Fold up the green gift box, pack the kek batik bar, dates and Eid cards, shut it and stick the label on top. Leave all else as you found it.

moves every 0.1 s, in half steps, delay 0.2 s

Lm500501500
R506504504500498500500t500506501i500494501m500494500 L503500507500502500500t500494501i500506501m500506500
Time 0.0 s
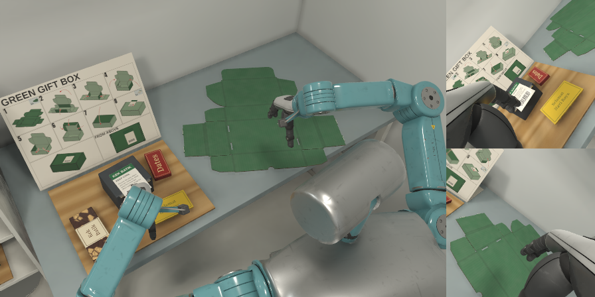C549 R542706446500600500465500594096t515488623i521606624m504606625e622673438 L456721384500600500535500406096t515512623i521394624m504394625e437716310

R518508509501494502500t500511501i500489501m500488500 L510500517500504500500t500489501i500511501m500512500
R541516523503488501500t500511501i500488501m500488500 L525498539503510501500t500488501i500512501m500512500
R567526535504480503500t500512500i500488500m500488500 L539498564504516500500t500487500i500512500m500512500
R587536545504472505500t500512500i500489500m500488500 L550498583504520500500t500488500i500511500m500512500e531314495
R599542551506468504500t500512500i500489500m500488500 L560498596507522501500t500488500i500511500m500512500e537332542
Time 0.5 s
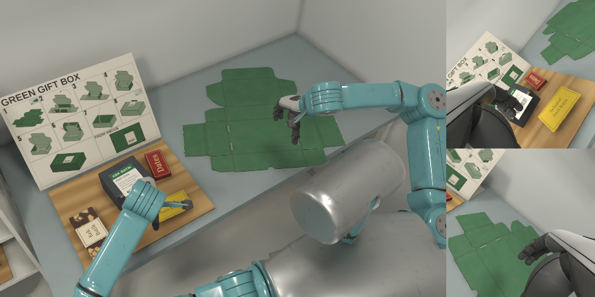C549 R548709449500600501459498591080t515499624i521593626m504594625e627676439 L459721390500600501530501405079t515500624i521407626m504406625e437708308

R600542553506470504500t500504500i500498500m500499500 L565500606509526500500t500495500i500502500m500501500
R591538548505472502500t501516499i500491499m500495499 L566500608508528498500t501484498i500509499m500504499
R571530538505478502500t500503500i500496500m500496500 L563500603508526498500t500497500i500504500m500504500
R547520525503486501500t500502500i500497500 L558500592508522498500t500492499i500507499
R524510513501492502500 L544500570506518499500t499504500i500499500
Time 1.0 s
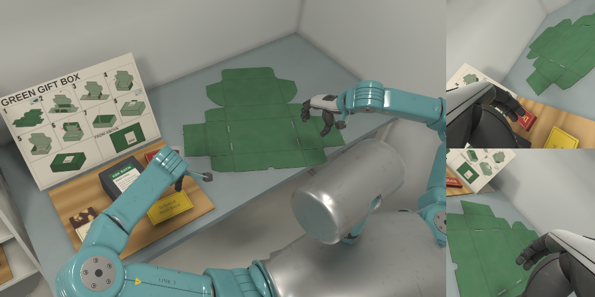C549 R572719463495600506437492577050t516516624i521580625m504583625e658692435 L475721416499600505509505401049t516483624i521420625m504417625e446668320

L528500546504512500500t500503500
R501500502 L515500526504506498500
R500500500
L501500502
hold
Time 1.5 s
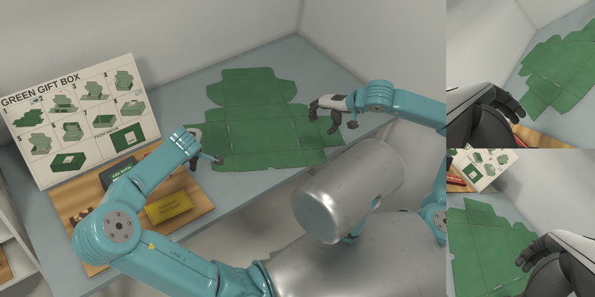C549 R577721465494600506433491574049t515515624i521579625m504580625e665696432 L483721430500600508498508400049t515485624i521421625m504421625e452661337

hold
R499496498 L500496500
R499484498e496496500 L501484497e505484496
R501468497e495488498 L501468497e507468492
R501456497502500499500e494478496 L501456497e512454492
R501448497e492474497 L501448497501500502500e512452492
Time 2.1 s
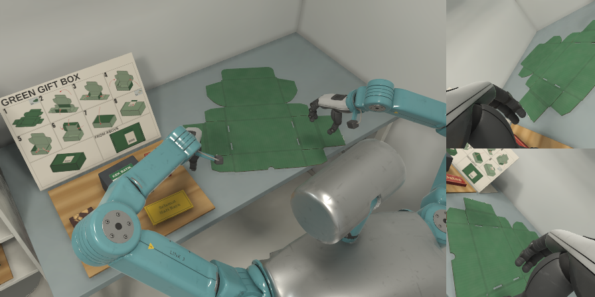C549 R577719465494600506433491574050t515515624i521579625m504580625e665695432 L483720430501600509498509400049t515485624i521421625m504421625e452660337

R500446500e491470495 L500446500e511452490
R500456500500500500500e495470494 L500456500e508456494
R500462500e497468493 L500462500e507458497
R500462500e497468493 L500460500e507458497
R500458500e495466494 L500458500e507458497
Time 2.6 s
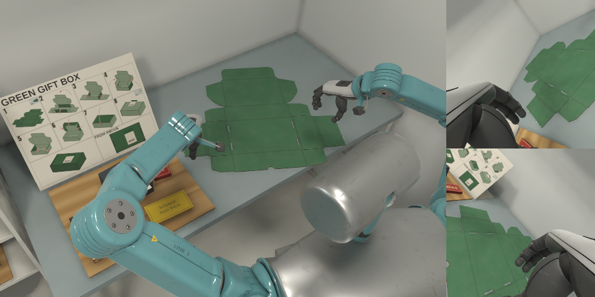C549 R577706465494600507433491574050t515515624i521579625m504580625e663688431 L483706430500600509498509400049t515485624i521421625m504421625e455648335

R500458500e495466494 L500458500e507458497
R500460500e497464493 L500458500e507458497
R500460500e497464493 L500460500e505460497
R498462501e497466493 L500464500e506460499
R499464503e495466494 L499464503e506460499
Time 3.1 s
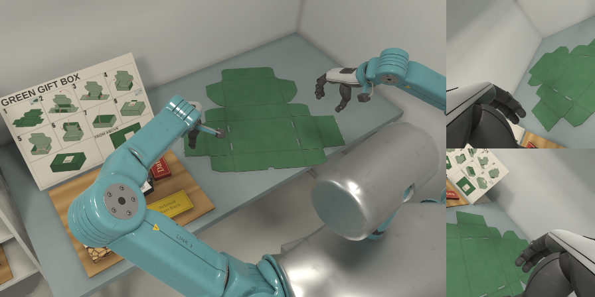C549 R577696465494600507433491574050t515515624i521579625m504580625e662679429 L483696430500600509498509400049t515485624i521421625m504421625e457637334

R499464503e495468494 L499462503e506460499
R500464500e495468494 L499462503e504462500
R500468500e497470493 L499468503e503462501
R499480503e497478495 L500482500499500498500e504470503
R499494503498500501500e499494498 L498494501
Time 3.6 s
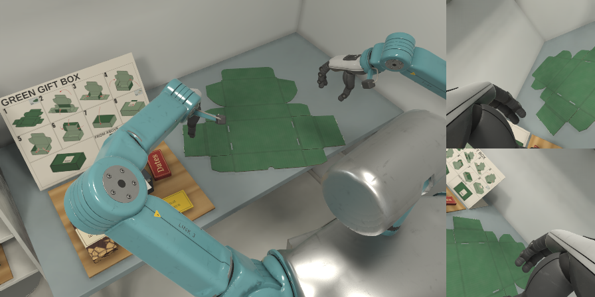C549 R577686465494600507433491574050t515515624i521579625m504580625e660670427 L483685430500600509498509400049t515485624i521421625m504421625e458626334

hold
L499500503
hold
hold
B500499500
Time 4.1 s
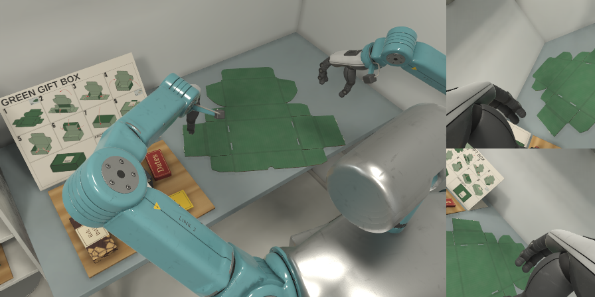C549 R577684465494600506433491574050t515515624i521579625m504580625e660668426 L483684430500600509498509400049t515485624i521421625m504421625e459623335

B504494503
B510485509
B518475515
B524466520
B529458524
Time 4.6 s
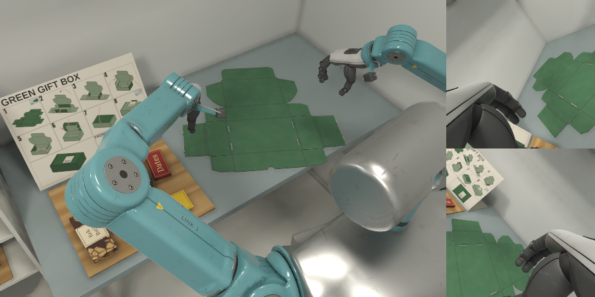C549 R577683467494600507432491573050t515515624i521579625m504580625e661668430 L483683431500600509499509400049t515485624i521421625m504421625e461623336

B533453527
B536449529
L501500502 B537448530
B537448530
B535450529
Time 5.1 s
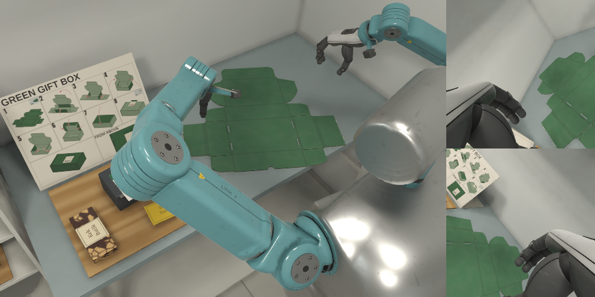C549 R579683491493600506426491566050t515515624i521579625m504580625e666668461 L489683446500600509508509401049t515485624i521421625m504421625e475623349

B532455527
B528461524
B523468519
B516476514
B509486508
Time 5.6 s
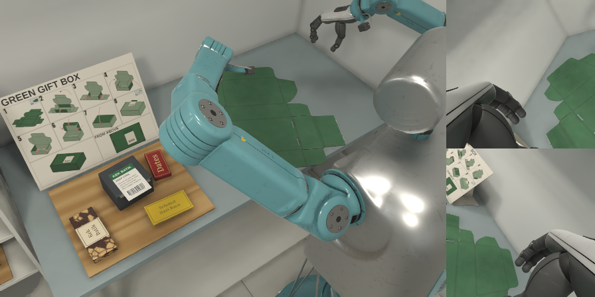C549 R578683517492600505419491558050t515515624i521579625m504580625e668668497 L494683464498600509519509402049t515485624i521421625m504421625e490623365

hold
hold
hold
hold
hold
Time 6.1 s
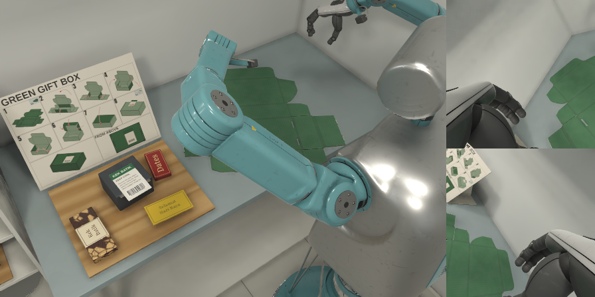C549 R577683524492600505417491556050t515515624i521579625m504580625e668668506 L495683468498600509521509403049t515485624i521421625m504421625e494623369

hold
hold
R499500498
R494508496491502504500
R478522486471506514500
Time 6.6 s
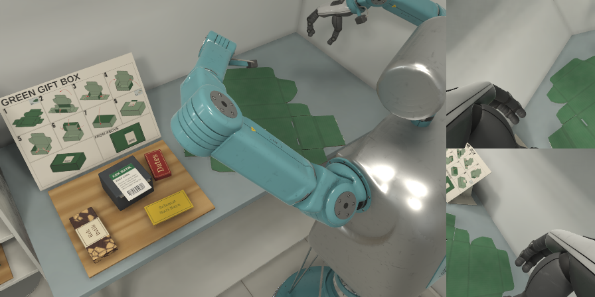C549 R577683524492600505417491556050t515515624i521579625m504580625e668668506 L495683468498600509521509403049t515485624i521421625m504421625e494623369

R458536476447512523500
R440546466420520533500e486542502
R431548466397532539500e487554500
R427540477376546542500e487568495
R429534500358558542500e486578489
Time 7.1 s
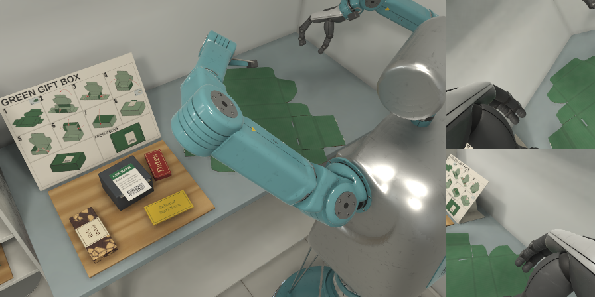C549 R569690517477593470423501564050t515515624i521579625m504580625e665674506 L495683468498600509521509403049t515485624i521421625m504421625e494623369

R439536535348568538500e490584483
R455546574344574535500e493586477
R478568603349576531500e498582472
R504590617359574524500
R525604614376568518500
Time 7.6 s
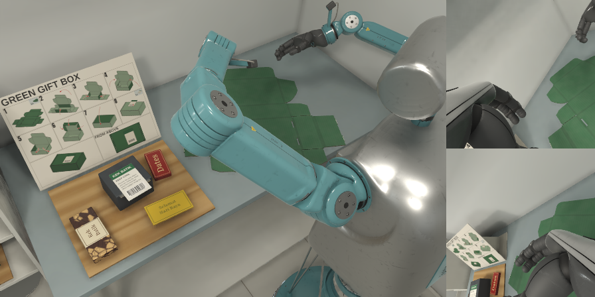C549 R550696520425498434449566555050t515515624i521579625m504580625e662694503 L495683468498600509521509403049t515485624i521421625m504421625e494623369

R536606596399560514500
R534590568425546511500
R525558539457528507500
R510524517483512501500
R502506504496504500500
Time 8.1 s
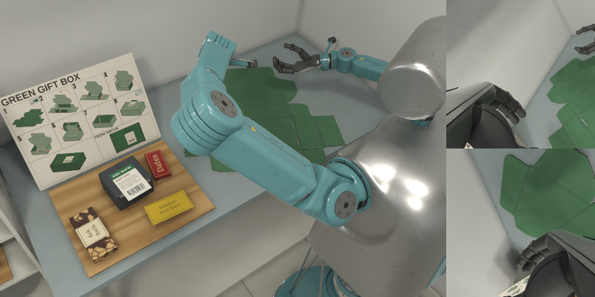C549 R554720549413453514452588497050t515515624i521579625m504580625e662710495 L495683468498600509521509403049t515485624i521421625m504421625e494623369

hold
hold
hold
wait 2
R499498498
hold
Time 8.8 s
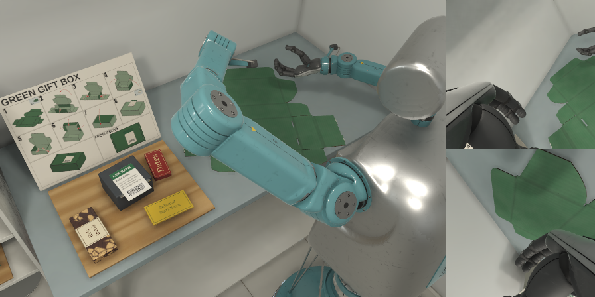C549 R556723552415453523451587492050t515515624i521579625m504580625e663711495 L495683468498600509521509403049t515485624i521421625m504421625e494623369

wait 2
R500500500498500501500
R496494502492504506500
R493482503479512516500
R492468506461520529500
R497460508440528541500
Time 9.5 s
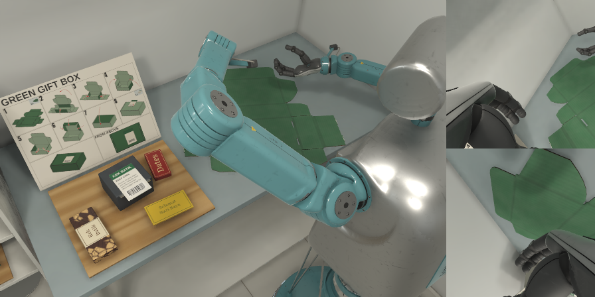C549 R556722552416453525449586491050t515515624i521579625m504580625e663711495 L495683468498600509521509403049t515485624i521421625m504421625e494623369

R508460512421532552500
R520468515405536562500
R535484513391538569500
R548506504381536571500
R558526491375534574500
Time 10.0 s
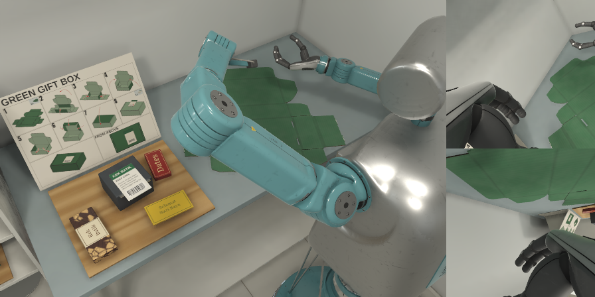C549 R558713557448456573417545467050t515515624i521579625m504580625e663718489 L495683468498600509521509403049t515485624i521421625m504421625e494623369

R561540476373532573500e508550441
R560550459376530569500e510544442
R555550443382526564500
R550546432394524556500
R544538429407520546500
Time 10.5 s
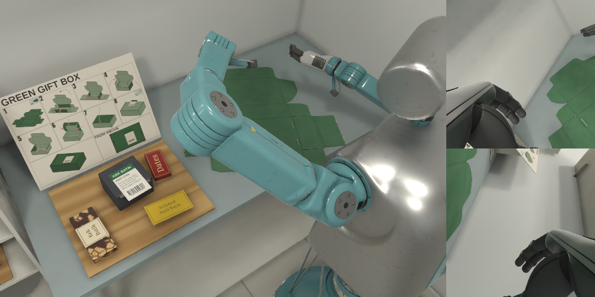C549 R573723553479539590410457497050t515515624i521579625m504580625e665731475 L495683468498600509521509403049t515485624i521421625m504421625e494623369

R537528432424516536500
R528518443441512525500
R519512460459508517500
R510506480477504508500
R503502492493502503500
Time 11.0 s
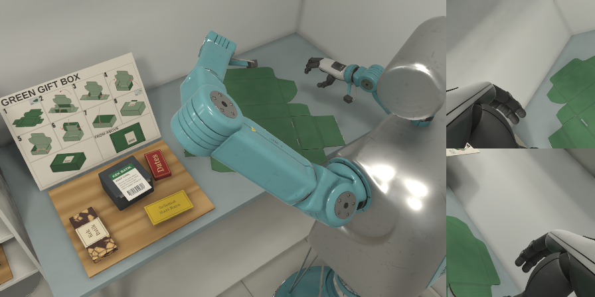C549 R584734534466584542434446553050t515515624i521579625m504580625e668738462 L495683468498600509521509403049t515485624i521421625m504421625e494623369

hold
hold
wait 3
R501502502
hold
hold
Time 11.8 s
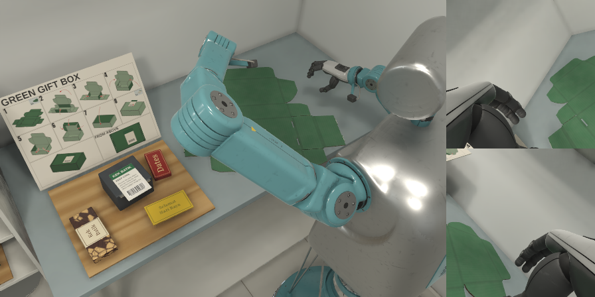C549 R585735531463586535437449559050t515515624i521579625m504580625e668739460 L495683468498600509521509403049t515485624i521421625m504421625e494623369

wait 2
L496500495
L490500487
L481500478503498501500e486514471
L472502469505498502500e481524458
L467504458506498504500e477534447
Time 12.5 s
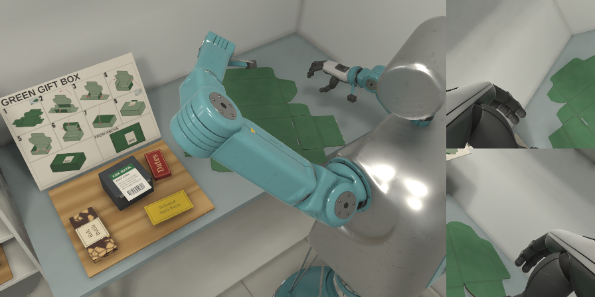C549 R585735531463586535437449559050t515515624i521579625m504580625e668739460 L494683467498600509521509403049t515485624i521421625m504421625e493624368

R500500500 L464506451506496504500e476544439
L461508445508496503500e476552430
L462510443511496504500e478562424
L466514441511496506500e481574423
L471516443513494505500e487584424
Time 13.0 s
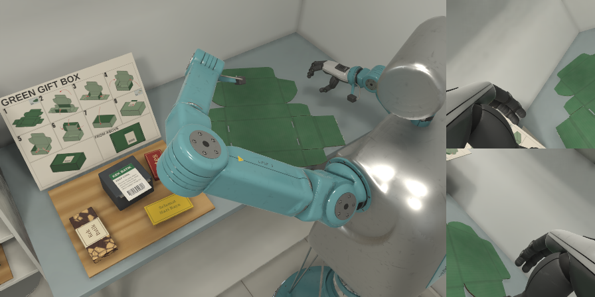C549 R585735531463586535437449559050t515515624i521579625m504580625e668738460 L485684456495599515524515404049t515485624i521421625m504421625e488633353

L477518447515494504500e493594428
L482516451516494506500
L486516456516494506500
L493514461518494505500
L496512469518492505500
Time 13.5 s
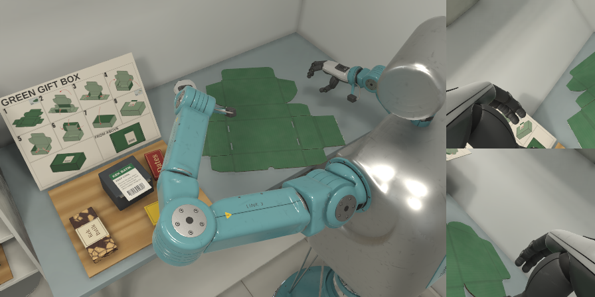C549 R585735531463586535437449559050t515515624i521579625m504580625e669739460 L478688441490596528527529408049t515485624i521421625m504421625e485656333

L499510474516492506500
L501506479515492504500
L504504485514494502500e519568489
L503502488512494501500
L501500493508496503500
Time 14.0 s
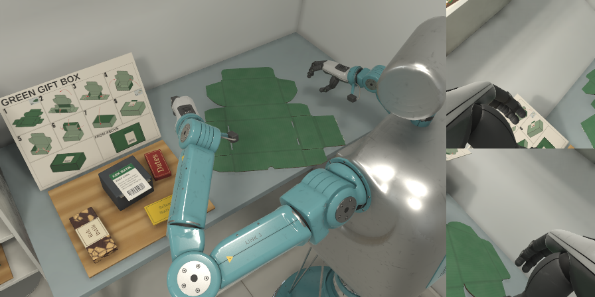C549 R585735531463586535437449559050t515515624i521579625m504580625e668739460 L477691434483589541531545416049t515485624i521421625m504421625e489680324

L500502496
hold
L500500500502500499500
L500500500
L500500500500500500500
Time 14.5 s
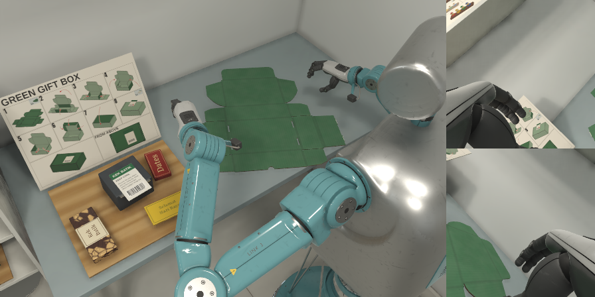C549 R585735531463586535437449559050t515515624i521579625m504580625e668739460 L477691432480586546533550420049t515485624i521421625m504421625e492689323

hold
L500500500e501522511
Le502544519
L500500500e505556529
Le505560535
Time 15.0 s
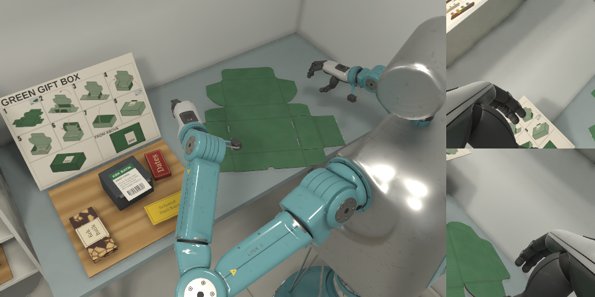C549 R585735531463586535437449559050t515515624i521579625m504580625e668738460 L477691432480586546533550420049t515485624i521421625m504421625e492691323

Le509564542
Le509566549
Le513564556
Le515562561
Le515550557
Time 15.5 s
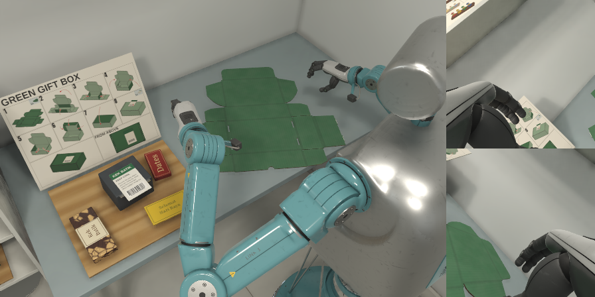C549 R585735531463586535437449559050t515515624i521579625m504580625e668738460 L477691432480586547533551420049t515485624i521421625m504421625e494707333

hold
hold
hold
R500516500 L501508513
R499536498 L502518528
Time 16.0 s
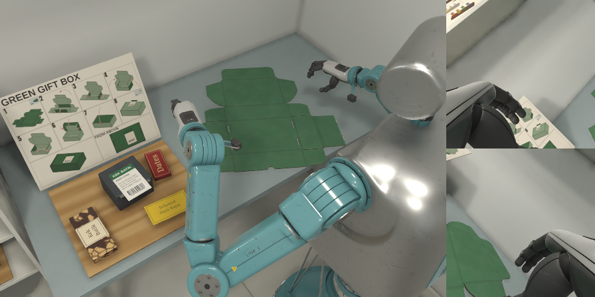C549 R585735531463586535437449559050t515515624i521579625m504580625e668738460 L477691432480586547533551420049t515485624i521421625m504421625e497717343

R498566496499500498500 L503536554e504518531
R500586496 L503552578e508526549
R501582497 L505564595e514530562
R501564497 L506568603e520532570
R500542500 L505570606
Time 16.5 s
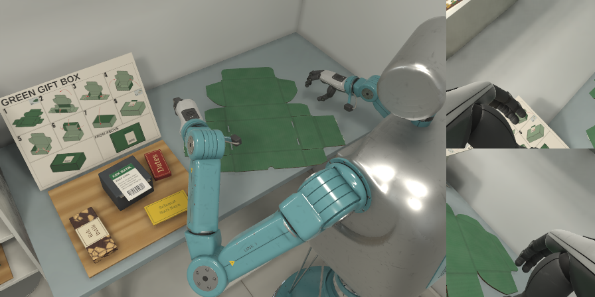C549 R585747531464587534437450559050t515515624i521579625m504580625e670740455 L477698443481586546533550420049t515485624i521421625m504421625e497720350

R500530500 L506572608
R500522500 L506572608
R500518500 L506572608
R500510500 L506572608500500500500
L504572608
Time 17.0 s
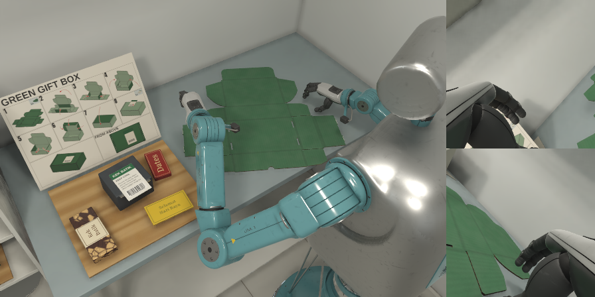C549 R585759530464587535437450559050t515515624i521579625m504580625e670741451 L478717470481587546533550420049t515485624i521421625m504421625e503727369

L504572608
Rt500498500 L506572608
L506574608
L505572606e523468582
Rt500497500 L505568590e517462574
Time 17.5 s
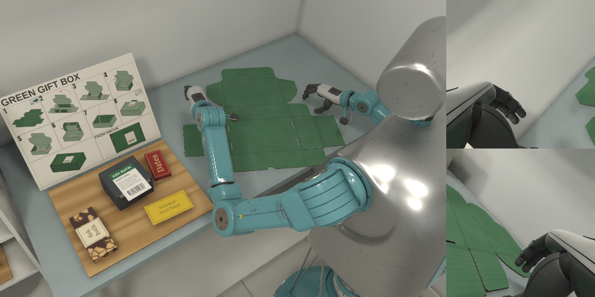C549 R585760530464587535437450559049t515516624i521579625m504580625e670741451 L479735499481587546533549420049t515485624i521421625m504421625e512728390

L501562568
L501554539
L500546515
R500502500t499497501 L499536503
Rt499496501 L500528500
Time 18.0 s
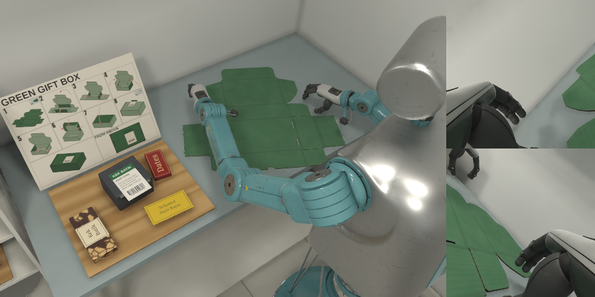C549 R585760530464587535437450559049t515515624i521579625m504580625e670741451 L480752519481587546533550420049t515485624i521421625m504421625e517720408

L500522500
Rt500496500 L499520498
hold
L500504500
Rt500495500
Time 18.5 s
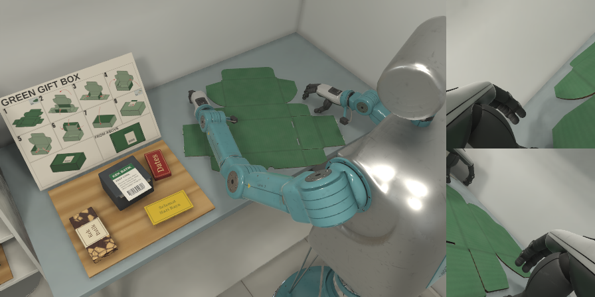C549 R585759530464587534437450559049t515515625i521579625m504580625e670741451 L480760519481587546533550420049t515485624i521421625m504421625e519720410

Lt499501501
R500504500 Lt499502501
R500508500 L500506500
R500510500t500495500 L498510501
hold
Rt500494500 Lt500503500
Rt500493500
Lt500504500
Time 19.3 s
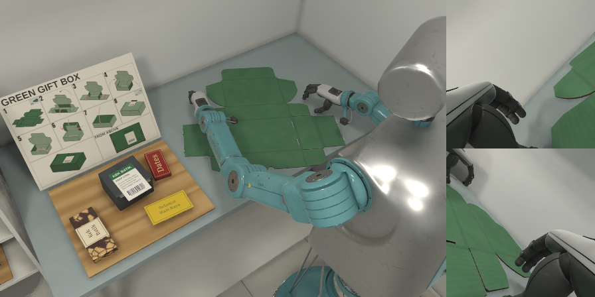C549 R585760530464586535437450559048t515516624i521579625m504580625e670741451 L480760519481587546533550420048t515484624i521421625m504421625e519720410

R498510501 L500510500
R493508494t500492500 L506508495
R487506486 L513506490
R484504481498502501500 L517504485t501506500
R484504481t502493501 L517502483
R491504486t503494501 L512502479
R498504490 L506504475t501505500
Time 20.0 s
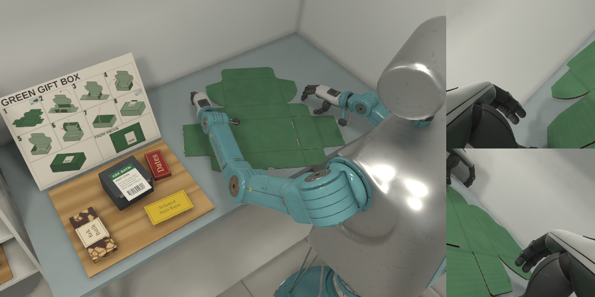C549 R584760528464587534437450560050t513514624i521579625m504580625e668742449 L483760518481587546533550420048t514484624i521421625m504421625e520723407

R501506493t504495501 L505504469
R503506492 L508504461
R504506489 L509504454t500504501
R504506489t503495500 L511504448
R504506489 L512506441
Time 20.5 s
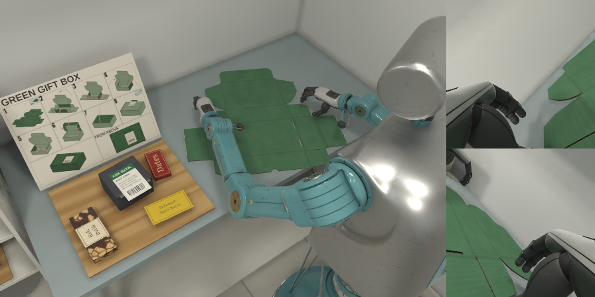C549 R583759526464587534437450560051t514514625i521579625m504580625e668743447 L485759511481586546533550420050t516486624i521421625m504421625e521729399

R503506488 L513506439
R502504486 L515506433
R502504486t501494500 L517506432t499505500
R503506483 L519506432
R503506483 L520506429
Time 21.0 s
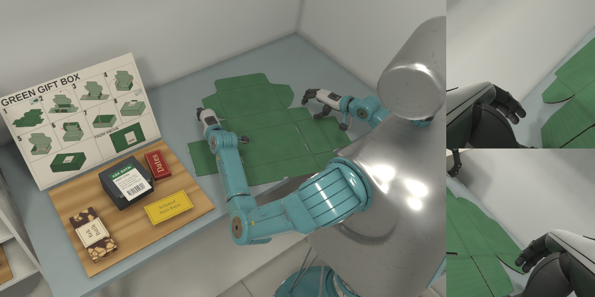C549 R584759523464587534438450560050t516514625i521579625m504580625e669743444 L489759496481586546533550420050t516485625i521421625m504421625e522736384

R500504482t500494500 L520504429
R499504483t500494500 L521504431
R499506483 L522504434
R499506483t500495500 L523506436t499505499
R499506483t500495500 L520504440e508498437
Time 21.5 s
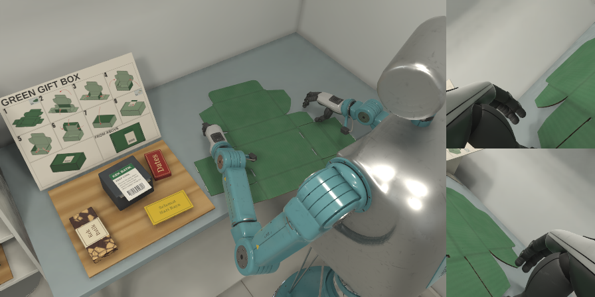C549 R584759519464587535438450560051t516514624i521579625m504580625e669743441 L495759478481586546533550420050t515486625i521421625m504421625e525741366

R499504483 L518504445e508496441
R497504484 L517504450
R498504486 L517504457t500503500
R499506487 L513504465
R498506492 L510504473t500503501
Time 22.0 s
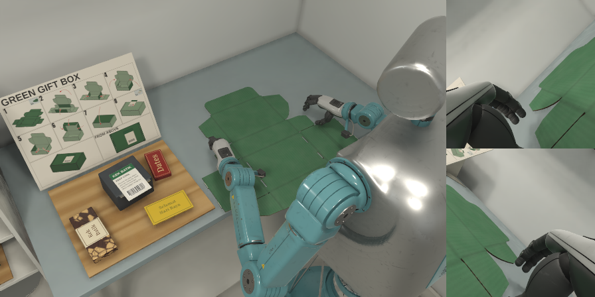C549 R584759515464587534437450560050t515514624i521579625m504580625e669744437 L500759463481586546533550420051t515487624i521421625m504421625e528740351

L506504484
R499502498 L501502493
R501492502 L495492498
R501478506500498500500t502495501 L491478500t500504500
R502458510498496496500t501499500 L489458501496504500500t500501500
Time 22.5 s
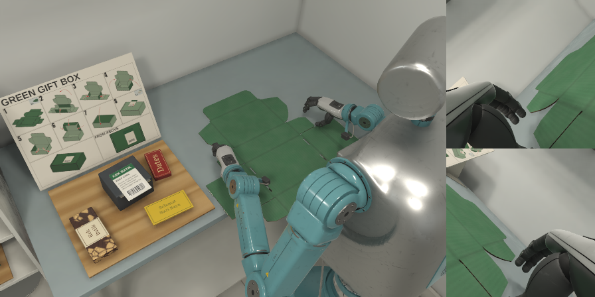C549 R584759513464587534437450560050t514514624i521579625m504580625e669744435 L503759458481586546533550420050t515486624i521421625m504421625e530740345

R503444512494490492500t500504500 L490444502490510498500t500498500
R501440502486478480500 L498440501475522494500t500497500
R500440491478466468500 L508440498463534491500
R500440485476460463500t499502500 L513442494455542493500
R501446484476460463500 L514446493455542493500t500499500
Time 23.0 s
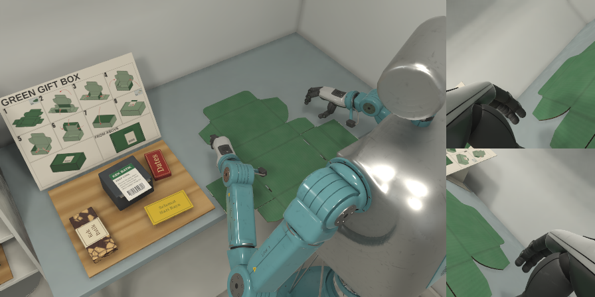C549 R584749514468591527429458557052t516512625i521579625m504580625e671742448 L501749458486591540528542414052t515488625i521421625m504421625e517735347

R501458488481468469500 L512458492465532492500
R501472493486478480500 L509472496478522495500
R499486494491488491500 L505486497488510497500
hold
hold
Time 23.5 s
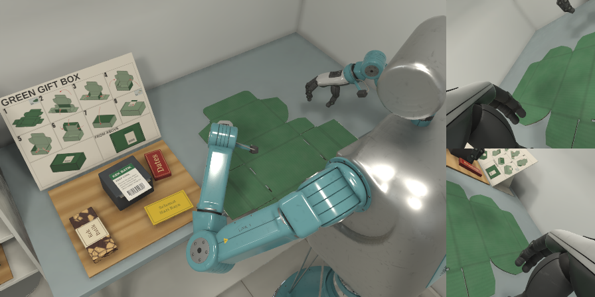C549 R585737510491599504407490536050t515514625i521579625m504580625e666731475 L504737455499599511501511401051t515486625i521421625m504421625e496720360

R500500500
B499500500
B491500500
B477500501
B461500501
B451500501
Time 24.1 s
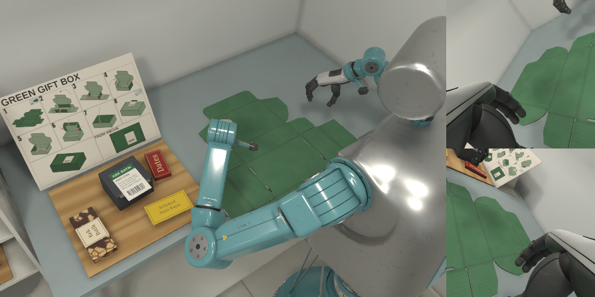C549 R586737509492600502407492535050t515514625i521579625m504580625e667730475 L505737454500600508500508400050t515486625i521421625m504421625e496719360

B446499501
B449499502
B457499502
B470500501
B486500500
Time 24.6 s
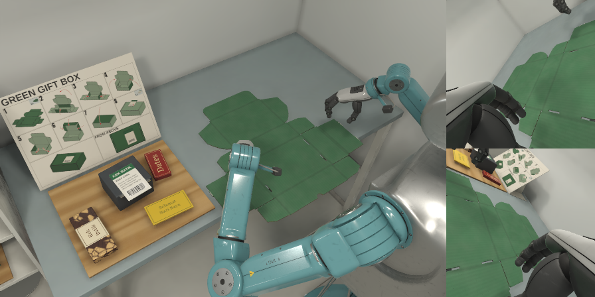C549 R600736488492600503407491534050t515514625i521579625m504580625e681730454 L520736432500600508500508400050t515486625i521421625m504421625e511719339

hold
hold
hold
hold
hold
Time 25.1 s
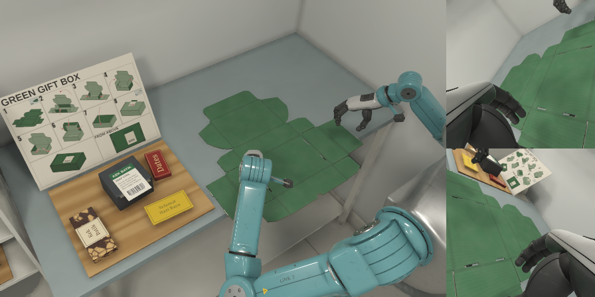C549 R604737481492600503406491534050t515514625i521579625m504580625e685730448 L524737426500600508500508400050t515486625i521421625m504421625e515719332

hold
R498504490503494496500t500498500i500502500m500502500 L493502508498492492500t500501500i500498500m500498500
R494510478506484495500t500493500i500508500m500507500 L486504518499484483500t500502500i500497500m500497500
R488518459511470490500t500487500i500513500m500513500 L474508530498472468500
R484526441515458484500t500484500i500516500m500516500 L465512543497460455500
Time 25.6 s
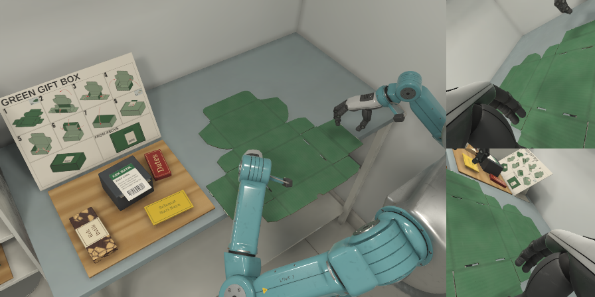C549 R604737480493600503406492533051t515514625i521579625m504580625e685730448 L524737426502600508503508400051t515486625i521420625m504421625e515720333

R480532428518448481500t500482499i500516500m500517500 L458514548494454450500
R478536420518442478500t500485498i500511499m500514499 L458516548496452449500
R476538416520442477500i500508498 L458516548495450447500
R477538418519444480500i500504499m500504500 L458516548495450447500
R482536433517452483500 L460518547496450449500
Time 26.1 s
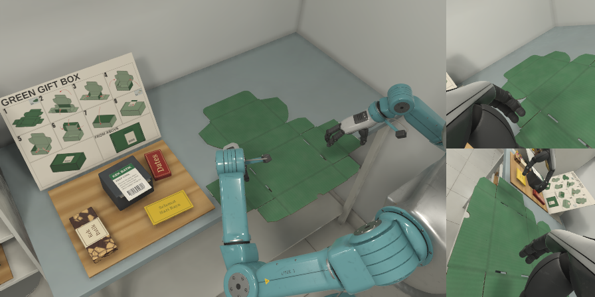C549 R600744465503599517400504494096t515491624i521602625m504602625e684730449 L516739437537592512538497407055t515488625i521418625m504418625e519722343

R488534450512464488500 L460518547496450449500
R493538470506478493500 L462518546496450449500
R498544486503490496500 L462520546495452447500
R500546496 L462520546495450447500
R502546499 L464518546496450449500
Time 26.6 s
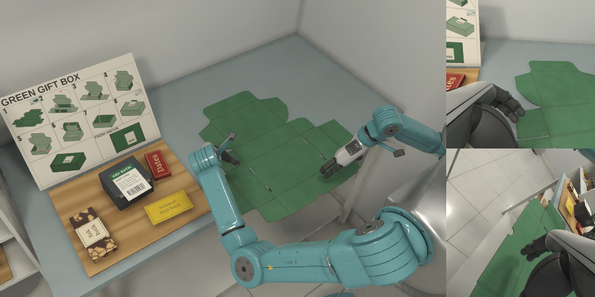C549 R596753450507594532411520459096t515488623i521606624m504606625e678731449 L507743450567567532566467432055t515488625i521418625m504418625e522723355

R500540500 L466518545494450450500
R500530500 L468520546494450450500
R500518500 L478524548496452458500
L491528546497456466500
L510528546499466478500
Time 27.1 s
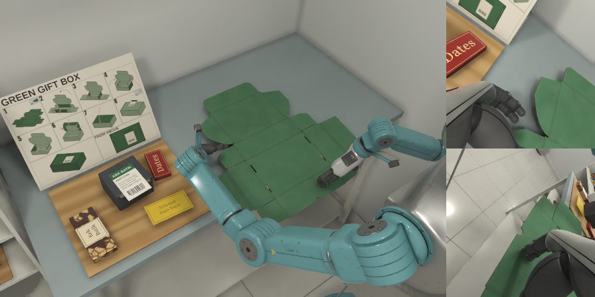C549 R596764450507594533412521458096t515488623i521606624m504606625e681732446 L497747463571534562564431465055t515488625i521418625m504418625e525720367

L527526545502476490500
L541518545505486496500
L546506542507494497500
Rm501501500 L540502534507498497500
R500498500 L529502524
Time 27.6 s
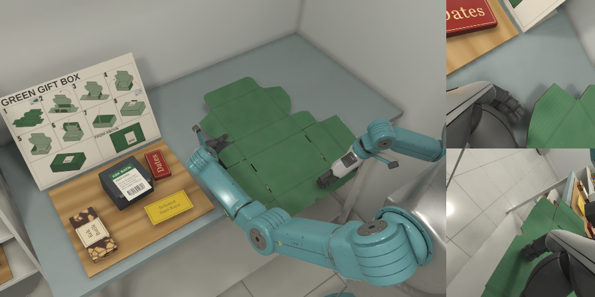C549 R596765450507594533412521458096t515488623i521606624m504606625e682733445 L500753476557521580557420480055t515488625i521418625m504418625e532721374

R498486501502498499500 L515500513502500499500
R496472502503498501500e490500502 L505498506
R494458505506500504500
R489452514509498509500
R479464532509494515500
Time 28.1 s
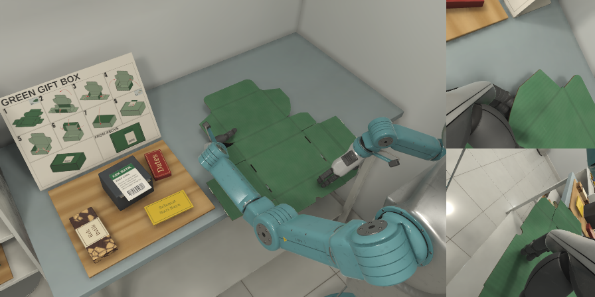C549 R596762450506594534412521457096t515487623i521606624m505607625e681732446 L507753482556517581556420478055t515488625i521418625m504418625e536721377

R468484550508490523500
R453500575511486532500m500499500
R445506590513482538500
R449510585514482535500
R458516570512486530500
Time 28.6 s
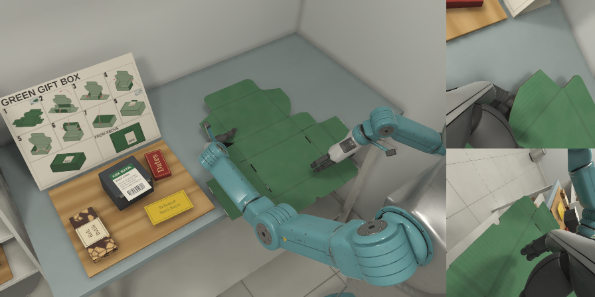C549 R588755460488591541412509453096t515487623i521606624m505607625e681730449 L507753482556517581556420478055t515488625i521418625m504418625e536721377

R469528552507492519500 Li500501501
R480540533502498510500
R490542516502500504500
R495536504
R500532500t501501500
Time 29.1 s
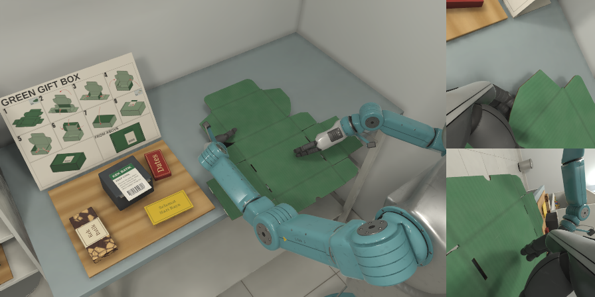C549 R577760477465582545417495444096t515487623i521606624m505606625e680729451 L507753482556517581556420478055t515488625i521418626m504418625e536721377

R502534499
R503532501t504503501 Li500503499
Rt507504502i503500500
Rt510505503 Li501504499
Rt511505503
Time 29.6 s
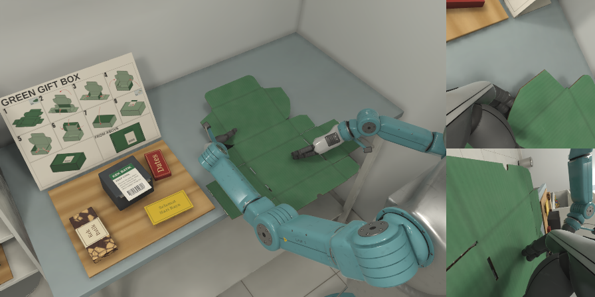C549 R576764477464581546417494445096t509485621i519606624m505606625e680730449 L507753481556517581556420478056t515488625i521416626m504418625e536721377

Rt512506503i504500500 Li501504500
R503528501t513507503i505500500 L503496501501502497500i500504500
Rt514507503 L511488499504508494500
R505530497t515508503i505501500 L523480492511518495500i500505500
R506534495t516509503i505501500 L531470481518532500500i500506500
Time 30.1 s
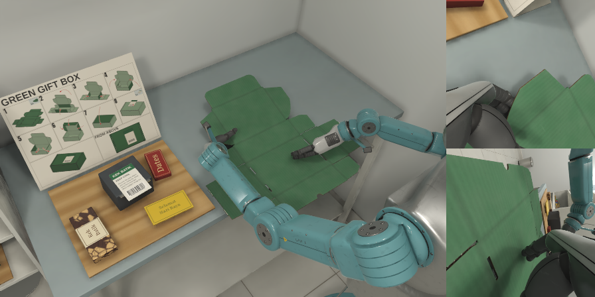C549 R576764477463581547417494445096t510485621i519605624m505606625e680730449 L507752482557516581555420477056t515488625i521416625m504418625e536721377

Ri506501500 L532468470527542511500
R504534494t518510503 L526466461537546522500i500506500
Rt519510503 L523472459545542530500
Rt520510504 L521474459551538534500
Rt520511504i506499501 L522478457555532534500i499505500m500502500
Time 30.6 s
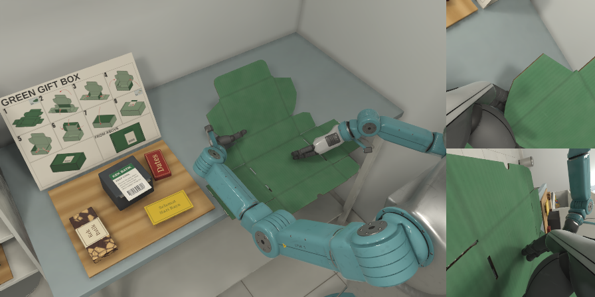C549 R576764477463580547417495445096t510486622i520607624m505606625e680730449 L515744475577507563549430448056t515488625i522417625m504417625e535723373

Rt521512504 L523478454558528535500
Rt522512503i507498501 L529484444557522533500e514532458
Rt521512503 L539494431555518532500i500503500e513540434
Rt522512503 L545508426545512525500e522542424
Rt523513503 L546516428534508517500e524538425
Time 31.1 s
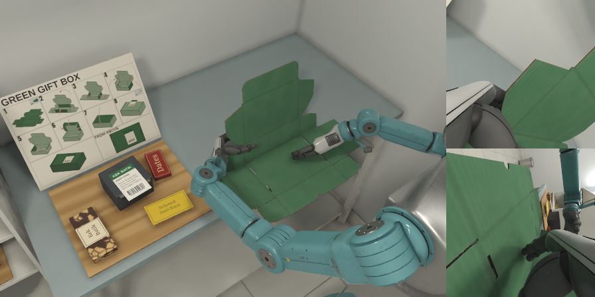C549 R576764478463580547417495444096t511486622i521607624m505606625e680730449 L522738461590508544545482412055t515488625i521419625m504418625e537730365

L538520440522504510500i500501500e521528437
Rt524514503i506497501 L525520460512502503500m500502499e517518457
L515514480504502500500i500498500
Rt525514503 L506508493i500497500m500503499
Lm500503500
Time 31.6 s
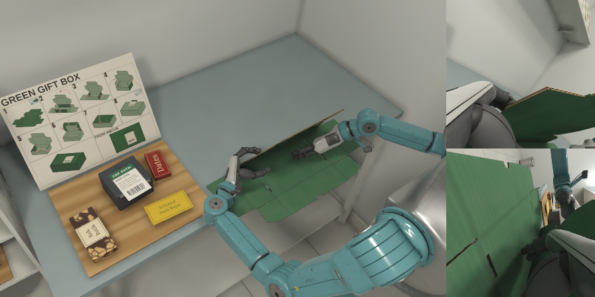C549 R576764478463580548417495444096t512486622i521607624m505606625e680730450 L533741445590511542540514409055t515488625i521421625m504416626e543739348

Ri505496502
Rt525515503 Lt500501500i500498500
Ri505495502 L493498510497500499500t500507500i500493500m500497500
L487494519494500501500t500512500i500488500m500489500
Rt525516503 L471486538484498499500t500513500i500488500m500485500
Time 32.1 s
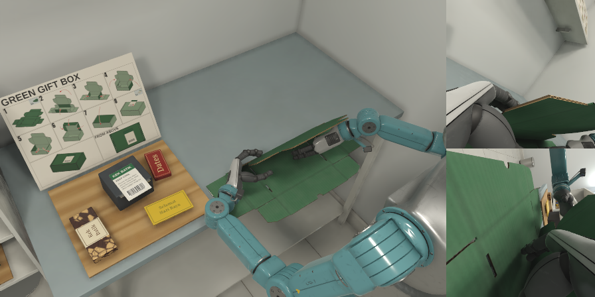C549 R576764478463580548417495444096t513486622i522607624m505606625e680730450 L533742443591511541539514409056t515488625i521418625m504417625e543739347

Rt526516503i504495502 L456480558472494497500m499487499
L446480569457488493500m499492499
Rt526517503 L446490569443482491500i500499500m500498500
Rt527517503 L447500560436474490500m500503501
L450510548434466491500
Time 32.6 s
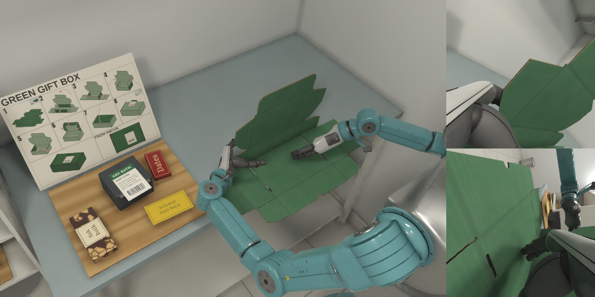C549 R576764478463580548417495444096t513486622i522607624m505606625e680730450 L525738454590516542543495410086t515503625i521404625m504400625e535733355

Rt527518503 L454514535440464495500m500503500
Ri504494502 L461518525449466500500
Rt527518503 L471522509470478507500
L483526492492494517500
Rt528519503 L494534474512510525500
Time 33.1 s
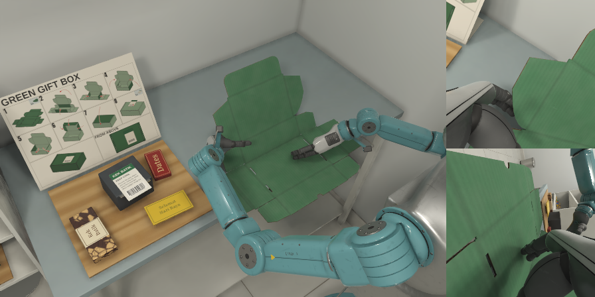C549 R576764478463580548418496444096t514486622i522607624m505606625e680730450 L513741465579535551562449440085t515503625i521403625m504403625e524722362

L502542462527522534500
Ri503493503 L503546454536528539500
Rt526519503i503492503 L505546454538530539500
Rt525519503 L507536455531526534500
Rt524519503 L511526457523520525500
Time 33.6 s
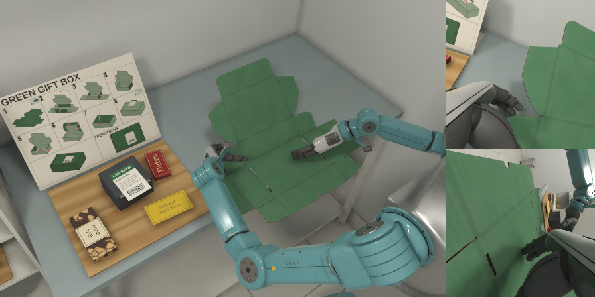C549 R576764478463580548418496443096t515487622i522607624m505606625e680730450 L511750458573548549565473429085t515503625i521403625m504403625e525727352

Rt525520503 L522512457511512515500i497507501
Ri502491503 L536500454501506506500i496511502m500501500
L551496458i495515503
L563502469i494517503
Ri501491503 L564492495i497512502
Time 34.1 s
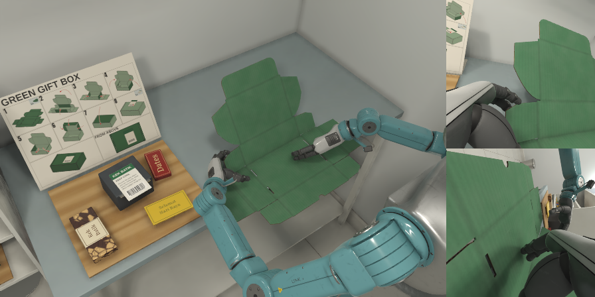C549 R576764477463580547418496443096t514487623i522607624m505606625e680729450 L515752447568554550557503418091t515503625i526393623m504401625e529732340

Ri501490503 L564492514500502496500
L558496535500500496500
L551500547501496497500i501502500
Ri501489503 L540506557500494500500i501499500
L530518559498494501500i501497499
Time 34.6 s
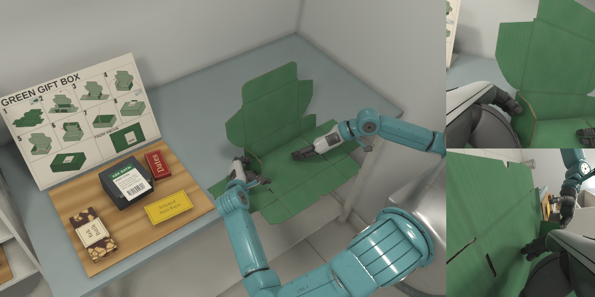C549 R576764477463580547418496443096t514487623i522607624m505606625e680729450 L531751446569554548557500418081t515503625i518410626m504404625e534735334

Rt526520503 L519522555498494501500i502495499
Ri501489504 L511520543498494501500i502495499
Ri501488504 L506514528i501496500
L500508513i500497500
Lm501499501
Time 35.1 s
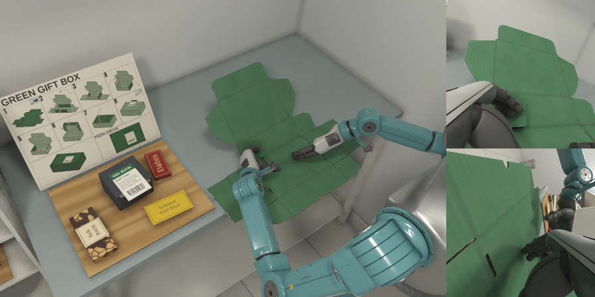C549 R576764477463580547418496443096t514487623i521607624m505606625e680729450 L539755459566554551561500421083t515503625i521406625m504404625e540738345

Rt526521502
hold
Lm500498500
Rt526522502
Ri502490503 L496504506
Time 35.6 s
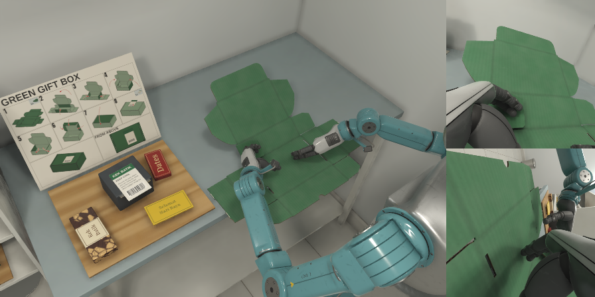C549 R576764477463580548418496443096t514487623i521605624m505606625e680729450 L539755460566554552562500421084t515503625i521404625m505404626e541738347

Rt527522503
Lm499499499
L497504504
Ri503491503
hold
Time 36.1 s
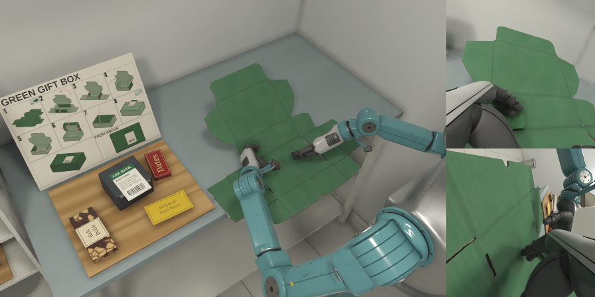C549 R576764477463580548418496443096t514487623i521605624m505606625e680729450 L538756461566554552562500421084t515503625i521404625m505403626e541738347

hold
Rt528522503 L493496490t500496500i500506500m500506500
Rt528522502i503492503 L488488475t500490500i500511500m500512500
L476480454500502500500t500490500i500512500m500513501
L466478436t500490500i500505500m500505501
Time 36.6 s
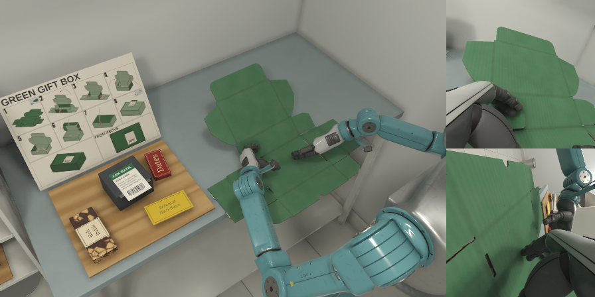C549 R576764477463580548418496443096t514488623i521605624m505606625e680729450 L538755460566554552562500421082t515502625i521405625m504405625e540738346

Rt527521502 L457488418501504497500t500497500i500504500m500504500
L457502408502504495500t500498500
Rt527520502 L472508403506500493500t500502500i501500500m500501500
L496506402507496492500t501494500i500504500m500502500
R504540494485502496500 L534508407512498488500t500500499i500501500m500501500e546498401
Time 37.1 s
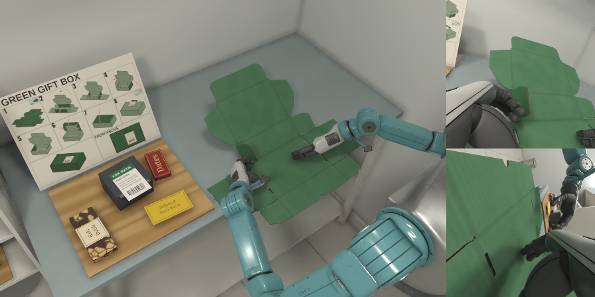C549 R576764478463580548418497443096t515488623i521606624m505606625e680729450 L530751441568553551560500420059t515491625i521417625m504417625e535735329

R504538494481502491500t527520502 L562512411518502481500t500497500i500503500m500502500e570502408
R503538496476504487500t527520502i502492502 L584516415520506477500t500500499i500499500m500499500e589504416
R501538497470504483500 L592516417523506478500m500499500
R501538497467504480500t527519502 L596514418525506477500
R501538497465504477500 L593516421523506478500
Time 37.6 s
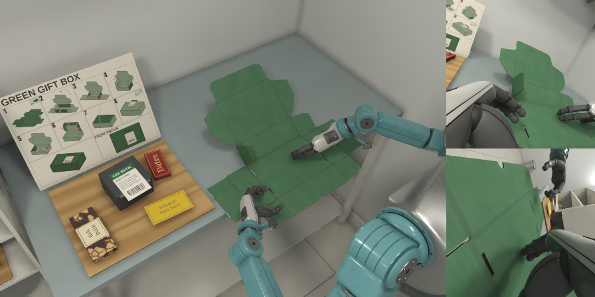C549 R576764478467584543418497443096t515488623i521606624m505606625e677728452 L540753416573537557561503421055t515489624i521419625m504419625e548734304

R501538497464506475500t526519502 L581522438520506482500t500500501
R501538497465506477500i501492503 L566534456516506486500
R503538496468504479500t523518502 L551556481510504489500
R505538496474504483500t521517502 L538576500
R506538493481504487500i500493502 L529586515501502497500e502522537
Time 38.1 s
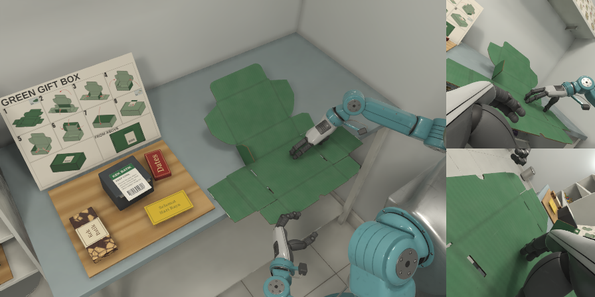C549 R575763479485597520417499444096t519488623i523605624m505606625e666722458 L563757398580514559558508419056t515489624i521418625m504418625e575733293

R507540492487504491500t516516502i499495502 L521584521e495524546
R507540492t514515501i499496501 L505564531e495526551
Rt513514502i499497501m500501501 L492536544
R509540491496504495500t511513502i499498500 L478512557
Rt508513502i499500500 L471494560
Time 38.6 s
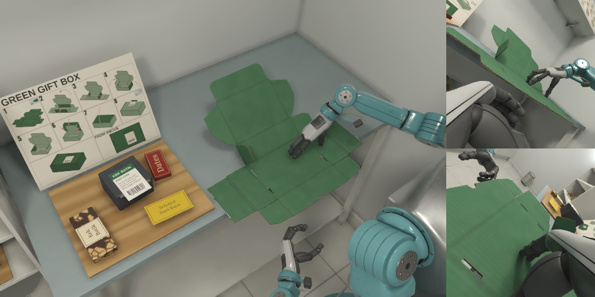C549 R575763479493599509417499444096t525490624i522602626m504606625e660719460 L570776401581510558558509419056t515488625i521418625m504418625e579739304

Ri499500500m500502501 L477472546495498504500
Rt506512502i499501499 L488452526490496507500
Rt504512502i499501499 L497434512485494511500
Rt504511502i500502499 L498426510482490513500
Rt503511502i500503499 L497430517481488516500
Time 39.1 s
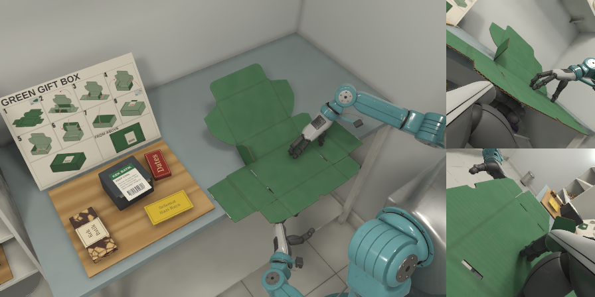C549 R575763479493599509416499445096t524490624i521602625m504606625e660720460 L565773413580514559558507419055t515488625i521418625m504418625e574741309

Rt503510503i500504499m501502502 L493436523482488517500
Rt502510503i500505499 L490440531481490520500i502499500e478498501
Rt500510502i500505498m502503501 L479448545479486521500i503498500
Rt498509502i500503499 L468460559477482522500
Rt496508502i500501500 L458480566483484515500i500499500e521534583
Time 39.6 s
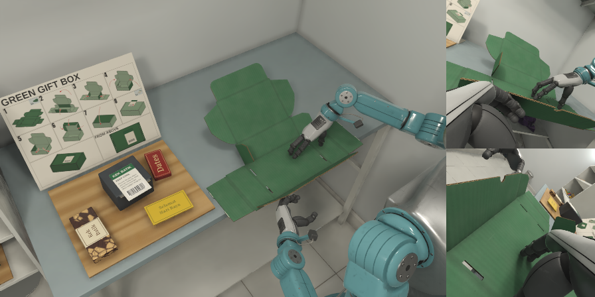C549 R575763478493599508416498446096t523490624i521604625m502606626e660720459 L564757417571535561565501424055t515488625i520419625m503419625e565736300

Rt495507502m504502501 L455498565491488509500i499500500e484522569
Rt494507501 L463514553497492504500m501497500e472512548
Rt494506501m505502501 L473518537m501494500
Rt494506501 L485516520m501492501
Rt494505501m505500500
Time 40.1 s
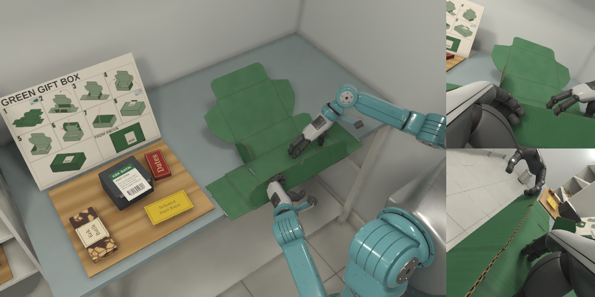C549 R575763478492599508415498447096t520490624i521606624m502608626e661720459 L554752431558550564574501433053t515488625i521417625m504423625e568743316

Rt493504501m506500500 Lm500493500
Rt493503501 Lm499493500
Rt492502500m506499501
R508538498t492502500
Rt492503500 Lt500502500i500498500m499493500
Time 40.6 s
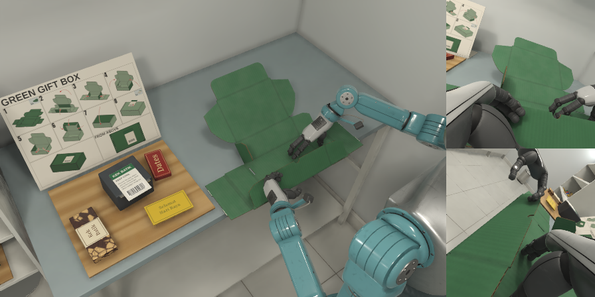C549 R575764478492599508415498448096t518490623i521606624m503608625e661720459 L553753433558550565574501433056t515488625i521417625m505418625e566743318

Rt491503500m505498501 L497504495497502499500t500508500i500493500m499486500
L498500481497506499500t500513500i500487500m499479499
Rt490503500 L495498456497510499500t500512499m499480498
Rm505497502 L490500432497512499500m498485498
L482506420502512495500
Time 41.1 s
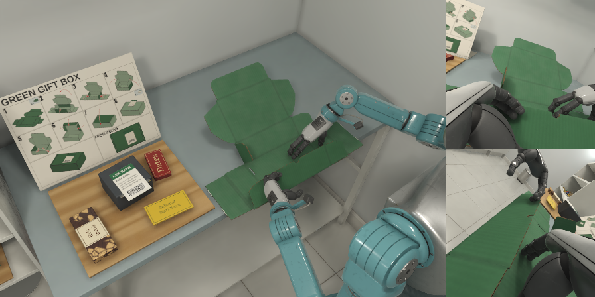C549 R575764478493599508415498448096t515487623i521606624m504608625e661720459 L553752431559550564573501432072t515495625i521410626m504406625e565743316

Rt495505501m504496502 L476514421504510489500t500501500m499497499
Rt496505501m504496502 L473520438507494488500m500501500
Rt497506501 L472522460510478489500m500504501
Rm504496502 L473520484508468489500m500505501
Rt498506502m504495502 L473518504506468493500m500505501
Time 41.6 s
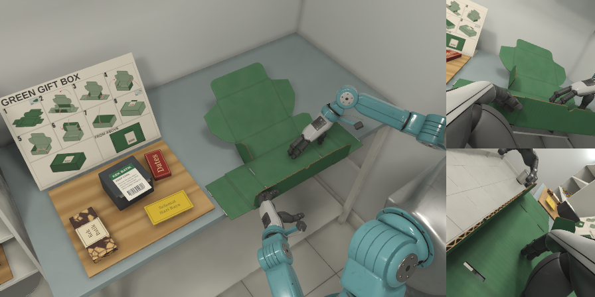C549 R575764478492599508415497448096t513486622i521606624m505608625e661721459 L549752412564544562569501428088t515503624i521404625m503394624e556732296

Rt498507502 L469512528m501505501
L465506547499502498500m501504501
Rt499507502m504494502 L469504561495518503500i500498500
L483506568490524507500m500502500
Rt500508502m503493502 L508504565487522510500i500497499
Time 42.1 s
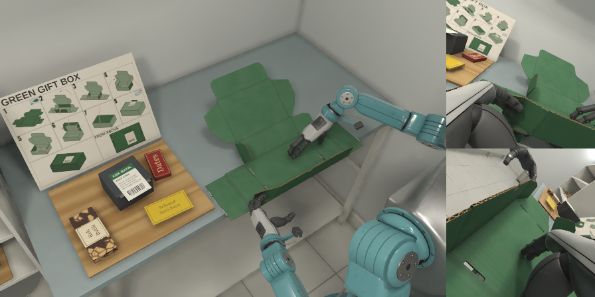C549 R575764478492599508415497448096t513487622i521606624m505608625e661721459 L541755415554538575581500441084t515503624i521406626m504402625e562735298

L531500556489516510500
Rt500508502 L548498542493510508500
L559496528494508505500
Rt501509502m503492502 L561500507495514504500
Rm503492503 L558504491498522501500e495496494
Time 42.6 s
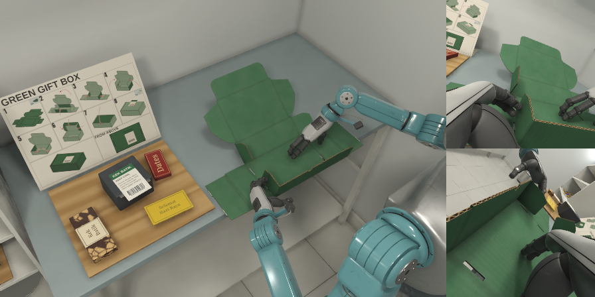C549 R575764478492599508415497447096t514486622i521606624m505608625e661720459 L545755429563548562570500429084t515503624i521403625m504404625e554740313

Rt501510503 L543508484500524500500i500501501
Rt501510503m502491503 L531508486500522500500
L514506491498514501500
Rt501509502 L505504497i500501500
Rt502508501m502490502 L501502502499502498500
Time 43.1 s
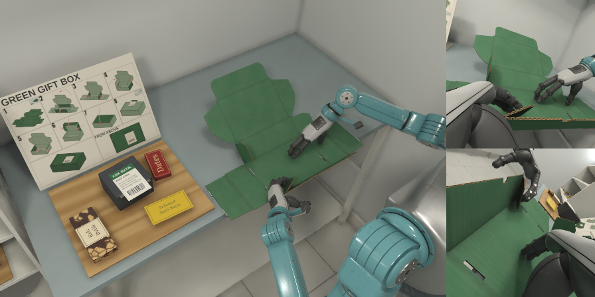C549 R575764478491599508415497447096t514487622i521606624m505608625e661720459 L559756427571550550557501418085t515503624i521403625m504403625e553739312

hold
hold
Rt502506501
Rm502488502 Lm500502500
hold
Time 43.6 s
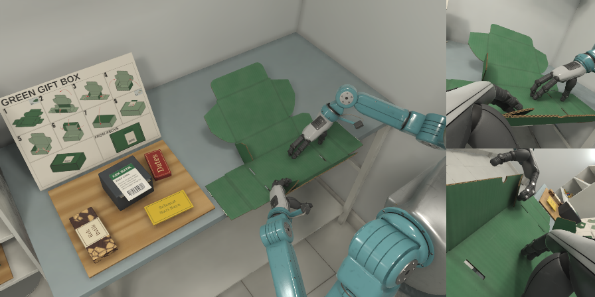C549 R575764478492599508416498447096t514486622i521606624m504609625e661720459 L560756426572550548555500416084t515503624i521404625m504403625e552739312

Rm502487502
Rt502507502m502487503 Lm501501500
hold
Rm502487503
Rt503508502m502487503
hold
Rt503507501 Lm499502500
Rm502486502
L494498505500498500500t500494500i500505500m499500500
Rt503507502 L481494507498496501500t500488500i500511500
Rm501485503 L460486510497494504500t500487500i500512500
L437476512496490506500t500488500i500512500
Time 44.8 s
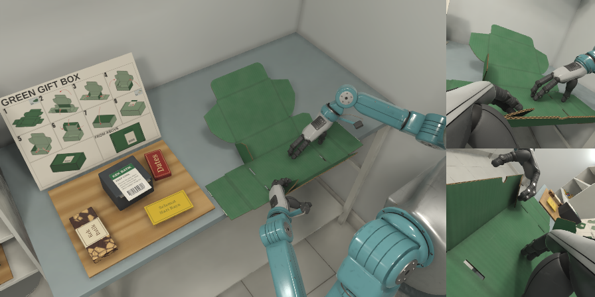C549 R575764478492599508416497446096t515486621i521606624m504608625e661720459 L559756427572550548556500417079t515500624i521407625m504404625e552739312

Rm501485503 L423470514493494510500t500489500i500496500
L416470519490502516500t500489500
Rt504508502 L427472523490518525500t500502500i500501500m500501500
Rm502485502 L449470528491536533500t501491499i500515499m500506500
L470470530491548537500t501484497i500521498m500508500
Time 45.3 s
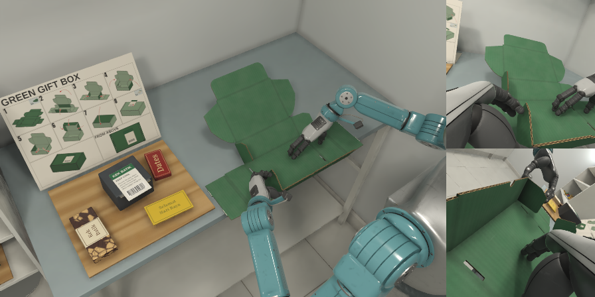C549 R575764478491599508416497446096t514485621i521606624m504607625e660720459 L541749429566560546557501418061t515483625i521411626m504404625e542737317

L481468531493556541500t501480496i500517498m500509500e431458579
Rm502484503 L488468530493560541500t499504501i500499501m500501500
L492468530494560540500t499508502i500498501m500504500
L492470530494560540500m500509500
L494470529493560541500i500501500m500512500
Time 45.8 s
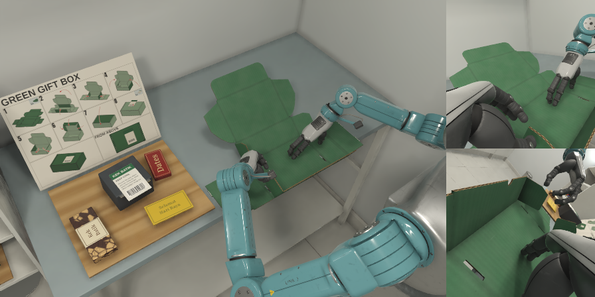C549 R575764478491599508416497446096t515485622i521606624m504607625e660720459 L534742435554583512512507401037t515473623i521429625m504412625e522726335

Rt504507502 L494472529493560543500m500512500
Rm502483502 L496474529495560542500t501492499i500505500m500501500
L497482526500560542500t502479495i500513497m500503499
L498496525506560541500t500501500i500499500m500504500
L501514522515558537500
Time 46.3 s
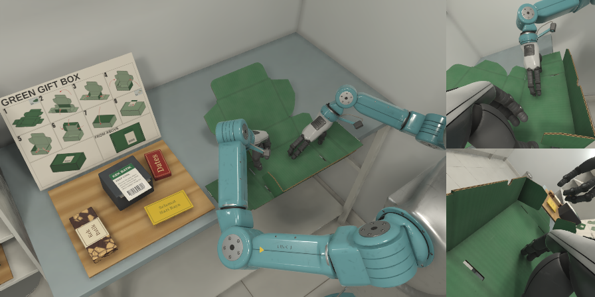C549 R575764478491599508416497446096t515485621i521606624m504607625e660720459 L532734441518598487457496410031t515474624i521432625m504424625e514712358

L507534519524556533500
L505554515526548528500
Rt504507501 L500570515520534519500
L494578516511520510500
L492580515504508505500
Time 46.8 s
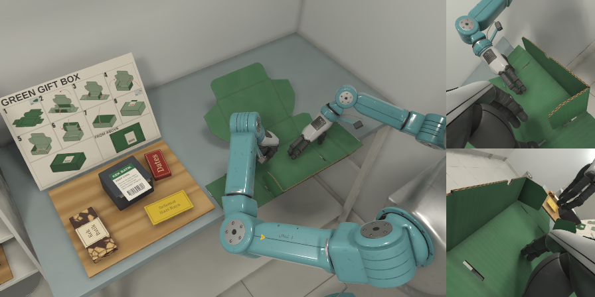C549 R575764478491599508416497446096t515485622i521606624m504607625e660720459 L531742446483599503422489439033t515477624i521429625m504428625e515709365

Rt504508502 L493574512
L494558511
L494544507
L491536504
L490532502
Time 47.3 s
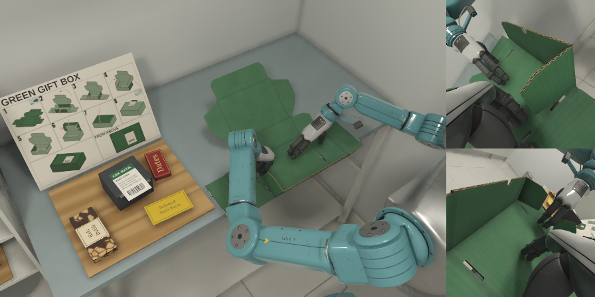C549 R575764478491599508416497446096t515485621i521606624m504607625e660720459 L529760449480598508419488443033t515477624i521429625m504429625e519715364

Rm503483503 L487532500
Rt505508502 L485536496i500498501
Li500497502
L483534497i500496502
Li500495502
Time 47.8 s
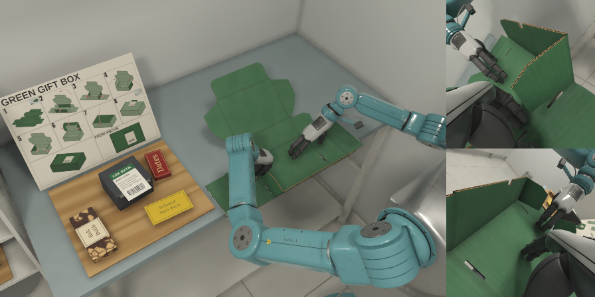C549 R575764478491599508416497446096t514486622i521606624m504606625e660720459 L529762449482598510418491443032t515477624i521431624m504429625e520716364

Rt506507502
Li499495503
Li499494503
Rt505507503i500497501m502485502
R511530499t502516504i500490501m501490500 L485536496i499493502
R512514503t501522503i500485501m500488500 L488538497i499493502
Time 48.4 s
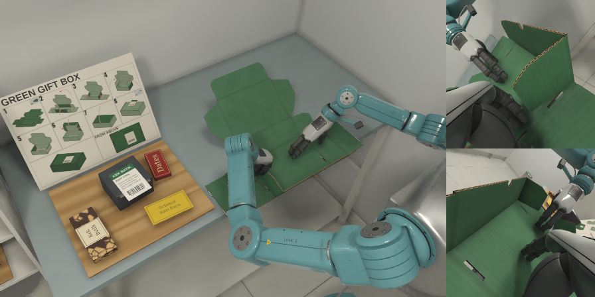C549 R575764478491599508416497446096t514486622i521606624m504606626e660720459 L529762449483598510418492443032t515477624i521431625m504429625e520716364

R517486508497502493500t502519502i500487500 L489538496i500492502
R515452513t502515501i500487500m500488500 L491538495
R509428520493506499500t501510500i500494500m500488500 Li500490502
R509428524488514499500i500494500m500489500 L490538493i500489502
R510448531478526499500t500511500i500494500m500499500 Li500488502
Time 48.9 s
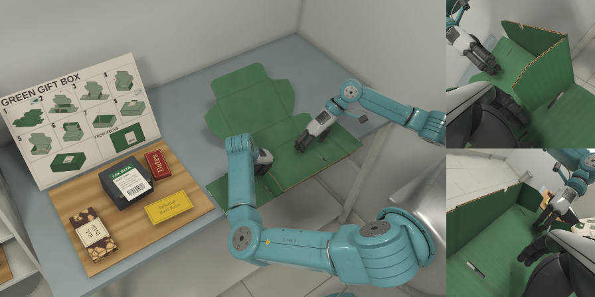C549 R578757479494600507415498447069t515506624i521587625m504591625e662719461 L529762449483598510418492443032t515477624i521432625m504429625e520716364

R510472540464542499500t501523497i500484499m500496499
R510490546454554497500t500504499i500497500 L491538495i500487502
R509498547453558498500t500493500i500503500m500497500
R509502547453558498500 Li501486502
R510504546453558498500
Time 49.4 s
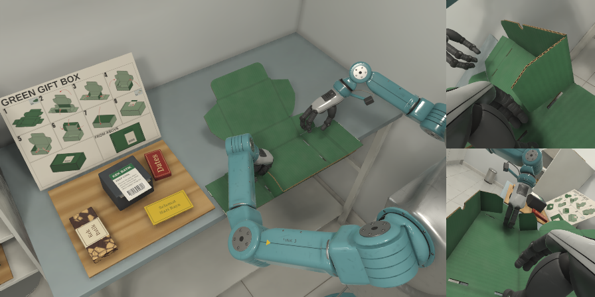C549 R581746487493598481402489481042t515522623i521577625m504582625e664715464 L529762449483598510418492443032t515477624i521432625m504429625e520716363

R512504545453558498500 Li501485502
R512504545453558498500
R511506543453558498500 Li501484502
R513506542452558496500
R513504542452558496500 Li501484503
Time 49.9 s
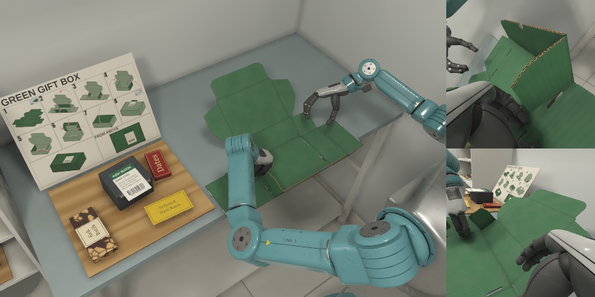C549 R584745497475582448407495537055t515512624i521582625m504582625e666716463 L529762449483598510418492443032t515477624i521431625m504429625e520716363

R512504541453560498500 Li501483503
R512506541454560497500
R512506541453558498500
R505506540451558499500 Li501482502
R496510539450558497500
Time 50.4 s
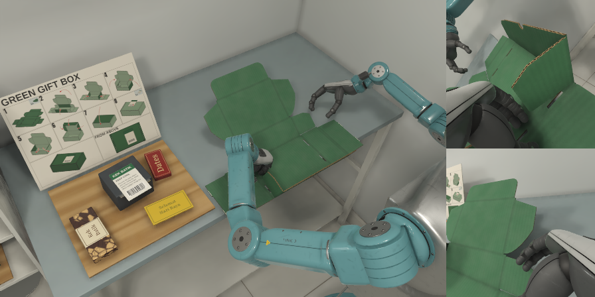C549 R587745507446558439439523576055t515512624i521582625m504582625e671719461 L529762449483598510418492443032t515477624i521431625m504429625e520716363

R479514541448554498500 Li501481501
R461520540446552499500
R452522538449548500500
R451522532455542499500 Li501481502
R449514513466528503500
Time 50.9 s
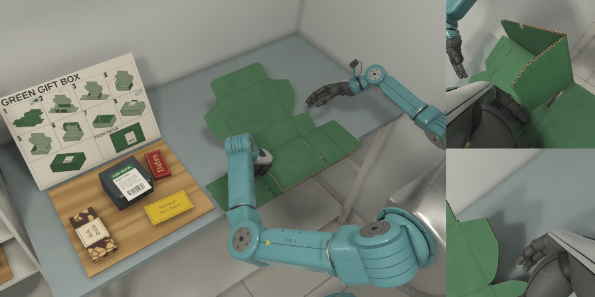C549 R582747517419532452479562576055t515512624i521582625m504582625e668720461 L529762449483598510418491443033t515477624i521430625m504429625e520716363

R445506490479514508500
R444498471491502513500 Li500481502
R445496457498494519500 Li500480502
R457488451507486523500
R477484451516478525500
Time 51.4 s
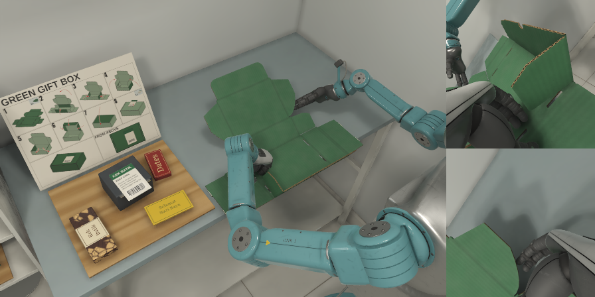C549 R568747515410517459486576563055t515512624i521582625m504582625e657719460 L529762449483598510418492443033t515477624i521430625m504429625e520716363

R500480458531470529500
R516478464544466532500 Li501480502
R528478465552468535500
R534480460555470538500
R534486460550476536500
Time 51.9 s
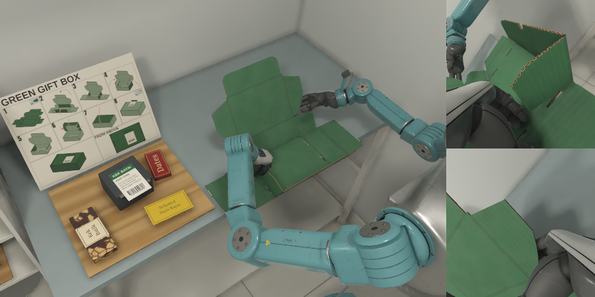C549 R567741502419507442452550572056t515512624i521583625m504582625e659725454 L529762449483598510418492443033t515477624i521430625m504429625e520716363

R530492464541482532500i501499501 Li501479501
R522498472531488523500
R516502477524492518500
R509504487514494511500i500499500
Li501479501
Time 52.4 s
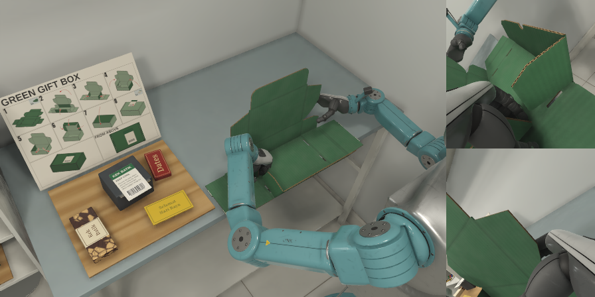C549 R576737492427510432432505573056t515511624i521583626m504583625e664732447 L529762449483598510418492443033t515477624i521429625m504429625e520716363

hold
R497504504 Li501478501
Ri500499499
Lt501485500
Lt503476495
Lt505468487
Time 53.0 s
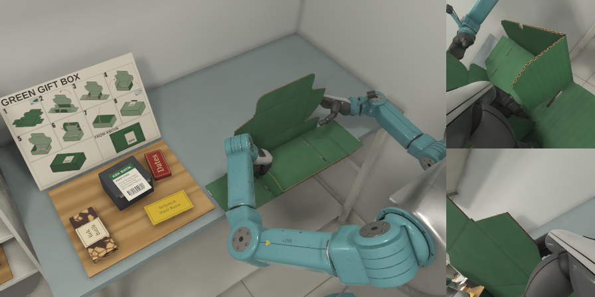C549 R577737490428511431431499572056t515511624i521582625m504583625e664733445 L529762449483598510418492443033t515477624i521429625m504429625e520716363

Lt506469484
Lt505475486
Lt504481488
Lt504481485
Lt503482485
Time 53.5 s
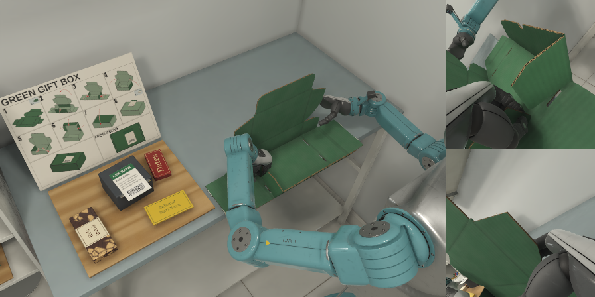C549 R577737490428511431431500572056t515511624i521582625m504583625e664733445 L528762449483598510418492443000t521441613i521427625m504428625e520716363

Ri499500501m500499500
hold
hold
R508508512500500496500t500497500i500503500m499502499 L503538496
R520512524505502491500t500491500i500510499m499509499 L500536491
R535522537508504485500t500486500i500514499m499516499 L499534489
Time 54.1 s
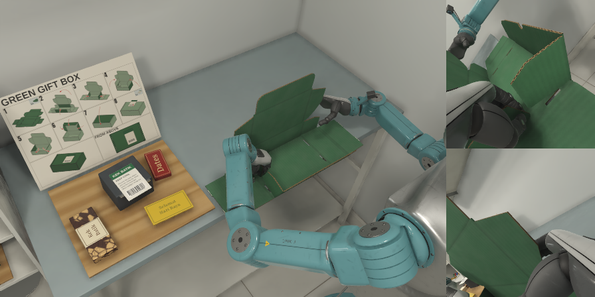C549 R577737490428511431431500572056t515511624i521583626m504583625e664733445 L528762448483598510418492443000t521438612i522425625m504427626e520716363

R545534539513508481500m500512500 L499534487
R548550531517512479500i500505500m501505501 L499534489
R542558514519516480500
R527554492518518483500
R516544473515516484500
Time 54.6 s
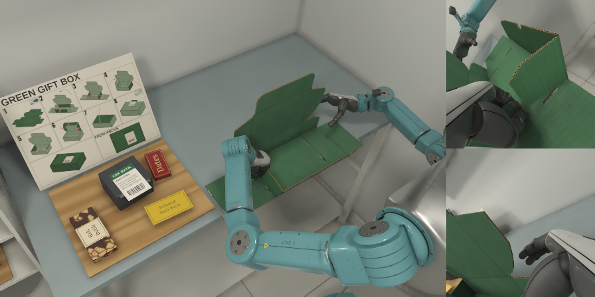C549 R586745498427527437435502576084t515498624i521597625m504597625e671732447 L527762447483598511418492443000t521434609i520420626m503422626e519716361

R515528456509510487500
R518514443506506489500
R510506436507502490500
R498506435507500490500i500498500
R480506439503498492500
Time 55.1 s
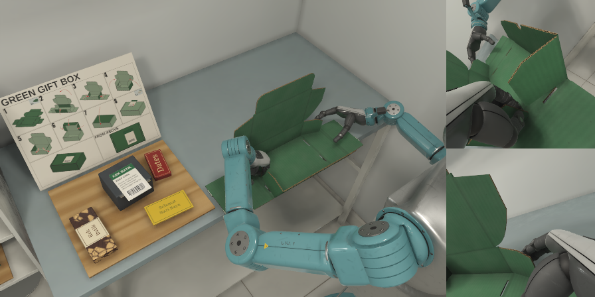C549 R592754490425544450445500583086t515497624i521598625m504597626e682738435 L527762447483598511418492443000t521434609i520420626m503422626e519716361

R466506445502498495500i501496501
R451506457
R441506468500502500500
R435504484501506497500
R434502496502508495500
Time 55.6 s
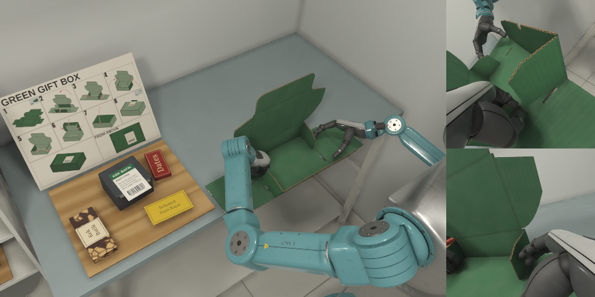C549 R587756475428550452445500583085t515497624i521596625m504596626e685741426 L527762447483598511418492443000t521434609i520420626m503422626e519716361

R445502506503508496500
R460502510501506497500e471500509
R477502508i500501500e489498510
Re498498505
Ri499502499
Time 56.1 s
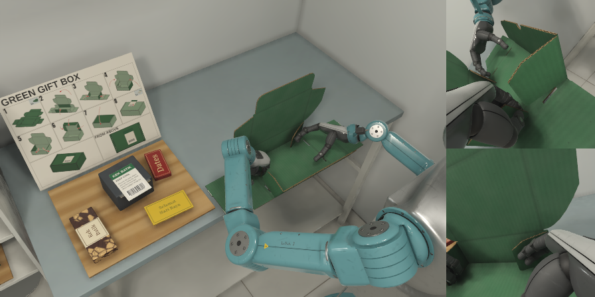C549 R572756473427553457449500586083t515497624i522594626m504596626e674743425 L527762447483598511418492443000t521434609i520420626m503422626e519716361

R499504503500500500500m500501499
Ri500501500
R505502502
R520500500 L501534493
R543500502499496503500 L498534492
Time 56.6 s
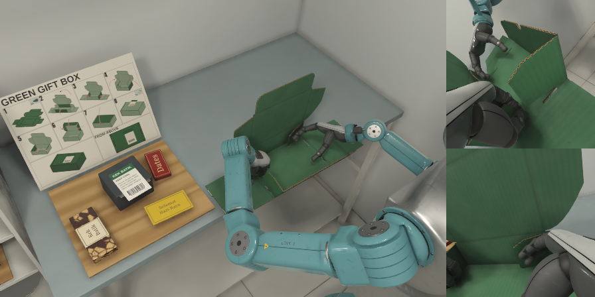C549 R572756473427553458450500587084t515497624i521597625m504595625e673742426 L527762447483598511418492443000t521434609i520420626m503422626e519716361

R568500504497494504500 L496534491
R588496518495492504500
R595494537494492507500 L498536492
R597492552493494510500
R598496549493496510500
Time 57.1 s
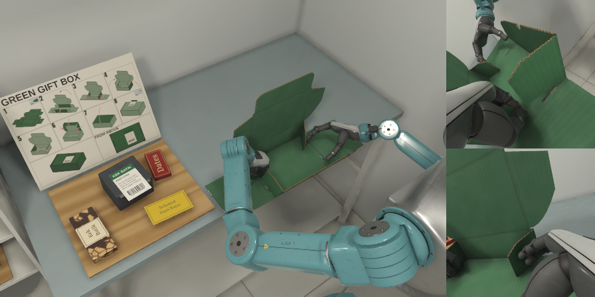C549 R585755474427551454447500585085t515497624i521596626m504597625e686741426 L526762447483598511418492443000t522432608i520417626m503420626e518716361

R591500530493498510500
R575504500494500507500
R563510464495500504500
R558516431497502504500
R560520410497504504500
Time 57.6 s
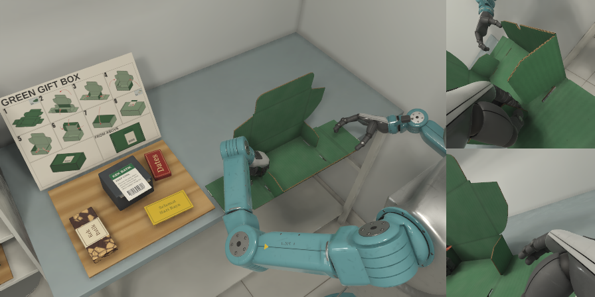C549 R610754482424542450445500583085t515497624i521596626m504597625e700736427 L526762447483598511418493443000t522432607i520417626m503420626e518716360

R557520405495504504500e541490390
R544516415
R520512433497500504500
R491506451
R467502467
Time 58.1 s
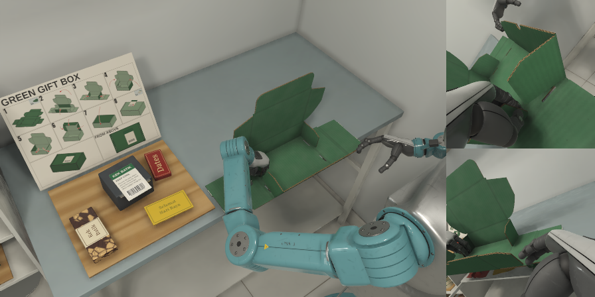C549 R625757461422539452447500585085t515497624i521596626m504597625e712734403 L526762447483598512418493443000t522432607i520417626m503420626e518716360

R455494488
R455486517
R455484541
R457488553m500500501
R452494553503498496500
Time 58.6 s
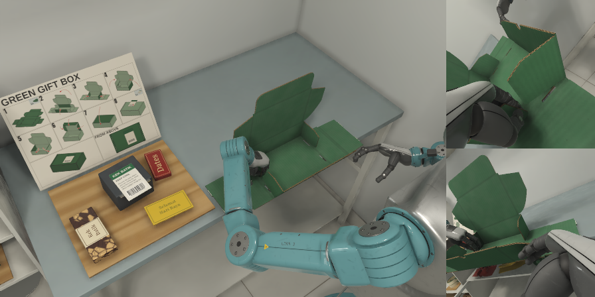C549 R618756454421538451447500585085t515497624i521596626m504597625e710735399 L526762447483598512418493443000t522432607i520417626m503420626e518716360

R443500544505498491500
R435502526507498488500
R431500504507500488500i500502499
R434498482506500489500
R443496463505500491500i500502499e465516486
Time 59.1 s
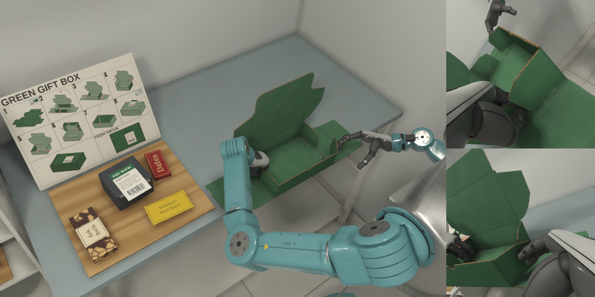C549 R605755464424543451446500584084t515497624i521595626m504597626e702739414 L526762447483598511418493443000t522432607i520417626m503420626e518716360

R457498451504494494500e475512479
R474504444503482496500
R489510448502476499500
R498512459500476500500
R501508473498482501500i500499501
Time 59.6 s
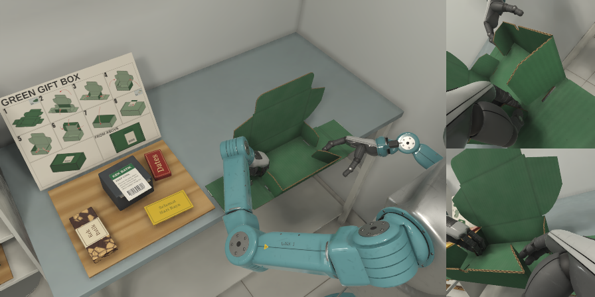C549 R592754454430550449441500581085t515497624i521597625m504597626e695741413 L526762447483598512418493443000t522432607i520417626m503420626e518716360

R499504489498490501500
Rm500499499
Rm500498499
hold
hold
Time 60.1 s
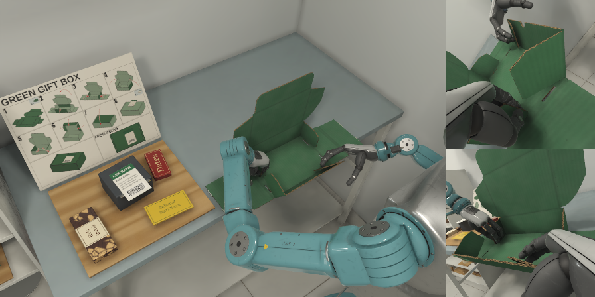C549 R593756447437550441431499573085t515497624i521597626m504597625e697741415 L526762447483598511418493443000t522432607i520417626m503420626e518716360

R497502504499500498500
R496504506m500499501
hold
Rm500499501
hold
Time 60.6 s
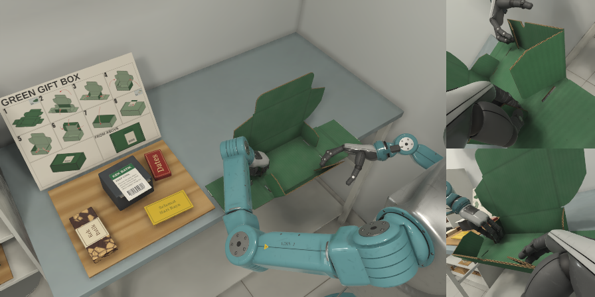C549 R592756448437550440431500573085t515497624i521596626m504596625e696741415 L526762447483598512418493443000t522432607i520417626m503420626e518716360

hold
R501496513500506500500t500496500i500504500m500504500 L498536492
R506490526500516500500t500491499i500509499m500511500 L497536493
R512484541500526500500m499512500 L496534491
R522482552498530501500m499510499 L495534489
R544492557497526504500m500502500
R569504554496522506500m500498500
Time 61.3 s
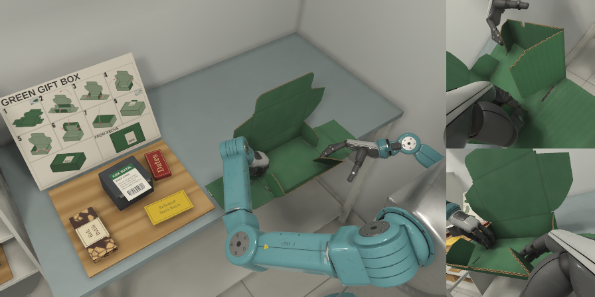C549 R594754453431550447439500579096t515489623i521605625m504606626e697741413 L526762447484598511418493443000t522431607i520416626m503419626e518716360

R594510540495528509500e554480450
R610510528494534511500m500498500e557474423
R614516513494530516500e554470417
R606526505493522519500e539472429
R584538500492512517500e510486447
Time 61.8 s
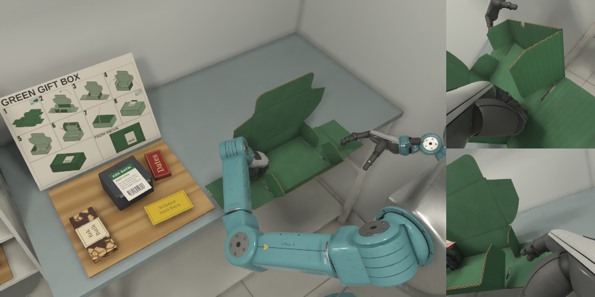C549 R613753465417543466462500592096t515488623i521605624m504607626e708737403 L526762446484598512418493443000t524430606i520415626m503418627e518716360

R556546498494504516500e487502467
R529562500495500518500
R509572505496500515500
R490564511497500512500
R476544520497502508500
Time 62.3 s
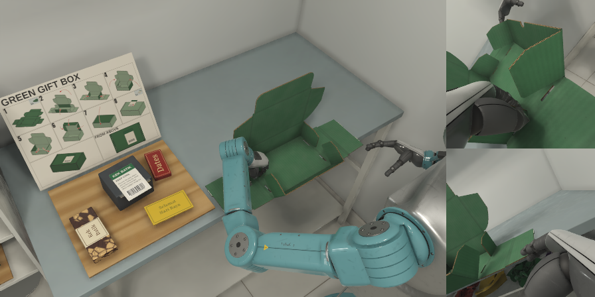C549 R633763465408528473472500596096t515488623i521605624m504606625e709735391 L526762446483598512418493443000t524430605i520415626m503418627e518716360

R465520530
R462498533500502500500
R472472526507502501500
R483450515512500503500
R485432505522496505500i500501500
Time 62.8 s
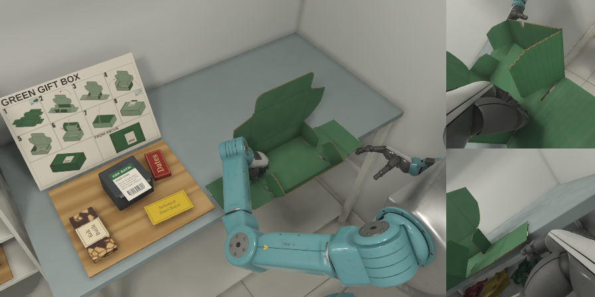C549 R627772471406521473473499596096t515488623i521605624m504606625e699740396 L526762446483598512418493443000t525430605i520415626m503418627e518716360

R478422499530496508500
R462428494536500510500e493502490
R448440487538504511500e489504490
R435458484540510510500e473508484
R428472483540516510500i501502499e453512475
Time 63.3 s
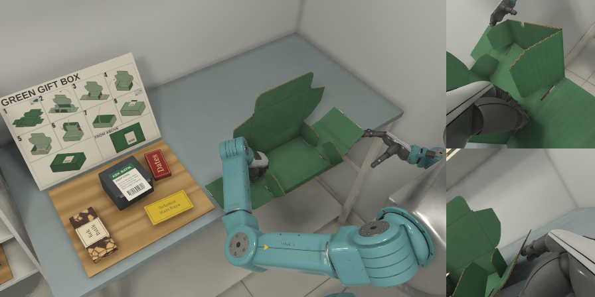C549 R621754472405521477472477593096t515488623i520605625m504606625e698740395 L526762446483598512418493443000t524430605i520415626m503418627e518716360

R427488486532518507500e445510473
R429496489524518504500i501503499e449510480
R435496497513508500500i501504499e475508507
R443490507506498495500e506506541
R454486519506488493500i501502499e524502570
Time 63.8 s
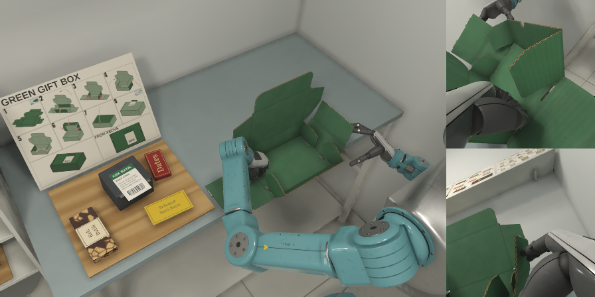C549 R603747468402518496487447584096t515488623i521604625m504606625e688743390 L526762446483598512418493443000t524430605i520415626m503418627e518716360

R463486524506484493500
R469488523508484494500i501500500
R474490519510486498500
R484496512508492498500t501502501i500498501
hold
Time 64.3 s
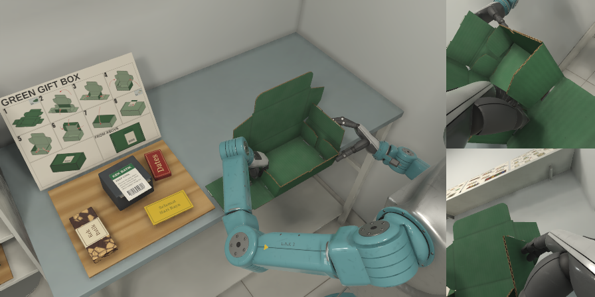C549 R592744471403523489478443579096t515486622i522608623m504606625e690744405 L526762446483598512418493443000t524430605i520415626m503418627e518716360

Rt501503501i500498501
Rt500504501
R496502502500498500500i500498501
R490502502499488498500i499498501
R483502501498474496500
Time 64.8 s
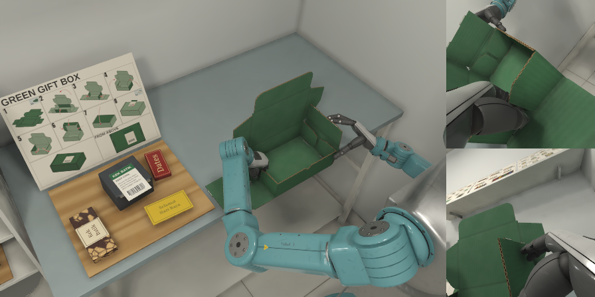C549 R590743472404524486475440576096t516486622i522607624m504606625e689744408 L525762446483598512418493443000t524430605i520415626m503418627e518716360

R473502499498456490500t500503502i499498501
R466506494493444481500
R466516489487450467500t501503501
R470524483481460454500i500501500m501499500
R477526484483472455500t500504501e515446594
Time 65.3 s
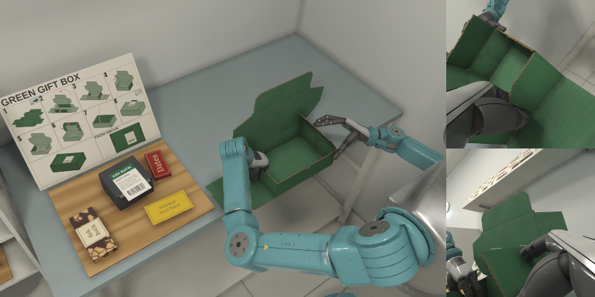C549 R586744470416531455445446564096t516487623i521604625m504608625e690740426 L526762446483598512418493443000t524430605i520415626m503418627e518716360

R487524495489480461500i500501500m500497501
R497518512495472476500m499496501
R501512526499462489500
R497504532501464497500t498504501m499496501
R492498530502476499500t498501500
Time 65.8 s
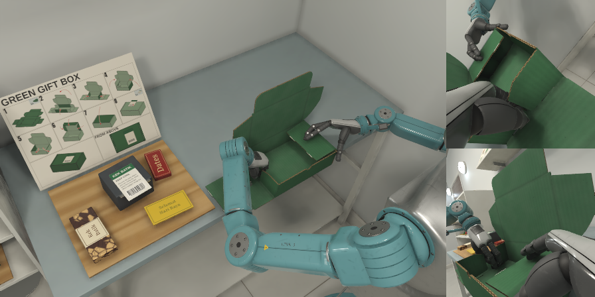C549 R584749468445548432417473549096t517488623i521605624m505608625e690728448 L525762446483598512418493443000t524430605i520415626m503418627e518716360

R487498528502490499500t498500499m498499500
R483500526502500499500t498498499
R488502517t500498500
Rm498501500
hold
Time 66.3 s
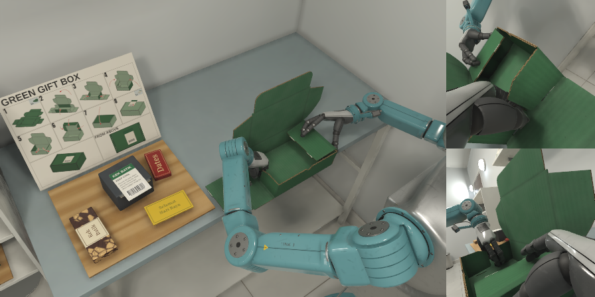C549 R582749474455550426411473536096t514489622i521606624m505604626e678725455 L525762446483598512418493443000t524430605i520415626m503418627e518716360

hold
R498512505508498498500t500504501i500494501m499498499
R497520508516494497500t500507501i500491501m500496499
R496520511520490495500t500507502m500495500
R494514511524490495500t500505501i500495500m499494500
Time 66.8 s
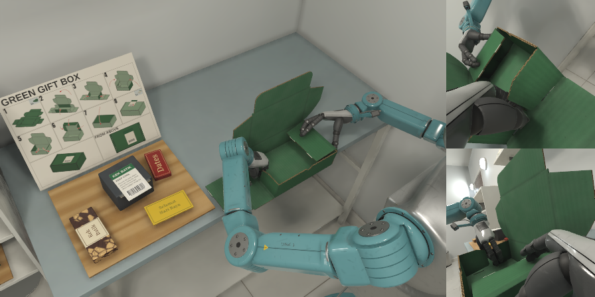C549 R582750475456553428410471534096t515490623i521602625m505604625e677725456 L525762446483598512418493443000t524430605i520415626m503418627e518716360

R494512511529490495500i500495500m498494500
R492512511531488495500i500495500m498499500
R492514511532486494500i500495500
R492514511536486492500i500495500
R493514510539486493500t500501499i500494500
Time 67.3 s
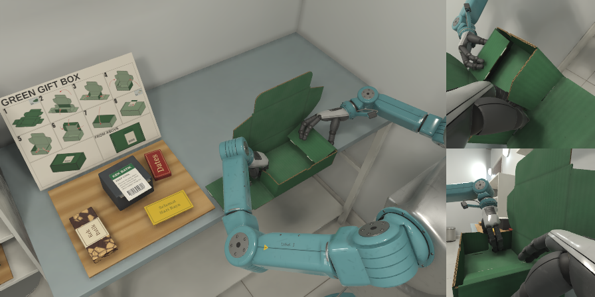C549 R581754477465571439407468517084t515497626i521592625m506600625e674722459 L525762446483598512418493443000t524430605i520415626m503418627e518716360

R494512511539484493500t500503499i500494500
R495512509539484493500t500504500i500499500
R495510509541484494500t500505500i500501500
R495510509541484494500t500505500
R494508507541482494500t500505500
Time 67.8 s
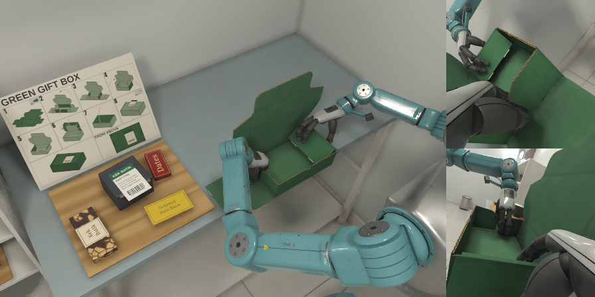C549 R580757480475590463405471492079t515500624i521588625m504601625e672719462 L525762446483598512418493443000t524430605i520415626m503418627e518716360

R495508504540482497500t500505500
R495510504538482500500t500505500e510492507
R498510505536482501500t500504500
R497508504534484502500t500504500
R496508502532484503500t500504500
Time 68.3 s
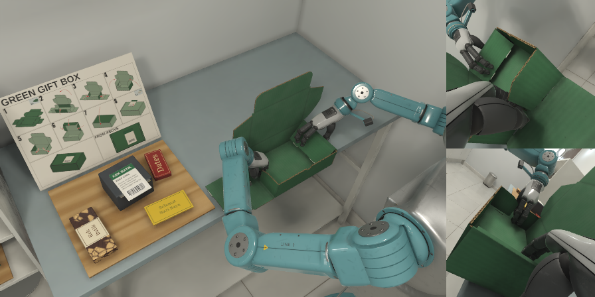C549 R580759482480598495408480468073t515507624i521590625m504600625e673716464 L525762446483598512418493443000t524430605i520415626m503418627e518716360

R496508502530484503500t500504500
R497508504530484503500t500504500
R496508502526486503500
R498508501523488502500t500503500
R498506501520490504500
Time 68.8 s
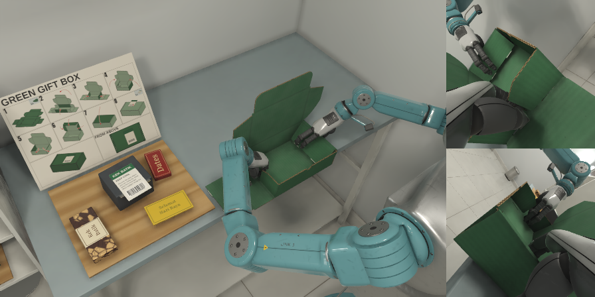C549 R579760483475595520414488450067t515513624i521590625m504600625e676716464 L525762446483598512418493443000t524430605i520415626m503418627e518717360

R496506500514492502500t500502500
R496506500509494500500t500502500
R496504500504496500500t500502500
R496504502t500502500
R502508504503502496500
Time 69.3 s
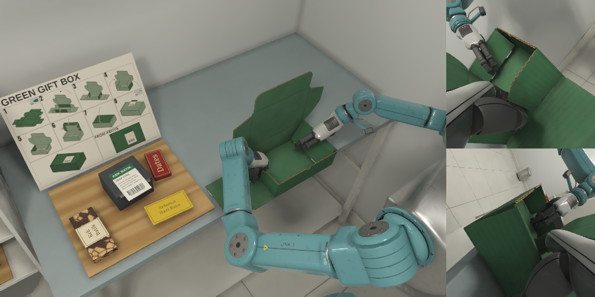C549 R578760483471591531419494442064t515516624i521590625m504600625e678717463 L525762446483598512418493443000t524430605i520415626m503418627e518717360

R504512505506504493500t500502500
R505512506505506491500
R503510505503506492500
R502508504504502494500t499502500
R500506504503500496500
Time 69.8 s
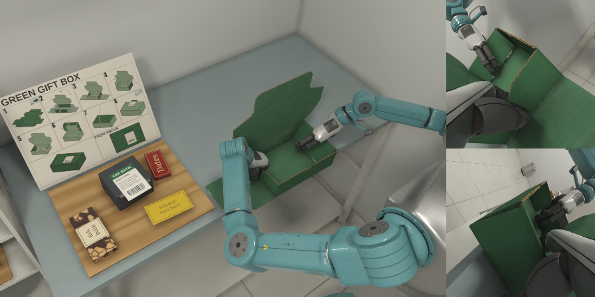C549 R579762484476591535417499444062t516518624i521590625m504600625e678717463 L525762446483598512418493443000t524430605i520415626m503418627e518717360

R500504504
Rt500502500
hold
hold
Rt500501500
Rt500501500
hold
Rt500502500
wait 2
Rt500501500
Rt500501500
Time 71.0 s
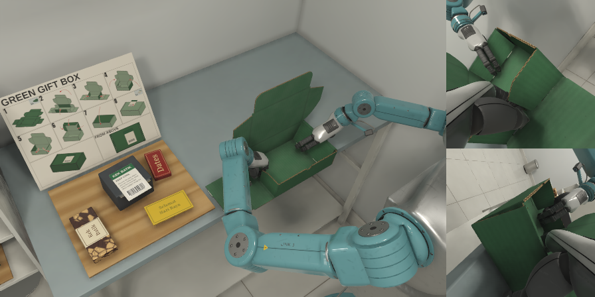C549 R580762484477590536417501445057t515523625i521590625m504600625e677717463 L525762446483598512418493443000t524430605i520415626m503418627e518717360

Rt500502500
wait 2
Rt500502500
hold
Rt500502500
hold
Rt500502500
hold
Rt499502500
hold
Rt500502500
Rt500502500
Rt500502500
Rt500502500
Rt500502500
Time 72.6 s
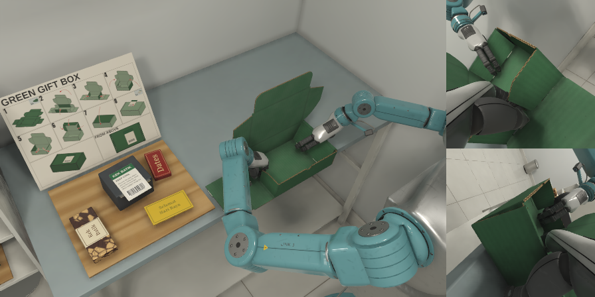C549 R580762484477590536417501445050t515531624i521590625m504600625e677717463 L525762446483598512418493443000t524430605i520415626m503418627e518717360

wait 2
Rt500501500
hold
Rt500498500
Rt500503499i500493501m500496501
Rt501515494i500485500m500492500
Rt503527488i500477498m500488500
Rt503527486i500475497m500489500
Rt503527487i500478497m500490500
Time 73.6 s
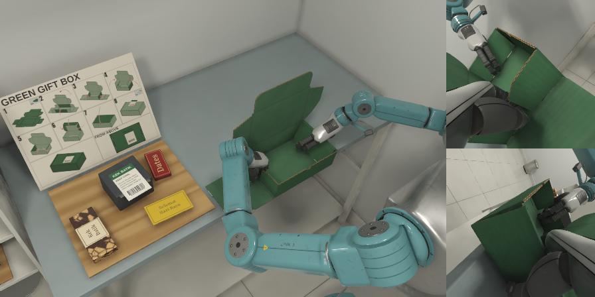C549 R580762484477590536417501445038t516537623i520585625m504595625e677717463 L525762446483598512418493443000t524430605i520415626m503418627e518717360

Ri500478497m500493500
Rt503527487i500478496m500494499
Rt503528487i500477496m500495499
Rt503528486i500476495
hold
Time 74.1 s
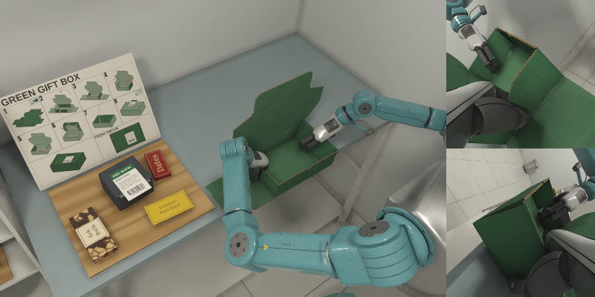C549 R580762484477590536417501445024t516542622i520580625m504581625e678716463 L526762446483598512418493443000t524430605i520415626m503418627e518717360

R492504497499500498500
R492504497
Rt503527486i500483497
hold
hold
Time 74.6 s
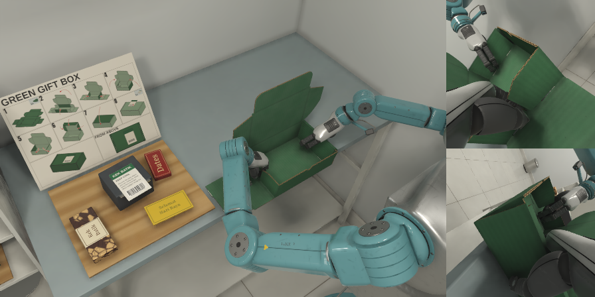C549 R581762485478591536416501445016t516544622i520573624m504579624e678716463 L526762446483598512418493443000t524430605i520415626m503418627e518717360

hold
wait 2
R495502498499498503500
R501500502496496506500
R501496502493494510500t503528485i500480494m500495499
R501492502492492511500
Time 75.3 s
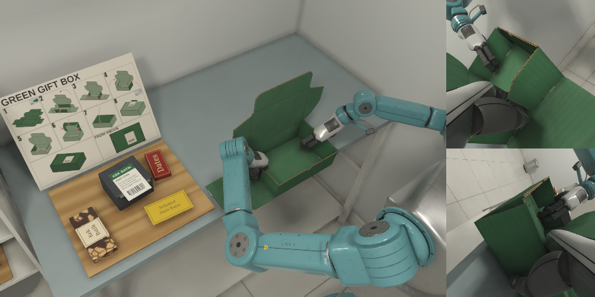C549 R581762485477590536416501445015t516546622i520573625m504579624e678716463 L525762446483598512418493443000t524430605i520415626m503418627e518717360

R498490501491490513500t502525487i500479494
R498488501490490516500t502525487m500497500
R501490502490492516500t502527486i500482495m500497500
R502488504491492518500t502529485
R502488504t503530484
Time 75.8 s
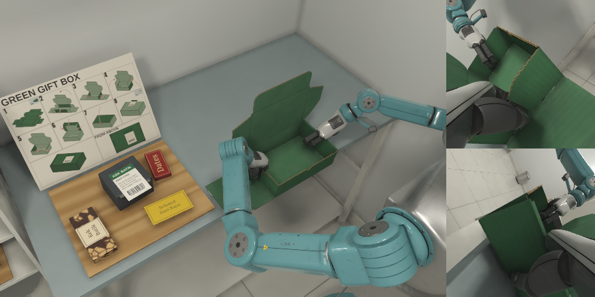C549 R582761485468590528420490440006t516550622i521568624m504574623e681717463 L525762446484598512418493443000t524430605i520415626m503418627e518717360

Rt503532482i499484495
R500494500499498503500
R499498498503500496500
R497504499506502493500
R496510497507502492500
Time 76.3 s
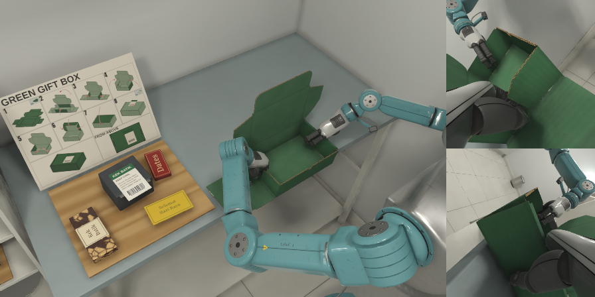C549 R582761486465590526421487440005t516549623i521567625m504571623e682717462 L526762446484598512418493443000t525430605i520413626m503417627e518717360

R497512499506504493500t503531483i499479493m500497499
R498518501506504493500
R498522501505504491500
R499526503505502491500e493498503
R499528503504502489500
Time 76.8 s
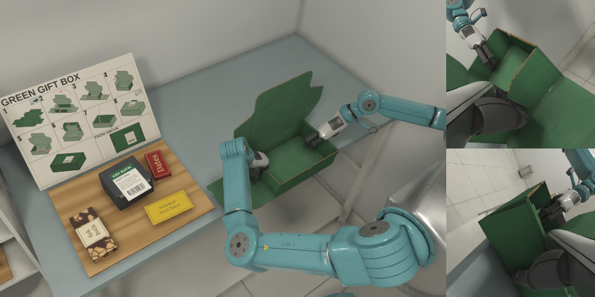C549 R583762486473590533417496444004t514552623i521570625m504572623e681716463 L526762446483598512418493443000t525429605i520413626m503417627e518717360

R499528503504502489500t506530483i500477493
hold
hold
R501530502 Lt499495495i502496500m501509499
L497532495t500498498i500499500m500503500
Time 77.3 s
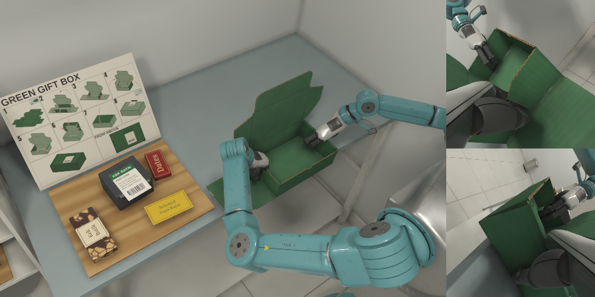C549 R583762486477590537416501445004t514552623i520570625m504572623e680715464 L526762446483598512418493443000t524430605i520413626m503417627e518717360

R503530501 L499520494t500501500m500499500
L502502495t501501501i500498500m500499500
R504528500 L510468498t501502501i501497501m500499500
L518430500t501502501i501497501m500498500
L519410502498498501500t500519510i501493500m501496499
L520414500498494496500t497550518i501487498m501491499
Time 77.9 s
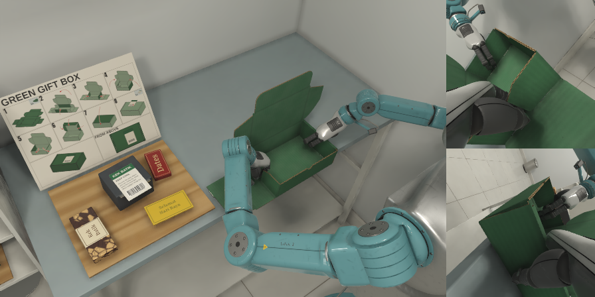C549 R583762486477590537416501445004t514553623i521570625m504572623e681715464 L527759445482598508419490443003t525431606i519411627m503415627e518716360

L511434490499484487500t494558518i501487498m501488499
L503458479500474476500t493549510m500485499
L497486466501460464500t495535500i501497499m500487499
L493504457501450455500t495523497
L489512452501444451500t497515497
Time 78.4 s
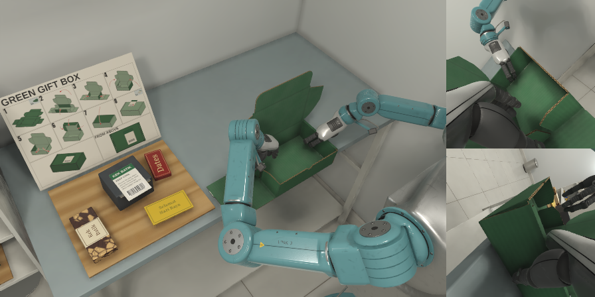C549 R583762486477590537416501445004t514553623i521570625m504572623e681715464 L531740443489599507425496434073t520487627i521396625m504402626e514712359

L488514450501444451500
L490516450499444452500t499503499i500497499
L489518448500444453500
L489518448502444453500
L491518447501444451500
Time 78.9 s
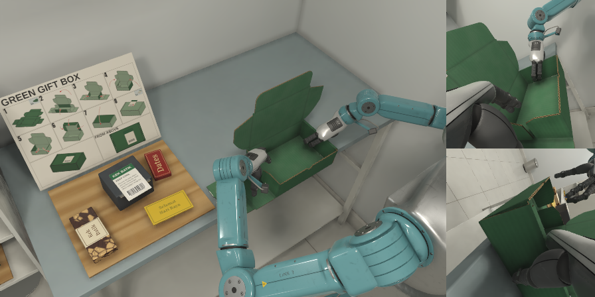C549 R583762486477590537416501445004t514553623i521570625m504572623e681715464 L531742430527596512469521407096t516511623i521396625m504394625e516720335

L493516448501444451500
L493518448502444453500
L493520448502444453500
L495520447501446451500
L497518446499446452500
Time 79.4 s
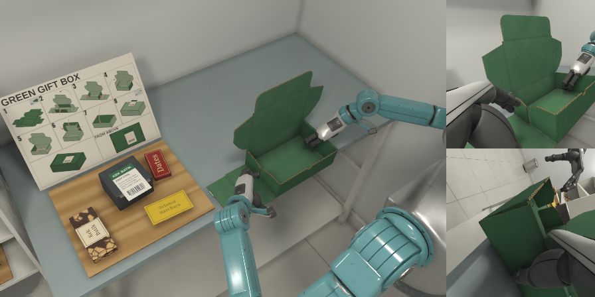C549 R583762486477590537416501445004t514553623i521570625m504572623e681715464 L530745416553577536529524407096t515512623i521394624m504393625e527723307

L499518450501448455500
L497516461501458464500
L497512475500472476500
L499506489499486487500
hold
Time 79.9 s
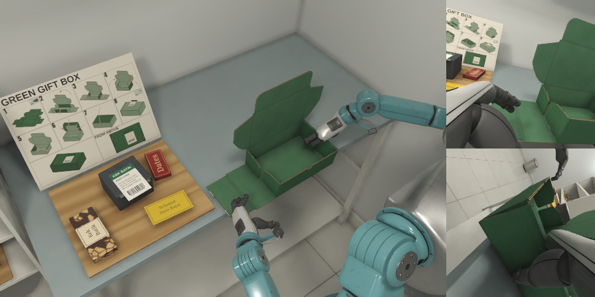C549 R583762486477590537416501445004t514553623i521570625m504572623e681715464 L529748404556553564574504433096t515512623i521394624m504393625e548726290

hold
hold
L499514494505500496500
L499528483511500490500e516494486
L498550468517498485500e544506490
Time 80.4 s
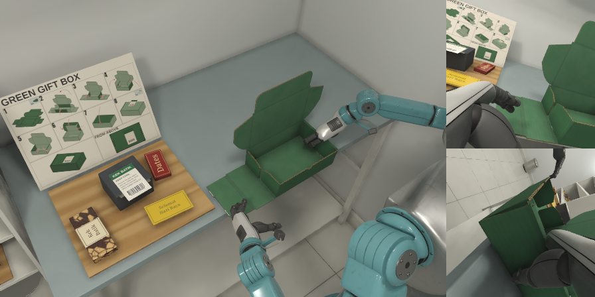C549 R583762486477590537416501445004t514553623i521570625m504572623e681715464 L529748402554550568578500438096t515512623i521394624m504393625e552726289

L497566460524496480500e573526510
L495580469525496482500
L496586486522498485500
L494576507515498489500
L492556521508498494500
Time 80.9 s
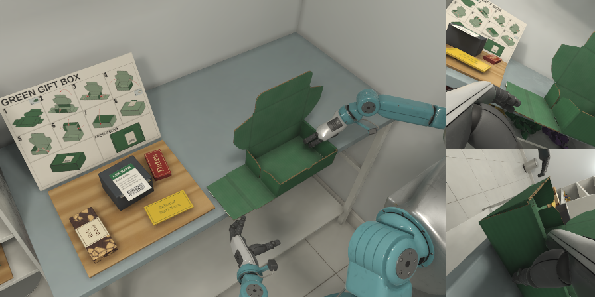C549 R583762486477590537416501445004t514553623i521570625m504572623e681715464 L529761395558530576579500439096t515512623i521394624m504393625e565731291

L487528539504498498500
L482504551
L484478541502500504500
L491454524507500510500
L501432517513502518500
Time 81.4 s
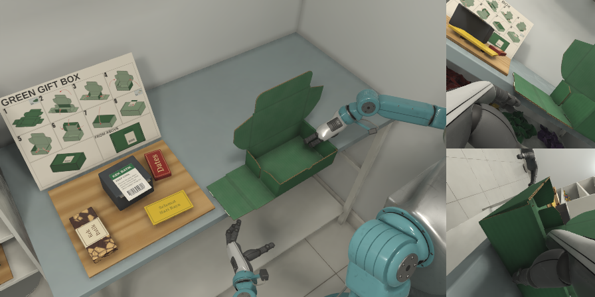C549 R583762486477590537416501445004t514553623i521570625m504572623e681715464 L526772401558520579580501440096t515512623i521394624m504393625e567739305

L509420520518504525500
L522420532522504527500
L533426542524504528500e518512520
L541440556524506528500i501500500e508514527
L545452563522510527500e499514536
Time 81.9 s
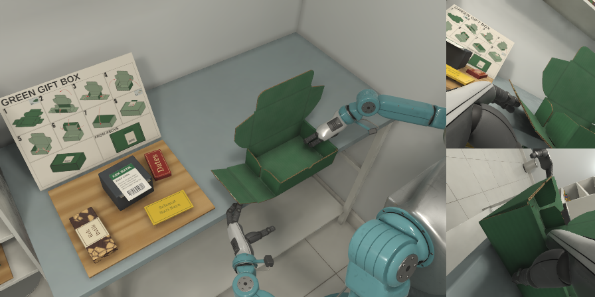C549 R583762486477590537416501445004t514553623i520570625m504572623e681715464 L528755407556521580577522440096t515512623i521394624m504393625e568739305

L536466567515516522500
L520482572508522516500
L501496577501530511500
L486502579497534508500
L480508576502536510500
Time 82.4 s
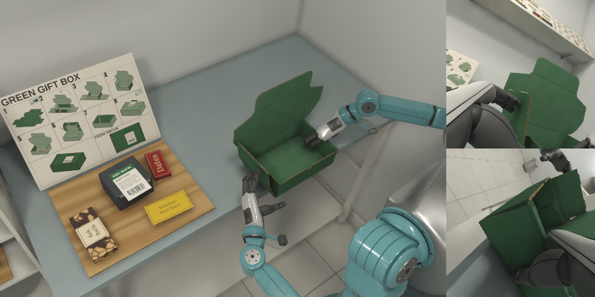C549 R583762486477590537416501446004t514553623i520570625m504572623e681715464 L537743423561521576562547438096t515512623i521394624m504393625e565743316

L486510569509538514500
L494510558505540511500
L503512549495544509500
L511514539476544511500
L517518532458538515500m500500501
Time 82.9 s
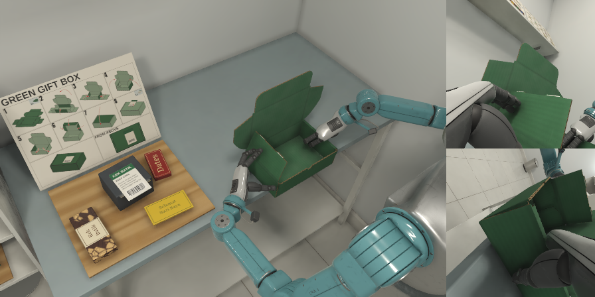C549 R583762486477590537416501446004t514553623i520570625m504572623e681715464 L535744440581525553534555423096t515512623i522394624m504394625e544740341

L515518522456524519500
L509514514465510519500m499502501
L502510508479502512500m499503501
L500506504492500506500
hold
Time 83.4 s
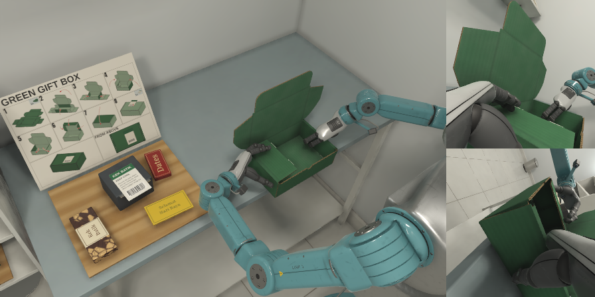C549 R583762486477590537416501445004t514553623i520570625m504572623e681715464 L538748446587545520505532405096t515512623i522394624m505392625e531731353

hold
L499504503497500499500m498502500
L499502503
hold
L499504503t500493501i500506501m499504500
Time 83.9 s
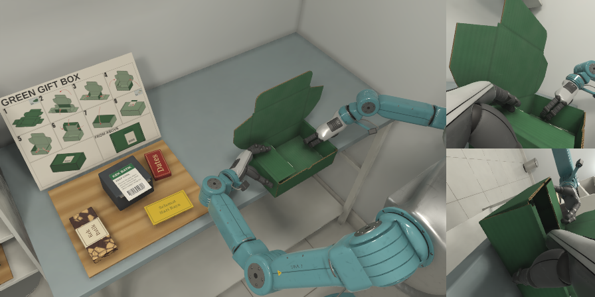C549 R583762486477590537416501446004t514553623i520570625m504572623e681715464 L538749446586548518504529404096t515512623i522394624m505393626e530730353

L497514504502504508500t500491501i500509501m500505500
L495524504503506516500t500495501m500505500
L494520507503508521500t499499500i500506500m500506500
L494514507505510524500i500506500m499506500
L493512510506512528500t500501500i500506500m499506500
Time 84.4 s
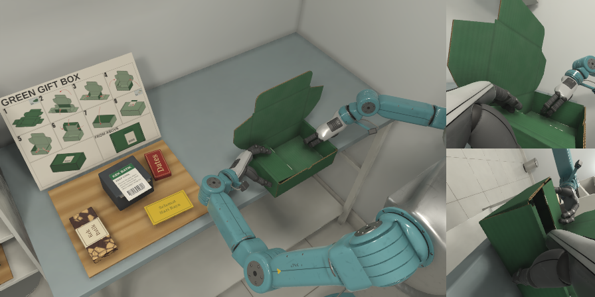C549 R583762486477590537416501446004t514553623i520570625m504572623e681715464 L538751446583552517500530405092t516506624i521403625m505395625e530729354

L493514510506514532500i500506500m499501500
L493512510507514534500i500506500m499500501
L493512510508514536500i500506500
L493512510507514539500i500506500
L493512510507514539500t500493501m499503500
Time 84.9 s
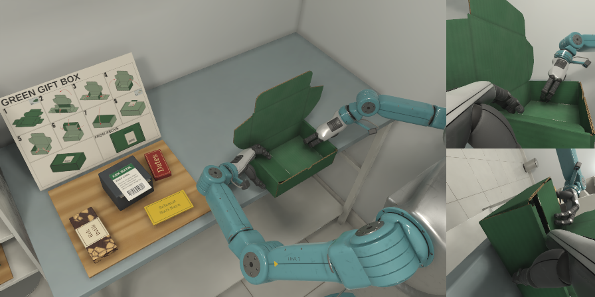C549 R583762486477590537416501446004t514553623i520570625m504572623e681715464 L536754448569572512481534408087t515507624i521412625m505398625e527726357

L493510508508516540500t500478503i499512500m499508501
L494512507509518542500t501464501i498520498m500512501
L496510506511518541500t502464498i499522497m500512500
L496508506512516541500t502472494i499521495m500512499
L497508504513516538500t502470487i499531492m500524496
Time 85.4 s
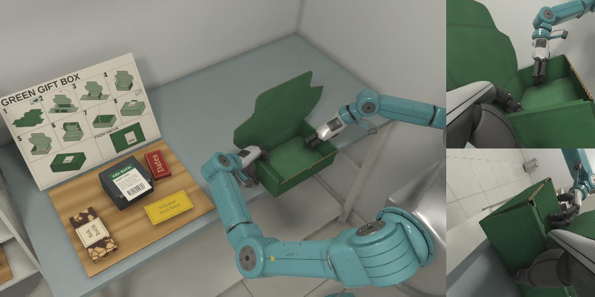C549 R583762486477590537416501446004t514553623i520570625m504572623e681715464 L533757449541591511457530415059t515488627i521422625m504405626e525724359

L500506504514518535500t501480491i499522495m500520497
L498508505514518535500t500489496i500517497m500511499
L495512504515516533500t501486495i500519494
L495514503514516531500t501482493i500520493m500501500
L495516503514516529500t500478491i499522492m500503499
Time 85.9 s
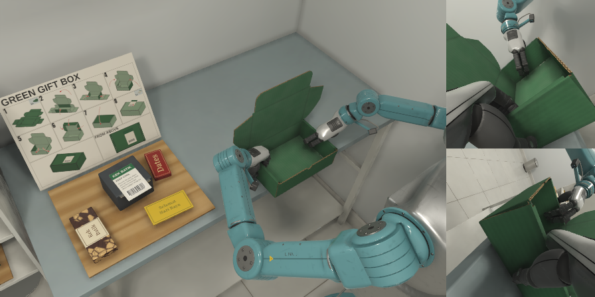C549 R583762486477590537416501446004t514553623i520570625m504572623e681715464 L532758450510598519435521427022t517470623i520436625m504430623e523723357

L495518503513514527500t500476490i499524491m500504499
L495518503512514525500
L497520504510512522500i500525490
L495520504509510520500t499477491
L495520504505508515500
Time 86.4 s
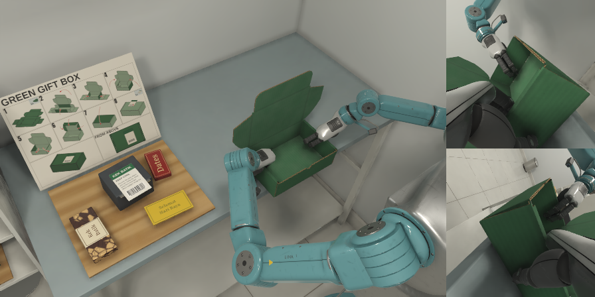C549 R583762486477590537416501446004t514553623i520570625m504572623e681715464 L532758451490594533422513439019t518469623i519436625m504434623e522724353

L494518507502504510500
L496518506
L496520506499500503500
L495524503495498504500t499476491
L494528501493496508500t502475490
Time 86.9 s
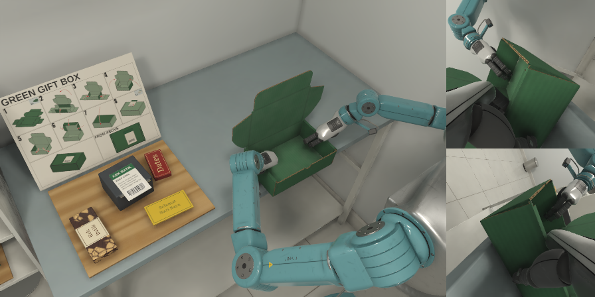C549 R583762486477590537416501446004t514553623i520570625m504572623e681715464 L532759451482590539417507445019t517470623i515437624m504435623e522724352

L491530500491494509500
L488532499491494509500
L488532497
L488532497493496503500
hold
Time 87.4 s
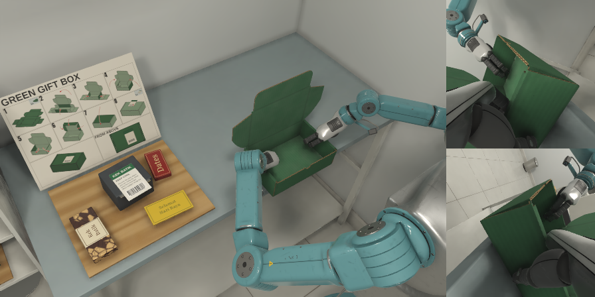C549 R583762486477590537416501446003t514553623i520571625m504572623e681715464 L532759451476590537418502443019t517469623i515437624m504434623e522724352

hold
L492526502496500500500
L495522504498502496500
L495516503500504491500
L494510501503506488500
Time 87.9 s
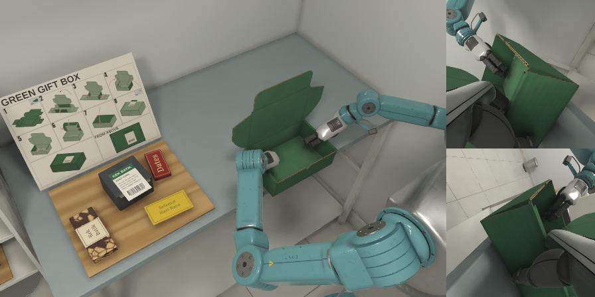C549 R583762486477590537416501446003t514553623i520571625m504572623e681715464 L532759451476590536418501442019t516469622i515436624m504434623e522724352

L491506500505506487500
L490502498507506486500
L490500498507506488500e493496490
L490496498507506488500t502473489i504531489m501506499
L491496500507504490500
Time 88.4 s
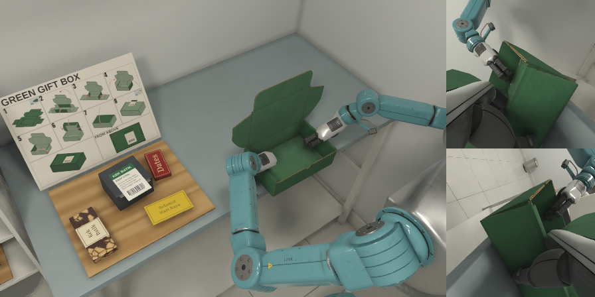C549 R583762486477590537416501446003t514553623i520570625m504572623e681715464 L532759451487590542416512448018t517468622i515436625m504434623e522724351

Li502533487m500507498
L496506502495496504500
L498512501490492511500t498475489m500503499
L498520501489492514500
L499524503489492514500t500474489i498525488m500503500
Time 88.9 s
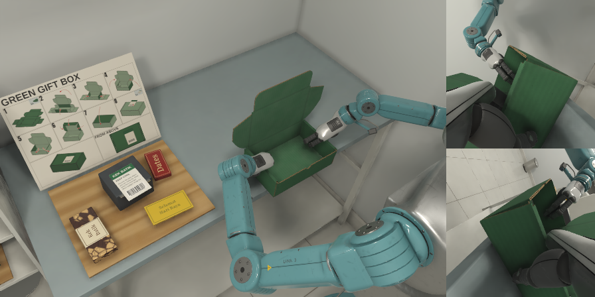C549 R583762486477590537416501446003t514553623i520570625m504572623e681715464 L531758451492589545415518450009t520465622i521442626m504440622e521724350

L498530501491494513500
L496538500492494511500
L494542501491496509500
L494542501490496507500
L494536501490496507500
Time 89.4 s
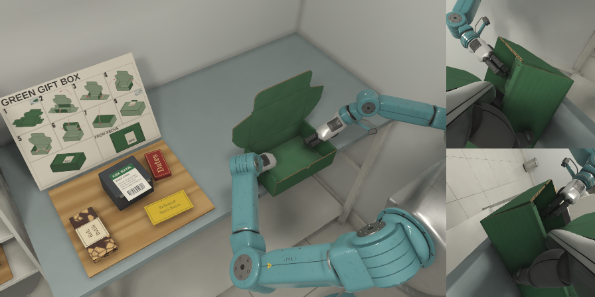C549 R583762486477590537416501446003t514553623i520570625m504572623e681715464 L530760450479590538418505443004t516461621i520444626m504442622e521723350

L493534499492496506500
L493532499
hold
hold
hold
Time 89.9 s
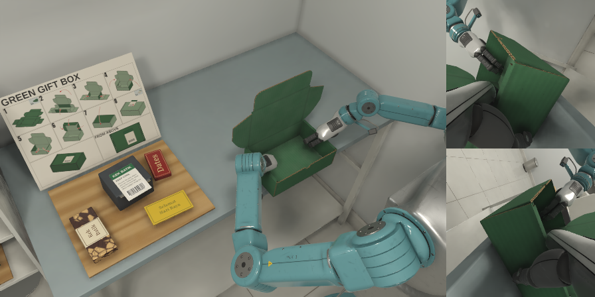C549 R583762486477590537416501446003t514553623i520571625m504572623e681715464 L530762450473590535419499441004t513461621i520444626m504442622e522724352

R503512501501500497500 L496512502496500500500
R499496503500500500500 L497496504500500500500
R488492508 L489492510
R476492511 L477492513
R467494513 L466496516
R457500518 L458500519
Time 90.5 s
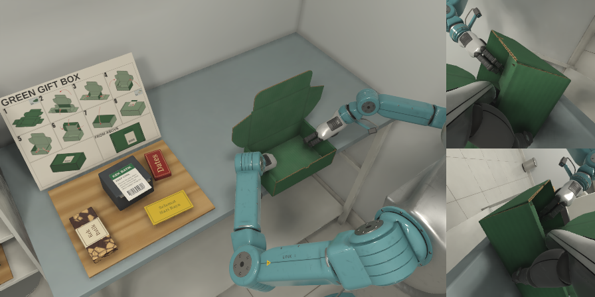C549 R582761487477590537416500446004t515553623i521571625m504573624e680715464 L529761451473590535419499441004t514462622i520444626m504442622e521723352

R450500521 L449500524500502500500
R446500521500502500500 L446500525
R444500522 L443500524
R444500522 L445500524t504477490i499524489m500501500
R448500522 L449502524t503483493i499520491m500499500
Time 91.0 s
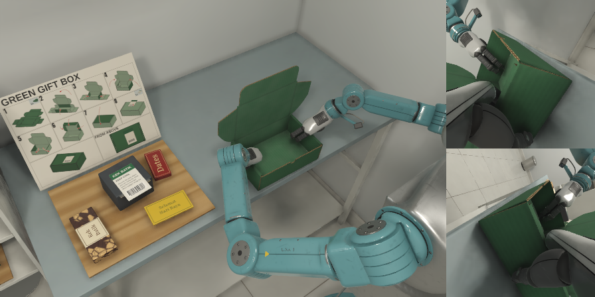C549 R571761491477590537416500446004t515553623i521571625m504573624e668714465 L518761456474590535419499442004t514462622i520444626m504442622e520719358

R454502519 L453502522t503480492i499522491m501500500
R463506515 L462506518499502503500t503477489i497524489m500502499
R472508511502502499500 L471508514t502473487i495525487m500503499
R486508507t503529483i499475492 L486508507i497526487
L495504503500500500500t504470486i497529487m500505499
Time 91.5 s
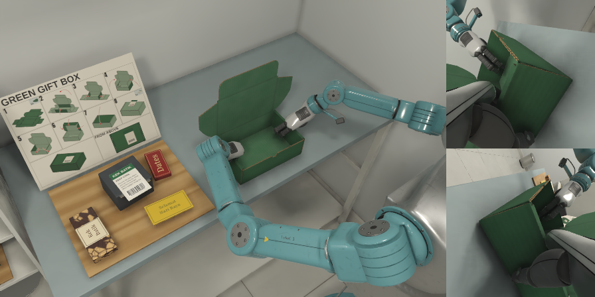C549 R558761497477590537415500447004t515553623i521571625m504573624e652711464 L505761462474590535418499442005t515463622i522445626m505442622e520714367

hold
hold
R494500496t502522488i499481494m500497499 L500502500t502477490i497523490m500503498
R486496493t501508497i499493499m500499500 L500500500t501492497i499507497m500501499
R482494489t500499500i500501500m500501500 L503498501t500500499i500499500m500499500
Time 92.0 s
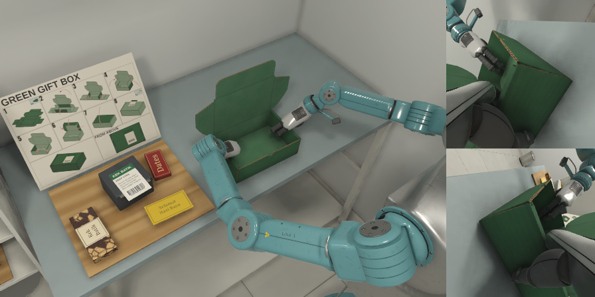C549 R556762497478590537415501448004t515553623i522571625m504573624e649711463 L503761463474590536418499443004t515463623i522445627m504443623e520712369

R482490489i500502500m500502500 L505494502t500500499i500498500m500498500
R487480491t500501499i501504500m500503500 L508482503t500499499i500496500m500497500
R493468494t500502498i500504500m500503500 L505468502t500498499i500496500m500496500
R496444497t500497498i500506500m500506501 L504446503t501500499i500493500m500493501
R499424498t501484498i500510500m500512501 L503424501t501507500i499485499m500487502
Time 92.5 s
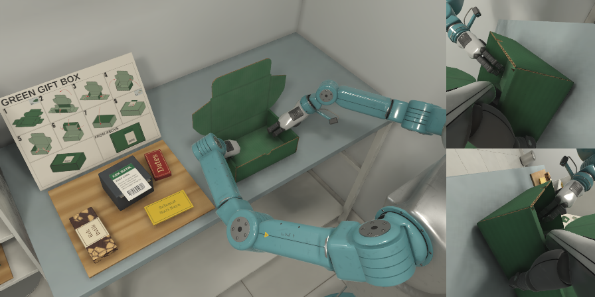C549 R553760496478590538415501448013t515545625i522572625m504574624e647710463 L503760463474590535418499442012t514470624i522444627m504442622e519712369

R505418496498502501500t501476497i500509500m500512501 L500418496499498498500t501515500i499482499m500482502
R513428490496504500500t501473497i500505500m500507501 L495428485496494497500t501522500i500481499m500480502
R529448482489512496500t500486501i499499500m500501501 L487446467494490492500t500520500i500482499m500480501
R548466471484520494500t499496502i499497500m500498500 L478462444491484486500t500517501i500483500m500481501
R570480456479528492500i500496500m500496500e568506513 L470474421488476479500t500514501i500485500m500484500
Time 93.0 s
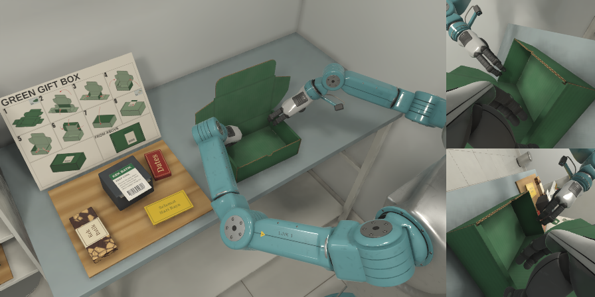C549 R554742494478590537414500449047t516523622i522583625m504587625e650705467 L503742462474590534419499441046t515484624i521424626m504422625e515707367

R586486447473532490500t500502501i500496500m500496500 L465478406486472475500t500508501m500491500
R595488443469536490500i500495500m500496500 L463482407485472478500t500503500m500498500
R598488441468538488500i500495500m500496500 L468484418486476480500m500502500
R599490438468538488500m500495500 L477488442491482485500
R598490441468538488500m500495500 L486494465493488490500
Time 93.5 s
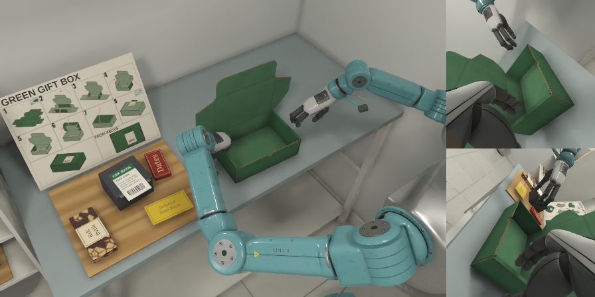C549 R573736483492597522404499472046t515519624i521578625m504583625e668706470 L495735441484597520434505425086t515504625i521404625m504401625e508707351

R590490447471536489500m500495500 L495498485
R576492455474530492500m500496500 L498500496
R553496467481520493500
R532498478489512494500
R515498491494506496500
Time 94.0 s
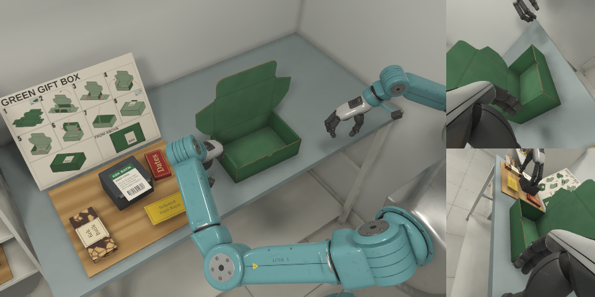C549 R598733468504600497400504504041t515519624i521574625m504575625e688707468 L493733432490599514442506419085t515503625i521404625m504403625e507706345

R505500497
hold
hold
hold
hold
R502500499 L501500497
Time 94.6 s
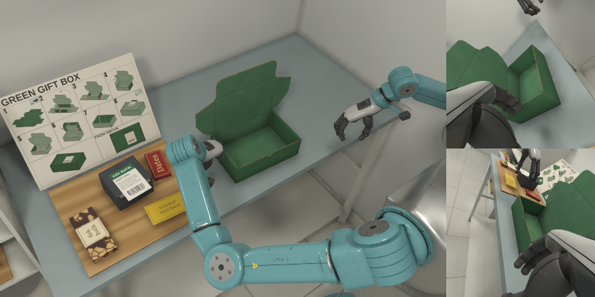C549 R603733465506599491401507509040t515519624i521574625m504574625e692706467 L492733432490599514441506419085t515503625i521404625m504403625e507706345

R501498497
hold
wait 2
B502502501
B505509503
B509518505
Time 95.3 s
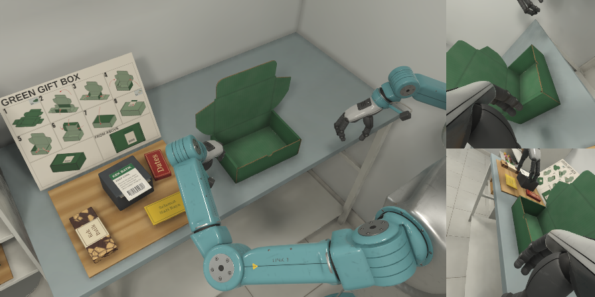C549 R603733464506599491401507509040t515519624i521574625m504574625e692706467 L493733431490599514442506419085t515503625i521404625m504403625e507706344

R496500500500500500500 B513528508
B517536511
L497500499 B521544513
B524550515
B526555517
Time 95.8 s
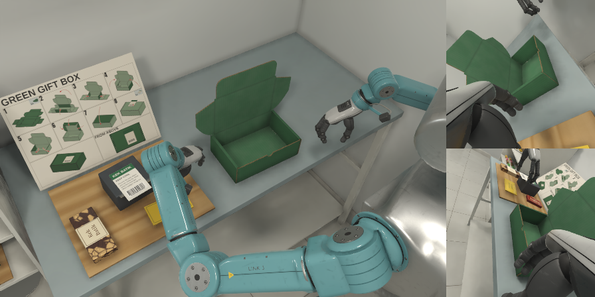C549 R585733461506599492400507506040t515519624i521574625m504574625e677706467 L475733425490598514444506417085t515503625i521404625m504403625e494706339

B528558518
B529559518
B529559518
B528559517
B526556517
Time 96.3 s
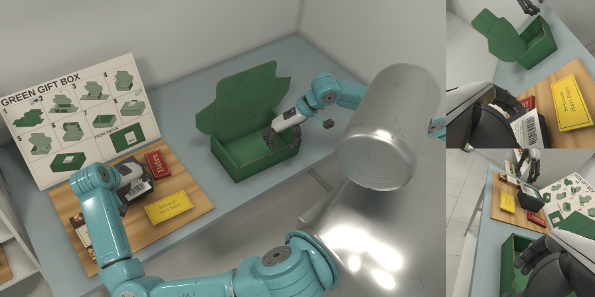C549 R543733452507599492400507500040t515519624i521574625m504574625e636706464 L437733409489599513449506414085t515503625i521404625m504403625e463706325

B524551516
B522545514
B519539511
B515531509
B510522507
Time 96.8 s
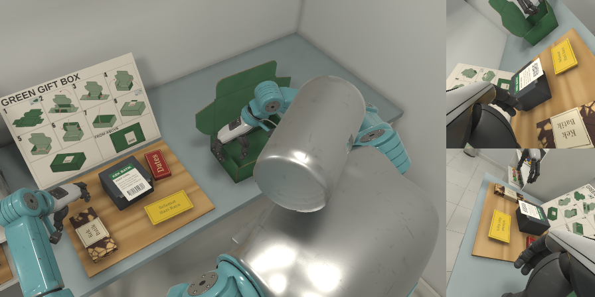C549 R507733441508599493400507494040t515519624i521574625m504574625e598706458 L403733392488599513455506411085t515503625i521404625m504403625e433706309

B505512504
hold
hold
hold
hold
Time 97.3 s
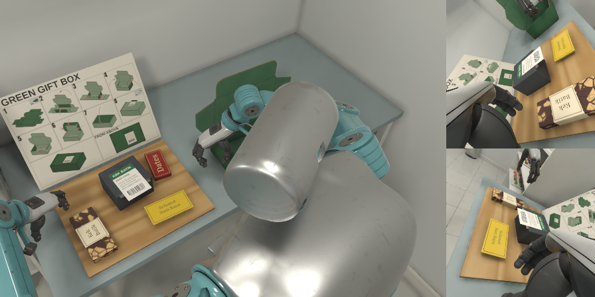C549 R497733437508599493401507492040t515519624i521574625m504574625e584706455 L394733386488599512456506410085t515503625i521404625m504403625e423706303

hold
hold
hold
L511508504497506499500
L523520507495516498500
L544536513490530493500
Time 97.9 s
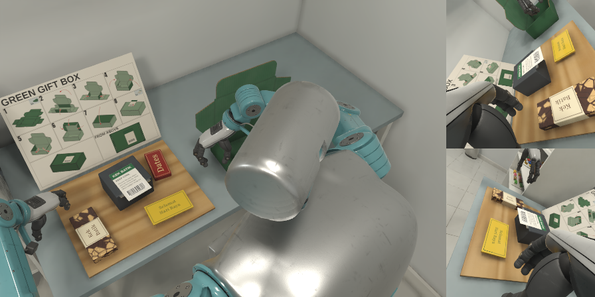C549 R497733437507599493401507492040t515519624i521574625m504574625e584706455 L394733386488599512456506410085t515503625i521404625m504403625e423706303

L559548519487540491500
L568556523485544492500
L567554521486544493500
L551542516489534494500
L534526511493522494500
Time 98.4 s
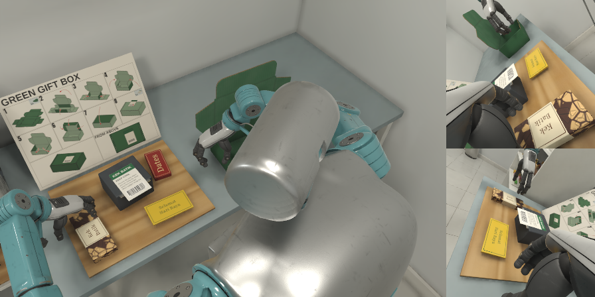C549 R497733437508599493401507492040t515519624i521574625m504574625e584706455 L408745390497600504430501428085t515503625i521404625m504403625e424708312

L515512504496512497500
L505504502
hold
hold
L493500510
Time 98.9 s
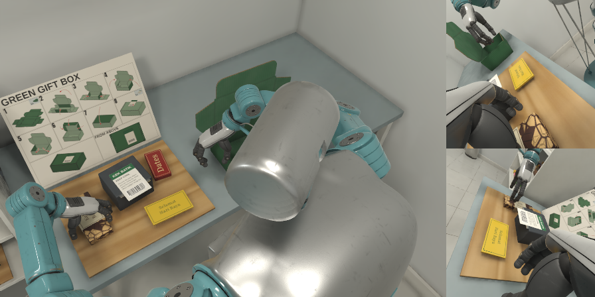C549 R497733437507599493401507492040t515519624i521574625m504574625e584706455 L415749392500600500420500439085t515503625i521404625m504403625e426709319

L487502519
L478502537
L470504549
L472510548
L480522533
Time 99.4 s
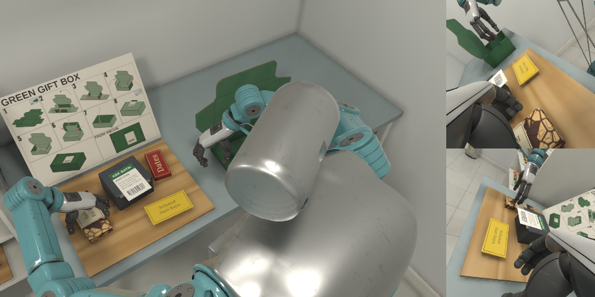C549 R497733437508599493401507492040t515519624i521574625m504574625e584706455 L411750398500600500421500439085t515503625i521404625m504403625e426707325

L489534518
L494542507
L498540501
L500532500
L500518500
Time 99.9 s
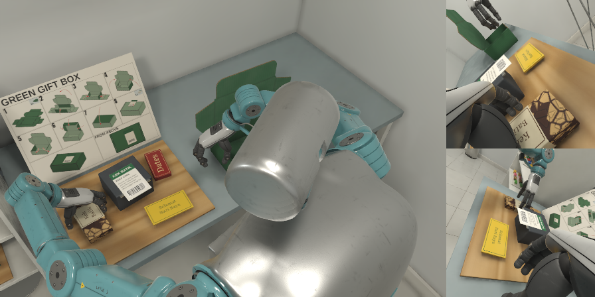C549 R497733437507599493401507492040t515519624i521574625m504574625e584706455 L407758404500600500420500439085t515503625i521404625m504403625e429702338

hold
hold
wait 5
L498498505
L497498512
L494500516500498500500
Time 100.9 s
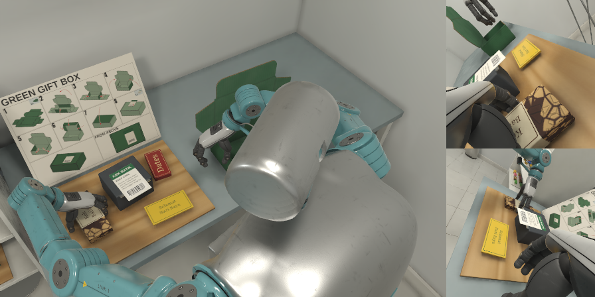C549 R497733437507599493401507492040t515519624i521574625m504574625e584706455 L407761404500600500421500439085t515503625i521403625m504403625e430703339

L493500514
hold
hold
hold
Lt500498500i500503500m500502500
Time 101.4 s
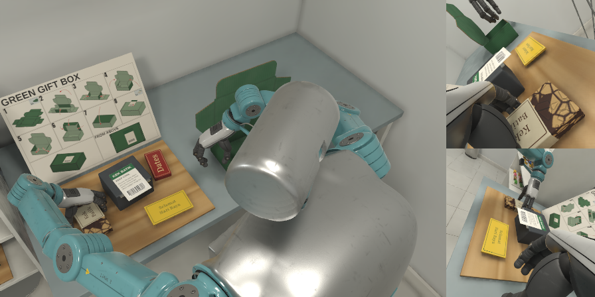C549 R497733437507599493401507492040t515519624i521574625m504574625e584706455 L406760407500600500421500439085t515503625i521403625m504403625e431698345

Lt500496500i500505500m500505500
Lt500496500i500505500
Lt500496500i500505500m500505500
Lt500496500i499500500m500505500
Lt500496500i500499500m500505500
Lt500496500m500500499
Lt500496500m500499500
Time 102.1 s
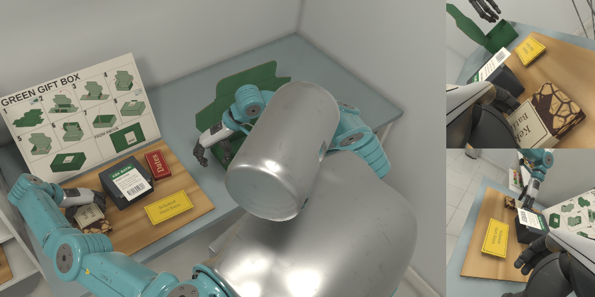C549 R497733437507599493401507492040t515519624i521574625m504574625e584706455 L406761407500600500421500439074t515497625i521408625m504409625e431698345

Lt500496500m500499500
Lt500496500
Lt500496500
Lt500501500i500501500
Lt500497500i500503500m500502500
Lt500493500i500506501m500503500
Lt500490500i500507501m500504500
hold
Lt500490499i500506500m500504500
hold
Li500506500m500504500
Lt500490499i499507500m500505499
hold
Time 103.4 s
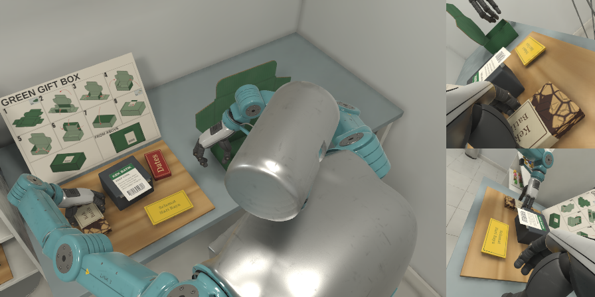C549 R497733437507599493401507492040t515519624i521574625m504574625e584706455 L406761407500600500421500438062t515488624i521412626m504411626e431698345

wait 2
L501492502t501490499i500507500m500504500
L500482500
L500468500
L500452500t500490500i500507500m500505500
L500430500
L500414500
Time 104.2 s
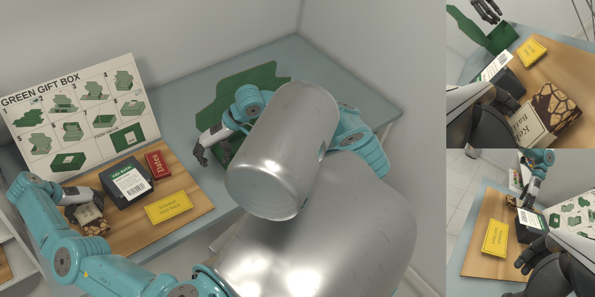C549 R497733437507599493401507492040t515519624i521574625m504574625e584706455 L406758407500600500421500439058t515487624i521414626m504414625e430699343

L500410500
L500420500
L500440500
L500462500t500490498i500507499m500504499
L500482500
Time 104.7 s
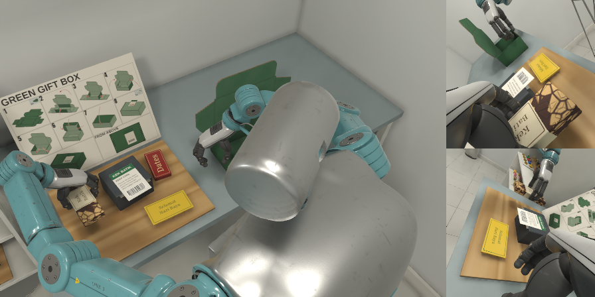C549 R497733437507599493401507492040t515519624i521574625m504574625e584706455 L406737407500600500421500439055t515485625i521415626m504415625e426695339

hold
hold
hold
hold
L495498489503494501500
L486498475505486502500e483520450
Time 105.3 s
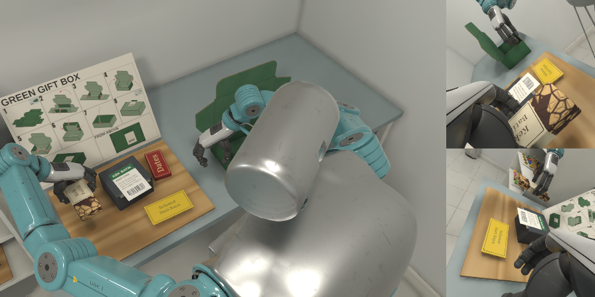C549 R497733437507599493401507492040t515519624i521574625m504574625e584706455 L406733407500600500421500439054t515485624i521416625m504416625e426693339

L474500450511472504500
L466500432514458507500
L463498420515452508500
L464496424515454508500
L474498444511466506500
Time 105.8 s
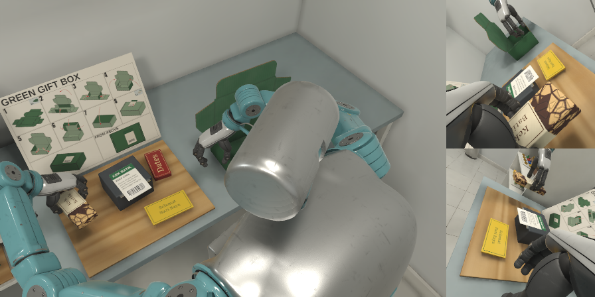C549 R497733437507599492401507492040t515519624i521574625m504574625e584706456 L401733398496600506435502424053t515485624i521416625m504416625e422701322

L484498466506480504500
L492498484504490503500
hold
hold
hold
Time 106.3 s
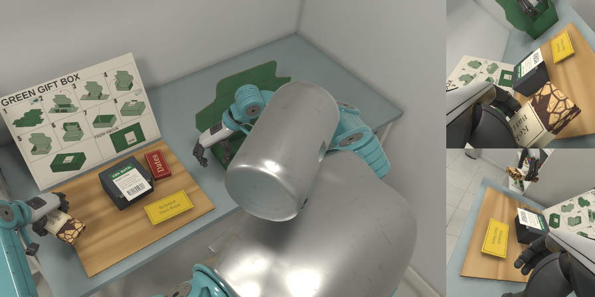C549 R497733437507599493401507492040t515519624i521574625m504574625e584706455 L395733385488598512457506410053t515485624i521416625m504416625e423706301

B498497497
B494489490
B488478479
B481467469
B475458460
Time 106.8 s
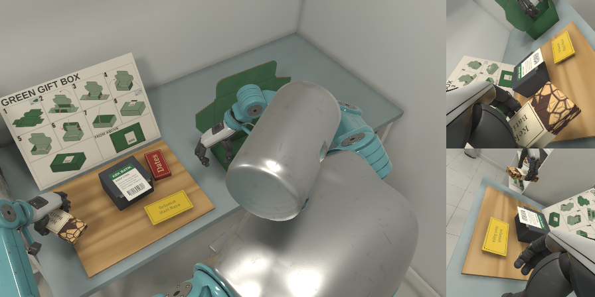C549 R499733438508599493400507494040t515519624i521574625m504574625e588706456 L397733387488598513456506410053t515485624i521417625m504416625e425706303

B471451454
B468448450
B467447449
B468449450
L499498498 B471452454
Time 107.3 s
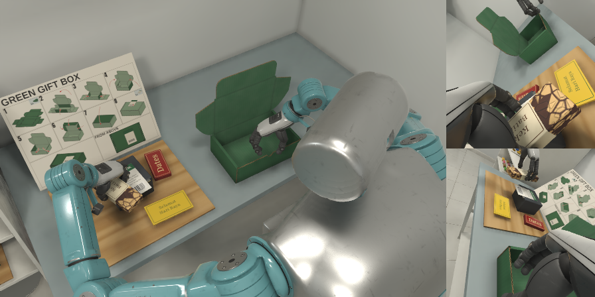C549 R543733450506599491401507509040t515519624i521574625m504574625e632706453 L434733415490598514443506418053t515485624i521417625m504416625e447706327

B475459460
B481467468
Lt501490499 B487477478
B494489489
hold
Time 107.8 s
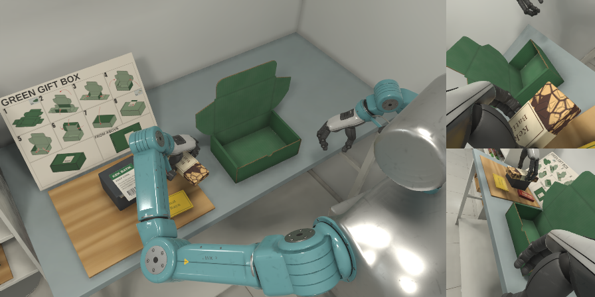C549 R590733453504599491403507525040t515519624i521574625m504574625e678706442 L477732437492598516430506429053t515485624i521416625m504416625e475706348

hold
hold
hold
hold
hold
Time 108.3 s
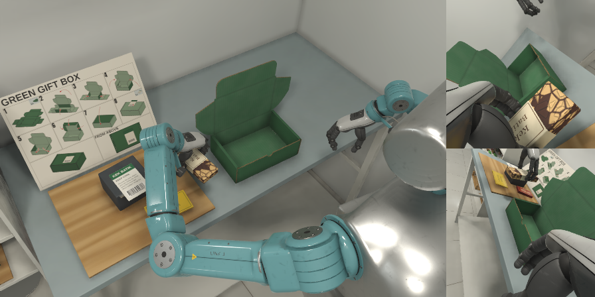C549 R594733453505599490404507527040t515519624i521574625m504574625e683706440 L481733439493598516429506430053t516484624i521416625m504416625e478706350

L500498500500498500500
L503496505499486498500
L506494513496472497500
L510494522496452495500
L518492529495436494500
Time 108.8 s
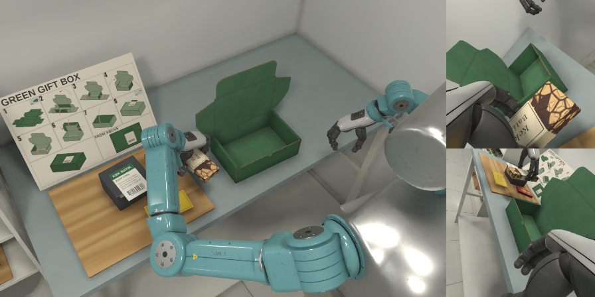C549 R595733453504599490404507527040t515519624i521574625m504574625e683706440 L481733440493599515432506427053t516484624i521416625m504416625e479706350

L535492537495428494500
L555494547495428494500
L585498560496428491500
L609500568496430491500
L627500573498434492500
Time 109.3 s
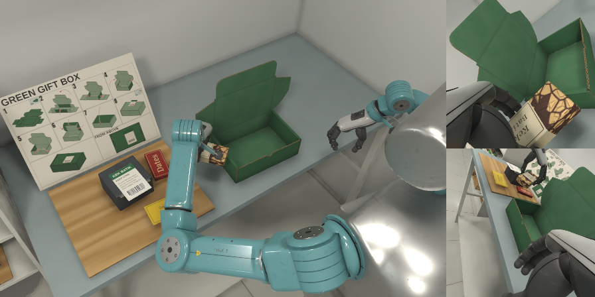C549 R595733453505599491404507527040t515519624i521574625m504574625e683706440 L488732448492600505480504402053t516484624i521416625m504416625e482709355

L633502572499440494500
L625504565499448494500
L610506557500456496500
L584512542501468497500
L557520527501478497500
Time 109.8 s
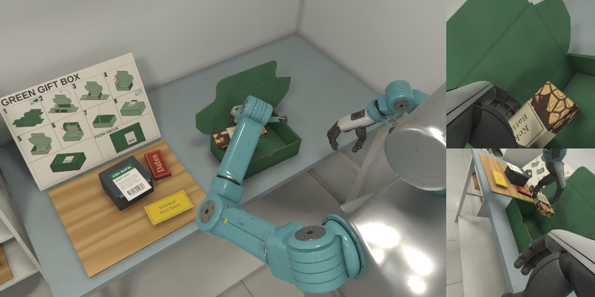C549 R595733453505599491404507527040t515519624i521574625m504574625e683706440 L519733466498600500537501407053t516484624i521416625m504416625e504713381

L526524514
L509526505
L500516500500500500500
hold
hold
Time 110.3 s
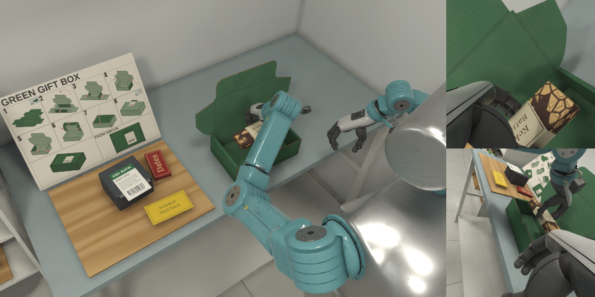C549 R595733453505599490404507527040t515519624i521574625m504574625e683706440 L532738473500600500552500415053t516484624i521416625m504416625e517713388

hold
hold
hold
L499498498
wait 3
L502514499500502500500
L503532501500504500500
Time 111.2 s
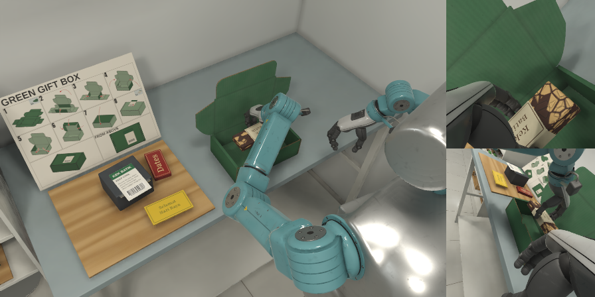C549 R595733453504599490404507527040t515519624i521574625m504574625e683706440 L532739473500600500553500415053t516484624i521416625m504416625e517714388

L503556501
L500570500
L502572499
L500560500
L502542499t499491499
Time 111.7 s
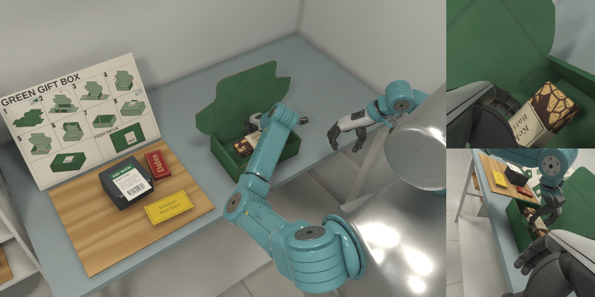C549 R595733453504599490404507527040t515519624i521574625m504574625e683706440 L532750473500600500551500414053t516484624i521416625m504416625e518718385

L500528500
L500516500
L500514500
L500508500
hold
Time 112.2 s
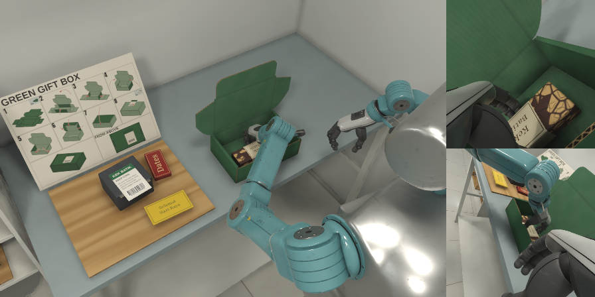C549 R595733453504599490404507527040t515519624i521574625m504574625e683706440 L532761473500600500551500414053t515484624i521416625m504416625e520721383

hold
L500502500t501495500i500503500m500502500
Lt500501500i500501500m500501500
Li500499500m500499500
L502502499t500501500i500498500m500498500
Lt500501500i500497500m500497500
Lt500502500i500497500m500497500
Lt500510500i500493500m500493500
Lt501510500i500495500
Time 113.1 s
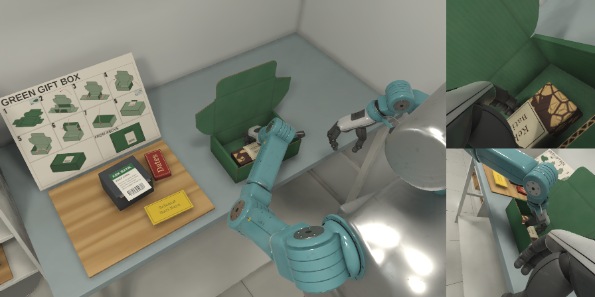C549 R595733453504599490404507527040t515519624i521574625m504574625e683706440 L532762473500600500551500414059t514487624i521413625m504413625e520721383

Lt501507500i500498500m500497500
Li500502500m500501500
Lm500503500
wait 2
L500488500t500499500
L500474500i500502500
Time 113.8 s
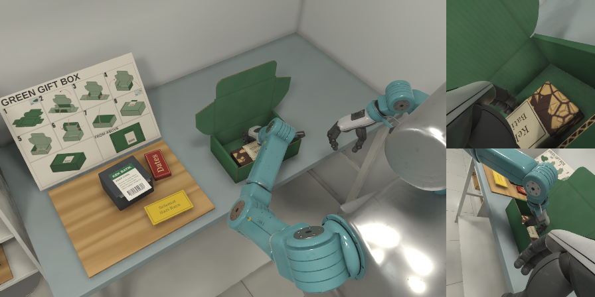C549 R595733453504599490404507527040t515519624i521574625m504574625e683706440 L532762473500600500551500414073t515497624i521409625m504409625e520721383

L500450500m500502500e487484510
L500428500m500502501e483476515
L500416500
L498420501i500499500m500499500
L500440500m500499500
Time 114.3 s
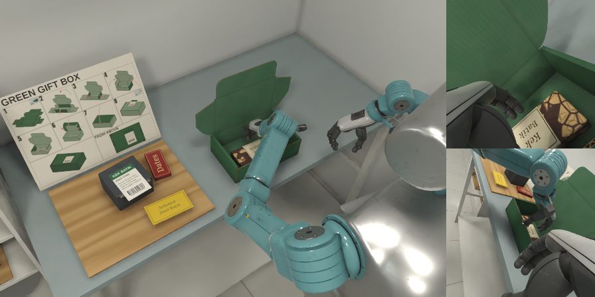C549 R595733453504599490404507527040t515519624i521574625m504574625e683706440 L533753473500600500551500414071t515496624i521411625m504410625e518719385

L500464500
L500484500
L500494500
hold
hold
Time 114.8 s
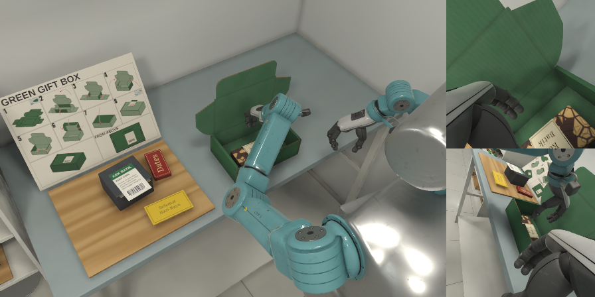C549 R595733453504599490404507527040t515519624i521574625m504574625e683706440 L532739473500600500551500414071t515496624i521410625m504410626e517714388

hold
Lt500505500i500494499m500498499
Lt499518497i500480494m500487496
Lt499530491i500468487m500477493
Lt501531485i500469484m500470488
Lt499523486i500479487m500473486
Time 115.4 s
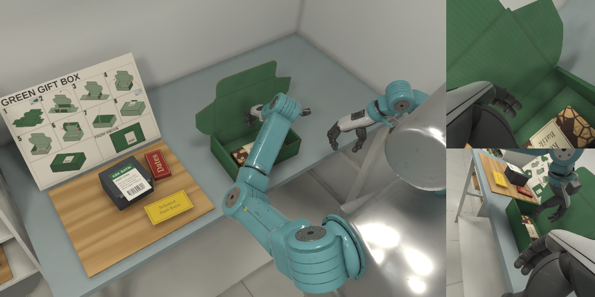C549 R595733453504599490404507527040t515519624i521574625m504574625e683706440 L532739473500600500551500414092t515507623i521397622m504402623e517714388

Lt499512490
Lt500505494m500491494
Lt501502497
hold
L500494500t500495505i500505504m500504504
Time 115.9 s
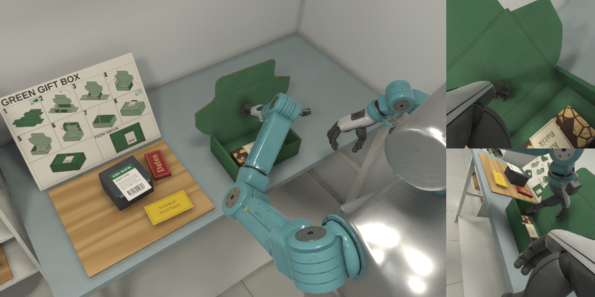C549 R595733453504599490404507527040t515519624i521574625m504574625e683706440 L532739473500600500551500414096t515536607i521370607m504371609e517714388

L498482501t500488510i500511509m500510509
L491474495i500511509m500512509
L474474483500502500500t500494506i500501502m501500500
L445478466t500500499i500500499m500500499e443494473
L410486445500502500500t500504497i500504503m500503503e412494448
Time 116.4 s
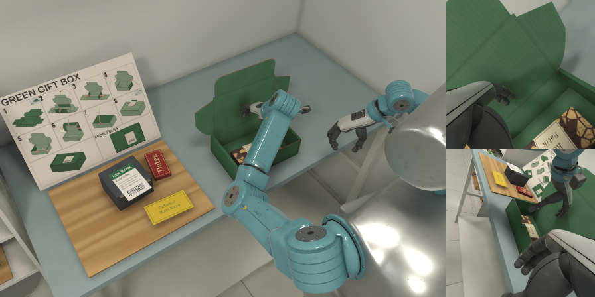C549 R595733453504599490404507527040t515519624i521574625m504574625e683706440 L531735472500600500551500414096t515526615i521380615m504380617e516713388

L387490429500502500500t500501498m500505504e402500427
L374494420499504498500i500504503m500504503
L365494419497504499500t500498501m500502501
L360496426498504501500t500496502
L357498445498504501500t500498501i500502501m500501501
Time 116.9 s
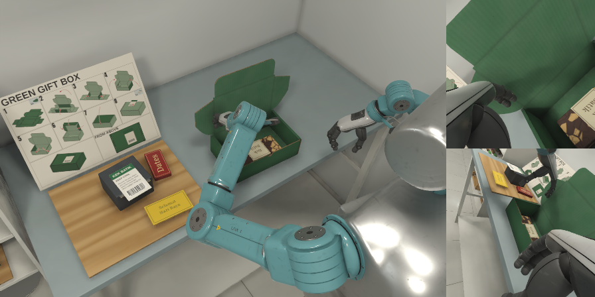C549 R595733453504599490404507527040t515519624i521574625m504574625e683706440 L505732455500600500548500413096t515526615i521384618m504382619e496713373

L356500470500504500500i500500501e459482446
L361502501500504500500t500499501i500500501
L371508531500504500500t500500501i500499500
L390516547500504500500t500499501
L416530546501504502500m500500499
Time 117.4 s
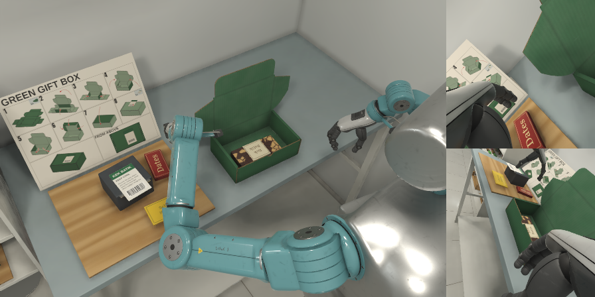C549 R595733453504599491404507527040t515519624i521574625m504574625e683706440 L468732447500600500545500411096t515523616i521384619m504383620e482709356

L443550533
L469570519
L489576510501500502500
L500564504
L503538501
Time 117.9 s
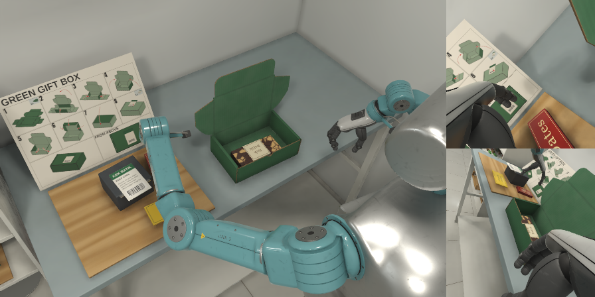C549 R595733453504599491404507527040t515519624i521574625m504574625e683706440 L451744455501600500543500410096t515522617i521383618m504384619e484705365

L502518499
hold
hold
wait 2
L502506508
L502514514500502500500
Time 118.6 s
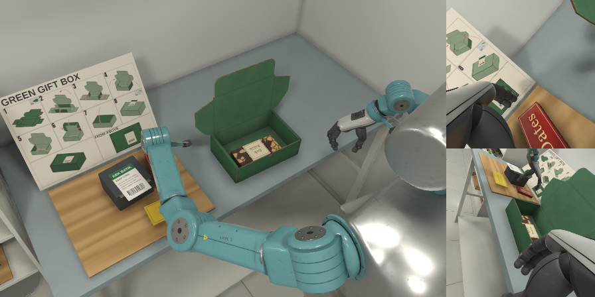C549 R595733453504599490404507527040t515519624i521574625m504574625e683706440 L451751455500600500543500410096t515522617i521383618m504384619e486708365

L501532513
L498546505
L501548502
L500538500
L500522500
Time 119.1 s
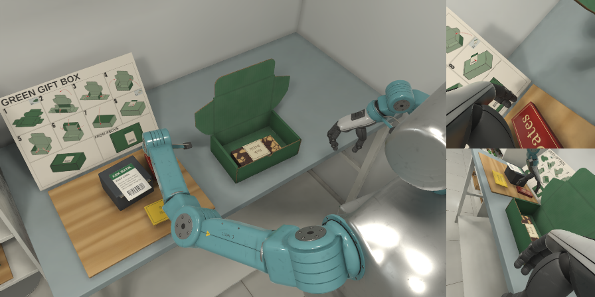C549 R595733453504599490404507527040t515519624i521574625m504574625e683706440 L451757457500600500542500409096t515522617i521383618m504383619e488708369

hold
hold
hold
Lt500495503i500508504m500504503
hold
Li500507504m500504503
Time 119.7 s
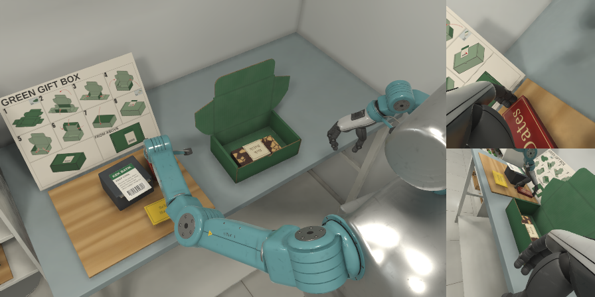C549 R595733453504599490404507527040t515519624i521574625m504574625e683706440 L451762457500600500542500409096t515522617i521384618m504384619e490709369

Li500505503m500504503
Li500499500m500505503
Lt500495503i500499499m500505503
Lt501500500m500506502
Lt500500499m500506501
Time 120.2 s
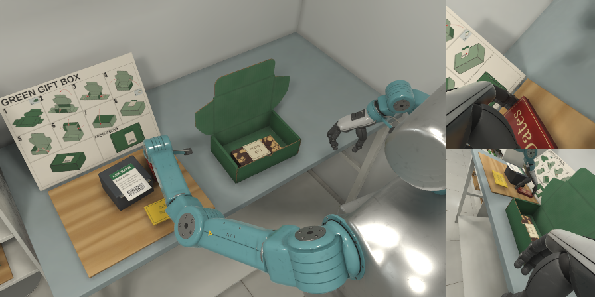C549 R595733453504599490404507527040t515519624i521574625m504574625e683706440 L451762457500600500542500409096t515518620i521390623m504391624e490709369

Lt500500499m500506500
hold
Lm500501500
Lt500494502i500506502m500502501
Lt500488503i500510503m500505501
Lt500484504i500512504m500507501
hold
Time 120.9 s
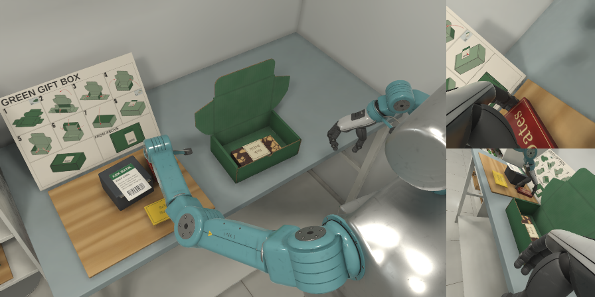C549 R595733453504599490404507527040t515519624i521574625m504574625e683706440 L451762457500600501542501409096t515517620i521393624m504395625e490709369

hold
L500494500m500507501
L500482500
L501464502
L501446502
L500428500t499488503m500509501
L498422501t500491502i500506501m500505500
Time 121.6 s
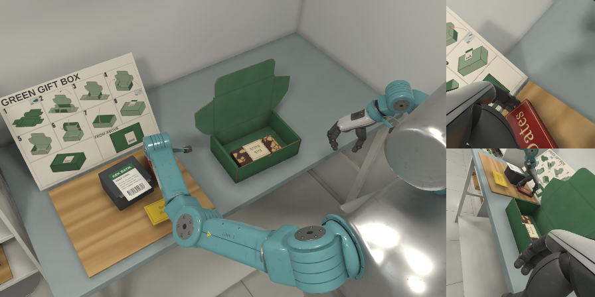C549 R595733453504599490404507527040t515519624i521574625m504574625e683706440 L451758457500600500542500409096t516514621i521395624m504395625e489709368

L500436500i500504501m500503500
L500462500t500509499i500496498m500503499
L500486500t500506500i500496498m500504500
Lt500499500i500495498m500504500
Li500495498m500505500
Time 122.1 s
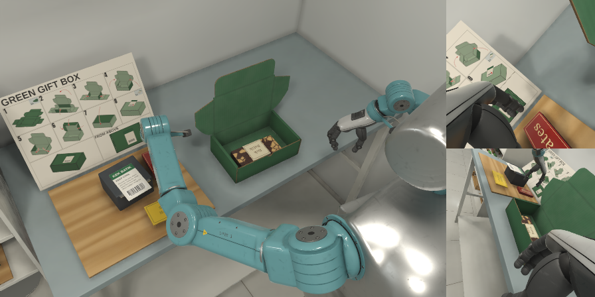C549 R595733453504599490404507527040t515519624i521574625m504574625e683706440 L451742457500600500542500409081t515502625i521405627m504405626e486704368

L500500500i500495498m500505500
Lt500497500i500495498m500505500
Lt500497500m500505500
Lt500497500i500491498m500505500
Lt500497500m500505500
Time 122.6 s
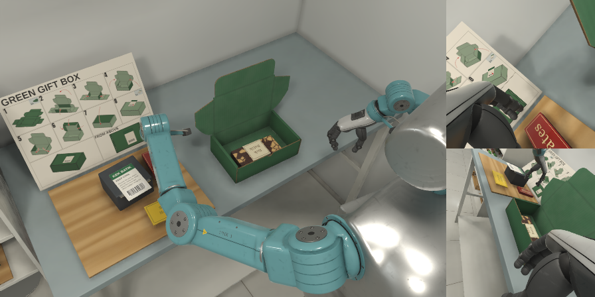C549 R595733453504599490404507527040t515519624i521574625m504574625e683706440 L451742457500600500542500409077t516500625i521405627m504412626e485704368

Lt500497500m500505500
Lt500497500m500505500
Lt500497499m500505499
Lt499497500m500506500
Lt499496500m500505500
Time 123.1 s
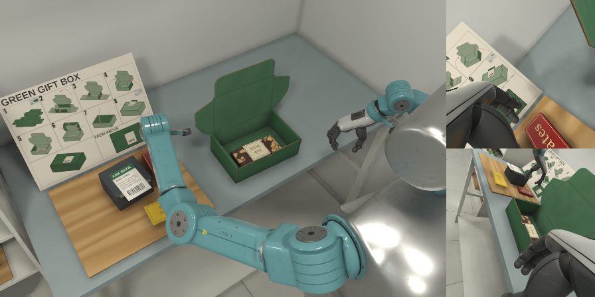C549 R595733453504599490404507527040t515519624i521574625m504574625e683706440 L451742457500600500542500409072t516496625i521398626m504420626e485704368

Lt500495500m500505500
Lm500505500
Lt500496500m500505500
Lt500496500m500505500
Lt500496500m500505500
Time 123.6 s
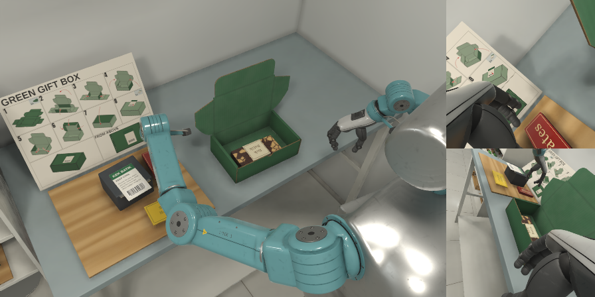C549 R595733453504599490404507527040t515519624i521574625m504574625e683706440 L451742457500600500542500409062t515490624i521398626m504428625e485704368

Lt500497500m500505500
Lt500497500m500505500
Lt500497500m500505500
Lt500497500m500505500
Lt500497500m500505500
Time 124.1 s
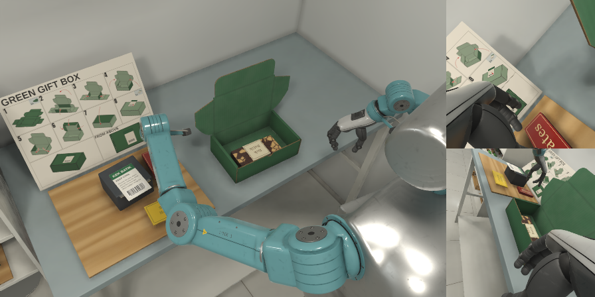C549 R595733453504599490404507527040t515519624i521574625m504574625e683706440 L451742457500600500542500409053t515485624i521398625m504436625e485704368

Lt500497500m500505500
Lt500497500m500505500
Lt500497500m500505500
Lt500496500m500505500
L500496500t500507500i500511502m499491501
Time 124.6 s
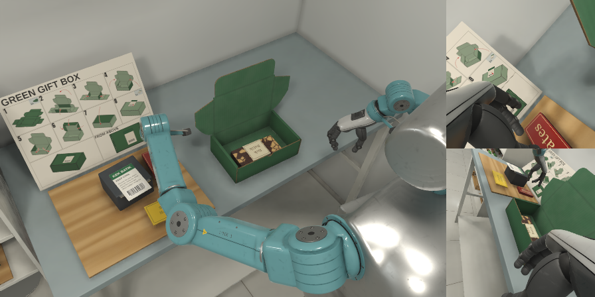C549 R595733453504599490404507527040t515519624i521574625m504574625e683706440 L451742457500600500542500409045t515481624i521398625m504443626e485704368

L500482500t500514500i500516500m500473500
L500466500t500517500i501510499m500466500
L500458500t500511500m500476499
L500460500m500488499
L500474500
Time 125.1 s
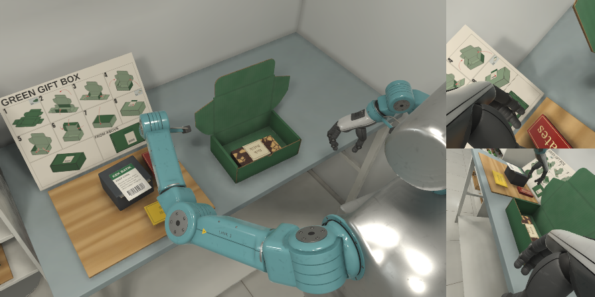C549 R595733453504599490404507527040t515519624i521574625m504574625e683706440 L451738457500600500542500409057t515490625i521414627m504423626e485703368

hold
hold
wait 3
L503500501
hold
hold
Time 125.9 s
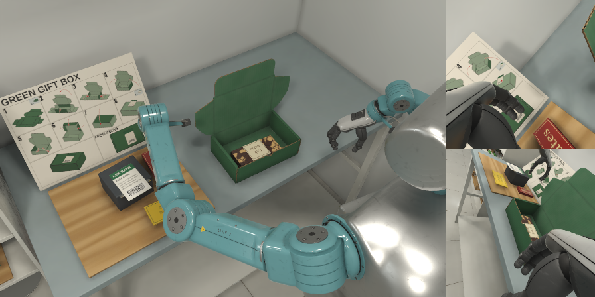C549 R595733453504599490404507527040t515519624i521574625m504574625e683706440 L451733457500600500542500409070t515496625i522411625m504411625e484701369

hold
B502504498
B507514492
B512525486
B513528485
B509520489
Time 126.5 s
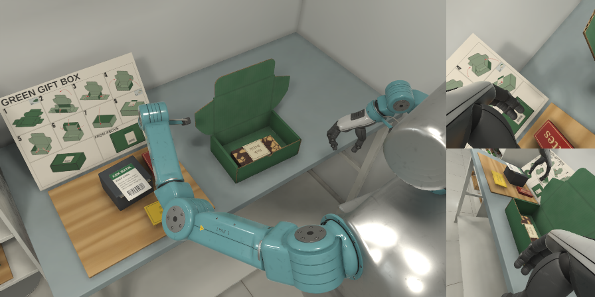C549 R594733453504599490404507528040t515519624i521574625m504574625e682706440 L450732459500600500541500409070t515496625i522411625m504411625e482701370

hold
hold
B500500500
B501502499
B502504498
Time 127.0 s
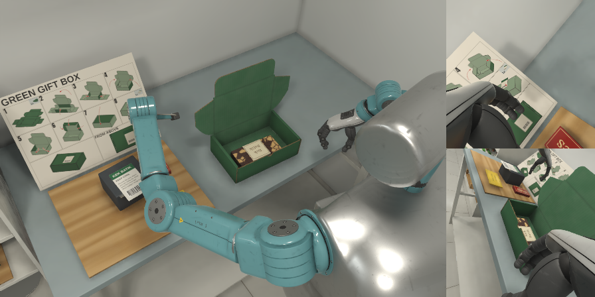C549 R588733454504599490405507531040t515519624i521574625m504574625e676706437 L445733464500600500538500408070t515496625i522411625m504411625e473701374

B502505497
B503505497
B503506497
B503507496
B503508495
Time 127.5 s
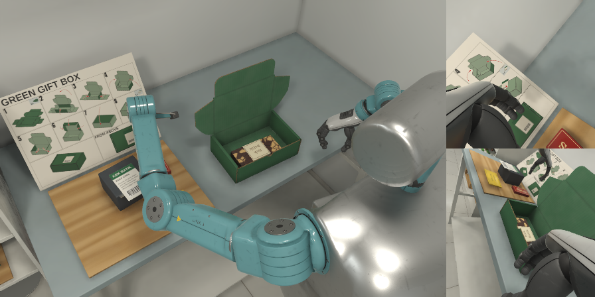C549 R587733454504599490405507532040t515519624i521574625m504574625e674706437 L443733465500600500537500407070t515496625i522411625m504411625e472701375

B504508495
B504508496
B504509496
B504509495
B505509494
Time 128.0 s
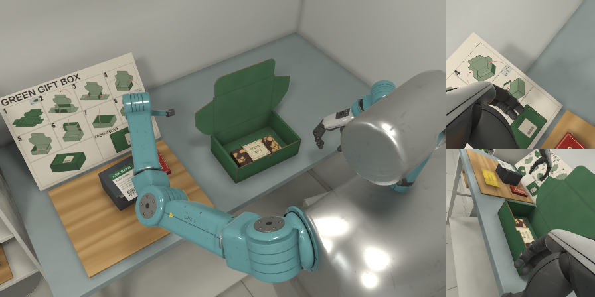C549 R584733454504599490406507533040t515519624i521574625m504574625e671706436 L441733468500600500536500407070t515496625i522411625m504411625e468701378

B505510494
B504510495
B504510495
B504509495
B504509495
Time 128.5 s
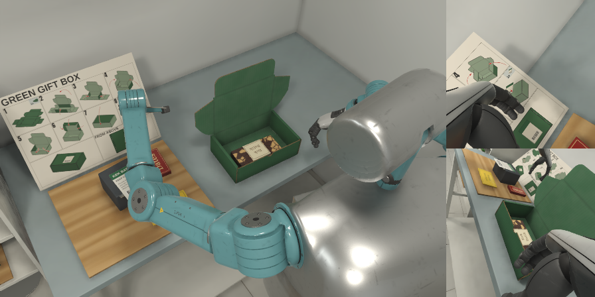C549 R580733455504599490407507535040t515519624i521574625m504574625e667706434 L437733471500600500534500406070t515496625i522411625m504411625e463701380

B504509495
B504509495
B504508495
B504507496
B504507496
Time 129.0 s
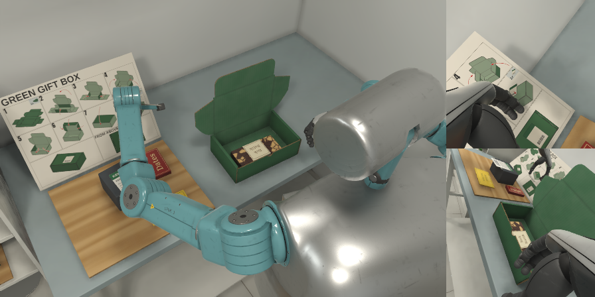C549 R577733455503599490407507537040t515519624i521574625m504574625e663706433 L434733474500600500532500405070t515496625i522411625m504411625e458701383

B503506496
B502505497
L500500500 B502504498
B502504498
B501503498
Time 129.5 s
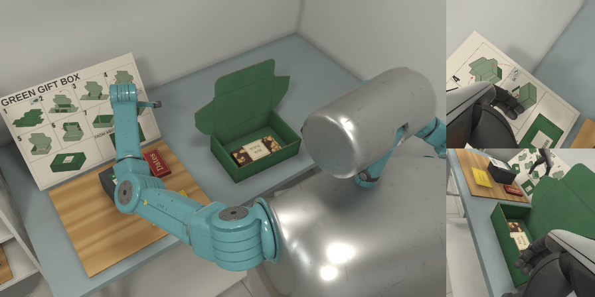C549 R575733456503599490408507538040t515519624i521574625m504574625e661706432 L432733477500600500531500405070t515496625i522411625m504411625e454701385

hold
B500501500
hold
hold
B501501499
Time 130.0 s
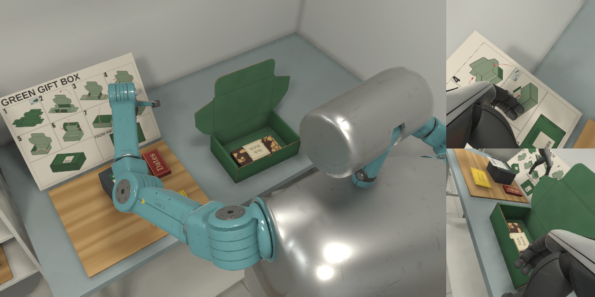C549 R574733456503599490408507539040t515519624i521574625m504574625e660706432 L432733478500600500530500405070t515496625i522411625m504411625e453701386

B501502499
B501502499
B501503498
B502503498
B502503498
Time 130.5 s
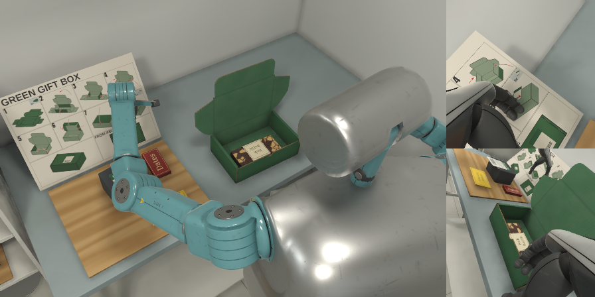C549 R573733456503599490408507539040t515519624i521574625m504574625e659706432 L431733478500600500530500405070t515496625i522411625m504411625e453701386

B502504498
B502504498
B502504498
B502505497
B502505497
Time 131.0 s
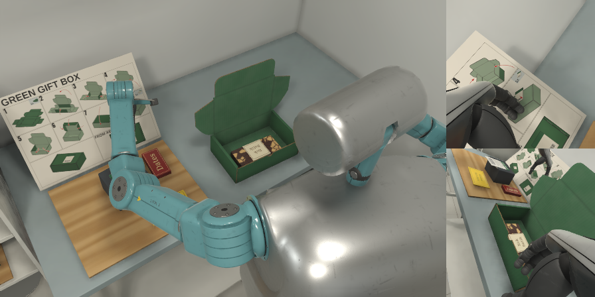C549 R572733456503599490408507540040t515519624i521574625m504574625e658706432 L430733480500600500529500404070t515496625i522411625m504411625e451701388

B502505497
B502505498
B502505498
Lm500499500 B502504497
B502504497
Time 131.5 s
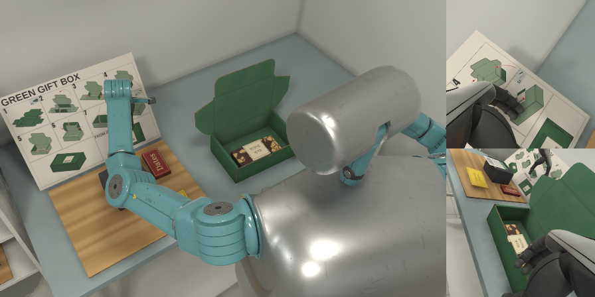C549 R570733457503599490409507541040t515519624i521574625m504574625e656706431 L429733481500600500528500404070t515496625i522411625m504411625e448701389

B502504498
B502504498
B502504498
Lm500499500 B502504498
B501503498
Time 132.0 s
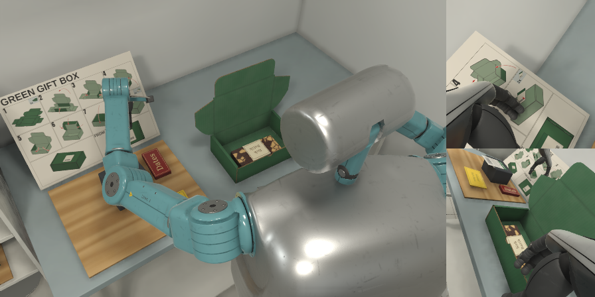C549 R569733457503599490409507541040t515519624i521574625m504574625e654706431 L427733483500600500527500404070t515496625i522411625m504411625e446701391

Lm500498500 B501502498
hold
B501501499
Lm499499500
B500501500
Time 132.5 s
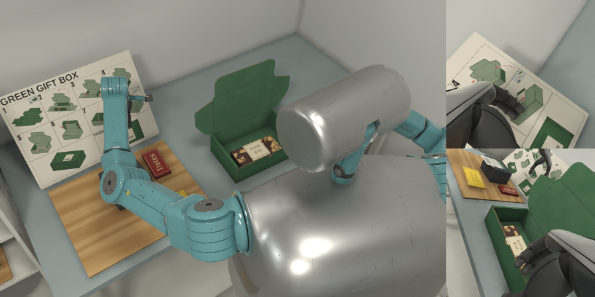C549 R568733457503599490410507542040t515519624i521574625m504574625e653706430 L427733484500600500527500404070t515496625i522411625m504410625e445701392

hold
hold
hold
L506500493500510500500m501500500
L513500485500522500500
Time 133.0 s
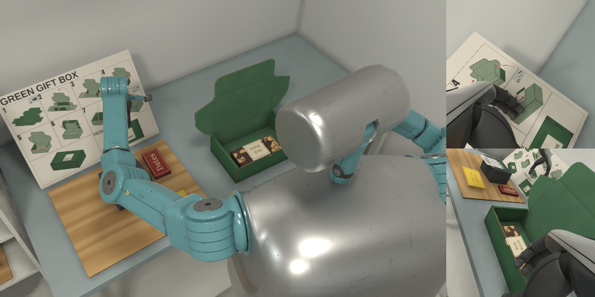C549 R568733457503599490410507542040t515519624i521574625m504574625e653706430 L426733484500600500527500404070t515496625i522411625m503410625e445701392

L523500469500540500500m501501500
L533498458500556500500m500501500
L542500452500568500500
L544500448499572498500
L543500447499574498500
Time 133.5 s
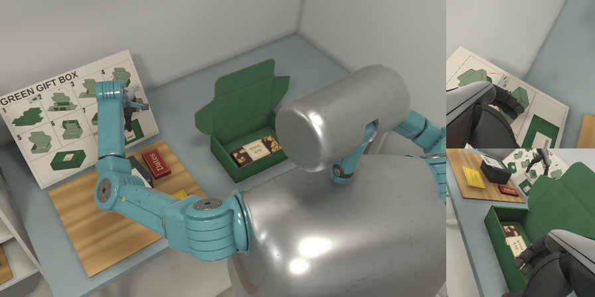C549 R568733457503599490410507542040t515519624i521574625m504574625e653706430 L431733479500600500500500400070t515496625i522411625m504410625e442703386

L543500447499574498500
L544500448500574500500
L544504448498572501500
L537518456497562499500
L528536465497548499500
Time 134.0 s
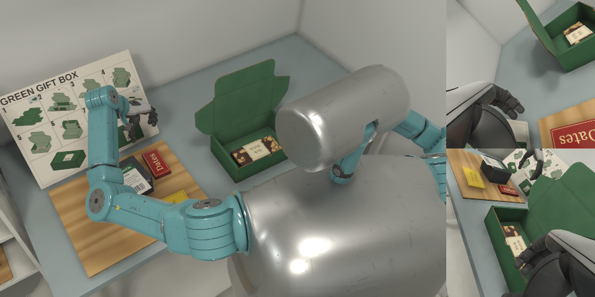C549 R568733457503599490410507542040t515519624i521574625m504574625e653706430 L443733465500600501439500421070t515496625i522411625m504411625e438704381

L518558478499530498500
L508568489499514498500
L503560496
L502542499
L500522500
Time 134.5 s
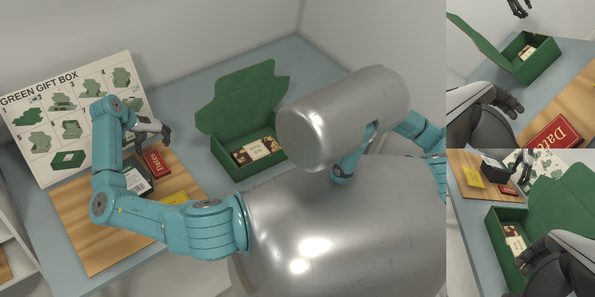C549 R568733457503599490410507542040t515519624i521574625m504574625e653706430 L449744458500600500414500449070t515496625i522411625m504411625e440708380

hold
hold
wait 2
L501510502501502502500
L500524504
L500540504
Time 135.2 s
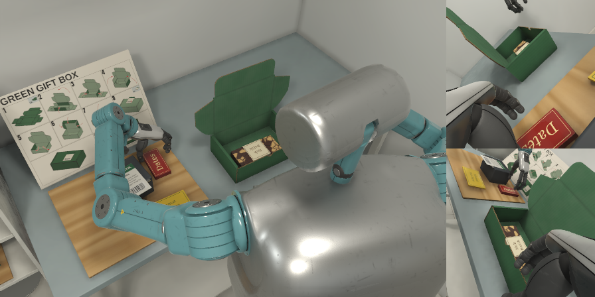C549 R568733457503599490410507542040t515519624i521574625m504574625e653706430 L450749457500600500414500449070t515496625i522411625m504411625e441709380

L499546503
L500542500
L500530500
L500516500
L500506500
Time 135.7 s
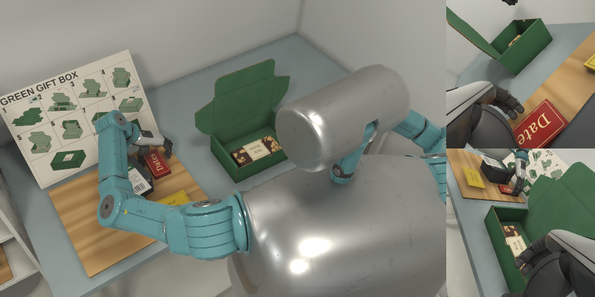C549 R568733457503599490410507542040t515519624i521574625m504574625e653706430 L449759458500600500414500450070t515496625i522411625m504411625e444712381

hold
hold
Lt500498500i500503500m500503500
Lt500496500i500505500m500505500
Li500505500m500505500
Lt500496500i500505500m500505500
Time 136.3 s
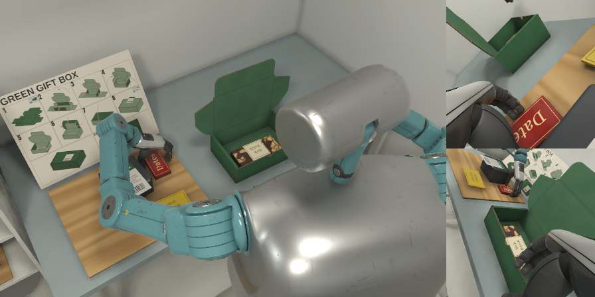C549 R568733457503599490410507542040t515519624i521574625m504574625e653706430 L449761458500600500414500450069t515496625i522412625m504411625e444712381

Lt500496500i500505500m500505500
Li500505500m500505500
Lt500496500i500505500m500505500
Lt500496500i500505500m500505500
Lt500501500i499500500m500505500
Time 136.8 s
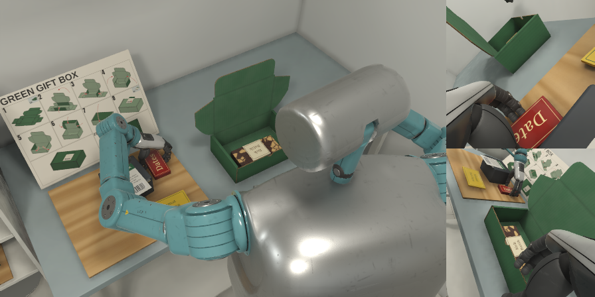C549 R568733457503599490410507542040t515519624i521574625m504574625e653706430 L449761458500600500414500450055t516490625i521420625m504419625e444712381

Lt500497500i500502500m500501500
Lt500491499i500505499m500501499
Lt500485499i500508499m500502499
Lm500504499
Lt501486499i499509499m500506499
Li499510499
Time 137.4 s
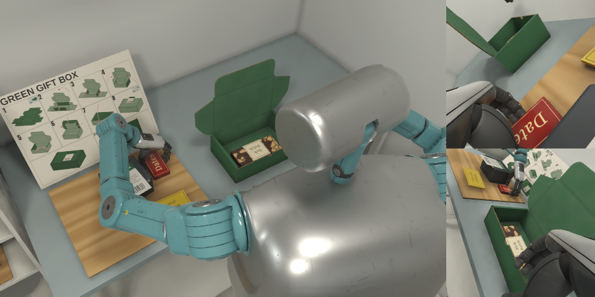C549 R568733457503599490410507542040t515519624i521574625m504574625e653706430 L449761458500600500414500450051t515488625i521422625m504422625e444712381

hold
Lt501486498
L500498500
L500492500
L500482500
L500468500
L500454500
L500434500
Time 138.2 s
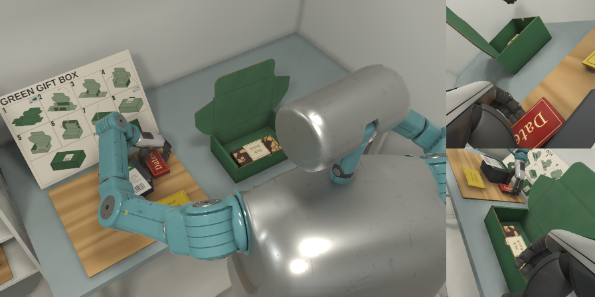C549 R568733457503599490410507542040t515519624i521574625m504574625e653706430 L449758458500600500414500450050t515488624i521423625m504423625e444712381

L500418500
L500414500
L500422500
L500442500
L500464500
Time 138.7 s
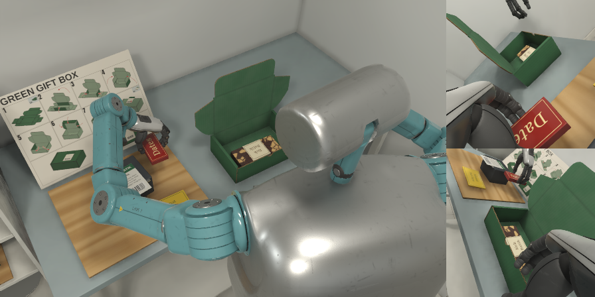C549 R568733457503599490410507542040t515519624i521574625m504574625e653706430 L449739458499600500414500450050t515488624i521423625m504423625e440707381

L500484500
L500494500
hold
hold
B498497502
B494487508
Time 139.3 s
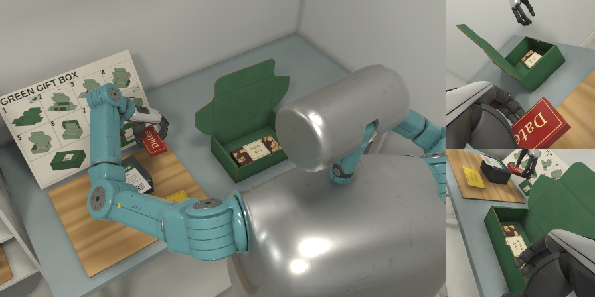C549 R568733457503599490410507542040t515519624i521574625m504574625e653706430 L449733458500600500414500450050t515488624i521423625m504423625e439704383

B489474516
L506496499 B484461523
B479452528
B477447532
B477447532
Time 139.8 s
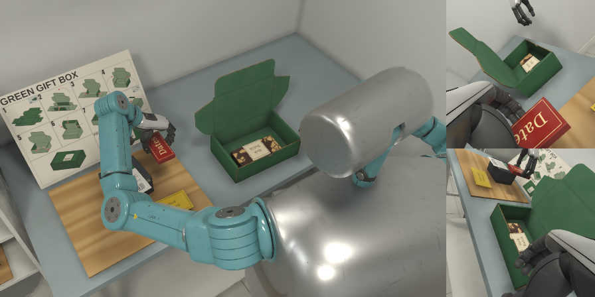C549 R575733456504599490407507537040t515519624i521574625m504574625e660706433 L457733450500600500416500445050t515488624i521423625m504423625e449704376

B479450530
B483458525
B487469519
B492482511
hold
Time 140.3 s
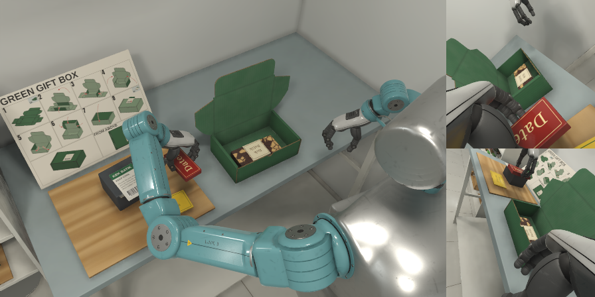C549 R592733454504599491404507527040t515519624i521574625m504574625e679706440 L476732435499600500423500436050t515488624i521423625m504423625e476704360

L496502500499500498500
hold
hold
hold
hold
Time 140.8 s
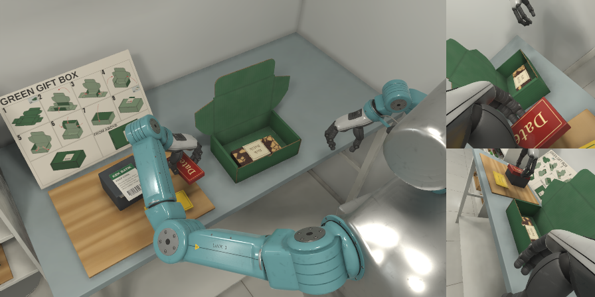C549 R593733454505599491404507526040t515519624i521574625m504574625e682706442 L477733434500600500424500435050t515488624i521423625m504423625e480704358

hold
L510500507500492500500
L525498515500482500500
L549498530500466500500
L569500545500452500500
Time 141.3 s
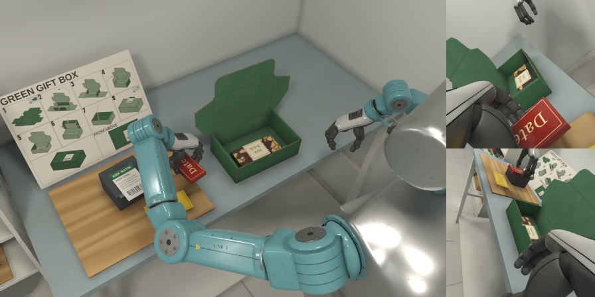C549 R593733454505599491404507526040t515519624i521574625m504574625e682706442 L478733435500600500426500432050t515488624i521423625m504423625e480704358

L586500557500438500500
L598500563500430500500
L603500564502426499500
L604500566502426499500
L603498569502426499500
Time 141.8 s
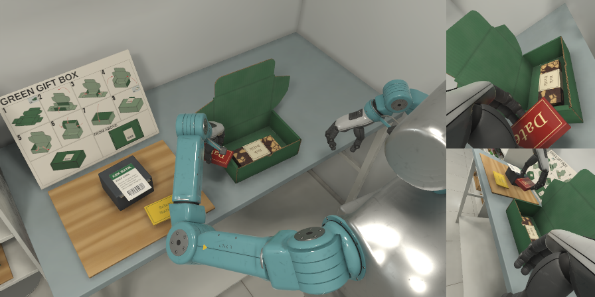C549 R593733454505599491404507526040t515519624i521574625m504574625e682706442 L499733448500600499469499405050t515488624i521423625m504423625e486711360

L602498567500426500500
L599500564500428500500e589498586
L589502558501434502500e584482580
L567510544501450502500e568482556
L544516528501468502500
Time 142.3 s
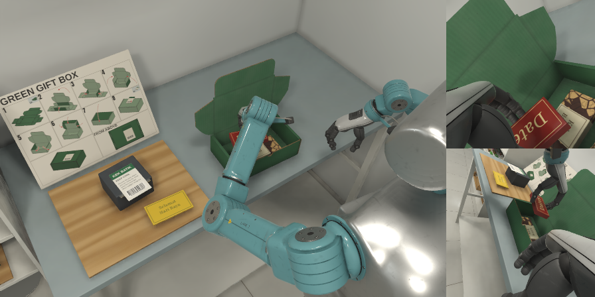C549 R594733454505599491404507526040t515519624i521574625m504574625e682706442 L525733466501600500534500406050t515488624i521423625m504423625e505715379

L521524512500484500500
L506526504
L500520500
hold
hold
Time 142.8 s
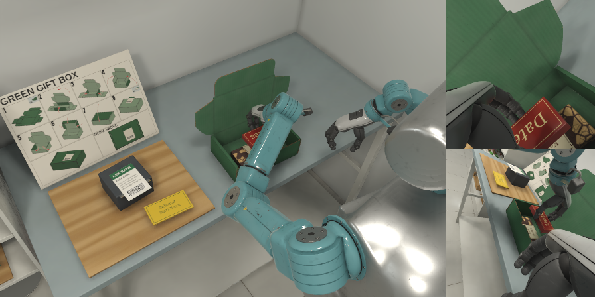C549 R593733454505599491404507526040t515519624i521574625m504574625e682706442 L533738471500600500552500415050t515488624i521423625m504423625e516713387

hold
L499510498
L498524496500502500500
L498546496
L499558498500502500500
L500552500500502500500
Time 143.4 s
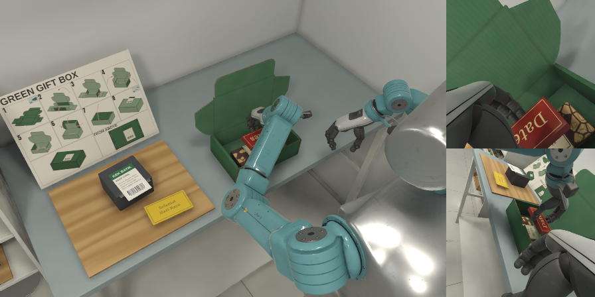C549 R594733454505599491404507526040t515519624i521574625m504574625e682706442 L533741471500600500552500414050t515488624i521423625m504423625e516715386

L500538500
L500528500
L500522500
L500516500
L500512500
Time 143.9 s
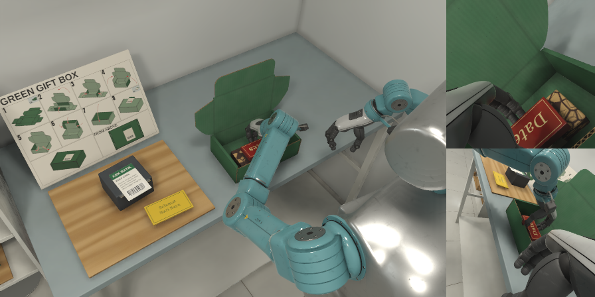C549 R594733454505599491404507526040t515519624i521574625m504574625e682706442 L533753471500600500551500414050t515488624i521423625m504423625e517719383

L500508500
hold
hold
hold
Lt501493500i500505500m500503500
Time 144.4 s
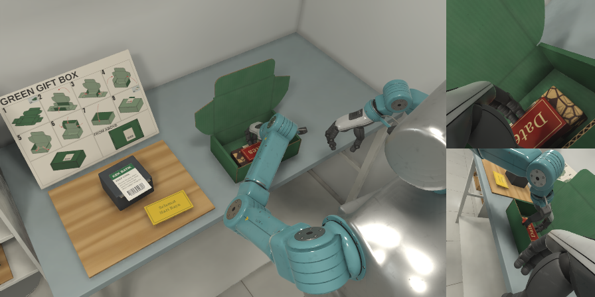C549 R593733454505599491404507526040t515519624i521574625m504574625e682706442 L533756471500600500551500414050t515488624i521423626m504422625e518720382

Lt499500500i500501500m500501500
Lt500501500i500499500m500499500
Lt500501500i500498500m500498500
Lt500501500i500497500m500497500
Lt500502500i500497500m500497500
Lt500504500i500494500m500494500
Lt500503500
Lt500501500
Lt500499500
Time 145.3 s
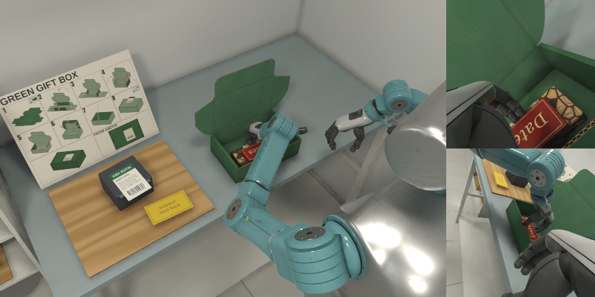C549 R593733454505599491404507526040t515519624i521574625m504574625e682706442 L533756471500600500551500414059t515492624i521418626m504418626e518720382

hold
hold
L500486500t500505500i500493500m500494500
L500466500t500511500i500488500m500488500
L499438498
L496416497e485470520
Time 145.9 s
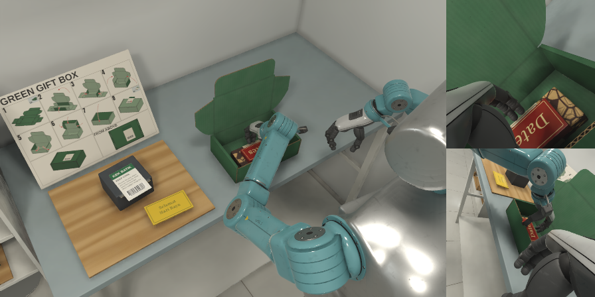C549 R593733454505599491404507526040t515519624i521574625m504574625e682706442 L533754471500600500551500414069t515495625i521411626m504411626e518720383

L486414489
L472428478
L449454462e440482480
L427476443e421490458
L404492426e416504429
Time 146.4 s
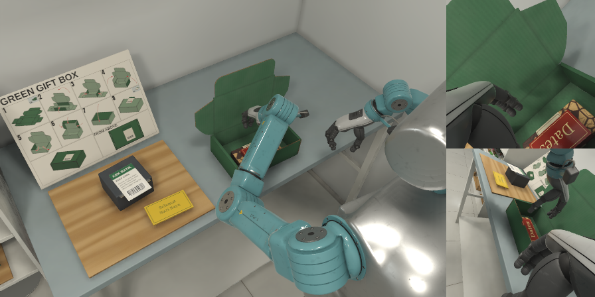C549 R594733454505599491404507526040t515519624i521574625m504574625e682706442 L529735467500600500551500414086t515504624i521403626m504403626e513714385

L389498413e417510408
L382500407e419504397
L381502406e424496390
L380502408
L382502407
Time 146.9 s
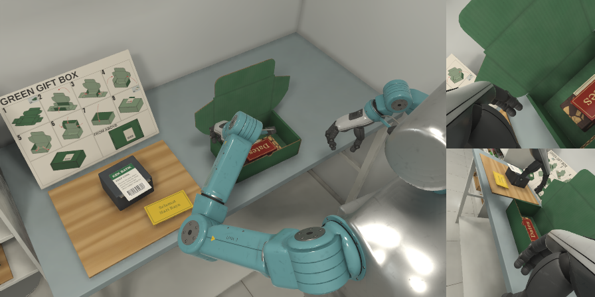C549 R593733454504599491404507526040t515519624i521574625m504574625e682706442 L502733446500600500551500414086t515504624i521403626m504403626e492714365

L385502410e456480388
L393504418
L417516435
L441532455
L468556473
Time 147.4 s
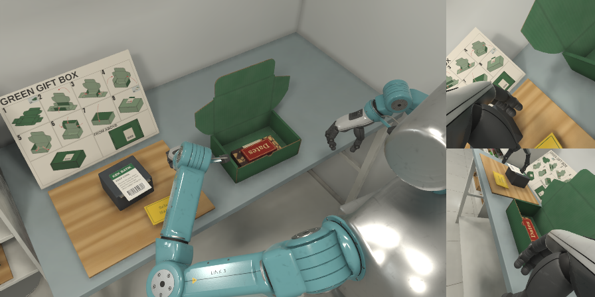C549 R593733454504599490404507526040t515519624i521574625m504574625e682706442 L473734423500600500550500414086t515504624i521403626m504403626e478710335

L483570488
L494562496
L500542500
L503522501
hold
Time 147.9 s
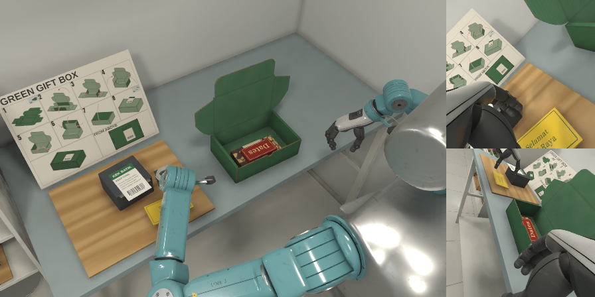C549 R593733454505599491404507526040t515519624i521574625m504574625e682706442 L466748418500600500551500414086t515504624i521403626m504403626e479710324

hold
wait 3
L498498501
hold
hold
hold
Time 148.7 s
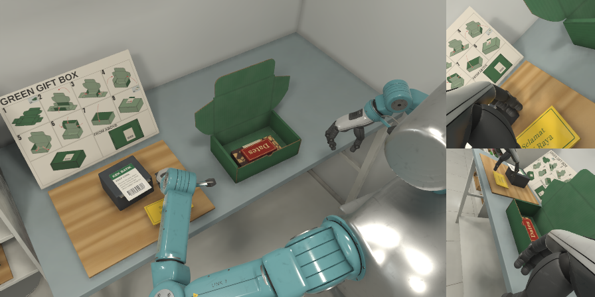C549 R593733454505599491404507526040t515519624i521574625m504574625e682706442 L467749418500600500551500414086t515504624i521403626m504403626e479711324

L501512502
L502524504
L502538504
L502544504
L501542502
L500532500
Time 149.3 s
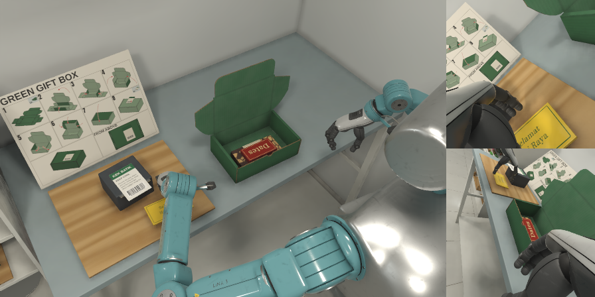C549 R593733454505599491404507526040t515519624i521574625m504574625e682706442 L467755418500600500551500414086t515504624i521403626m504403626e480713325

L500518500
hold
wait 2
Lt500495500i500503500m500504500
hold
Li500503500m500504500
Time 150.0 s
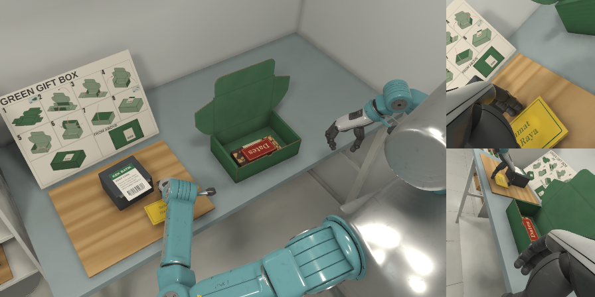C549 R593733454505599491404507526040t515519624i521574625m504574625e682706442 L467761419500600500551500414085t515503624i521403626m504403626e482715325

Lt500496500i500503500m500504500
Lt500496500i500503500m500505500
Lt500496500i500503500m500505500
Lt500496500i500503500m500505500
Lt500496500i500503500m500505500
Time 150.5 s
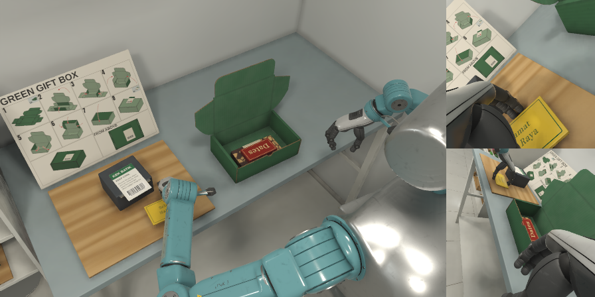C549 R593733454505599491404507526040t515519624i521574625m504574625e682706442 L467760419500600500551500414072t515496625i521409626m504410626e482715325

Lt500501500i500503500m500500499
Li500503500
Li500503500m500499500
Li500503500
Lt500496500i501500500m500501500
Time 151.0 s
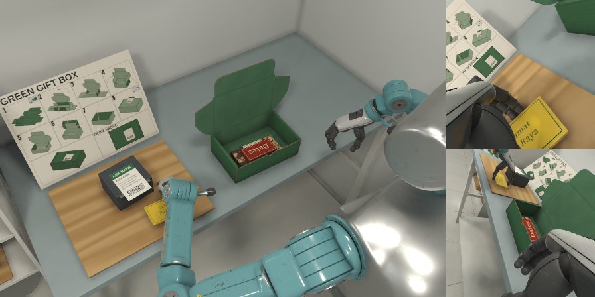C549 R593733454505599491404507526040t515519624i521574625m504574625e682706442 L467760419500600500551500414069t515496624i521413626m504412625e482715325

Lt500491500i500502500m500503500
Lt500488500i500505500m500504500
hold
Lt500490500i500508500m500505500
hold
Lm500505499
Lt501489500
hold
L500494500
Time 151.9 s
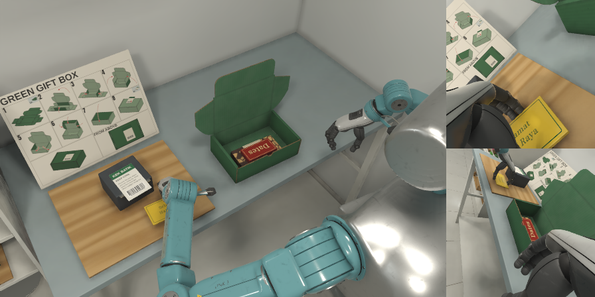C549 R593733454505599491404507526040t515519624i521574625m504574625e682706442 L467760419500600500551500414066t515494624i521413626m504413625e482715325

L500486500
L500474500
L500460500
L500446500
L500432500
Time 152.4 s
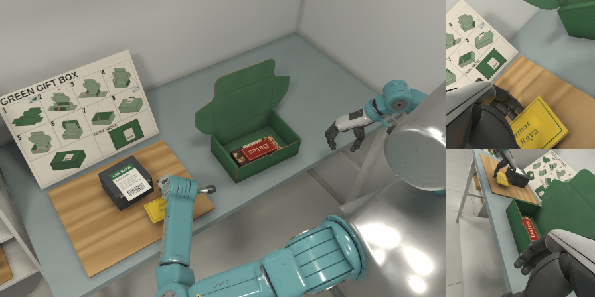C549 R593733454505599491404507526040t515519624i521574625m504574625e682706442 L467757419500600500551500414066t516494625i521413626m504413625e482714325

L499434498
L499452498
L500474500
L500488500
hold
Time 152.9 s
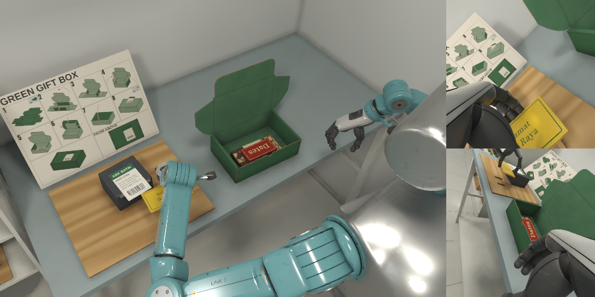C549 R594733454505599491404507526040t515519624i521574625m504574625e682706442 L467742418500600500551500414066t516494625i521414626m504413625e478709326

L500500500
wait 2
L500484500
L501468502
L511462510
L528464522
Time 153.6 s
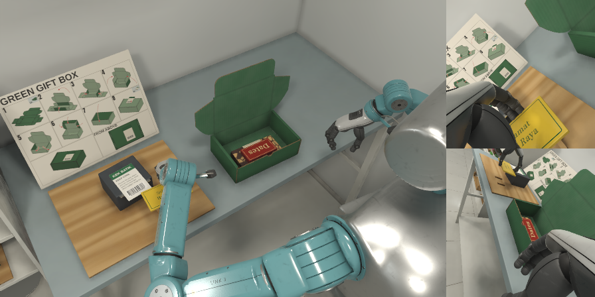C549 R593733454505599491404507526040t515519624i521574625m504574625e682706442 L467740418500600500551500414066t516494625i521414626m504413625e478709326

L558474544
L585486564
L608496584
L621498594
L626500596
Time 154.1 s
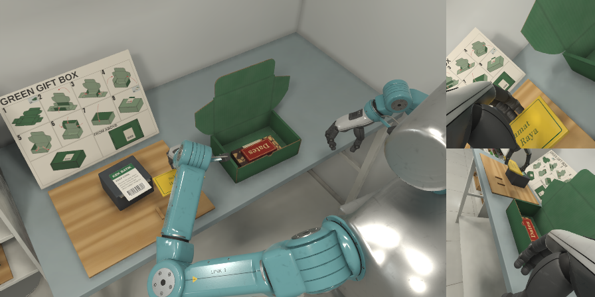C549 R593733454505599491404507526040t515519624i521574625m504574625e682706442 L478733427500600500551500414066t516494625i521414626m504413625e479711339

L626500596
L626500596
L626498596e585486606
L620500592e579472593
L609502582502498499500e569462581
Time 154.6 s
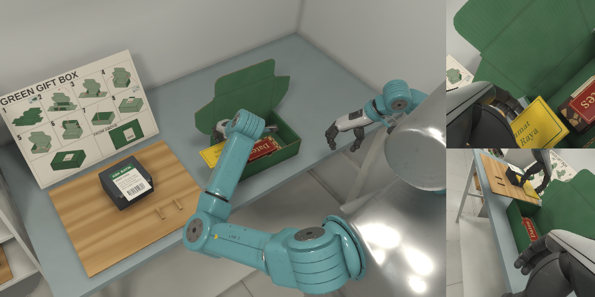C549 R593733454505599491404507526040t515519624i521574625m504574625e682706442 L510733453500600499551499414066t516494625i521414626m504413625e496716371

L582510561e555472556
L553518542
L525526521
L508528507
L500520500
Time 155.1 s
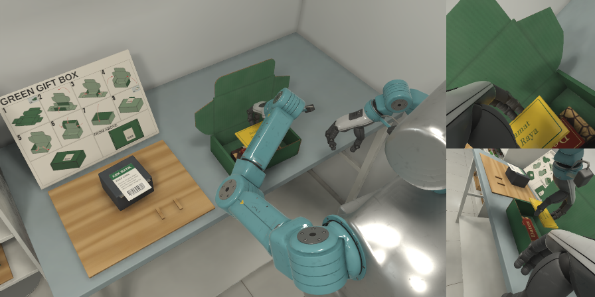C549 R594733454505599491404507526040t515519624i521574625m504574625e682706442 L535734472500600499552500414066t516494625i521414626m504413625e513709390

hold
hold
hold
L500516500500502500500
L500534500500504500500
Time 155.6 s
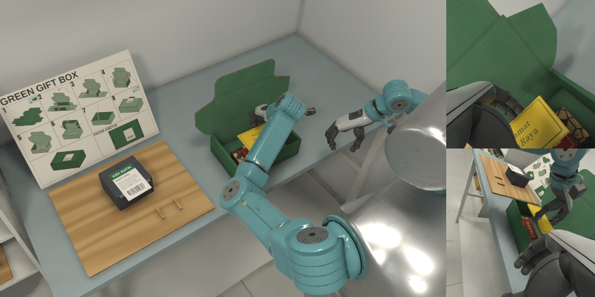C549 R593733454505599491404507526040t515519624i521574625m504574625e682706442 L536738473500600500552500414066t516494625i521414626m504413625e515710389

L500550500
L500554500500502500500
L500546500
L500530500
L500522500
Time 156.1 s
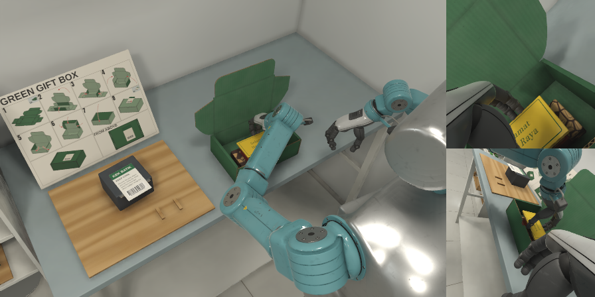C549 R594733454505599491404507526040t515519624i521574625m504574625e682706442 L536749473500600500550499413066t516494625i521414626m504413625e515714387

L502518499
Li499507500m501504500
L500502500
hold
hold
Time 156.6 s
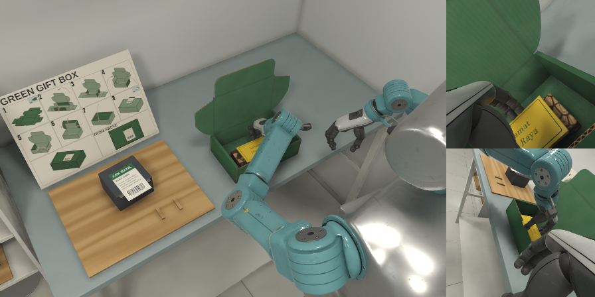C549 R593733454505599491404507526040t515519624i521574625m504574625e682706442 L536753473500600500550500413066t516494625i521413626m504413625e516716386

Lt500495500i500503500m500502500
Lt500499500i501500500m499500500
Lt500501500i500499500m500499500
Lt500502500i500498500m500498500
Lt500502500i499498500m500498500
Lt500503500i500497500m500497500
Lt500503500i500497500m500496500
hold
Li500498500
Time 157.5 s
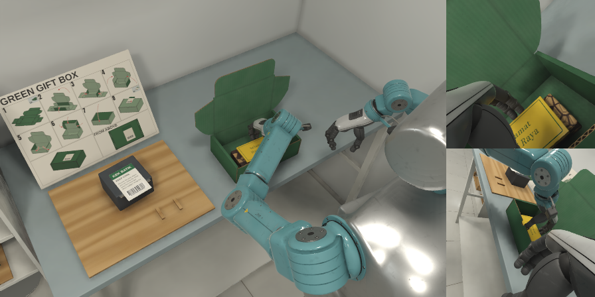C549 R593733454505599491404507526040t515519624i521574625m504574625e682706442 L536753473500600500550500413072t515497624i521410626m504410625e516716386

Li500499500
Lt500501500
hold
Lt500502500
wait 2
L500488500
L500470500
L499448498500502500500
L494436496500504500500e480474509
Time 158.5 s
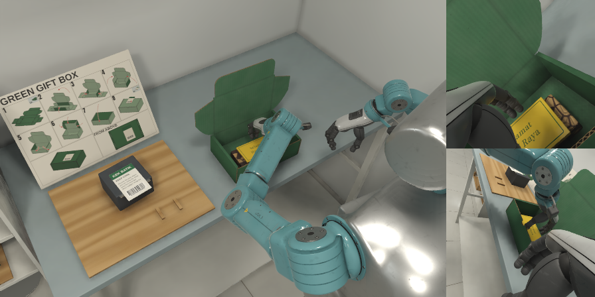C549 R593733454505599491404507526040t515519624i521574625m504574625e682706442 L536752473500600500550500413077t515499625i521408626m504407625e516716386

L482440489501512502500t500499500
L464456479502522504500
L442474465503538505500
L423486454503550505500
L408490444503560507500
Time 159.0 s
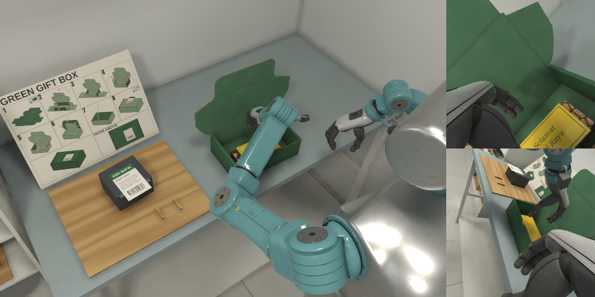C549 R594733454505599491404507526040t515519624i521574625m504574625e682706442 L530738470499600501539502408077t515499625i521408626m504407625e509711385

L399492439503566507500
L395490436504570509500
L393490435504570509500
L393490437503568507500
L396490438503566507500
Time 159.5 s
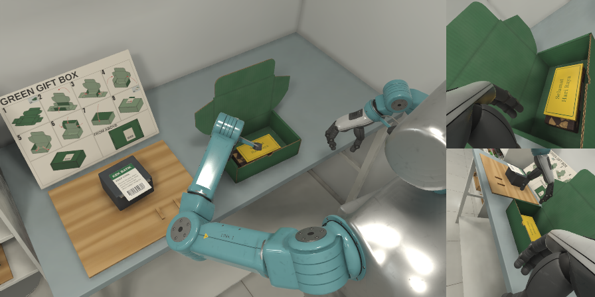C549 R593733454504599491404507526040t515519624i521574625m504574625e682706442 L506735454493599507482506402077t515499625i521408626m504407625e486708363

L407492447503560507500
L422494455503550505500
L445496468502536504500
L467496480501522502500
L484498490500510500500
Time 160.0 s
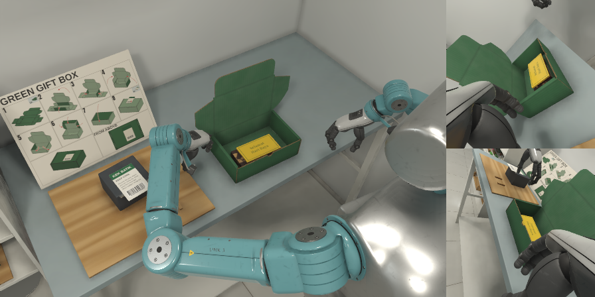C549 R593733454505599491404507526040t515519624i521574625m504574625e682706442 L482733440492599515434506425077t515499625i521408626m504407625e475700348

hold
hold
hold
B504499505
B515495517
B528491531
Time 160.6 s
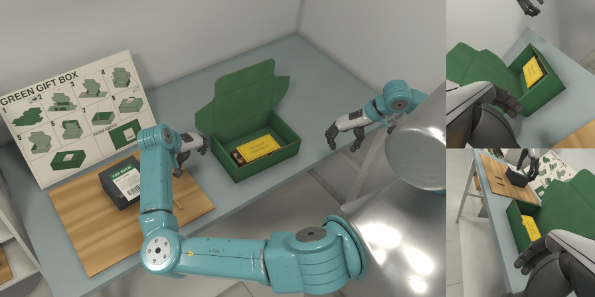C549 R593733454505599491404507526040t515519624i521574625m504574625e682706442 L479733438493599516429506429077t515499625i521408626m504407625e475699347

B533490536
B526492529
hold
hold
L503496496501500502500
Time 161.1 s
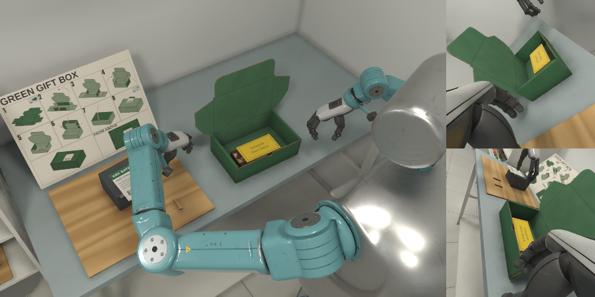C549 R580733466506599491402507516040t515519624i521574625m504574625e670706462 L468733439492599515437506423077t515499625i521408626m504407625e473699348

hold
hold
hold
hold
hold
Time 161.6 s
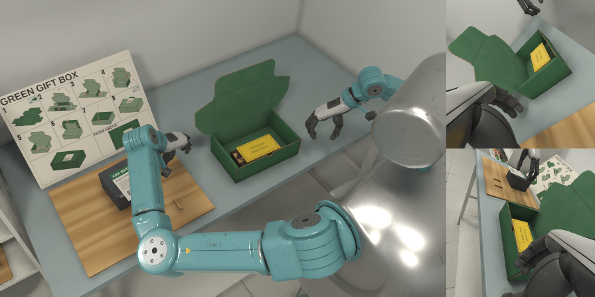C549 R580733465506599491402507516040t515519624i521574625m504574625e670706462 L468733439491598515437506423077t515499625i521408626m504407625e473699348

R498498501i500499500 L501500502499498498500i500499500
R494490505502504504500t500505500i500495500m500495500 L510500502498492492500t500495500i500505500m500506500
R485478509506510508500 L523498502499484483500t500489500i500511500m500512500
R469458519511518515500t500501500i500499500m500499500 L541498503496470469500t500489500m500512500
R455440527516526521500t500508498i500495499m500498499 L557496504495456456500t500490500i500510500m500512500
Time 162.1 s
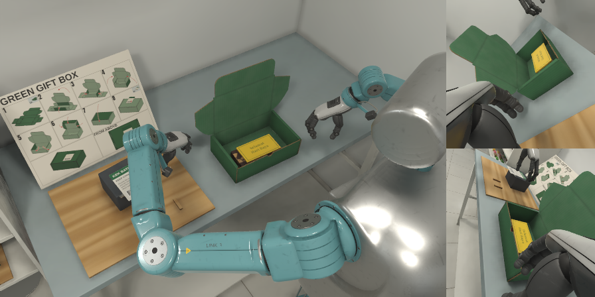C549 R580732465505600491402506517038t515520624i521573625m504573625e669706462 L469733439493599514439507421075t516498625i521408626m504408625e473699348

R444422535520534528500t500501500i500499500m500499500 L566498504493450448500t500490500i500511500m500507500
R435412541523538531500t500505499i500496499m500498499 L571498505494448445500t499491500i500505500m500505500
R432408543524540533500t501510498i500493498m500496499 L571498505493446443500t499498500i500505500m500504500
R431410541525540535500t500498500i500501500m500500501 L571500505493446443500t500497500
R431412541527540534500m500501501 L572500504493446443500t500495499i500507499m500503499
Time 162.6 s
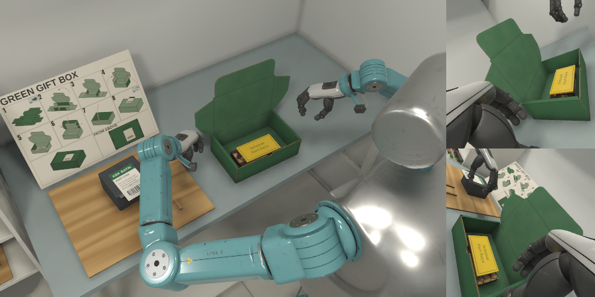C549 R567715474484598508410482540028t515526624i521568625m504569625e661705465 L485732440526596514478520404042t515482625i521425626m504424626e475704341

R429412542526540532500t499493502 L571502505494448445500t500498500i500501500m500501500
R422420545522534527500 L562510509496456453500t500499500
R412430548516526521500 L549520519496466464500
R408448545510516513500 L532534531497480479500
R413466541 L520544537498492492500
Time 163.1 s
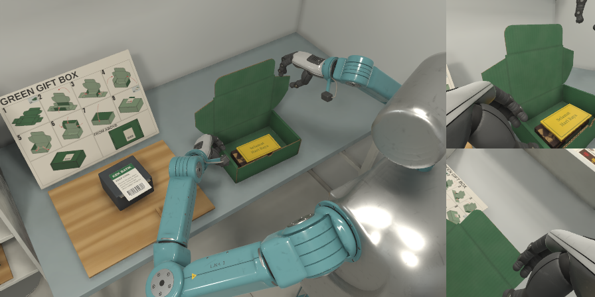C549 R547691486465586536438449560030t515524624i521569625m504569625e638704467 L504732442558576530532513406036t515479625i521429626m504428625e478711334

R432492534 L511544532
R454514524503500501500 L508538521
R477538513e497512495 L505530511
R490550507 L502524504
R498550505
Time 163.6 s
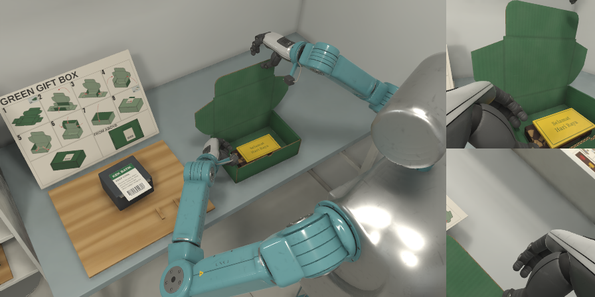C549 R527684495463582543446443562030t515524625i521569625m504569625e621698466 L510742450562570534541508409036t515479625i521428626m504428625e484719339

R498540505 L501514497
R499524503 Lm499498501
hold
Lm498497502
hold
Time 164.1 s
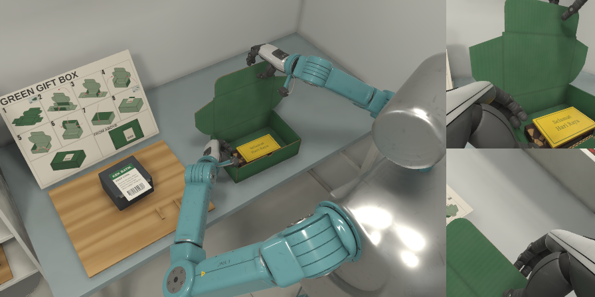C549 R526695497462582543446443562030t515524625i521569625m504569625e623703464 L510743451562570536541510409035t515479625i521428626m505429624e485720339

Rt501508500i500492500m500493500
Rt502520498i500487498m500486496 Lm498497502
Rt502520497i500487497m500486495 Lm498496502
Rt502515497i500486496m501486494
Rt502512497i499487496m501488496 Lm498496502
Rt502519494i499487496m501488495
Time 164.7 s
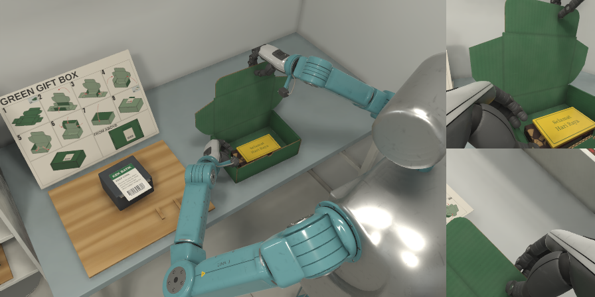C549 R526695496462582543446443562004t517539624i521558624m504557622e623703464 L510743451562570536541510409035t515479625i521428626m505429625e485720339

Rt502526490i498485494m500487494 Lm498495503
Rt502529487i499484492m500486491
Rm500485490
hold
Lm498494502
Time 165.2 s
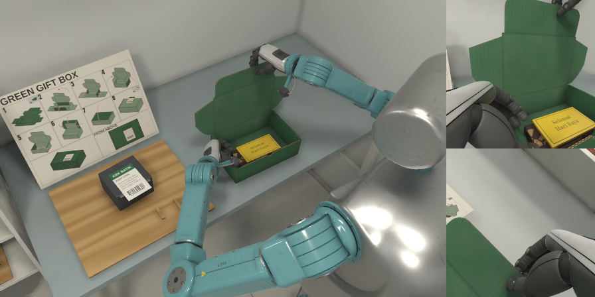C549 R526694496462582543446443562000t517540625i522555624m504553622e623703464 L510743451562570536541510409035t515479625i521428626m504429625e485720339

hold
hold
R500504491504500503500
R507508481507500506500
R514514474511500508500
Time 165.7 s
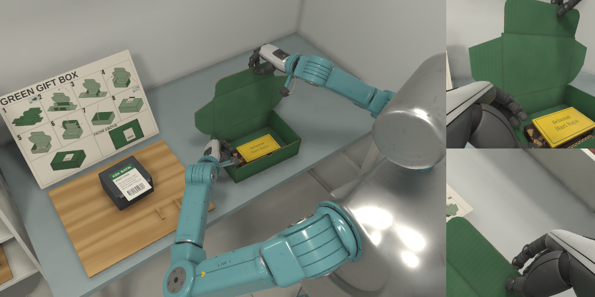C549 R527694496463582543446443562000t519539625i526554624m503552621e623703464 L510743451562570536541510409036t515479625i521428626m504428625e485720339

R518520467514500511500 Lm498494502
R518530467518500514500
R515540471518500516500
R512550474518500516500e540548472
R509558481518500514500
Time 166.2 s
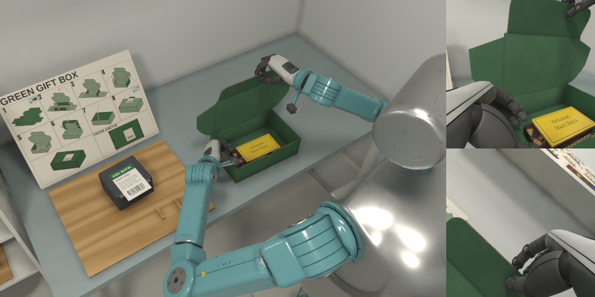C549 R531696489454572553453430554000t519540624i526554623m503552621e629711462 L510743451562570536541510409036t515479625i521428626m504427625e485720339

R504554489517500512500
R502542495513500509500
R499528498i495488495m501492497
Rm501488495
Ri495487494m501489496
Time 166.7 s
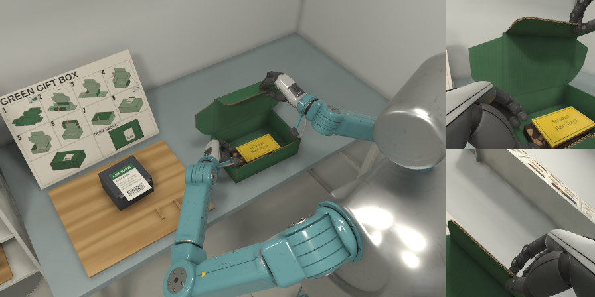C549 R534704485446557562462418543000t518539625i525551622m504551620e637721455 L510743451562570536541510409036t515479625i521428626m504427625e485720339

Ri496485492m501488495
Rt501522491i497488494m498490495
R499512503497500499500t500508497i500496498m498495497
R503514505t502499500i503500500m500500499
R501524502t501499500i501502500m500501499
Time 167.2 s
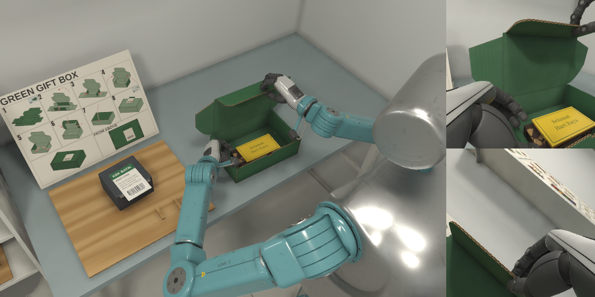C549 R533704484446557562463418543000t516539625i522551622m505552622e637722454 L510743451562570536541510409036t515479625i521428626m504427625e485720339

R502532499t500499500i501502500m500502500
R504536498t500498500i501502500m500502500
R502538499t499494500i500506501m500506501
R501540502t499486499i500515502m500514502 Lm499495501
R499540503t498487499i497518502m499517503e507508492
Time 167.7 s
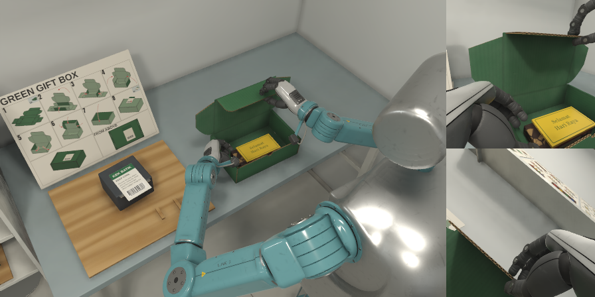C549 R535709483446557562463418543007t517535625i525556623m506557622e639724453 L510743451562570536541510409036t515479625i521428626m504427625e485720339

R497536504t499493499i497517501m498515502e506506495
R497534504i496511500m498510501e506508493
R496532506t499501500i495506500m498504501e504506494
R495528509i496501500m499499501
R495518509i499497500m500495500
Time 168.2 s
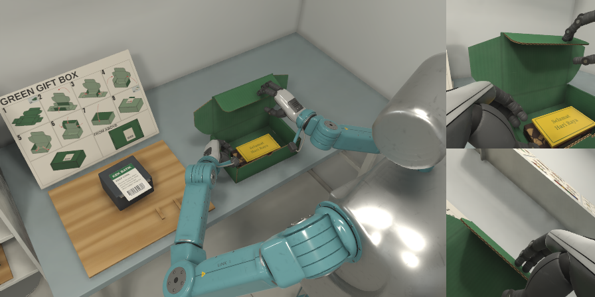C549 R535717483446557562463418543042t516523624i521579625m504581625e641726450 L510743451562570536541510409036t515479625i521428626m504427625e485720339

Rt500501500i502493500m500492500 Lm498496503
Ri503492500m500490499
Ri502493500m500489499
Rm501489499
Rm501489498
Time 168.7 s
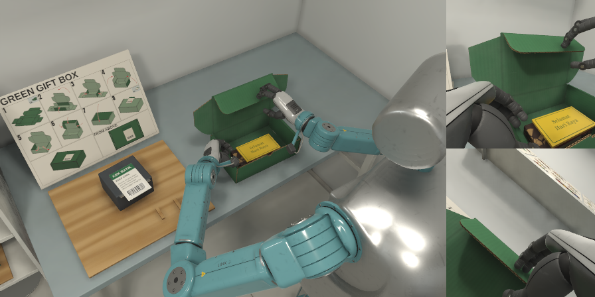C549 R534719484446557562463418543037t515524624i521572625m503579626e641727450 L510743451562570536541510409036t515479625i521428626m504428625e485720339

Rm501490498
hold
hold
hold
Rm500497500
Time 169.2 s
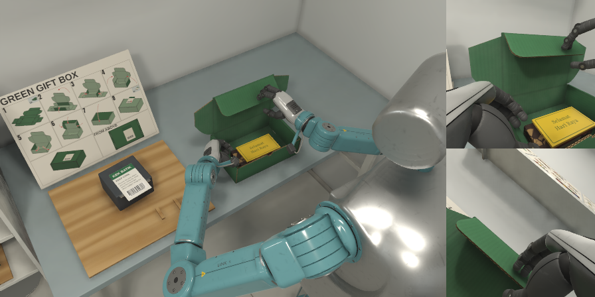C549 R534719484446557562462418543030t515524624i521570625m504570625e641727450 L510743451562570536541510409036t515479625i521428626m504428626e485720339

L500514500e510510502
Rm500498500 Le526528503
Rm499499500 Le537540505
Rm499500500 Le545542507
Lm498494502e546540509
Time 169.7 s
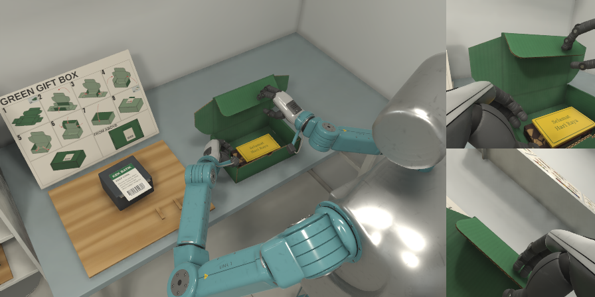C549 R534719484446557562462418543030t515525624i521570625m504570625e641727450 L510743451562570536541510409036t515479625i521428626m504428626e487722340

Lm498494501
Rm501500500
hold
hold
hold
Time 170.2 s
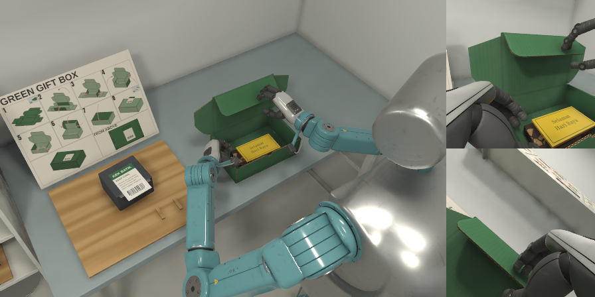C549 R534719484446557562462418543031t515525624i521570625m504571625e641727450 L510743451562570536541510409036t515479625i521428626m504428625e495729341

Rm500499500
Re494520474
Re490542445 Le507506501
Re485550430 Lm499494503
Re479546426
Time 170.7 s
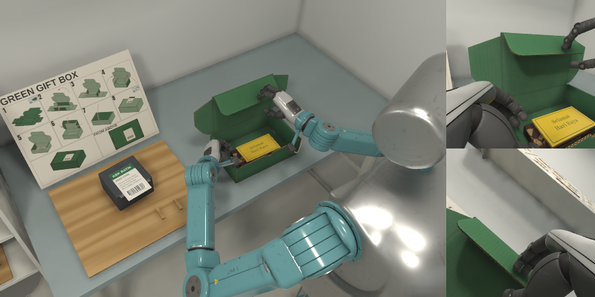C549 R534719484446557562462418543031t515525624i521570625m504572625e641728448 L510743451562570536541510409036t515479625i521428626m504428625e495729341

Re474540421
Re469534420
Re467526425
R499506503m499499500
Re490506478
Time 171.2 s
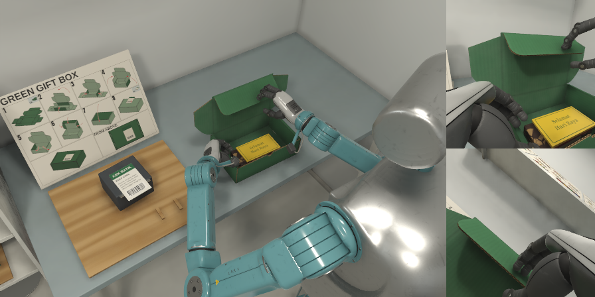C549 R534719484446557562462418543031t515525624i521570625m504572625e636739429 L510743451562570536541510409036t515479625i521428626m504428625e496730341

Lm498495502
hold
Rm500498500
R501502502t500496500i500504500m500503500 Lt500501500i500499500m498493502
R505492496e510496517
R509476491m501503500e519490540 L499512498
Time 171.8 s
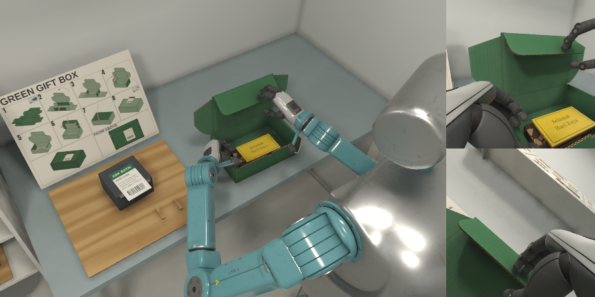C549 R534719484446557562462418543032t515525624i521570625m503573625e633741423 L510743451562570536541510409036t515479625i521428626m504428625e496730341

R521452492496498497500m501502500e523478564
R532438498492496493500e522470571
R544436508488492488500m500499500e520466566 L497510499
R551448518485486483500m500497500e533460571
R563466530485470476500m500496500e573440590
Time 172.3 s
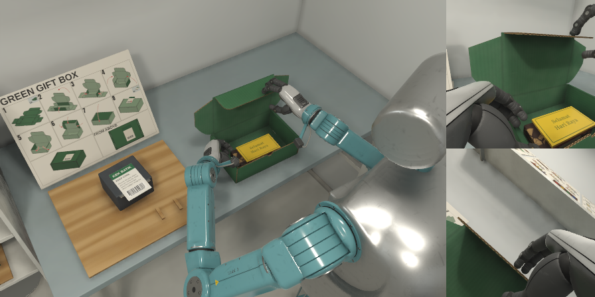C549 R539710482447560560460420545040t515521624i521574625m504577625e637737434 L510743451562570536541510409038t515480625i521427626m504427625e495730341

R574482540484458470500 L500508500
R579490542484454470500 L499508498
R578492543482454471500
R577494546477456473500
R577496552472462478500 L497508499m499494501
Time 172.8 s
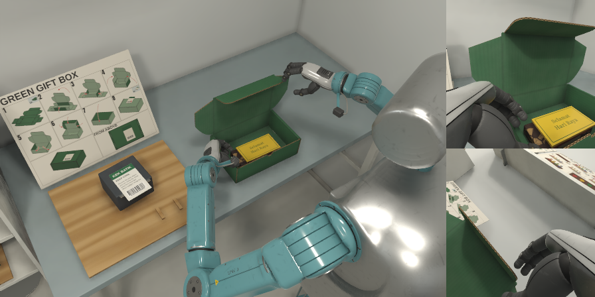C549 R556703489450578537432438539038t515521624i521574625m504573625e658720456 L510743450562570535541509409038t515480625i521427626m504426626e495730341

R567506548467480491500 L496502497
R552516544460502505500 L494492492
R532530536455522517500 L482480486497498499500
R521536530454538524500 L467466480m500502500
R512538525455546527500 L443460473500498500500m501505499
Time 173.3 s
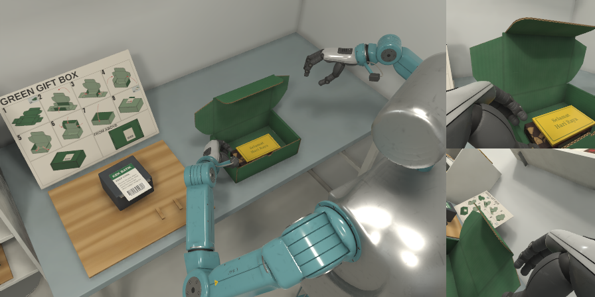C549 R574704500455589503417457534038t515521624i521574625m504573625e674702462 L510742449562571535541508409040t515480625i521427626m503421627e495729340

R507538523455550527500 L425458471501494497500m501506499
R506540522455550527500 L417460479505480491500m501504499
R508540521455550527500 L419462492507462486500
R507540519455550527500 L428468503509448482500
R505538520457550527500 L442474512512438479500
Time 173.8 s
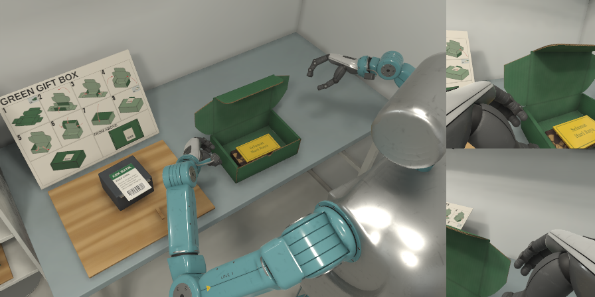C549 R577713506434574490449465579038t515521624i521574625m504573625e679711455 L494732443561568540548508413038t515480625i521427626m504426626e489723334

R499538522459548526500 L451478523511438477500
R492534526463544524500 L455480532510442480500
R475526536473532517500 L461488549508458485500
R459518544486518509500 L471498565505476491500
R455510541495508503500 L480502562501490497500
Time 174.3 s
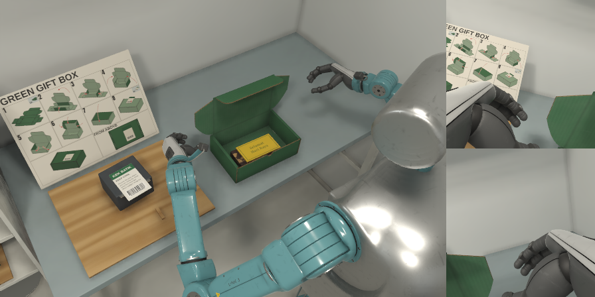C549 R576722512415553499494493600038t515521624i521574625m504573625e671725445 L478724448543553573585502448038t515480625i521427626m504427626e497731337

R466506531 L489502547
R482502517 L495502527
hold
R498500501
hold
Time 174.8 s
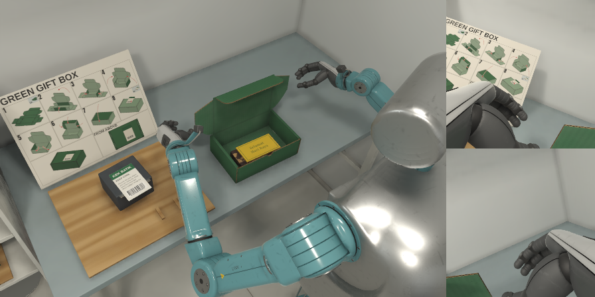C549 R568724521413550502503500600038t515521624i521574625m504573625e658727448 L472724461537550578591500458038t515480625i521427626m504427626e499731350

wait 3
R502500499 L502500499
hold
R502500499
hold
hold
R492500497t500503500i500497500m500496500 L503500507t500496500i500505500m500504500
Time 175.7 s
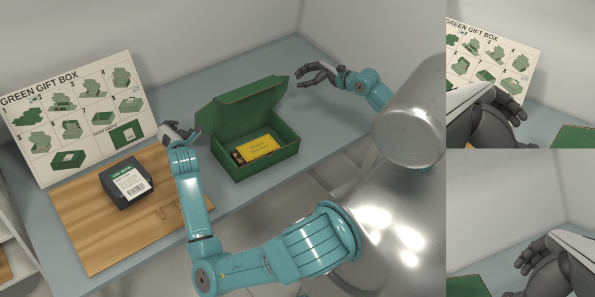C549 R568724521413550502503500600038t515521624i521574625m504573625e658727448 L473724462537550578591500458038t515480625i521427626m504427626e500731350

R483500492t500504500i500496500m500495500 L511500515t500495500i500507500m500505500
R474500488t500504500i500496500m500495500 L520502519t500495500m500506500
R470500483t500504500i500496500m500495500 L527500520t500495500i500507500m500506500
R469500481t500504500i500496500m500495500 L531500519t500495500i500507500m500506500
R469500481t500504500i500496500m500495500 L531500519t500495500i500507500m500506500
R473500484t500504500i500496500m500495500 L527500516t500495500i500507500m500506500
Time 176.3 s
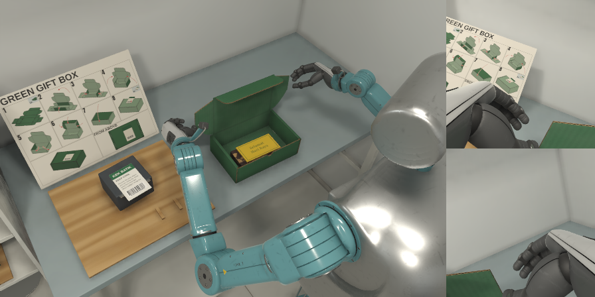C549 R563724519414550502503500600028t515525624i521569625m504567626e654729447 L476725465537550578591500458025t515474625i521434626m504433626e502732354

R475500485t500504500i500496500m500495500 L525498515t500495500i500507500m500506500
R481500487t500504500i500496500m500494500 L519500513t500495500i500507500m500506500
R485500492t500504500i500496500m500494500 L515500508t500495499i500507499m500506499
R492500497t500504500i500496500m500500499 L509502505t500494500m500500499
R496500497t500504500i500496500 Lt500499499m500501499
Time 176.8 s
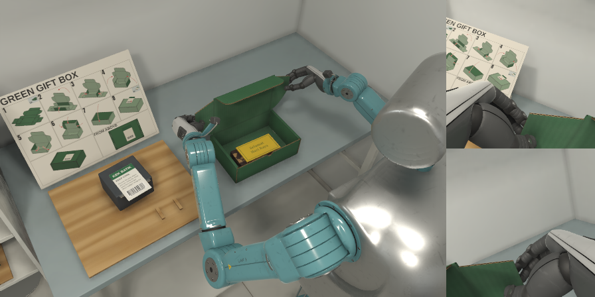C549 R556724514413550502503500600016t515531624i521563625m505559626e649730446 L483724469537550578591500458008t515467625i521445626m504442626e506733358

Rt500504500i500496500 Lt502487495i499510496m500505498
Rt500504500i500495500 Lt503475488i498519491m501511495
Rt500505500i500495500 Lt505466483i498523488m501513494
Rt499505500i500495500m500501500 Lt505468484
Rt500501500i500497500 Lm500510495
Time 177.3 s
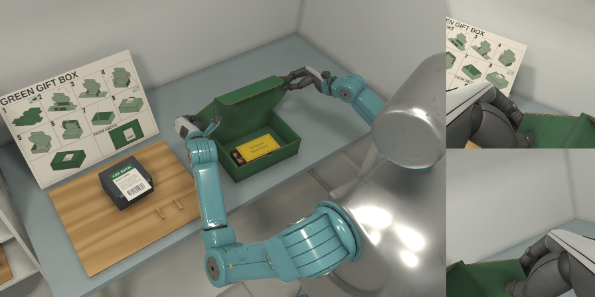C549 R555724514414550502503500600007t516536624i521557625m504560625e648731445 L484724470537550578591500458000t515463623i521450625m504446625e506734358

Rt501513495i499492497m500496499
Rt503526488i498484492m500491497
Rt505534481i498478488m500489495
Ri499480489
Rt506532483i500478489m500490496
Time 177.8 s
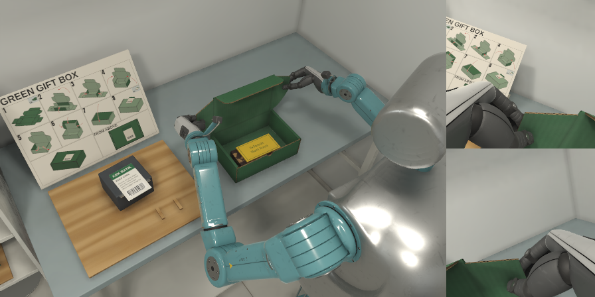C549 R555724514413550502502500600001t515540624i520553625m504558624e648731445 L484724470537550578590500457000t515462623i521451625m505447624e506734359

hold
Ri498479489
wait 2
R504500498500502500500 L503500496
R506500495500504500500 L505500491500496500500
R507500490500506500500 L507500490500494500500
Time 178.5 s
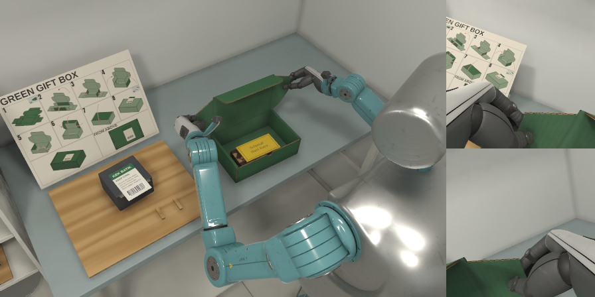C549 R555724513413550502502500600000t515541623i521552625m504557625e648731445 L484724470537550578590500457000t515462623i521451625m505447624e506734359

R507500488500506500500 L508500489500494500500
R508500483500508500500 L512500488500494500500
R506500480500510500500 L517498485500492500500
R504500476500512500500 L522498485500488500500e525514493
R500498471500514500500m501490494 L525498488502486499500e525512493
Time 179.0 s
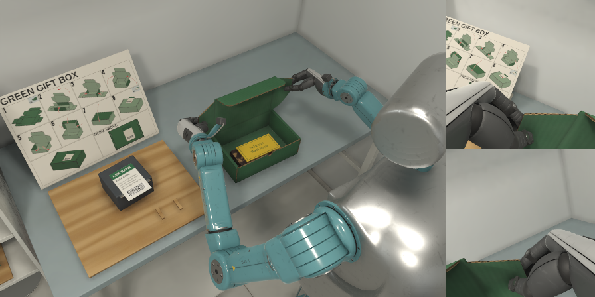C549 R556724511414550506506500600000t515541623i520552625m503557625e648733442 L486725468534550580592500461000t514462623i521451625m505446625e509736357

R494498468498514501500 L531498490502486499500e524510495
R488498466498514501500 L534498493500488500500t507470485m500511494e526510499
R484500466500512500500e477514475 L537500498500488500500e527510505
R483498468501512502500t505529484i499477488m501491496e483510482 L537498503502488499500e526508508
R483498473501508502500e486504489 L535498504502490499500i498523487m501507496e519504507
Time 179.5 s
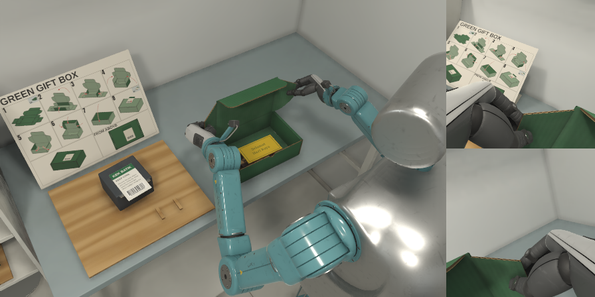C549 R558724505415551517519500598000t515542623i520553625m504556623e644737434 L491724464523550583596500473000t515461623i521450625m504447624e515739355

R480500476498506501500t504530484i499476487m501495498e489502494 L531498505500494500500e510500507
R479500479498504501500e491500500 L528498507500498500500m501504498e503500507
R480500481e495498503 L524498509500500500500e501498506
R484500485500498500500i499477488m500497499e497498504 Le500498504
L511500506500502500500t503468483m500502499
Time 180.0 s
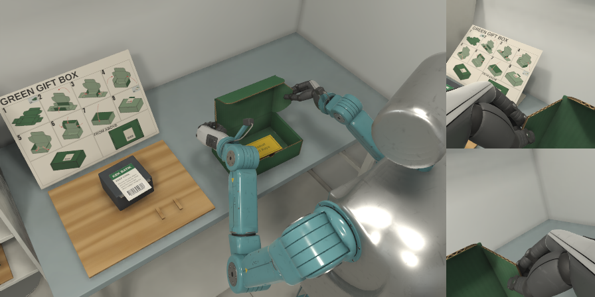C549 R555724500417550525529500596000t517541624i520554625m505553622e641739432 L497724464515550585598500482000t517462623i521449625m505451622e519740356

hold
R490500493
Rt501524489i499482492m500498500 L510500507t501475489i498518491
R489498492t500509497i500494498m500499500 L511498506t500491497i499506498m500501500e490496502
R488496488t500499500i500501500m500501500 L516496506t500501500i499500500m500499500e485496500
R483496482t500499500i500501500m500502500e496500502 L523496507t500501500i499499500e495498503
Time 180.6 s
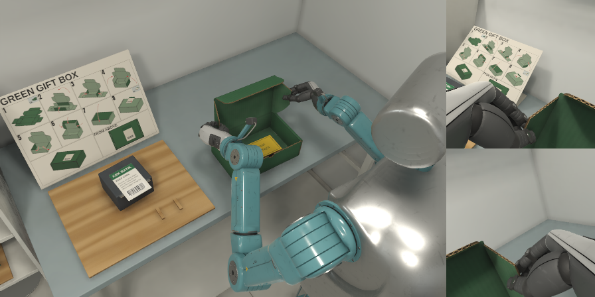C549 R554724499418550526530500595000t517541624i521554625m505553622e641738432 L498724464514550585599500484000t518462624i521449625m505451622e520740357

R481498478t500499500i500501500m500502500e497498504 L528498507t500501499i500499499m500498499e505500506
R478500477500496500500t499499499i500500499m500502499e500496509 L530500508500504500500t499501499i501500499m500497500
R476500478500494500500t499494499i500503499m500506500e501496511 L529500511500506500500t499504500i501495499m500493501
R475500481500490500500t498488499i500508498m500514501e500496509 L530500512502510499500t498510500i500487499m500487502
R474500483500488500500t497481499i500512497m500517502e498496505 L528500513502512499500t497516500i500482498m500484502
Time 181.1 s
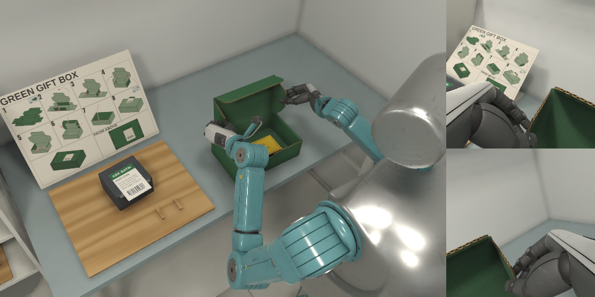C549 R551723495417550525529500596007t518537625i521562627m505556623e641738432 L503724465515550585598500483006t518467624i521443626m505448622e519739358

R477500484500486500500t498479499i501517497m500520502e501496506 L524500513500514500500t497519500i500478497m500483502
R481500487500486500500t499482501i501520498m500520502 L518500511500514500500t499517500i500476496m500482501
R485502492500486500500i501516499m500513501 L513500509500512500500i500480497m500484501
R490500493500488500500m500505500e504500500 L509500505500512500500t500504500i500492500m500488500
R505500496500484500500t500499500e518500505 L500500496500516500500t500501500i500504503m499492500
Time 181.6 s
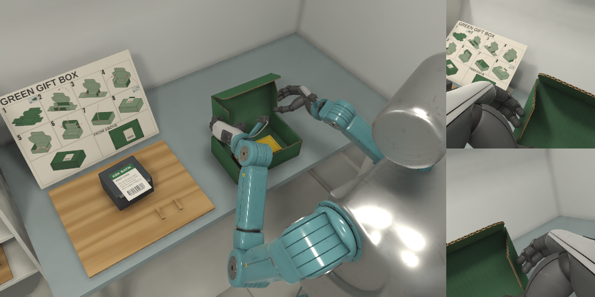C549 R546723490415550517520500598055t515513624i521585623m504580625e640737434 L509723468523550584596500474052t515487624i521416623m505426625e519739359

R520498500498478501500i500499501 L491500485500524500500i500509503m499495500
R540498506500462500500i500496501 L479500470500540500500i500508502m500498500
R553498510500448500500i500494502 L468498460500554500500i500507501m500501500
R554496517500444500500i500493501 L460494461499556498500i501506501m500502500
R548494526498448501500i501493501 L455492470499552498500m500502500
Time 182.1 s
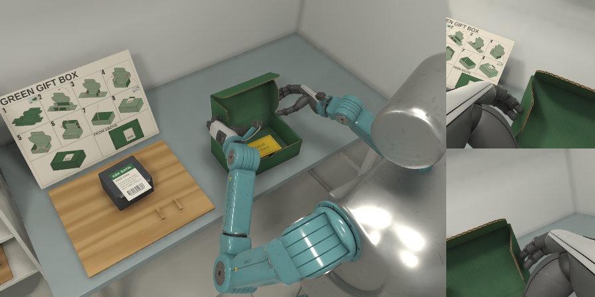C549 R549723489414551500500500600066t515509624i521594624m504586625e650735439 L509724465539550577589500455065t515492624i521411625m504412625e508736352

R541494536497450504500i501494501 L452496483500550496500
R531496547494454507500e519446544 L446498497502546490500i500501500e452446505
R523498553491458509500e470480530 L443498507503544488500i500498500e487478539
R511500552489458510500i499500500e437492530 L450498515505544487500e502490565
R505500553490456511500 L452498520507542486500
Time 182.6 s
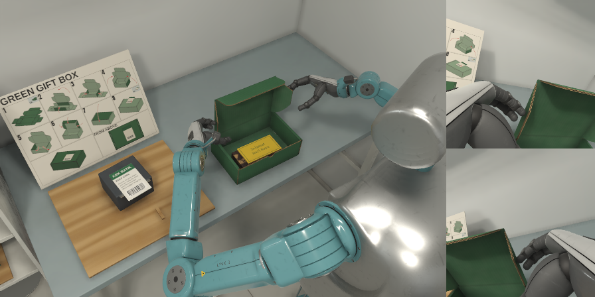C549 R561722495422548461456501590062t515508624i522585625m504585625e669717454 L498723457571548551559498420061t515492624i522417626m504414625e484719343

R496498553492462511500 L456498529505538487500
R478498548495474509500 L469498543505526491500
R464500541497486504500 L483500552503514496500
R465500530 L493502545
R474502519 L495502531498500501500
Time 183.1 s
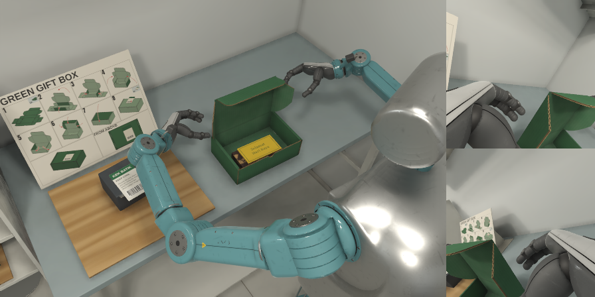C549 R561722508436537432428503569062t515508624i521585625m504585625e648711464 L487722463589537526529498404062t515492624i521415626m504414625e485712365

R486502509 L499502516
hold
hold
hold
hold
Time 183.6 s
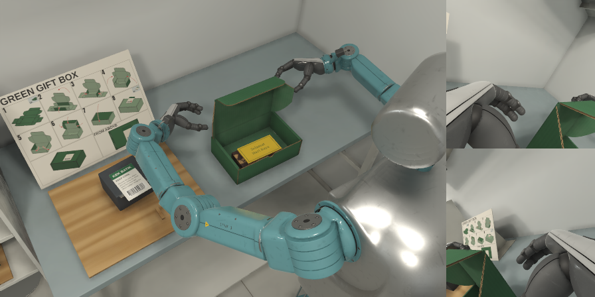C549 R555722512438537431426503568062t515508624i521585625m504585625e637705467 L486722470590537524526498404062t515492624i521415626m504414625e487707375

R488500493501500502500t500501500i500499500m500499500 L513500505503500501500t500498500m500501500
R474500481504498503500t500505500i500495500m500495500 L528500509504498503500t500494500i500504499m500505500
R467500478 L535500514
R467502478503500501500t500505500i500495500m500495500 L534500517t500495500i500505500m500505500
R472502478500504500500t500504500i500495500m500495500 L534500515502498499500t500496500i500505500m500505500
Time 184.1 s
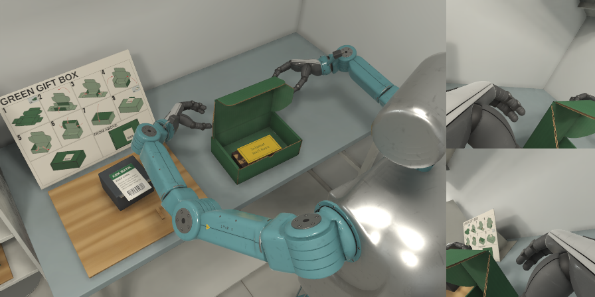C549 R552722510438537431426501567057t515511624i521582625m504583625e637706466 L489722471589538525527499404056t515489624i521417625m504417625e488709374

R477500475500506500500t500504500i500495500m500495500 L533500509502494499500t500496500i500505500m500505500
R479500474500508500500t500504500i500495500m500495500 L532500507500492500500t500496500i500505500m500505500
R479500474500508500500t500504500i500495500m500495500 L532500507500492500500t500496500i500504500m500505500
R480500481500512500500t501504500i500495500m500495500 L528502507500490500500t501496500i500504500m500505500
R483500483500516500500t501504500i500495500m500495500 L523500507500486500500t501496500i500504500m500505500
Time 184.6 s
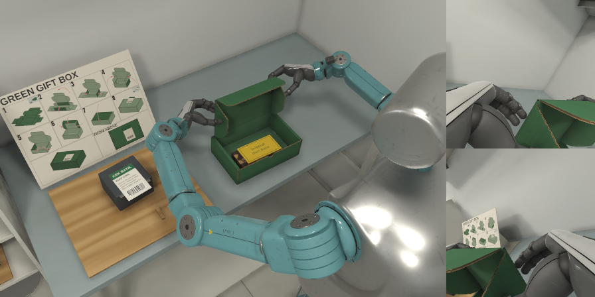C549 R545722504435538434429501570044t514516624i521575625m505575625e638711463 L498722475588538529531500405044t514484624i521425625m504425625e490713372

R483500483500516500500t501499500i500495500m500495500e524518489 L523500507500482500500t501501500i500504500m500505500
R482500484499516503500i500495500m500495500e522514490 L521500508500482500500i500504500m500505500e498514477
R483502488498518501500i501500500m500495500e519514489 L517500508500482500500i500504500m500505500
R485500492500522500500t501501500i500499500m499500500 L513500509500480500500i500504500m500505500
R488500493500522500500t502512499i500493498m500499499 L511500508500478500500i500504500m500501500
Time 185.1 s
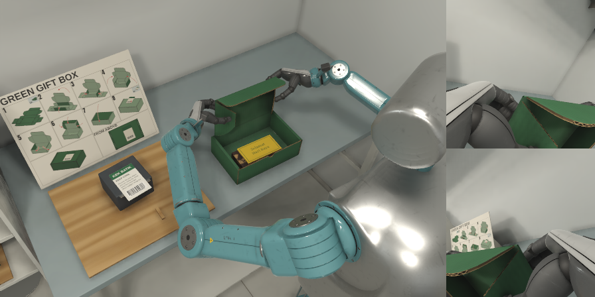C549 R541722500427537443439501579036t514516624i521568626m505568625e643716460 L503722477583538540544500410036t514483624i521431625m504432625e491718367

R489500496500520500500t502516498i500490498m500498499 L511502508500478500500i500504500m500499500
R490502498500518500500t502509499i500495499m500498499 L508502507499482498500i500504500
R491500500500514500500t501507499i500494499m500496500 L503500507502486499500i500504500
R494502501500512500500t500505499i500493498m500496499 L501500506500488500500i500505500
R495502503500512500500t500506499i500492498m500496499 L501500506500488500500t501497500i499500500m500501500
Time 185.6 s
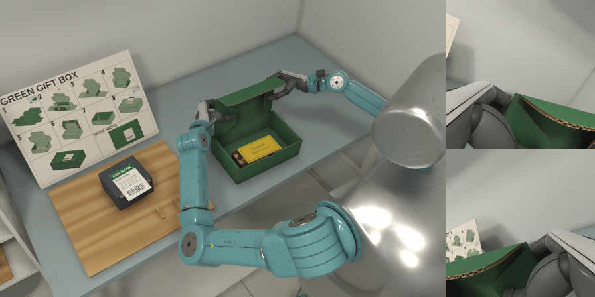C549 R538722499418538457454501589023t515526623i521563625m504565624e647719458 L505722480575538554559499419034t514484624i521436625m504433625e492721363

R495500503500508500500t500507498i500493498m500496499 L501500506500492500500t501491499i499503499m500503499
R497500504500504500500t500508499i499493499 L498502505500496500500
Rt500506499i499495499 L497502504500498500500t501492499i500503499m500503499
Rm500498500 Lt501494500i500502500m500502500
R499500498501500502500 Lt501495500i500502500m500502500
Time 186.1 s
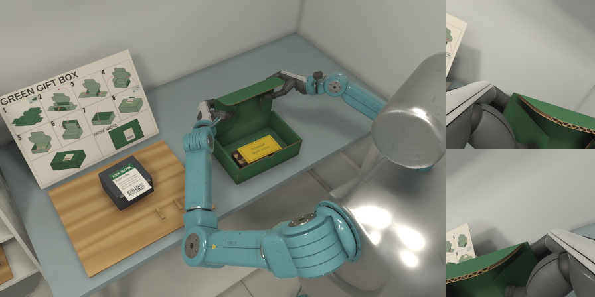C549 R536722500415538463461501592012t515531623i521558624m504560624e647720457 L505722481571538559564499423025t515479624i520441625m504436625e493722363

Rt500505499i500493498m500496500 Lt500495500i500502500m500502500
Rt500508498i500492498m500496499 L500500500t500494499i500503499m500503500
Rt501510497i500491497m500496499 Lt500493499i500504499m500503500
Rt501512496i500490496m500496498 Lt501493499m500503500
R502500495503500501500t501510497i499492497 L500500496503500501500t501493499i500504500
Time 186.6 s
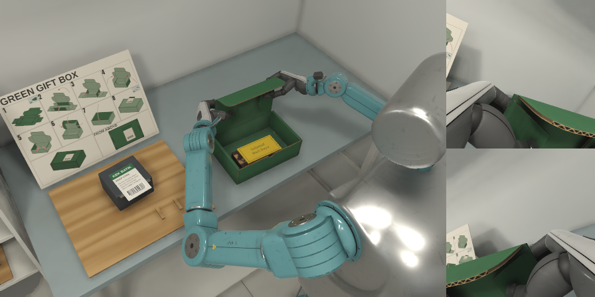C549 R536722500415537463461500592006t515534622i521555624m504557624e647720456 L505722481571538559564499423018t515475624i521444624m504439625e493722363

R505500491504502505500i499491497m500495498 L504498489507498501500t501492498i500505499m500503499
R508502483509502509500m500495499 L509500482514498502500t500492498i500507498m500503499
R511504477513500514500t501511497i500491497 L514502478520500504500t500492498i500508497m500504499
R516506473516496519500t501512497i500491497m501495499 L516506473522502505500t501492498i500508497
R519510469516496521500t501515495i499489496m501494497 L519508469527504505500m500503500
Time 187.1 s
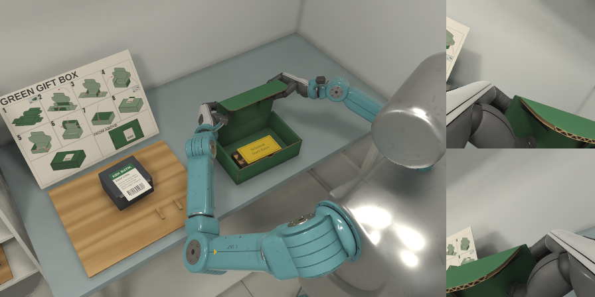C549 R537722498413535466462494592005t514534622i521553624m504555624e648722455 L506722479570534563565506424008t515468623i521447624m504444624e494724360

R520512467516496521500t502517494i499488495m501493497 L521512468527506505500t501490497i499508497
R518518467516496521500t502519493i499486494m500492496 L521516468527506505500t501489497i499509497m500503499e496506462
R517522470518496520500 L518520472525504506500t501487497i499510497m500504499e526526470
R516526473517496518500 L519524474525504506500i499511496m501505498e568554481
R516530473518494520500i498488494 L517528474527504505500t502485496i498513495m501506498e600564491
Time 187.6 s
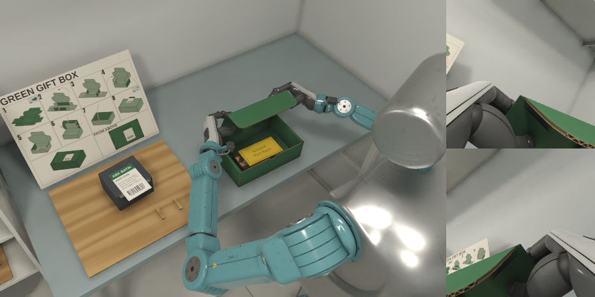C549 R542724490408523467462473588004t514535623i521552624m505555624e656727449 L511724471571523567561527426005t515467623i521448624m504445624e494727350

R515532475516494521500 L515532475527506505500t502483494i498513494m501507497e604556500
R512534479516496519500 L514532478525506506500t502481494i499513494e587538508
R510532484514496516500 L510532484520504506500t503480493i500514494m500508497e560522510
R507526490510496513500 L507526490515504504500t504479493
R503518496505498506500t505521492i501490495m500491495 L503516496t505477492m500509496
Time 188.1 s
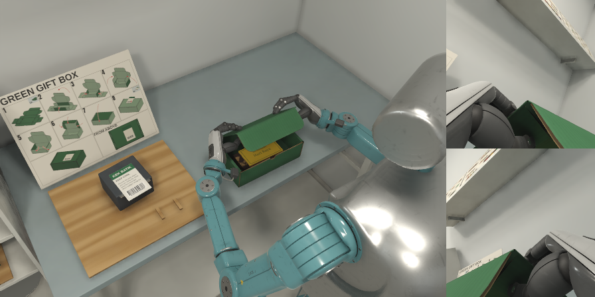C549 R547729483407511466465453581004t512534623i519551623m504555624e648740430 L515729464572511568556547432005t514468624i520450624m505446625e515740348

Lt506476491i502514493
hold
L499506503
R499502503500500500500t506521492i499491496m501490495 Li496511494
hold
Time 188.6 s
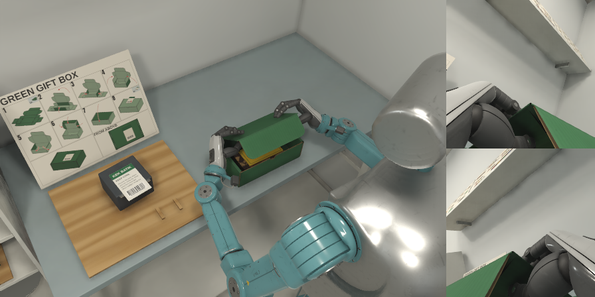C549 R547731482407509465466448578004t512534623i521550623m504556624e644741426 L516731463573509568555551434004t514469624i525453624m505446625e520741349

Lt506475491m500510495
hold
R498500501500500500500
hold
Lt506475491i493512494
hold
R501502502t506517494i499493497m501491496 Lt505480493m499508496
R499504503497500499500t502506498i500497499m500497499 L501504502500500500500t502492498i497504498m499503498
R500506504496500497500t500499500i500501500m500501500 L500504500501502502500t500501500i501500500m501500500
L501504497500502509500t500501500i501499500m501499500
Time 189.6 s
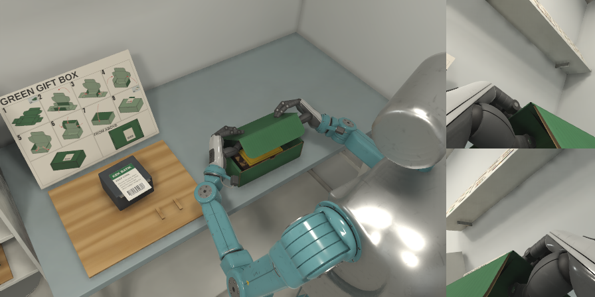C549 R547731482407509465466447578005t512534623i521551624m505556624e644741426 L516731463573509568555552434004t515468624i525452624m505445625e519741349

R502504504t500499500i500502500m500502500 L499502494500504515500t500502500i501499500m501499500
R512500503498498496500t500498500i500502500m500502500 L498500490503506521500i501498499m500498499
R526496503500498491500t500496500i500507500m500505500 L497498488504506527500t500503499i503490500m500494499
R544488508501496484500t502490500i500518501m500512500 L498498486504506527500t501508500i498483500m499488499
R561484513503494479500t503483500i500526500m500518500 L497498484504506527500t501514499i495478499m499482499
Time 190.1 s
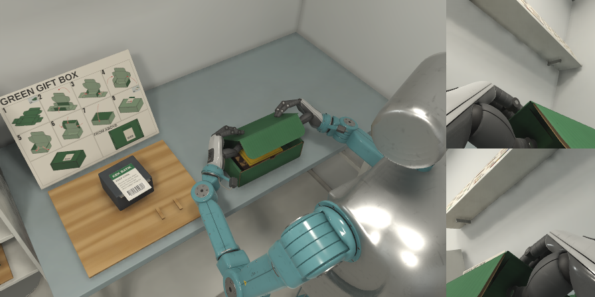C549 R549732483407511464464450579013t512529624i521554624m504560625e646741426 L515732461573517566546559434014t514473624i528447625m506441625e518741349

R567482521509496476500t504477499i500526500m500520499 L498498486504506527500t502520499i491473497m498482498
R562480528514496474500t502481500i500519500m500519500 L497498488505506524500t502524498i489472496m497477498
R542474524522494467500t500485501i500515501m500517501 L497500488504506522500t500514500i489477496m498485500
R523468516531492461500t500486501i500514501m500515501 L494500487505504524500t499503501i498495501m499491501
R506462504539490455500t500491500m500511500e549420576 L494500487504504522500t499494501i502507503
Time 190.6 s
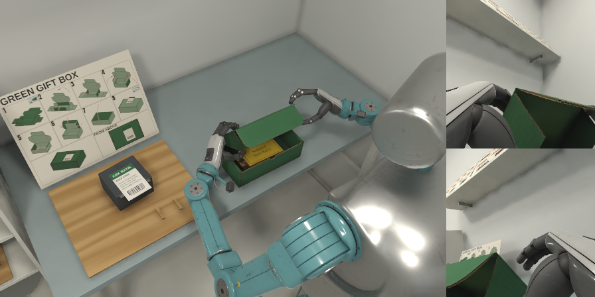C549 R564728488413533463451452573067t516505624i521587625m504587625e664734435 L514732458570532563527570434072t516498623i519409622m503412623e512739347

R499458498543486449500i500506500 L495500489503504521500t500493501i504510504m501501501
R496458495545486446500i500502500 L497502488503506521500i503509502m501504500
R494460496547486445500 L497502488503506521500t500498500i502507501m501505500
R490460493547488445500 L495502489503504521500t500493500i502507501m501502500
R489462492543490447500 L493500490502504519500t500481499i501513500m500504500
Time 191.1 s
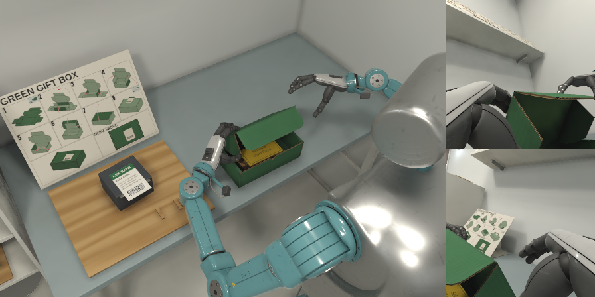C549 R566720489442578477424457548092t515494624i521600626m504600625e674714454 L513733455565544562510576435070t516495625i520410625m504410625e508737345

R483470482535498453500 L493500490504504518500t500470497i500520499m500506500
R473480471526510461500 L493500490504504518500t499472497
R457492451513530472500 L495502489501504517500t498476497i501520499
R443504434503548483500 L495502489501504517500t497482498i501517500m501503500
R430510422495560489500 L494502492502504514500t496488499i501513500m501501500
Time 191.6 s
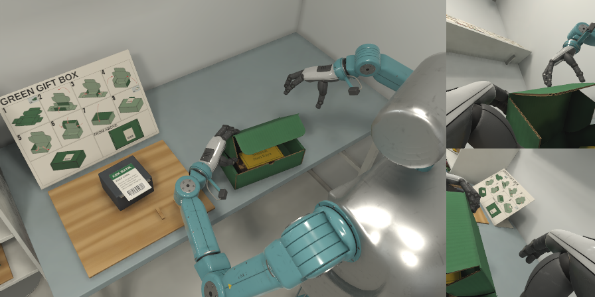C549 R563713485480598505410480538092t515494624i521600626m504600625e662701467 L511733452559553561496578437065t518491625i519410625m504414625e505736344

R425512416494568492500 L495502494501504513500t496492499i501511500m501500500
R427516419495560494500 Lt495494500i501509501m500499500
R429522427496546495500e372500467 L498500496500502504500t496495500i501509501
R433532441498528496500e408484477 L499500498
R436540453499512498500e436474486 Lt498490500i501511500m500501500
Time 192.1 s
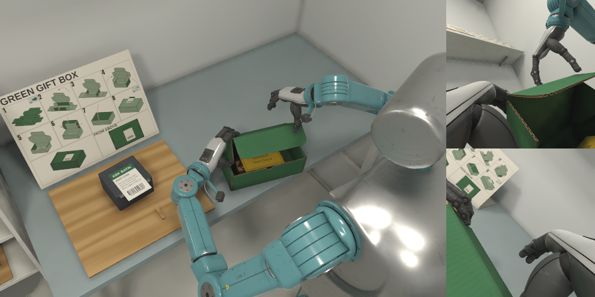C549 R546716465493599508440489579092t515494624i521600626m504600625e629704466 L510734450555557561487578438068t516494624i520408625m505412625e503735342

R452536467e460474494 Lt499483499i500515500m500503500
R467524480500500500500e475478498 Lt500477498i500519499m500505499
R482514491e487486501 Lt500478498i500518499
Lt499481499i500516500m500502500
Rt500501501 Lt498484499i500513500m500500501
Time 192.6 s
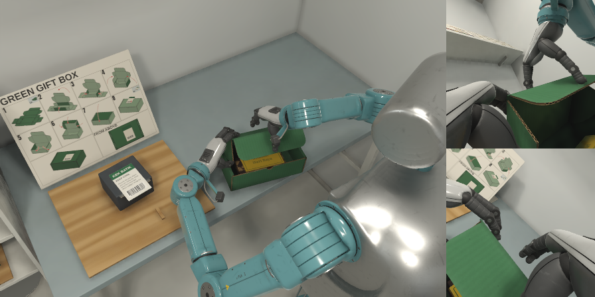C549 R533724455495600509447490584092t515493624i521600626m504600625e612699462 L510734450555558560487577438067t516494624i520410625m504414625e503735342

Lt497487499i500511500m500499500
Lt497490500i500510500m500499500
Lt497491500
R501500502 Li501510501 B499502498
L501500502499500503500t498488500i501511501 B499504496
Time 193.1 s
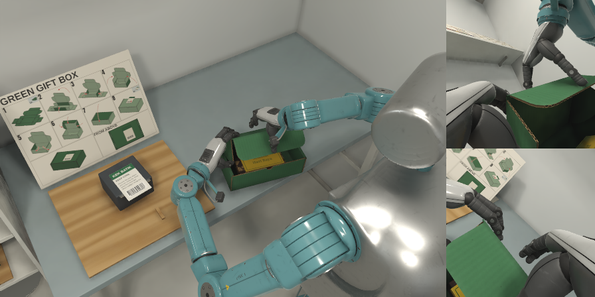C549 R533724455495600508447490584092t515493625i521600626m504600625e612698462 L510734450555557561487578438068t516494624i520409625m504413625e503735342

R499500503500498500500t500501500 L501500502501498502500t499485499i501513500m500501500 B498506495
R500500504500496500500 L502500504500498500500t499482499i500515500m500503500e496496495 B498507494
R502500508500496500500 L502500504500498500500t499480499i500517500 B497508492
R502500508500496500500 L499500503499498503500t498482499i500515500 B497509491
R502502508500496500500 L502500504499496503500t498484499i501514500m500501500 B497510490
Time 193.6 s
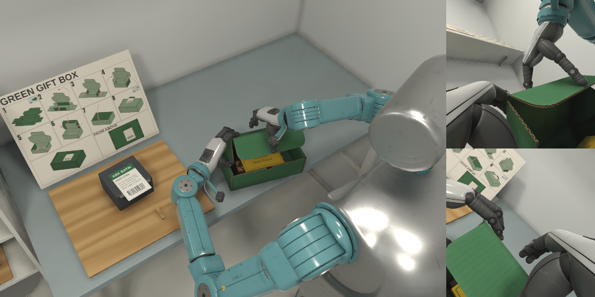C549 R533724455495600508447490584092t515494625i521600626m504600625e612698460 L510734450555557560487578438067t516493625i520409625m504414625e501735342

R500500509500496500500t499501500 L502500504501496502500t497486499i501513500 B496512489
R500500509500496500500 L502500504501496502500 B496513488
R500500509500494500500 L502500504501496502500t497487499m500501500 B496514488
R501500511500494500500 L503500505499496503500i501512500 B495514487
R501500511500494500500 L503500505499496503500t497488499 B495515486
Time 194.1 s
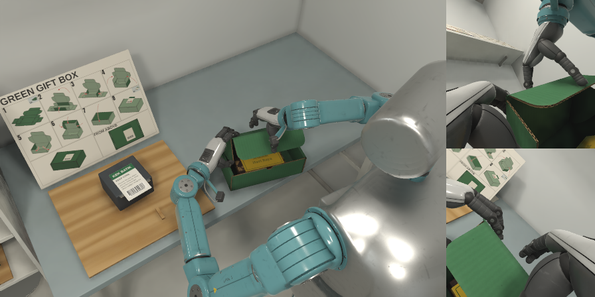C549 R533724455495600508448491585092t515494624i521600626m504600625e615697456 L510734450555557561487578438067t516493625i520409625m504413625e497735340

R501500511501494502500t500501500 L502500504500494500500 B495515486
R501502513500494500500 L503500505500494500500 B495515486
R501502513500494500500 L503500505501496502500t497489500m501500500 B495515485
R501500511500494500500 L503500505501496502500t497490500i500511501 B495516485
R501500511500494500500 L503500505501496502500i500510501 B495516486
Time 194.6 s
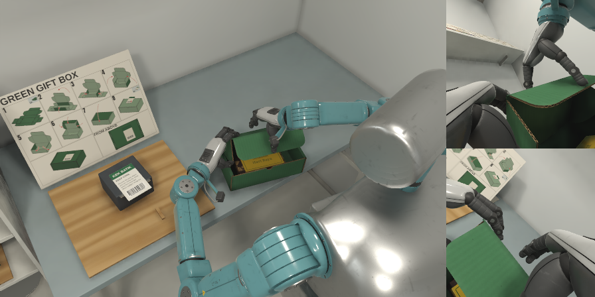C549 R533725455495600508447491584092t515494624i521600626m504600625e617697450 L510734450555558561487577438067t516494624i520409625m504413625e492736339

R501500511500494500500 L503500505501496502500t497488500i500511501 B495515486
R501500511501494502500 L503500505501494502500t498484499i500514500m500502500 B495514487
R501500511501496502500 L503500505t499480498i500517499m500504499 B496513488
R502500508500496500500 L503500505498496501500t499479498i500518499 B496512488
R500500509500496500500 L500500504498496501500t498480498i501517499 B496512489
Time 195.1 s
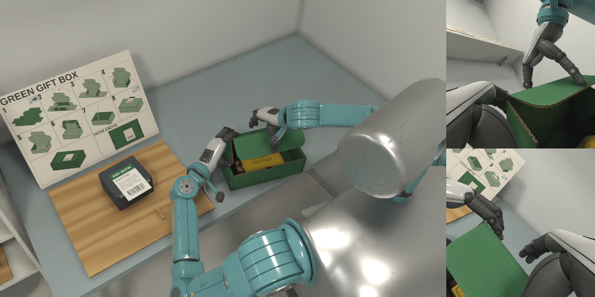C549 R533725455495600508447490584092t515494624i521600626m504600625e619697443 L510734450555557561487578438067t515494625i519409625m505413625e486736338

R502500508500496500500 L501500502501496502500t497483499i501514500m500501500 B496511490
R501500506500496500500 L501500502501498502500t497487499i501512500 B497509491
R501500506500496500500 L501500502t497490499i501511500m500500501 B498508492
R501500506 L502500504499498503500t497491499i501510500 B498507494
R500500504500498500500 Lt497491500i501509501m500499500 B498505496
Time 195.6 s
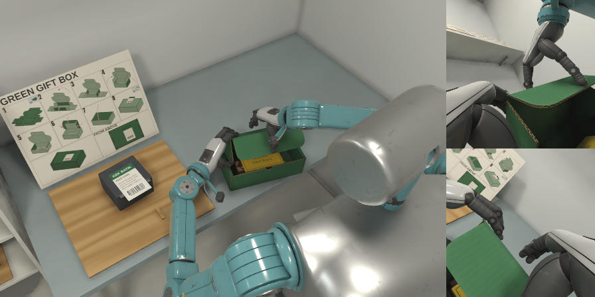C549 R533724455495600508447490585092t515494624i521600626m504600625e619696438 L510734450555557561487578438067t516493624i519409625m505413625e482737337

R501500502 Lt497492500 B499503497
Lt498493500i500508500 B499502498
R501502502 Lt499490500i501511500m500501500
L500500500t499485499i500514500m500502500
hold
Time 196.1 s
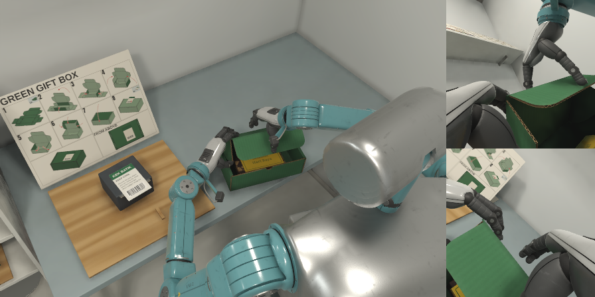C549 R532724455495600508448490585092t515494624i521600626m504600625e619696436 L510734450555558560487577438069t515494624i520409625m505412625e480737337

Lt499486500i500512501
Lt498488500i501511501m500501500
Lt498490500i501510501m499500500
Lt498488500i501512500m500501500
Rt500500501 Lt498484499i500515500m500502500
Lt498482499i500516500m500503500
hold
L500500500500500500500t498485499i501513500m500502500
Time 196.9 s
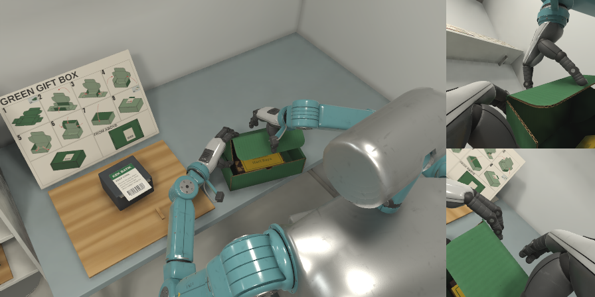C549 R533725455495600508448491585092t515494624i521600626m504600625e619696436 L510734450555558560487577438067t515494625i519410625m504413625e480737337

Lt499494500i500505500m500501500
Lt500501500i500499500m500499500
Lt500501500i500499500m500498500
Lt500502500i500498500m500498500
Lt500502500i500498500m500497500
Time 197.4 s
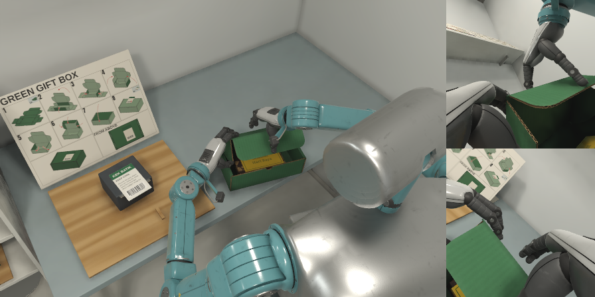C549 R533724455495600508448491585092t515493625i521600626m504600625e619696436 L510734450555557561488577438068t516494625i519409625m504413625e480737337

L500502500t500503500i500497500m500497500
Lm500497500
R500500500t500501500 Lt500502500i501500500m500497500
R501492497 L499502498i501502500
R499480494500502500500 L498502496i502502500
R491480486495514498500 L498502496500502500500
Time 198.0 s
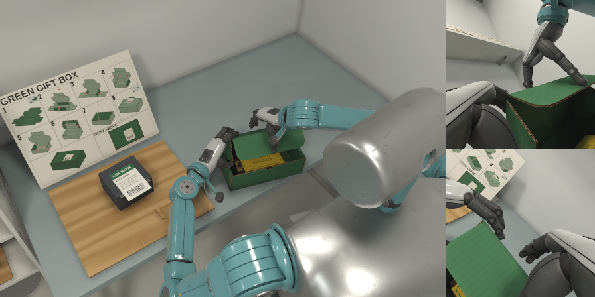C549 R533724455495600508448491585092t515494625i521600626m504600625e619696436 L510734450555558560487577438077t516498625i519406625m504408625e480737337

R484486479489528494500t500499500 L496502495500504500500i501502501
R480494476486532493500e440480495 L492500497500508500500
R482498480489530494500e453472498 L488498499502512499500i501503501
R490498489494518496500e471476500 L488496499502514499500i500504501
L488494499502514499500i500504500
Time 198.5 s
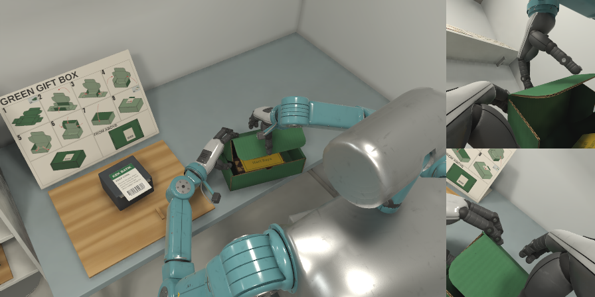C549 R530721450499600501464499593092t515493625i521600626m504600625e611693435 L509734449558558558485577438078t516499625i521405625m504407625e480736337

L490494498500510500500
R500500500500500500500 L493496499500508500500i500503500
hold
L499500498
hold
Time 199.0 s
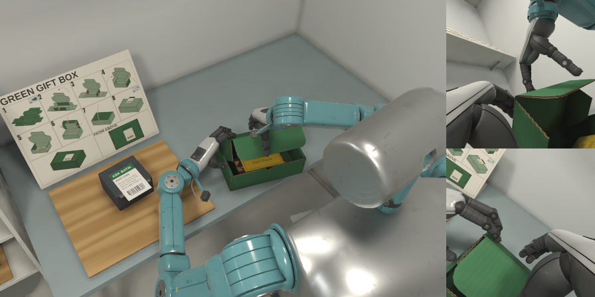C549 R529721449500600499469501595092t515493625i521600626m504600625e607690435 L506733449563557553479578441076t516499625i521408625m504407625e478735341

hold
R500506500i500499500m500498500 L501502497511484495500t500502500i500499500m500498500
R501512502497498499500t500506500i500493500m500492500 L502504495521470492500t500504500i500497500m500496500
R501512502t500511500i500489500m500487501 L503508496517476494500i500497500
R501512502503500501500i500489499m500487500 L505508502i501498500
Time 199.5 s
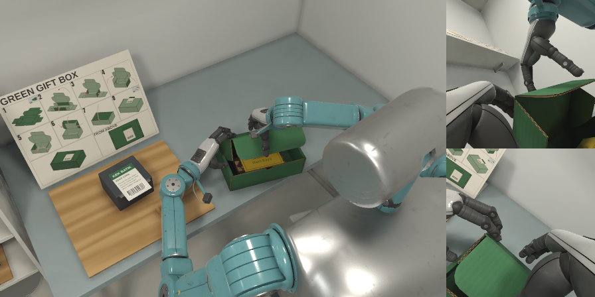C549 R529722449500600499469501595091t515493625i521599626m504599625e607691435 L507733449560553560485581444079t516500625i521406625m504406625e480736340

R500516500518500505500t500509499i500502499m500497500 L503510505
R501518497531500510500t500510500i500506500m500504500 L502512504500498500500i500499500
R501518497536500512500t500510500 L503514501t499501500
R499518503536500512500t500511500m500503500 L503514501t498503499
R498514505531500510500t500499500i500498500m500499500 L501514502t498505499
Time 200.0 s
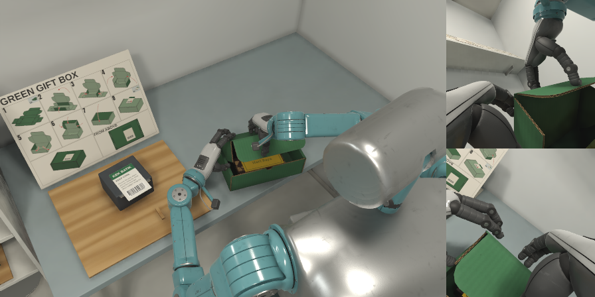C549 R529725450496599513469486594069t515509625i521595625m504592625e609694435 L507735449556548567491584447081t516500625i521403625m504403625e487740336

R498510505524500509500t500502500i500494501m500496500 L502512504t498507499
R499508507521500508500t500503500i500494501m500496500 Lt497509498i500501500
R497508508521500508500e502502499 Lt497510498
R497508508520500506500i500497500m500498500 Lt496511498
R499508507520500506500t501504500m500498500 Lt496512498
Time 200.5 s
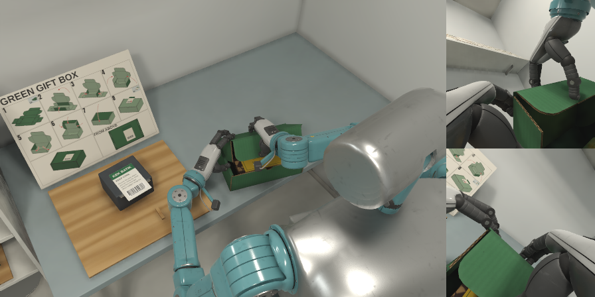C549 R528728451487592537471461587062t515513625i521590626m504590625e612698434 L507736449556549567491584447079t517497625i521403625m504403625e488740336

R498510505520500506500i500498500 Lt496513498
R498510505520500506500t501504499i500498499m500498499 Lt495514497
R501516497518500505500t500504499i500497499m500497499 Lt495515497
R505526491516500506500m500498500
R505534487513500505500 Lt495516496
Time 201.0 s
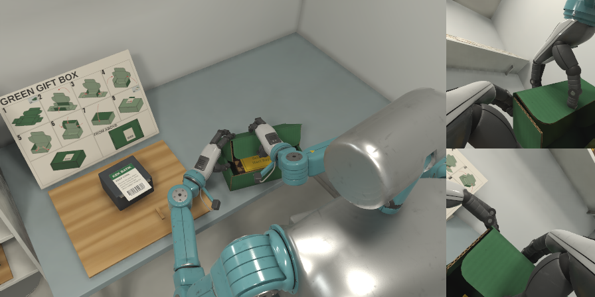C549 R528729453482583553474444578056t515516624i521587626m504587625e612699433 L507735449556548567491584447080t516498625i521403625m504403625e488740336

R505536487512500503500 Lt495517496
R502528490508502503500t501504500i500497500m500496500
R500518496e496504497 Lt495517495
R501514497500500500500i500496500 Lt495518495
R501516497t500504500m500496500 Lt495519495
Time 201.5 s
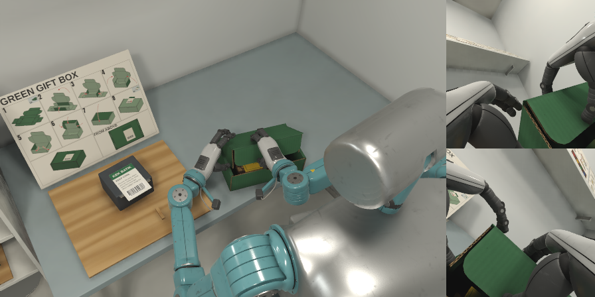C549 R529735449479576562477435572051t515519624i521585625m504585625e612705430 L507735449556548567491584447081t516500625i521403625m504403625e488740336

R501518497t500505500i500497500 Lt495519495
R501516497m500496500
R500512500t500505499i500497500 Lt495520493
Ri500496500m500496499
R499504503t500505499 Lt494521493
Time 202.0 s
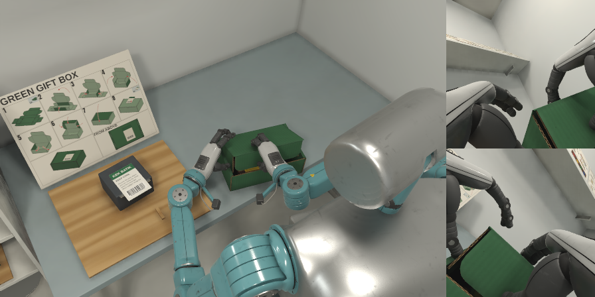C549 R530738448479576562476435572047t515521624i521583625m504583625e612706430 L507735449556548567491584447082t516500625i521403625m504403625e488740336

Rm500497500 Lt495520493
Lt495517494
Lt495514495
Lt496513496
R499502503
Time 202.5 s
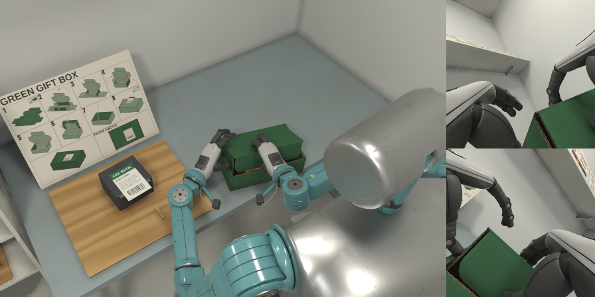C549 R530738448479576562476435572045t515522624i521582625m504582625e612706430 L507735449556548567491584447083t515501623i521403625m504403625e488740336

hold
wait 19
R499502498487500495500t500503500i500498500
R498502496471500489500t500501500i500499500m500499500 L498510501
R498502490450500483500t500499500i500501500m500501500 L493500499
R498506486438498480500t500498500i500502500m500502500e498482510 L485490496
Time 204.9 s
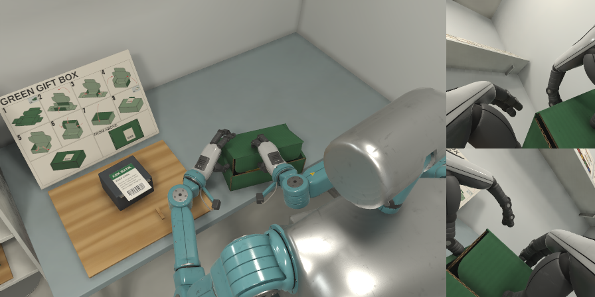C549 R530739447481580557475440576045t515522624i521581625m504582625e612706430 L507735449556548567491584447082t515501623i521403625m504403625e488740336

R499512483435498479500i500502500m500502500 L472474491496502506500t497512497
R500520487443498482500t500498500 L464462484493506512500t500501500
R502526490462498489500 L455466475482510524500t503491504
R502528495480500494500i500499500 L450476468473514537500t503490504
R501520497i500498500m500498500 L444482465465518547500
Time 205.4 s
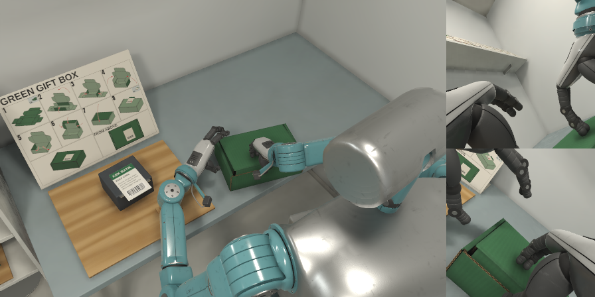C549 R530742442496599510468489594050t515520624i521584625m504586625e611703431 L501730446554555563484581444093t512512621i521403625m504403625e480737335

Ri500497500 L440484462460520552500
Rm500498500 L440486462460520552500
L445488464465518547500
L459490473472512535500
L474494483482508522500
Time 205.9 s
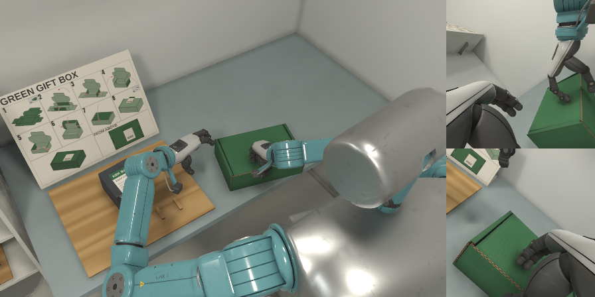C549 R530745442498600505468494595048t515519624i521581625m504585625e611705430 L485727435530590532446544428084t515503624i521403625m504403625e455716336

Rm500498500 L488498493492504511500
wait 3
Rm501498500
hold
L503500501
Rm500499500
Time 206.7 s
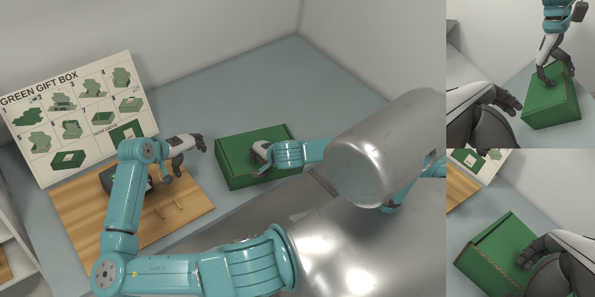C549 R530745442498600505468494595048t515519624i521581625m505584625e612705430 L480726431518596520437527427084t515503624i521403625m504403625e450708339

hold
hold
Le505508502
Le521528512
Le535546519
Rm499500500 Le542550524
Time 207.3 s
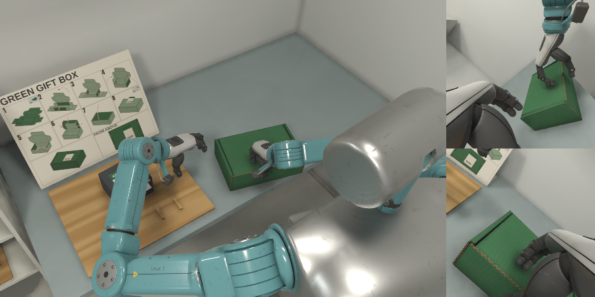C549 R530745442498600505468494595048t515519624i521581625m505583625e612705430 L480726432518596520437527427084t515503624i521403625m504403625e450708339

Le547548529
Le550546532
Le551540534
hold
Le512508512
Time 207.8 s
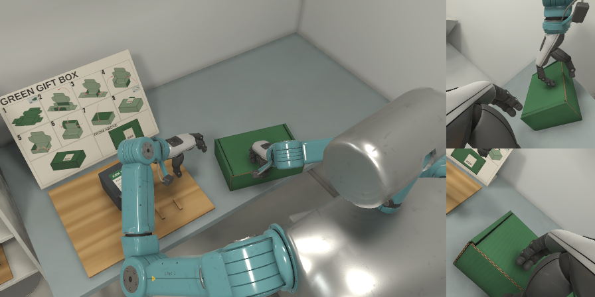C549 R530745442498600505468494595048t515519624i521581625m504584625e611705430 L480726432519596520437528427084t515503624i521403625m504403625e461721345

hold
Rm500501501
hold
R500498500t500501500i500497500m500497500 L497500499t500496500i500504500m500503500
R500488500t500502500i500495500m500491500 L487498491498498501500t500490500i500510500m500509500
R501472502i500495500m500489499 L471494480498494501500t500487500i500513500m500512500
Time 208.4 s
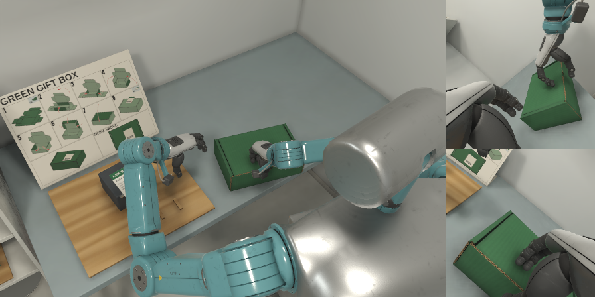C549 R530745442498600505468494595048t515519624i521581625m504583626e611705430 L480726432519596520437527427084t515503624i521403625m504403625e465724348

R503458505500494500500i500495500m500495500e503474512 L446488461496488502500t500488500i500512500m500512500
R508452512499486498500t500499500i500499500e517468518 L423486443496482502500t500488500i500512500m500512500
R521460526499470498500t500503500i500497500m500499500e546470523 L405486429500478500500t500489500i500512500m500512500
R534474539499454498500t500500501m500498500e575472523 L398492419505476497500t500490500i500512500m500512500
R543484550498440496500t500503500i500497500 L399500412514474493500t500491500i500510500m500511500e507514415
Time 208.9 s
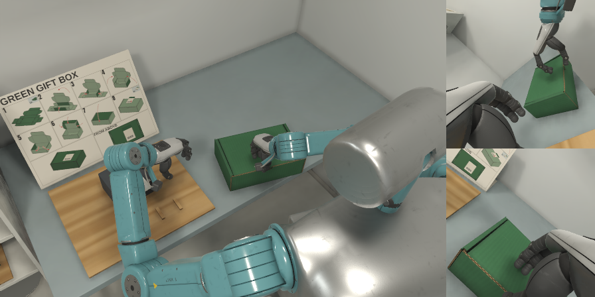C549 R531738443498600505463495593039t515521624i521574625m504575625e613700433 L469723424516597520443525422053t515487624i521420625m504418625e461722341

R548488555496434497500t501508499i500494499m500496499 L405506410522476490500t500492500i500505500m500505500e527526421
R549488559496430497500t500499500i500500501m500499500 L415514414525478486500t500497500i500503500m500504500
R550488560497430499500i500501500 L428516426525480486500i500501500m500501500
R549488563497430499500 L448514445518486492500t500498499i500504499m500503499
R548490561497432499500t500498500i500501500m500501500 L469510466511492495500t500498500i500501500m500501500
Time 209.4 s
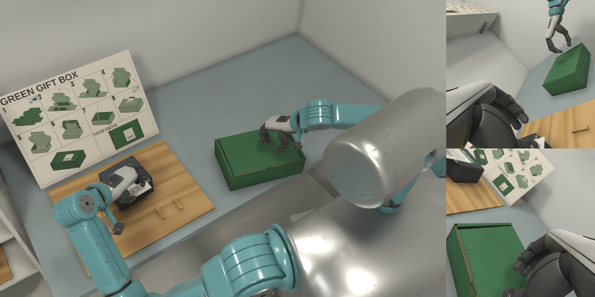C549 R542733455499600502421498562029t516526624i521570625m504571625e635692437 L445723402517591537463541417027t515474624i521433625m504432626e464726320

R545490558499434498500 L485506487t500496500i500502500m500502500
R541492549499440498500 Lt501493498i500504499m500502499
R530492535500456500500 L500500500500500500500t500501500i500499500m500499500
R518494520500472500500 Lt500502500
R509498509500486500500 Lt499504501
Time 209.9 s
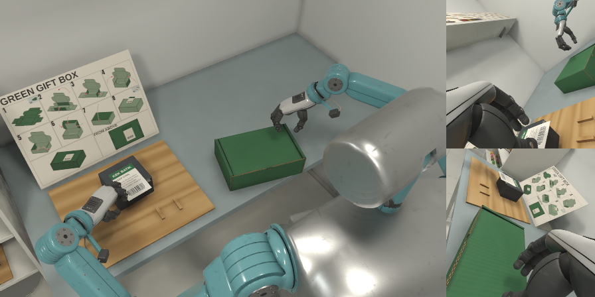C549 R554730471500600500400500507036t515521624i521572626m504572625e641687438 L437725394518586547471551419020t515470624i521436625m504435625e468729316

hold
hold
hold
L498512501507500497500
L499526503519500493500
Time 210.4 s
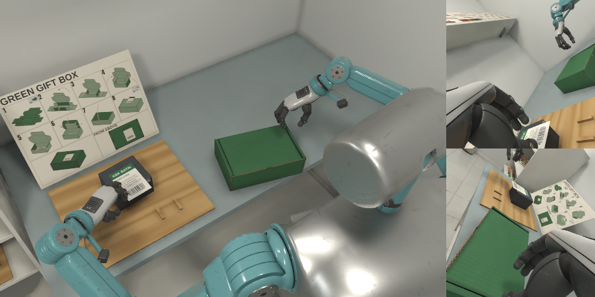C549 R556729474499600500400499494036t515521624i521572626m504572625e639687438 L437725394518586547471551419024t515473624i521434625m504433625e468729316

L497550504536502488500
L497568504549504482500
L497576508551502481500
L496570515547502482500
R500500500 L498552529534502488500
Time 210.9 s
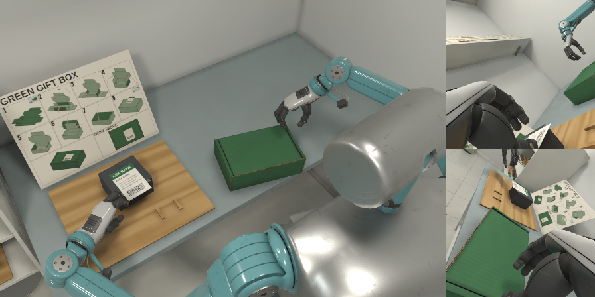C549 R556729474499600500400499494036t515521624i521572626m504572625e639687438 L437736395528567569477574437024t515473624i521434625m504433625e476735320

L501532544519500493500
L502518547508500498500
L502510543504500498500
L501504539
L502502537
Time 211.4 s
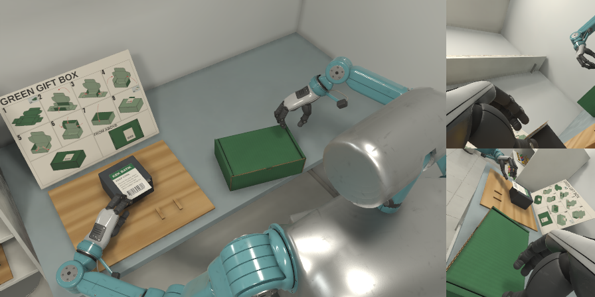C549 R556729474499600500400499494036t515521624i521572626m504572625e639687438 L437745405533547582483588456024t515473624i521434625m504433625e478736331

L504500531
L503500525
L502500514
hold
L500500500
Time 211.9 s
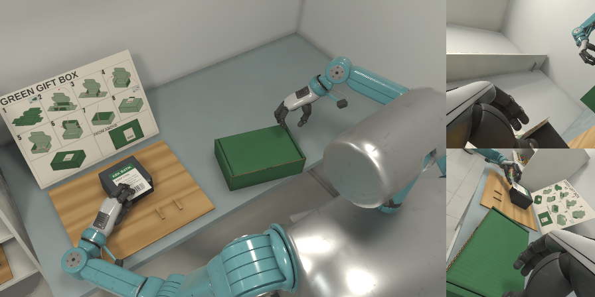C549 R556729474499600500400499494036t515521624i521572626m504572625e639687438 L437746413533547582483588457024t515473624i521434625m504433625e477735337

hold
Lt500497500i500502500m500503500
Lt500495500i500504500m500505500
Li500504500m500505500
Lt500496500i500504500m500505500
Lt500496500i500504500m500505500
Li500504500m500505500
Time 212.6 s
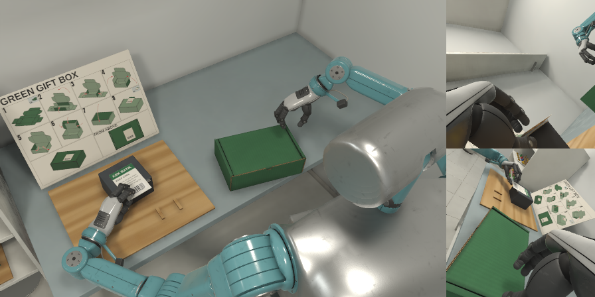C549 R556729474499600500400499494036t515521624i521572626m504572625e639687438 L437746414533547582483588456016t515469624i521437625m504438625e477735337

Lt500496500i500505500m500505500
Lt500496500i500505500m500505500
Lt500496500i500505500m500505500
Lt500496500i500505500m500505500
Lt500499500i500501500m500501499
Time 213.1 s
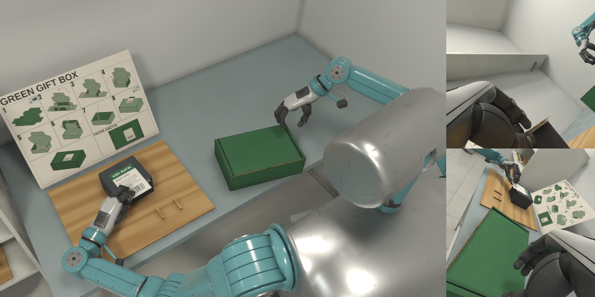C549 R556729474499600500400499494036t515521624i521572626m504572625e639687438 L437746414533547582483588456004t515464624i521444625m504445626e477735337

Lt500495498i500503498m500503498
Lt501489496i500505497m501504497
Lt501487495i499507497m501506497
Lt501489496
Lm500507497
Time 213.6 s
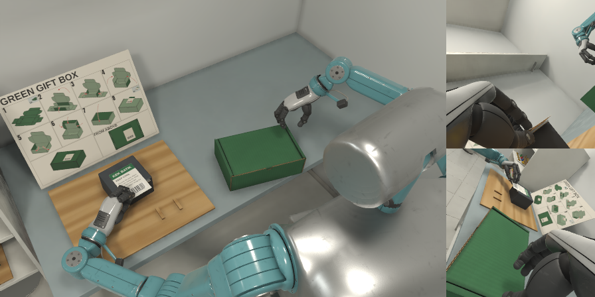C549 R556729474499600500400499494036t515521624i521572626m504572625e639687438 L437745414533547582483588457000t515461624i521447625m504446626e477735337

hold
hold
L500490500
L500478500
L500468500
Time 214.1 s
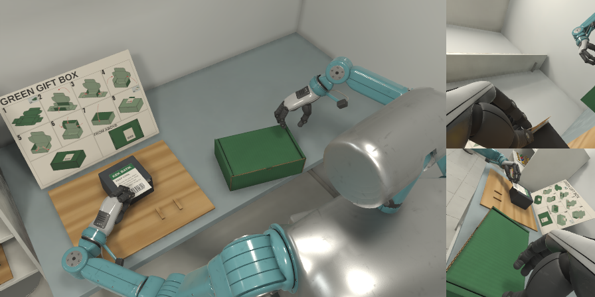C549 R556729474499600500400499494036t515521624i521572626m504572625e639687438 L438745414533546582483589457000t515460623i520448625m504446626e477735337

L499460498
L498456496
L499454498
L500448500
L504444503
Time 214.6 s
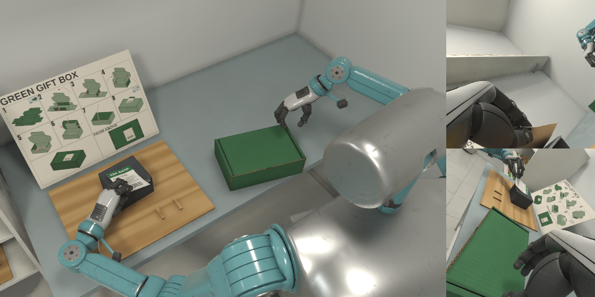C549 R556729474499600500400499494036t515521624i521572626m504572625e639687438 L437736413533547582483588456000t515459623i520448625m504448625e478736336

L514444507
L529452515499502503500
L556466529497506504500
L579478541496510502500
L595486548495512503500
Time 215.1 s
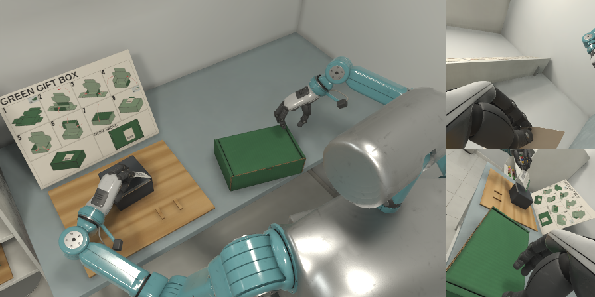C549 R556729474499600500400499494036t515521624i521572626m504572625e639687438 L442722416533548581481588455000t515459623i520448625m504448625e479736336

L603488551495512503500
L604490553495510503500
L604492553495510503500e527510505
L604492553496512502500e508504494
L605496550498512501500e509504500
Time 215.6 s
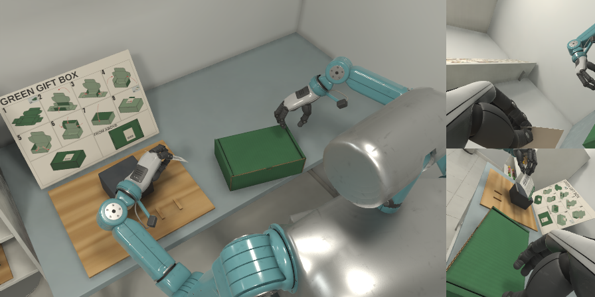C549 R556729474499600500400499494036t515521624i521572626m504572625e639687438 L467719429539554575475584453000t515459623i520448625m504448625e488740340

L603496551500512500500e508502507
L604498553501512497500e509500515
L604502553503512496500e504498518
L604504553505512496500e500496518
L604506553506512495500e504494527
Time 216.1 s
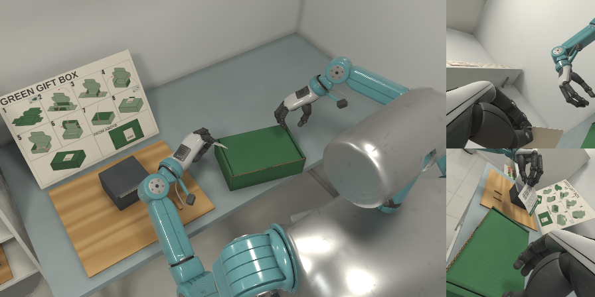C549 R556729474499600500400499494036t515521624i521572626m504572625e639687438 L495718443547554569470584455000t515459623i520448625m504448625e491740342

L602506552506510495500t502491497i500507497e509494533
L598508549507510497500e504492536
L587508545507510497500e495486536
L564506534505506496500e491486528
L539504522503504496500e491490519
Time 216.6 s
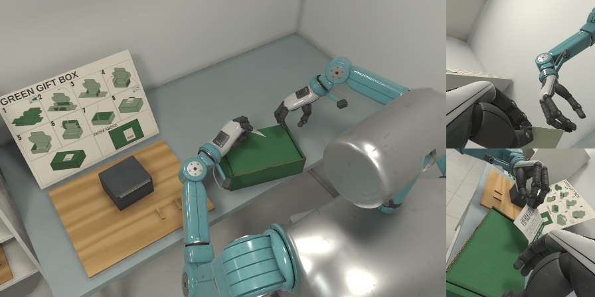C549 R556729474499600500400499494036t515521624i521572626m504572625e639687438 L523719457556549567469587463000t515459623i521448624m504448625e492739349

L516502510
L504502503
hold
hold
hold
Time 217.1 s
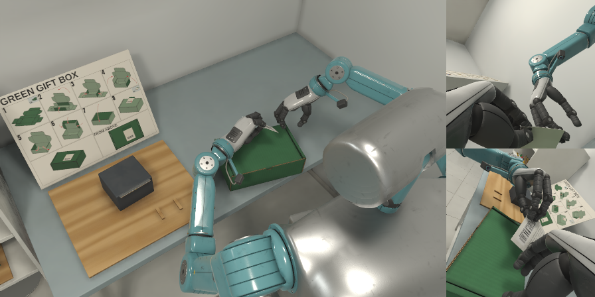C549 R556729474499600500400499494036t515521624i521572626m504572625e639687438 L530720461559546566469589465000t515459623i521448624m504448625e490737354

hold
L498500501
hold
L498500501
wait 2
L513508499
L527516496
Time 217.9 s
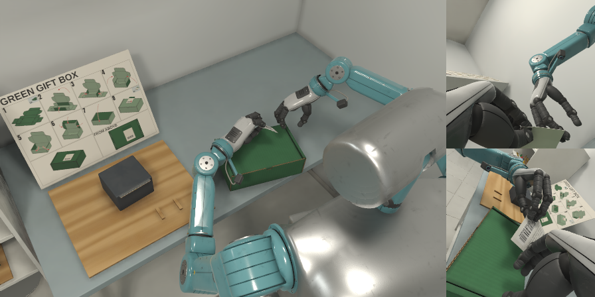C549 R556729474499600500400499494036t515521624i521572626m504572625e639687438 L530720461559546566469589465000t515459623i521448624m504448625e490737354

L540526495e506504493
L543534493e505504491
L524538489
R498500501 L503540483
R493504503 L486540480
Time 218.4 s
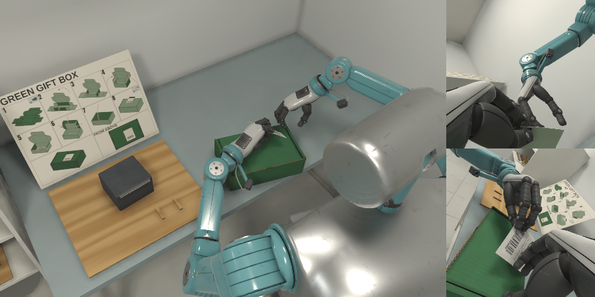C549 R556729474499600500400499494036t515521624i521572626m504572625e639687438 L538726460559546566469589465000t515459623i521448624m504448625e492738352

R484506508 L483538477
R475510514499500498500 L482538480e494504478
R471512518 L485538483e487502482
R472512515 L486534489
R478508510 L489528492
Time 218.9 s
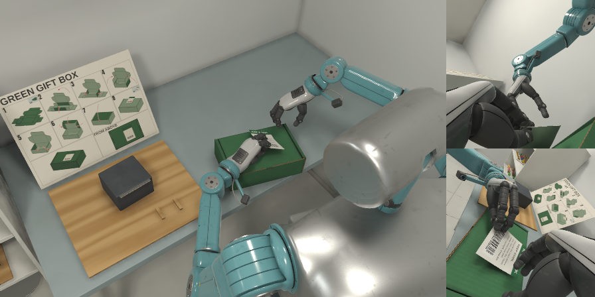C549 R553731476500600499400500494036t515521624i521572626m504572625e635687439 L535736454559546566469589465000t515459623i521448624m504448625e494740346

R489504505 L496516495
hold
hold
L500500500
R497500499
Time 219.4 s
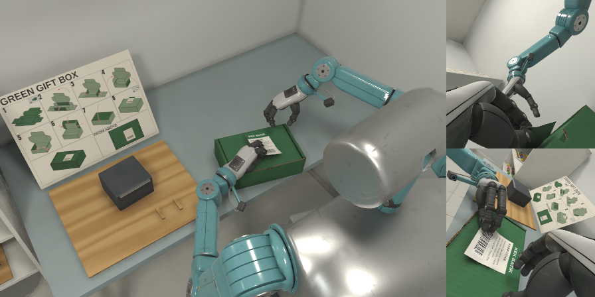C549 R549732478500600500400500494036t515521624i521572626m504572625e629687439 L533741453559546566469589465000t515459623i521448624m504448625e494741344

R485504496 L502500499500502500500
R470508492 L504500498500504500500
R449516486 L505500497500504500500
R436522481 L506500499500504500500
R445526482 L506500499500504500500
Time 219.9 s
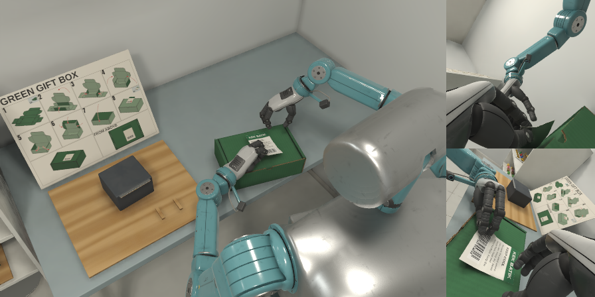C549 R545734476500600500400500494036t515521624i521572626m504572625e626688439 L533741452560546565469589466000t515459623i521448624m504448625e494741344

R464524490 L505500497500504500500
R485514496
L502500499
hold
R500500500
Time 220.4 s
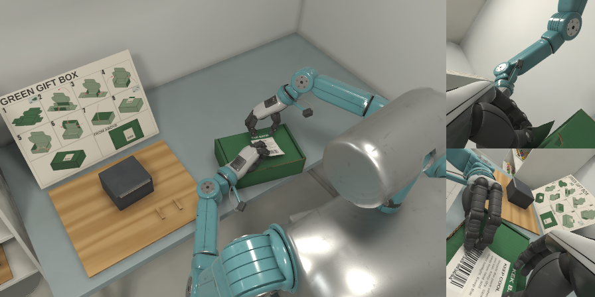C549 R535739473500600500400500494036t515521624i521572626m504572625e617690437 L535741452562546564468589467000t515459623i521448624m504448625e494741345

R500502500
R497510499500498500500
R496518497
R496524497
R498524501
R501522502
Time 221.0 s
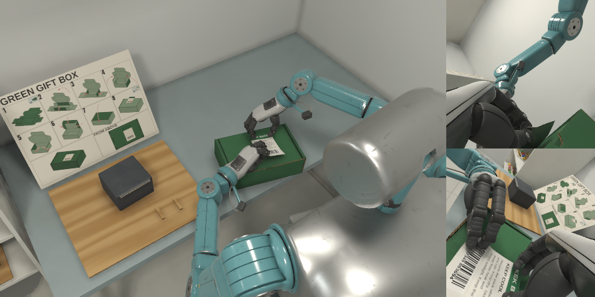C549 R534741473500600500400500493036t515521624i521572626m504572625e616691437 L535741452562546564468589467000t515459623i521448624m504448625e494741345

R500520500
hold
R502514499
hold
Rm500501501
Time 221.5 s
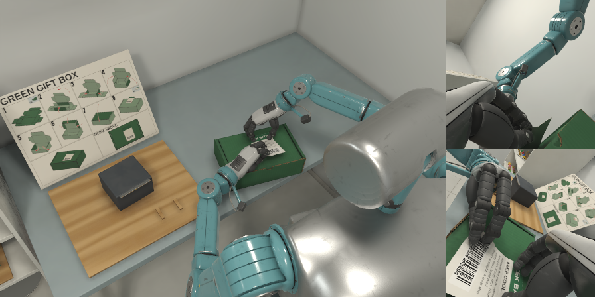C549 R534744473499600500400499493036t515521624i521572625m504572625e615693436 L535741452562546564468589467000t515459623i521448624m504448625e494741345

Ri500501500 Lt502493498i500505499m500503499
Lt501498499i500502499m500501499
Ri500502500m500502501 Lt500501500i500499500m500499500
Lt500501500
Rt500501500 Lt500502500i500498500m500498500
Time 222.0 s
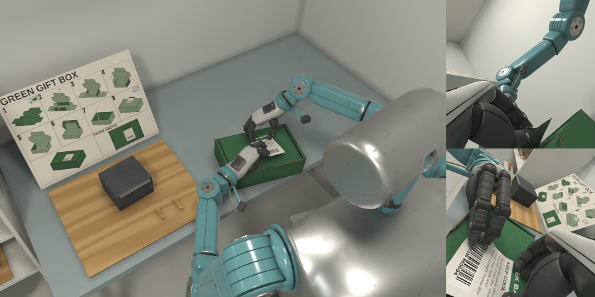C549 R534744473499600500400499493036t515521624i521571625m504571625e615693436 L535741452562546564468589467000t515460623i521448625m504448625e494741345

Lt500502500i500497500m500497500
Lt500507500i500493500m500492500
Rm500503501 Lt500513500i500489500m500488500
Rm500503502 Lt500514501i500490501
Rt501502501 Lt500513501
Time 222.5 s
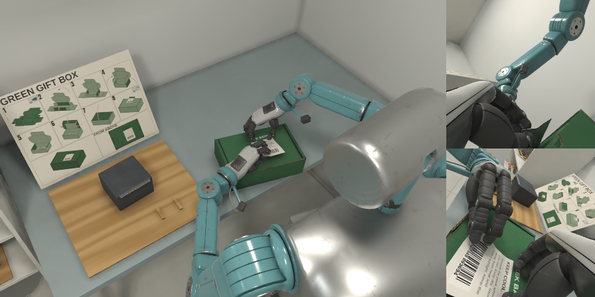C549 R534744473499600500400499493036t515521624i521572625m504572625e615693436 L535741452562546564468589467008t515465623i521443625m504442625e494741345

Rt500501501 Lt500509500
L498500501i500499500
Ri500499500 L498500501t499503500
R502516499 L498500501
Lt499501500
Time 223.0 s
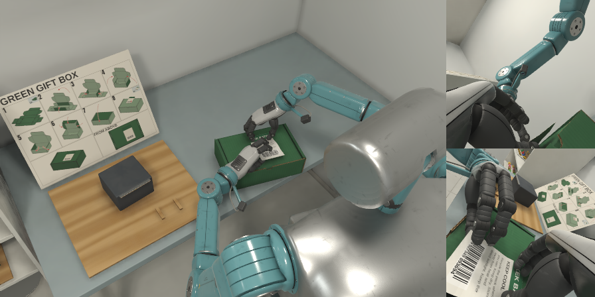C549 R534744473499600500400499493036t516522625i521573625m504572625e615693436 L535740452562546564468589467029t516478624i521434625m504434625e494741345

Rm500503501 L498500501t499500500
Rt499500499 Lt499499500
L498498501t499497501
Rt498500499m501504501 Lt500495500
L501498502t500495500
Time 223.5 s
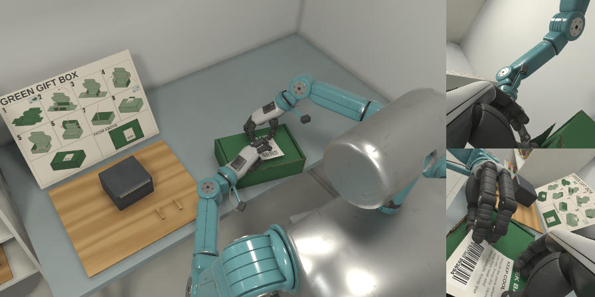C549 R534744473500600500400500493035t516522625i521572625m504572625e615693436 L535740452562546564468589467029t515478624i521434625m504434625e494741345

L500498500
Rt498500500m500504502 L501498488
L502498475
L501496464
L497492460498500501500
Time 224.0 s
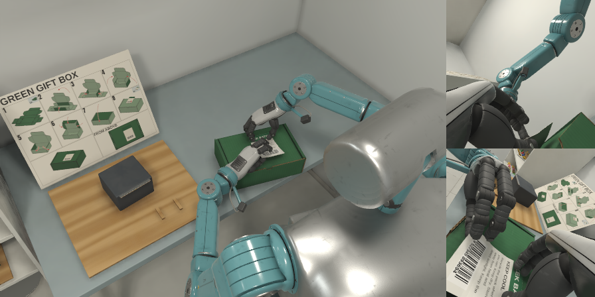C549 R534744473499600500400499493036t516521624i521572625m504572625e615693436 L535740450562546564468589467024t515473624i521434625m504434625e493741344

L486482469
R502514499m500505502 L469472481496498502500
R502506499 L446460492493494503500e438476485
R503496496 L425452500492492506500e422466490
R506492484t499500501e520492506 L409454503490490507500e421460493
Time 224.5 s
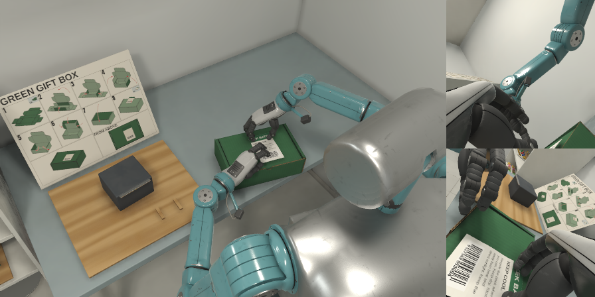C549 R534744473499600500400499493036t515521624i521572625m504572625e615693436 L531735442560549563467587464024t515473624i521434625m504434625e488741335

R511492471t501500500 L402460502489488505500e430458491
R512498468500500500500t501500500m500498499 L405466500489488505500e438458489
R510508473m500496499 L412470501492490506500e446460492
R504516485m500496499 L435478502494494505500e461470496
R502518495 L459486502495496503500
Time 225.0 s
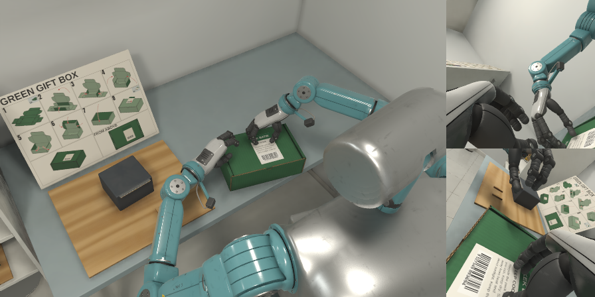C549 R536743467500600500400500493037t515521624i521572625m504575626e621692437 L507724442551558564466581453024t515473624i521434625m504434625e469730332

R502514499 L481494502
hold
R502504499
R503496496
R508492485
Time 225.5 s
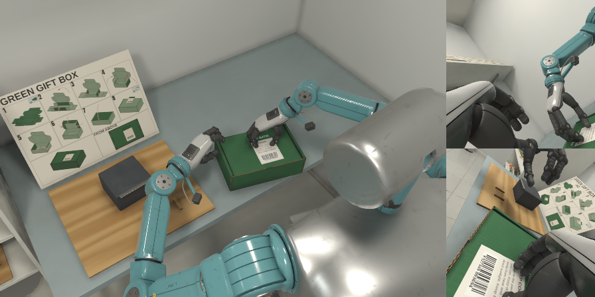C549 R536744466499600500400499493036t515521624i521572625m504572625e623694437 L499722442548561563466579449024t515473624i521434625m504434625e463726332

R511490473
R510498469
R508508474
R504516485
R502518495
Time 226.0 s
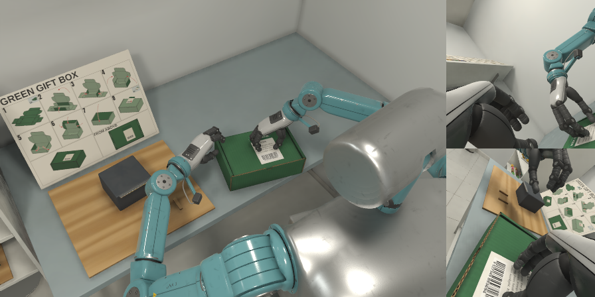C549 R538743461500600500400500493036t515521624i521572625m504572626e627694437 L499722442548561563466579450024t515473624i521434625m504434625e463726332

R502514499
R502512499
R502504499
R503496496m500501500
R506492489
R508490479m500501500
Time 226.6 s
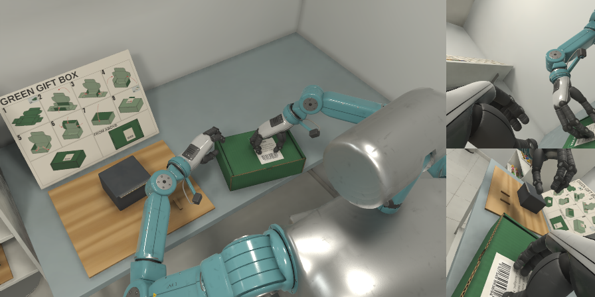C549 R538745460499600500400499493036t515521624i521572625m504572625e628695437 L499722442548561563466579449024t515473624i521434625m504434625e463726332

R508498474
R508508479
R504514489
R500516496
R499512498
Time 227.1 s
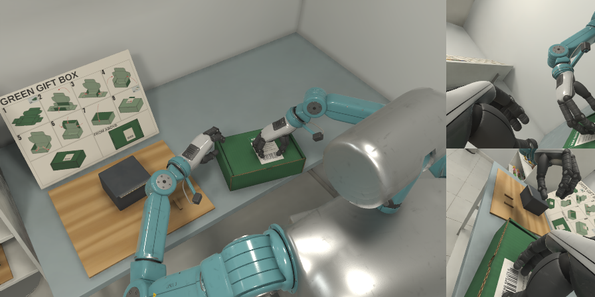C549 R540744455500600500400500493036t515521624i521572625m504573625e632695437 L499722442548561563466579450024t515473624i521434625m504434625e463726332

hold
R500500500
R502484499i500501500e503484505
R505458502
R516440506501502502500
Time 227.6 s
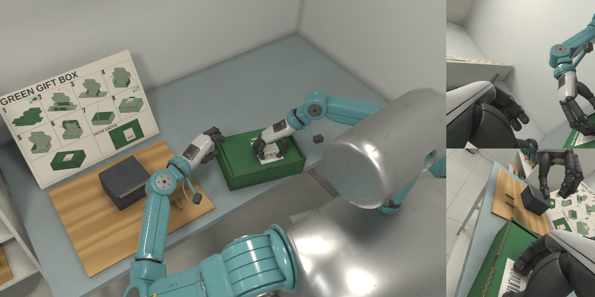C549 R540745455500600500400500493036t515521624i521572625m504572625e632696436 L499722442548561563466579449024t515473624i521434625m504434625e463726332

R537442514503508505500
R561450522502512510500 L500500500
R582456530503516512500
R593458534503518512500
R591460535503516512500
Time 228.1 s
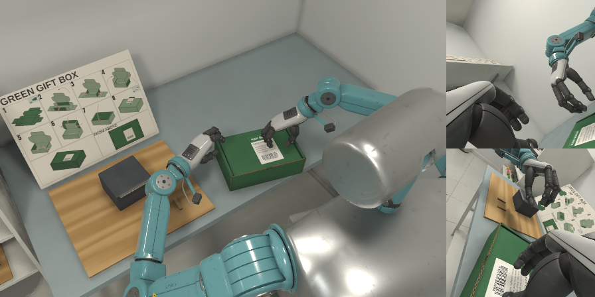C549 R548732457496600502400496498036t515521624i521573625m504573625e641690437 L499722442548561563466579450024t515473624i521434625m504434625e463726332

R581464531503514512500
R559474523502512508500e555484476
R537484514500508504500
R517492508
hold
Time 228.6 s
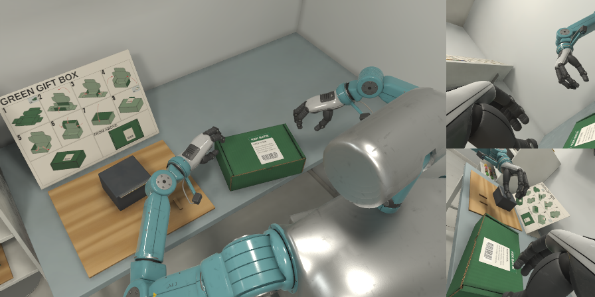C549 R569722466486599506402486512036t515521624i521573625m504573625e663687431 L499722442548561563466579450024t515473624i521434625m504434625e463726332

R500500500500500500500
hold
hold
hold
hold
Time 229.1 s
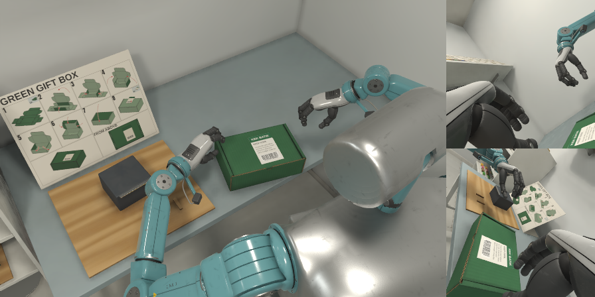C549 R571721467485599506402485513036t515521624i521573625m504573625e664686430 L499722442548561563466579449024t515473624i521434625m504434625e463726332

hold
hold
hold
hold
hold
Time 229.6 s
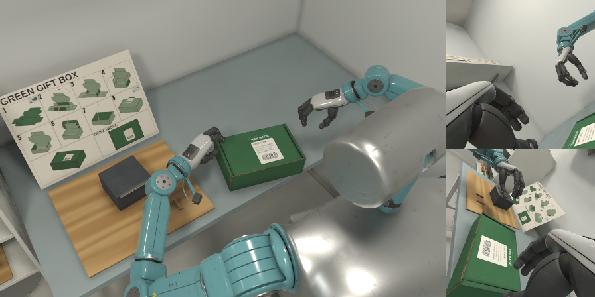C549 R571721467485599506402485513036t515521624i521573625m504573625e664686430 L499722442548561563466579449024t515473624i521434625m504434625e463726332

hold
hold
hold
hold
hold
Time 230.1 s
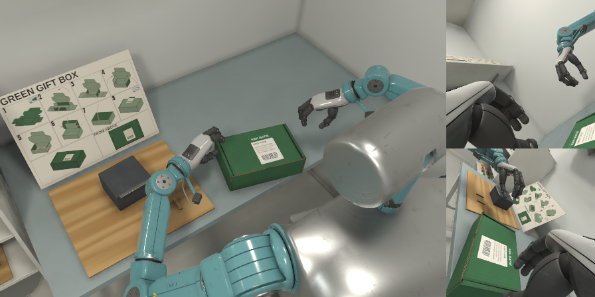C549 R571721467485599506402485513036t515521624i521573625m504573625e664686430 L499722442548561563466579449024t515473624i521434625m504434625e463726332

done
